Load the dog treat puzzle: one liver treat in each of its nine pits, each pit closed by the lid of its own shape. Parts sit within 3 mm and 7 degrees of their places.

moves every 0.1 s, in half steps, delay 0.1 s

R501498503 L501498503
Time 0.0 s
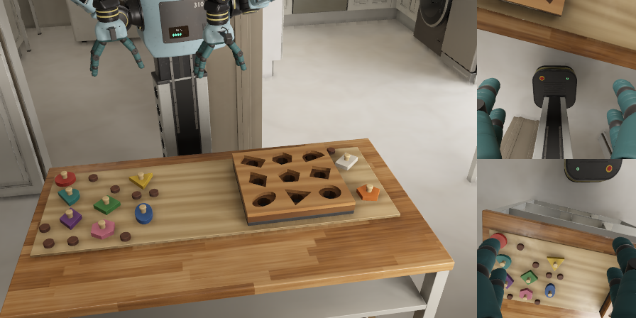C534 R408633567500600500593500536112t519434631i519566631m481566631r481434631e351573617 L482637570500600500407500464112t519566631i519434631m481434631r481566631e530593628

B503502499
B511508496
B522516493
B532524490
B541530487
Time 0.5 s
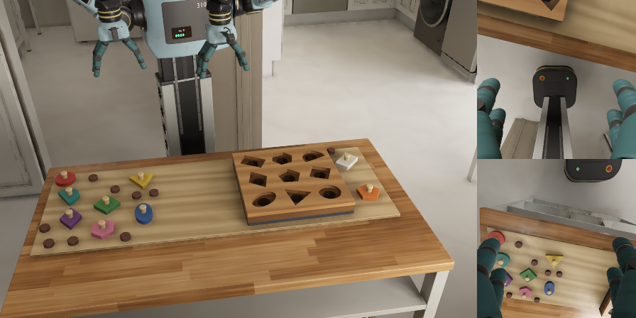C534 R410632565501600500594499535112t519434631i519566631m481566631r481434631e355572615 L484637567501600500406501465112t519566631i519434631m481434631r481566631e535593624

R510500498 B547534485
B550537483
B550537483
L497498507 B549535484
B544532486
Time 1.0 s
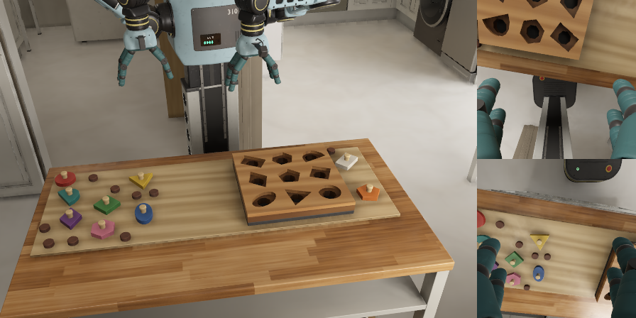C534 R433633547500600500596500529112t519434631i519566631m481566631r481434631e377573604 L506637545500600500404500470112t519566631i519434631m481434631r481566631e557593602

B537528488
B528521491
B518513494
hold
hold
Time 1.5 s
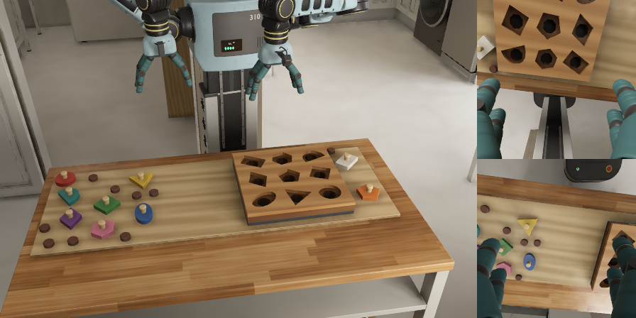C534 R445632537500600500597500526112t519434631i519566631m481566631r481434631e392573595 L519638532500600500403500474112t519566631i519434631m481434631r481566631e572593586

hold
hold
hold
hold
hold
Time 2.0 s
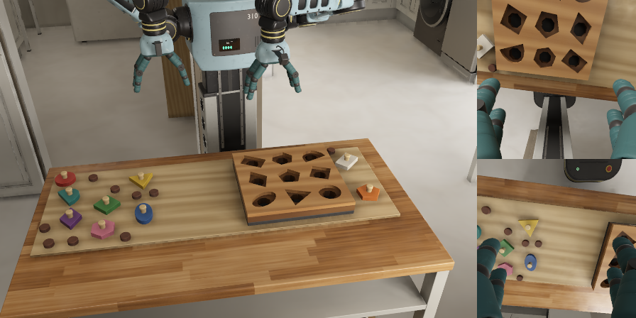C534 R444632538500600500597500526112t519434631i519566631m481566631r481434631e393573594 L517637533500600500403500474112t519566631i519434631m481434631r481566631e572593585

hold
hold
hold
hold
hold
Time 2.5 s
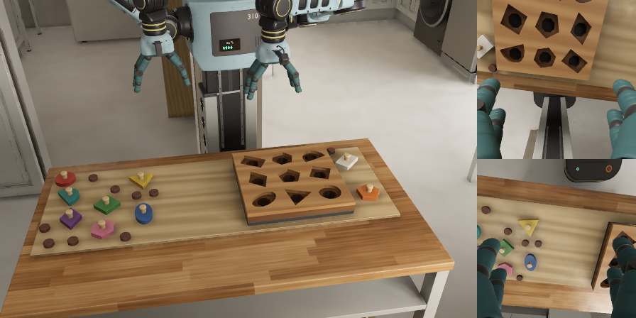C534 R444632538500600500597500526112t519434631i519566631m481566631r481434631e393573594 L517637533500600500403500474112t519566631i519434631m481434631r481566631e572593585

Rt500501500i500499500m500499500r500501500 L505502504t500499500i500501500m500501500r500499500
Rt500512500i500488500m500488500r500512500 L511510509495508502500t500488500i500512500m500512500r500488500
L524524515490516504500
Rt500511500i500489500m500489500r500511500 L542544520482526506500t500489500i500511500m500511500r500489500
Rt500511499i500490499m500490499r500510499 L558560527475534507500t500489500i500511500m500511500r500489500
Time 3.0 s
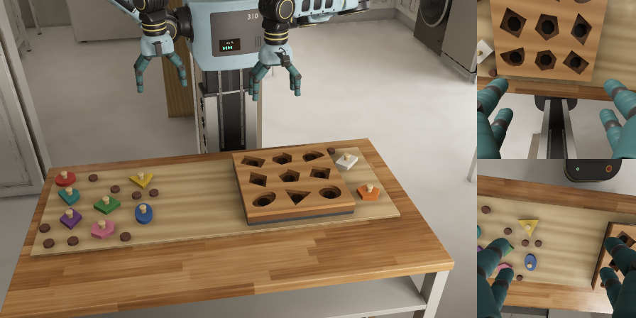C534 R444633537500600500597500526094t519445631i519556632m481556632r481444632e393573594 L519640534499600496402498479095t519555631i519444631m481444631r481556631e576594586

Rt500511500i500489500m500489500r500511500 L569574531471542507500t500489500i500511500m500511500r500489500
Rt500511500i500489500m500489500r500511500 L576582536470546509500t500489500i500511500m500511500r500489500
Rt500512500i500489500m500489500r500511500 L577586539469548511500t500489500i500511500m500511500r500489500
Rt500512500i500489500m500489500r500511500 L576588541468550510500t500489500i500511500m500511500r500489500
Rt500512500i500489500m500489500r500511500 L578590541468550510500t500489500i500511500m500511500r500489500
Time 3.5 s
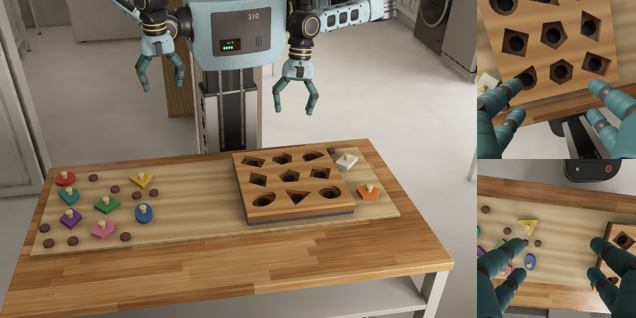C534 R444633537500600500597500526063t519462631i519541631m481541631r481459631e393573594 L534656540489597477401491512064t519539631i519459632m481459632r481541631e598602598

Rt500511500i500488500m500488500r500512500 L578590541468550510500t500488500i500511500m500511500r500489500
Rt500505500i500489500m500489500r500511500 L580590542468548510500t500495500i500511500m500511500r500489500
Rt500504500i500495500m500495500r500505500 L580592542468548510500t500495500i500505500m500505500r500495500
Rt500503499i500496499m500496499r500504499 L580594542468548510500i500502499m500502499r500498499
Rt500509498i500489497m500489497r500511497 L579594540468548510500t500493498i500508498m500508498r500493498
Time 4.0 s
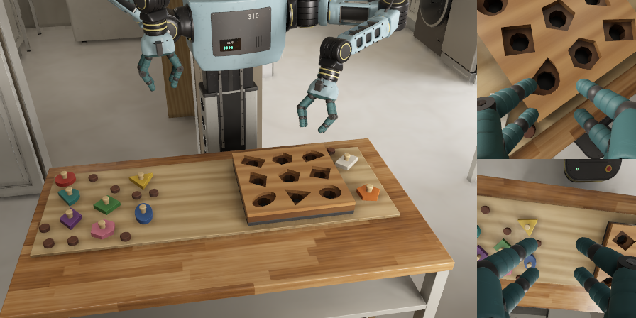C534 R444632538500600500597500526038t519473631i519528632m481528632r481472632e393573594 L548674547472588463411491545040t519528632i519472632m481472632r481528632e617617622

Rt500501500i500498500m500498500r500502500 L571588537471542507500t500499500i500502500m500502500r500497500
Rt500498500 L561578530474536506500t500501500i500501500m500501500
Rt500496501 L543560522481526503500
L529544514488516502500
L514524508494508500500
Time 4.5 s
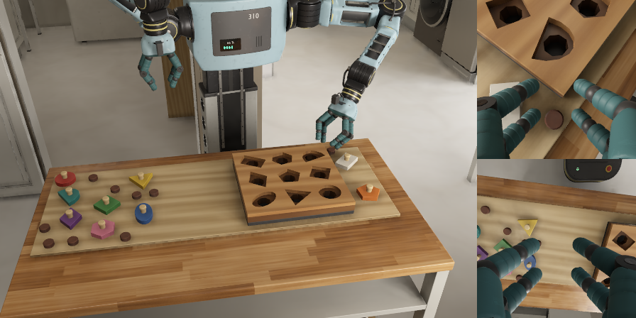C534 R444632538500600500597500526033t519475631i519525631m481525631r481475631e393573594 L563692554454578456430499571035t519525631i519474631m481474631r481525631e620624642

hold
hold
hold
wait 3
R498498504 L497498503
hold
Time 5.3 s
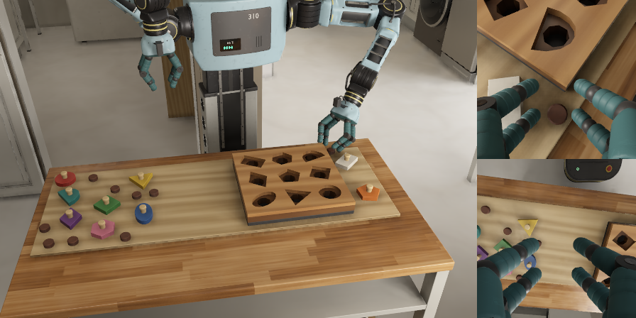C534 R444632538500600500597500526034t519475631i519525631m481525631r481475631e393573594 L564694555454577456431500573035t519526631i519474631m481474631r481525631e620625644

L497498503
R498500504
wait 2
L497512501t500497499i500503499m500503499r500496499
L496524500t500494498i500509498m500509498r500490497
L496524500t500495500i500504500m500504500r500495500
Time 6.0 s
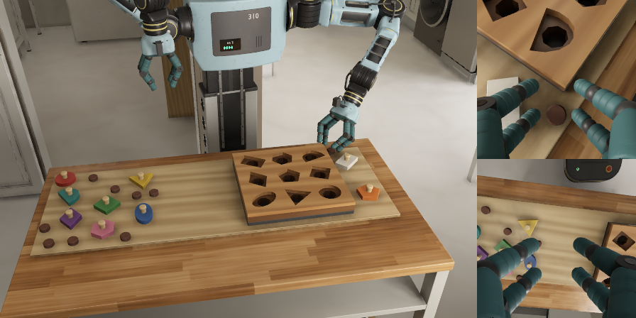C534 R444632538500600500597500526034t519475631i519525631m481525631r481475631e393573594 L563695555454577456431500573034t519525631i519475631m481475631r481525631e620625643

L497516501t500497501i500503501m500503501r500497501
L500506500t500498501i500502501m500497501r500503501
Lt500499499i500503499m500504499r500497499
Lt500496498i500509497m500510497r500490497
Lt500492497i500514495m500516495r500484495
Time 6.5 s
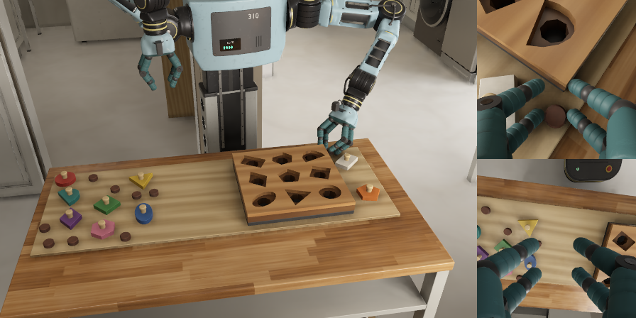C534 R444632538500600500597500526034t519475631i519525631m481525631r481475631e393573594 L563698555454577456431500573023t519520631i519480631m481479631r481520631e620626642

Lt500493498r500485495
Lt500494498i500509497m500514495r500483494
Li500504499r500484495
L501484498t500504502i500488505m500499501r500500501
L499460497t500505503
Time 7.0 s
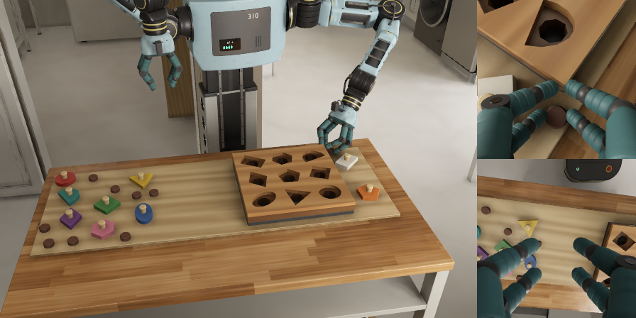C534 R444632538500600500597500526034t519475631i519525631m481525631r481475631e393573594 L563698555453577456431500573004t519515629i519495626m481482630r481518630e620626642

L487428486499490502500t500505503m500499501e502480501
L470404472499480502500m500501501e500474485
L449414450500464500500t500499500
L431442432501452498500r500498500
L424480427500448500500m500502500
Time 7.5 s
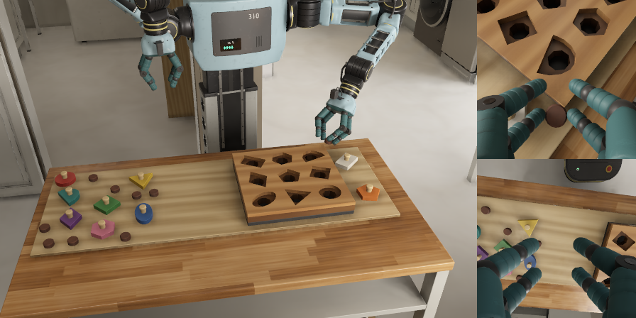C534 R444632538500600500597500526034t519475631i519525631m481525631r481475631e393573594 L559684550458577452425500566022t518520632i519482631m481480632r481520632e620623640

L431508432497452501500
L447524450497464501500m500503499r500497499
L465528470496476500500
L479522487
L491514496497494501500
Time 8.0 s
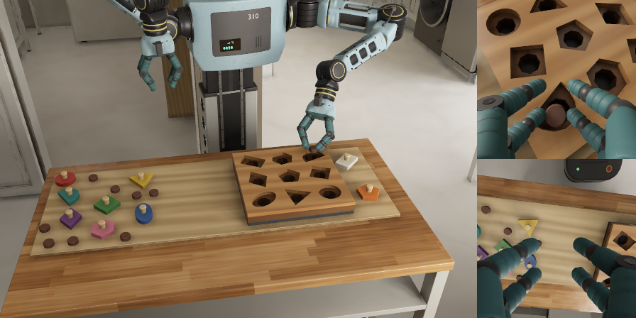C534 R444633537500600500597500526034t519475631i519525631m481525631r481475631e393573594 L547685537474577442408500540021t518519632i519482631m481480632r481519632e616624620

Lm500503499r500497499
Lm500504498
L501500503
hold
hold
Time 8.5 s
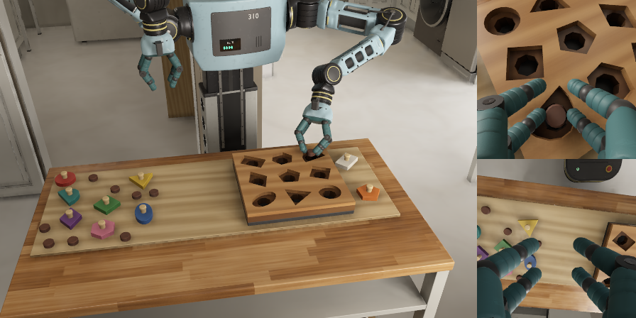C534 R444632538500600500597500526034t519475631i519525631m481525631r481475631e393573594 L546687536475576440407500538021t518519632i519482631m481481631r481520632e615626618

Lr500496498
L501500503
L504504502
L504506502t500505500i500495500m500498499r500501499
L501506503r500502499
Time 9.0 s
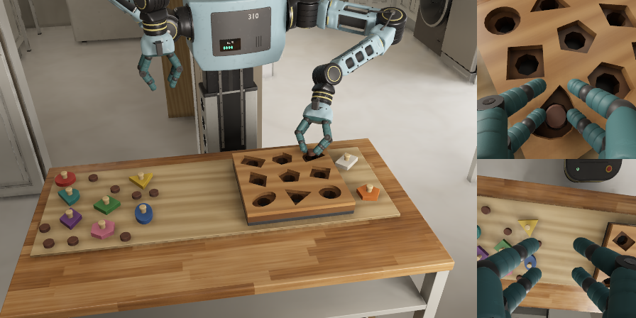C534 R444632538500600500597500526034t519475631i519525631m481525631r481475631e393573594 L546687536475576440407500538021t518519632i519482631m481481631r481519631e615626618

Lm500497499r500503499
Lr500503500
Lm500498501
Lr500502501
Lm500499501r500501501
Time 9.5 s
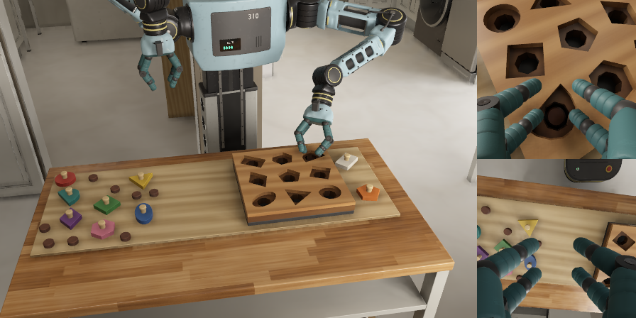C534 R444632538500600500597500526034t519475631i519525631m481525631r481475631e393573594 L546688536475576440407500538031t518524632i519477631m481478630r481522630e615626618

hold
hold
hold
L501500503
L504500502
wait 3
R499498502 Lm500499500
R489500500498498499500
R466502492497494503500
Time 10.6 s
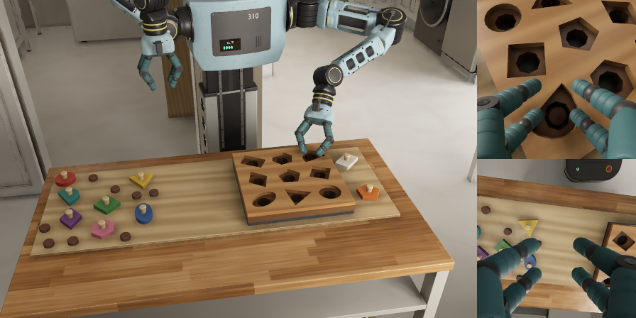C534 R444632538500600500597500526034t519475631i519525631m481525631r481475631e393573594 L547688536475576440407500538031t518524632i519477631m481477631r481523631e615626618

R431508484494486504500 Lm500498500
R395518477491476507500
R365536476489464511500
R351560477491450516500e429598524
R357588479498436521500e431622510 Lm500498501
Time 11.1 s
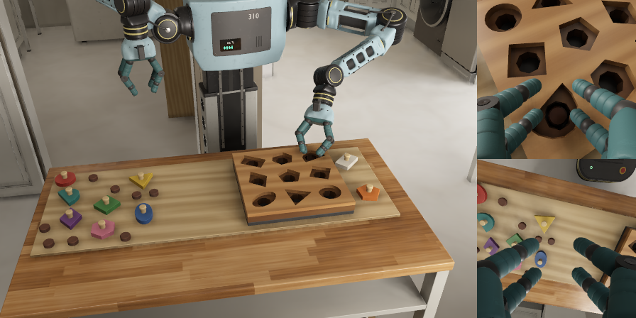C534 R432634534499600496594503535034t519475631i519525631m481525631r481475631e384581598 L547688536475576440407500538031t518524632i519477631m481477631r481523631e615626619

R381614478504420526500e441642490
R418630472508404532500e459652468 Lm500500501
R466634462510388537500e481652442
R515624450512376544500e507648421
R557600437511368552500e532634398
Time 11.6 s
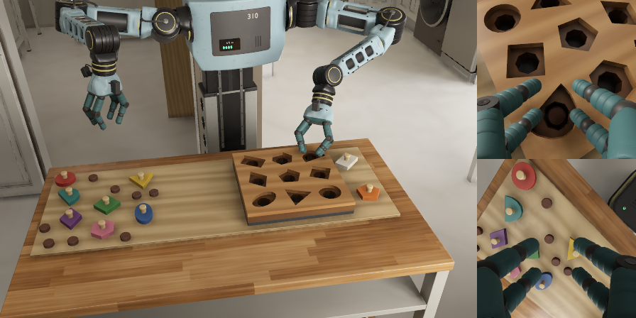C534 R405655528488599493562513578034t519475631i519525631m481525631r481475631e373609596 L546688536476576440407500538031t518524632i519477631m481476631r481523631e615626618

R586568430508370558500e553604390 Lm500499500
R605532427504376562500e566572389 L501500503
R609502431500390563500e572542396 L501500503500500500500
R602482443495406559500e567522413 Lm500498500
R584474455492428549500e557506433
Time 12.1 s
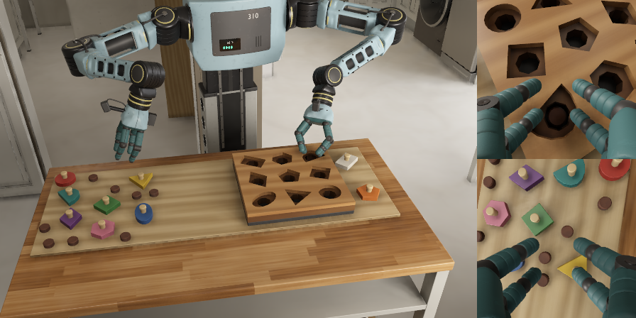C534 R420672513462589475463510592034t519475631i519525631m481525631r481475631e383630575 L546688536476577440407500538031t518524632i519477631m481477631r481523631e615626618

R560476471493450536500 Lm500498500
R534484486495472522500 Lm500497500
R515492495
hold
hold
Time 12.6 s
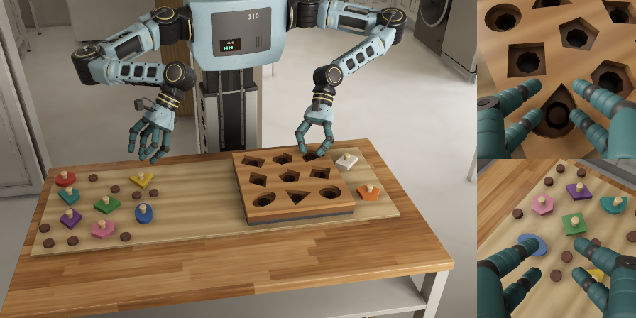C534 R432668506453577457432499573034t519475631i519525631m481525631r481475631e391631566 L547688536476577440407500538031t518524632i519477631m481477631r481523631e615626618

R499500502 L504498502t500498499i500502500m500499500r500499500
R499508502 L519486501500494500500t500496499i500504499m500503500r500496499
R501516503 L539474499500488500500t500493498i500509497m500508498r500491498
R501530503 L571464497500478500500t500490497i500514495m500514496r500486495
R501540503498500499500 L599458496500468500500t500502501i500498501m500500501r500501501
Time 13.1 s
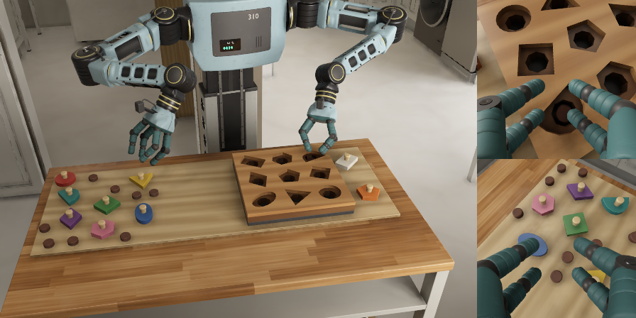C534 R432670506453577456432500573034t519475631i519525631m481525631r481475631e391631566 L551685536478577440406500534020t518518630i519482630m481481630r481518630e616625620

R501550503 L626456494500460500500
R501554503 L639456494500456500500t500506502
R503558503 L646456494500454500500m500496501r500504501
R503558503 L648458493501452498500e512482549
R503560503 L650458494499452497500
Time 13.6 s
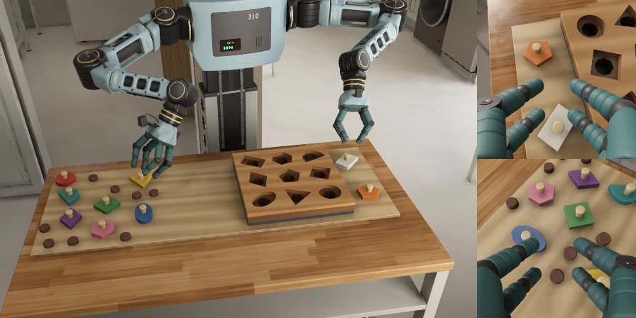C534 R433681506453577456432500573034t519475631i519525631m481525631r481475631e391635566 L578676534496577436400499505026t518521631i519479631m481479631r481521631e620622633

R501558503 L646462492499452497500
R499552502 L632466495501458498500
R499542502 L610472496501464498500
R499530502 L579478498500474500500
R501520503 L553484498498482499500
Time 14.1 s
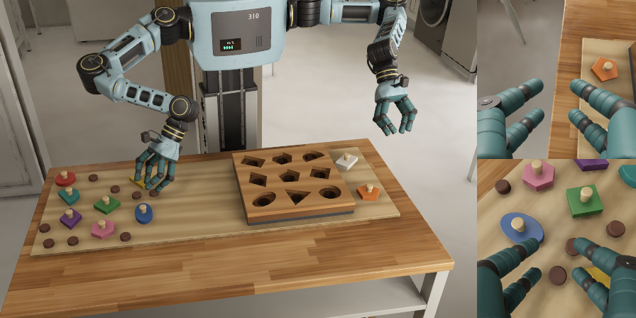C534 R433692506453576456432500573034t519475631i519525631m481525631r481475631e392638567 L607669533516577438403500475027t518521631i519479631m481478631r481521631e620620640

L528492501
R498504504 L513496501
L504498502501498498500
hold
hold
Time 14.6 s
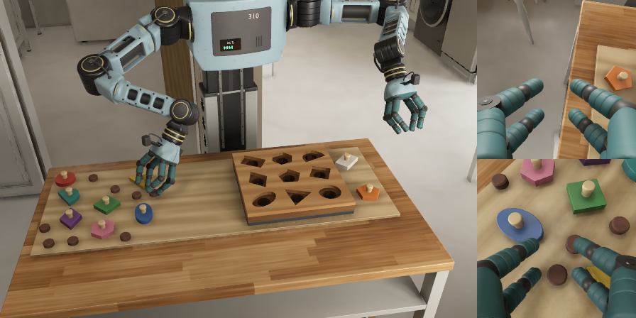C534 R433694506453577456432500573034t519475631i519525631m481525631r481475631e392639567 L612668533520577439405500469027t518521631i519479631m481478631r481521631e621620641

hold
hold
R499512502t500501500i500498500m500498500r500502500
R499522502t500504499i500493498m500493498r500507498
R499524502t500505500i500495500m500495500r500505500
Rt500505500i500495500m500495500r500505500
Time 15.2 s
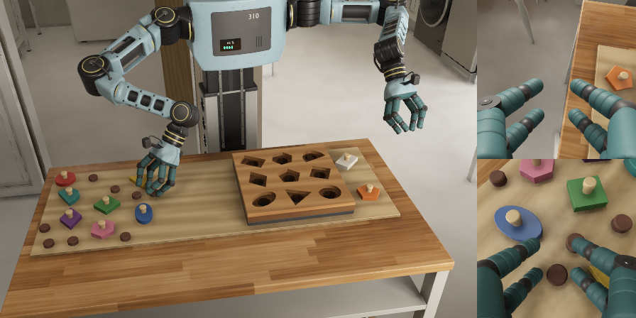C534 R433696506453577456432500573031t519476631i519523631m481523631r481477631e393640567 L612668533520577439405500469027t518521631i519479631m481478631r481521631e620620640

Rt500499500i500500501m500500501r500500501
Rt500503499i500494498m500494498r500506498
Rt500506498i500489496m500488496r500512496
Rt500510497i500485494m500484494r500516494
R497500501
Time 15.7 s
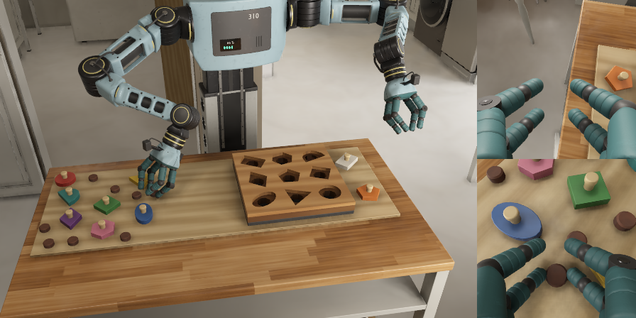C534 R433698506453577456432500573018t519482630i519516630m481519631r481481631e393640567 L612668533520577439405500469027t518521631i519479631m481478631r481521631e620620640

Rt500503499i500495498m500486495r500514495
R506490502500498500500t500494503i500511505m500501501r500500501
R520474504500494500500
R548460505500484500500
R582452506500474500500m500499500
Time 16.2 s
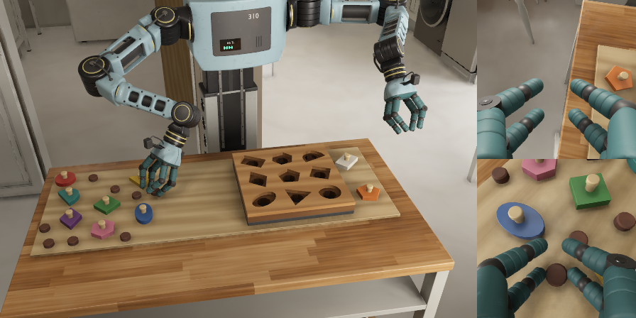C534 R435695506454577455430500571016t519483631i519515630m481520631r481480632e393640566 L612668533520577439405500469027t518521631i519479631m481478631r481521631e620620640

R612452508500464500500
R635458509500456500500m500498500
R648464510498452499500i500501500r500502499e570500451
R654470511498450499500m500497500r500503499e576486447
R654474511498450499500m500497499
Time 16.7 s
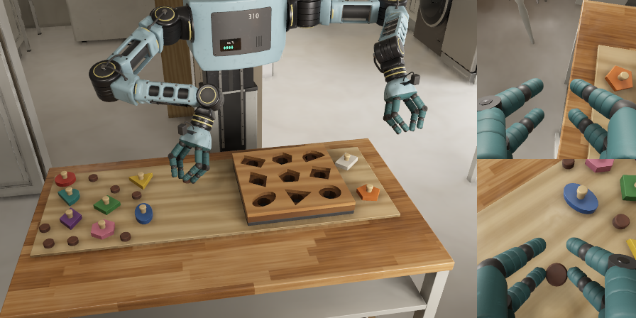C534 R461687507468576444413500549020t519482631i519518631m481520632r481480632e402641559 L612668533520577439405500469027t518521631i519479631m481478631r481521631e621620640

R654478511500450500500
R653482512501448498500r500503499
R655484513501448498500m500497499
R655488513501448498500
R656490511499448497500
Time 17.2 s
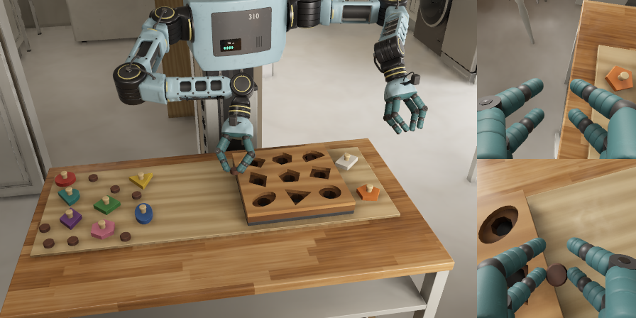C534 R494683510491577436401500514021t519482631i519519631m481520632r481481631e421639551 L612668533520577439405500469027t518521631i519479631m481478631r481521631e620620640

R656494511499448497500m500496499r500504499
R655496513499448497500
R655498513501448498500
R655502513501448498500
R642508512499452497500m500496498
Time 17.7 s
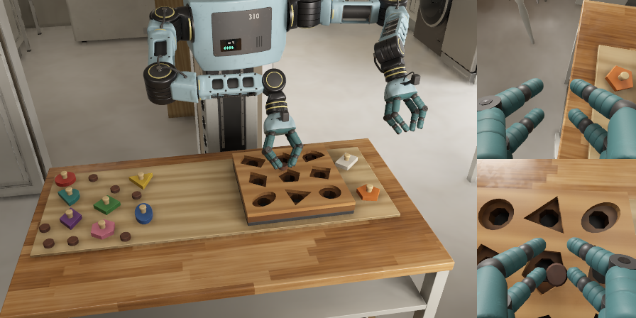C534 R525682512511577437402499481021t519482631i519519631m481519632r481481631e442638548 L612668533520577439405500469027t518521631i519479631m481478631r481521631e621620640

R623514513500458496500
R592518508500468496500m500495498r500505499
R559520505500478496500
R531518504499488497500
R510510502499494497500r500505498
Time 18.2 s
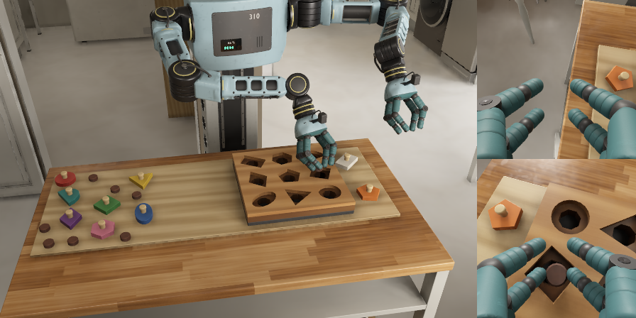C534 R550685514529577443411500455021t519482631i519519631m481519631r481481631e458638551 L612668533520577439405500469027t518521631i519479631m481478631r481521631e620620640

R502504501m500495499
hold
R497500501
hold
Rr500505499
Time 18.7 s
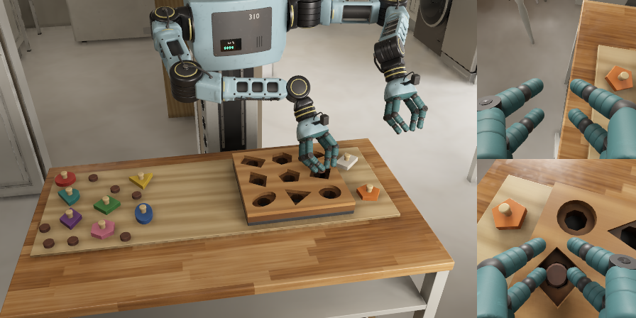C534 R552686514531576443412500453021t519482631i519519631m481519631r481481631e459639552 L612668533520577439405500469027t518521631i519479631m481478631r481521631e620620640

hold
R496498500r500506499
hold
Rm500494499
Rr500506498
hold
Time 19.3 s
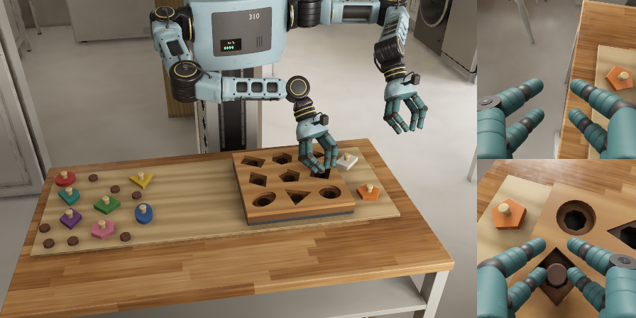C534 R552686514531576443412500453021t519482631i519519631m481519631r481481631e458639552 L612668533520577439405500469027t518521631i519479631m481478631r481521631e621620640

hold
R497506503
R497512503t500495500i500505500m500499499r500501499
R497514503m500500499r500500499
Rr500499499
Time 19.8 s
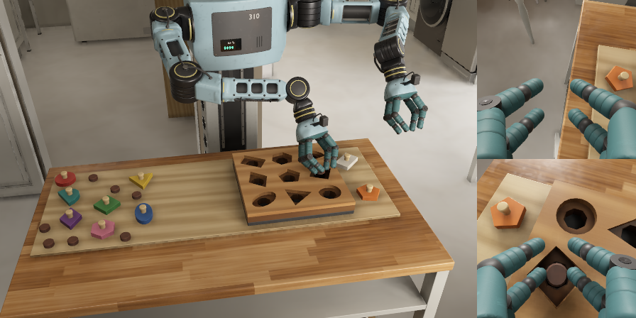C534 R552688514531576443412500453025t519479631i519521631m481520631r481481631e458639552 L612668533520577439405500469027t518521631i519479631m481478631r481521631e621620640

R497504503m500501499r500499499
Rm500501499r500499499
Rm500502499r500498499
Rm500502500r500498500
Rm500502501r500498501
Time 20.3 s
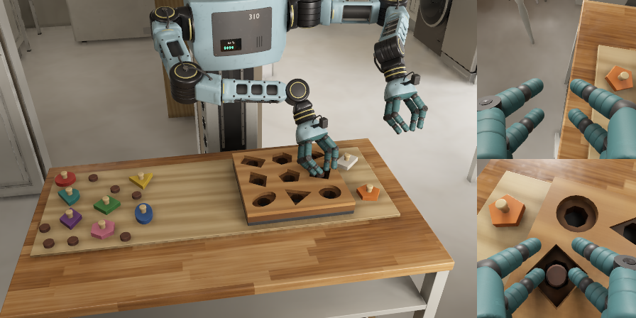C534 R552689514531576443412500453030t519477631i519523631m481521630r481479630e458640552 L612668533520577439405500469027t518521631i519479631m481478631r481521631e621620640

Rm500502501r500498501
R487492501t500498500i500502500m500503501r500497501
R470480500500502500500
R436472497500506500500t500498500m500502500
R399470492500510500500
R366474489500514500500
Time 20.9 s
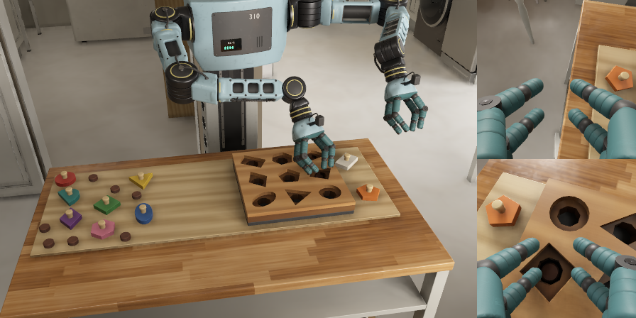C534 R547686514530576443411500454034t519475631i519525631m481525631r481475631e454639550 L612668533520577439405500469027t518521631i519479631m481478631r481521631e621620640

R345480487502516501500
R332486486502518501500
R327490488501518503500
R327494488501518503500
R327496488501518503500
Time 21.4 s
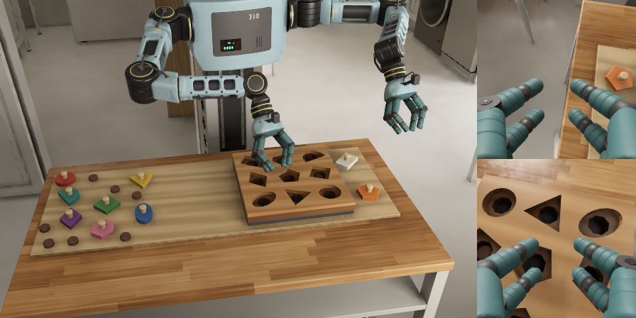C534 R516682511524576440407501463035t519474631i519525631m481525631r481475631e426637549 L612668533520577439405500469027t518521631i519479631m481478631r481521631e621620640

R325500487502518501500
R325502487500518500500
R325506487499518502500
R324508489501518503500
R326512490501518503500
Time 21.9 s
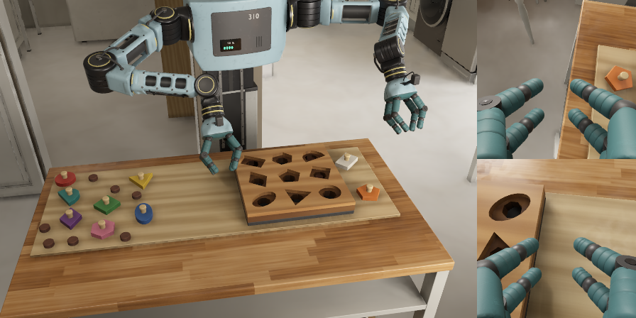C534 R484682508518576438404501474035t519474631i519525631m481525631r481475631e397633561 L612668533520577439405500469027t518521631i519479631m481478631r481521631e621620640

R327514488502518501500
R329520489500518500500
R330524487499518502500
R343530491499516502500
R367536492499512502500
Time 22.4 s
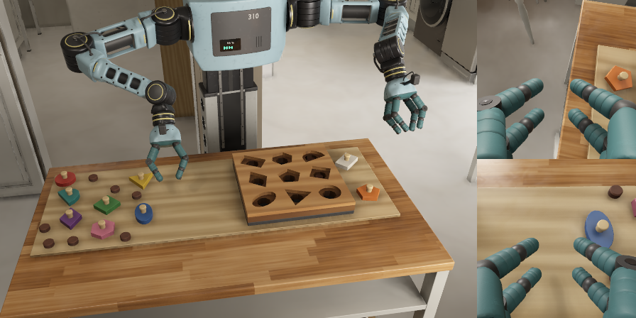C534 R444686504509577436401501488035t519474631i519525631m481525631r481475631e378626582 L612668533520577439405500469027t518521631i519479631m481478631r481521631e621620640

R402536496500510500500
R438536498
R467526501
R487516501
hold
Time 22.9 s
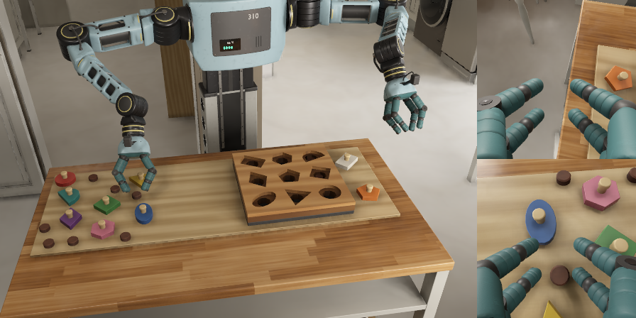C534 R424693503504577436400501494035t519474631i519525631m481525631r481475631e373623591 L612668533520577439405500469027t518521631i519479631m481478631r481521631e621620640

hold
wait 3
R501498503
R504498502
hold
hold
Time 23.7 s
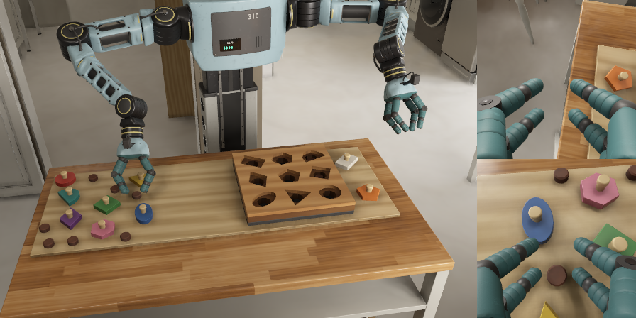C534 R423694503504577436400500494035t519474631i519525631m481525631r481475631e373623591 L612668533520577439405500469027t518521631i519479631m481478631r481521631e620620640

hold
hold
R498512504t500503499i500496499m500496499r500504499
R498522504t500506499i500490498m500491498r500509498
R498524504t500505500i500495500m500495500r500505500
Rt500504501i500496501m500497501r500503501
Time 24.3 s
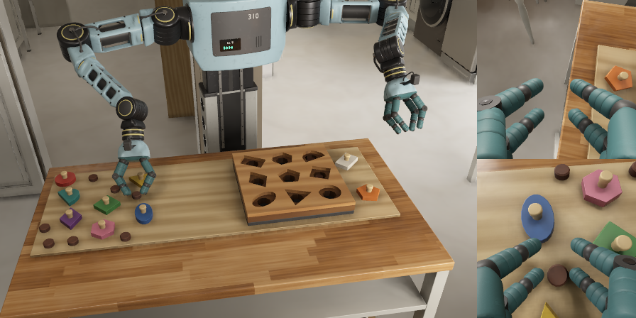C534 R424696503504577436400500494026t519478630i519520630m481521630r481480630e374624590 L612668533520577439405500469027t518521631i519479631m481478631r481521631e621620640

Rt500500501i500499500m500500501r500500501
Rt500503499i500493498m500493498r500507498
R497500501t500507497i500488495m500487495r500513495
Rt500501500i500501501m500499500r500501500
R499500502m500499501
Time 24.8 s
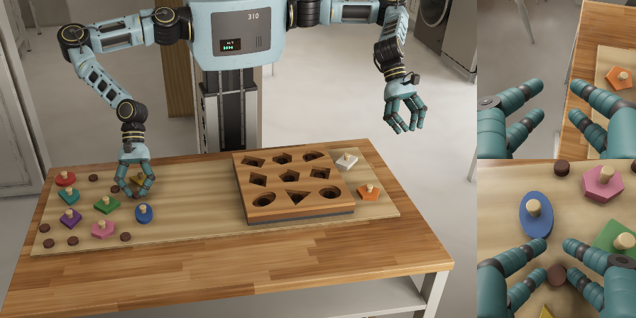C534 R423698503504577436400500494011t519484629i519512628m481519630r481481630e374624590 L612668533520577439405500469027t518521631i519479631m481478631r481521631e621620640

hold
R507490503
R520474504500498500500r500502500
R548458505500492500500i500501500
R582448506500486500500m500498499r500503500
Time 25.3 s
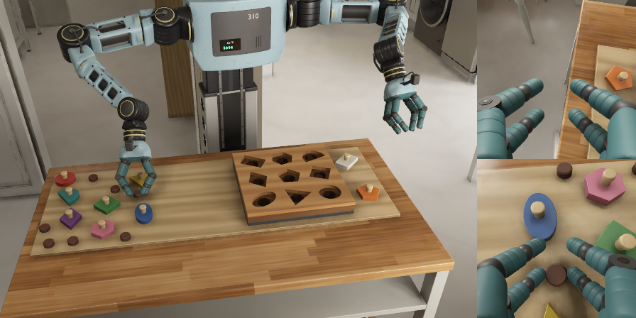C534 R425695503504577436400500494020t519482631i519518631m481520632r481480631e374624590 L612668533520577439405500469027t518521631i519479631m481478631r481521631e620620640

R616450508500480500500m500497499
R639456511500478500500e535522432
R651462512500476500500r500503499e547526420
R658468512500474500500r500504499e556524413
R659474513500472500500m500497499e568526409
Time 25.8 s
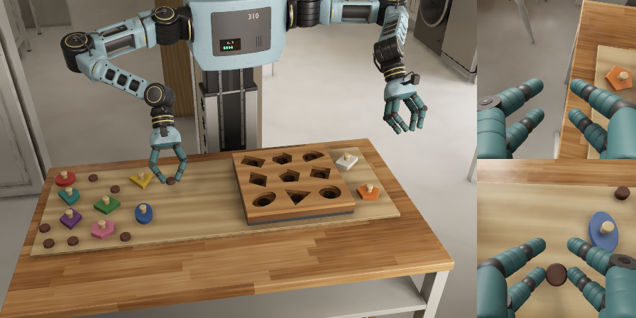C534 R451686505513577437402500479021t519482631i519519631m481519632r481480632e379627580 L612668533520577439405500469027t518521631i519479631m481478631r481521631e620620640

R659478513500472500500e579524410
R659482515498474499500
R659484515498474499500m500496499
R661488514498474499500
R661492514501472498500
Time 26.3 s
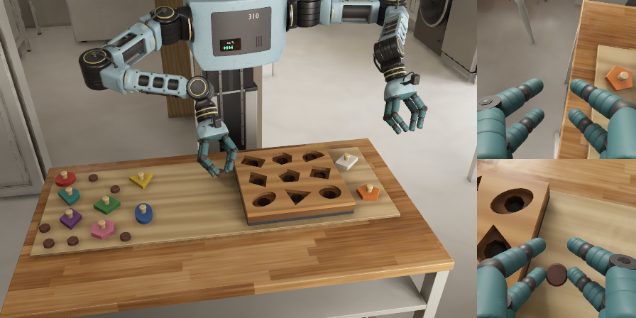C534 R486682507525577441408499461021t519482631i519519631m481519631r481481632e396633561 L612668533520577439405500469027t518521631i519479631m481478631r481521631e621620640

R661496514501472498500r500504499
R659502515499472497500r500505498
R648506514499474497500m500496498
R627514512499478497500m500495498e603508476
R594518509498484499500
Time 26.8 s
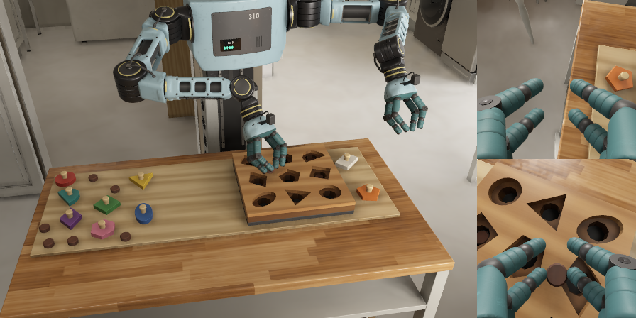C534 R517682510535577447416500445021t519482631i519519631m481519631r481481631e421637550 L612668533520577439405500469027t518521631i519479631m481478631r481521631e621620640

R560522508498488499500
R531518504
hold
hold
Rm500495499
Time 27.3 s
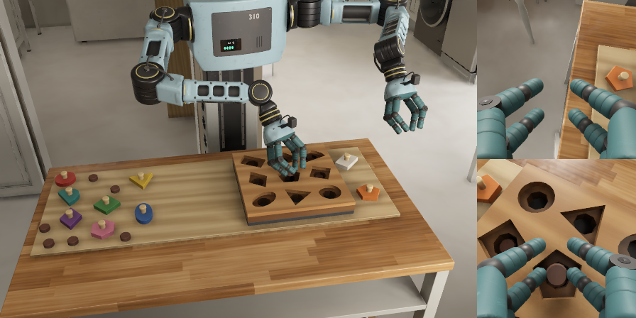C534 R531686511539577449421499438021t519482631i519519631m481519631r481481631e433638548 L612668533520577439405500469027t518521631i519479631m481478631r481521631e621620640

hold
hold
R497500501m500494499
hold
R494500500
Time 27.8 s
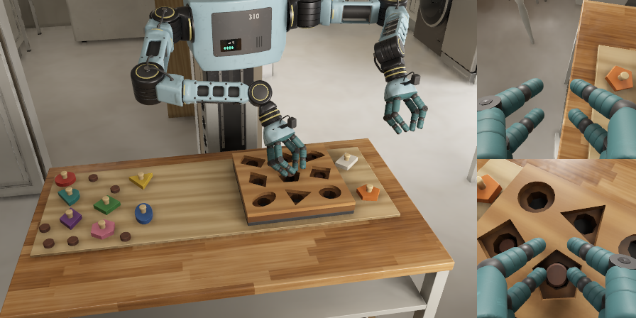C534 R531686511539577449421500438021t519482631i519519631m481519631r481481631e433638548 L612668533520577439405500469027t518521631i519479631m481478631r481521631e621620640

Rr500505498
R495500502r500506498
Rm500494498
hold
hold
R497502501
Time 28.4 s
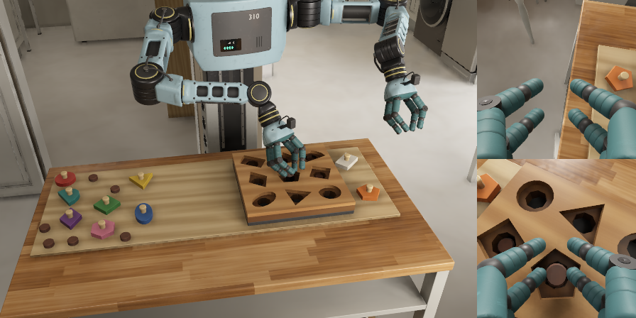C534 R530687511539577449421500438021t519482631i519519631m481519631r481481631e433638548 L612668533520577439405500469027t518521631i519479631m481478631r481521631e621620640

R497506501t500495500i500505500m500499498r500501499
R497508501m500500498r500500499
Rm500501499r500499499
Rm500501500
Rm500502500r500499500
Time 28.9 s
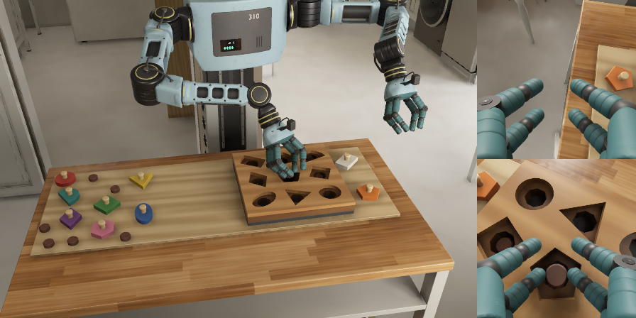C534 R530688511539577450421500438030t519477631i519523631m481520630r481480630e433639548 L612668533520577439405500469027t518521631i519479631m481478631r481521631e621620640

Rm500502500r500498500
Rm500503501r500498501
Rr500498501
Rr500498501
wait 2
R481488494501502498500t500498500i500502500m500502500r500498500
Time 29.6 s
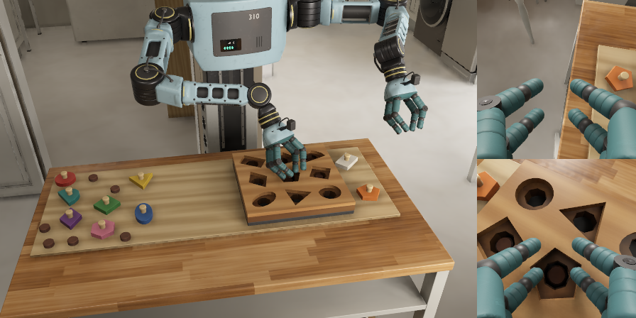C534 R530688511539577449421500438031t519477631i519524631m481523631r481477631e433639548 L612668533520577439405500469027t518521631i519479631m481478631r481521631e621620640

R458476482
R421472467500506500500r500498500
R389476453500508500500
R363482440500510500500
R348490434500510500500
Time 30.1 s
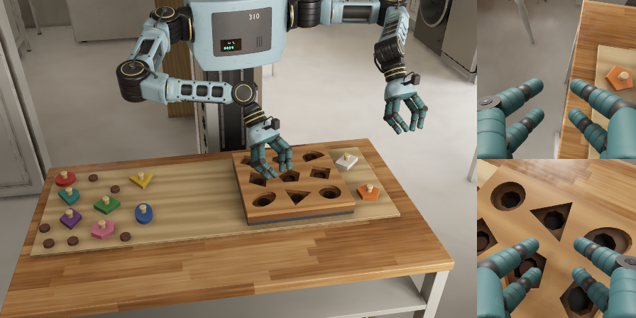C534 R517684505538577448419500441034t519475631i519525631m481525631r481475631e423637549 L612668533520577439405500469027t518521631i519479631m481478631r481521631e621620640

R343494430500512500500
R340498431500512500500
R340502431500512500500
R340506431500512500500
R340508431500512500500e438482543
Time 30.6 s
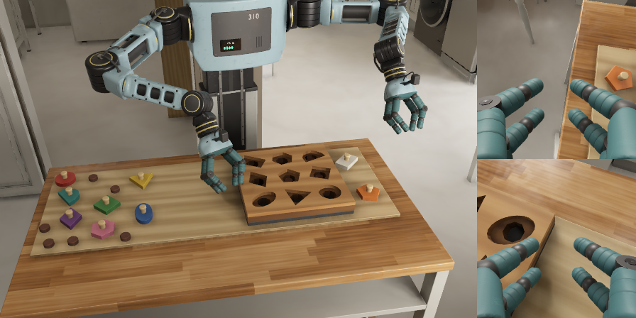C534 R487683491534577446415501447035t519475631i519526631m481525631r481475631e401633558 L612668533520577439405500469027t518521631i519479631m481478631r481521631e621620641

R341510429500512500500e452482536
R341514429499512502500
R342516431499512502500
R342520431500512500500
R346524433498512499500
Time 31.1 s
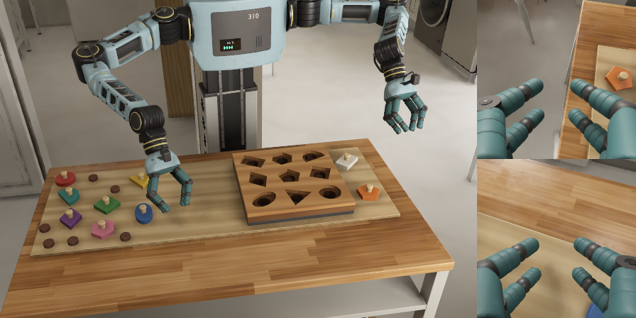C534 R454686475530577444411501454035t519475631i519526631m481525631r481474631e391630566 L612668533520577439405500469027t518521631i519479631m481478631r481521631e621620640

R364528443498510499500
R388530453497508501500
R422528469499506502500
R453526482
R479518493
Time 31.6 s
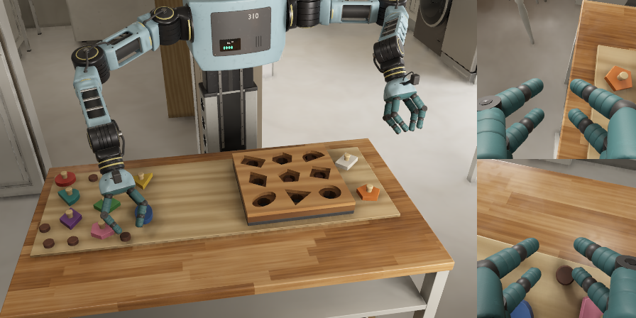C534 R426692463526577441408501460035t519475631i519526631m481525631r481474631e390632567 L612668533520577439405500469027t518521631i519479631m481478631r481521631e621620640

hold
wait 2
R499498502
hold
R499506502t500503499i500495499m500496499r500504499
R501518503t500506499i500490498m500490498r500510498
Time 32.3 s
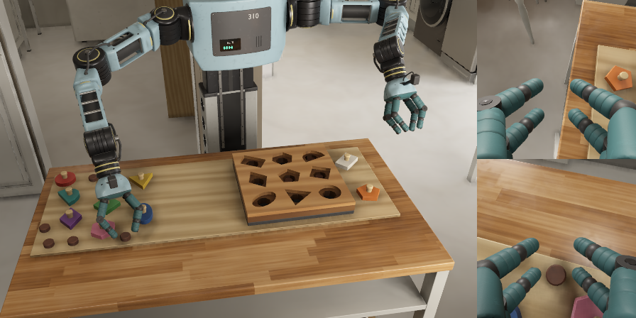C534 R424694462526577441408500460035t519475631i519526631m481525631r481474631e391633566 L612668533520577439405500469027t518521631i519479631m481478631r481521631e621620640

R501524503t500505500i500494500m500495500r500505500
R501518503t500504501m500497501r500504501
R501510503t500501500i500499500m500499500r500501500
Rt500503499i500493498m500492498r500508498
Rt500501500i500499500m500498500r500501500
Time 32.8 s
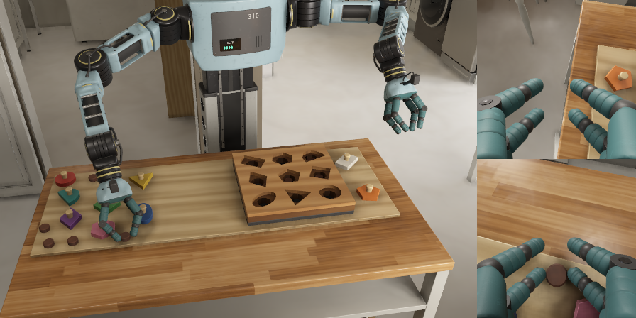C534 R424698462526577441408500460022t519481631i519519631m481520631r481480631e392634566 L612668533520577439405500469027t518521631i519479631m481478631r481521631e621620640

Rr500501500
Ri500503501
Rm500498500
hold
R506498502m500497500r500502500
R523490507
R549480512498498499500
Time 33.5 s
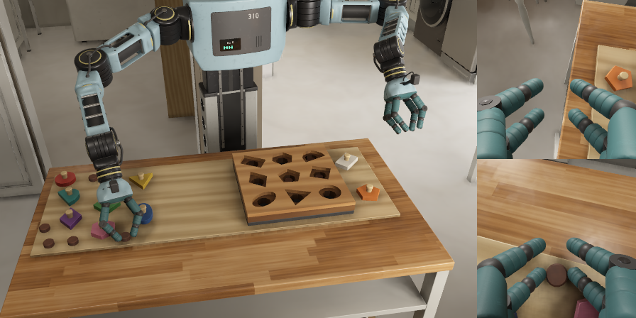C534 R424698462525577441408500460020t519481631i519518631m481520631r481480631e392634566 L612668533520577439405500469027t518521631i519479631m481478631r481521631e621620640

R585470520498496499500
R612466528500494500500m500497499r500503499
R636466533500492500500e519488480
R648468536500490500500m500496499e529490471
R652470536500490500500r500504499
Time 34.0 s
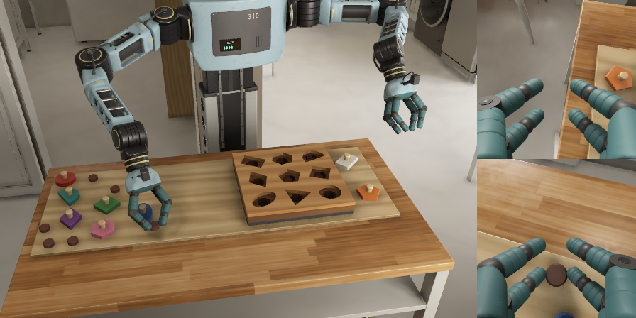C534 R445692467527577442410500457020t519482631i519518631m481519632r481480631e393633564 L612668533520577439405500469027t518521631i519479631m481478631r481521631e621620640

R654470537501490498500
R654472537501490498500m500496498
R653474538500492500500
R654476537500492500500
R656476537498492499500r500505499
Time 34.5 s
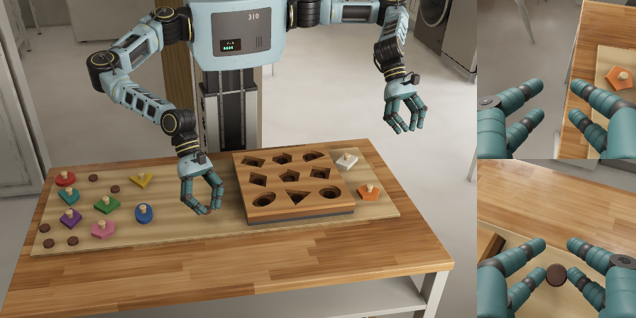C534 R478686474531577444413500451020t519482631i519518631m481519631r481480631e403632557 L612668533520577439405500469027t518521631i519479631m481478631r481521631e621620640

R656480537498490499500
R655482539498490499500m500496499
R653482538501490498500e609496468
R653484538501490498500r500505498
R654486537500490500500
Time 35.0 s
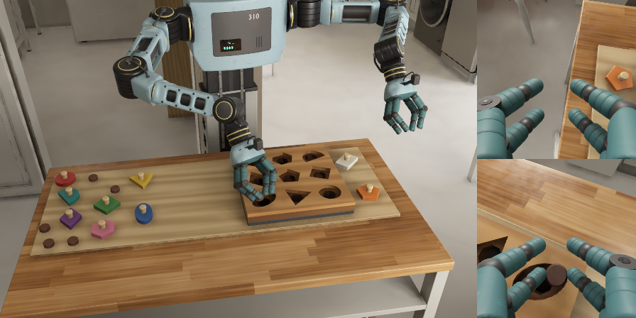C534 R511683482535577446416500446020t519482631i519518631m481519631r481481632e422634549 L612668533520577439405500469027t518521631i519479631m481478631r481521631e621620640

R653492538498490499500m500495499
R653496538498492499500
R647502538498492499500
R628510532498492499500
R599518527m500494499
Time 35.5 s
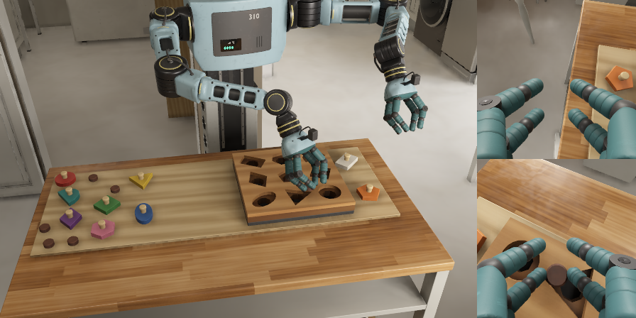C534 R544682490538577449420500440020t519482631i519518631m481519631r481481631e450633548 L612668533520577439405500469027t518521631i519479631m481478631r481521631e621620641

R564524518499496497500r500505499
R535524510
hold
hold
R497502503m500494498
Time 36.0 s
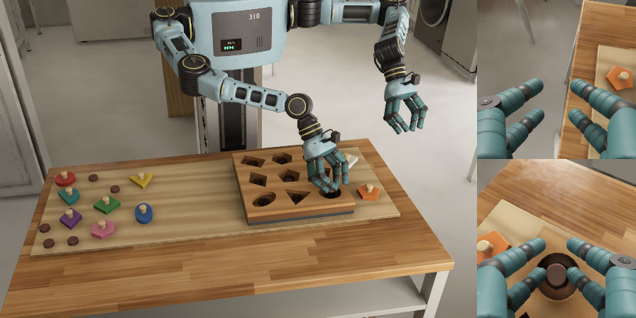C534 R556686493540577450421501439020t519482631i519518631m481519632r481481631e464635553 L612668533520577439405500469027t518521631i519479631m481478631r481521631e621620640

Rr500506498
hold
hold
R496502500
R493506501t500495500i500505500m500499498r500501498
R495508502m500500498r500500499
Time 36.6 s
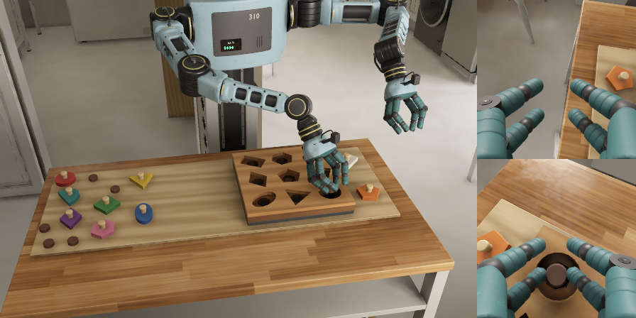C534 R556687493540576449421501439021t519481631i519518631m481519631r481481631e464635553 L612668533520577439405500469027t518521631i519479631m481478631r481521631e621620640

Rm500501498r500500499
Rm500501499r500499499
Ri500501500m500502500r500499500
Rr500498500
Rm500502501r500498501
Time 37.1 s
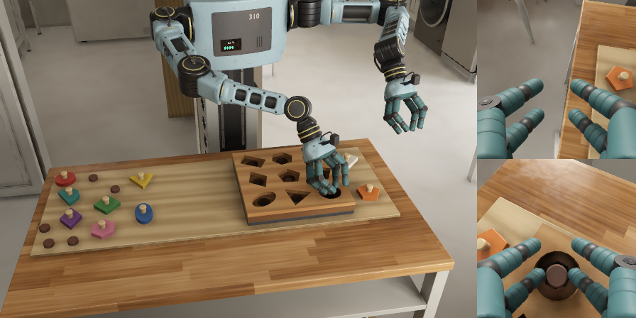C534 R555688493540576449421501439030t519477631i519523631m481521630r481479630e464636553 L612668533520577439405500469027t518521631i519479631m481478631r481521631e621620640

Rm500502501r500498501
Rr500498501
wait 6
R476486505500502500500t500498500i500502500m500503500r500498500
R453476508500506500500
R417470513500512500500i500502500r500498500
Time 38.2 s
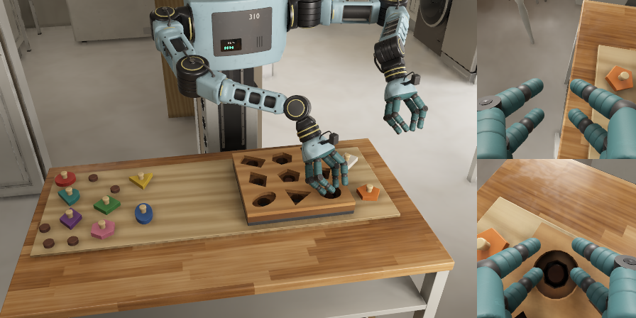C534 R555687493540576449421501439031t519476631i519523631m481523631r481477631e463635552 L612668533520577439405500469027t518521631i519479631m481478631r481521631e621620640

R387474515500516500500
R360478519502520501500
R346484520502524501500
R339488521502526501500
R337492522501526503500
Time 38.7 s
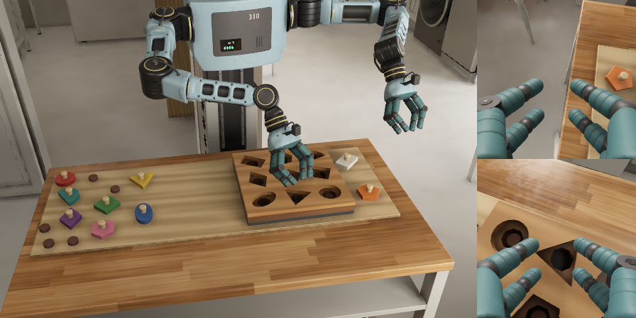C534 R532682495534576445414501448034t519475631i519525631m481526631r481475631e439633547 L612668533520577439405500469027t518521631i519479631m481478631r481521631e621620640

R335494522501524503500
R335496522501524503500
R335498522502526501500
R334500523502526501500
R336504524502526501500
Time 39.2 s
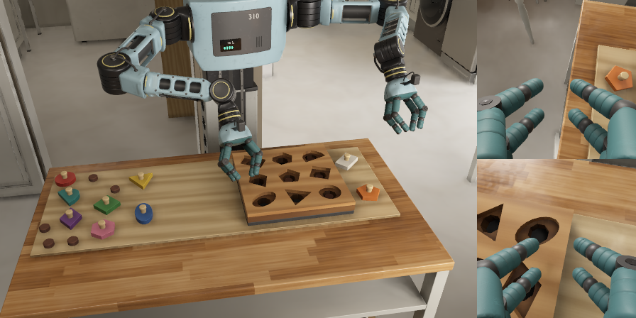C534 R494681500523576439406501466034t519475631i519525631m481526631r481475631e411632553 L612668533520577439405500469027t518521631i519479631m481478631r481521631e621620641

R337504522501526503500
R337506522501526503500
R337508522501526503500
R337510522502526501500
R336512524502526501500
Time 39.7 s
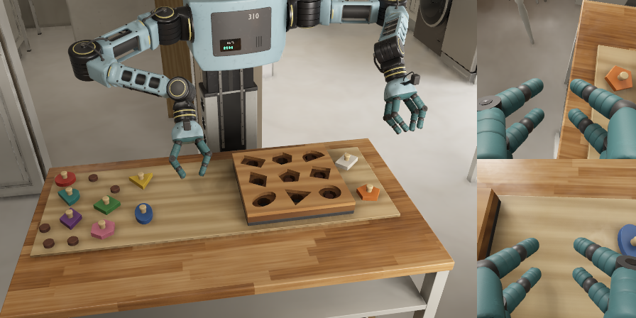C534 R460682504511576436401500483034t519475631i519525631m481526631r481475631e387629569 L612668533520577439405500469027t518521631i519479631m481478631r481521631e621620640

R336514524502526501500
R338518523501524503500
R338522523501524503500
R345526522499524502500
R363532521500522500500
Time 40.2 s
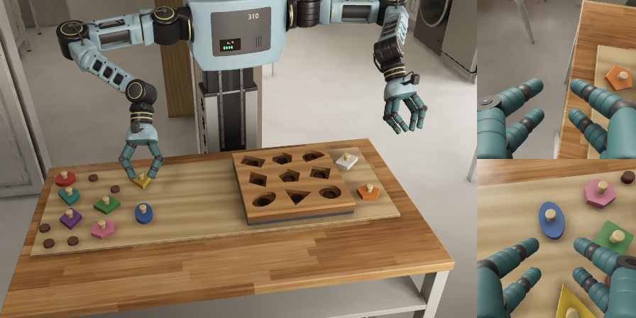C534 R429685507501577436400500499034t519475631i519525631m481526631r481475631e373622591 L612668533520577439405500469027t518521631i519479631m481478631r481521631e621620640

R389534516500518500500e487486551
R425534512
R456530507499508502500
R480520507
hold
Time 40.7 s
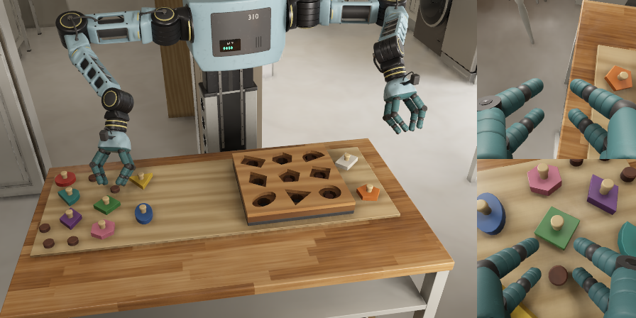C534 R407692510493577436401500511034t519475631i519525631m481526631r481475631e370619602 L612668533520577439405500469027t518521631i519479631m481478631r481521631e620620640

R498502504
hold
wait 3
R504500500
hold
hold
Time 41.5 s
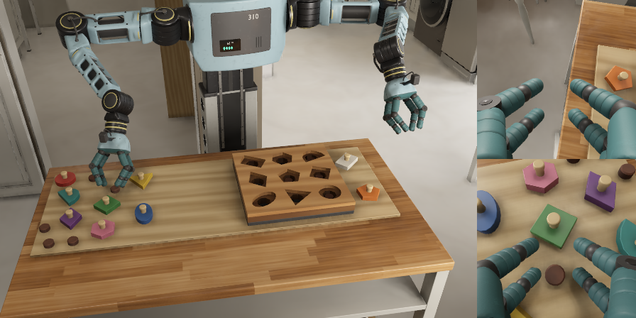C534 R406694510492576436401500512034t519475631i519525631m481526631r481475631e370619602 L612668533520577439405500469027t518521631i519479631m481478631r481521631e620620640

hold
hold
R501510503t500502499i500497499m500497499r500503499
R501522503t500506499i500492498m500492499r500509498
R501524503t500505500i500495500m500496500r500505500
Rm500497501r500504501
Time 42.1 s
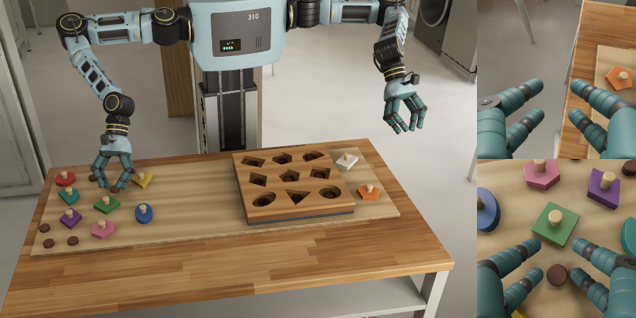C534 R406696510492576436401500512030t519477630i519523630m481523630r481477630e371619601 L612668533520577439405500469027t518521631i519479631m481478631r481521631e620620640

Rt500499501i500501501m500501501r500499501
R499500502t500502499i500496499m500495499r500505499
Rt500508497i500488496m500487496r500513495
Rt500511496i500484494m500483494r500517494
hold
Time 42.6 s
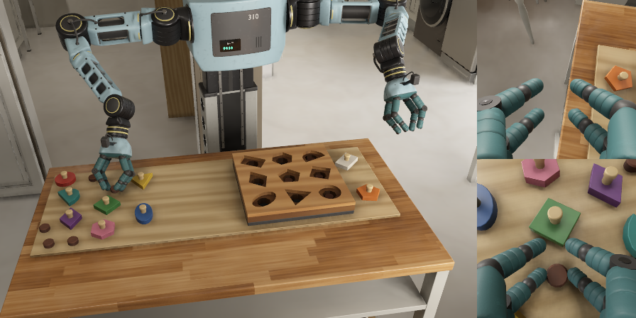C534 R406698510492576436401500512019t519482630i519517630m481520631r481482631e371620600 L612668533520577439405500469027t518521631i519479631m481478631r481521631e620620640

Rt500504499i500493498
R503488503t500492504i500511505m500499501r500498501
R509466504500498500500
R534446508500496500500t500493503
R568436513500492500500
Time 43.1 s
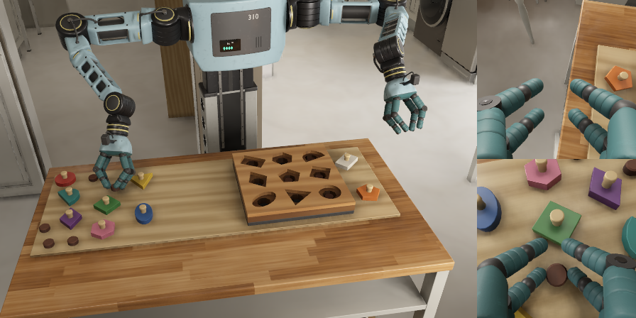C534 R407695510492576436401500511016t519482631i519515630m481520631r481480631e371619601 L612668533520577439405500469027t518521631i519479631m481478631r481521631e620620640

R607438519500486500500
R637452525500482500500
R653464529500480500500i500501500m500498499r500502500
R659476530500480500500
R661482531501480498500m500497499r500503500e545534393
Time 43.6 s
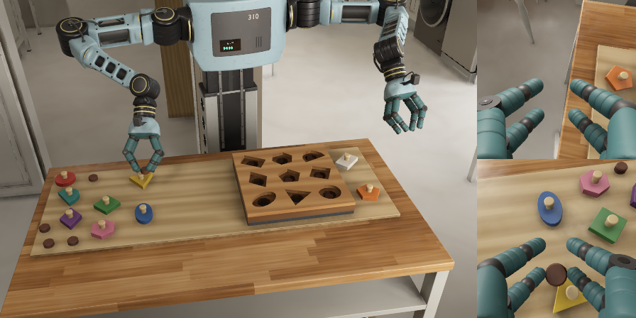C534 R432684515499576436400499501020t519481631i519518631m481519631r481480632e372621595 L612668533520577439405500469027t518521631i519479631m481478631r481521631e620620640

R663488531501478498500
R663490531500478500500r500503499
R664492532500478500500r500503499
R664496532500480500500
R664498532501478498500r500504499e622534395
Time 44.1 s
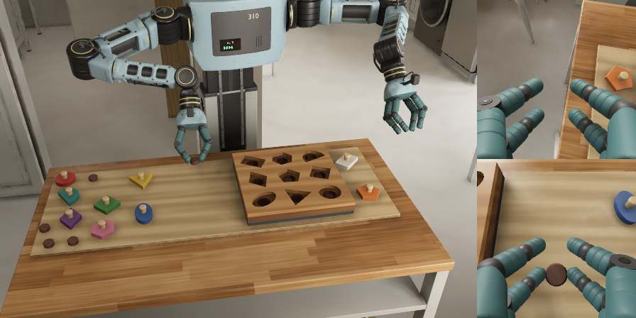C534 R467682521509577437401499486021t519481631i519518631m481519631r481480632e385629571 L612668533520577439405500469027t518521631i519479631m481478631r481521631e620620640

R663500531501478498500e632528408
R663500531499478497500m500497499r500504498
R663504531498478499500
R662508533498478499500m500496499
R652510531501480498500r500504499
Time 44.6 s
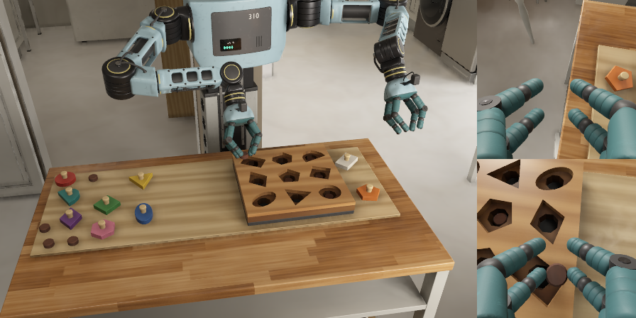C534 R502682528518577439404499471021t519481631i519518631m481520631r481481631e413636552 L612668533520577439405500469027t518521631i519479631m481478631r481521631e621620640

R632512527501482498500
R597514521501486498500
R564516514499490497500
R534514508
Rm500495499
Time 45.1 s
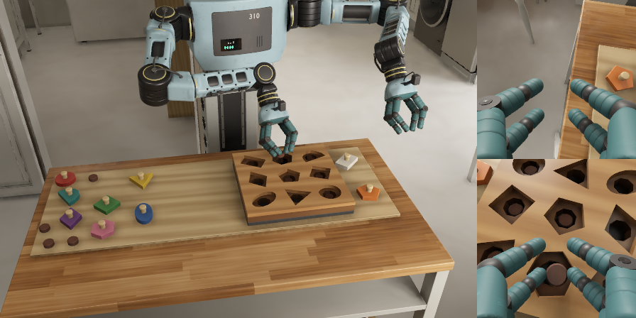C534 R526685533524577441408499461021t519481631i519518631m481519631r481481631e437640549 L612668533520577439405500469027t518521631i519479631m481478631r481521631e620620640

Rr500505499
hold
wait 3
R496498500
Rm500495498
R496500500m500494498
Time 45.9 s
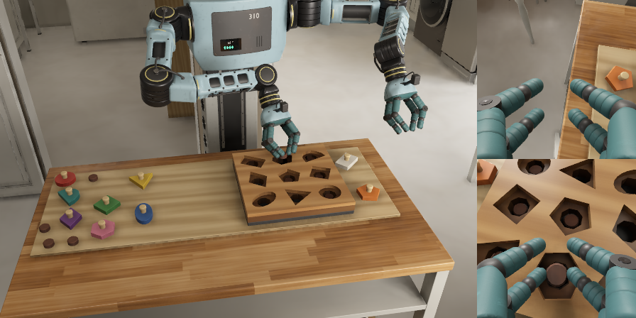C534 R527686533525577441408500461021t519481631i519518631m481519631r481481631e438640549 L612668533520577439405500469027t518521631i519479631m481478631r481521631e621620640

R495500502
Rr500506498
hold
R497498501
R498500499
R499504497
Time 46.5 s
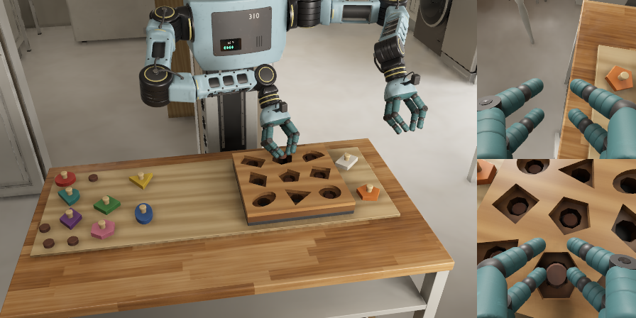C534 R526686533525577441408500461021t519481631i519518631m481519631r481481631e438640549 L612668533520577439405500469027t518521631i519479631m481478631r481521631e621620640

R499508497
R498508499
R499506502t500495500i500505500m500500499r500500499
R498504504m500501499r500499499
Rm500501499r500499499
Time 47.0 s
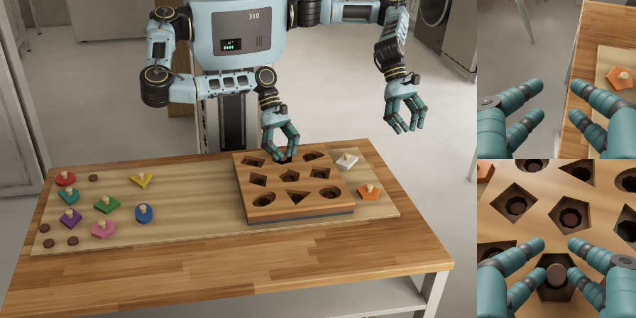C534 R527688532525577441408500461022t519480631i519519631m481519631r481481631e438641549 L612668533520577439405500469027t518521631i519479631m481478631r481521631e620620640

R497502501m500501499r500499499
R497500501m500502499r500498499
Rm500503500r500498500
Rm500502501r500498501
Rm500502501r500498501
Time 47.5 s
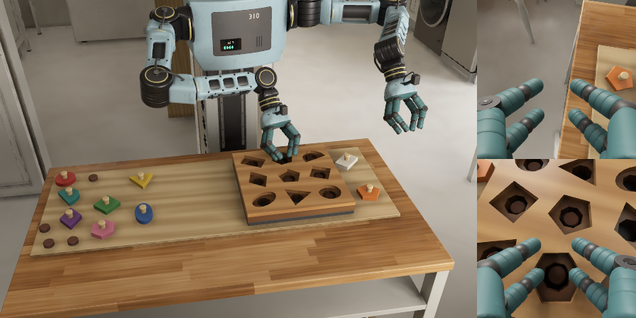C534 R527688532525577441408500461031t519477631i519523631m481522630r481478630e438641549 L612668533520577439405500469027t518521631i519479631m481478631r481521631e620620640

R495496502t500498500i500502500m500503501r500497501
R478488500500506500500
R455476498500512500500
R416472497500524500500
R384472497500532500500r500499500
R357478494500540500500
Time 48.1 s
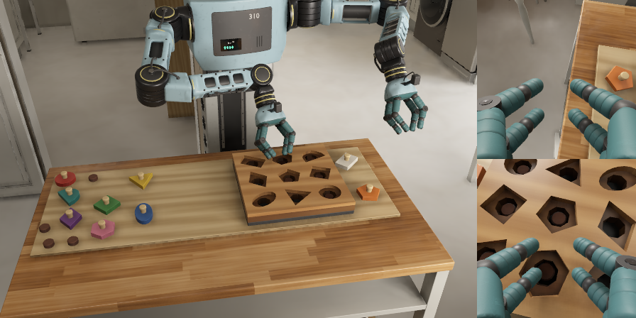C534 R520685532522577440406500466034t519475631i519525631m481525631r481475631e433640549 L612668533520577439405500469027t518521631i519479631m481478631r481521631e621620640

R343484492500546500500
R334490493499548502500
R331492494501550503500
R329494493501550503500
R329496493501550503500
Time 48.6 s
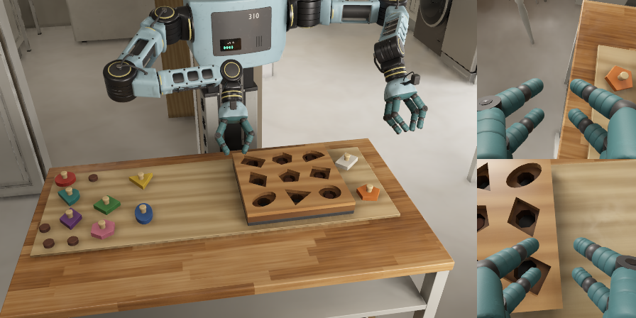C534 R492682530505577436400501493034t519475631i519525631m481525631r481475631e411638554 L612668533520577439405500469027t518521631i519479631m481478631r481521631e621620640

R328500495499550502500
R328502495499550502500
R328502495499552502500
R328506495501552503500
R330508496501550503500
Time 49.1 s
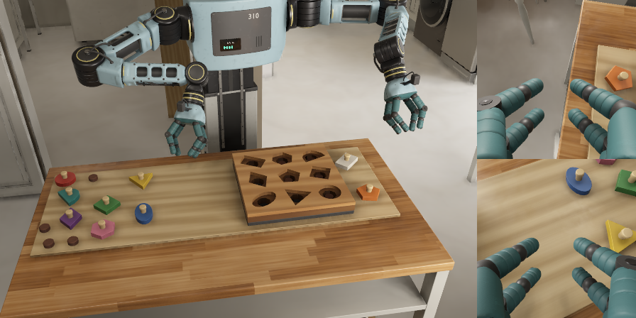C534 R452682528481577439405501531034t519475631i519525631m481525631r481474631e387632570 L612668533520577439405500469027t518521631i519479631m481478631r481521631e621620640

R330510496499550502500
R330512496499550502500
R330516496499550502500
R332520497499548502500
R337526496500548500500
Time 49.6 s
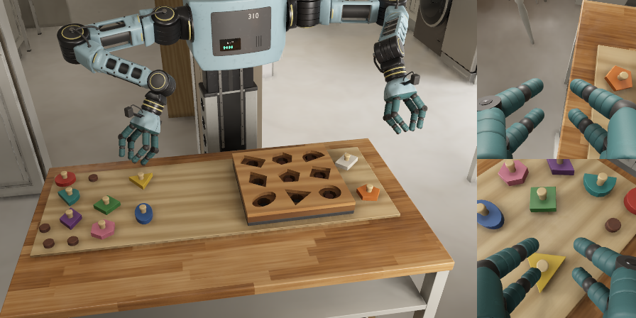C534 R416685526460577450422500563034t519475631i519525631m481525631r481474631e374623590 L612668533520577439405500469027t518521631i519479631m481478631r481521631e621620640

R357532499500542500500e488486545
R383534499500534500500 Le500498500
R422534500499522502500e496502509
R454530500499514502500e499504497
R480522502e498508495
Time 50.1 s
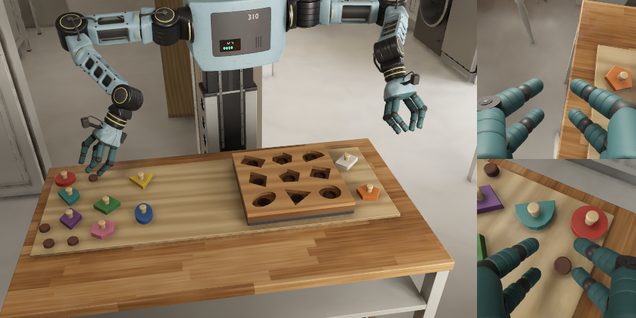C534 R388691525448577463443500582034t519475631i519525631m481525631r481474631e371619599 L612668533520577439405500469027t518521631i519479631m481478631r481521631e621620640

hold
R499502502
hold
hold
hold
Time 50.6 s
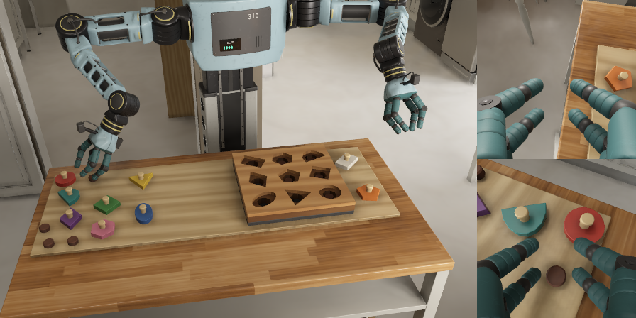C534 R385694525446577465445500584034t519475631i519525631m481525631r481474631e371619599 L612668533520577439405500469027t518521631i519479631m481478631r481521631e620620640

hold
hold
R503498503
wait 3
R500512500t500501500i500499500m500499500r500501500
R500522500t500505499i500494499m500494499r500506499
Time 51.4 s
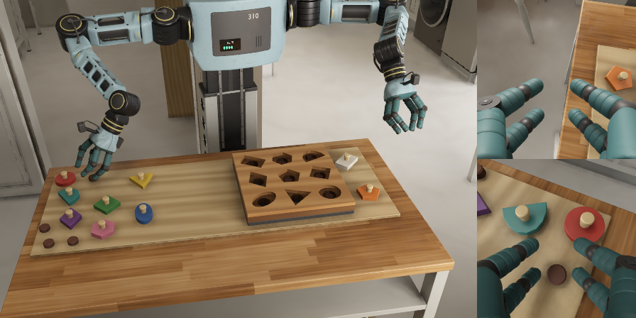C534 R385694525446577465445500584034t519475631i519525631m481525631r481474631e371620599 L612668533520577439405500469027t518521631i519479631m481478631r481521631e620620640

R500524500t500505500i500495500m500495500r500505500
R501516503t500505500i500495500m500495500r500505500
Rt500501500i500498500m500498500r500502500
Rt500505499i500492498m500491498r500508498
Rt500509497i500486495m500486495r500514495
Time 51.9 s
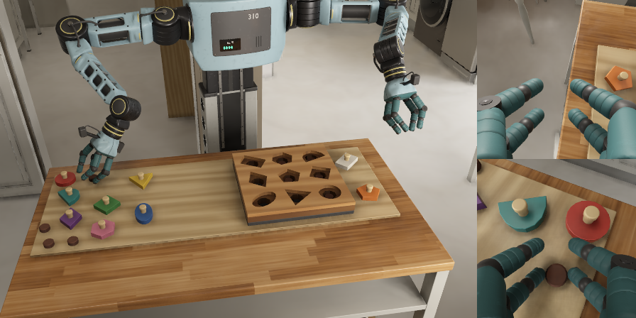C534 R385698525446576465445500584024t519480631i519520631m481520631r481479631e371620597 L612668533520577439405500469027t518521631i519479631m481478631r481521631e620620640

Rt500510496i500485494m500484494r500516494
Rt500498501i500504502m500500501r500501501
hold
R507490503500498500500
R519474501500494500500
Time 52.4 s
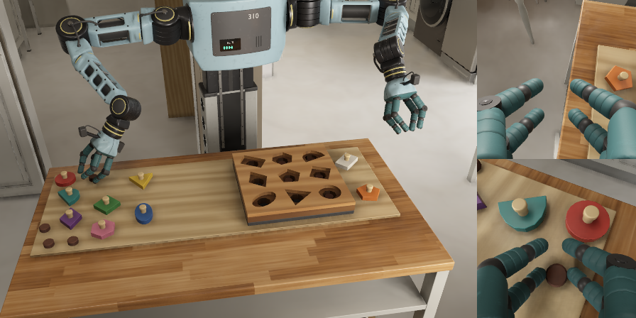C534 R386698525446577465445500584016t519483631i519515630m481520632r481480631e371620597 L612668533520577439405500469027t518521631i519479631m481478631r481521631e620620640

R547460502500488500500
R581452504500478500500m500498499
R615452505500470500500r500502499
R637458505500466500500m500497499r500503499
R648464504500462500500
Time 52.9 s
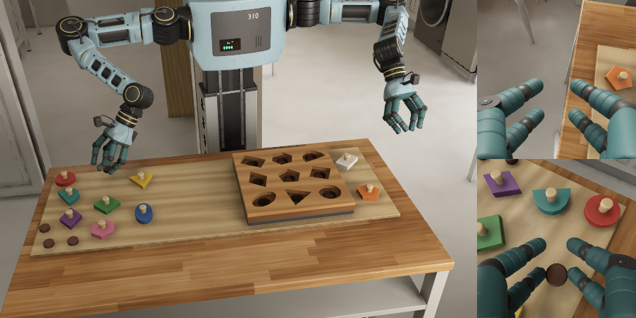C534 R400689526451577458434500575020t519482631i519518631m481520632r481480632e372620596 L612668533520577439405500469027t518521631i519479631m481478631r481521631e620620640

R654470506500460500500
R656476507500460500500m500497499r500503499
R656480507500460500500e556534402
R656482505501460498500m500496499e568536401
R656484505500460500500r500504499e577532400
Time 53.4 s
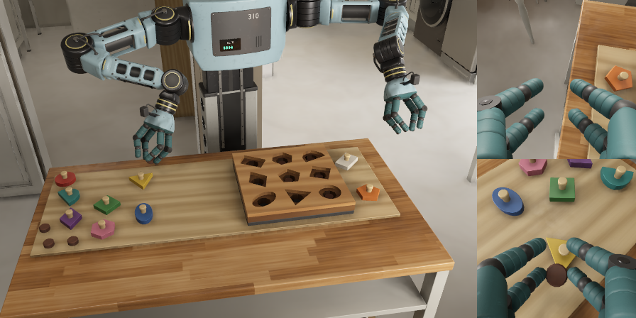C534 R433684527465577446416500554020t519482631i519518631m481520631r481481631e379628580 L612668533520577439405500469027t518521631i519479631m481478631r481521631e621620640

R656488507501458498500
R656490507500458500500
R657494508499458497500
R657496508499460497500r500504498e612506424
R657500508499460497500m500495498e615498433
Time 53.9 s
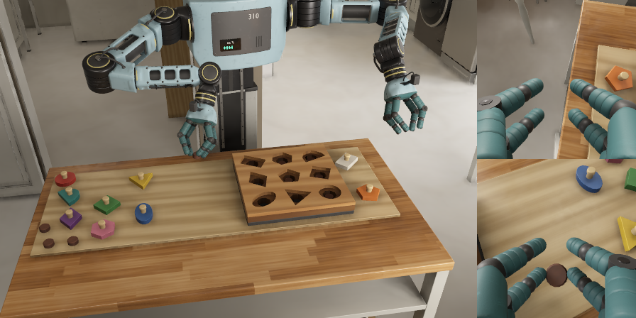C534 R467682528482577438404499527020t519482631i519518631m481520631r481481631e398635560 L612668533520577439405500469027t518521631i519479631m481478631r481521631e620620640

R656504507500460500500
R644510508501462498500r500504499
R623514506501466498500r500505499
R593518506499474497500 L497498503
R559522503499482497500
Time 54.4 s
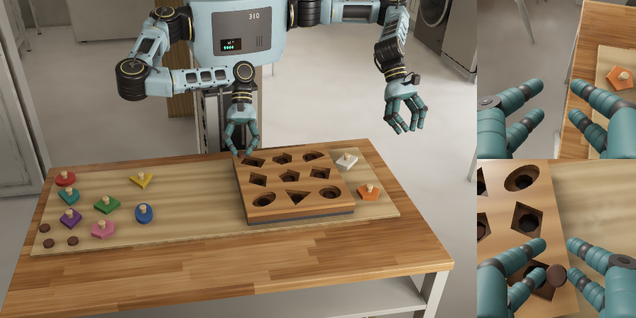C534 R496683529497577436400499503020t519482631i519518631m481519631r481480631e422636549 L612668533520577439405500469027t518521631i519479631m481478631r481521631e621620640

R532520502
R510512502501494498500m500495499r500506499
hold
R497500501
Rm500495499
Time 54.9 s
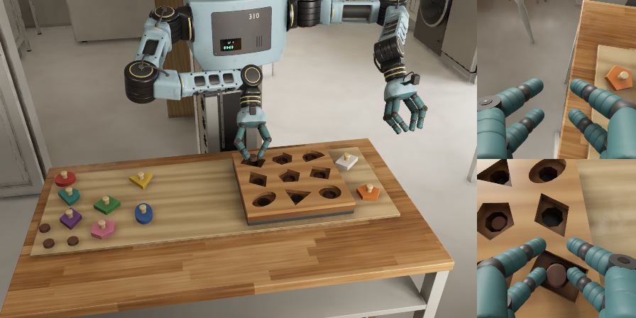C534 R504686529503577436400499494020t519482631i519518631m481519631r481481631e428637549 L612668533520577439405500469027t518521631i519479631m481478631r481521631e621620640

hold
Rr500506498
Rm500494499
R496500500
hold
hold
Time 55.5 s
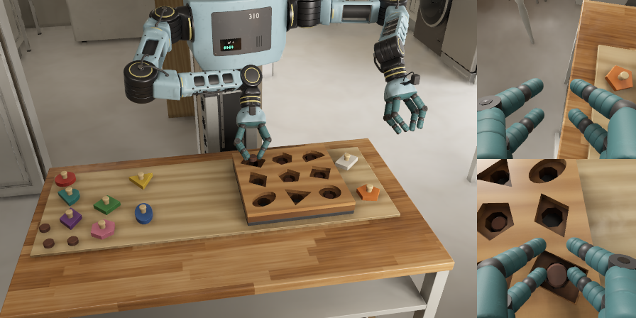C534 R504686529504577436400500494020t519482631i519518631m481520632r481481631e428637549 L612668533520577439405500469027t518521631i519479631m481478631r481521631e621620640

Rm500493498
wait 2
R497504503
R497508503
R497512501m500493498
R497512501t500494500i500505500m500498498r500501498
R497510501m500499498r500500498
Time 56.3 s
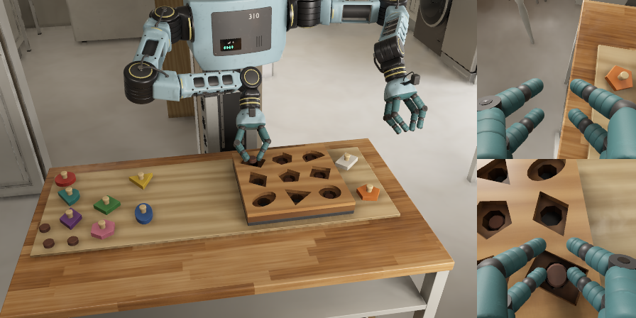C534 R504688529504577436400500494020t519482631i519518631m481519632r481481631e427638549 L612668533520577439405500469027t518521631i519479631m481478631r481521631e621620640

Rr500499499
R497504501m500500499
Ri500501500m500501499r500499500
Rr500499500
Rm500502500r500498500
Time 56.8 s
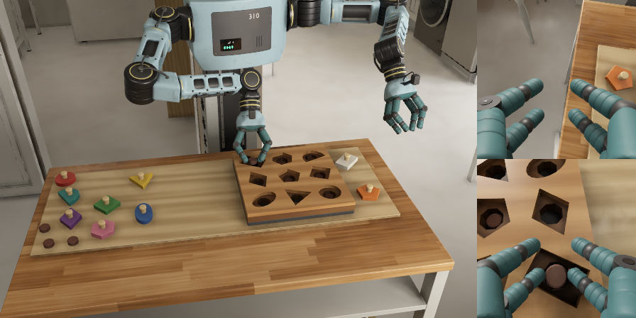C534 R504689529504577436400500494031t519476631i519523631m481520630r481479630e427638549 L612668533520577439405500469027t518521631i519479631m481478631r481521631e621620640

Rm500503501r500498501
hold
Rm500502501
R490490498t500498500i500502500m500503501r500497500
R478476491500502500500
R454464474500504500500i500502500r500498500
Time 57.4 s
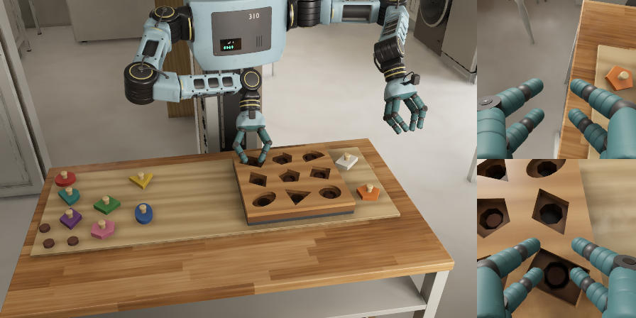C534 R504689529504577436400500494031t519476631i519523631m481523631r481477631e427638549 L612668533520577439405500469027t518521631i519479631m481478631r481521631e621620640

R423460457500508500500
R396464439498510499500
R376472428500512500500
R366480422500512500500
R361486418500512500500
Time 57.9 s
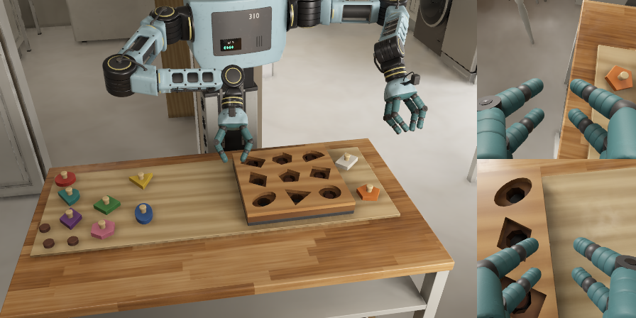C534 R488682519501577436400500499035t519474631i519525631m481525631r481475631e411633552 L612668533520577439405500469027t518521631i519479631m481478631r481521631e621620640

R361490418498512499500
R361494418498514499500
R360498420500514500500
R360500420499514502500
R360502420499512502500
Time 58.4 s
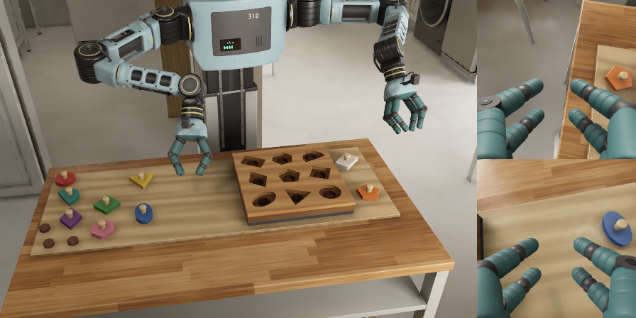C534 R459680501495577436400500508035t519474631i519525631m481525631r481475631e391628565 L612668533520577439405500469027t518521631i519479631m481478631r481521631e621620640

R360504420497512501500
R362508420498512499500
R363510418498512499500e483490519
R363514418498512499500
R363516418497514501500
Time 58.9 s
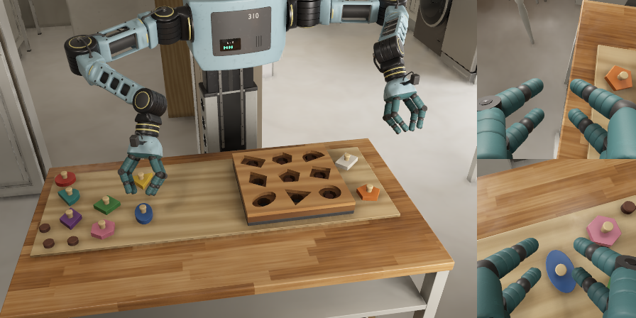C534 R433682485490577437401500516035t519474631i519525631m481525631r481475631e384626573 L612668533520577439405500469027t518521631i519479631m481478631r481521631e621620640

R364522421497514501500
R366528422499512502500
R376534428500512500500
R397538440497510501500
R425538456497508501500
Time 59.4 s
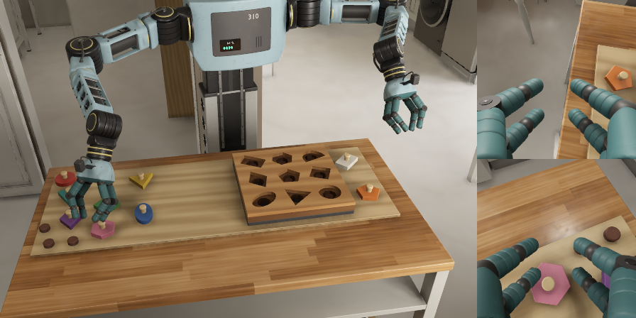C534 R404686467484577438403500525035t519474631i519525631m481525631r481475631e386627570 L612668533520577439405500469027t518521631i519479631m481478631r481521631e621620640

R454534474
R477526488
hold
hold
hold
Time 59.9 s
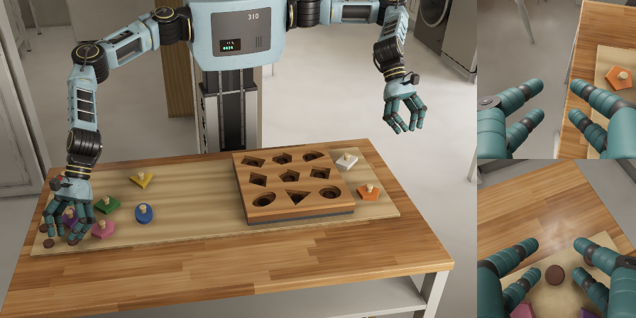C534 R390694459481577439404500529035t519474631i519525631m481525631r481475631e390630566 L612668533520577439405500469027t518521631i519479631m481478631r481521631e621620641

hold
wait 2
R504498502
R506498502
R506498502
hold
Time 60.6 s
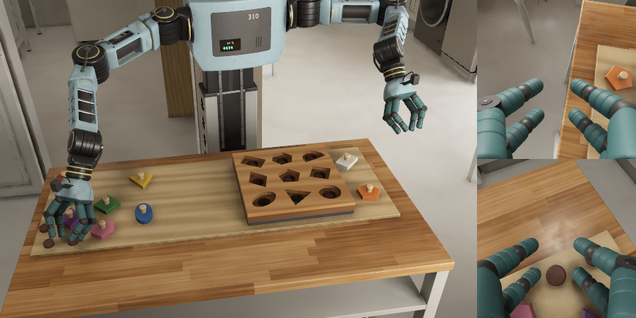C534 R391694459481577438404500529035t519474631i519525631m481525631r481475631e390631566 L612668533520577439405500469027t518521631i519479631m481478631r481521631e621620640

hold
hold
R499510502t500502499i500497499m500497499r500502499
R499522502t500505499i500491498m500492498r500508498
R498524504t500504500i500495500m500495500r500505500
Rt500503501i500496501m500496501
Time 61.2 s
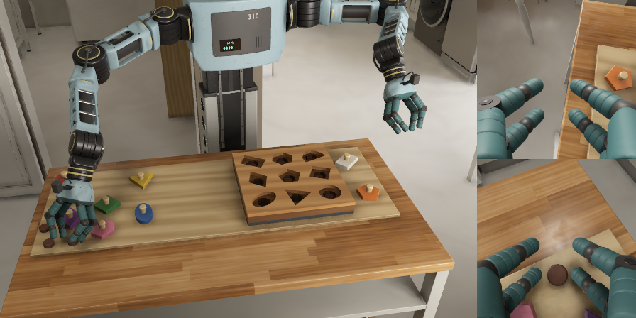C534 R391696459481577438404500529030t519476630i519523631m481523630r481477630e391631566 L612668533520577439405500469027t518521631i519479631m481478631r481521631e621620640

R498506504t500503501i500499501r500502501
Rt500501500i500498500m500498500r500502500
Rt500504498i500492497m500492497r500508498
Rt500507497i500486495m500486495r500514495
Rt500507497i500487494m500486494r500514494
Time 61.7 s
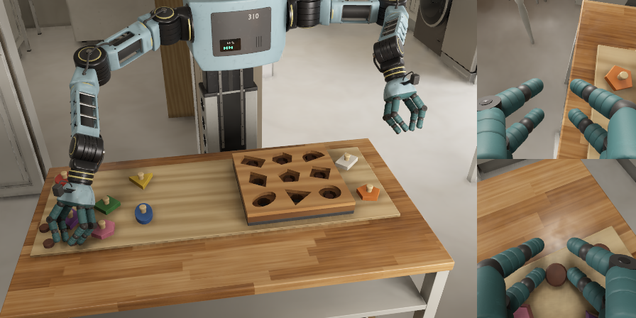C534 R391698459481576438404500529021t519480631i519517631m481519631r481480631e391632565 L612668533520577439405500469027t518521631i519479631m481478631r481521631e621620640

Ri500491496r500514495
R506488502t500496503i500510504m500500501r500500501
R514468504500498500500
R536446508500494500500m500500501r500500501
R568432518500490500500
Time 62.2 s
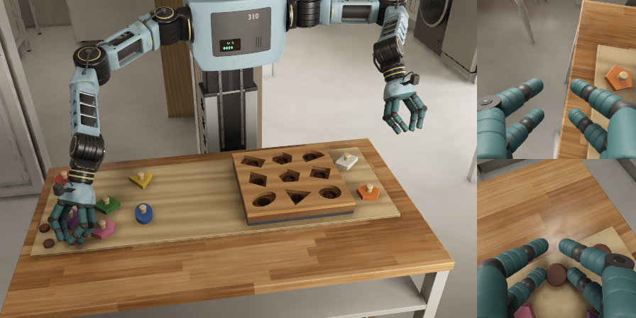C534 R392696459481577438404500529014t519483631i519513629m481520631r481480631e391631566 L612668533520577439405500469027t518521631i519479631m481478631r481521631e621620640

R603430524500484500500r500502500e488472508
R629438528500480500500
R645452531500476500500m500498500
R654464532501474498500r500502500
R655472533501474498500m500497499r500503500
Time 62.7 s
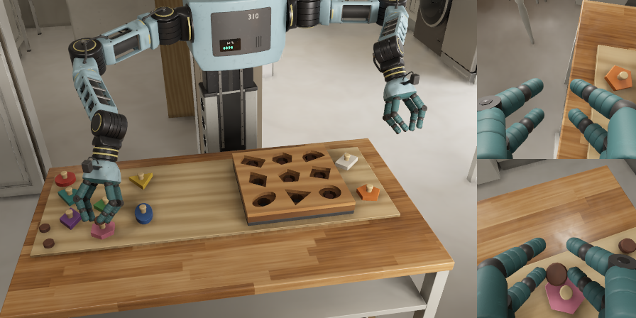C534 R409684463487576437402500520020t519482631i519518631m481520632r481480632e388627567 L612668533520577439405500469027t518521631i519479631m481478631r481521631e621620640

R659476534501474498500
R659480534500474500500r500503499
R659486534500474500500m500497499e545496460
R659490534500474500500
R659492534501474498500
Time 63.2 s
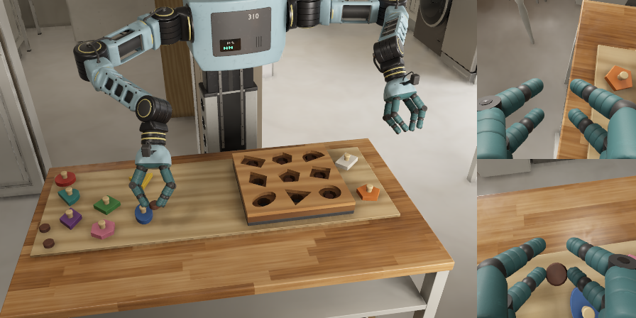C534 R443679470499576435400500501020t519482631i519518631m481520632r481481632e394627562 L612668533520577439405500469027t518521631i519479631m481478631r481521631e621620640

R656496535501474498500r500503499
R656498535501474498500m500496499r500504499
R656502535500474500500m500496498r500504498
R656502535500474500500
R656506535500474500500
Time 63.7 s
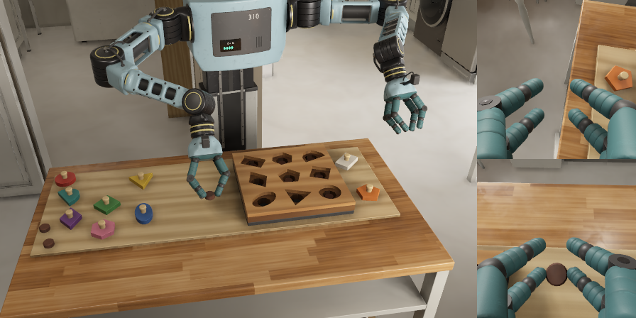C534 R476678477511577437402500483020t519482631i519518631m481519632r481481632e408628553 L612668533520577439405500469027t518521631i519479631m481478631r481521631e621620640

R656508535501474498500
R656512535499474497500m500496499
R655516535499474497500e614510483
R642522534498476499500m500495499r500504499
R622524530498480499500
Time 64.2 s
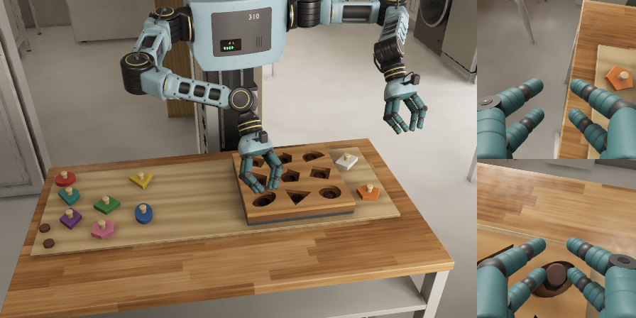C534 R510680484523577440406500465020t519482631i519518631m481519631r481481631e430630547 L612668533520577439405500469027t518521631i519479631m481478631r481521631e621620641

R590524523498484499500r500505499
R558524516
R531518509501494498500
hold
R501504503m500495499
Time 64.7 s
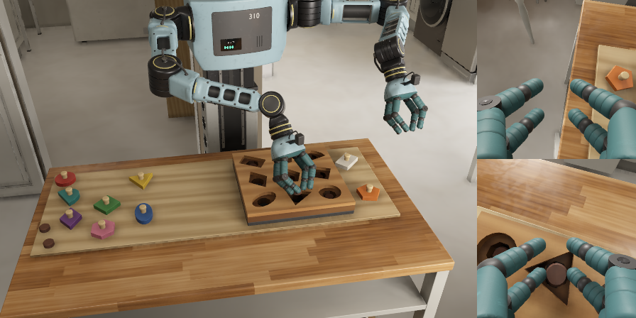C534 R533685489529577443411500454020t519482631i519518631m481519631r481481631e445632547 L612668533520577439405500469027t518521631i519479631m481478631r481521631e621620641

hold
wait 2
Rm500494499
Rr500506499
R493498501
hold
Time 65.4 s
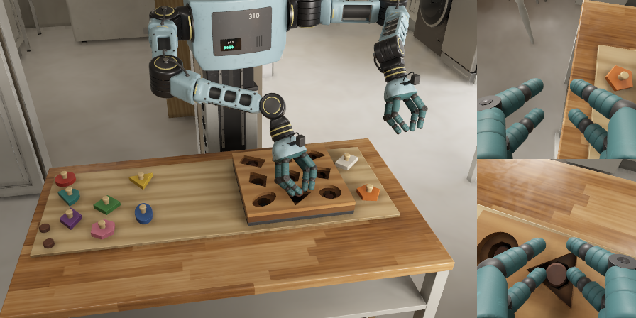C534 R534686489530577444412500453020t519482631i519518631m481519631r481481631e446633547 L612668533520577439405500469027t518521631i519479631m481478631r481521631e621620641

R493498501r500506498
hold
Rm500494498
hold
Rr500506498
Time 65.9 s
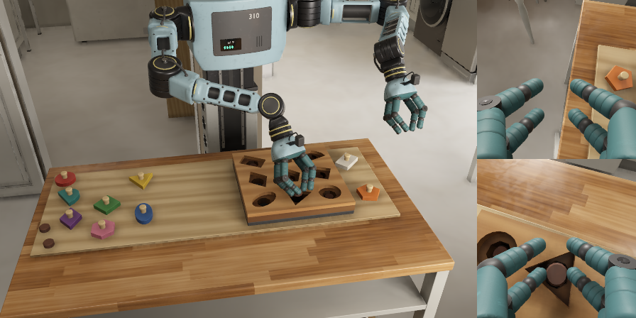C534 R533686489530577444412500453020t519482631i519518631m481519632r481481631e445633547 L612668533520577439405500469027t518521631i519479631m481478631r481521631e621620641

R497500501
R499502502
R500504504
R500504504
Rt500495500i500506500m500499498r500501498
R498502504m500500498r500500498
Rm500501498r500499498
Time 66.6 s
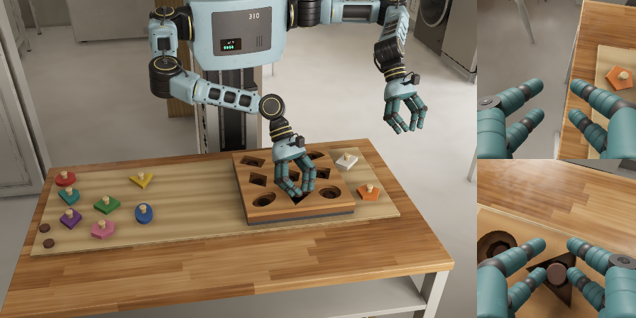C534 R533687490530577444412500453022t519481631i519519631m481519631r481481631e445633547 L612668533520577439405500469027t518521631i519479631m481478631r481521631e621620641

Ri500502500r500499499
Rm500501500r500499500
R497498501m500502501r500498501
Rm500503501r500497501
hold
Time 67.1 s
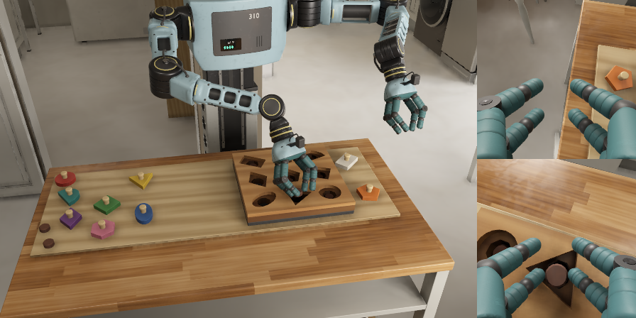C534 R533688490530577444412500453031t519477631i519524631m481521630r481479630e445633547 L612668533520577439405500469027t518521631i519479631m481478631r481521631e621620641

Rr500498501
hold
Rt500503500i500497500m500499501r500501501
R497492503498506499500t500506500i500494500m500496501r500505501
R497482503498516499500r500505500
R497478503500534500500t500506500i500494500m500495500r500506500
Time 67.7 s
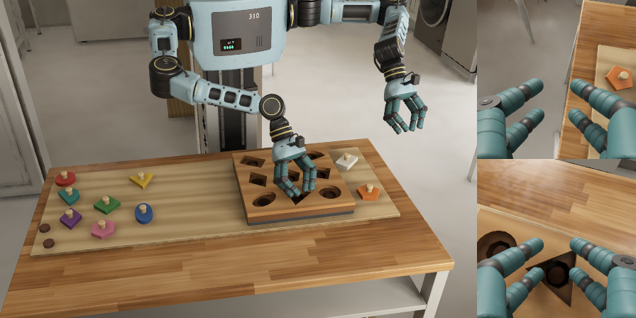C534 R533687490529577443411500454023t519481632i519520631m481521631r481479632e445633547 L612668533520577439405500469027t518521631i519479631m481478631r481521631e621620641

R497480503500550500500t500506500i500494500m500494500r500506500
R497488503499564502500t500506500i500494500m500494500r500506500
R496494505499572502500t500506500i500494500m500494500r500506500
R496502505497570501500t500506500i500494500m500494500r500506500
R495508507497562501500t500506500i500494500m500494500r500506500
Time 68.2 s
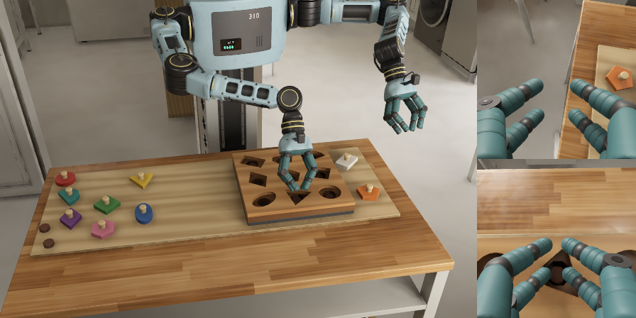C534 R533684490505577436400500492006t519489632i519512631m481513631r481487631e456632549 L612668533520577439405500469027t518521631i519479631m481478631r481521631e621620641

R495514507498546499500t500506500i500494500m500494500r500506500
R496518505500530500500i500495500m500494500r500506500
R496516505500518500500t500503499i500497499m500497499r500503499
R497508503t500505498i500493497m500494498r500506498
Rt500504498i500494497m500496498r500505498
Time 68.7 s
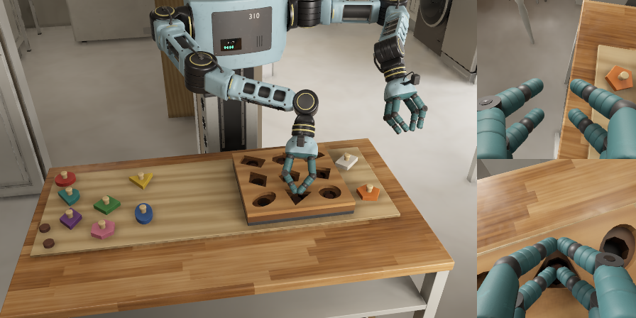C534 R532688490487577437402500520000t519495632i519508632m481507631r481493632e468634554 L612668533520577439405500469027t518521631i519479631m481478631r481521631e621620640

Rt500504498i500493497m500495498r500505498
Rr500505498
Rt500504498m500495498
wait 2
R497506503t500503498
R497516503i500494497
R497522503
R497520501
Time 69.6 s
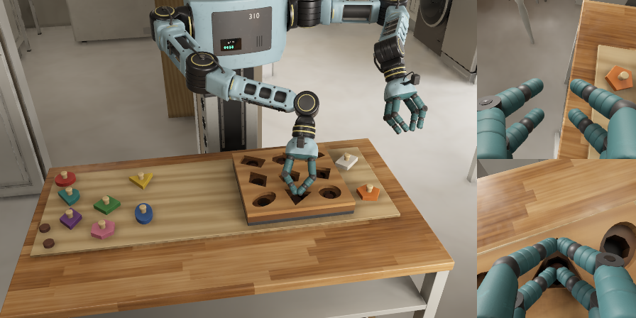C534 R532689490487576437402500521000t519495631i519507631m481507631r481494631e469634555 L612668533520577439405500469027t518521631i519479631m481478631r481521631e621620640

R497512501
Ri500495498
R496502500t500503499
R494502498
R494500493
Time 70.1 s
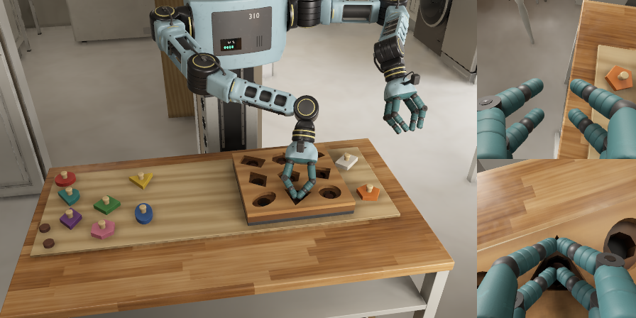C534 R532691490487576437402500521000t519494631i519507631m481507631r481494631e470635556 L612668533520577439405500469027t518521631i519479631m481478631r481521631e621620640

R493500491m500496498r500504498
R491500490i500496498
R492500492
R493500495t500502498
R494498498
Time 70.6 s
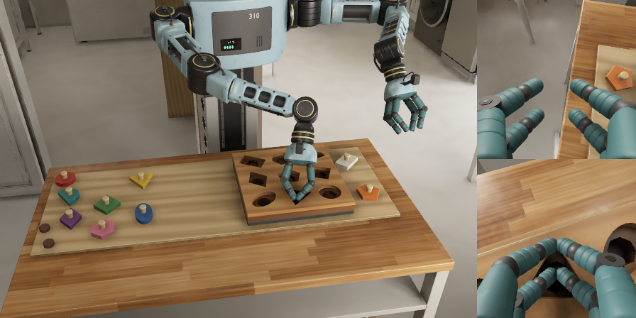C534 R531691488487577437402500521000t519494631i519507631m481507631r481494631e470635556 L612668533520577439405500469027t518521631i519479631m481478631r481521631e621620640

R496490498
R496478500
R497470501t500499500i500500499m500500499r500500499
R497472503t500489501i500510500m500509500r500490500
R497480503t500481500i500518500m500517500r500482500
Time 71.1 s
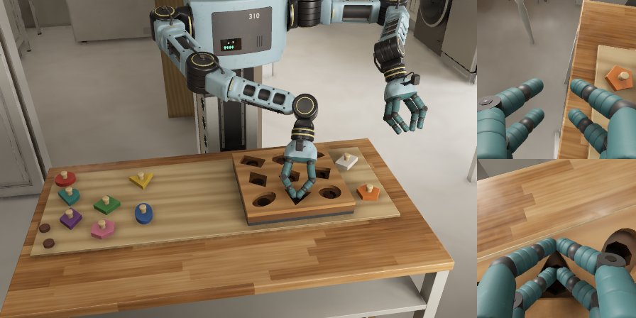C534 R531688488487576437402500520000t519493631i519507631m481507631r481493631e469634555 L612668533520577439405500469027t518521631i519479631m481478631r481521631e621620640

R497486503t500482500i500519500m500518500r500482500
R497492501t500489500i500512500m500512500
R497494501t500496500
Rr500498500
Rt500501500
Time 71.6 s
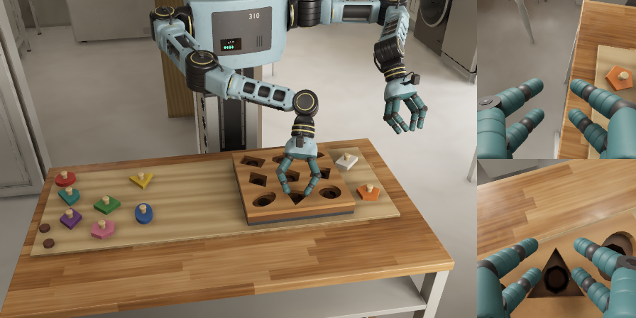C534 R531686488487576437402500521036t519474631i519526631m481525631r481475631e469633555 L612668533520577439405500469027t518521631i519479631m481478631r481521631e621620640

hold
Ri500499500
Rt500501500m500499500r500501500
hold
R490494502t500499500i500500501m500501500r500500501
R472486499t500499500m500501500r500499500
R445478492i500501500
R407476485500502500500
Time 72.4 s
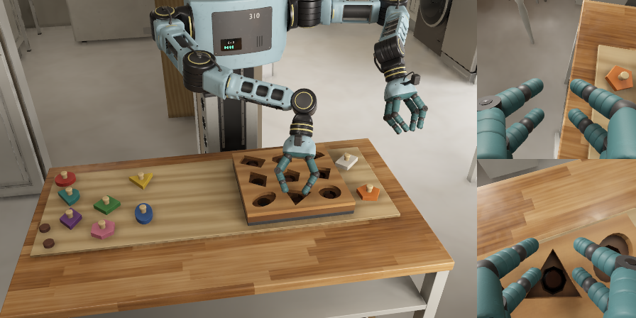C534 R529685488487576437402500520035t519474631i519525631m481526631r481475631e467632554 L612668533520577439405500469027t518521631i519479631m481478631r481521631e621620640

R375480478500504500500
R350484474500506500500
R337490470500506500500
R330494470502506501500
R328498471502506501500
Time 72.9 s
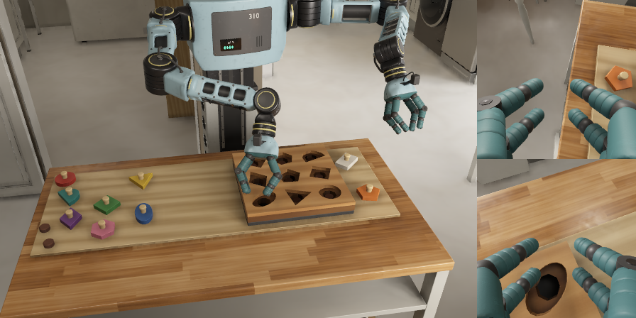C534 R502681482486576437403501523036t519474631i519526631m481526631r481474631e442630547 L612668533520577439405500469027t518521631i519479631m481478631r481521631e621620641

R328500471502508501500
R328502471
R330504470500506500500
R330506470500506500500
R332506471500506500500
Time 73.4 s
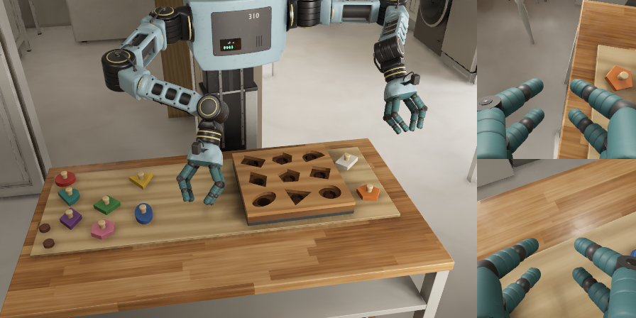C534 R466682475483576438404500527036t519474631i519526631m481526631r481474631e414629551 L612668533520577439405500469027t518521631i519479631m481478631r481521631e621620641

R331506473499506502500
R331508473499506502500
R331510473500506500500
R332512471500506500500
R332514471500506500500
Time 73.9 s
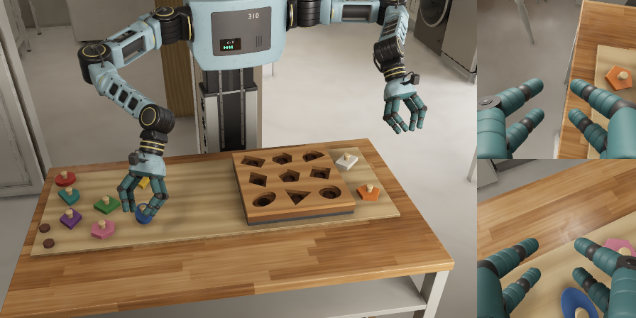C534 R431684468481577439405500531036t519474631i519526631m481526631r481474631e396628560 L612668533520577439405500469027t518521631i519479631m481478631r481521631e621620641

R334514471499506502500
R333516473499506502500
R333520473500506500500
R341524475500506500500
R361526479
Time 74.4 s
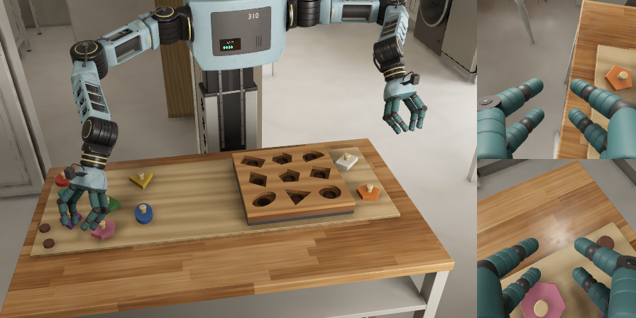C534 R396688461478577440406500535036t519474631i519526631m481526631r481474631e389628567 L612668533520577439405500469027t518521631i519479631m481478631r481521631e621620641

R390524482497504501500
R425524488
R457520495
R481514499
hold
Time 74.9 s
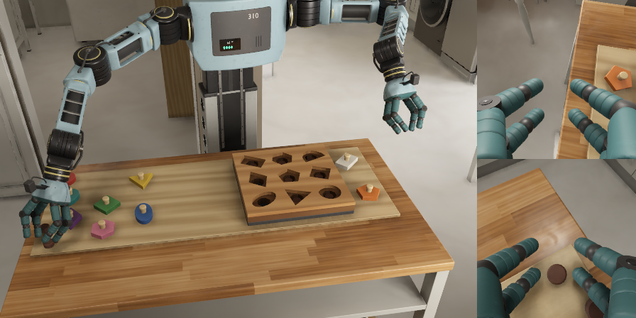C534 R376694457477577440407500536036t519474631i519526631m481526631r481474631e392631565 L612668533520577439405500469027t518521631i519479631m481478631r481521631e621620640

hold
R501498503
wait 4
R506498502
hold
hold
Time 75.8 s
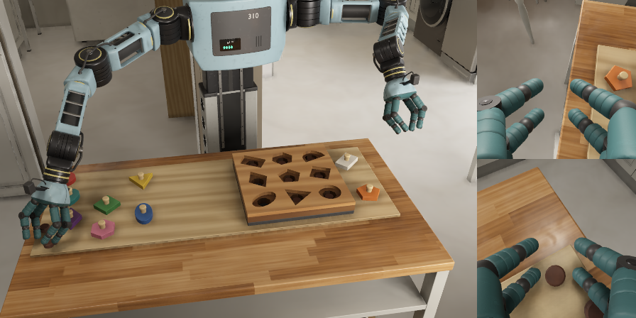C534 R376694457476576440407500537036t519474631i519526631m481526631r481474631e392632565 L612668533520577439405500469027t518521631i519479631m481478631r481521631e621620640

hold
hold
R501510503i500499500m500499500r500501500
R501522503t500504499i500494499m500494499r500506499
R501522503t500504500i500495500m500496500r500504500
R500514504t500504500m500496500r500504500
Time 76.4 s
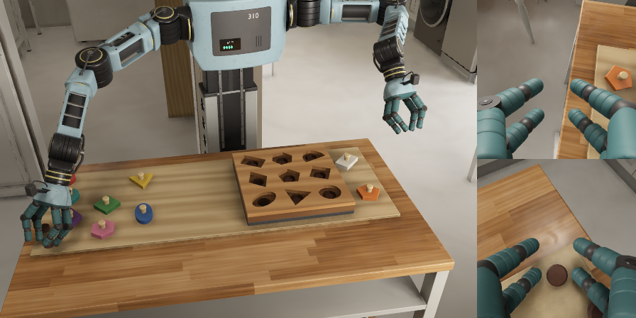C534 R376696457477576440407500537031t519476630i519524631m481523631r481477631e393632564 L612668533520577439405500469027t518521631i519479631m481478631r481521631e621620640

Rt500504501i500496501m500496501r500504501
Rt500500501i500499500m500499500r500501500
Rt500504499i500492498m500492498r500507498
Rt500508497i500486495m500486495r500513495
Rt500511496i500484494m500483494r500516494
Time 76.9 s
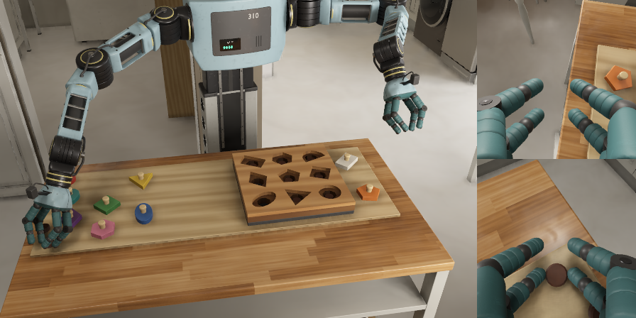C534 R376698457476576440407500537020t519481631i519517630m481519631r481481631e393633564 L612668533520577439405500469027t518521631i519479631m481478631r481521631e621620640

Ri500489496
R509490504t500495503i500509504m500500501r500500501
R523472507500496500500t500492503i500513505m500501501
R551458513500488500500
R585450520500478500500e470470520
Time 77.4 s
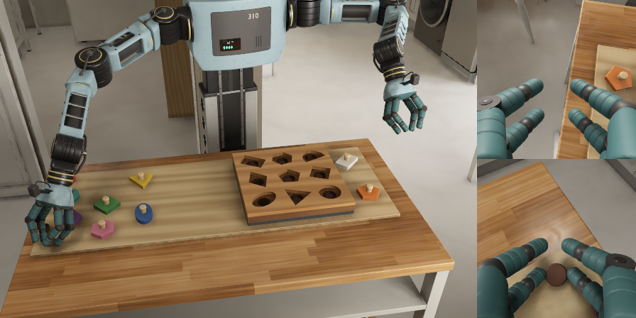C534 R379695458477576440406500535016t519483631i519515630m481520631r481480631e392633565 L612668533520577439405500469027t518521631i519479631m481478631r481521631e621620640

R617450525500470500500r500502500
R641456531500466500500
R655460535500464500500m500498499r500503500
R661466535501462498500
R663470536501460498500
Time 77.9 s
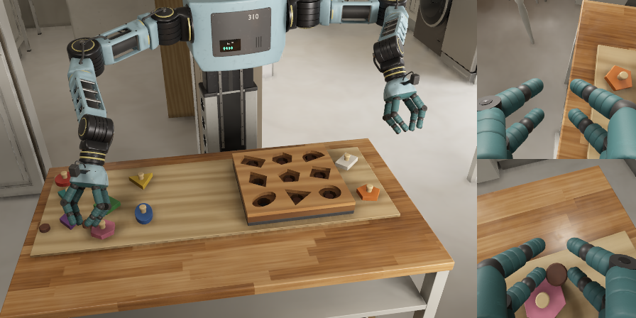C534 R405686463490576436401499515021t519481631i519518631m481520631r481480632e386627569 L612668533520577439405500469027t518521631i519479631m481478631r481521631e621620640

R663474536501460498500m500497499
R664478534501458498500r500503499
R664480534501460498500e528496470
R665484535500458500500
R665486537500460500500m500496499r500503499
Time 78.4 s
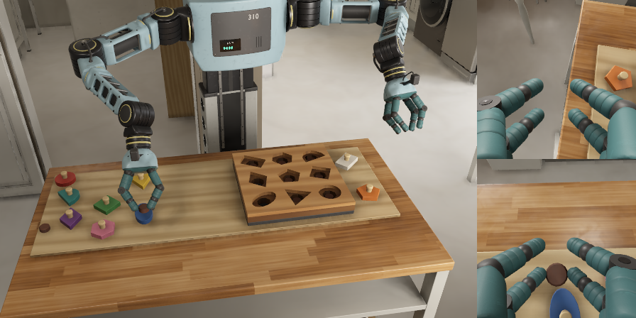C534 R436681470507576436401500489021t519481631i519518631m481520631r481481632e389627567 L612668533520577439405500469027t518521631i519479631m481478631r481521631e621620640

R662490538500460500500
R662490538501460498500
R663494536501460498500r500504498
R663498536501460498500m500496499e570504453
R660502537500460500500m500495499
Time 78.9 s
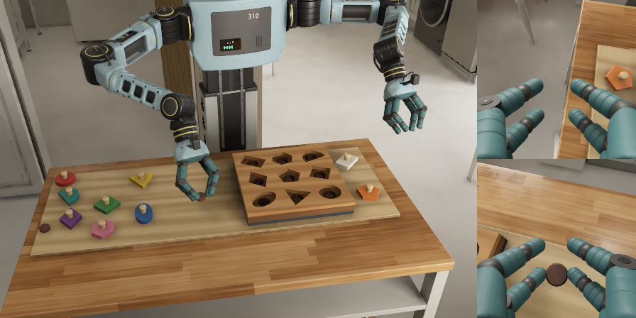C534 R475679478527576441409500458021t519481631i519519631m481520631r481481631e399628559 L612668533520577439405500469027t518521631i519479631m481478631r481521631e621620640

R660506537500460500500
R650514535500462500500
R628524530501468498500
R594528524501476498500m500495499
R557530515499484497500
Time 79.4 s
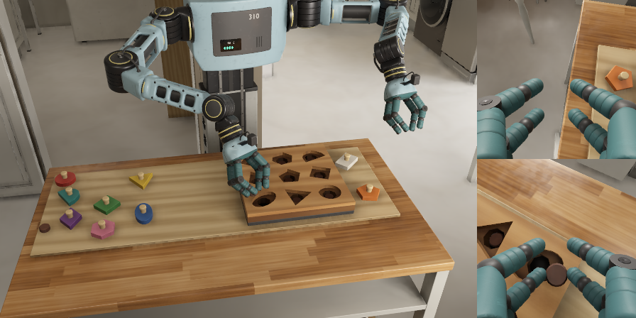C534 R507682485541577451424500436021t519481631i519519631m481519631r481481631e416630550 L612668533520577439405500469027t518521631i519479631m481478631r481521631e621620641

R527524509r500505499
R508514506m500495499
hold
R499500502500500500500
hold
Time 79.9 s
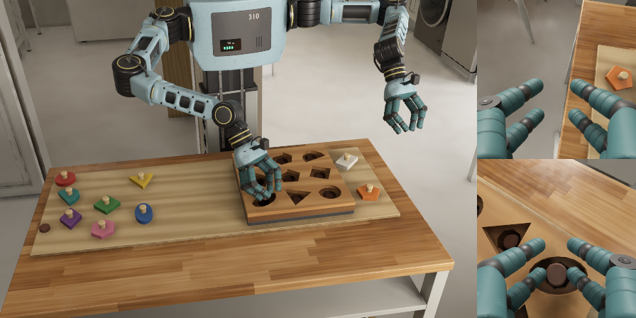C534 R512686487544576453427500432021t519481631i519519631m481519632r481481631e421632549 L612668533520577439405500469027t518521631i519479631m481478631r481521631e621620641

hold
Rm500494498
hold
R495504502r500506499
R495510502
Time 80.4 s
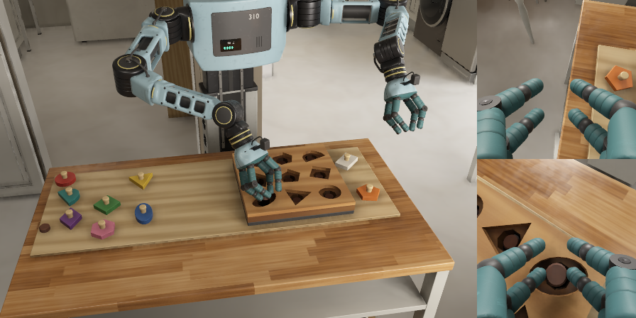C534 R513686487544577453427500432021t519481631i519519631m481519631r481481631e421632549 L612668533520577439405500469027t518521631i519479631m481478631r481521631e621620641

R495514502
R497514501t500495500i500505500m500500498r500501499
R497510501m500501498r500500498
R497508501m500501499r500499499
Rm500501499r500499499
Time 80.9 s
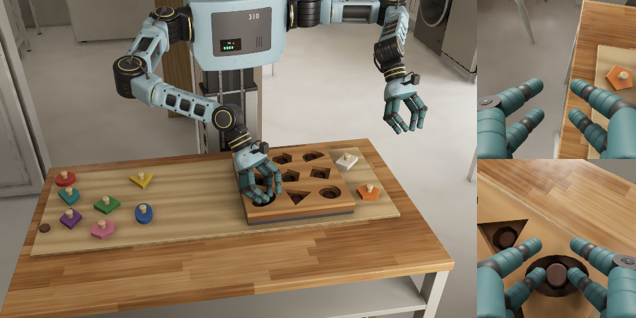C534 R512689486544577453427500432029t519477631i519522631m481520630r481480631e422633549 L612668533520577439405500469027t518521631i519479631m481478631r481521631e621620641

Rm500501500r500499500
Rm500502501r500498500
Rm500502501r500497500
Rm500502501r500498501
hold
hold
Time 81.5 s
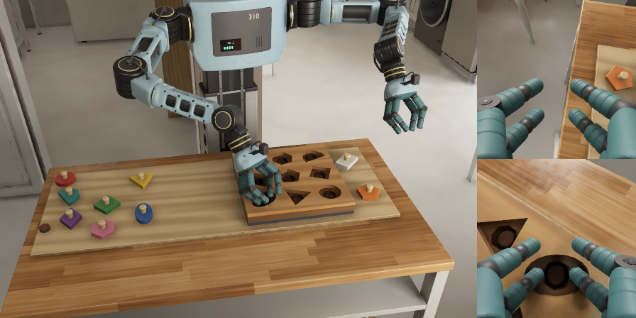C534 R512690487544577453427500432031t519476631i519523631m481523631r481477631e422634549 L612668533520577439405500469027t518521631i519479631m481478631r481521631e621620641

hold
R497498503
hold
R495500502
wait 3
R482482501500504500500t500498500i500502500m500503500r500498500
R460466498500510500500
R421458493500518500500r500498500
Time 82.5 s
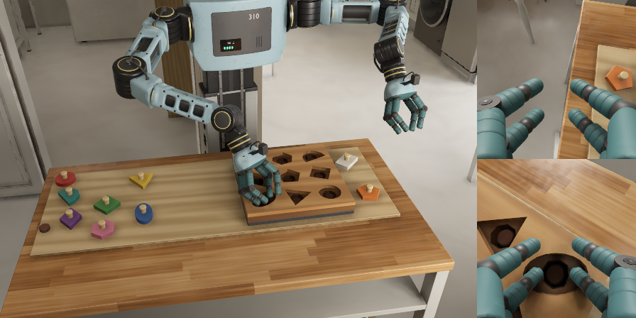C534 R511689487544577453427500432032t519476631i519524631m481523631r481477631e421634549 L612668533520577439405500469027t518521631i519479631m481478631r481521631e621620641

R386462491500526500500
R356468487500532500500e411478536
R339476486500536500500e407478546
R331482483500538500500e411482552
R329490484502540501500e418484555
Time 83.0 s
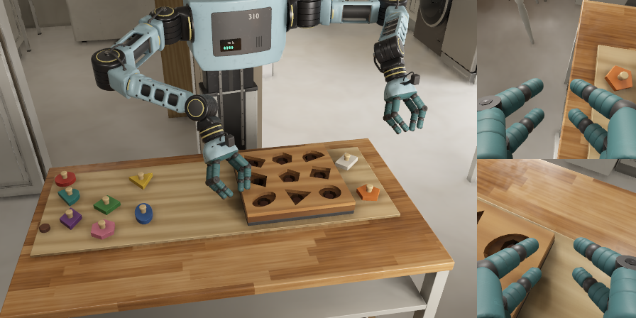C534 R488682484535576445415500447035t519474631i519525631m481526631r481475631e405629555 L612668533520577439405500469027t518521631i519479631m481478631r481521631e621620641

R328494486502540501500e426488558
R326498485502540501500e435488557
R326500485500540500500e441488558
R326502485500540500500
R328504486499540502500
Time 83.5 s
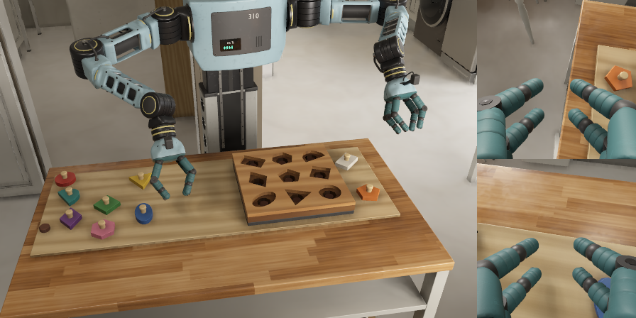C534 R455680480520576439405500470035t519474631i519525631m481526631r481475631e388626568 L612668533520577439405500469027t518521631i519479631m481478631r481521631e621620641

R330506487499540502500
R330510487499540502500
R330512487500540500500
R331514485500540500500
R331518485500540500500
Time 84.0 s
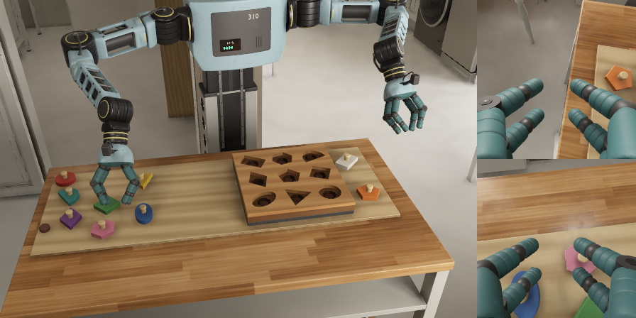C534 R418682476501576435400500498035t519474631i519525631m481526631r481475631e380625578 L612668533520577439405500469027t518521631i519479631m481478631r481521631e621620640

R332524486501540503500
R335530489501538503500
R357534490499534502500
R384538492499528502500
R424536496499520502500
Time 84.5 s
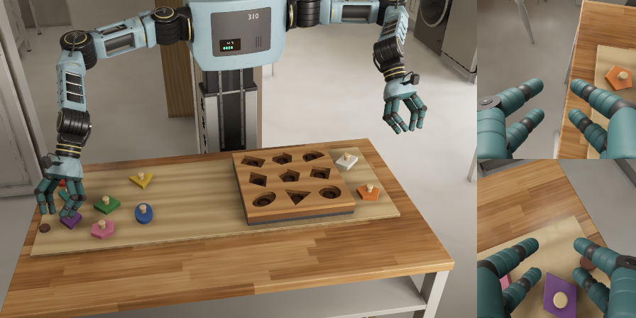C534 R380688472482577439404501529035t519474631i519525631m481526631r481475631e379626579 L612668533520577439405500469027t518521631i519479631m481478631r481521631e621620640

R457532499
R480520500
hold
hold
hold
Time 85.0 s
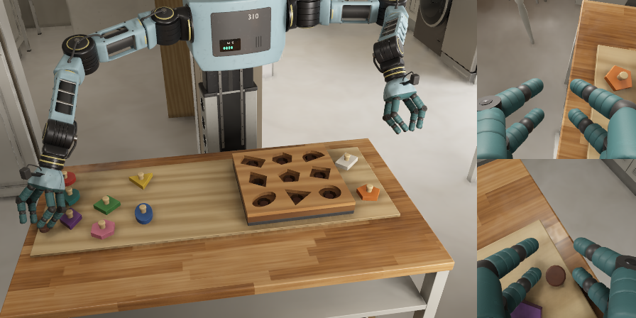C534 R369694471477577440407500537035t519474631i519525631m481526631r481475631e381628577 L612668533520577439405500469027t518521631i519479631m481478631r481521631e621620640

hold
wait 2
R504498502
R506498502
hold
hold
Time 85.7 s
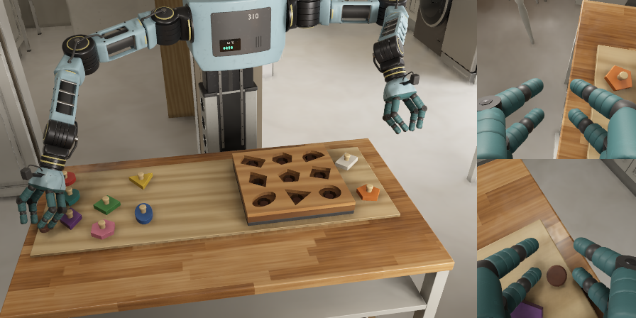C534 R369694471476577440407500537035t519474631i519525631m481526631r481475631e381628577 L612668533520577439405500469027t518521631i519479631m481478631r481521631e621620640

hold
R499512502i500499500r500501500e506498492
R498522504t500503500i500494499m500494499r500507499
R498522504t500504500i500495500m500495500r500505500
R501514503t500504500i500495500r500505500
R501506503t500504500i500497500m500496500
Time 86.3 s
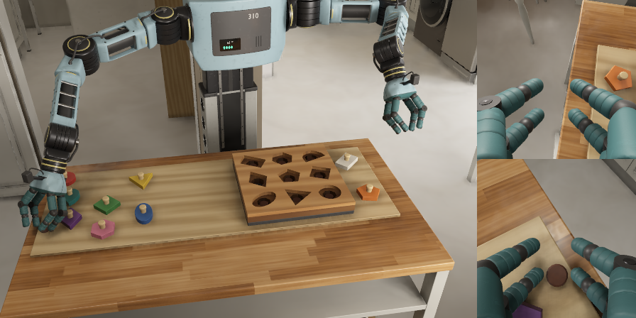C534 R369697471476577440407500537029t519476631i519522631m481522631r481479631e381628576 L612668533520577439405500469027t518521631i519479631m481478631r481521631e621620640

Rt500501500m500498500r500503499
Rt500505498i500492497m500491497r500509497
Rt500508497i500486495m500486495r500515494
Rt500509497i500486495m500484494r500517494
Rm500485495
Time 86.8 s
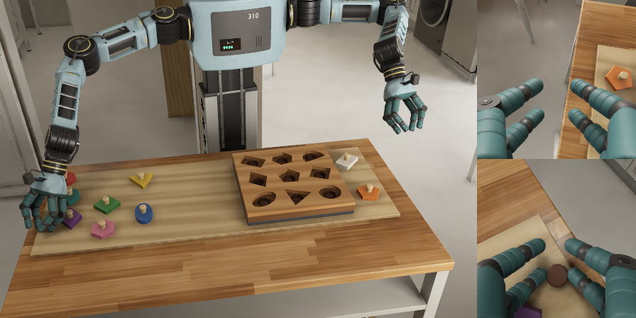C534 R369698471476577440407500537018t519481630i519516630m481520631r481482631e382628576 L612668533520577439405500469027t518521631i519479631m481478631r481521631e621620640

R503486503t500502500i500496499r500515495
R509466504t500493503i500513505m500499501r500498501
R529440508500496500500
R558424518500490500500
R591420525500484500500t500498501
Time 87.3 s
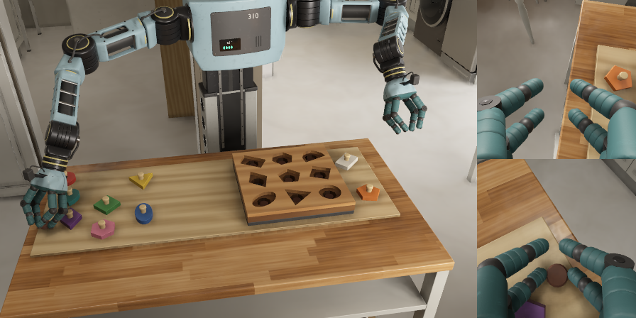C534 R371694472477577440407500536014t519483630i519513630m481520631r481481631e380627577 L612668533520577439405500469027t518521631i519479631m481478631r481521631e620620640

R621428533500478500500m500498500
R639444535500474500500
R649458539500472500500m500497500r500502500
R655472539501472498500
R656480542501472498500m500497499
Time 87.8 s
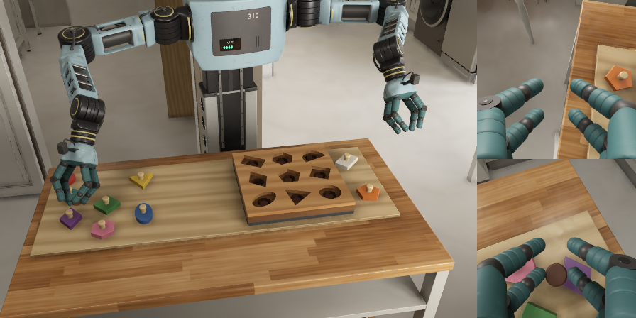C534 R392681477484576438403499524021t519481631i519519631m481520632r481480631e377623583 L612668533520577439405500469027t518521631i519479631m481478631r481521631e621620640

R658486543501470498500r500503500
R658490543501470498500r500503499
R658496543501470498500r500504499e524506458
R658500543500470500500e528504453
R658502543500470500500r500504499
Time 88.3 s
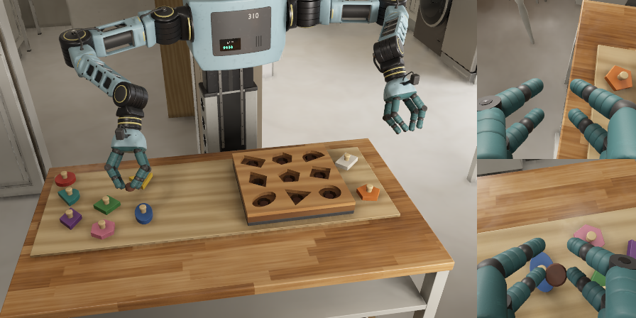C534 R425677486497576436400500504021t519481631i519519631m481519632r481480632e379624579 L612668533520577439405500469027t518521631i519479631m481478631r481521631e621620640

R656504542500472500500m500497499
R656508542501472498500
R656510542501472498500r500504498
R655512544501470498500m500497498r500505498
R653514543501470498500e577516435
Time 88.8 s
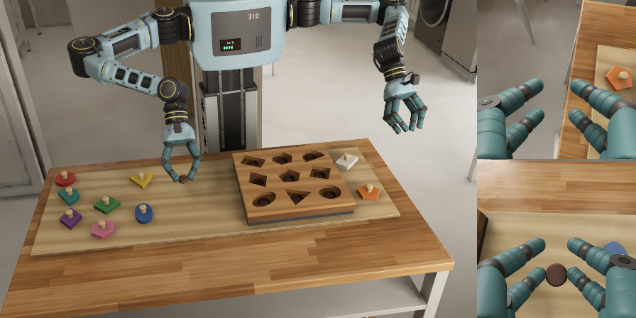C534 R458678494510577437401500483021t519481631i519519631m481519632r481480632e389627567 L612668533520577439405500469027t518521631i519479631m481478631r481521631e621620640

R652518542500472500500
R652520542500472500500m500496499
R642522540500474500500
R622522534499476497500m500495499
R595520527499482497500
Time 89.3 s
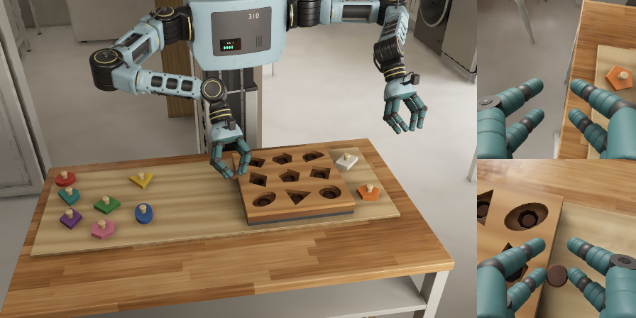C534 R494683504524577441408499462021t519481631i519519631m481520631r481481631e407631554 L612668533520577439405500469027t518521631i519479631m481478631r481521631e621620640

R563518520499488497500
R534514512501492498500m500495499
R515508506
hold
Rm500494499
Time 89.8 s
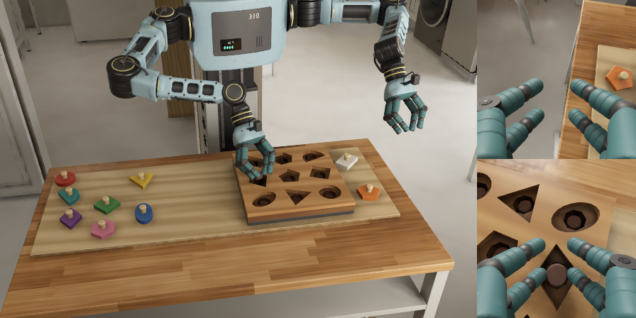C534 R508686508530577443412500453021t519481631i519519631m481519631r481481631e417634551 L612668533520577439405500469027t518521631i519479631m481478631r481521631e621620641

hold
Rr500505499
hold
hold
R495500502
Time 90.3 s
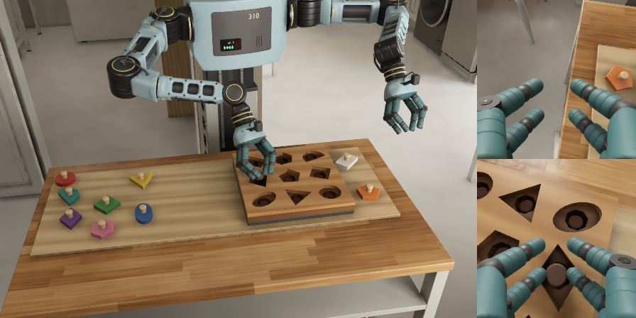C534 R509686508530577444412500453021t519481631i519519631m481519631r481481631e417634551 L612668533520577439405500469027t518521631i519479631m481478631r481521631e621620641

R493500501
hold
Rr500506499
Rm500494498
hold
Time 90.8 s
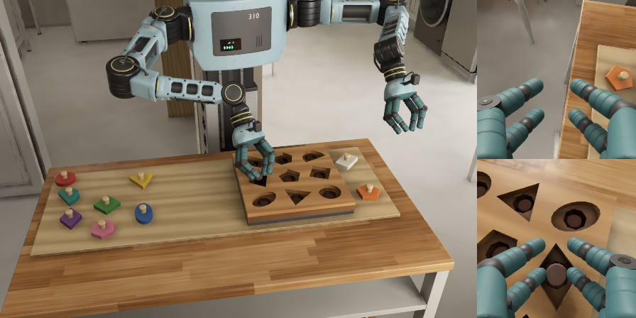C534 R508687508530577444412500453021t519481631i519519631m481519631r481481631e416634551 L612668533520577439405500469027t518521631i519479631m481478631r481521631e621620641

Rr500506498
R497498501
R497500501
R497502501
R497506501t500495500i500505500m500500498r500501498
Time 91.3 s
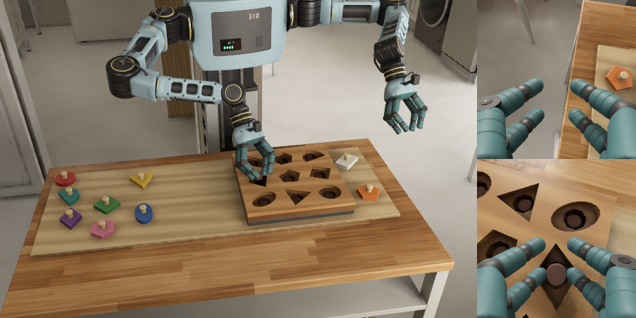C534 R508687508530577444412500453021t519481631i519519631m481519631r481481631e416634551 L612668533520577439405500469027t518521631i519479631m481478631r481521631e621620640

R499506502r500500498
Rm500501499r500499499
Rm500501499r500499499
Rm500502500r500499500
Rr500498500
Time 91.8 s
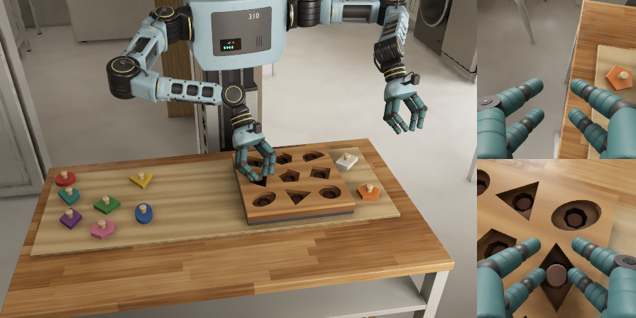C534 R508688508530577444412500453031t519476631i519523631m481520630r481480630e416635551 L612668533520577439405500469027t518521631i519479631m481478631r481521631e621620640

Rm500502501r500497501
Rm500502501
hold
hold
R480490496t500501500i500498500m500499500r500501500
R456480490498498499500t500505499i500492498m500493499r500507499
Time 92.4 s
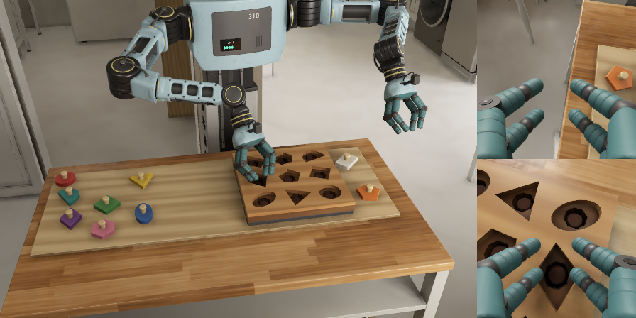C534 R508688508530577444412500453031t519476631i519524631m481523631r481477631e416635551 L612668533520577439405500469027t518521631i519479631m481478631r481521631e621620640

R422476478498494499500t500502499i500496499m500497499r500503499
R391478469500492500500t500506499i500491498m500491498r500509498e412472539
R368484462500492500500t500499501i500503501m500502501r500498501e400468553
R355488458500490500500e399468564
R349492456500490500500i500505501
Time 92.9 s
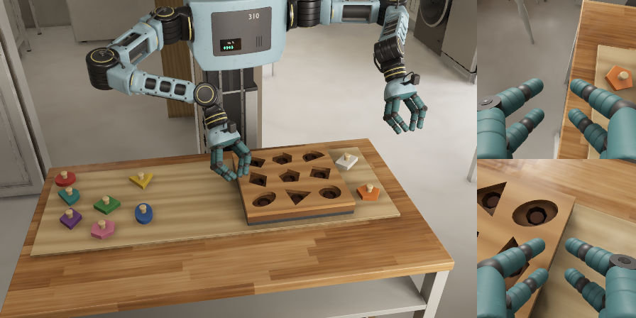C534 R492684503532576444414500450019t519481630i519517630m481517630r481483630e402630557 L612668533520577439405500469027t518521631i519479631m481478631r481521631e621620641

R347494455500490500500t500499500
R346498455500490500500
R346500455500490500500m500501500
R346504455500490500500
R349510456499490502500
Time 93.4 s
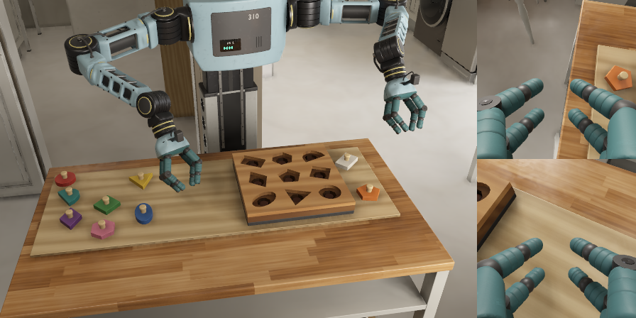C534 R457683492537577448418500443027t519479631i519522631m481521631r481479631e384626572 L612668533520577439405500469027t518521631i519479631m481478631r481521631e621620641

R368518462497492501500
R394524468497494501500
R430528481
R461528490
R484520497
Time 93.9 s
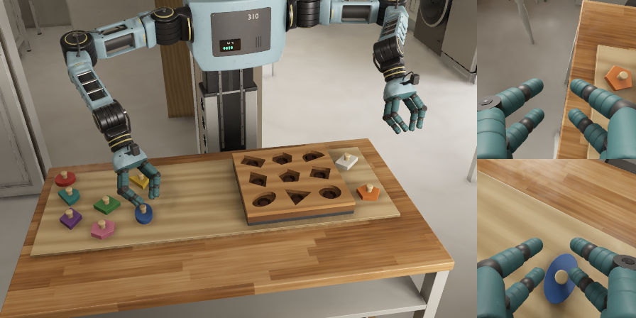C534 R434688484540576449421500439027t519479631i519522631m481522631r481479631e379625579 L612668533520577439405500469027t518521631i519479631m481478631r481521631e621620640

hold
hold
hold
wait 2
R503498503
hold
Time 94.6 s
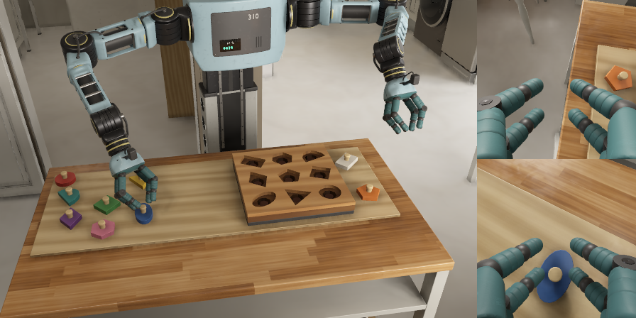C534 R432690484539576449421500439027t519479631i519522631m481522631r481479631e379626579 L612668533520577439405500469027t518521631i519479631m481478631r481521631e621620640

R503498503
hold
hold
R501512503t500501500i500499500m500499500r500501500
R501522503t500504499i500494498m500494498r500507498
R499524502t500505500i500496500m500495500r500505500
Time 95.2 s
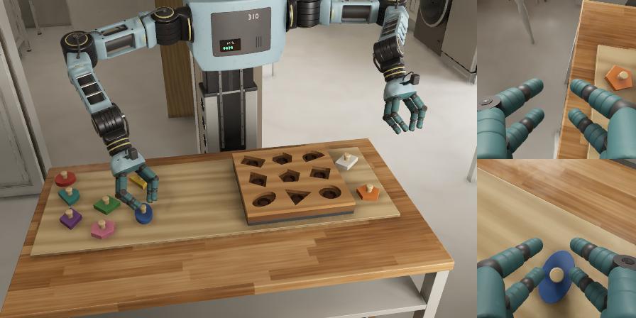C534 R433690484539576449421500439027t519479631i519522631m481522631r481479631e379626579 L612668533520577439405500469027t518521631i519479631m481478631r481521631e621620640

R499514502i500496500m500496500r500505500
R499506502t500504501i500497501m500497501r500503501
Rt500504500i500496500m500496500r500504500
Rt500505500i500496500m500496500r500502500
Rt500506500i500496500m500501500r500500499
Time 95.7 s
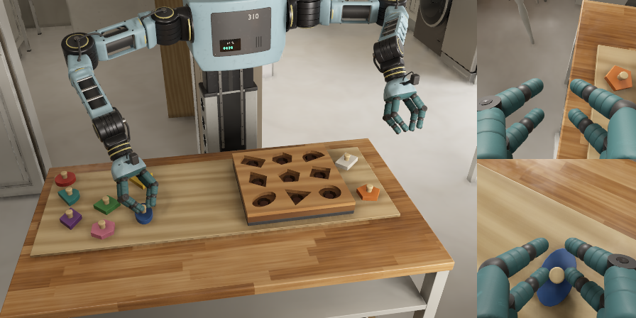C534 R433693484539576449421500439014t519485631i519516631m481516631r481485631e380627578 L612668533520577439405500469027t518521631i519479631m481478631r481521631e621620640

Rt500505500i500496501m500501500r500499500
Rt500505500i500496501
Rt500505500i500495500
Rt500504500i500494500r500501500
Rt500503500i500494500r500501500
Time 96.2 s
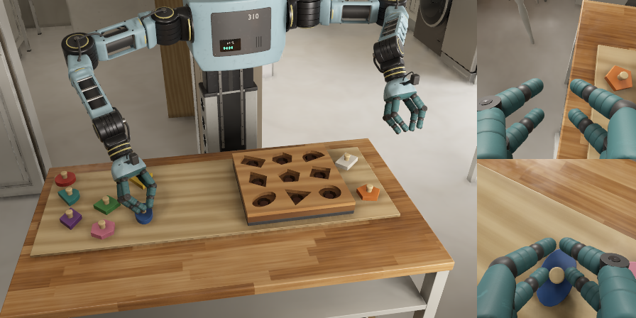C534 R433694484539576449421500439001t519493631i519510631m481517631r481484631e380627578 L612668533520577439405500469027t518521631i519479631m481478631r481521631e621620640

Rt500504498i500494497m500492498r500508498
Rt500506497i500492496m500490497r500510497
Rt500503498i500496497m500494498r500506498
R501498503
R514488502500504500500
R533476503500512500500
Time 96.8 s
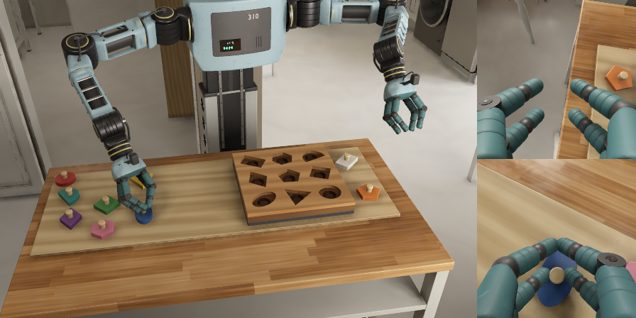C534 R433693484539576449421500439000t519495631i519508631m481515631r481486631e380627578 L612668533520577439405500469027t518521631i519479631m481478631r481521631e621620640

R570466503502526501500e515490476
R602462504502538501500
R631458503500548500500
R644458502498556499500
R651460503496562498500t500502499
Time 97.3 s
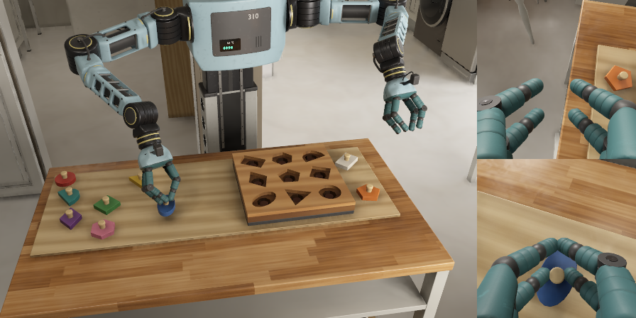C534 R451687485526578443409500458000t519495631i519508631m481515631r481486631e384626572 L612668533520577439405500469027t518521631i519479631m481478631r481521631e620620640

R653462502496562498500
R656466505496562498500e648510400
R656470505497562501500
R656476507499562502500
R655482509500562500500i500496498
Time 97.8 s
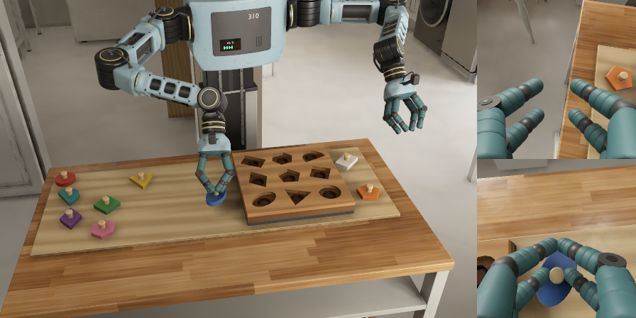C534 R483680484499577436400500501000t519495631i519508631m481515631r481485631e410628552 L612668533520577439405500469027t518521631i519479631m481478631r481521631e620620640

R641490510500556500500
R620502509500546500500
R580514510500532500500t500502499
R546522509498518499500
R517520505498508499500
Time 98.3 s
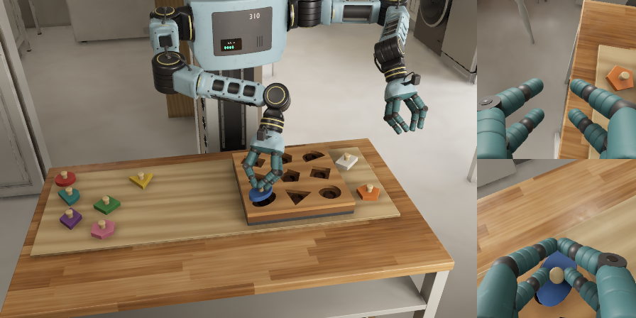C534 R508680486477577440406499535000t519495631i519508631m481515631r481485631e448630547 L612668533520577439405500469027t518521631i519479631m481478631r481521631e621620641

R503514503
hold
hold
Ri500497498
hold
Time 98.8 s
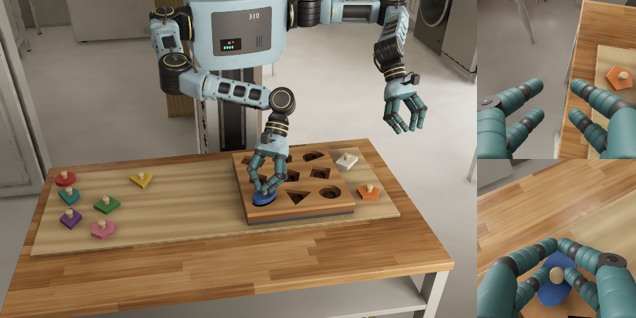C534 R509682486475576440407500537000t519495631i519507630m481515631r481485631e452631548 L612668533520577439405500469027t518521631i519479631m481478631r481521631e621620641

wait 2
R495498502
R493498501
hold
Ri500496499
hold
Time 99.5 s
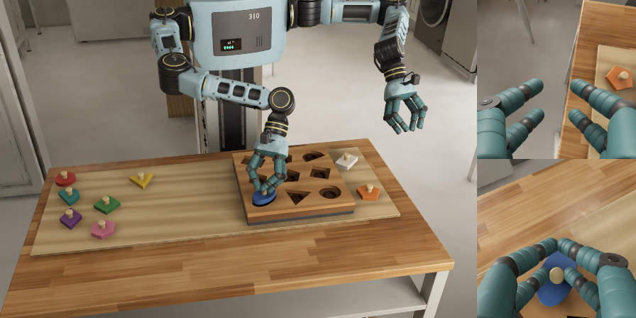C534 R509682486476576440407500537000t519495630i519508630m481515631r481485631e452631548 L612668533520577439405500469027t518521631i519479631m481478631r481521631e621620641

R497500501
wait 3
R499502502498500499500
hold
R497504501
R497506501
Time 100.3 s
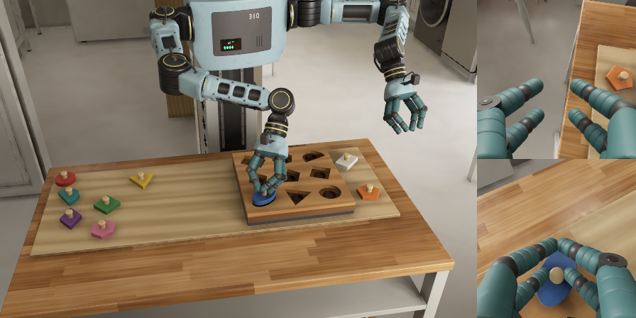C534 R509683486476576440407500537000t519495630i519508630m481515631r481485631e452632548 L612668533520577439405500469027t518521631i519479631m481478631r481521631e621620641

R497508501
R497514503
R497516503
R497514503
hold
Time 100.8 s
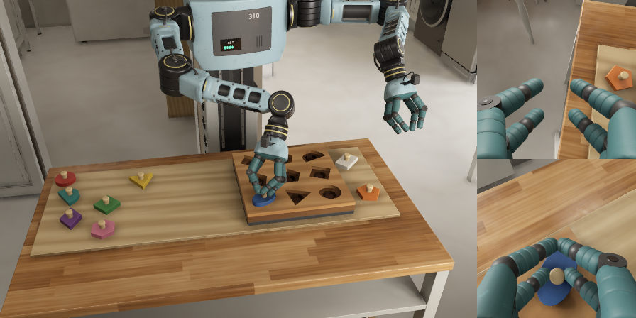C534 R509684486476576439407500537000t519495630i519508630m481516631r481486631e452633548 L612668533520577439405500469027t518521631i519479631m481478631r481521631e621620641

hold
Rt500501499
hold
hold
hold
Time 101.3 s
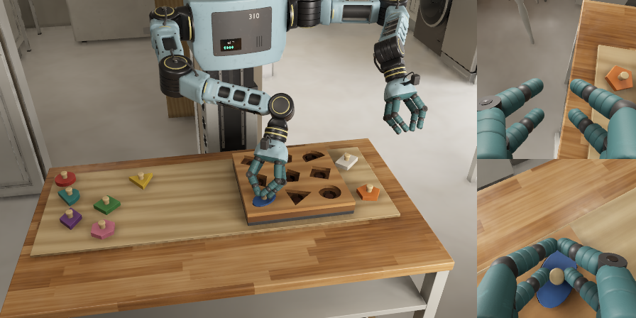C534 R509686486476576439407500537000t519494630i519508630m481515631r481486631e452633549 L612668533520577439405500469027t518521631i519479631m481478631r481521631e621620641

hold
R497498501t500501500i500499499m500496499r500504499
R497496501t500493500i500505500m500500499r500500499
Rt500486501i500513501m500504500r500495500
R497492503t500485501i500514501m500506500r500493500
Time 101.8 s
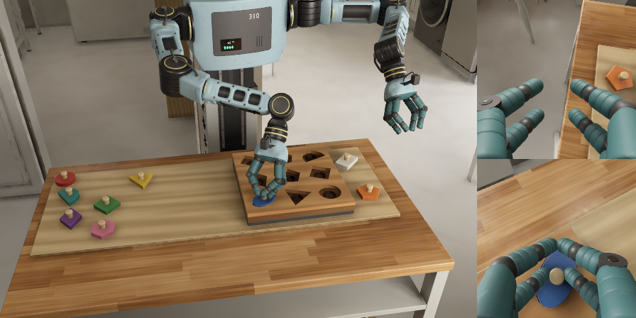C534 R509686486476576439407500537000t519493630i519508630m481516631r481485631e452633548 L612668533520577439405500469027t518521631i519479631m481478631r481521631e621620641

R491474505
R481454509
R449442522500506500500
R411444536500512500500
R375462549502518501500
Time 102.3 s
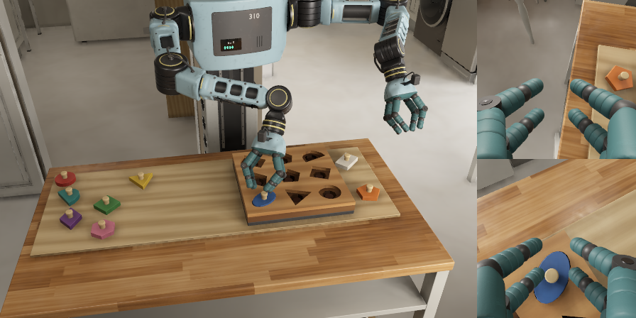C534 R507680487476576439407500538028t519478631i519522631m481522631r481478631e448630547 L612668533520577439405500469027t518521631i519479631m481478631r481521631e621620641

R354482558502522501500i500499500
R344498562502524501500t500501500
R340510565502524501500
R340516565502524501500
R342522566504526502500
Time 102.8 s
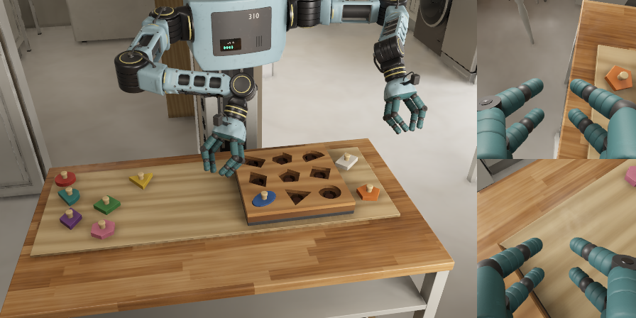C534 R481676497469576442413501548027t519478631i519522631m481522631r481478631e421629549 L612668533520577439405500469027t518521631i519479631m481478631r481521631e621620641

R342526566504526502500
R342530566504526502500
R344536567503524503500
R347538566501524503500
R365538558502520501500
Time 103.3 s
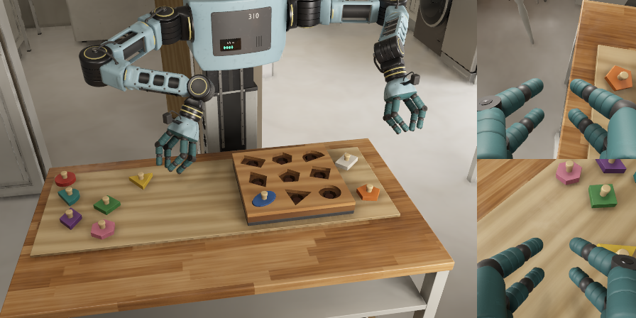C534 R445681511459576450423501564026t519479631i519521631m481522631r481478631e395629562 L612668533520577439405500469027t518521631i519479631m481478631r481521631e621620641

R388536549502518501500
R423530535502512501500
R451526523502508501500
R476516511
hold
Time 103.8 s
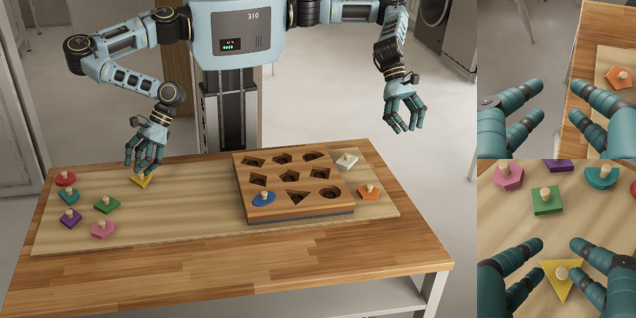C534 R423689520454577455430500572026t519479631i519521631m481522631r481478631e381628577 L612668533520577439405500469027t518521631i519479631m481478631r481521631e621620640

hold
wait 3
R501500503
R504500502
hold
hold
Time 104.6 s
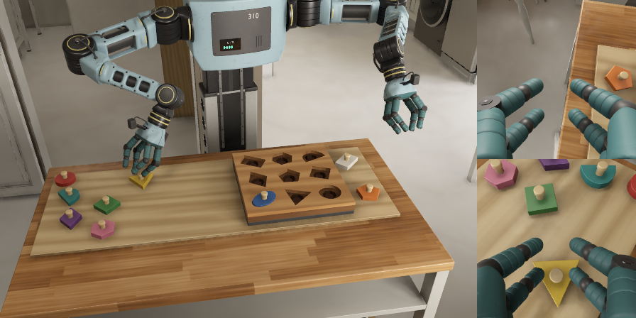C534 R422690521453577456431500572026t519479631i519521631m481522631r481478631e381628577 L612668533520577439405500469027t518521631i519479631m481478631r481521631e621620640

hold
hold
R497512503t500503499i500496499m500496499r500504499
R497522503t500506498i500491497m500491497r500509497
R497524503t500505500i500495500m500495500r500505500
Ri500497501m500497501r500503501
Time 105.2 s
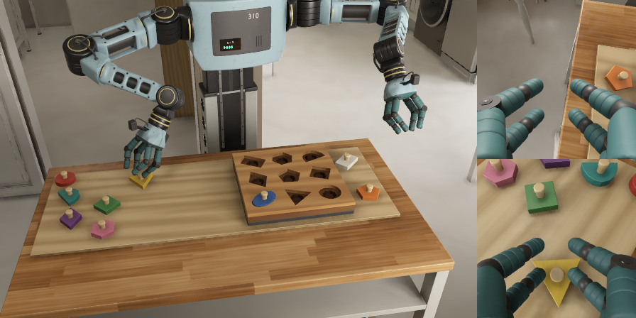C534 R422691521453577456431500572020t519481630i519518630m481519630r481481630e381628577 L612668533520577439405500469027t518521631i519479631m481478631r481521631e621620640

R499506502t500503501i500498501m500499501r500502501
Rt500504501i500496501m500497501r500503501
Rt500505500i500495500m500496500r500502500
R499500502t500506500i500495500m500501500r500499500
Rt500506500i500495500m500501500
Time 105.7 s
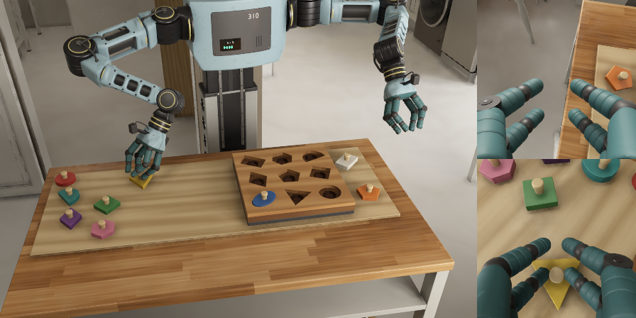C534 R422693521453577456431500572009t519488632i519512631m481516631r481485631e381629577 L612668533520577439405500469027t518521631i519479631m481478631r481521631e621620640

Rt500506500i500495500
Rt500505500i500495500
Rt500502499i500497499m500496499r500504499
Rt500505497i500492496m500490497r500510497
Rt500502498i500496497m500494498r500506498
R507490499500496500500
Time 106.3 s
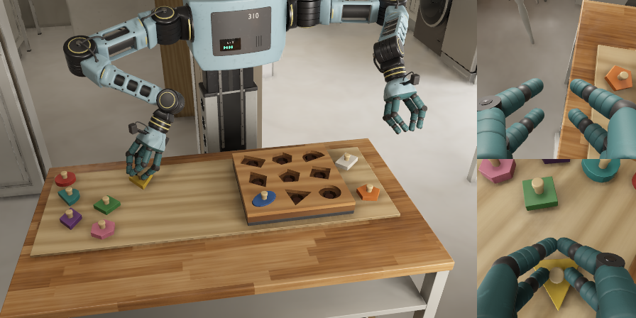C534 R422693521453577456431500572000t519494631i519507631m481515631r481485631e381629577 L612668533520577439405500469027t518521631i519479631m481478631r481521631e621620640

R524476495500490500500
R551462487500478500500
R584454477500466500500
R612452467500454500500
R632452460498444499500e551500441
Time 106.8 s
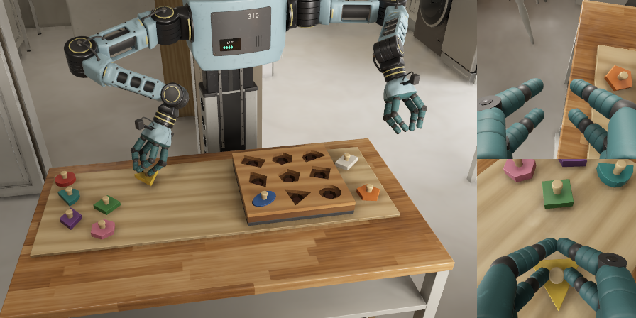C534 R429689519458577452424499565000t519494631i519507630m481515631r481485631e383629574 L612668533520577439405500469027t518521631i519479631m481478631r481521631e621620640

R641456459498440499500e556496439
R645460459498438499500e560496441
R645464459498436499500e563492444
R645468459498436499500e567496448
R645470459498436499500e568496453
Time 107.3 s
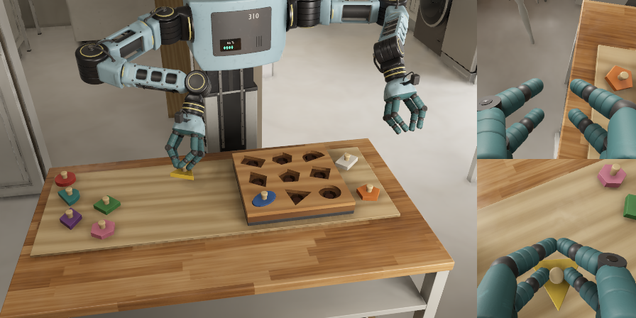C534 R459680510481577439404499528000t519494631i519507630m481515631r481485631e395628561 L612668533520577439405500469027t518521631i519479631m481478631r481521631e620620640

R647474460501436498500e571498456
R647476460499436497500e569492460
R645480459499436497500e576494463
R645484459499436497500
R645488459499436497500
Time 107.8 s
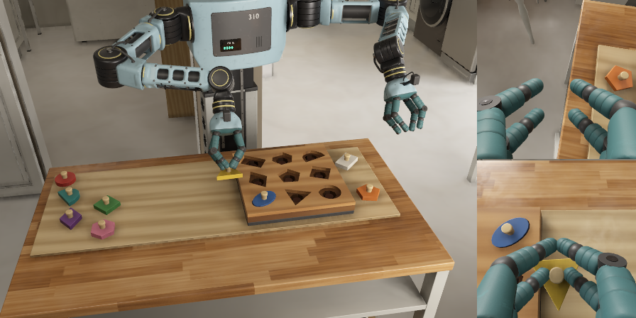C534 R488675502507577437401499487000t519494631i519507630m481515631r481485631e411627552 L612668533520577439405500469027t518521631i519479631m481478631r481521631e621620640

R644496461499436497500
R644504461499436497500
R632516464498442495500
R613530469498450495500
R579538477497464497500
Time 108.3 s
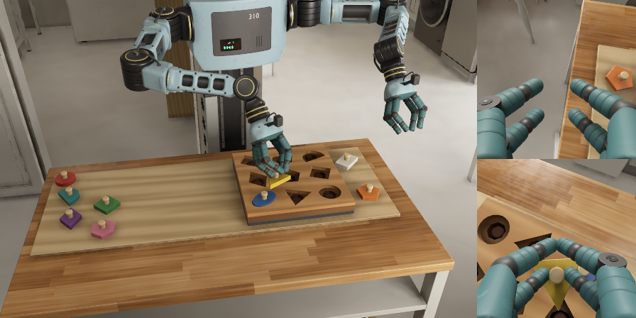C534 R520674493534578447417499444000t519494631i519507630m481515631r481485631e430628547 L612668533520577439405500469027t518521631i519479631m481478631r481521631e621620640

R547540487497478497500
R519530495
R503518499499496497500
hold
hold
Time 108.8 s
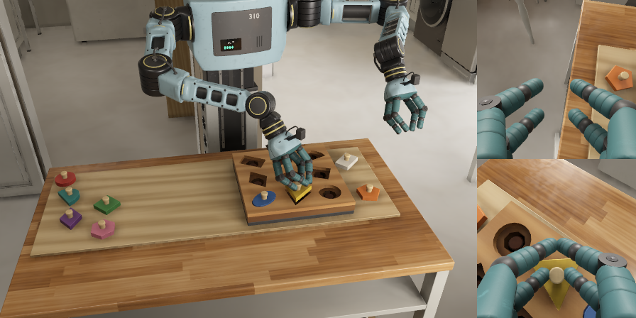C534 R534682490546577455430500428000t519494631i519507630m481515631r481485631e439631547 L612668533520577439405500469027t518521631i519479631m481478631r481521631e621620641

R497500501
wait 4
R495498502i500497499
hold
hold
hold
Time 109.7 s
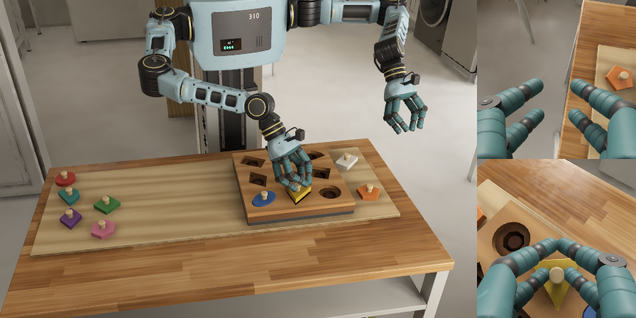C534 R534682490546576455430500428000t519494631i519507630m481515631r481485631e439632547 L612668533520577439405500469027t518521631i519479631m481478631r481521631e621620641

R499500502499500502500
R499502502498500504500
R499504502
R499504502498500504500
R497506501
R497508503
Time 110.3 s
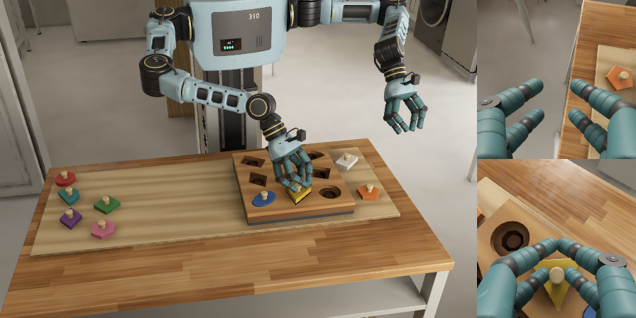C534 R534683490545577454430498428000t519494631i519507630m481515631r481485631e440632547 L612668533520577439405500469027t518521631i519479631m481478631r481521631e621620641

R497514503
R497518503
hold
hold
hold
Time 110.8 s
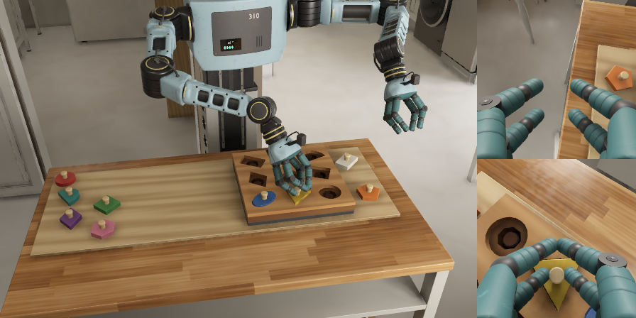C534 R534686490544577454430497428000t519494631i519507630m481515631r481485631e440633547 L612668533520577439405500469027t518521631i519479631m481478631r481521631e621620641

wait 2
Rt500498500i500501499m500498499r500502499
R497496501t500490501i500508501m500503500r500497500
R497492501t500485501i500513501m500506500r500494501
R490472502500502500500t500487500i500512501m500506500r500494500
R477454503500504500500i500508500m500504500
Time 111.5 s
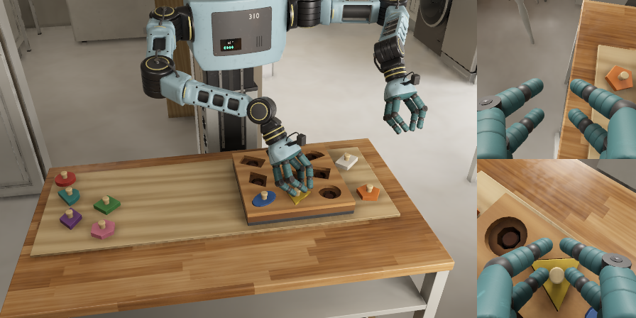C534 R534686490544577454430497428011t519486631i519513631m481518631r481483631e440633547 L612668533520577439405500469027t518521631i519479631m481478631r481521631e621620641

R438444504501510498500
R397448507501516498500r500499500
R358462508501524498500
R336478507501528498500
R326492507502528501500
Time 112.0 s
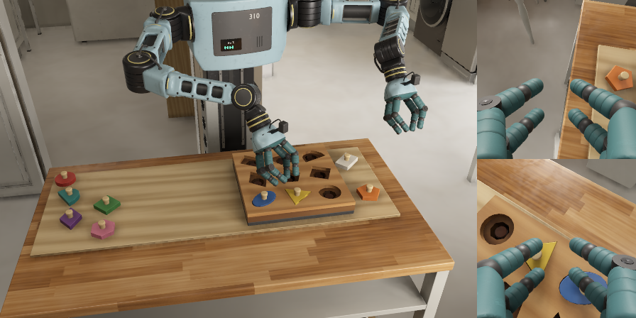C534 R523677490542577451426498433026t519478631i519521631m481521631r481479631e426629547 L612668533520577439405500469027t518521631i519479631m481478631r481521631e621620641

R323502508502530501500
R323508508502530501500e381488561
R323512508500530500500
R323516508503530499500
R323518508503530499500
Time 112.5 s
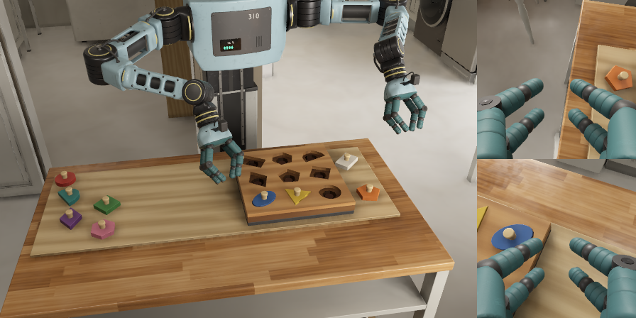C534 R483676491530576443412498452027t519478631i519521631m481522631r481478631e399627558 L612668533520577439405500469027t518521631i519479631m481478631r481521631e621620641

R322520510503530499500
R325522509500530500500
R325524509500530500500
R325526509500530500500
R325528509502530501500
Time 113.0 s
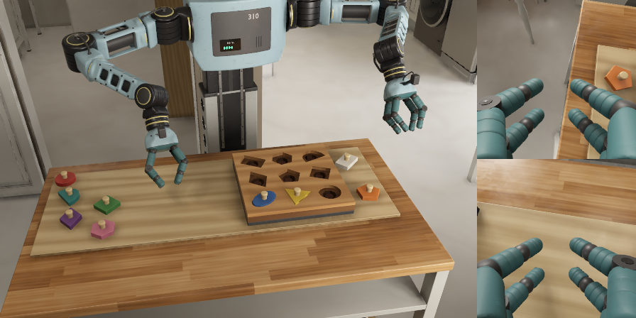C534 R450680492520576439405500469027t519478631i519521631m481522631r481478631e380625577 L612668533520577439405500469027t518521631i519479631m481478631r481521631e621620640

R329530509502528501500
R349530508500526500500
R375528508500520500500
R414524507500514500500
R446522505499510502500
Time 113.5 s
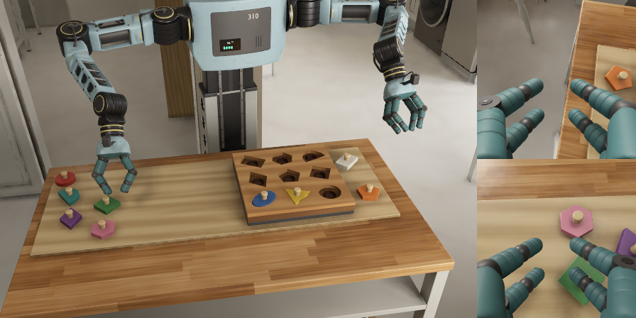C534 R412687493507577436400501490027t519478631i519521631m481522631r481478631e373622592 L612668533520577439405500469027t518521631i519479631m481478631r481521631e620620640

R472514504499506502500
hold
hold
hold
hold
hold
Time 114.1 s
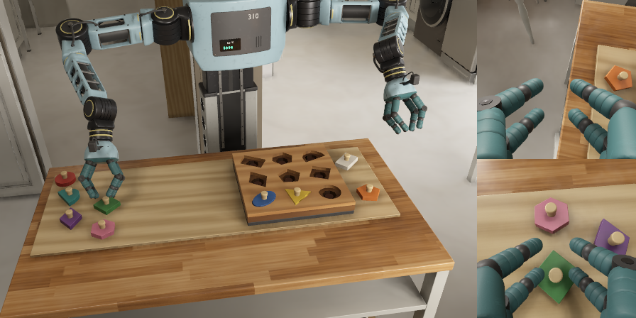C534 R405690493504577436400500495027t519478631i519521631m481522631r481478631e372621594 L612668533520577439405500469027t518521631i519479631m481478631r481521631e621620640

hold
R504500502
hold
hold
R501498503
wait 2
R499510502m500499500
R499522502t500503499i500494498m500494498r500505498
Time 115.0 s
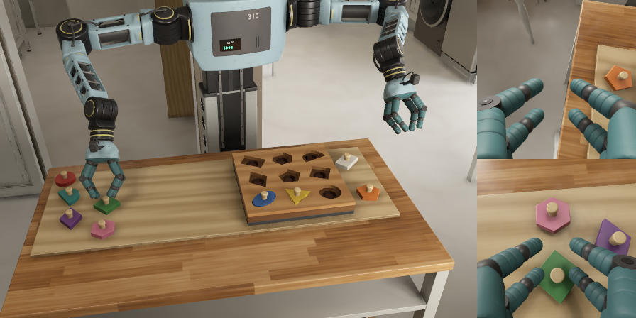C534 R405690493504577436400500495027t519478631i519521631m481522631r481478631e372622594 L612668533520577439405500469027t518521631i519479631m481478631r481521631e621620640

R499522502t500504500i500495500m500495500r500504500
R499514502t500504500m500495500r500504500
Rt500503501i500497501m500497501r500503501
Rt500504500i500496500m500496500r500503500
Rt500504500i500495500m500495500r500504500
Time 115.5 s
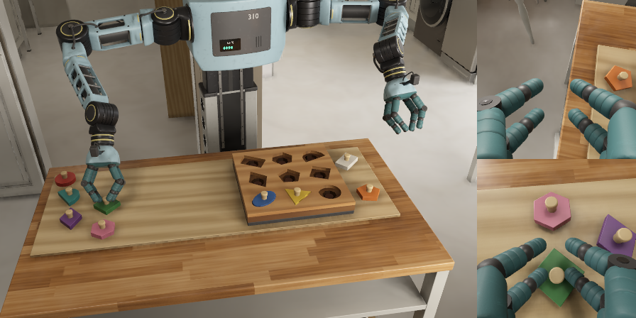C534 R405693493504577436400500495018t519483631i519516631m481516631r481483631e373622593 L612668533520577439405500469027t518521631i519479631m481478631r481521631e621620640

Rt500505500i500495500m500499500r500504500
Rt500504500i500496500r500499500
Rt500505500i500495500r500499500
Rt500505500i500495500
Rt500505500i500495500
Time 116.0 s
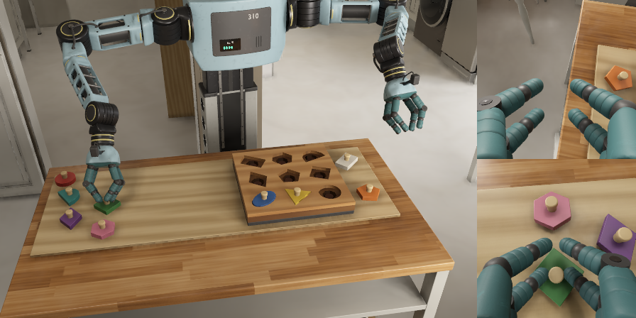C534 R405693493504577436400500495005t519489631i519510631m481516632r481483631e373622593 L612668533520577439405500469027t518521631i519479631m481478631r481521631e621620640

Rt500505500i500496500
Rt500502499i500497498m500495498r500505498
Rt500505497i500491495m500489496r500511496
R499498502t500501498i500496497m500494498r500506498
R501498503t500501499i500497499
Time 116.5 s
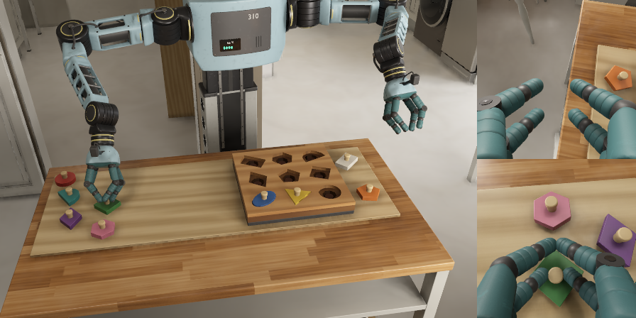C534 R405694493504577436400500495000t519493631i519506631m481514631r481484631e373622593 L612668533520577439405500469027t518521631i519479631m481478631r481521631e621620640

R517490505i500497499
R542482509500498500500
R580472512500494500500
R615468516500492500500
R643468521500490500500
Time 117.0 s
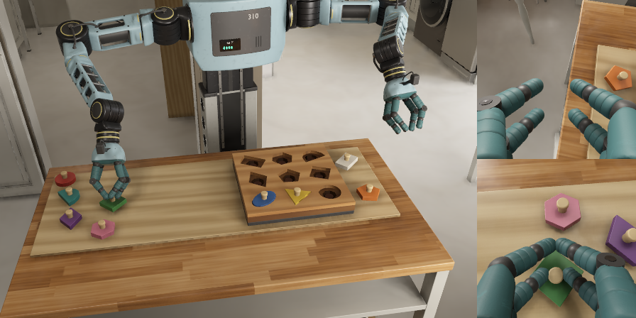C534 R411691494504577436400500494000t519493630i519506630m481514631r481484631e373622592 L612668533520577439405500469027t518521631i519479631m481478631r481521631e621620640

R659468524500488500500e526516437
R667470525500488500500e540514421
R670470524500488500500
R672472525500488500500
R671474526500488500500
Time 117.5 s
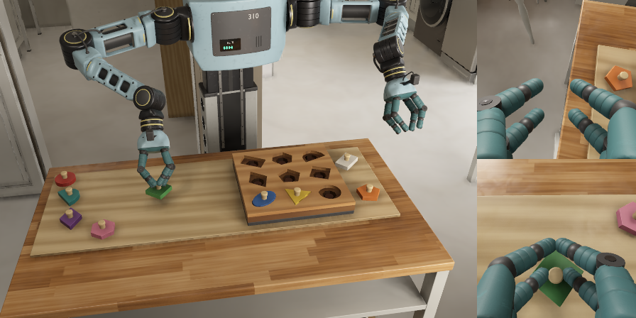C534 R440686498509577436401500487000t519493630i519506630m481514631r481484631e379625579 L612668533520577439405500469027t518521631i519479631m481478631r481521631e621620640

R671476526501488498500
R671476526501488498500e603512404
R674478525499486497500
R673480527498486499500
R673482527498486499500
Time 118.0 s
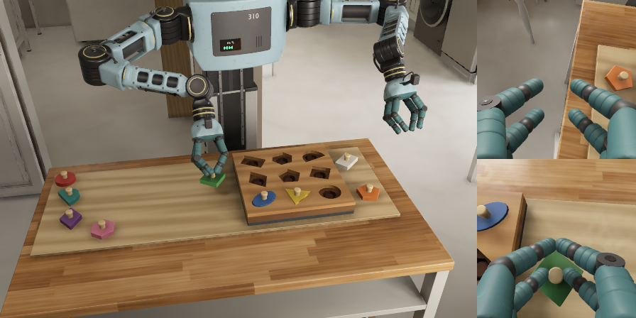C534 R480680504515577438403500477000t519493630i519506630m481514631r481484631e399629558 L612668533520577439405500469027t518521631i519479631m481478631r481521631e620620640

R671484526500488500500
R671486526501488498500
R671488526501488498500
R673494527499486497500
R671498526498486499500
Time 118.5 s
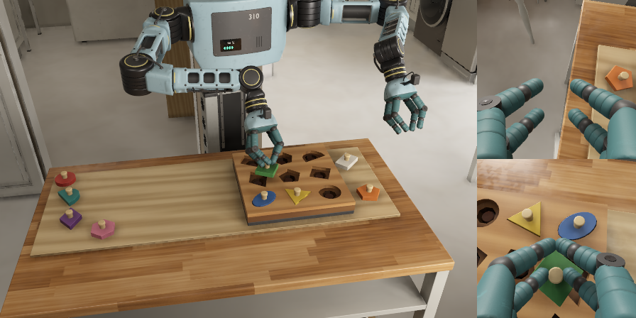C534 R514678508519577439405500470000t519493630i519506630m481514631r481484631e430631547 L612668533520577439405500469027t518521631i519479631m481478631r481521631e621620640

R652508525499488497500
R626514520499490497500
R587522515
R551524508
R523520503499496497500
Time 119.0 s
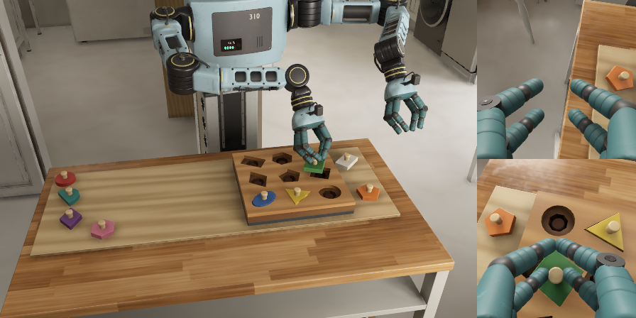C534 R549679514524577441408500462000t519493630i519506630m481514631r481484631e458632550 L612668533520577439405500469027t518521631i519479631m481478631r481521631e621620640

hold
R498504499498498499500
hold
hold
hold
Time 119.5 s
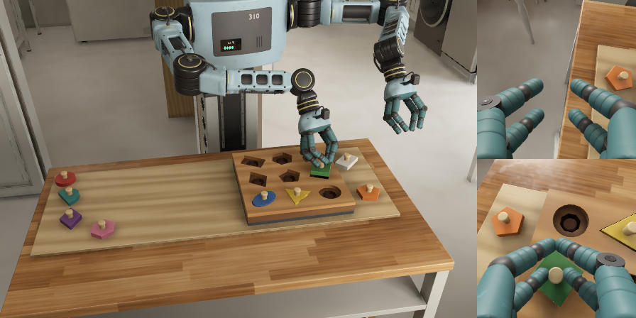C534 R552682514525577441408500461000t519493630i519506630m481514631r481484631e461634551 L612668533520577439405500469027t518521631i519479631m481478631r481521631e621620640

hold
R496498500
R494498500
hold
hold
hold
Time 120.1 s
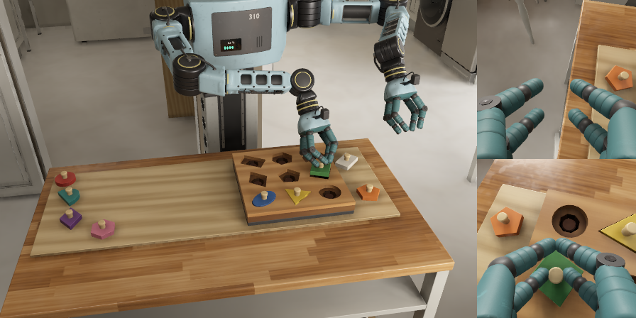C534 R551682514525577441408500460000t519493630i519506630m481514631r481484631e461634551 L612668533520577439405500469027t518521631i519479631m481478631r481521631e621620640

R496500500500504500500
R496502500499508497500
R496504500
R497504501
R497506501500502500500
R497508503
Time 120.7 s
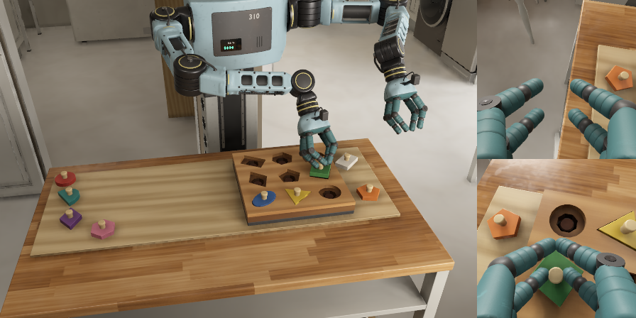C534 R551683514524576440407501464000t519493630i519506630m481514631r481484631e461634551 L612668533520577439405500469027t518521631i519479631m481478631r481521631e621620640

R497512503
R497516503
R497514501
hold
hold
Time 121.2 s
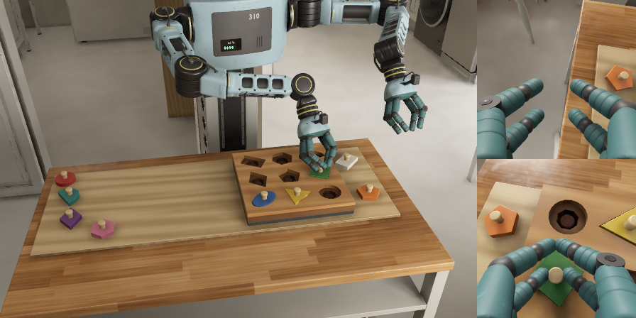C534 R551686514524576440407501464000t519493630i519506630m481514631r481484631e462635552 L612668533520577439405500469027t518521631i519479631m481478631r481521631e621620640

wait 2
Rt500500499i500499499m500496499r500504499
R497496503t500494500i500505500m500501499r500500499
Rt500488501i500513501m500506500r500496500
R497492501t500487501i500515501m500507500r500495500
R492474499r500495501
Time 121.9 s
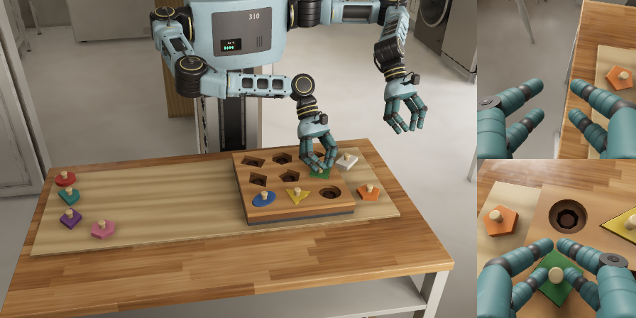C534 R551686514524576440407501464007t519487630i519510630m481516631r481483630e462635552 L612668533520577439405500469027t518521631i519479631m481478631r481521631e621620640

R478454495500502500500
R443444485500506500500
R407446474500508500500
R370458463500512500500
R349472456500514500500
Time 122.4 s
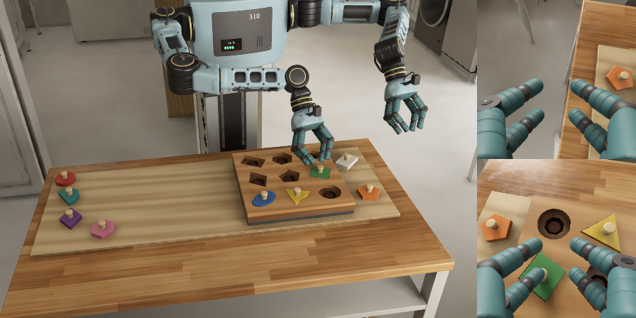C534 R544678512522576439406501466027t519478631i519521631m481521631r481479631e455632549 L612668533520577439405500469027t518521631i519479631m481478631r481521631e621620640

R339484454500516500500
R337492453501516503500
R337498453501518503500
R337502453501518503500
R336504453502518501500
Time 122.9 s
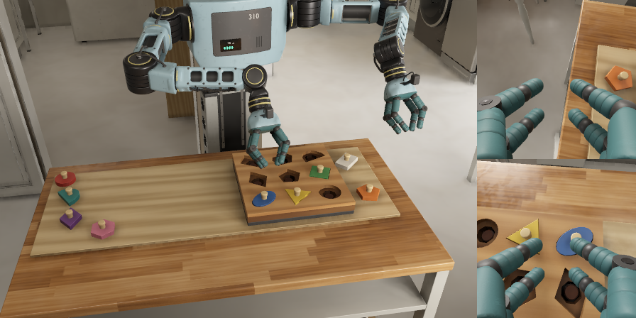C534 R515674502517576437403501475027t519478631i519522631m481521631r481478631e427629547 L612668533520577439405500469027t518521631i519479631m481478631r481521631e621620641

R336506453502516501500
R336510453500516500500
R336512453499516502500e401488554
R337512455499516502500
R337514455499516502500
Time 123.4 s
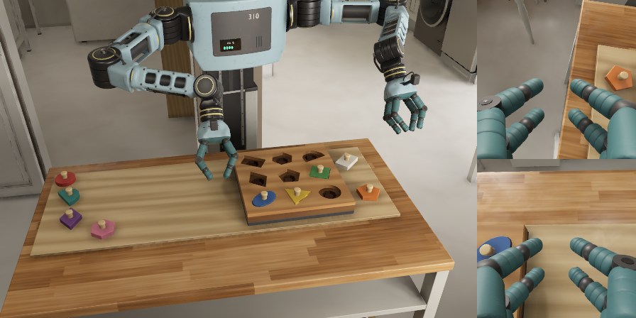C534 R481675492509576436401501487027t519478631i519522631m481522631r481478631e402628556 L612668533520577439405500469027t518521631i519479631m481478631r481521631e621620641

R339516454500516500500
R339518454500516500500
R341518455500516500500
R341520455499516502500
R341524455499516502500
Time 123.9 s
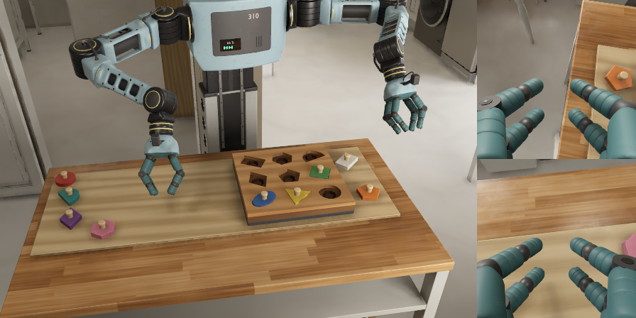C534 R444679480501577436400501499027t519478631i519522631m481522631r481478631e388627568 L612668533520577439405500469027t518521631i519479631m481478631r481521631e621620641

R345528456499516502500
R361532463499514502500
R389534471499512502500
R425532482
R458530491500506500500
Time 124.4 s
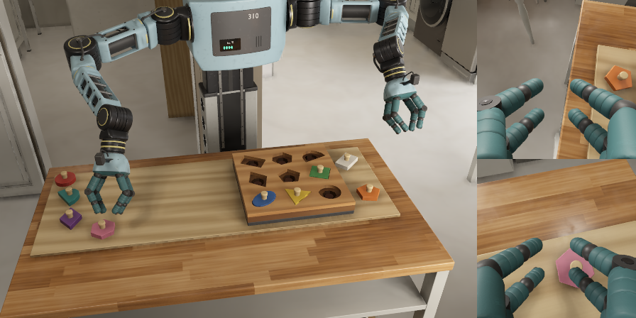C534 R413686471494577436400500509027t519478631i519522631m481522631r481478631e383627573 L612668533520577439405500469027t518521631i519479631m481478631r481521631e621620640

R482518497
hold
R499502502
hold
hold
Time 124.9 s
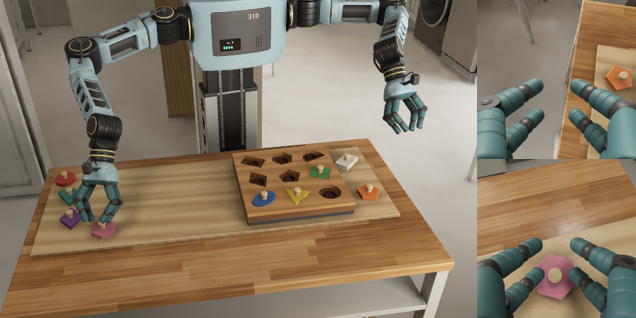C534 R407690469492577436401500512027t519478631i519522631m481522631r481478631e384628573 L612668533520577439405500469027t518521631i519479631m481478631r481521631e621620640

hold
hold
R501498503
R505498504
hold
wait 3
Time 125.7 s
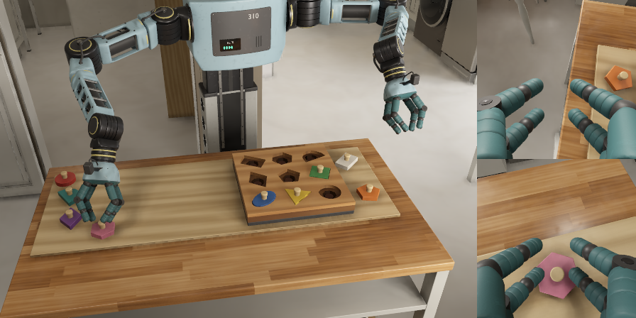C534 R408690469492577436401500512027t519478631i519522631m481522631r481478631e384628573 L612668533520577439405500469027t518521631i519479631m481478631r481521631e621620640

R500512500t500502499i500497499m500497499r500504499e505498493
R498522499t500505499i500491498m500492498r500509498
R498522499t500504500i500495500m500495500r500506500
R499514502t500503501i500496501r500504501
Rt500503501i500497501m500498501r500503501
Rt500504500i500496500m500496500r500499500
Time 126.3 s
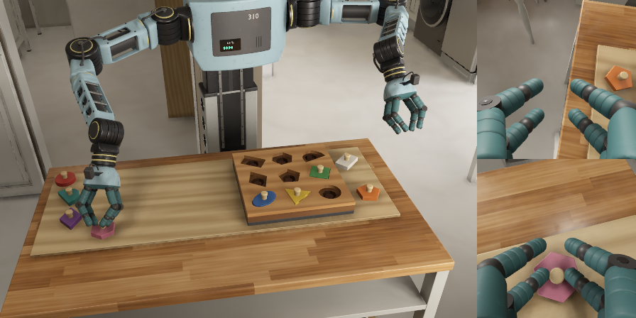C534 R408693469492577436401500512017t519482631i519516631m481516631r481484631e384628572 L612668533520577439405500469027t518521631i519479631m481478631r481521631e621620640

Rt500505500i500495500m500501500
Rt500505500i500495500m500501500
Rt500505500i500495500
Rt500505500i500495500
Rt500505500i500495500
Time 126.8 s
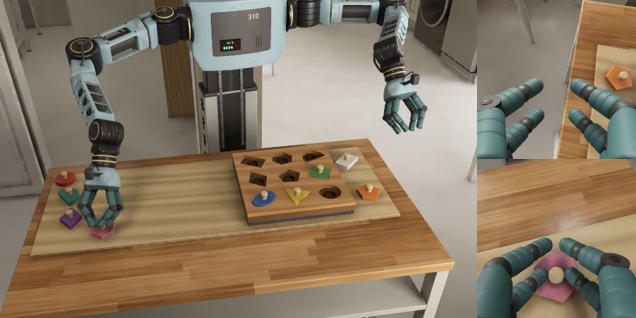C534 R408694469492577436401500512004t519489631i519510631m481517631r481483631e384628572 L612668533520577439405500469027t518521631i519479631m481478631r481521631e621620640

Rt500505500i500496500
Rt500503499i500496499m500495499r500506499
Rt500502500i500498500m500499500r500501500
Rt500503499i500497499m500495500r500502500
Rt500504499i500494498m500496499r500504499
Rt500504498i500493497m500495498r500505498
R512488507500498500500
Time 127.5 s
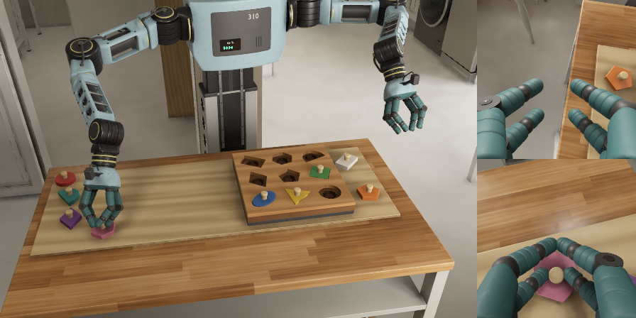C534 R408694469492577436401500512000t519494632i519507632m481515631r481484631e384628572 L612668533520577439405500469027t518521631i519479631m481478631r481521631e621620640

R528476516500494500500
R557466530500488500500
R586462547500482500500
R611464560500478500500i500495497
R627466569500476500500t500503498
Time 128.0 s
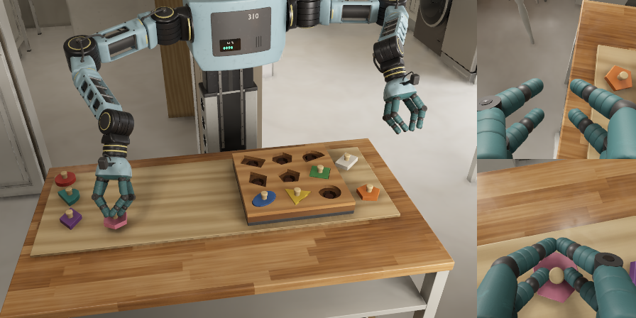C534 R415689473496577436400500506000t519494631i519506632m481515631r481485631e383627574 L612668533520577439405500469027t518521631i519479631m481478631r481521631e621620640

R637470573500474500500
R639474576500472500500
R641478577501470498500e516496478
R641480577501472498500e523502471
R644482576501472498500t500502499i500496498e532504461
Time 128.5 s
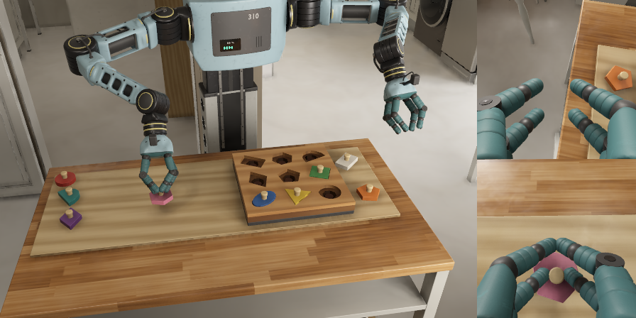C534 R447683490509576436401499485000t519494631i519506631m481515631r481485631e383627574 L612668533520577439405500469027t518521631i519479631m481478631r481521631e621620640

R643482578500472500500e538506455
R643484578500470500500
R641486577500470500500
R641488577501472498500
R641490577501472498500
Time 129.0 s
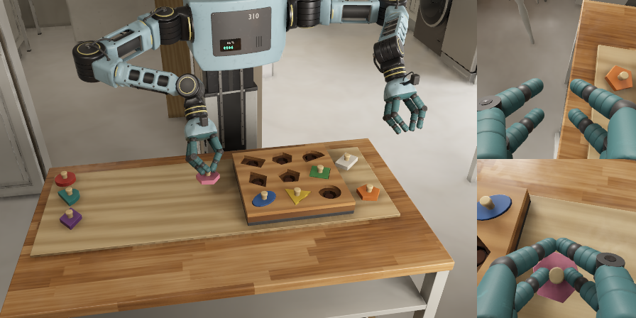C534 R477680506522576439406499465000t519493631i519506631m481515631r481485631e391628564 L612668533520577439405500469027t518521631i519479631m481478631r481521631e620620640

R641492577501472498500
R641494579500470500500
R641496579500470500500e606512449
R639500576501472498500e610510455
R627506571501474498500t500502499
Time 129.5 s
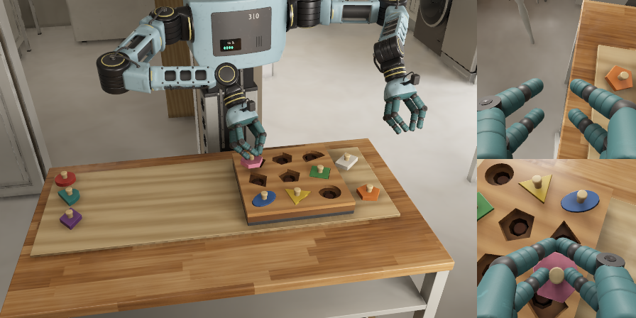C534 R507678522534577445415499447000t519493631i519506631m481515631r481485631e410632553 L612668533520577439405500469027t518521631i519479631m481478631r481521631e621620640

R607512560501478498500
R576514545501484498500
R549516529501490498500
R523514516500494500500
hold
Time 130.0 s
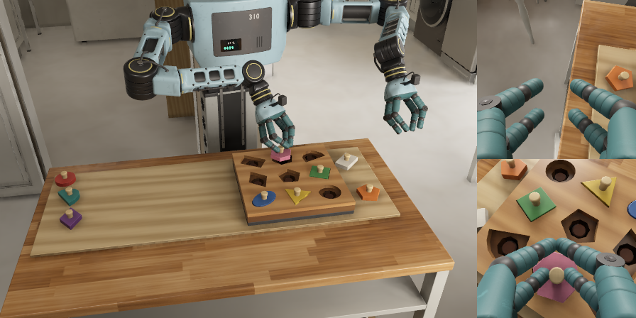C534 R527681533540577450423500437000t519493631i519506631m481515631r481485631e428634548 L612668533520577439405500469027t518521631i519479631m481478631r481521631e621620640

Ri500497498
Rt500502499
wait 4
R496500500
hold
R495500502
hold
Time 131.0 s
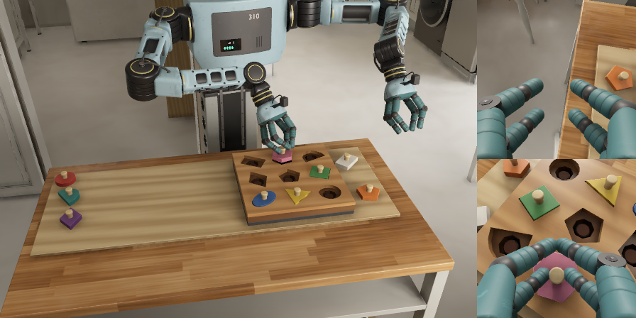C534 R527682533541577450423499436000t519494630i519507630m481515631r481485631e429635548 L612668533520577439405500469027t518521631i519479631m481478631r481521631e621620640

hold
R497498501
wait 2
R497500501498498499500
R499502502498496499500
R499504502
R499506502
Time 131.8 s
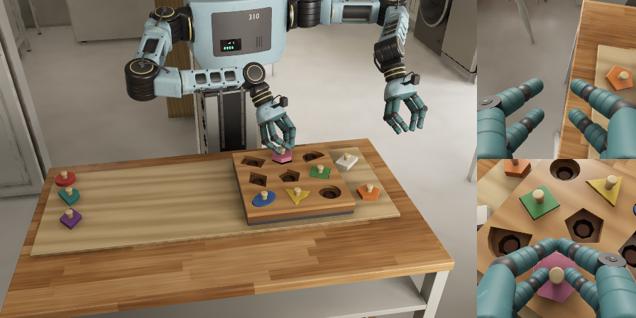C534 R527682533541576451424499435000t519494630i519507630m481515631r481485631e429635548 L612668533520577439405500469027t518521631i519479631m481478631r481521631e621620640

R497506501
R497508501
R497514501
R497518501
hold
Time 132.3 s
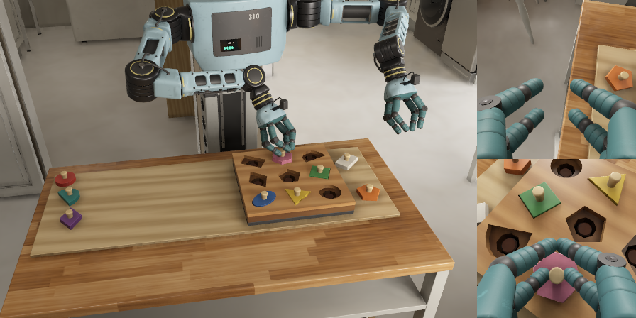C534 R527685533542576451424499435000t519494630i519507630m481515631r481485631e429636548 L612668533520577439405500469027t518521631i519479631m481478631r481521631e621620640

hold
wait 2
Rt500501500i500497499m500496499
R497496501t500495500i500503500m500499499r500501499
Rt500487501i500512501m500504500r500496500
R497492501t500484500i500517501m500506500r500494500
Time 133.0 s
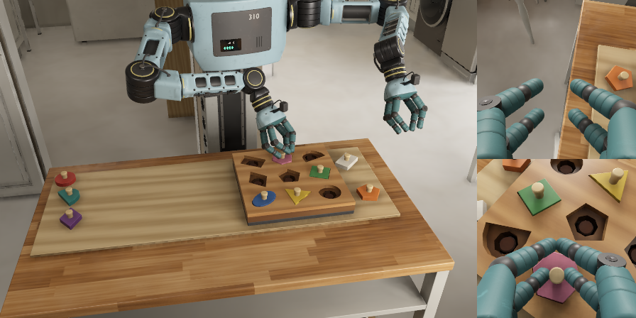C534 R527686533542576451424499435000t519493631i519507630m481515631r481485631e429637548 L612668533520577439405500469027t518521631i519479631m481478631r481521631e621620640

R491476501m500506500r500494500
R478456495500502500500t500494500i500508500m500504500
R442444482500508500500t500499500r500498500
R405446467500516500500i500500499
R371458456500522500500i500499500
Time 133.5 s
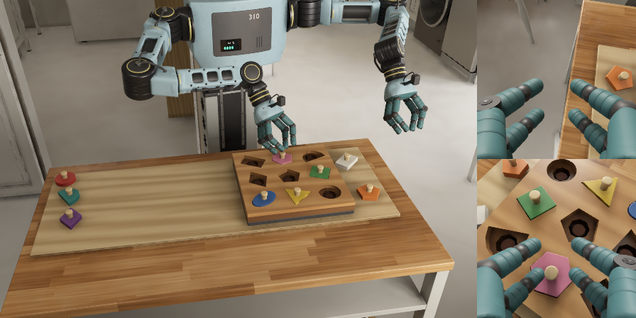C534 R524680532541576450423499436030t519477631i519523631m481522631r481478631e426634548 L612668533520577439405500469027t518521631i519479631m481478631r481521631e621620640

R352472449500524500500
R343484445500526500500
R339492443500528500500t500501500e377474570
R337498444499528502500
R337502444499528502500
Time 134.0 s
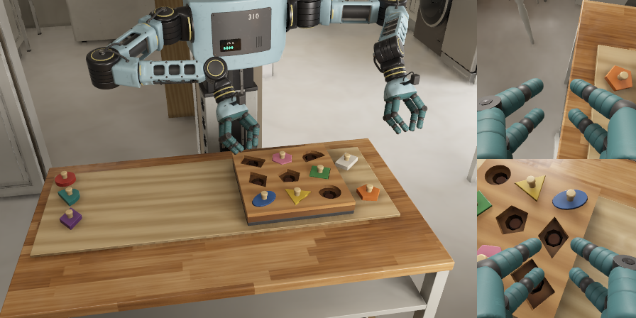C534 R495674521533576444414500449028t519477631i519522631m481522631r481478631e400629558 L612668533520577439405500469027t518521631i519479631m481478631r481521631e621620641

R337504444501528503500
R339506445502528501500
R339508445500528500500
R339510445500528500500
R339512445499528502500
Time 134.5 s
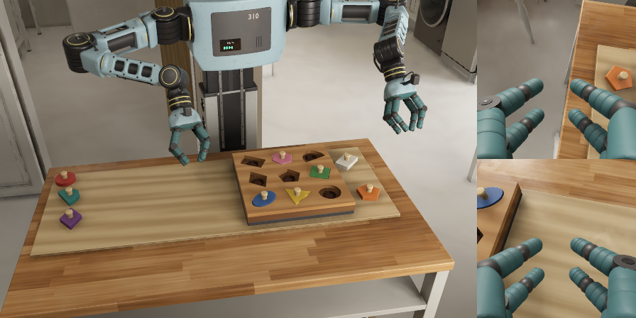C534 R460675508521577439405500467028t519478631i519522631m481522631r481478631e381625576 L612668533520577439405500469027t518521631i519479631m481478631r481521631e621620640

R339514445499528502500
R340516446499526502500
R340518446500526500500
R340518446500528500500
R340520446500528500500
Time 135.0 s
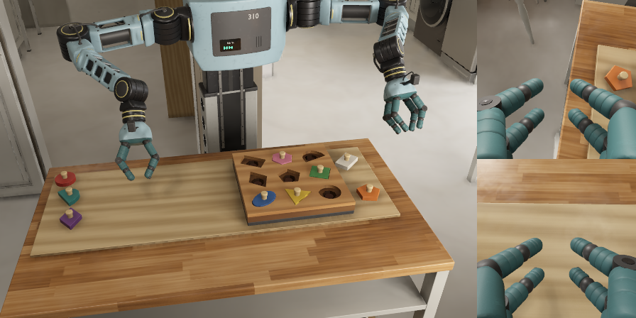C534 R430678497510577437401500484028t519478631i519522631m481522631r481478631e374622589 L612668533520577439405500469027t518521631i519479631m481478631r481521631e620620640

R342524447499528502500
R346528448499526502500
R364532456499524502500
R389534464497520501500
R428534476
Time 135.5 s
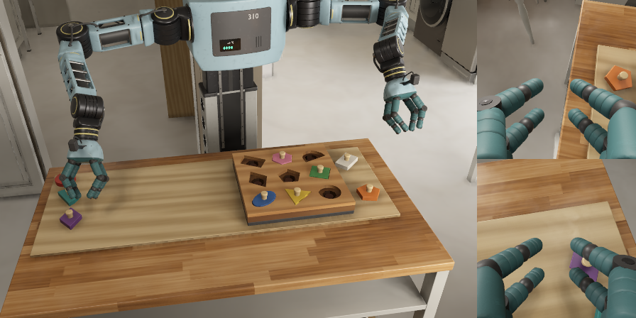C534 R393684483497577436400500505028t519478631i519522631m481522631r481478631e374622590 L612668533520577439405500469027t518521631i519479631m481478631r481521631e621620640

R460530487499508502500
R484520496
hold
hold
hold
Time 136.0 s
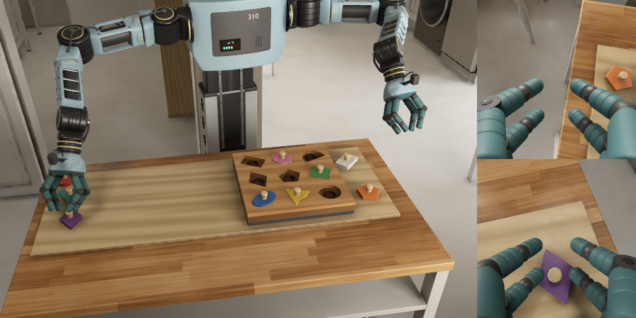C534 R383690480492577436401500511028t519478631i519522631m481522631r481478631e375624587 L612668533520577439405500469027t518521631i519479631m481478631r481521631e620620640

hold
hold
R504498502
R506498502
hold
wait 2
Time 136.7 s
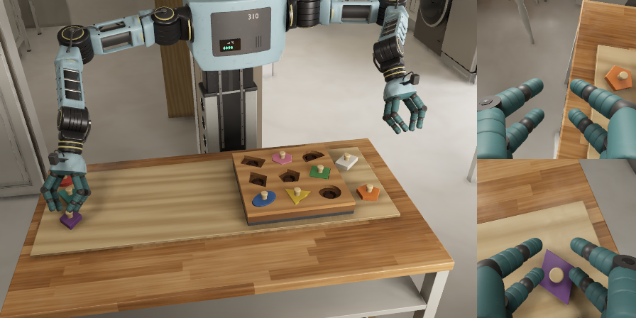C534 R384690480492577436401499512028t519478631i519522631m481522631r481478631e375624587 L612668533520577439405500469027t518521631i519479631m481478631r481521631e620620640

R499510502t500502500i500498500m500498500r500502500
R499520502t500503499i500495499m500495499r500505499
R499522502t500504500i500495500m500496500r500504500
Rt500504500i500495500m500496500r500504500
R501506503t500503501i500496501m500497501r500503501
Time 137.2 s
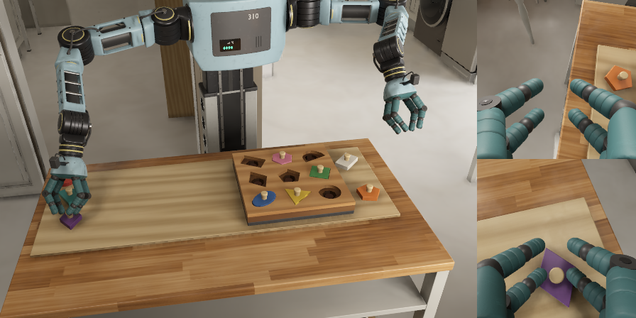C534 R384693480492577436401499512020t519482630i519518631m481518630r481482630e375625586 L612668533520577439405500469027t518521631i519479631m481478631r481521631e620620640

Rt500504500i500495500m500496500r500504500
Rt500504500i500495500m500496500r500504500
Rt500505500i500494500m500495500r500505500
Rt500504500i500495500m500501500r500499500
Rt500504500i500495500m500501500r500499500
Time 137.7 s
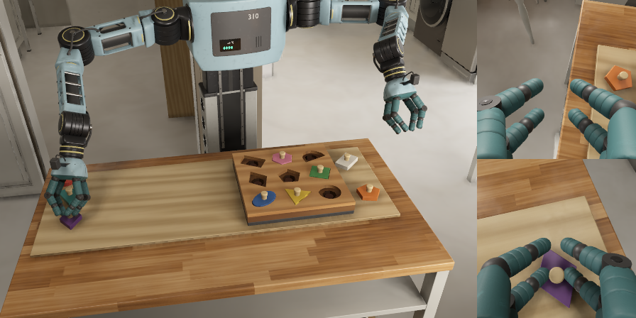C534 R384693480492577436401499512007t519488631i519511631m481516632r481485632e376625586 L612668533520577439405500469027t518521631i519479631m481478631r481521631e620620640

Rt500505500i500495500
Ri500495500
Rt500505500m500499500
Rt500502499i500496498m500495498r500505498
Rt500503498i500493496m500492497r500508497
Rt500501498i500495497m500494498r500506498
R501496503
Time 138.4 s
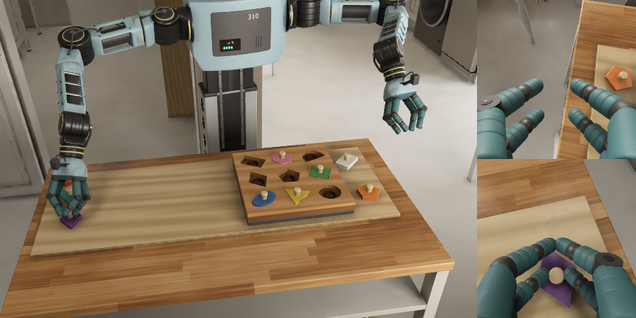C534 R384694480492577436401499512000t519493631i519506631m481515631r481485631e376625586 L612668533520577439405500469027t518521631i519479631m481478631r481521631e620620640

R516486504t500502499
R535474510500498500500
R569464516500496500500
R603460524500494500500
R631462529500492500500
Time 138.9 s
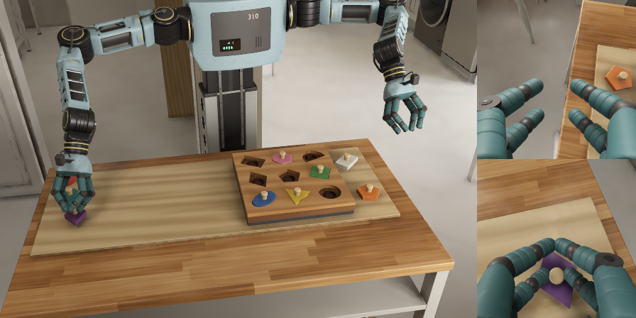C534 R389690481493577436401499511000t519492630i519505631m481515631r481485631e375624587 L612668533520577439405500469027t518521631i519479631m481478631r481521631e620620640

R648464534500490500500
R657468534501490498500
R663472536501490498500
R663476536499490497500
R663478536498490499500
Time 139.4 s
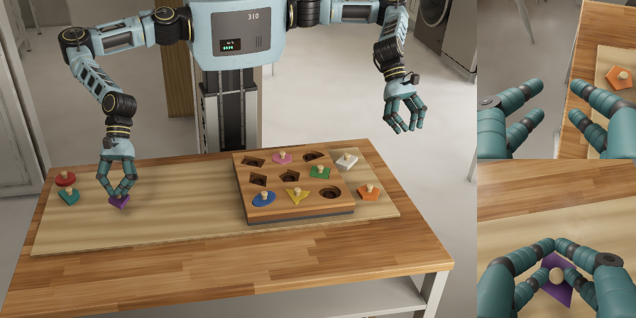C534 R419683488497577436400499505000t519492630i519505631m481515631r481485631e377625583 L612668533520577439405500469027t518521631i519479631m481478631r481521631e621620640

R662480538500490500500e547522431
R662482538500490500500e562520420
R662486538500490500500e572522417
R663488536500490500500e586522415
R664490539500490500500
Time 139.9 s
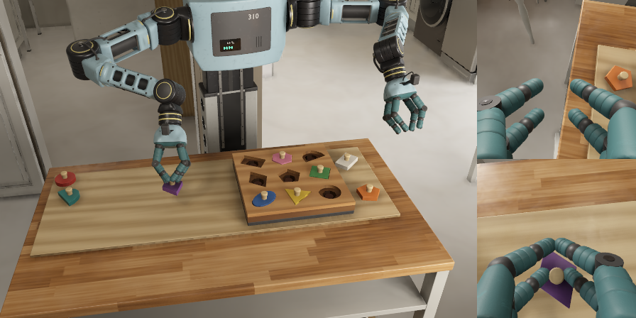C534 R454680495501576436400499498000t519492630i519505631m481515631r481485631e387629569 L612668533520577439405500469027t518521631i519479631m481478631r481521631e621620640

R664492539501490498500
R662494538501490498500
R660498537501490498500t500502499i500497498
R644504534500492500500
R622510530498492499500
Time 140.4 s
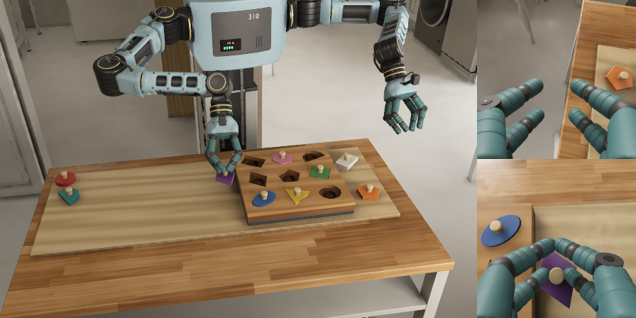C534 R489678503506577436400500491000t519492630i519505630m481515631r481485631e410635553 L612668533520577439405500469027t518521631i519479631m481478631r481521631e621620640

R586516523i500497499
R554518516
R526516511
hold
hold
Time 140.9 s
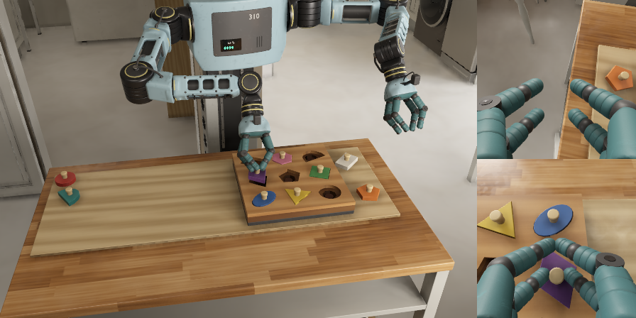C534 R507682508508576436401499488000t519492630i519506630m481515631r481485631e426638549 L612668533520577439405500469027t518521631i519479631m481478631r481521631e621620641

Ri500496499
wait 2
Ri500496498
hold
R494498500
hold
Ri500497499
R495500502
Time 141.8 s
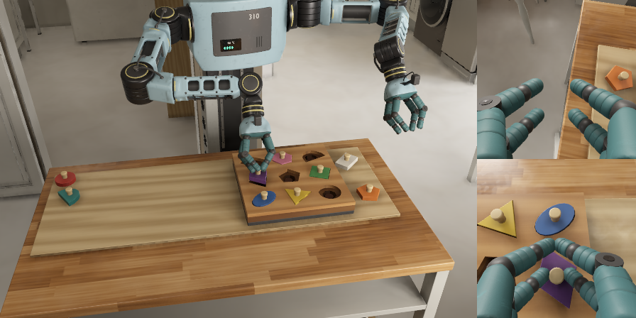C534 R507682508508576436401500487000t519492630i519505630m481515631r481485631e426638549 L612668533520577439405500469027t518521631i519479631m481478631r481521631e621620641

hold
hold
Ri500497498
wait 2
R499498502
hold
R500500500502500501500
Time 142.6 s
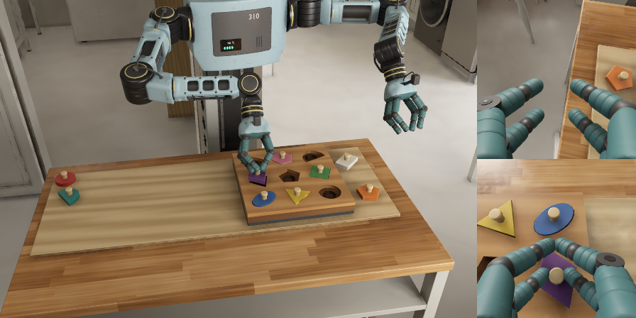C534 R507682508508576436401500487000t519492630i519505630m481515631r481485631e426638549 L612668533520577439405500469027t518521631i519479631m481478631r481521631e621620641

R501502498504500502500
R501504498504502502500i500496499
R498504499
R497504501
R497506501
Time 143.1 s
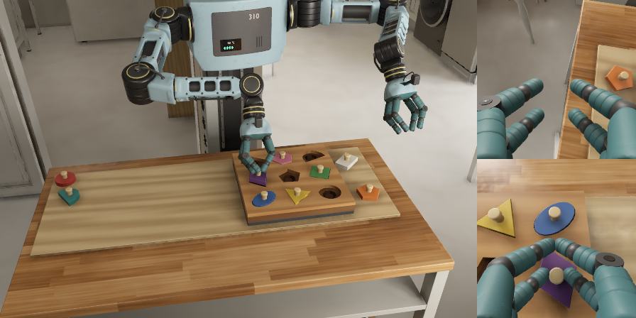C534 R507683507507578437401499488000t519492630i519505631m481515631r481485631e427638549 L612668533520577439405500469027t518521631i519479631m481478631r481521631e621620641

R497512501
R497518501
R497516503
R497510503
hold
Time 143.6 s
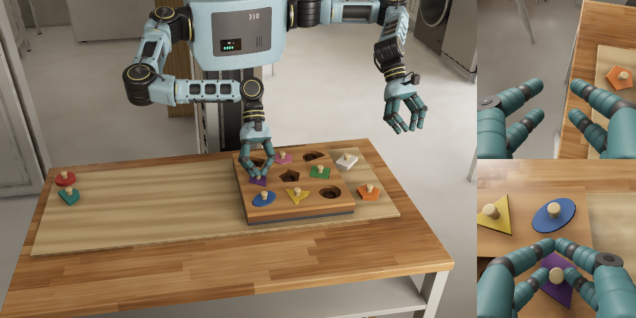C534 R507686507507578437401499488000t519492630i519505631m481515631r481485631e427639549 L612668533520577439405500469027t518521631i519479631m481478631r481521631e621620641

hold
hold
hold
hold
Ri500497499
hold
hold
Ri500497498
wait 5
Ri500496499
hold
hold
hold
hold
R499498502
R499496502t500499500i500499499m500497499r500503499
Rt500493501i500508500m500501500r500499500
R497492501t500488501i500514500m500505500r500494500
R491476501t500488500i500515500m500506500r500494500
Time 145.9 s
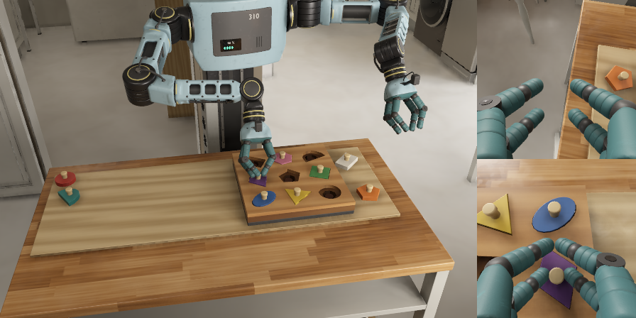C534 R507686507507578437401499488004t519488631i519508631m481516631r481484631e427640549 L612668533520577439405500469027t518521631i519479631m481478631r481521631e621620641

R478456501500502500500t500492500i500511500r500495500
R444446500500508500500
R407448500500514500500
R373462499500520500500
R351476498500522500500
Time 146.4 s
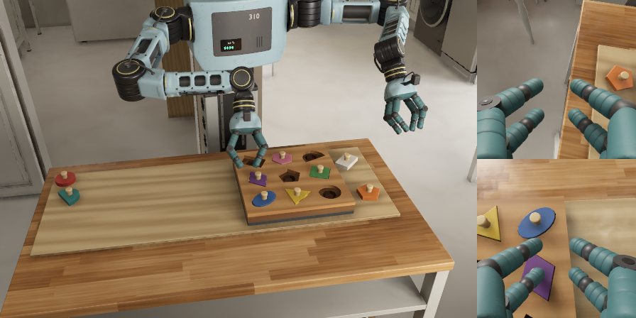C534 R500678507505578437400499491027t519478631i519521631m481521631r481479631e421636550 L612668533520577439405500469027t518521631i519479631m481478631r481521631e621620641

R340490498499524502500
R336498498499524502500
R335504500499526502500
R335508500500526500500
R335512500500526500500
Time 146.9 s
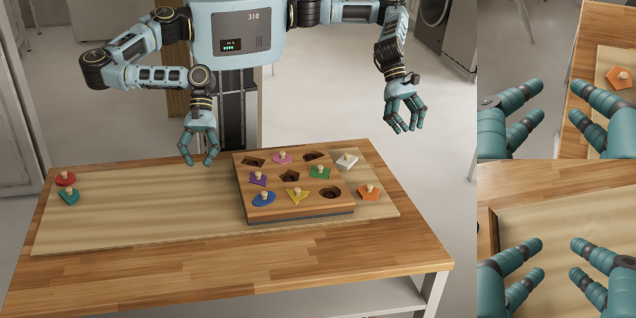C534 R468675506495577436400500507027t519478631i519522631m481522631r481479631e397632561 L612668533520577439405500469027t518521631i519479631m481478631r481521631e621620641

R338514499500524500500
R338516499499524502500
R340516500499524502500
R339518502499524502500
R339518502500524500500
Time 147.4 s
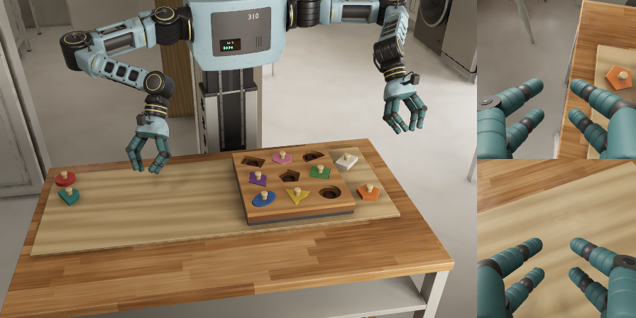C534 R430679505483577438404500526027t519478631i519522631m481522631r481478631e378626581 L612668533520577439405500469027t518521631i519479631m481478631r481521631e621620640

R340520500500524500500
R341522501500524500500
R341524501499526502500
R345526502499524502500e488486543
R362526503499522502500e491494533
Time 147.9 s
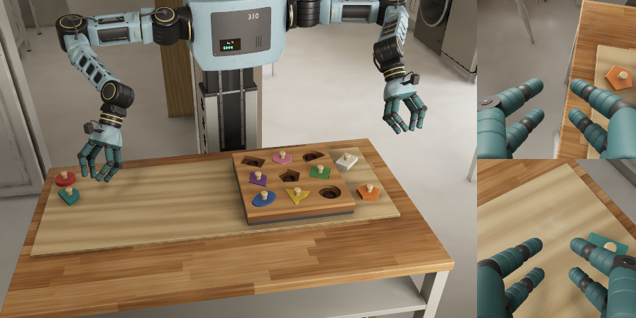C534 R396684504472577442410500543027t519478631i519522631m481522631r481478631e372619596 L612668533520577439405500469027t518521631i519479631m481478631r481521631e621620640

R386526502500518500500
R421524502
R449520502499508502500
R475512503
hold
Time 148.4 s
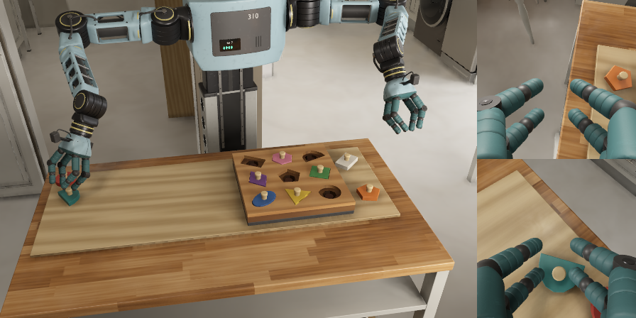C534 R376689504466577446415500552027t519478631i519522631m481522631r481478631e371618601 L612668533520577439405500469027t518521631i519479631m481478631r481521631e621620640

hold
R501500503
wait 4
R504498502
hold
R504498502
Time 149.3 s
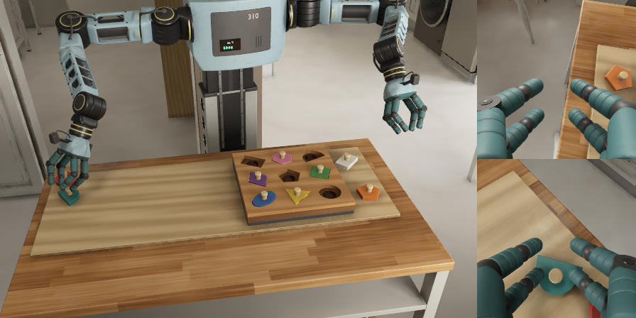C534 R375690504466577446415499553027t519478631i519522631m481522631r481478631e371618601 L612668533520577439405500469027t518521631i519479631m481478631r481521631e621620640

hold
hold
hold
R499512502t500502500i500498500m500497500r500503500
R498522504t500505499i500493498m500492498r500508498
R498524504t500505500i500496500m500495500r500504500
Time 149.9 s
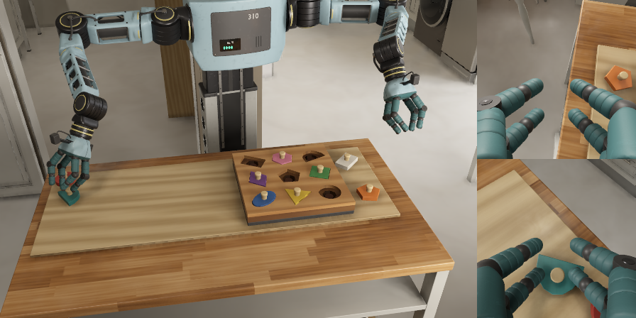C534 R376691504466577446415499553026t519479631i519521631m481520631r481480631e371618600 L612668533520577439405500469027t518521631i519479631m481478631r481521631e621620640

Rt500504500i500497500m500496500r500504500
Rt500504501i500498501m500497501r500503501
Rt500504501i500497501m500496501
Rt500505500i500497500m500501500r500499500
Rt500506500i500496501
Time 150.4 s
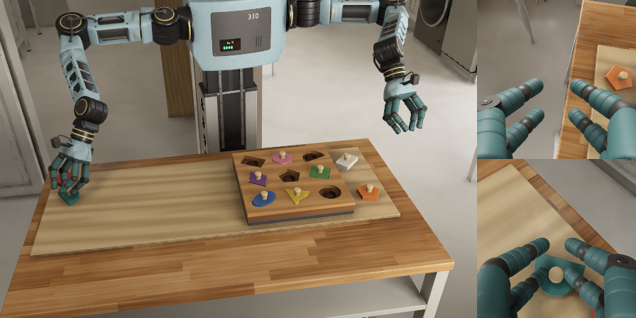C534 R376693504466577446415499553013t519486632i519516631m481515632r481484631e371619600 L612668533520577439405500469027t518521631i519479631m481478631r481521631e621620640

Rt500506499i500495500
Rt500505500
Rt500505500i500495500
Ri500495500
Ri500495500
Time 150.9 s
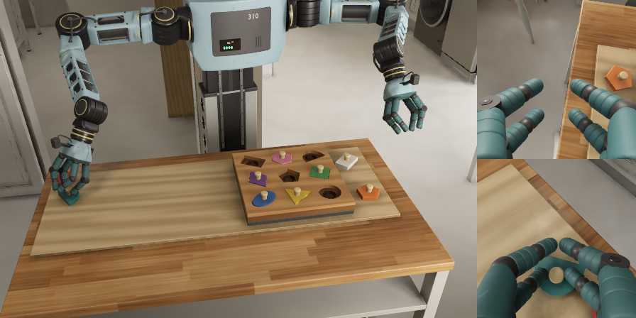C534 R376693504466577446415499553000t519494631i519510631m481517631r481483631e371619600 L612668533520577439405500469027t518521631i519479631m481478631r481521631e621620640

hold
Rt500505498i500494497m500494498r500506498
Rt500502499i500496499m500498500r500502500
Rm500496500r500504500
R517492505498496499500t500504498i500494498m500497499r500503499
R538482507498490499500m500496499
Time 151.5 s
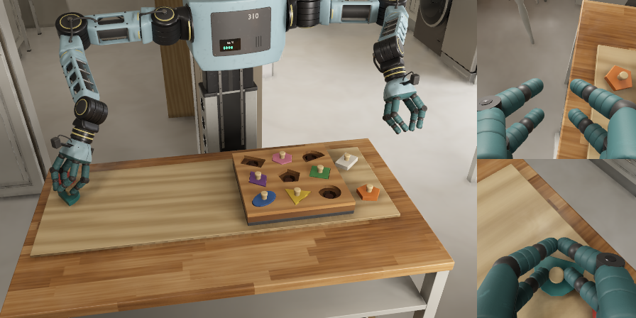C534 R376693504466577446415499553000t519495631i519508632m481515631r481484631e371619600 L612668533520577439405500469027t518521631i519479631m481478631r481521631e621620640

R573472513500484500500i500494497
R604466520500478500500
R631464525500472500500
R644464528501468498500
R653466529501464498500
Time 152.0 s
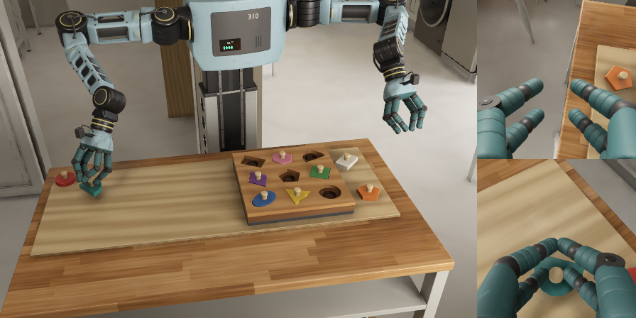C534 R395687507474576441408500540000t519495631i519507631m481515631r481484630e371618601 L612668533520577439405500469027t518521631i519479631m481478631r481521631e621620640

R657468529500464500500t500503499i500495498
R659470530500464500500
R659470530500464500500
R659470530501464498500t500503498
R659472530501464498500
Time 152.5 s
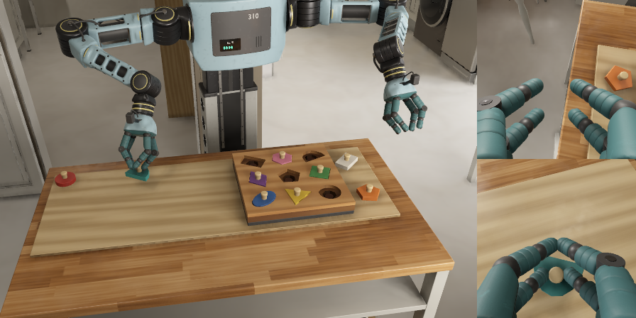C534 R425681513488576436402499518000t519495631i519507631m481515631r481484630e372621593 L612668533520577439405500469027t518521631i519479631m481478631r481521631e620620640

R657474529501464498500e544536412
R659476530500464500500i500496498e556534402
R659476530500464500500e567528398
R659478530500464500500e582530398
R659480530500464500500t500502499e591526402
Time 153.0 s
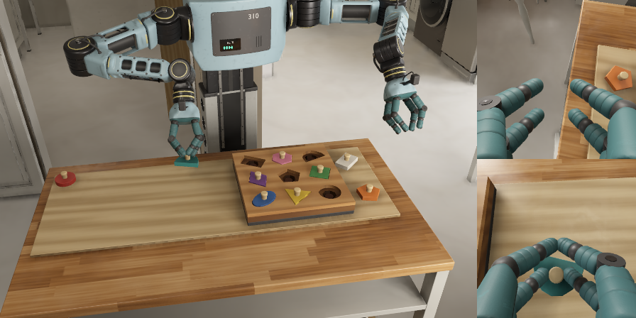C534 R459676519505577436400500492000t519495631i519508631m481515631r481484630e382628575 L612668533520577439405500469027t518521631i519479631m481478631r481521631e620620640

R658480532501464498500i500496498e601524410
R658484532501464498500
R658486532499464497500
R658488532498464499500
R658490532499464497500
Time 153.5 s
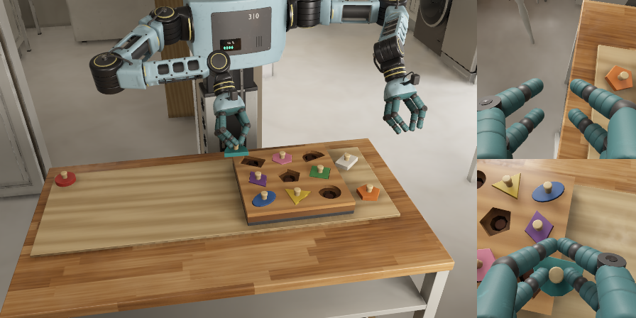C534 R496672526523577440407499464000t519495631i519507631m481515631r481484630e405633556 L612668533520577439405500469027t518521631i519479631m481478631r481521631e620620640

R658496532501462498500
R656500531501462498500
R656508531499462497500
R652518531499464497500
R634532528499468497500
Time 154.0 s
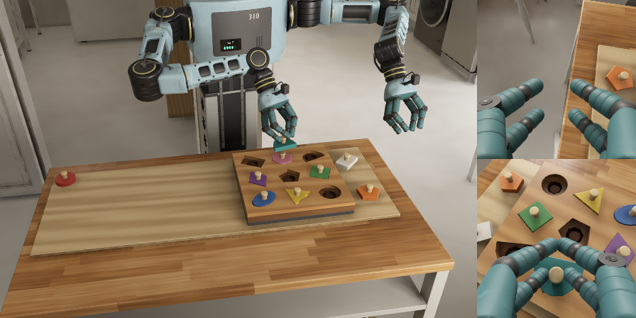C534 R531673533537577448419499441000t519495631i519508631m481515631r481484630e432635548 L612668533520577439405500469027t518521631i519479631m481478631r481521631e621620640

R605542523499474497500
R568544513t500502499
R536540508499490497500
R512528503i500497498
hold
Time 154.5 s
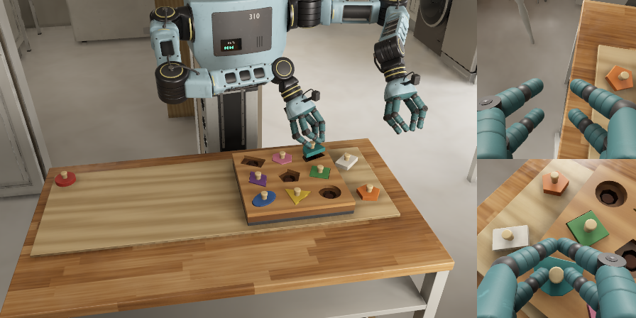C534 R549680537544577454428499430000t519495631i519507631m481515631r481484630e449639549 L612668533520577439405500469027t518521631i519479631m481478631r481521631e621620640

hold
hold
R497500501
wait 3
R496498500
R494498500
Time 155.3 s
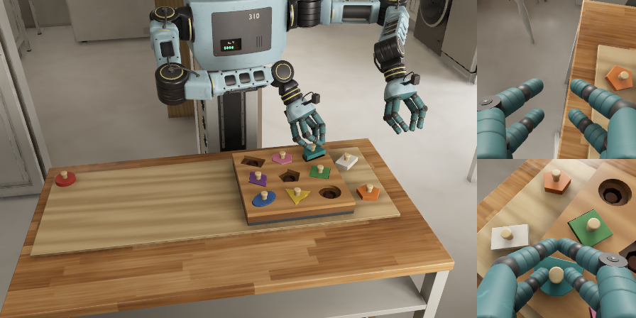C534 R549682537545577454429500430000t519495630i519508630m481515631r481484630e449640549 L612668533520577439405500469027t518521631i519479631m481478631r481521631e621620640

hold
hold
hold
R497500503498504499500
R497502503498508499500
R497504503497508501500
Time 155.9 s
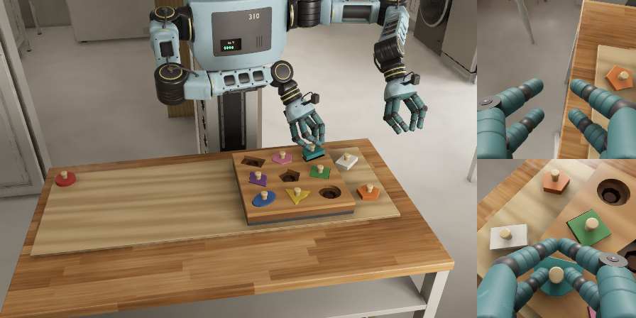C534 R549682536545576454429499430000t519495630i519508630m481515631r481484630e449640549 L612668533520577439405500469027t518521631i519479631m481478631r481521631e621620640

R497504501
R497506501
R499508502
R497514501
R497518501
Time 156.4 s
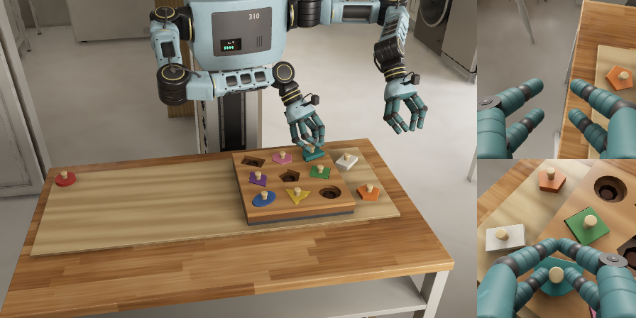C534 R549683536543576451426498432000t519495630i519508630m481515631r481484630e450640550 L612668533520577439405500469027t518521631i519479631m481478631r481521631e621620640

R497514503
hold
hold
hold
R497500501
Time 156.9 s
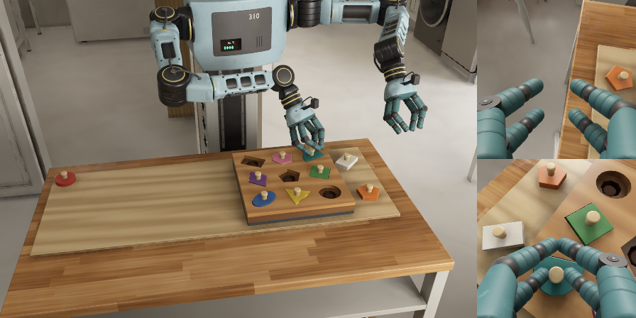C534 R549686536543576451426498432000t519495630i519508630m481515631r481484630e450641550 L612668533520577439405500469027t518521631i519479631m481478631r481521631e621620640

hold
Rt500501499i500497499m500497499
R497498501t500494500i500504500m500500499r500500499
Rt500486501i500512501m500505500r500496501
R497496501t500483501i500516501m500506501r500494501
R495488502501502498500i500512501m500506501
R487468501501504498500t500494500
R466452499500510500500m500502500
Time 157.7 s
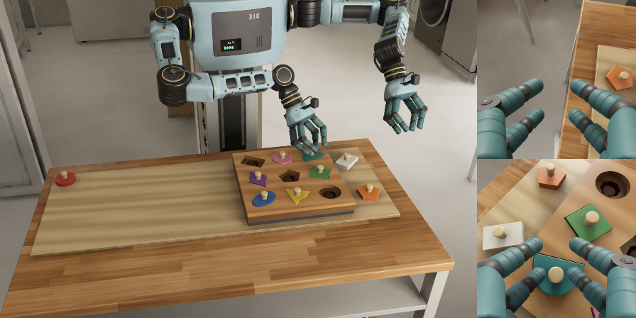C534 R549685536543576451426499433028t519478631i519522631m481520631r481479631e450641550 L612668533520577439405500469027t518521631i519479631m481478631r481521631e621620640

R428446496500522500500
R388454494500536500500t500501500i500500499
R356468492500546500500i500499500
R337480490500552500500
R331490490499554502500t500501500i500499500
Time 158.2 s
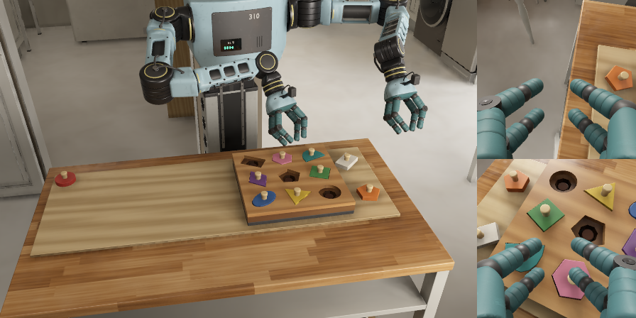C534 R529676535533576444414500449029t519478631i519522631m481522631r481478631e439638548 L612668533520577439405500469027t518521631i519479631m481478631r481521631e621620640

R329496489499554502500
R329500489499554502500
R328502491499556502500
R328506491501556503500
R327508493501556503500
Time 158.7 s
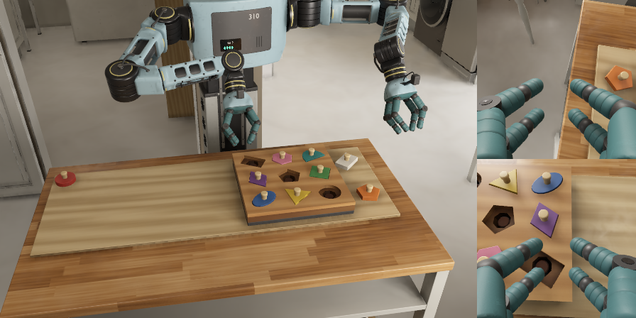C534 R493675532510576435401500485027t519478631i519522631m481522631r481478631e415638552 L612668533520577439405500469027t518521631i519479631m481478631r481521631e621620641

R327510493502556501500
R327510493500556500500
R328510491499556502500
R330512491501556503500
R330514491501556503500
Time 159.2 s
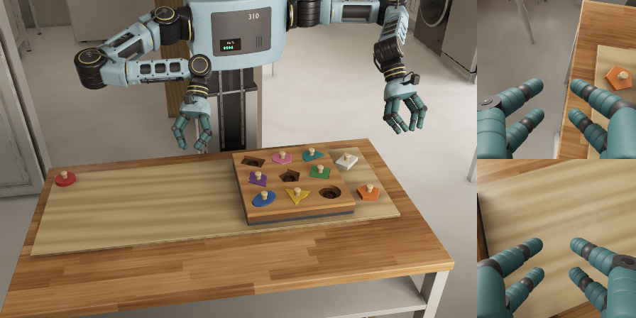C534 R457677529485576437403501524027t519478631i519522631m481522631r481478631e391634566 L612668533520577439405500469027t518521631i519479631m481478631r481521631e621620640

R329514493502556501500
R327514494500554500500
R328514495500554500500
R328516495499554502500
R330516496499554502500
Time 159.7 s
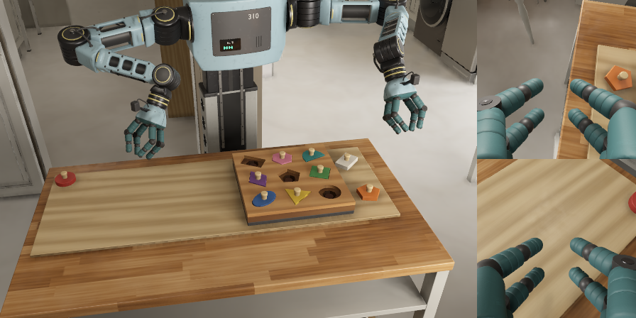C534 R421681527462577448420501560027t519478631i519522631m481522631r481478631e375624587 L612668533520577439405500469027t518521631i519479631m481478631r481521631e621620640

R331518494499554502500
R331520494500554500500
R331522494500554500500e492488536
R337522496500552500500
R358520497500546500500
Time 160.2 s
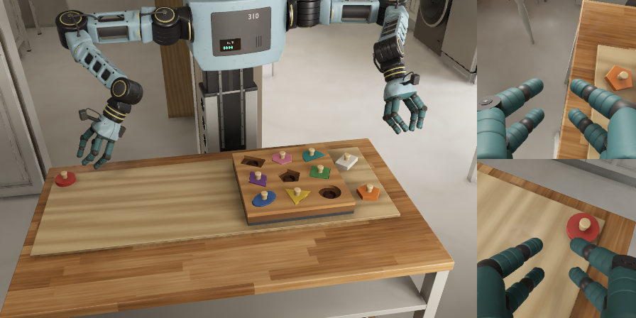C534 R385685525445577467449500586027t519478631i519522631m481522631r481478631e371617600 L612668533520577439405500469027t518521631i519479631m481478631r481521631e621620640

R388520498500536500500
R425520499499524502500
R456516501499514502500
R480510500
hold
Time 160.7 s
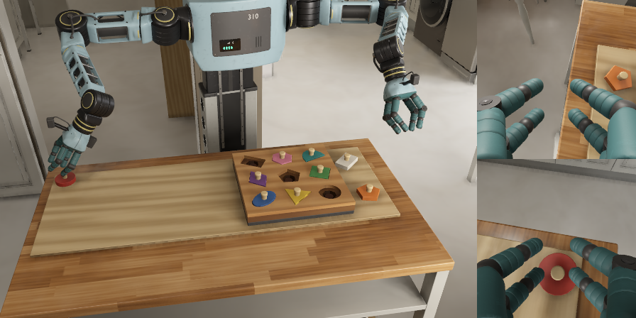C534 R366689525439577479468500595027t519478631i519522631m481522631r481478631e371617601 L612668533520577439405500469027t518521631i519479631m481478631r481521631e621620640

hold
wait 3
R503500503
hold
hold
hold
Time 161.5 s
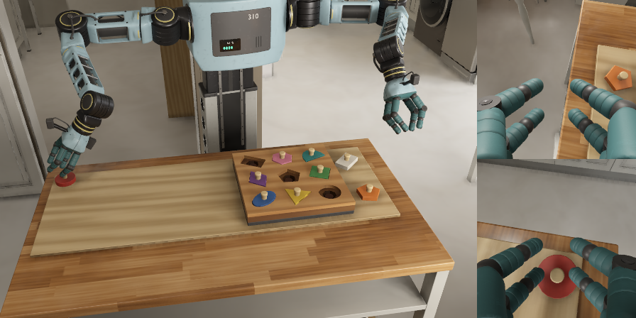C534 R365690525439576480469500595027t519478631i519522631m481522631r481478631e371617601 L612668533520577439405500469027t518521631i519479631m481478631r481521631e621620640

R501510503t500502500i500498500m500498500r500502500
R499520502t500504499i500495499m500494499r500506499
R499522502t500505500i500495500m500495500r500505500
R499514502t500505500i500495500m500495500r500505500
Rt500504500i500496500m500495500r500505500
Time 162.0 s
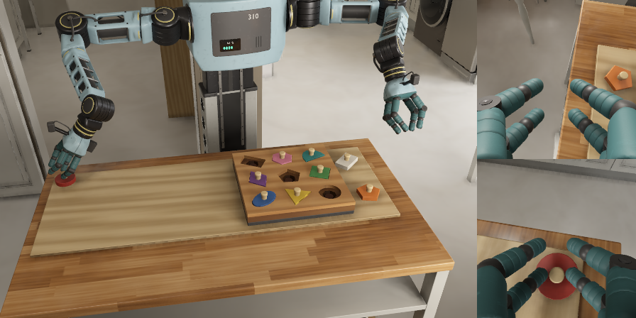C534 R365693525439576480469500595019t519483631i519518631m481517631r481483631e371618600 L612668533520577439405500469027t518521631i519479631m481478631r481521631e621620640

Rt500505500i500495500m500495500r500505500
Rt500505500i500495500m500499500r500501500
Rt500505500i500496500
Rt500505500i500495500m500500499r500500499
Rt500505500i500495500
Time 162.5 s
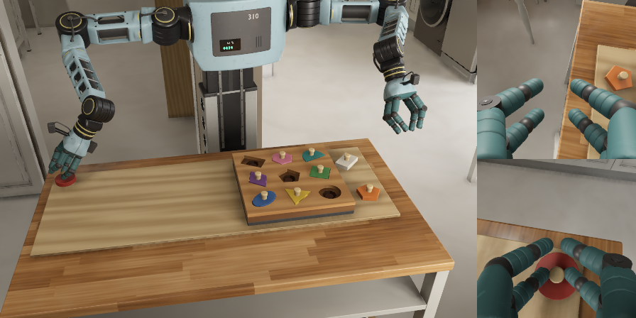C534 R365693525439576480469500595005t519490631i519512631m481516632r481484632e371618600 L612668533520577439405500469027t518521631i519479631m481478631r481521631e621620640

Rt500505500
Rt500504500i500495500
Rt500502499i500497499m500496499r500504499
Rt500505497i500491496m500490497r500510497
R511494500500498500500t500502498i500496497m500495498r500505498
R532486496500492500500i500497498r500504499
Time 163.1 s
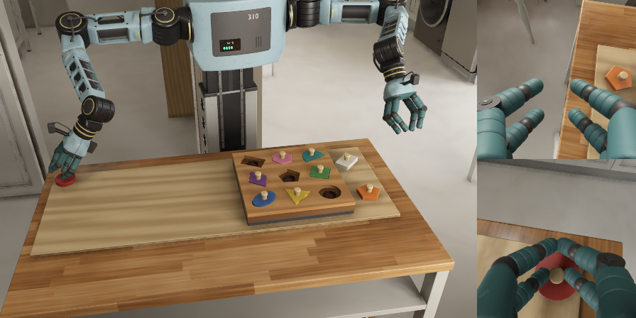C534 R365694525439576480469500595000t519495631i519507631m481515631r481485631e371618600 L612668533520577439405500469027t518521631i519479631m481478631r481521631e621620640

R563476490500482500500
R596470484500472500500
R624466478500464500500
R643466475500460500500
R654466474500456500500
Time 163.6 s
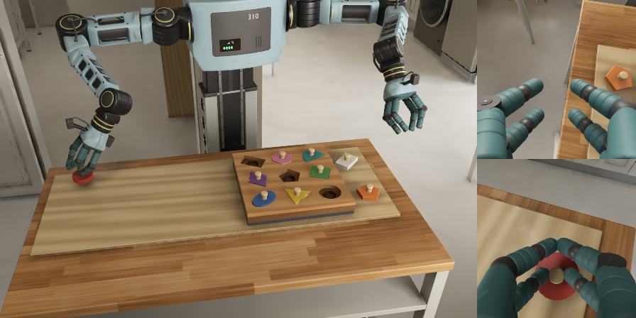C534 R382688522443576470453500588000t519494630i519507630m481515630r481485631e371619597 L612668533520577439405500469027t518521631i519479631m481478631r481521631e621620640

R657468473500456500500
R659470473500454500500
R659472473498454499500e538530420
R659472473499454497500e545528419
R659472473501454498500
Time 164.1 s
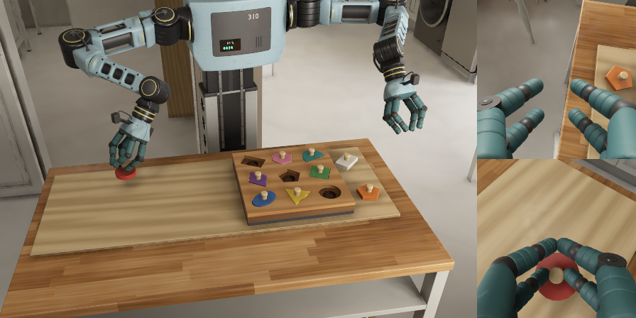C534 R413683516454576454429500571000t519494630i519507630m481515630r481485631e376626584 L612668533520577439405500469027t518521631i519479631m481478631r481521631e621620640

R659474473500454500500
R659476473500454500500
R659476473498454499500
R659478473499454497500m500496499
R659478473499452497500
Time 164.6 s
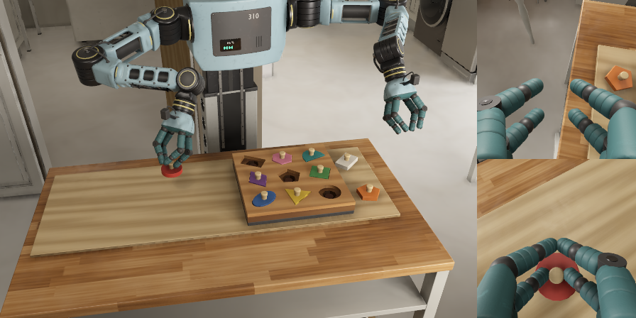C534 R451677509473576441409500541000t519494630i519507630m481515630r481485631e390632566 L612668533520577439405500469027t518521631i519479631m481478631r481521631e621620640

R659480473501452498500e590502436
R659482473498452499500e596502443
R659484473498454499500e600498449
R658486475499454497500
R658486475499452497500
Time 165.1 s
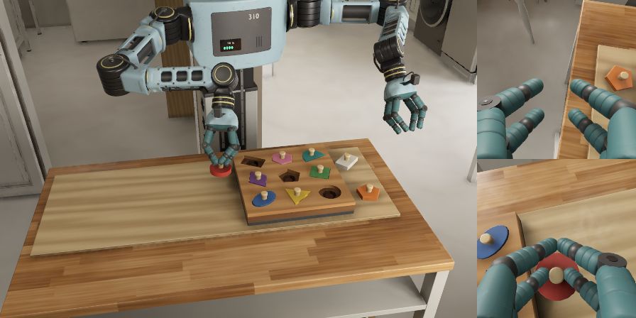C534 R485673503494577436400499508000t519494630i519507630m481515631r481485631e411633553 L612668533520577439405500469027t518521631i519479631m481478631r481521631e621620640

R658488475499452497500
R659492473499452497500
R659496473499452497500
R659500473499452497500
R657506473499452497500
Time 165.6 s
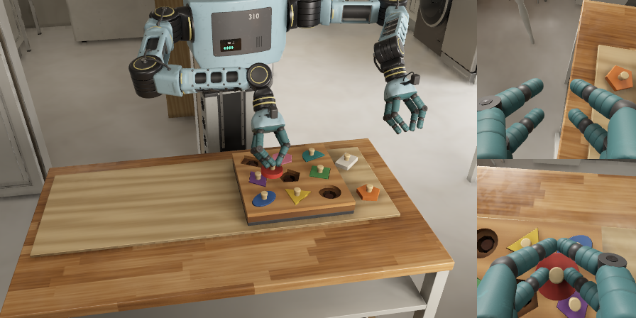C534 R520672498516577439403499474000t519494630i519507630m481515631r481485631e434632547 L612668533520577439405500469027t518521631i519479631m481478631r481521631e621620641

R656514475497454497500
R642526477497458497500
R616538482497464497500
R580544486497474497500
R542542492497484497500
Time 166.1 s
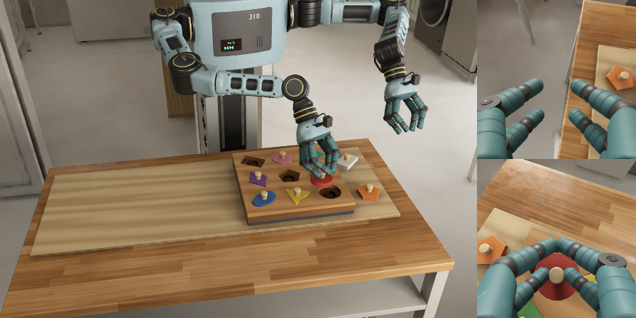C534 R551677494533577446415499447000t519494630i519507630m481515631r481485631e459632550 L612668533520577439405500469027t518521631i519479631m481478631r481521631e621620641

R517532496
hold
hold
R496502500501500498500
hold
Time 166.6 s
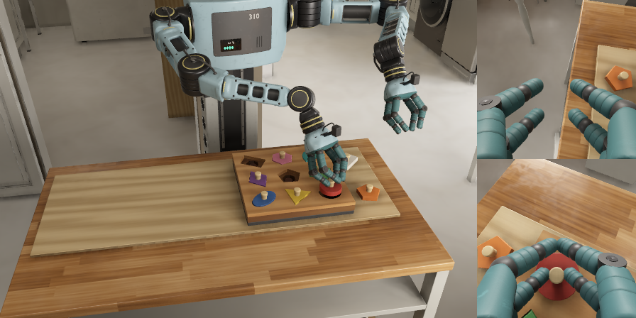C534 R556682493537576447418500442000t519494630i519507630m481515631r481485631e465635553 L612668533520577439405500469027t518521631i519479631m481478631r481521631e621620640

hold
hold
R496500500501498498500
R496502500502496496500
R496502500
R496504500502498496500
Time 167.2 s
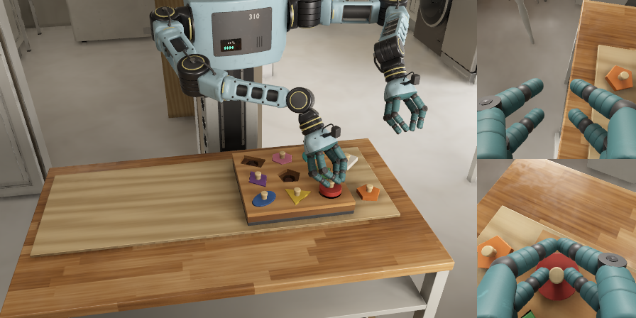C534 R556682493538577448419501442000t519494630i519507630m481515631r481485631e464635553 L612668533520577439405500469027t518521631i519479631m481478631r481521631e621620641

R497504503
R497508503
R497512503
R497518501
R497514503
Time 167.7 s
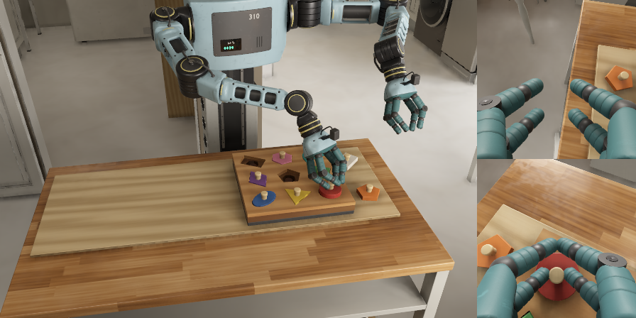C534 R555684493540576449419503441000t519494630i519507630m481515631r481485631e464636553 L612668533520577439405500469027t518521631i519479631m481478631r481521631e621620641

hold
R497500503
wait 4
R495498502
hold
R493498501
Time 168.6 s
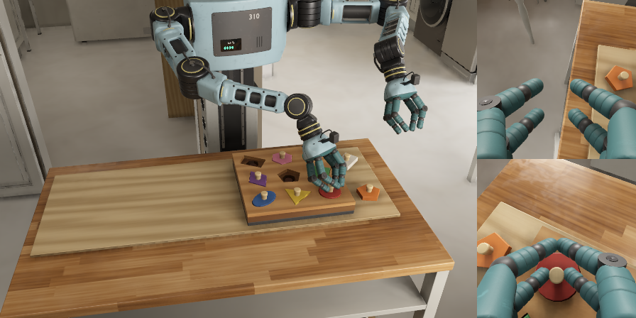C534 R555686493540576449419503441000t519494630i519507630m481515631r481485631e464637553 L612668533520577439405500469027t518521631i519479631m481478631r481521631e621620641

R495498502
hold
hold
Rt500500499i500498499m500497499r500504499 L492500503
R497496503t500494501i500505500m500501500r500500499 L483504504500498500500
Rt500487501i500512501m500505501r500495500 L474510506
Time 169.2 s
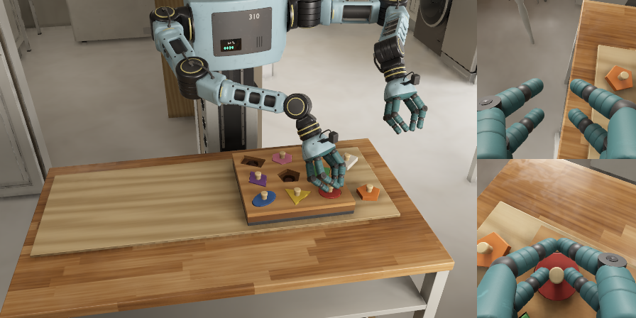C534 R555686493540576449419503441000t519494630i519507630m481515631r481485631e463637553 L612668533520577439405500469027t518521631i519479631m481478631r481521631e621620641

R495492502t500486501i500514501m500506500r500494500 L465514507500498500500
R486476503500502500500r500494500 L458516508500498500500
R472456505500504500500m500503500r500497500 L455518509500496500500
R436446512500508500500 L452520510
R397448518500512500500 L452520510
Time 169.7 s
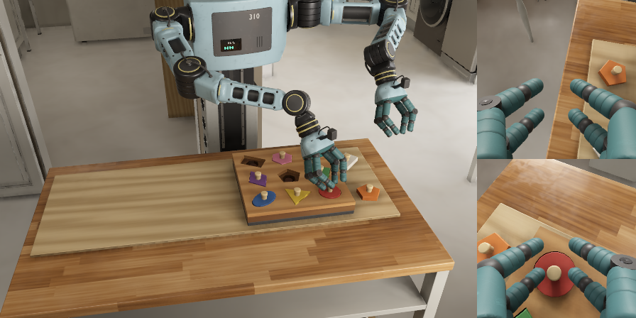C534 R554684493539576449419503441025t519479631i519520631m481521631r481479631e461636552 L606671534521577439405500467027t518521631i519479631m481478631r481521631e620621639

R363456521499516502500 L452520510500498500500
R344464525499520502500 L450520510500496500500
R335472526501522503500 L451522508
R332476527501522503500 L453522508500496500500
R332482527501522503500 L455522509
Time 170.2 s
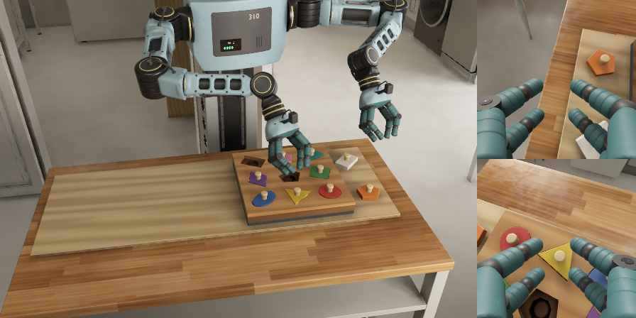C534 R527673497533576444413502451027t519479631i519522631m481521631r481479631e434633547 L595676536523577440406500465027t518521631i519479631m481478631r481521631e620622635

R332484529501522503500 L455522509500498500500
R332486529503522503500 L455522509500498500500
R330488528503522503500 L455524509500496500500
R330490528501522503500 L455524509
R330490528501522503500 L457526510500496500500
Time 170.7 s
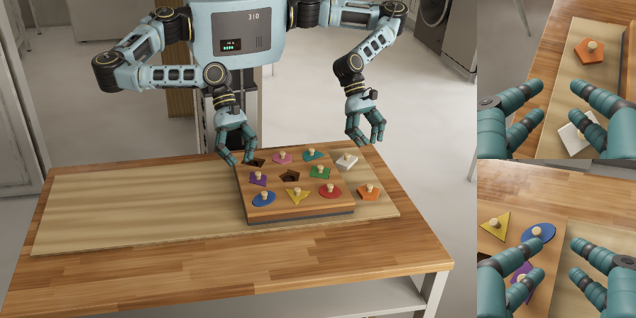C534 R491670502524576439406502465027t519479631i519522631m481521631r481479631e405631555 L586681537524577440407500463027t518521631i519479631m481478631r481521631e619624630

R332492529501522503500 L457528510e492506468
R336492529501522503500 L459526509
R353492525501520503500 L466526508498498499500
R378494522501516503500 L474522506
R411496517501512503500 L482520506500498500500
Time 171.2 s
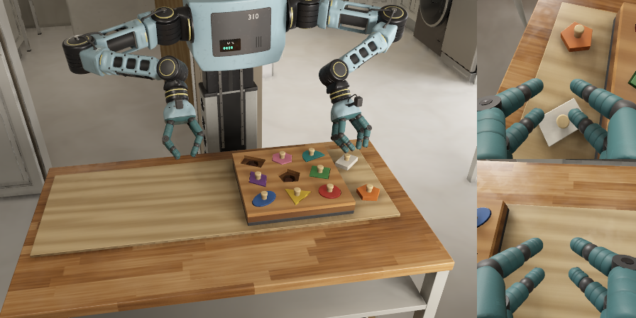C534 R457668507514576436402501480027t519479631i519522631m481521631r481479631e381625576 L577687538525577441408500461027t518521631i519479631m481478631r481521631e617626623

R441498512501508503500 L490514504
R467498506 L497508503
hold
hold
R498500504
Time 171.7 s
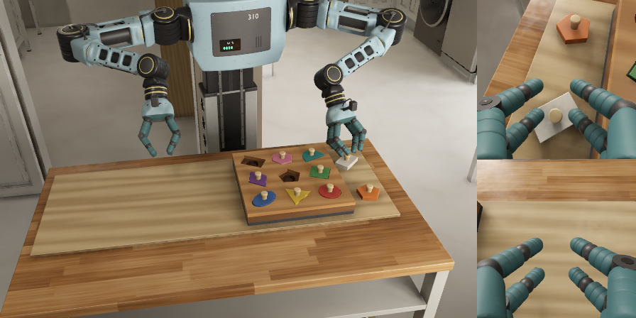C534 R444668508509576436401500486027t519479631i519522631m481521631r481479631e375622586 L575690539526577441408500460027t518521631i519479631m481478631r481521631e616628621

hold
hold
L501512503t500497499i500504499m500504499r500496499
L502524501t500494498i500509497m500509497r500491497
L502524501t500495500i500505500m500505500r500495500
L501516503i500504501m500503501r500497501
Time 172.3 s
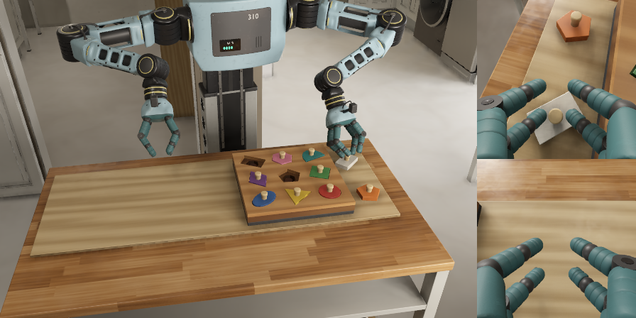C534 R443668509509576436401500486027t519479631i519522631m481521631r481479631e375622587 L575692539526577441408500460018t518518630i519483630m481483630r481517630e616628621

Lt500497501i500502501m500502501r500498501
Lt500496500i500504500m500504500r500497500
Lt500495500i500505500m500501500r500501500
Lt500495500m500499500
Lt500495500i500504500
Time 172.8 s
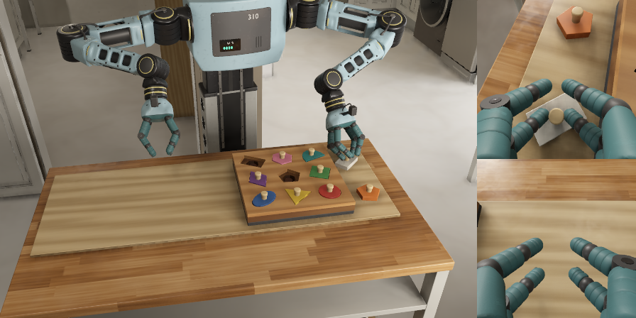C534 R443668509509576436401500486027t519479631i519522631m481521631r481479631e375622587 L575694539526577441408500460007t518512631i519488631m481484631r481516631e616629621

Lt500495500i500505500
Lt500495500i500505500
Lt500496500i500505500
Lt500497498i500504498m500506498r500494498
Lt500498500i500503500m500503500r500498500
L501496503
L499480502t500496499i500506498m500504499r500496499
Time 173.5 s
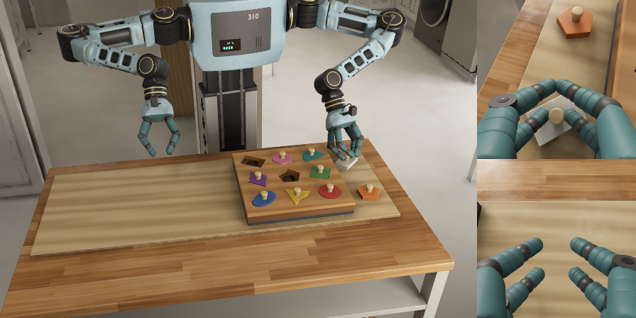C534 R443668509509576436401500486027t519479631i519522631m481521631r481479631e375622587 L575694539526577441408500460000t518506631i519493631m481485631r481516631e616629621

L497456501500502500500t500496498
L483424499500508500500t500495498i500508497m500506498r500494498
L464398498500518500500
L433396494500534500500
L407410489500548500500i500507497e491466475
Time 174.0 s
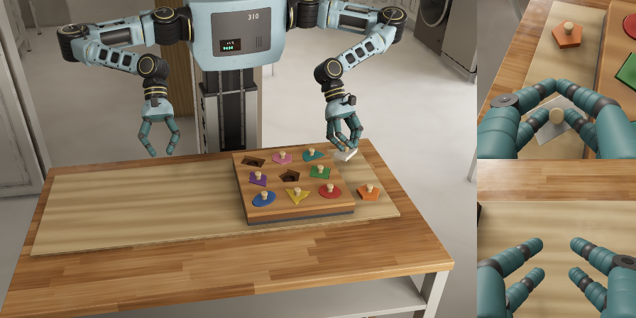C534 R443668508509576436401500486027t519479631i519522631m481521631r481479631e375622587 L573683539523577440407500464000t518506632i519494632m481485631r481516631e616626622

L389434486500556500500t500496498i500506497e486472461
L382454487499560502500e481480457
L380472486499562502500e478488454
Re501498498 L379484488499562502500t500497498e473490452
R501498503 L379492488499562502500i500506497
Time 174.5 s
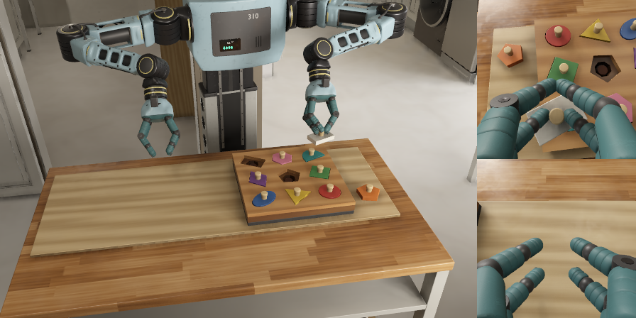C534 R443668508509576436401500486027t519479631i519522631m481521631r481479631e375622587 L550669535499577436400500502000t518506631i519493632m481485631r481516631e613620614

L379498488499562502500
L379506488499562502500i500505497
L379512488499562502500
L378522490499564502500
L380530491499562502500
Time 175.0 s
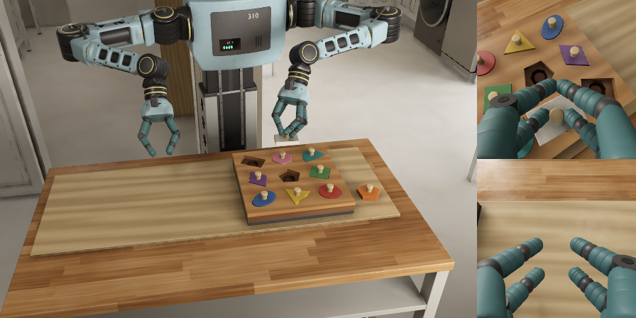C534 R443668508509576436401500486027t519479631i519522631m481521631r481479631e375622587 L524670532472577443411500545000t518506631i519494631m481485631r481516631e606620602

L393542492499556502500t500497499i500505498e444518446
L412550493498546504500t500498499e446520453
L443552496497530503500
L470544498497516501500i500504498
L490530502
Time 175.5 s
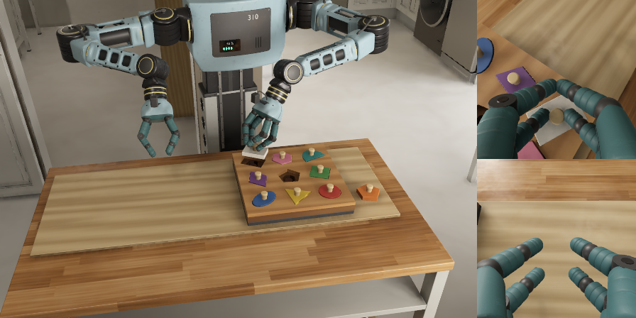C534 R443668508509576436401500486027t519479631i519522631m481521631r481479631e375623587 L504677530453577457432500573000t518506631i519493631m481485631r481516631e595623591

L498516504
hold
hold
hold
L504500502
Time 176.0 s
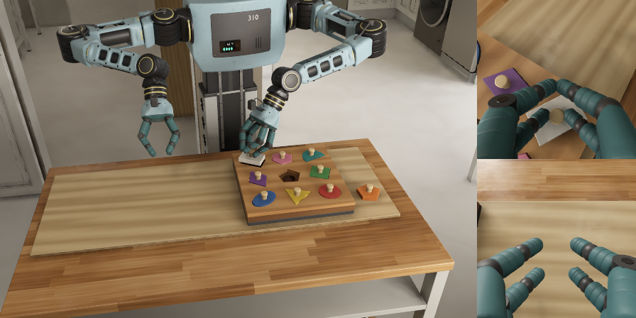C534 R443668508509576436401500486027t519479631i519522631m481521631r481479631e375623587 L501682530451577458435500576000t518506631i519493631m481485631r481516631e593625590

L504502502
L504504502
L503506503
L501506503
L501508503
L501514503
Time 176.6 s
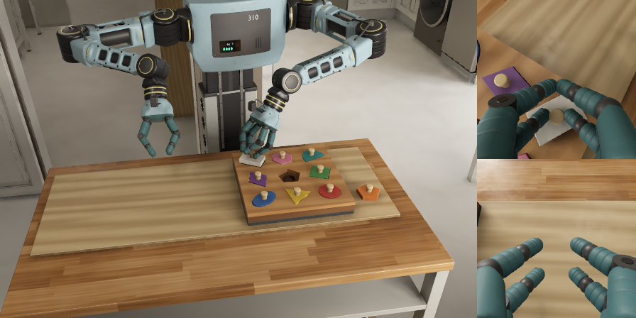C534 R443668508509576436401500486027t519479631i519522631m481521631r481479631e375623587 L501683530451577458435500576000t518506631i519493631m481485631r481516631e593626591

L503518503
L503516503
hold
Lt500498498
Li500503498
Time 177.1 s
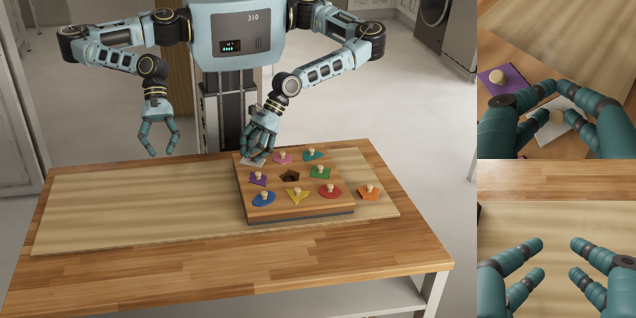C534 R443668508509576436401500486027t519479631i519522631m481521631r481479631e375623587 L502686530451577458435500576000t518506631i519493631m481485631r481516631e593627591

Lt500499499
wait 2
L501498503t500501500i500500499m500503499r500496499
L501496503t500509501i500491501m500499500r500501500
Lt500516501i500484501m500494500r500505500
L502496501t500516501i500484501m500494500r500506500
L504482500500498500500t500509500m500494500
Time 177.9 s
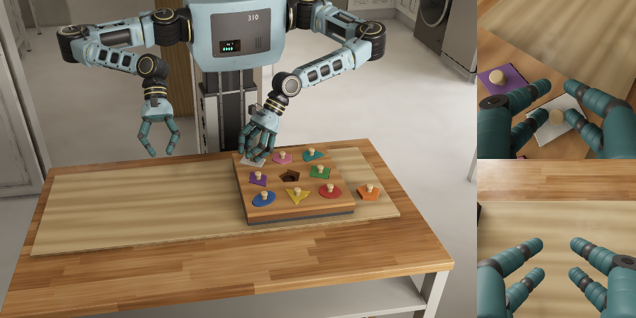C534 R443668508509576436401500486027t519479631i519522631m481521631r481479631e375623587 L502686530451577458435500576012t518515631i519487631m481484631r481517631e593627591

L512462498500496500500i500495500m500497500
L534444491500488500500i500499500
L568436479500480500500t500499500
L599444466500470500500i500501500
L624462457500464500500
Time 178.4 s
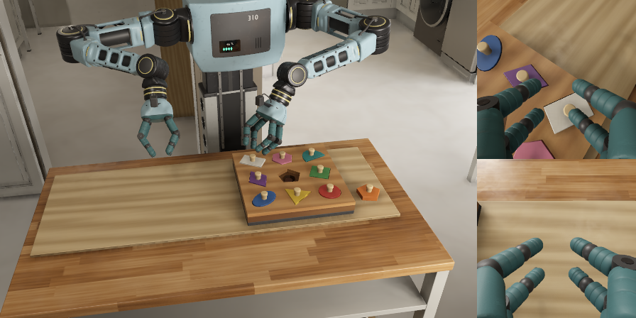C534 R443668508509576436401500486027t519479631i519522631m481521631r481479631e375623587 L509677527455577455429500571030t518523631i519477631m481478631r481522631e596624593

L638484452500460500500t500499500
L643500449500456500500t500499500i500501500e540492545
L644514448500456500500
L643522449500456500500
L643530449501456498500
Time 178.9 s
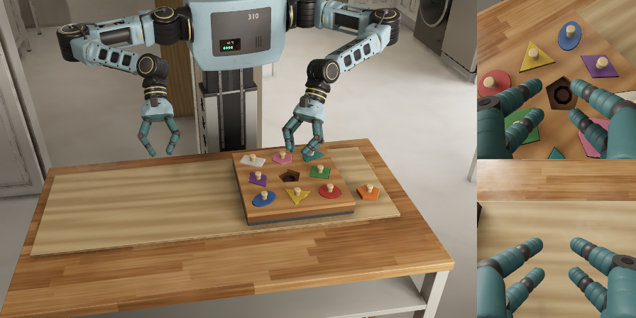C534 R443668508509576436401500486027t519479631i519522631m481521631r481479631e375622587 L538675516469577443412499547028t518522631i519478631m481478631r481522631e606621602

L642532451501456498500
L642538451501456498500
L639542452498458499500
L624544457498462499500
L606542464498468499500
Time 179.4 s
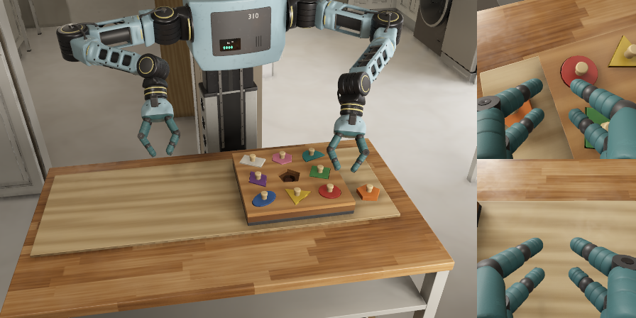C534 R443668508509576436401500486027t519479631i519522631m481521631r481479631e375622587 L565682507486577438402499520028t518522631i519478631m481478631r481522631e609624607

L578536474498476499500
L550530484499484497500
L527518492499490497500
hold
hold
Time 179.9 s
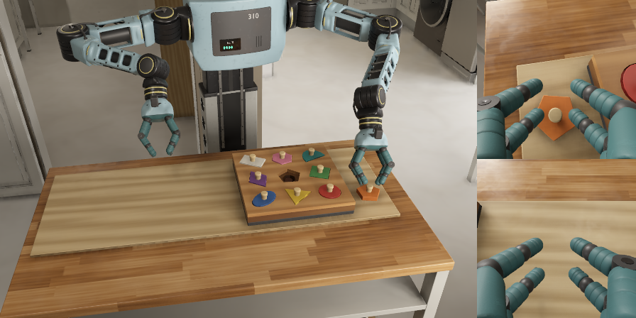C534 R444668508509576436401500486027t519479631i519522631m481521631r481479631e375622587 L582690501497577436400500504028t518522631i519478631m481478631r481522631e608628606

L499500502
hold
hold
L499512502t500499499i500502499m500503499r500498499
L497524501t500495499i500507498m500508498r500493498
L497524501t500495500i500505500m500505500r500495500
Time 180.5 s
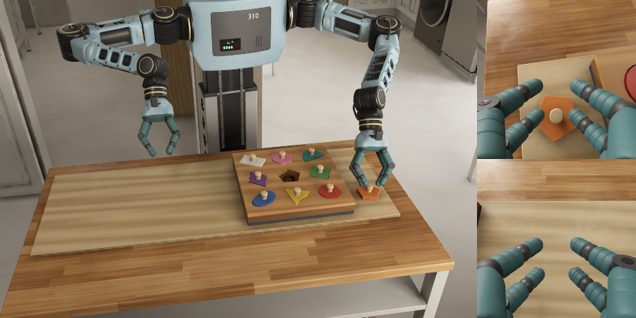C534 R443668508509576436401500486027t519479631i519522631m481521631r481479631e375622587 L582690501498577436400500503027t518522631i519478631m481479631r481521631e608628606

L499514502m500504501
L501506503t500497501i500503501m500503501r500498501
Lt500496500i500504500m500504500r500496500
Lt500495500i500504500m500503500r500496500
Lt500495500i500504500m500500499r500501500
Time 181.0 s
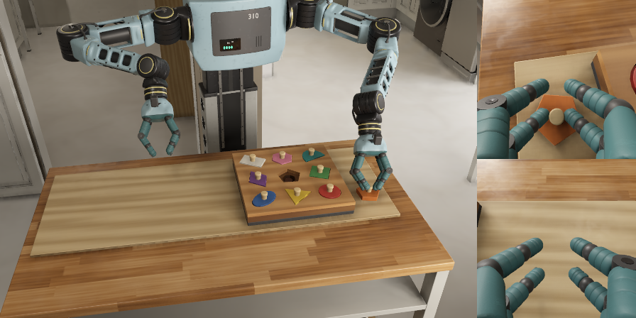C534 R443668508509576436401500486027t519479631i519522631m481521631r481479631e375622587 L582694501498577436400500503014t518515631i519485631m481485631r481516631e607630605

Lt500495500i500504500r500501500
Lt500495500i500504500m500500499
Lt500495500i500504500
Lt500495500i500504500
Li500504500
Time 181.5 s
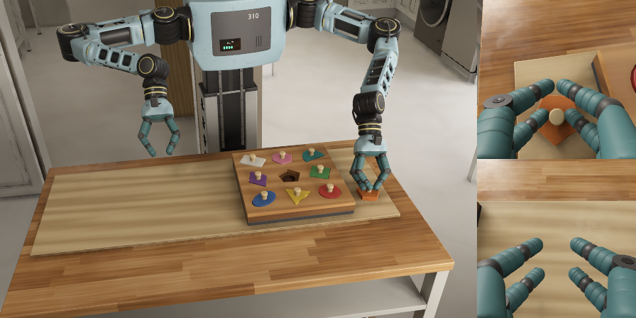C534 R443668508509576436401500486027t519479631i519522631m481521631r481479631e375622587 L582694501498577436400500503001t518508631i519490631m481484631r481517631e607630605

Li500504500m500499500
Lt500497498i500504498m500504499r500495498
Lm500505498r500494498
Lt500496498i500505497m500506498r500494498
L497482503i500505498m500505499
L494460504e503480499
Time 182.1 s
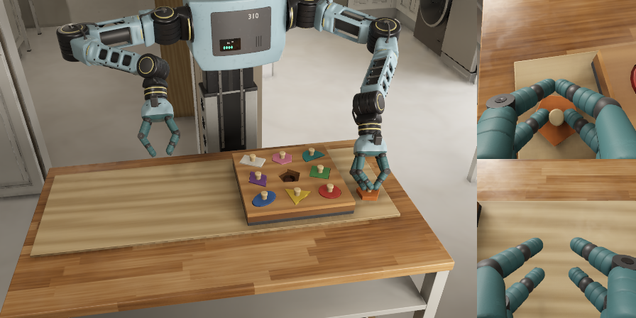C534 R443668508509576436401500486027t519479631i519522631m481521631r481479631e375622587 L582694501498577436400500503000t518505631i519492631m481485630r481516631e607630605

L475432509500498500500e504466500
L451410514500494500500
L416408519500490500500
L386416524500488500500
L363438527500486500500
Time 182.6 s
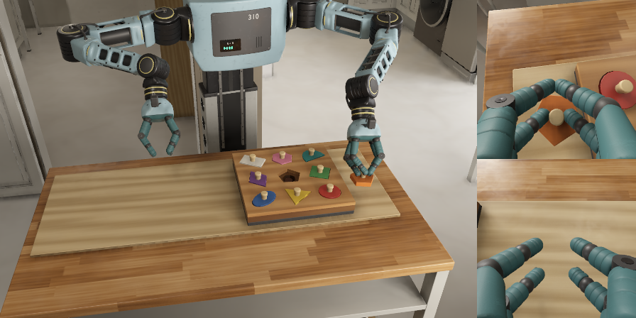C534 R444668508509576436401500486027t519479631i519522631m481521631r481479631e375622587 L575681502500577436400500500000t518505631i519492631m481485631r481516631e608624605

L351460530500484500500t500497499i500504498
L345484533500484500500
L345506533500484500500t500498499
L364528530500486500500e421512436
L391542526500488500500e427516447
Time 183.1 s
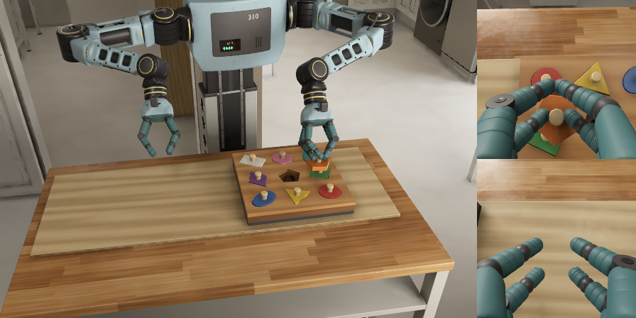C534 R443668508509576436401500486027t519479631i519522631m481521631r481479631e375622587 L544673508507577436401500489000t518505631i519492631m481485631r481516631e597621593

L429546518
L460542512
L484528508
L496514505499500502500
hold
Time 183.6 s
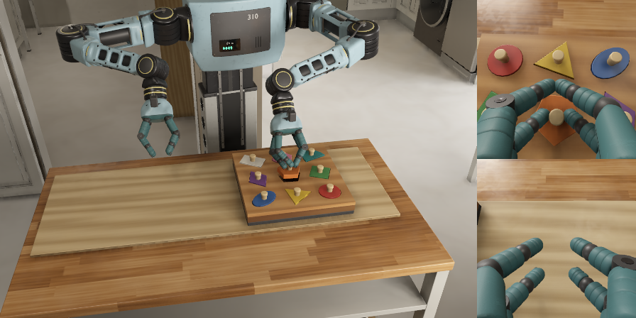C534 R443668508509576436401500486027t519479631i519522631m481521631r481479631e375622587 L529681510511577437401500483000t518505631i519492631m481485631r481516631e586625586

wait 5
L503498503
Lt500498499
Li500503499
hold
hold
L502500501501500498500i500503498
L504502500502500496500
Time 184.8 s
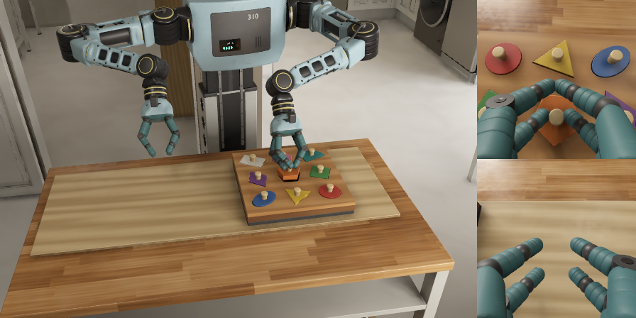C534 R443668508509576436401500486027t519479631i519522631m481521631r481479631e375622587 L529682511510577437401500483000t518505631i519492631m481485631r481516631e587625586

L504504500
L504504502
L501506503
L501508503
L501514503
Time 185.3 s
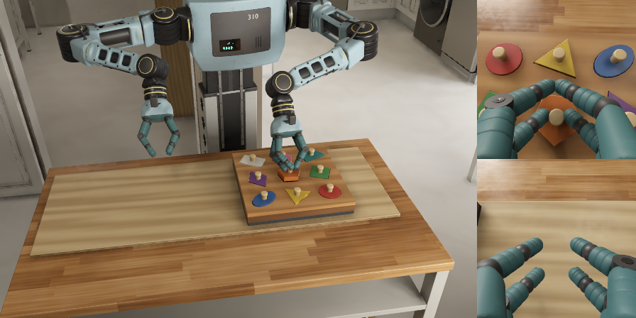C534 R443668508509576436401500486027t519479631i519522631m481521631r481479631e375622587 L529683510512577437401501483000t518505631i519492630m481485631r481516631e586625586

L501518503
L501514503
hold
hold
hold
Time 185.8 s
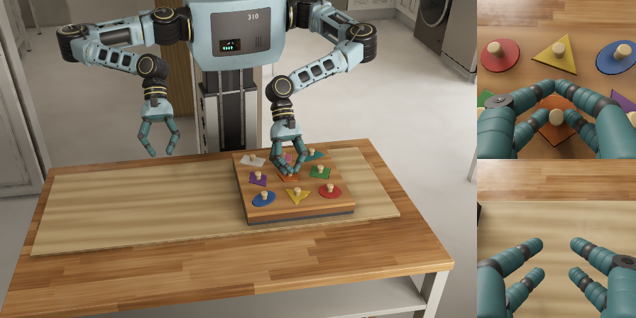C534 R443668508509576436401500486027t519479631i519522631m481521631r481479631e375622587 L529686510512577437401501483000t518505631i519492630m481485631r481516631e586627586

Lr500495499
L501498503t500503500i500499500m500502499r500498499
L501496503t500512501i500491501m500497500r500502500
L503492503m500499500r500500501
L507480509t500520500i500481501m500487500r500512500
L515464517t500520500i500480500m500483500r500517500
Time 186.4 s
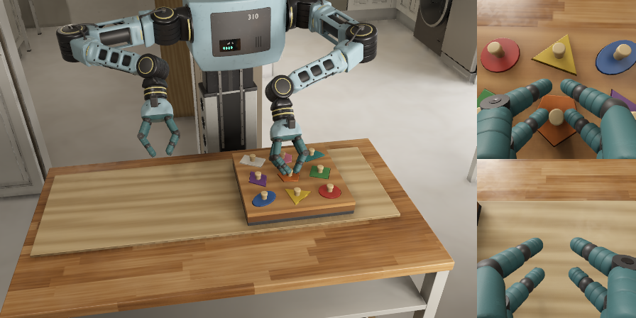C534 R443668508509576436401500486027t519479631i519522631m481521631r481479631e375622587 L529686510512577437401501483012t518514631i519486631m481484631r481517631e586627586

L528444531r500515500
L540428545
L551416558t500502500i500497500
L557414565
L554420562
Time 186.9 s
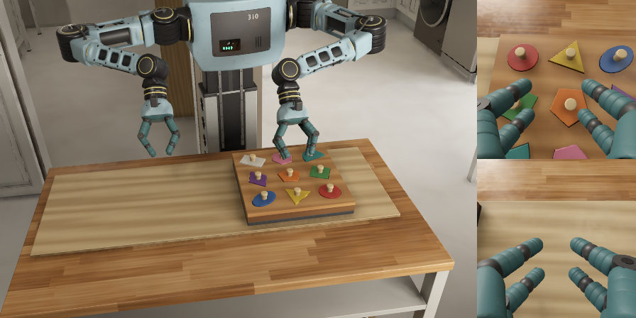C534 R443668508509576436401500486027t519479631i519522631m481521631r481479631e375622587 L535674517511577437401501484050t518533631i519467631m481467631r481532631e594621591

L547434552
L534452538
L523470527503498499500
L513482516
hold
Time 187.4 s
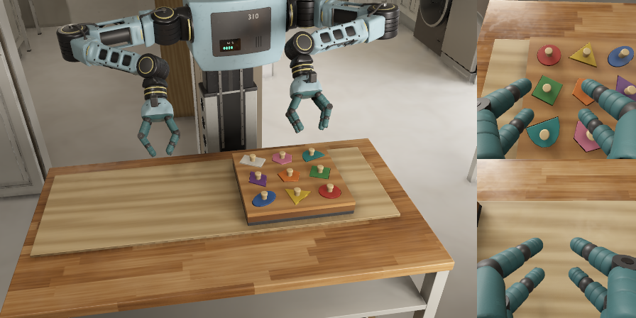C534 R443668509509576436401500486027t519479631i519522631m481521631r481479631e375622587 L543662527511577437401501484050t518533631i519467631m481467631r481533631e603615600

hold
hold
hold
hold
hold
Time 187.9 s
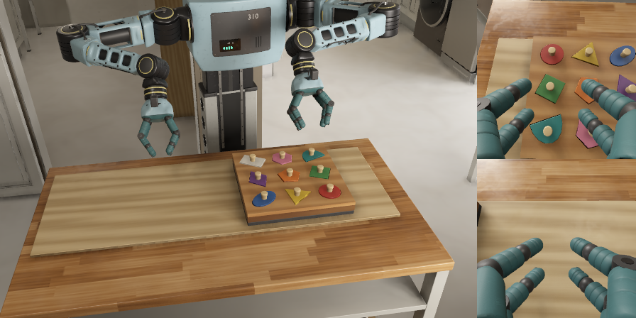C534 R443668508509576436401500486027t519479631i519522631m481521631r481479631e375622587 L544661528512577438402502483050t518533631i519467631m481467631r481533631e604615601

hold
hold
hold
hold
hold
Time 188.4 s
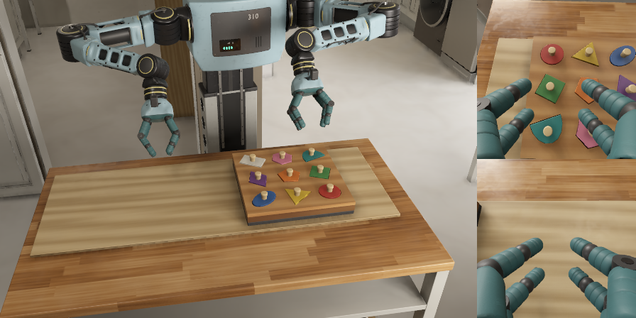C534 R443668508509576436401500486027t519479631i519522631m481521631r481479631e375622587 L544661528512577438402502483050t518533631i519467631m481467631r481533631e604615601

done
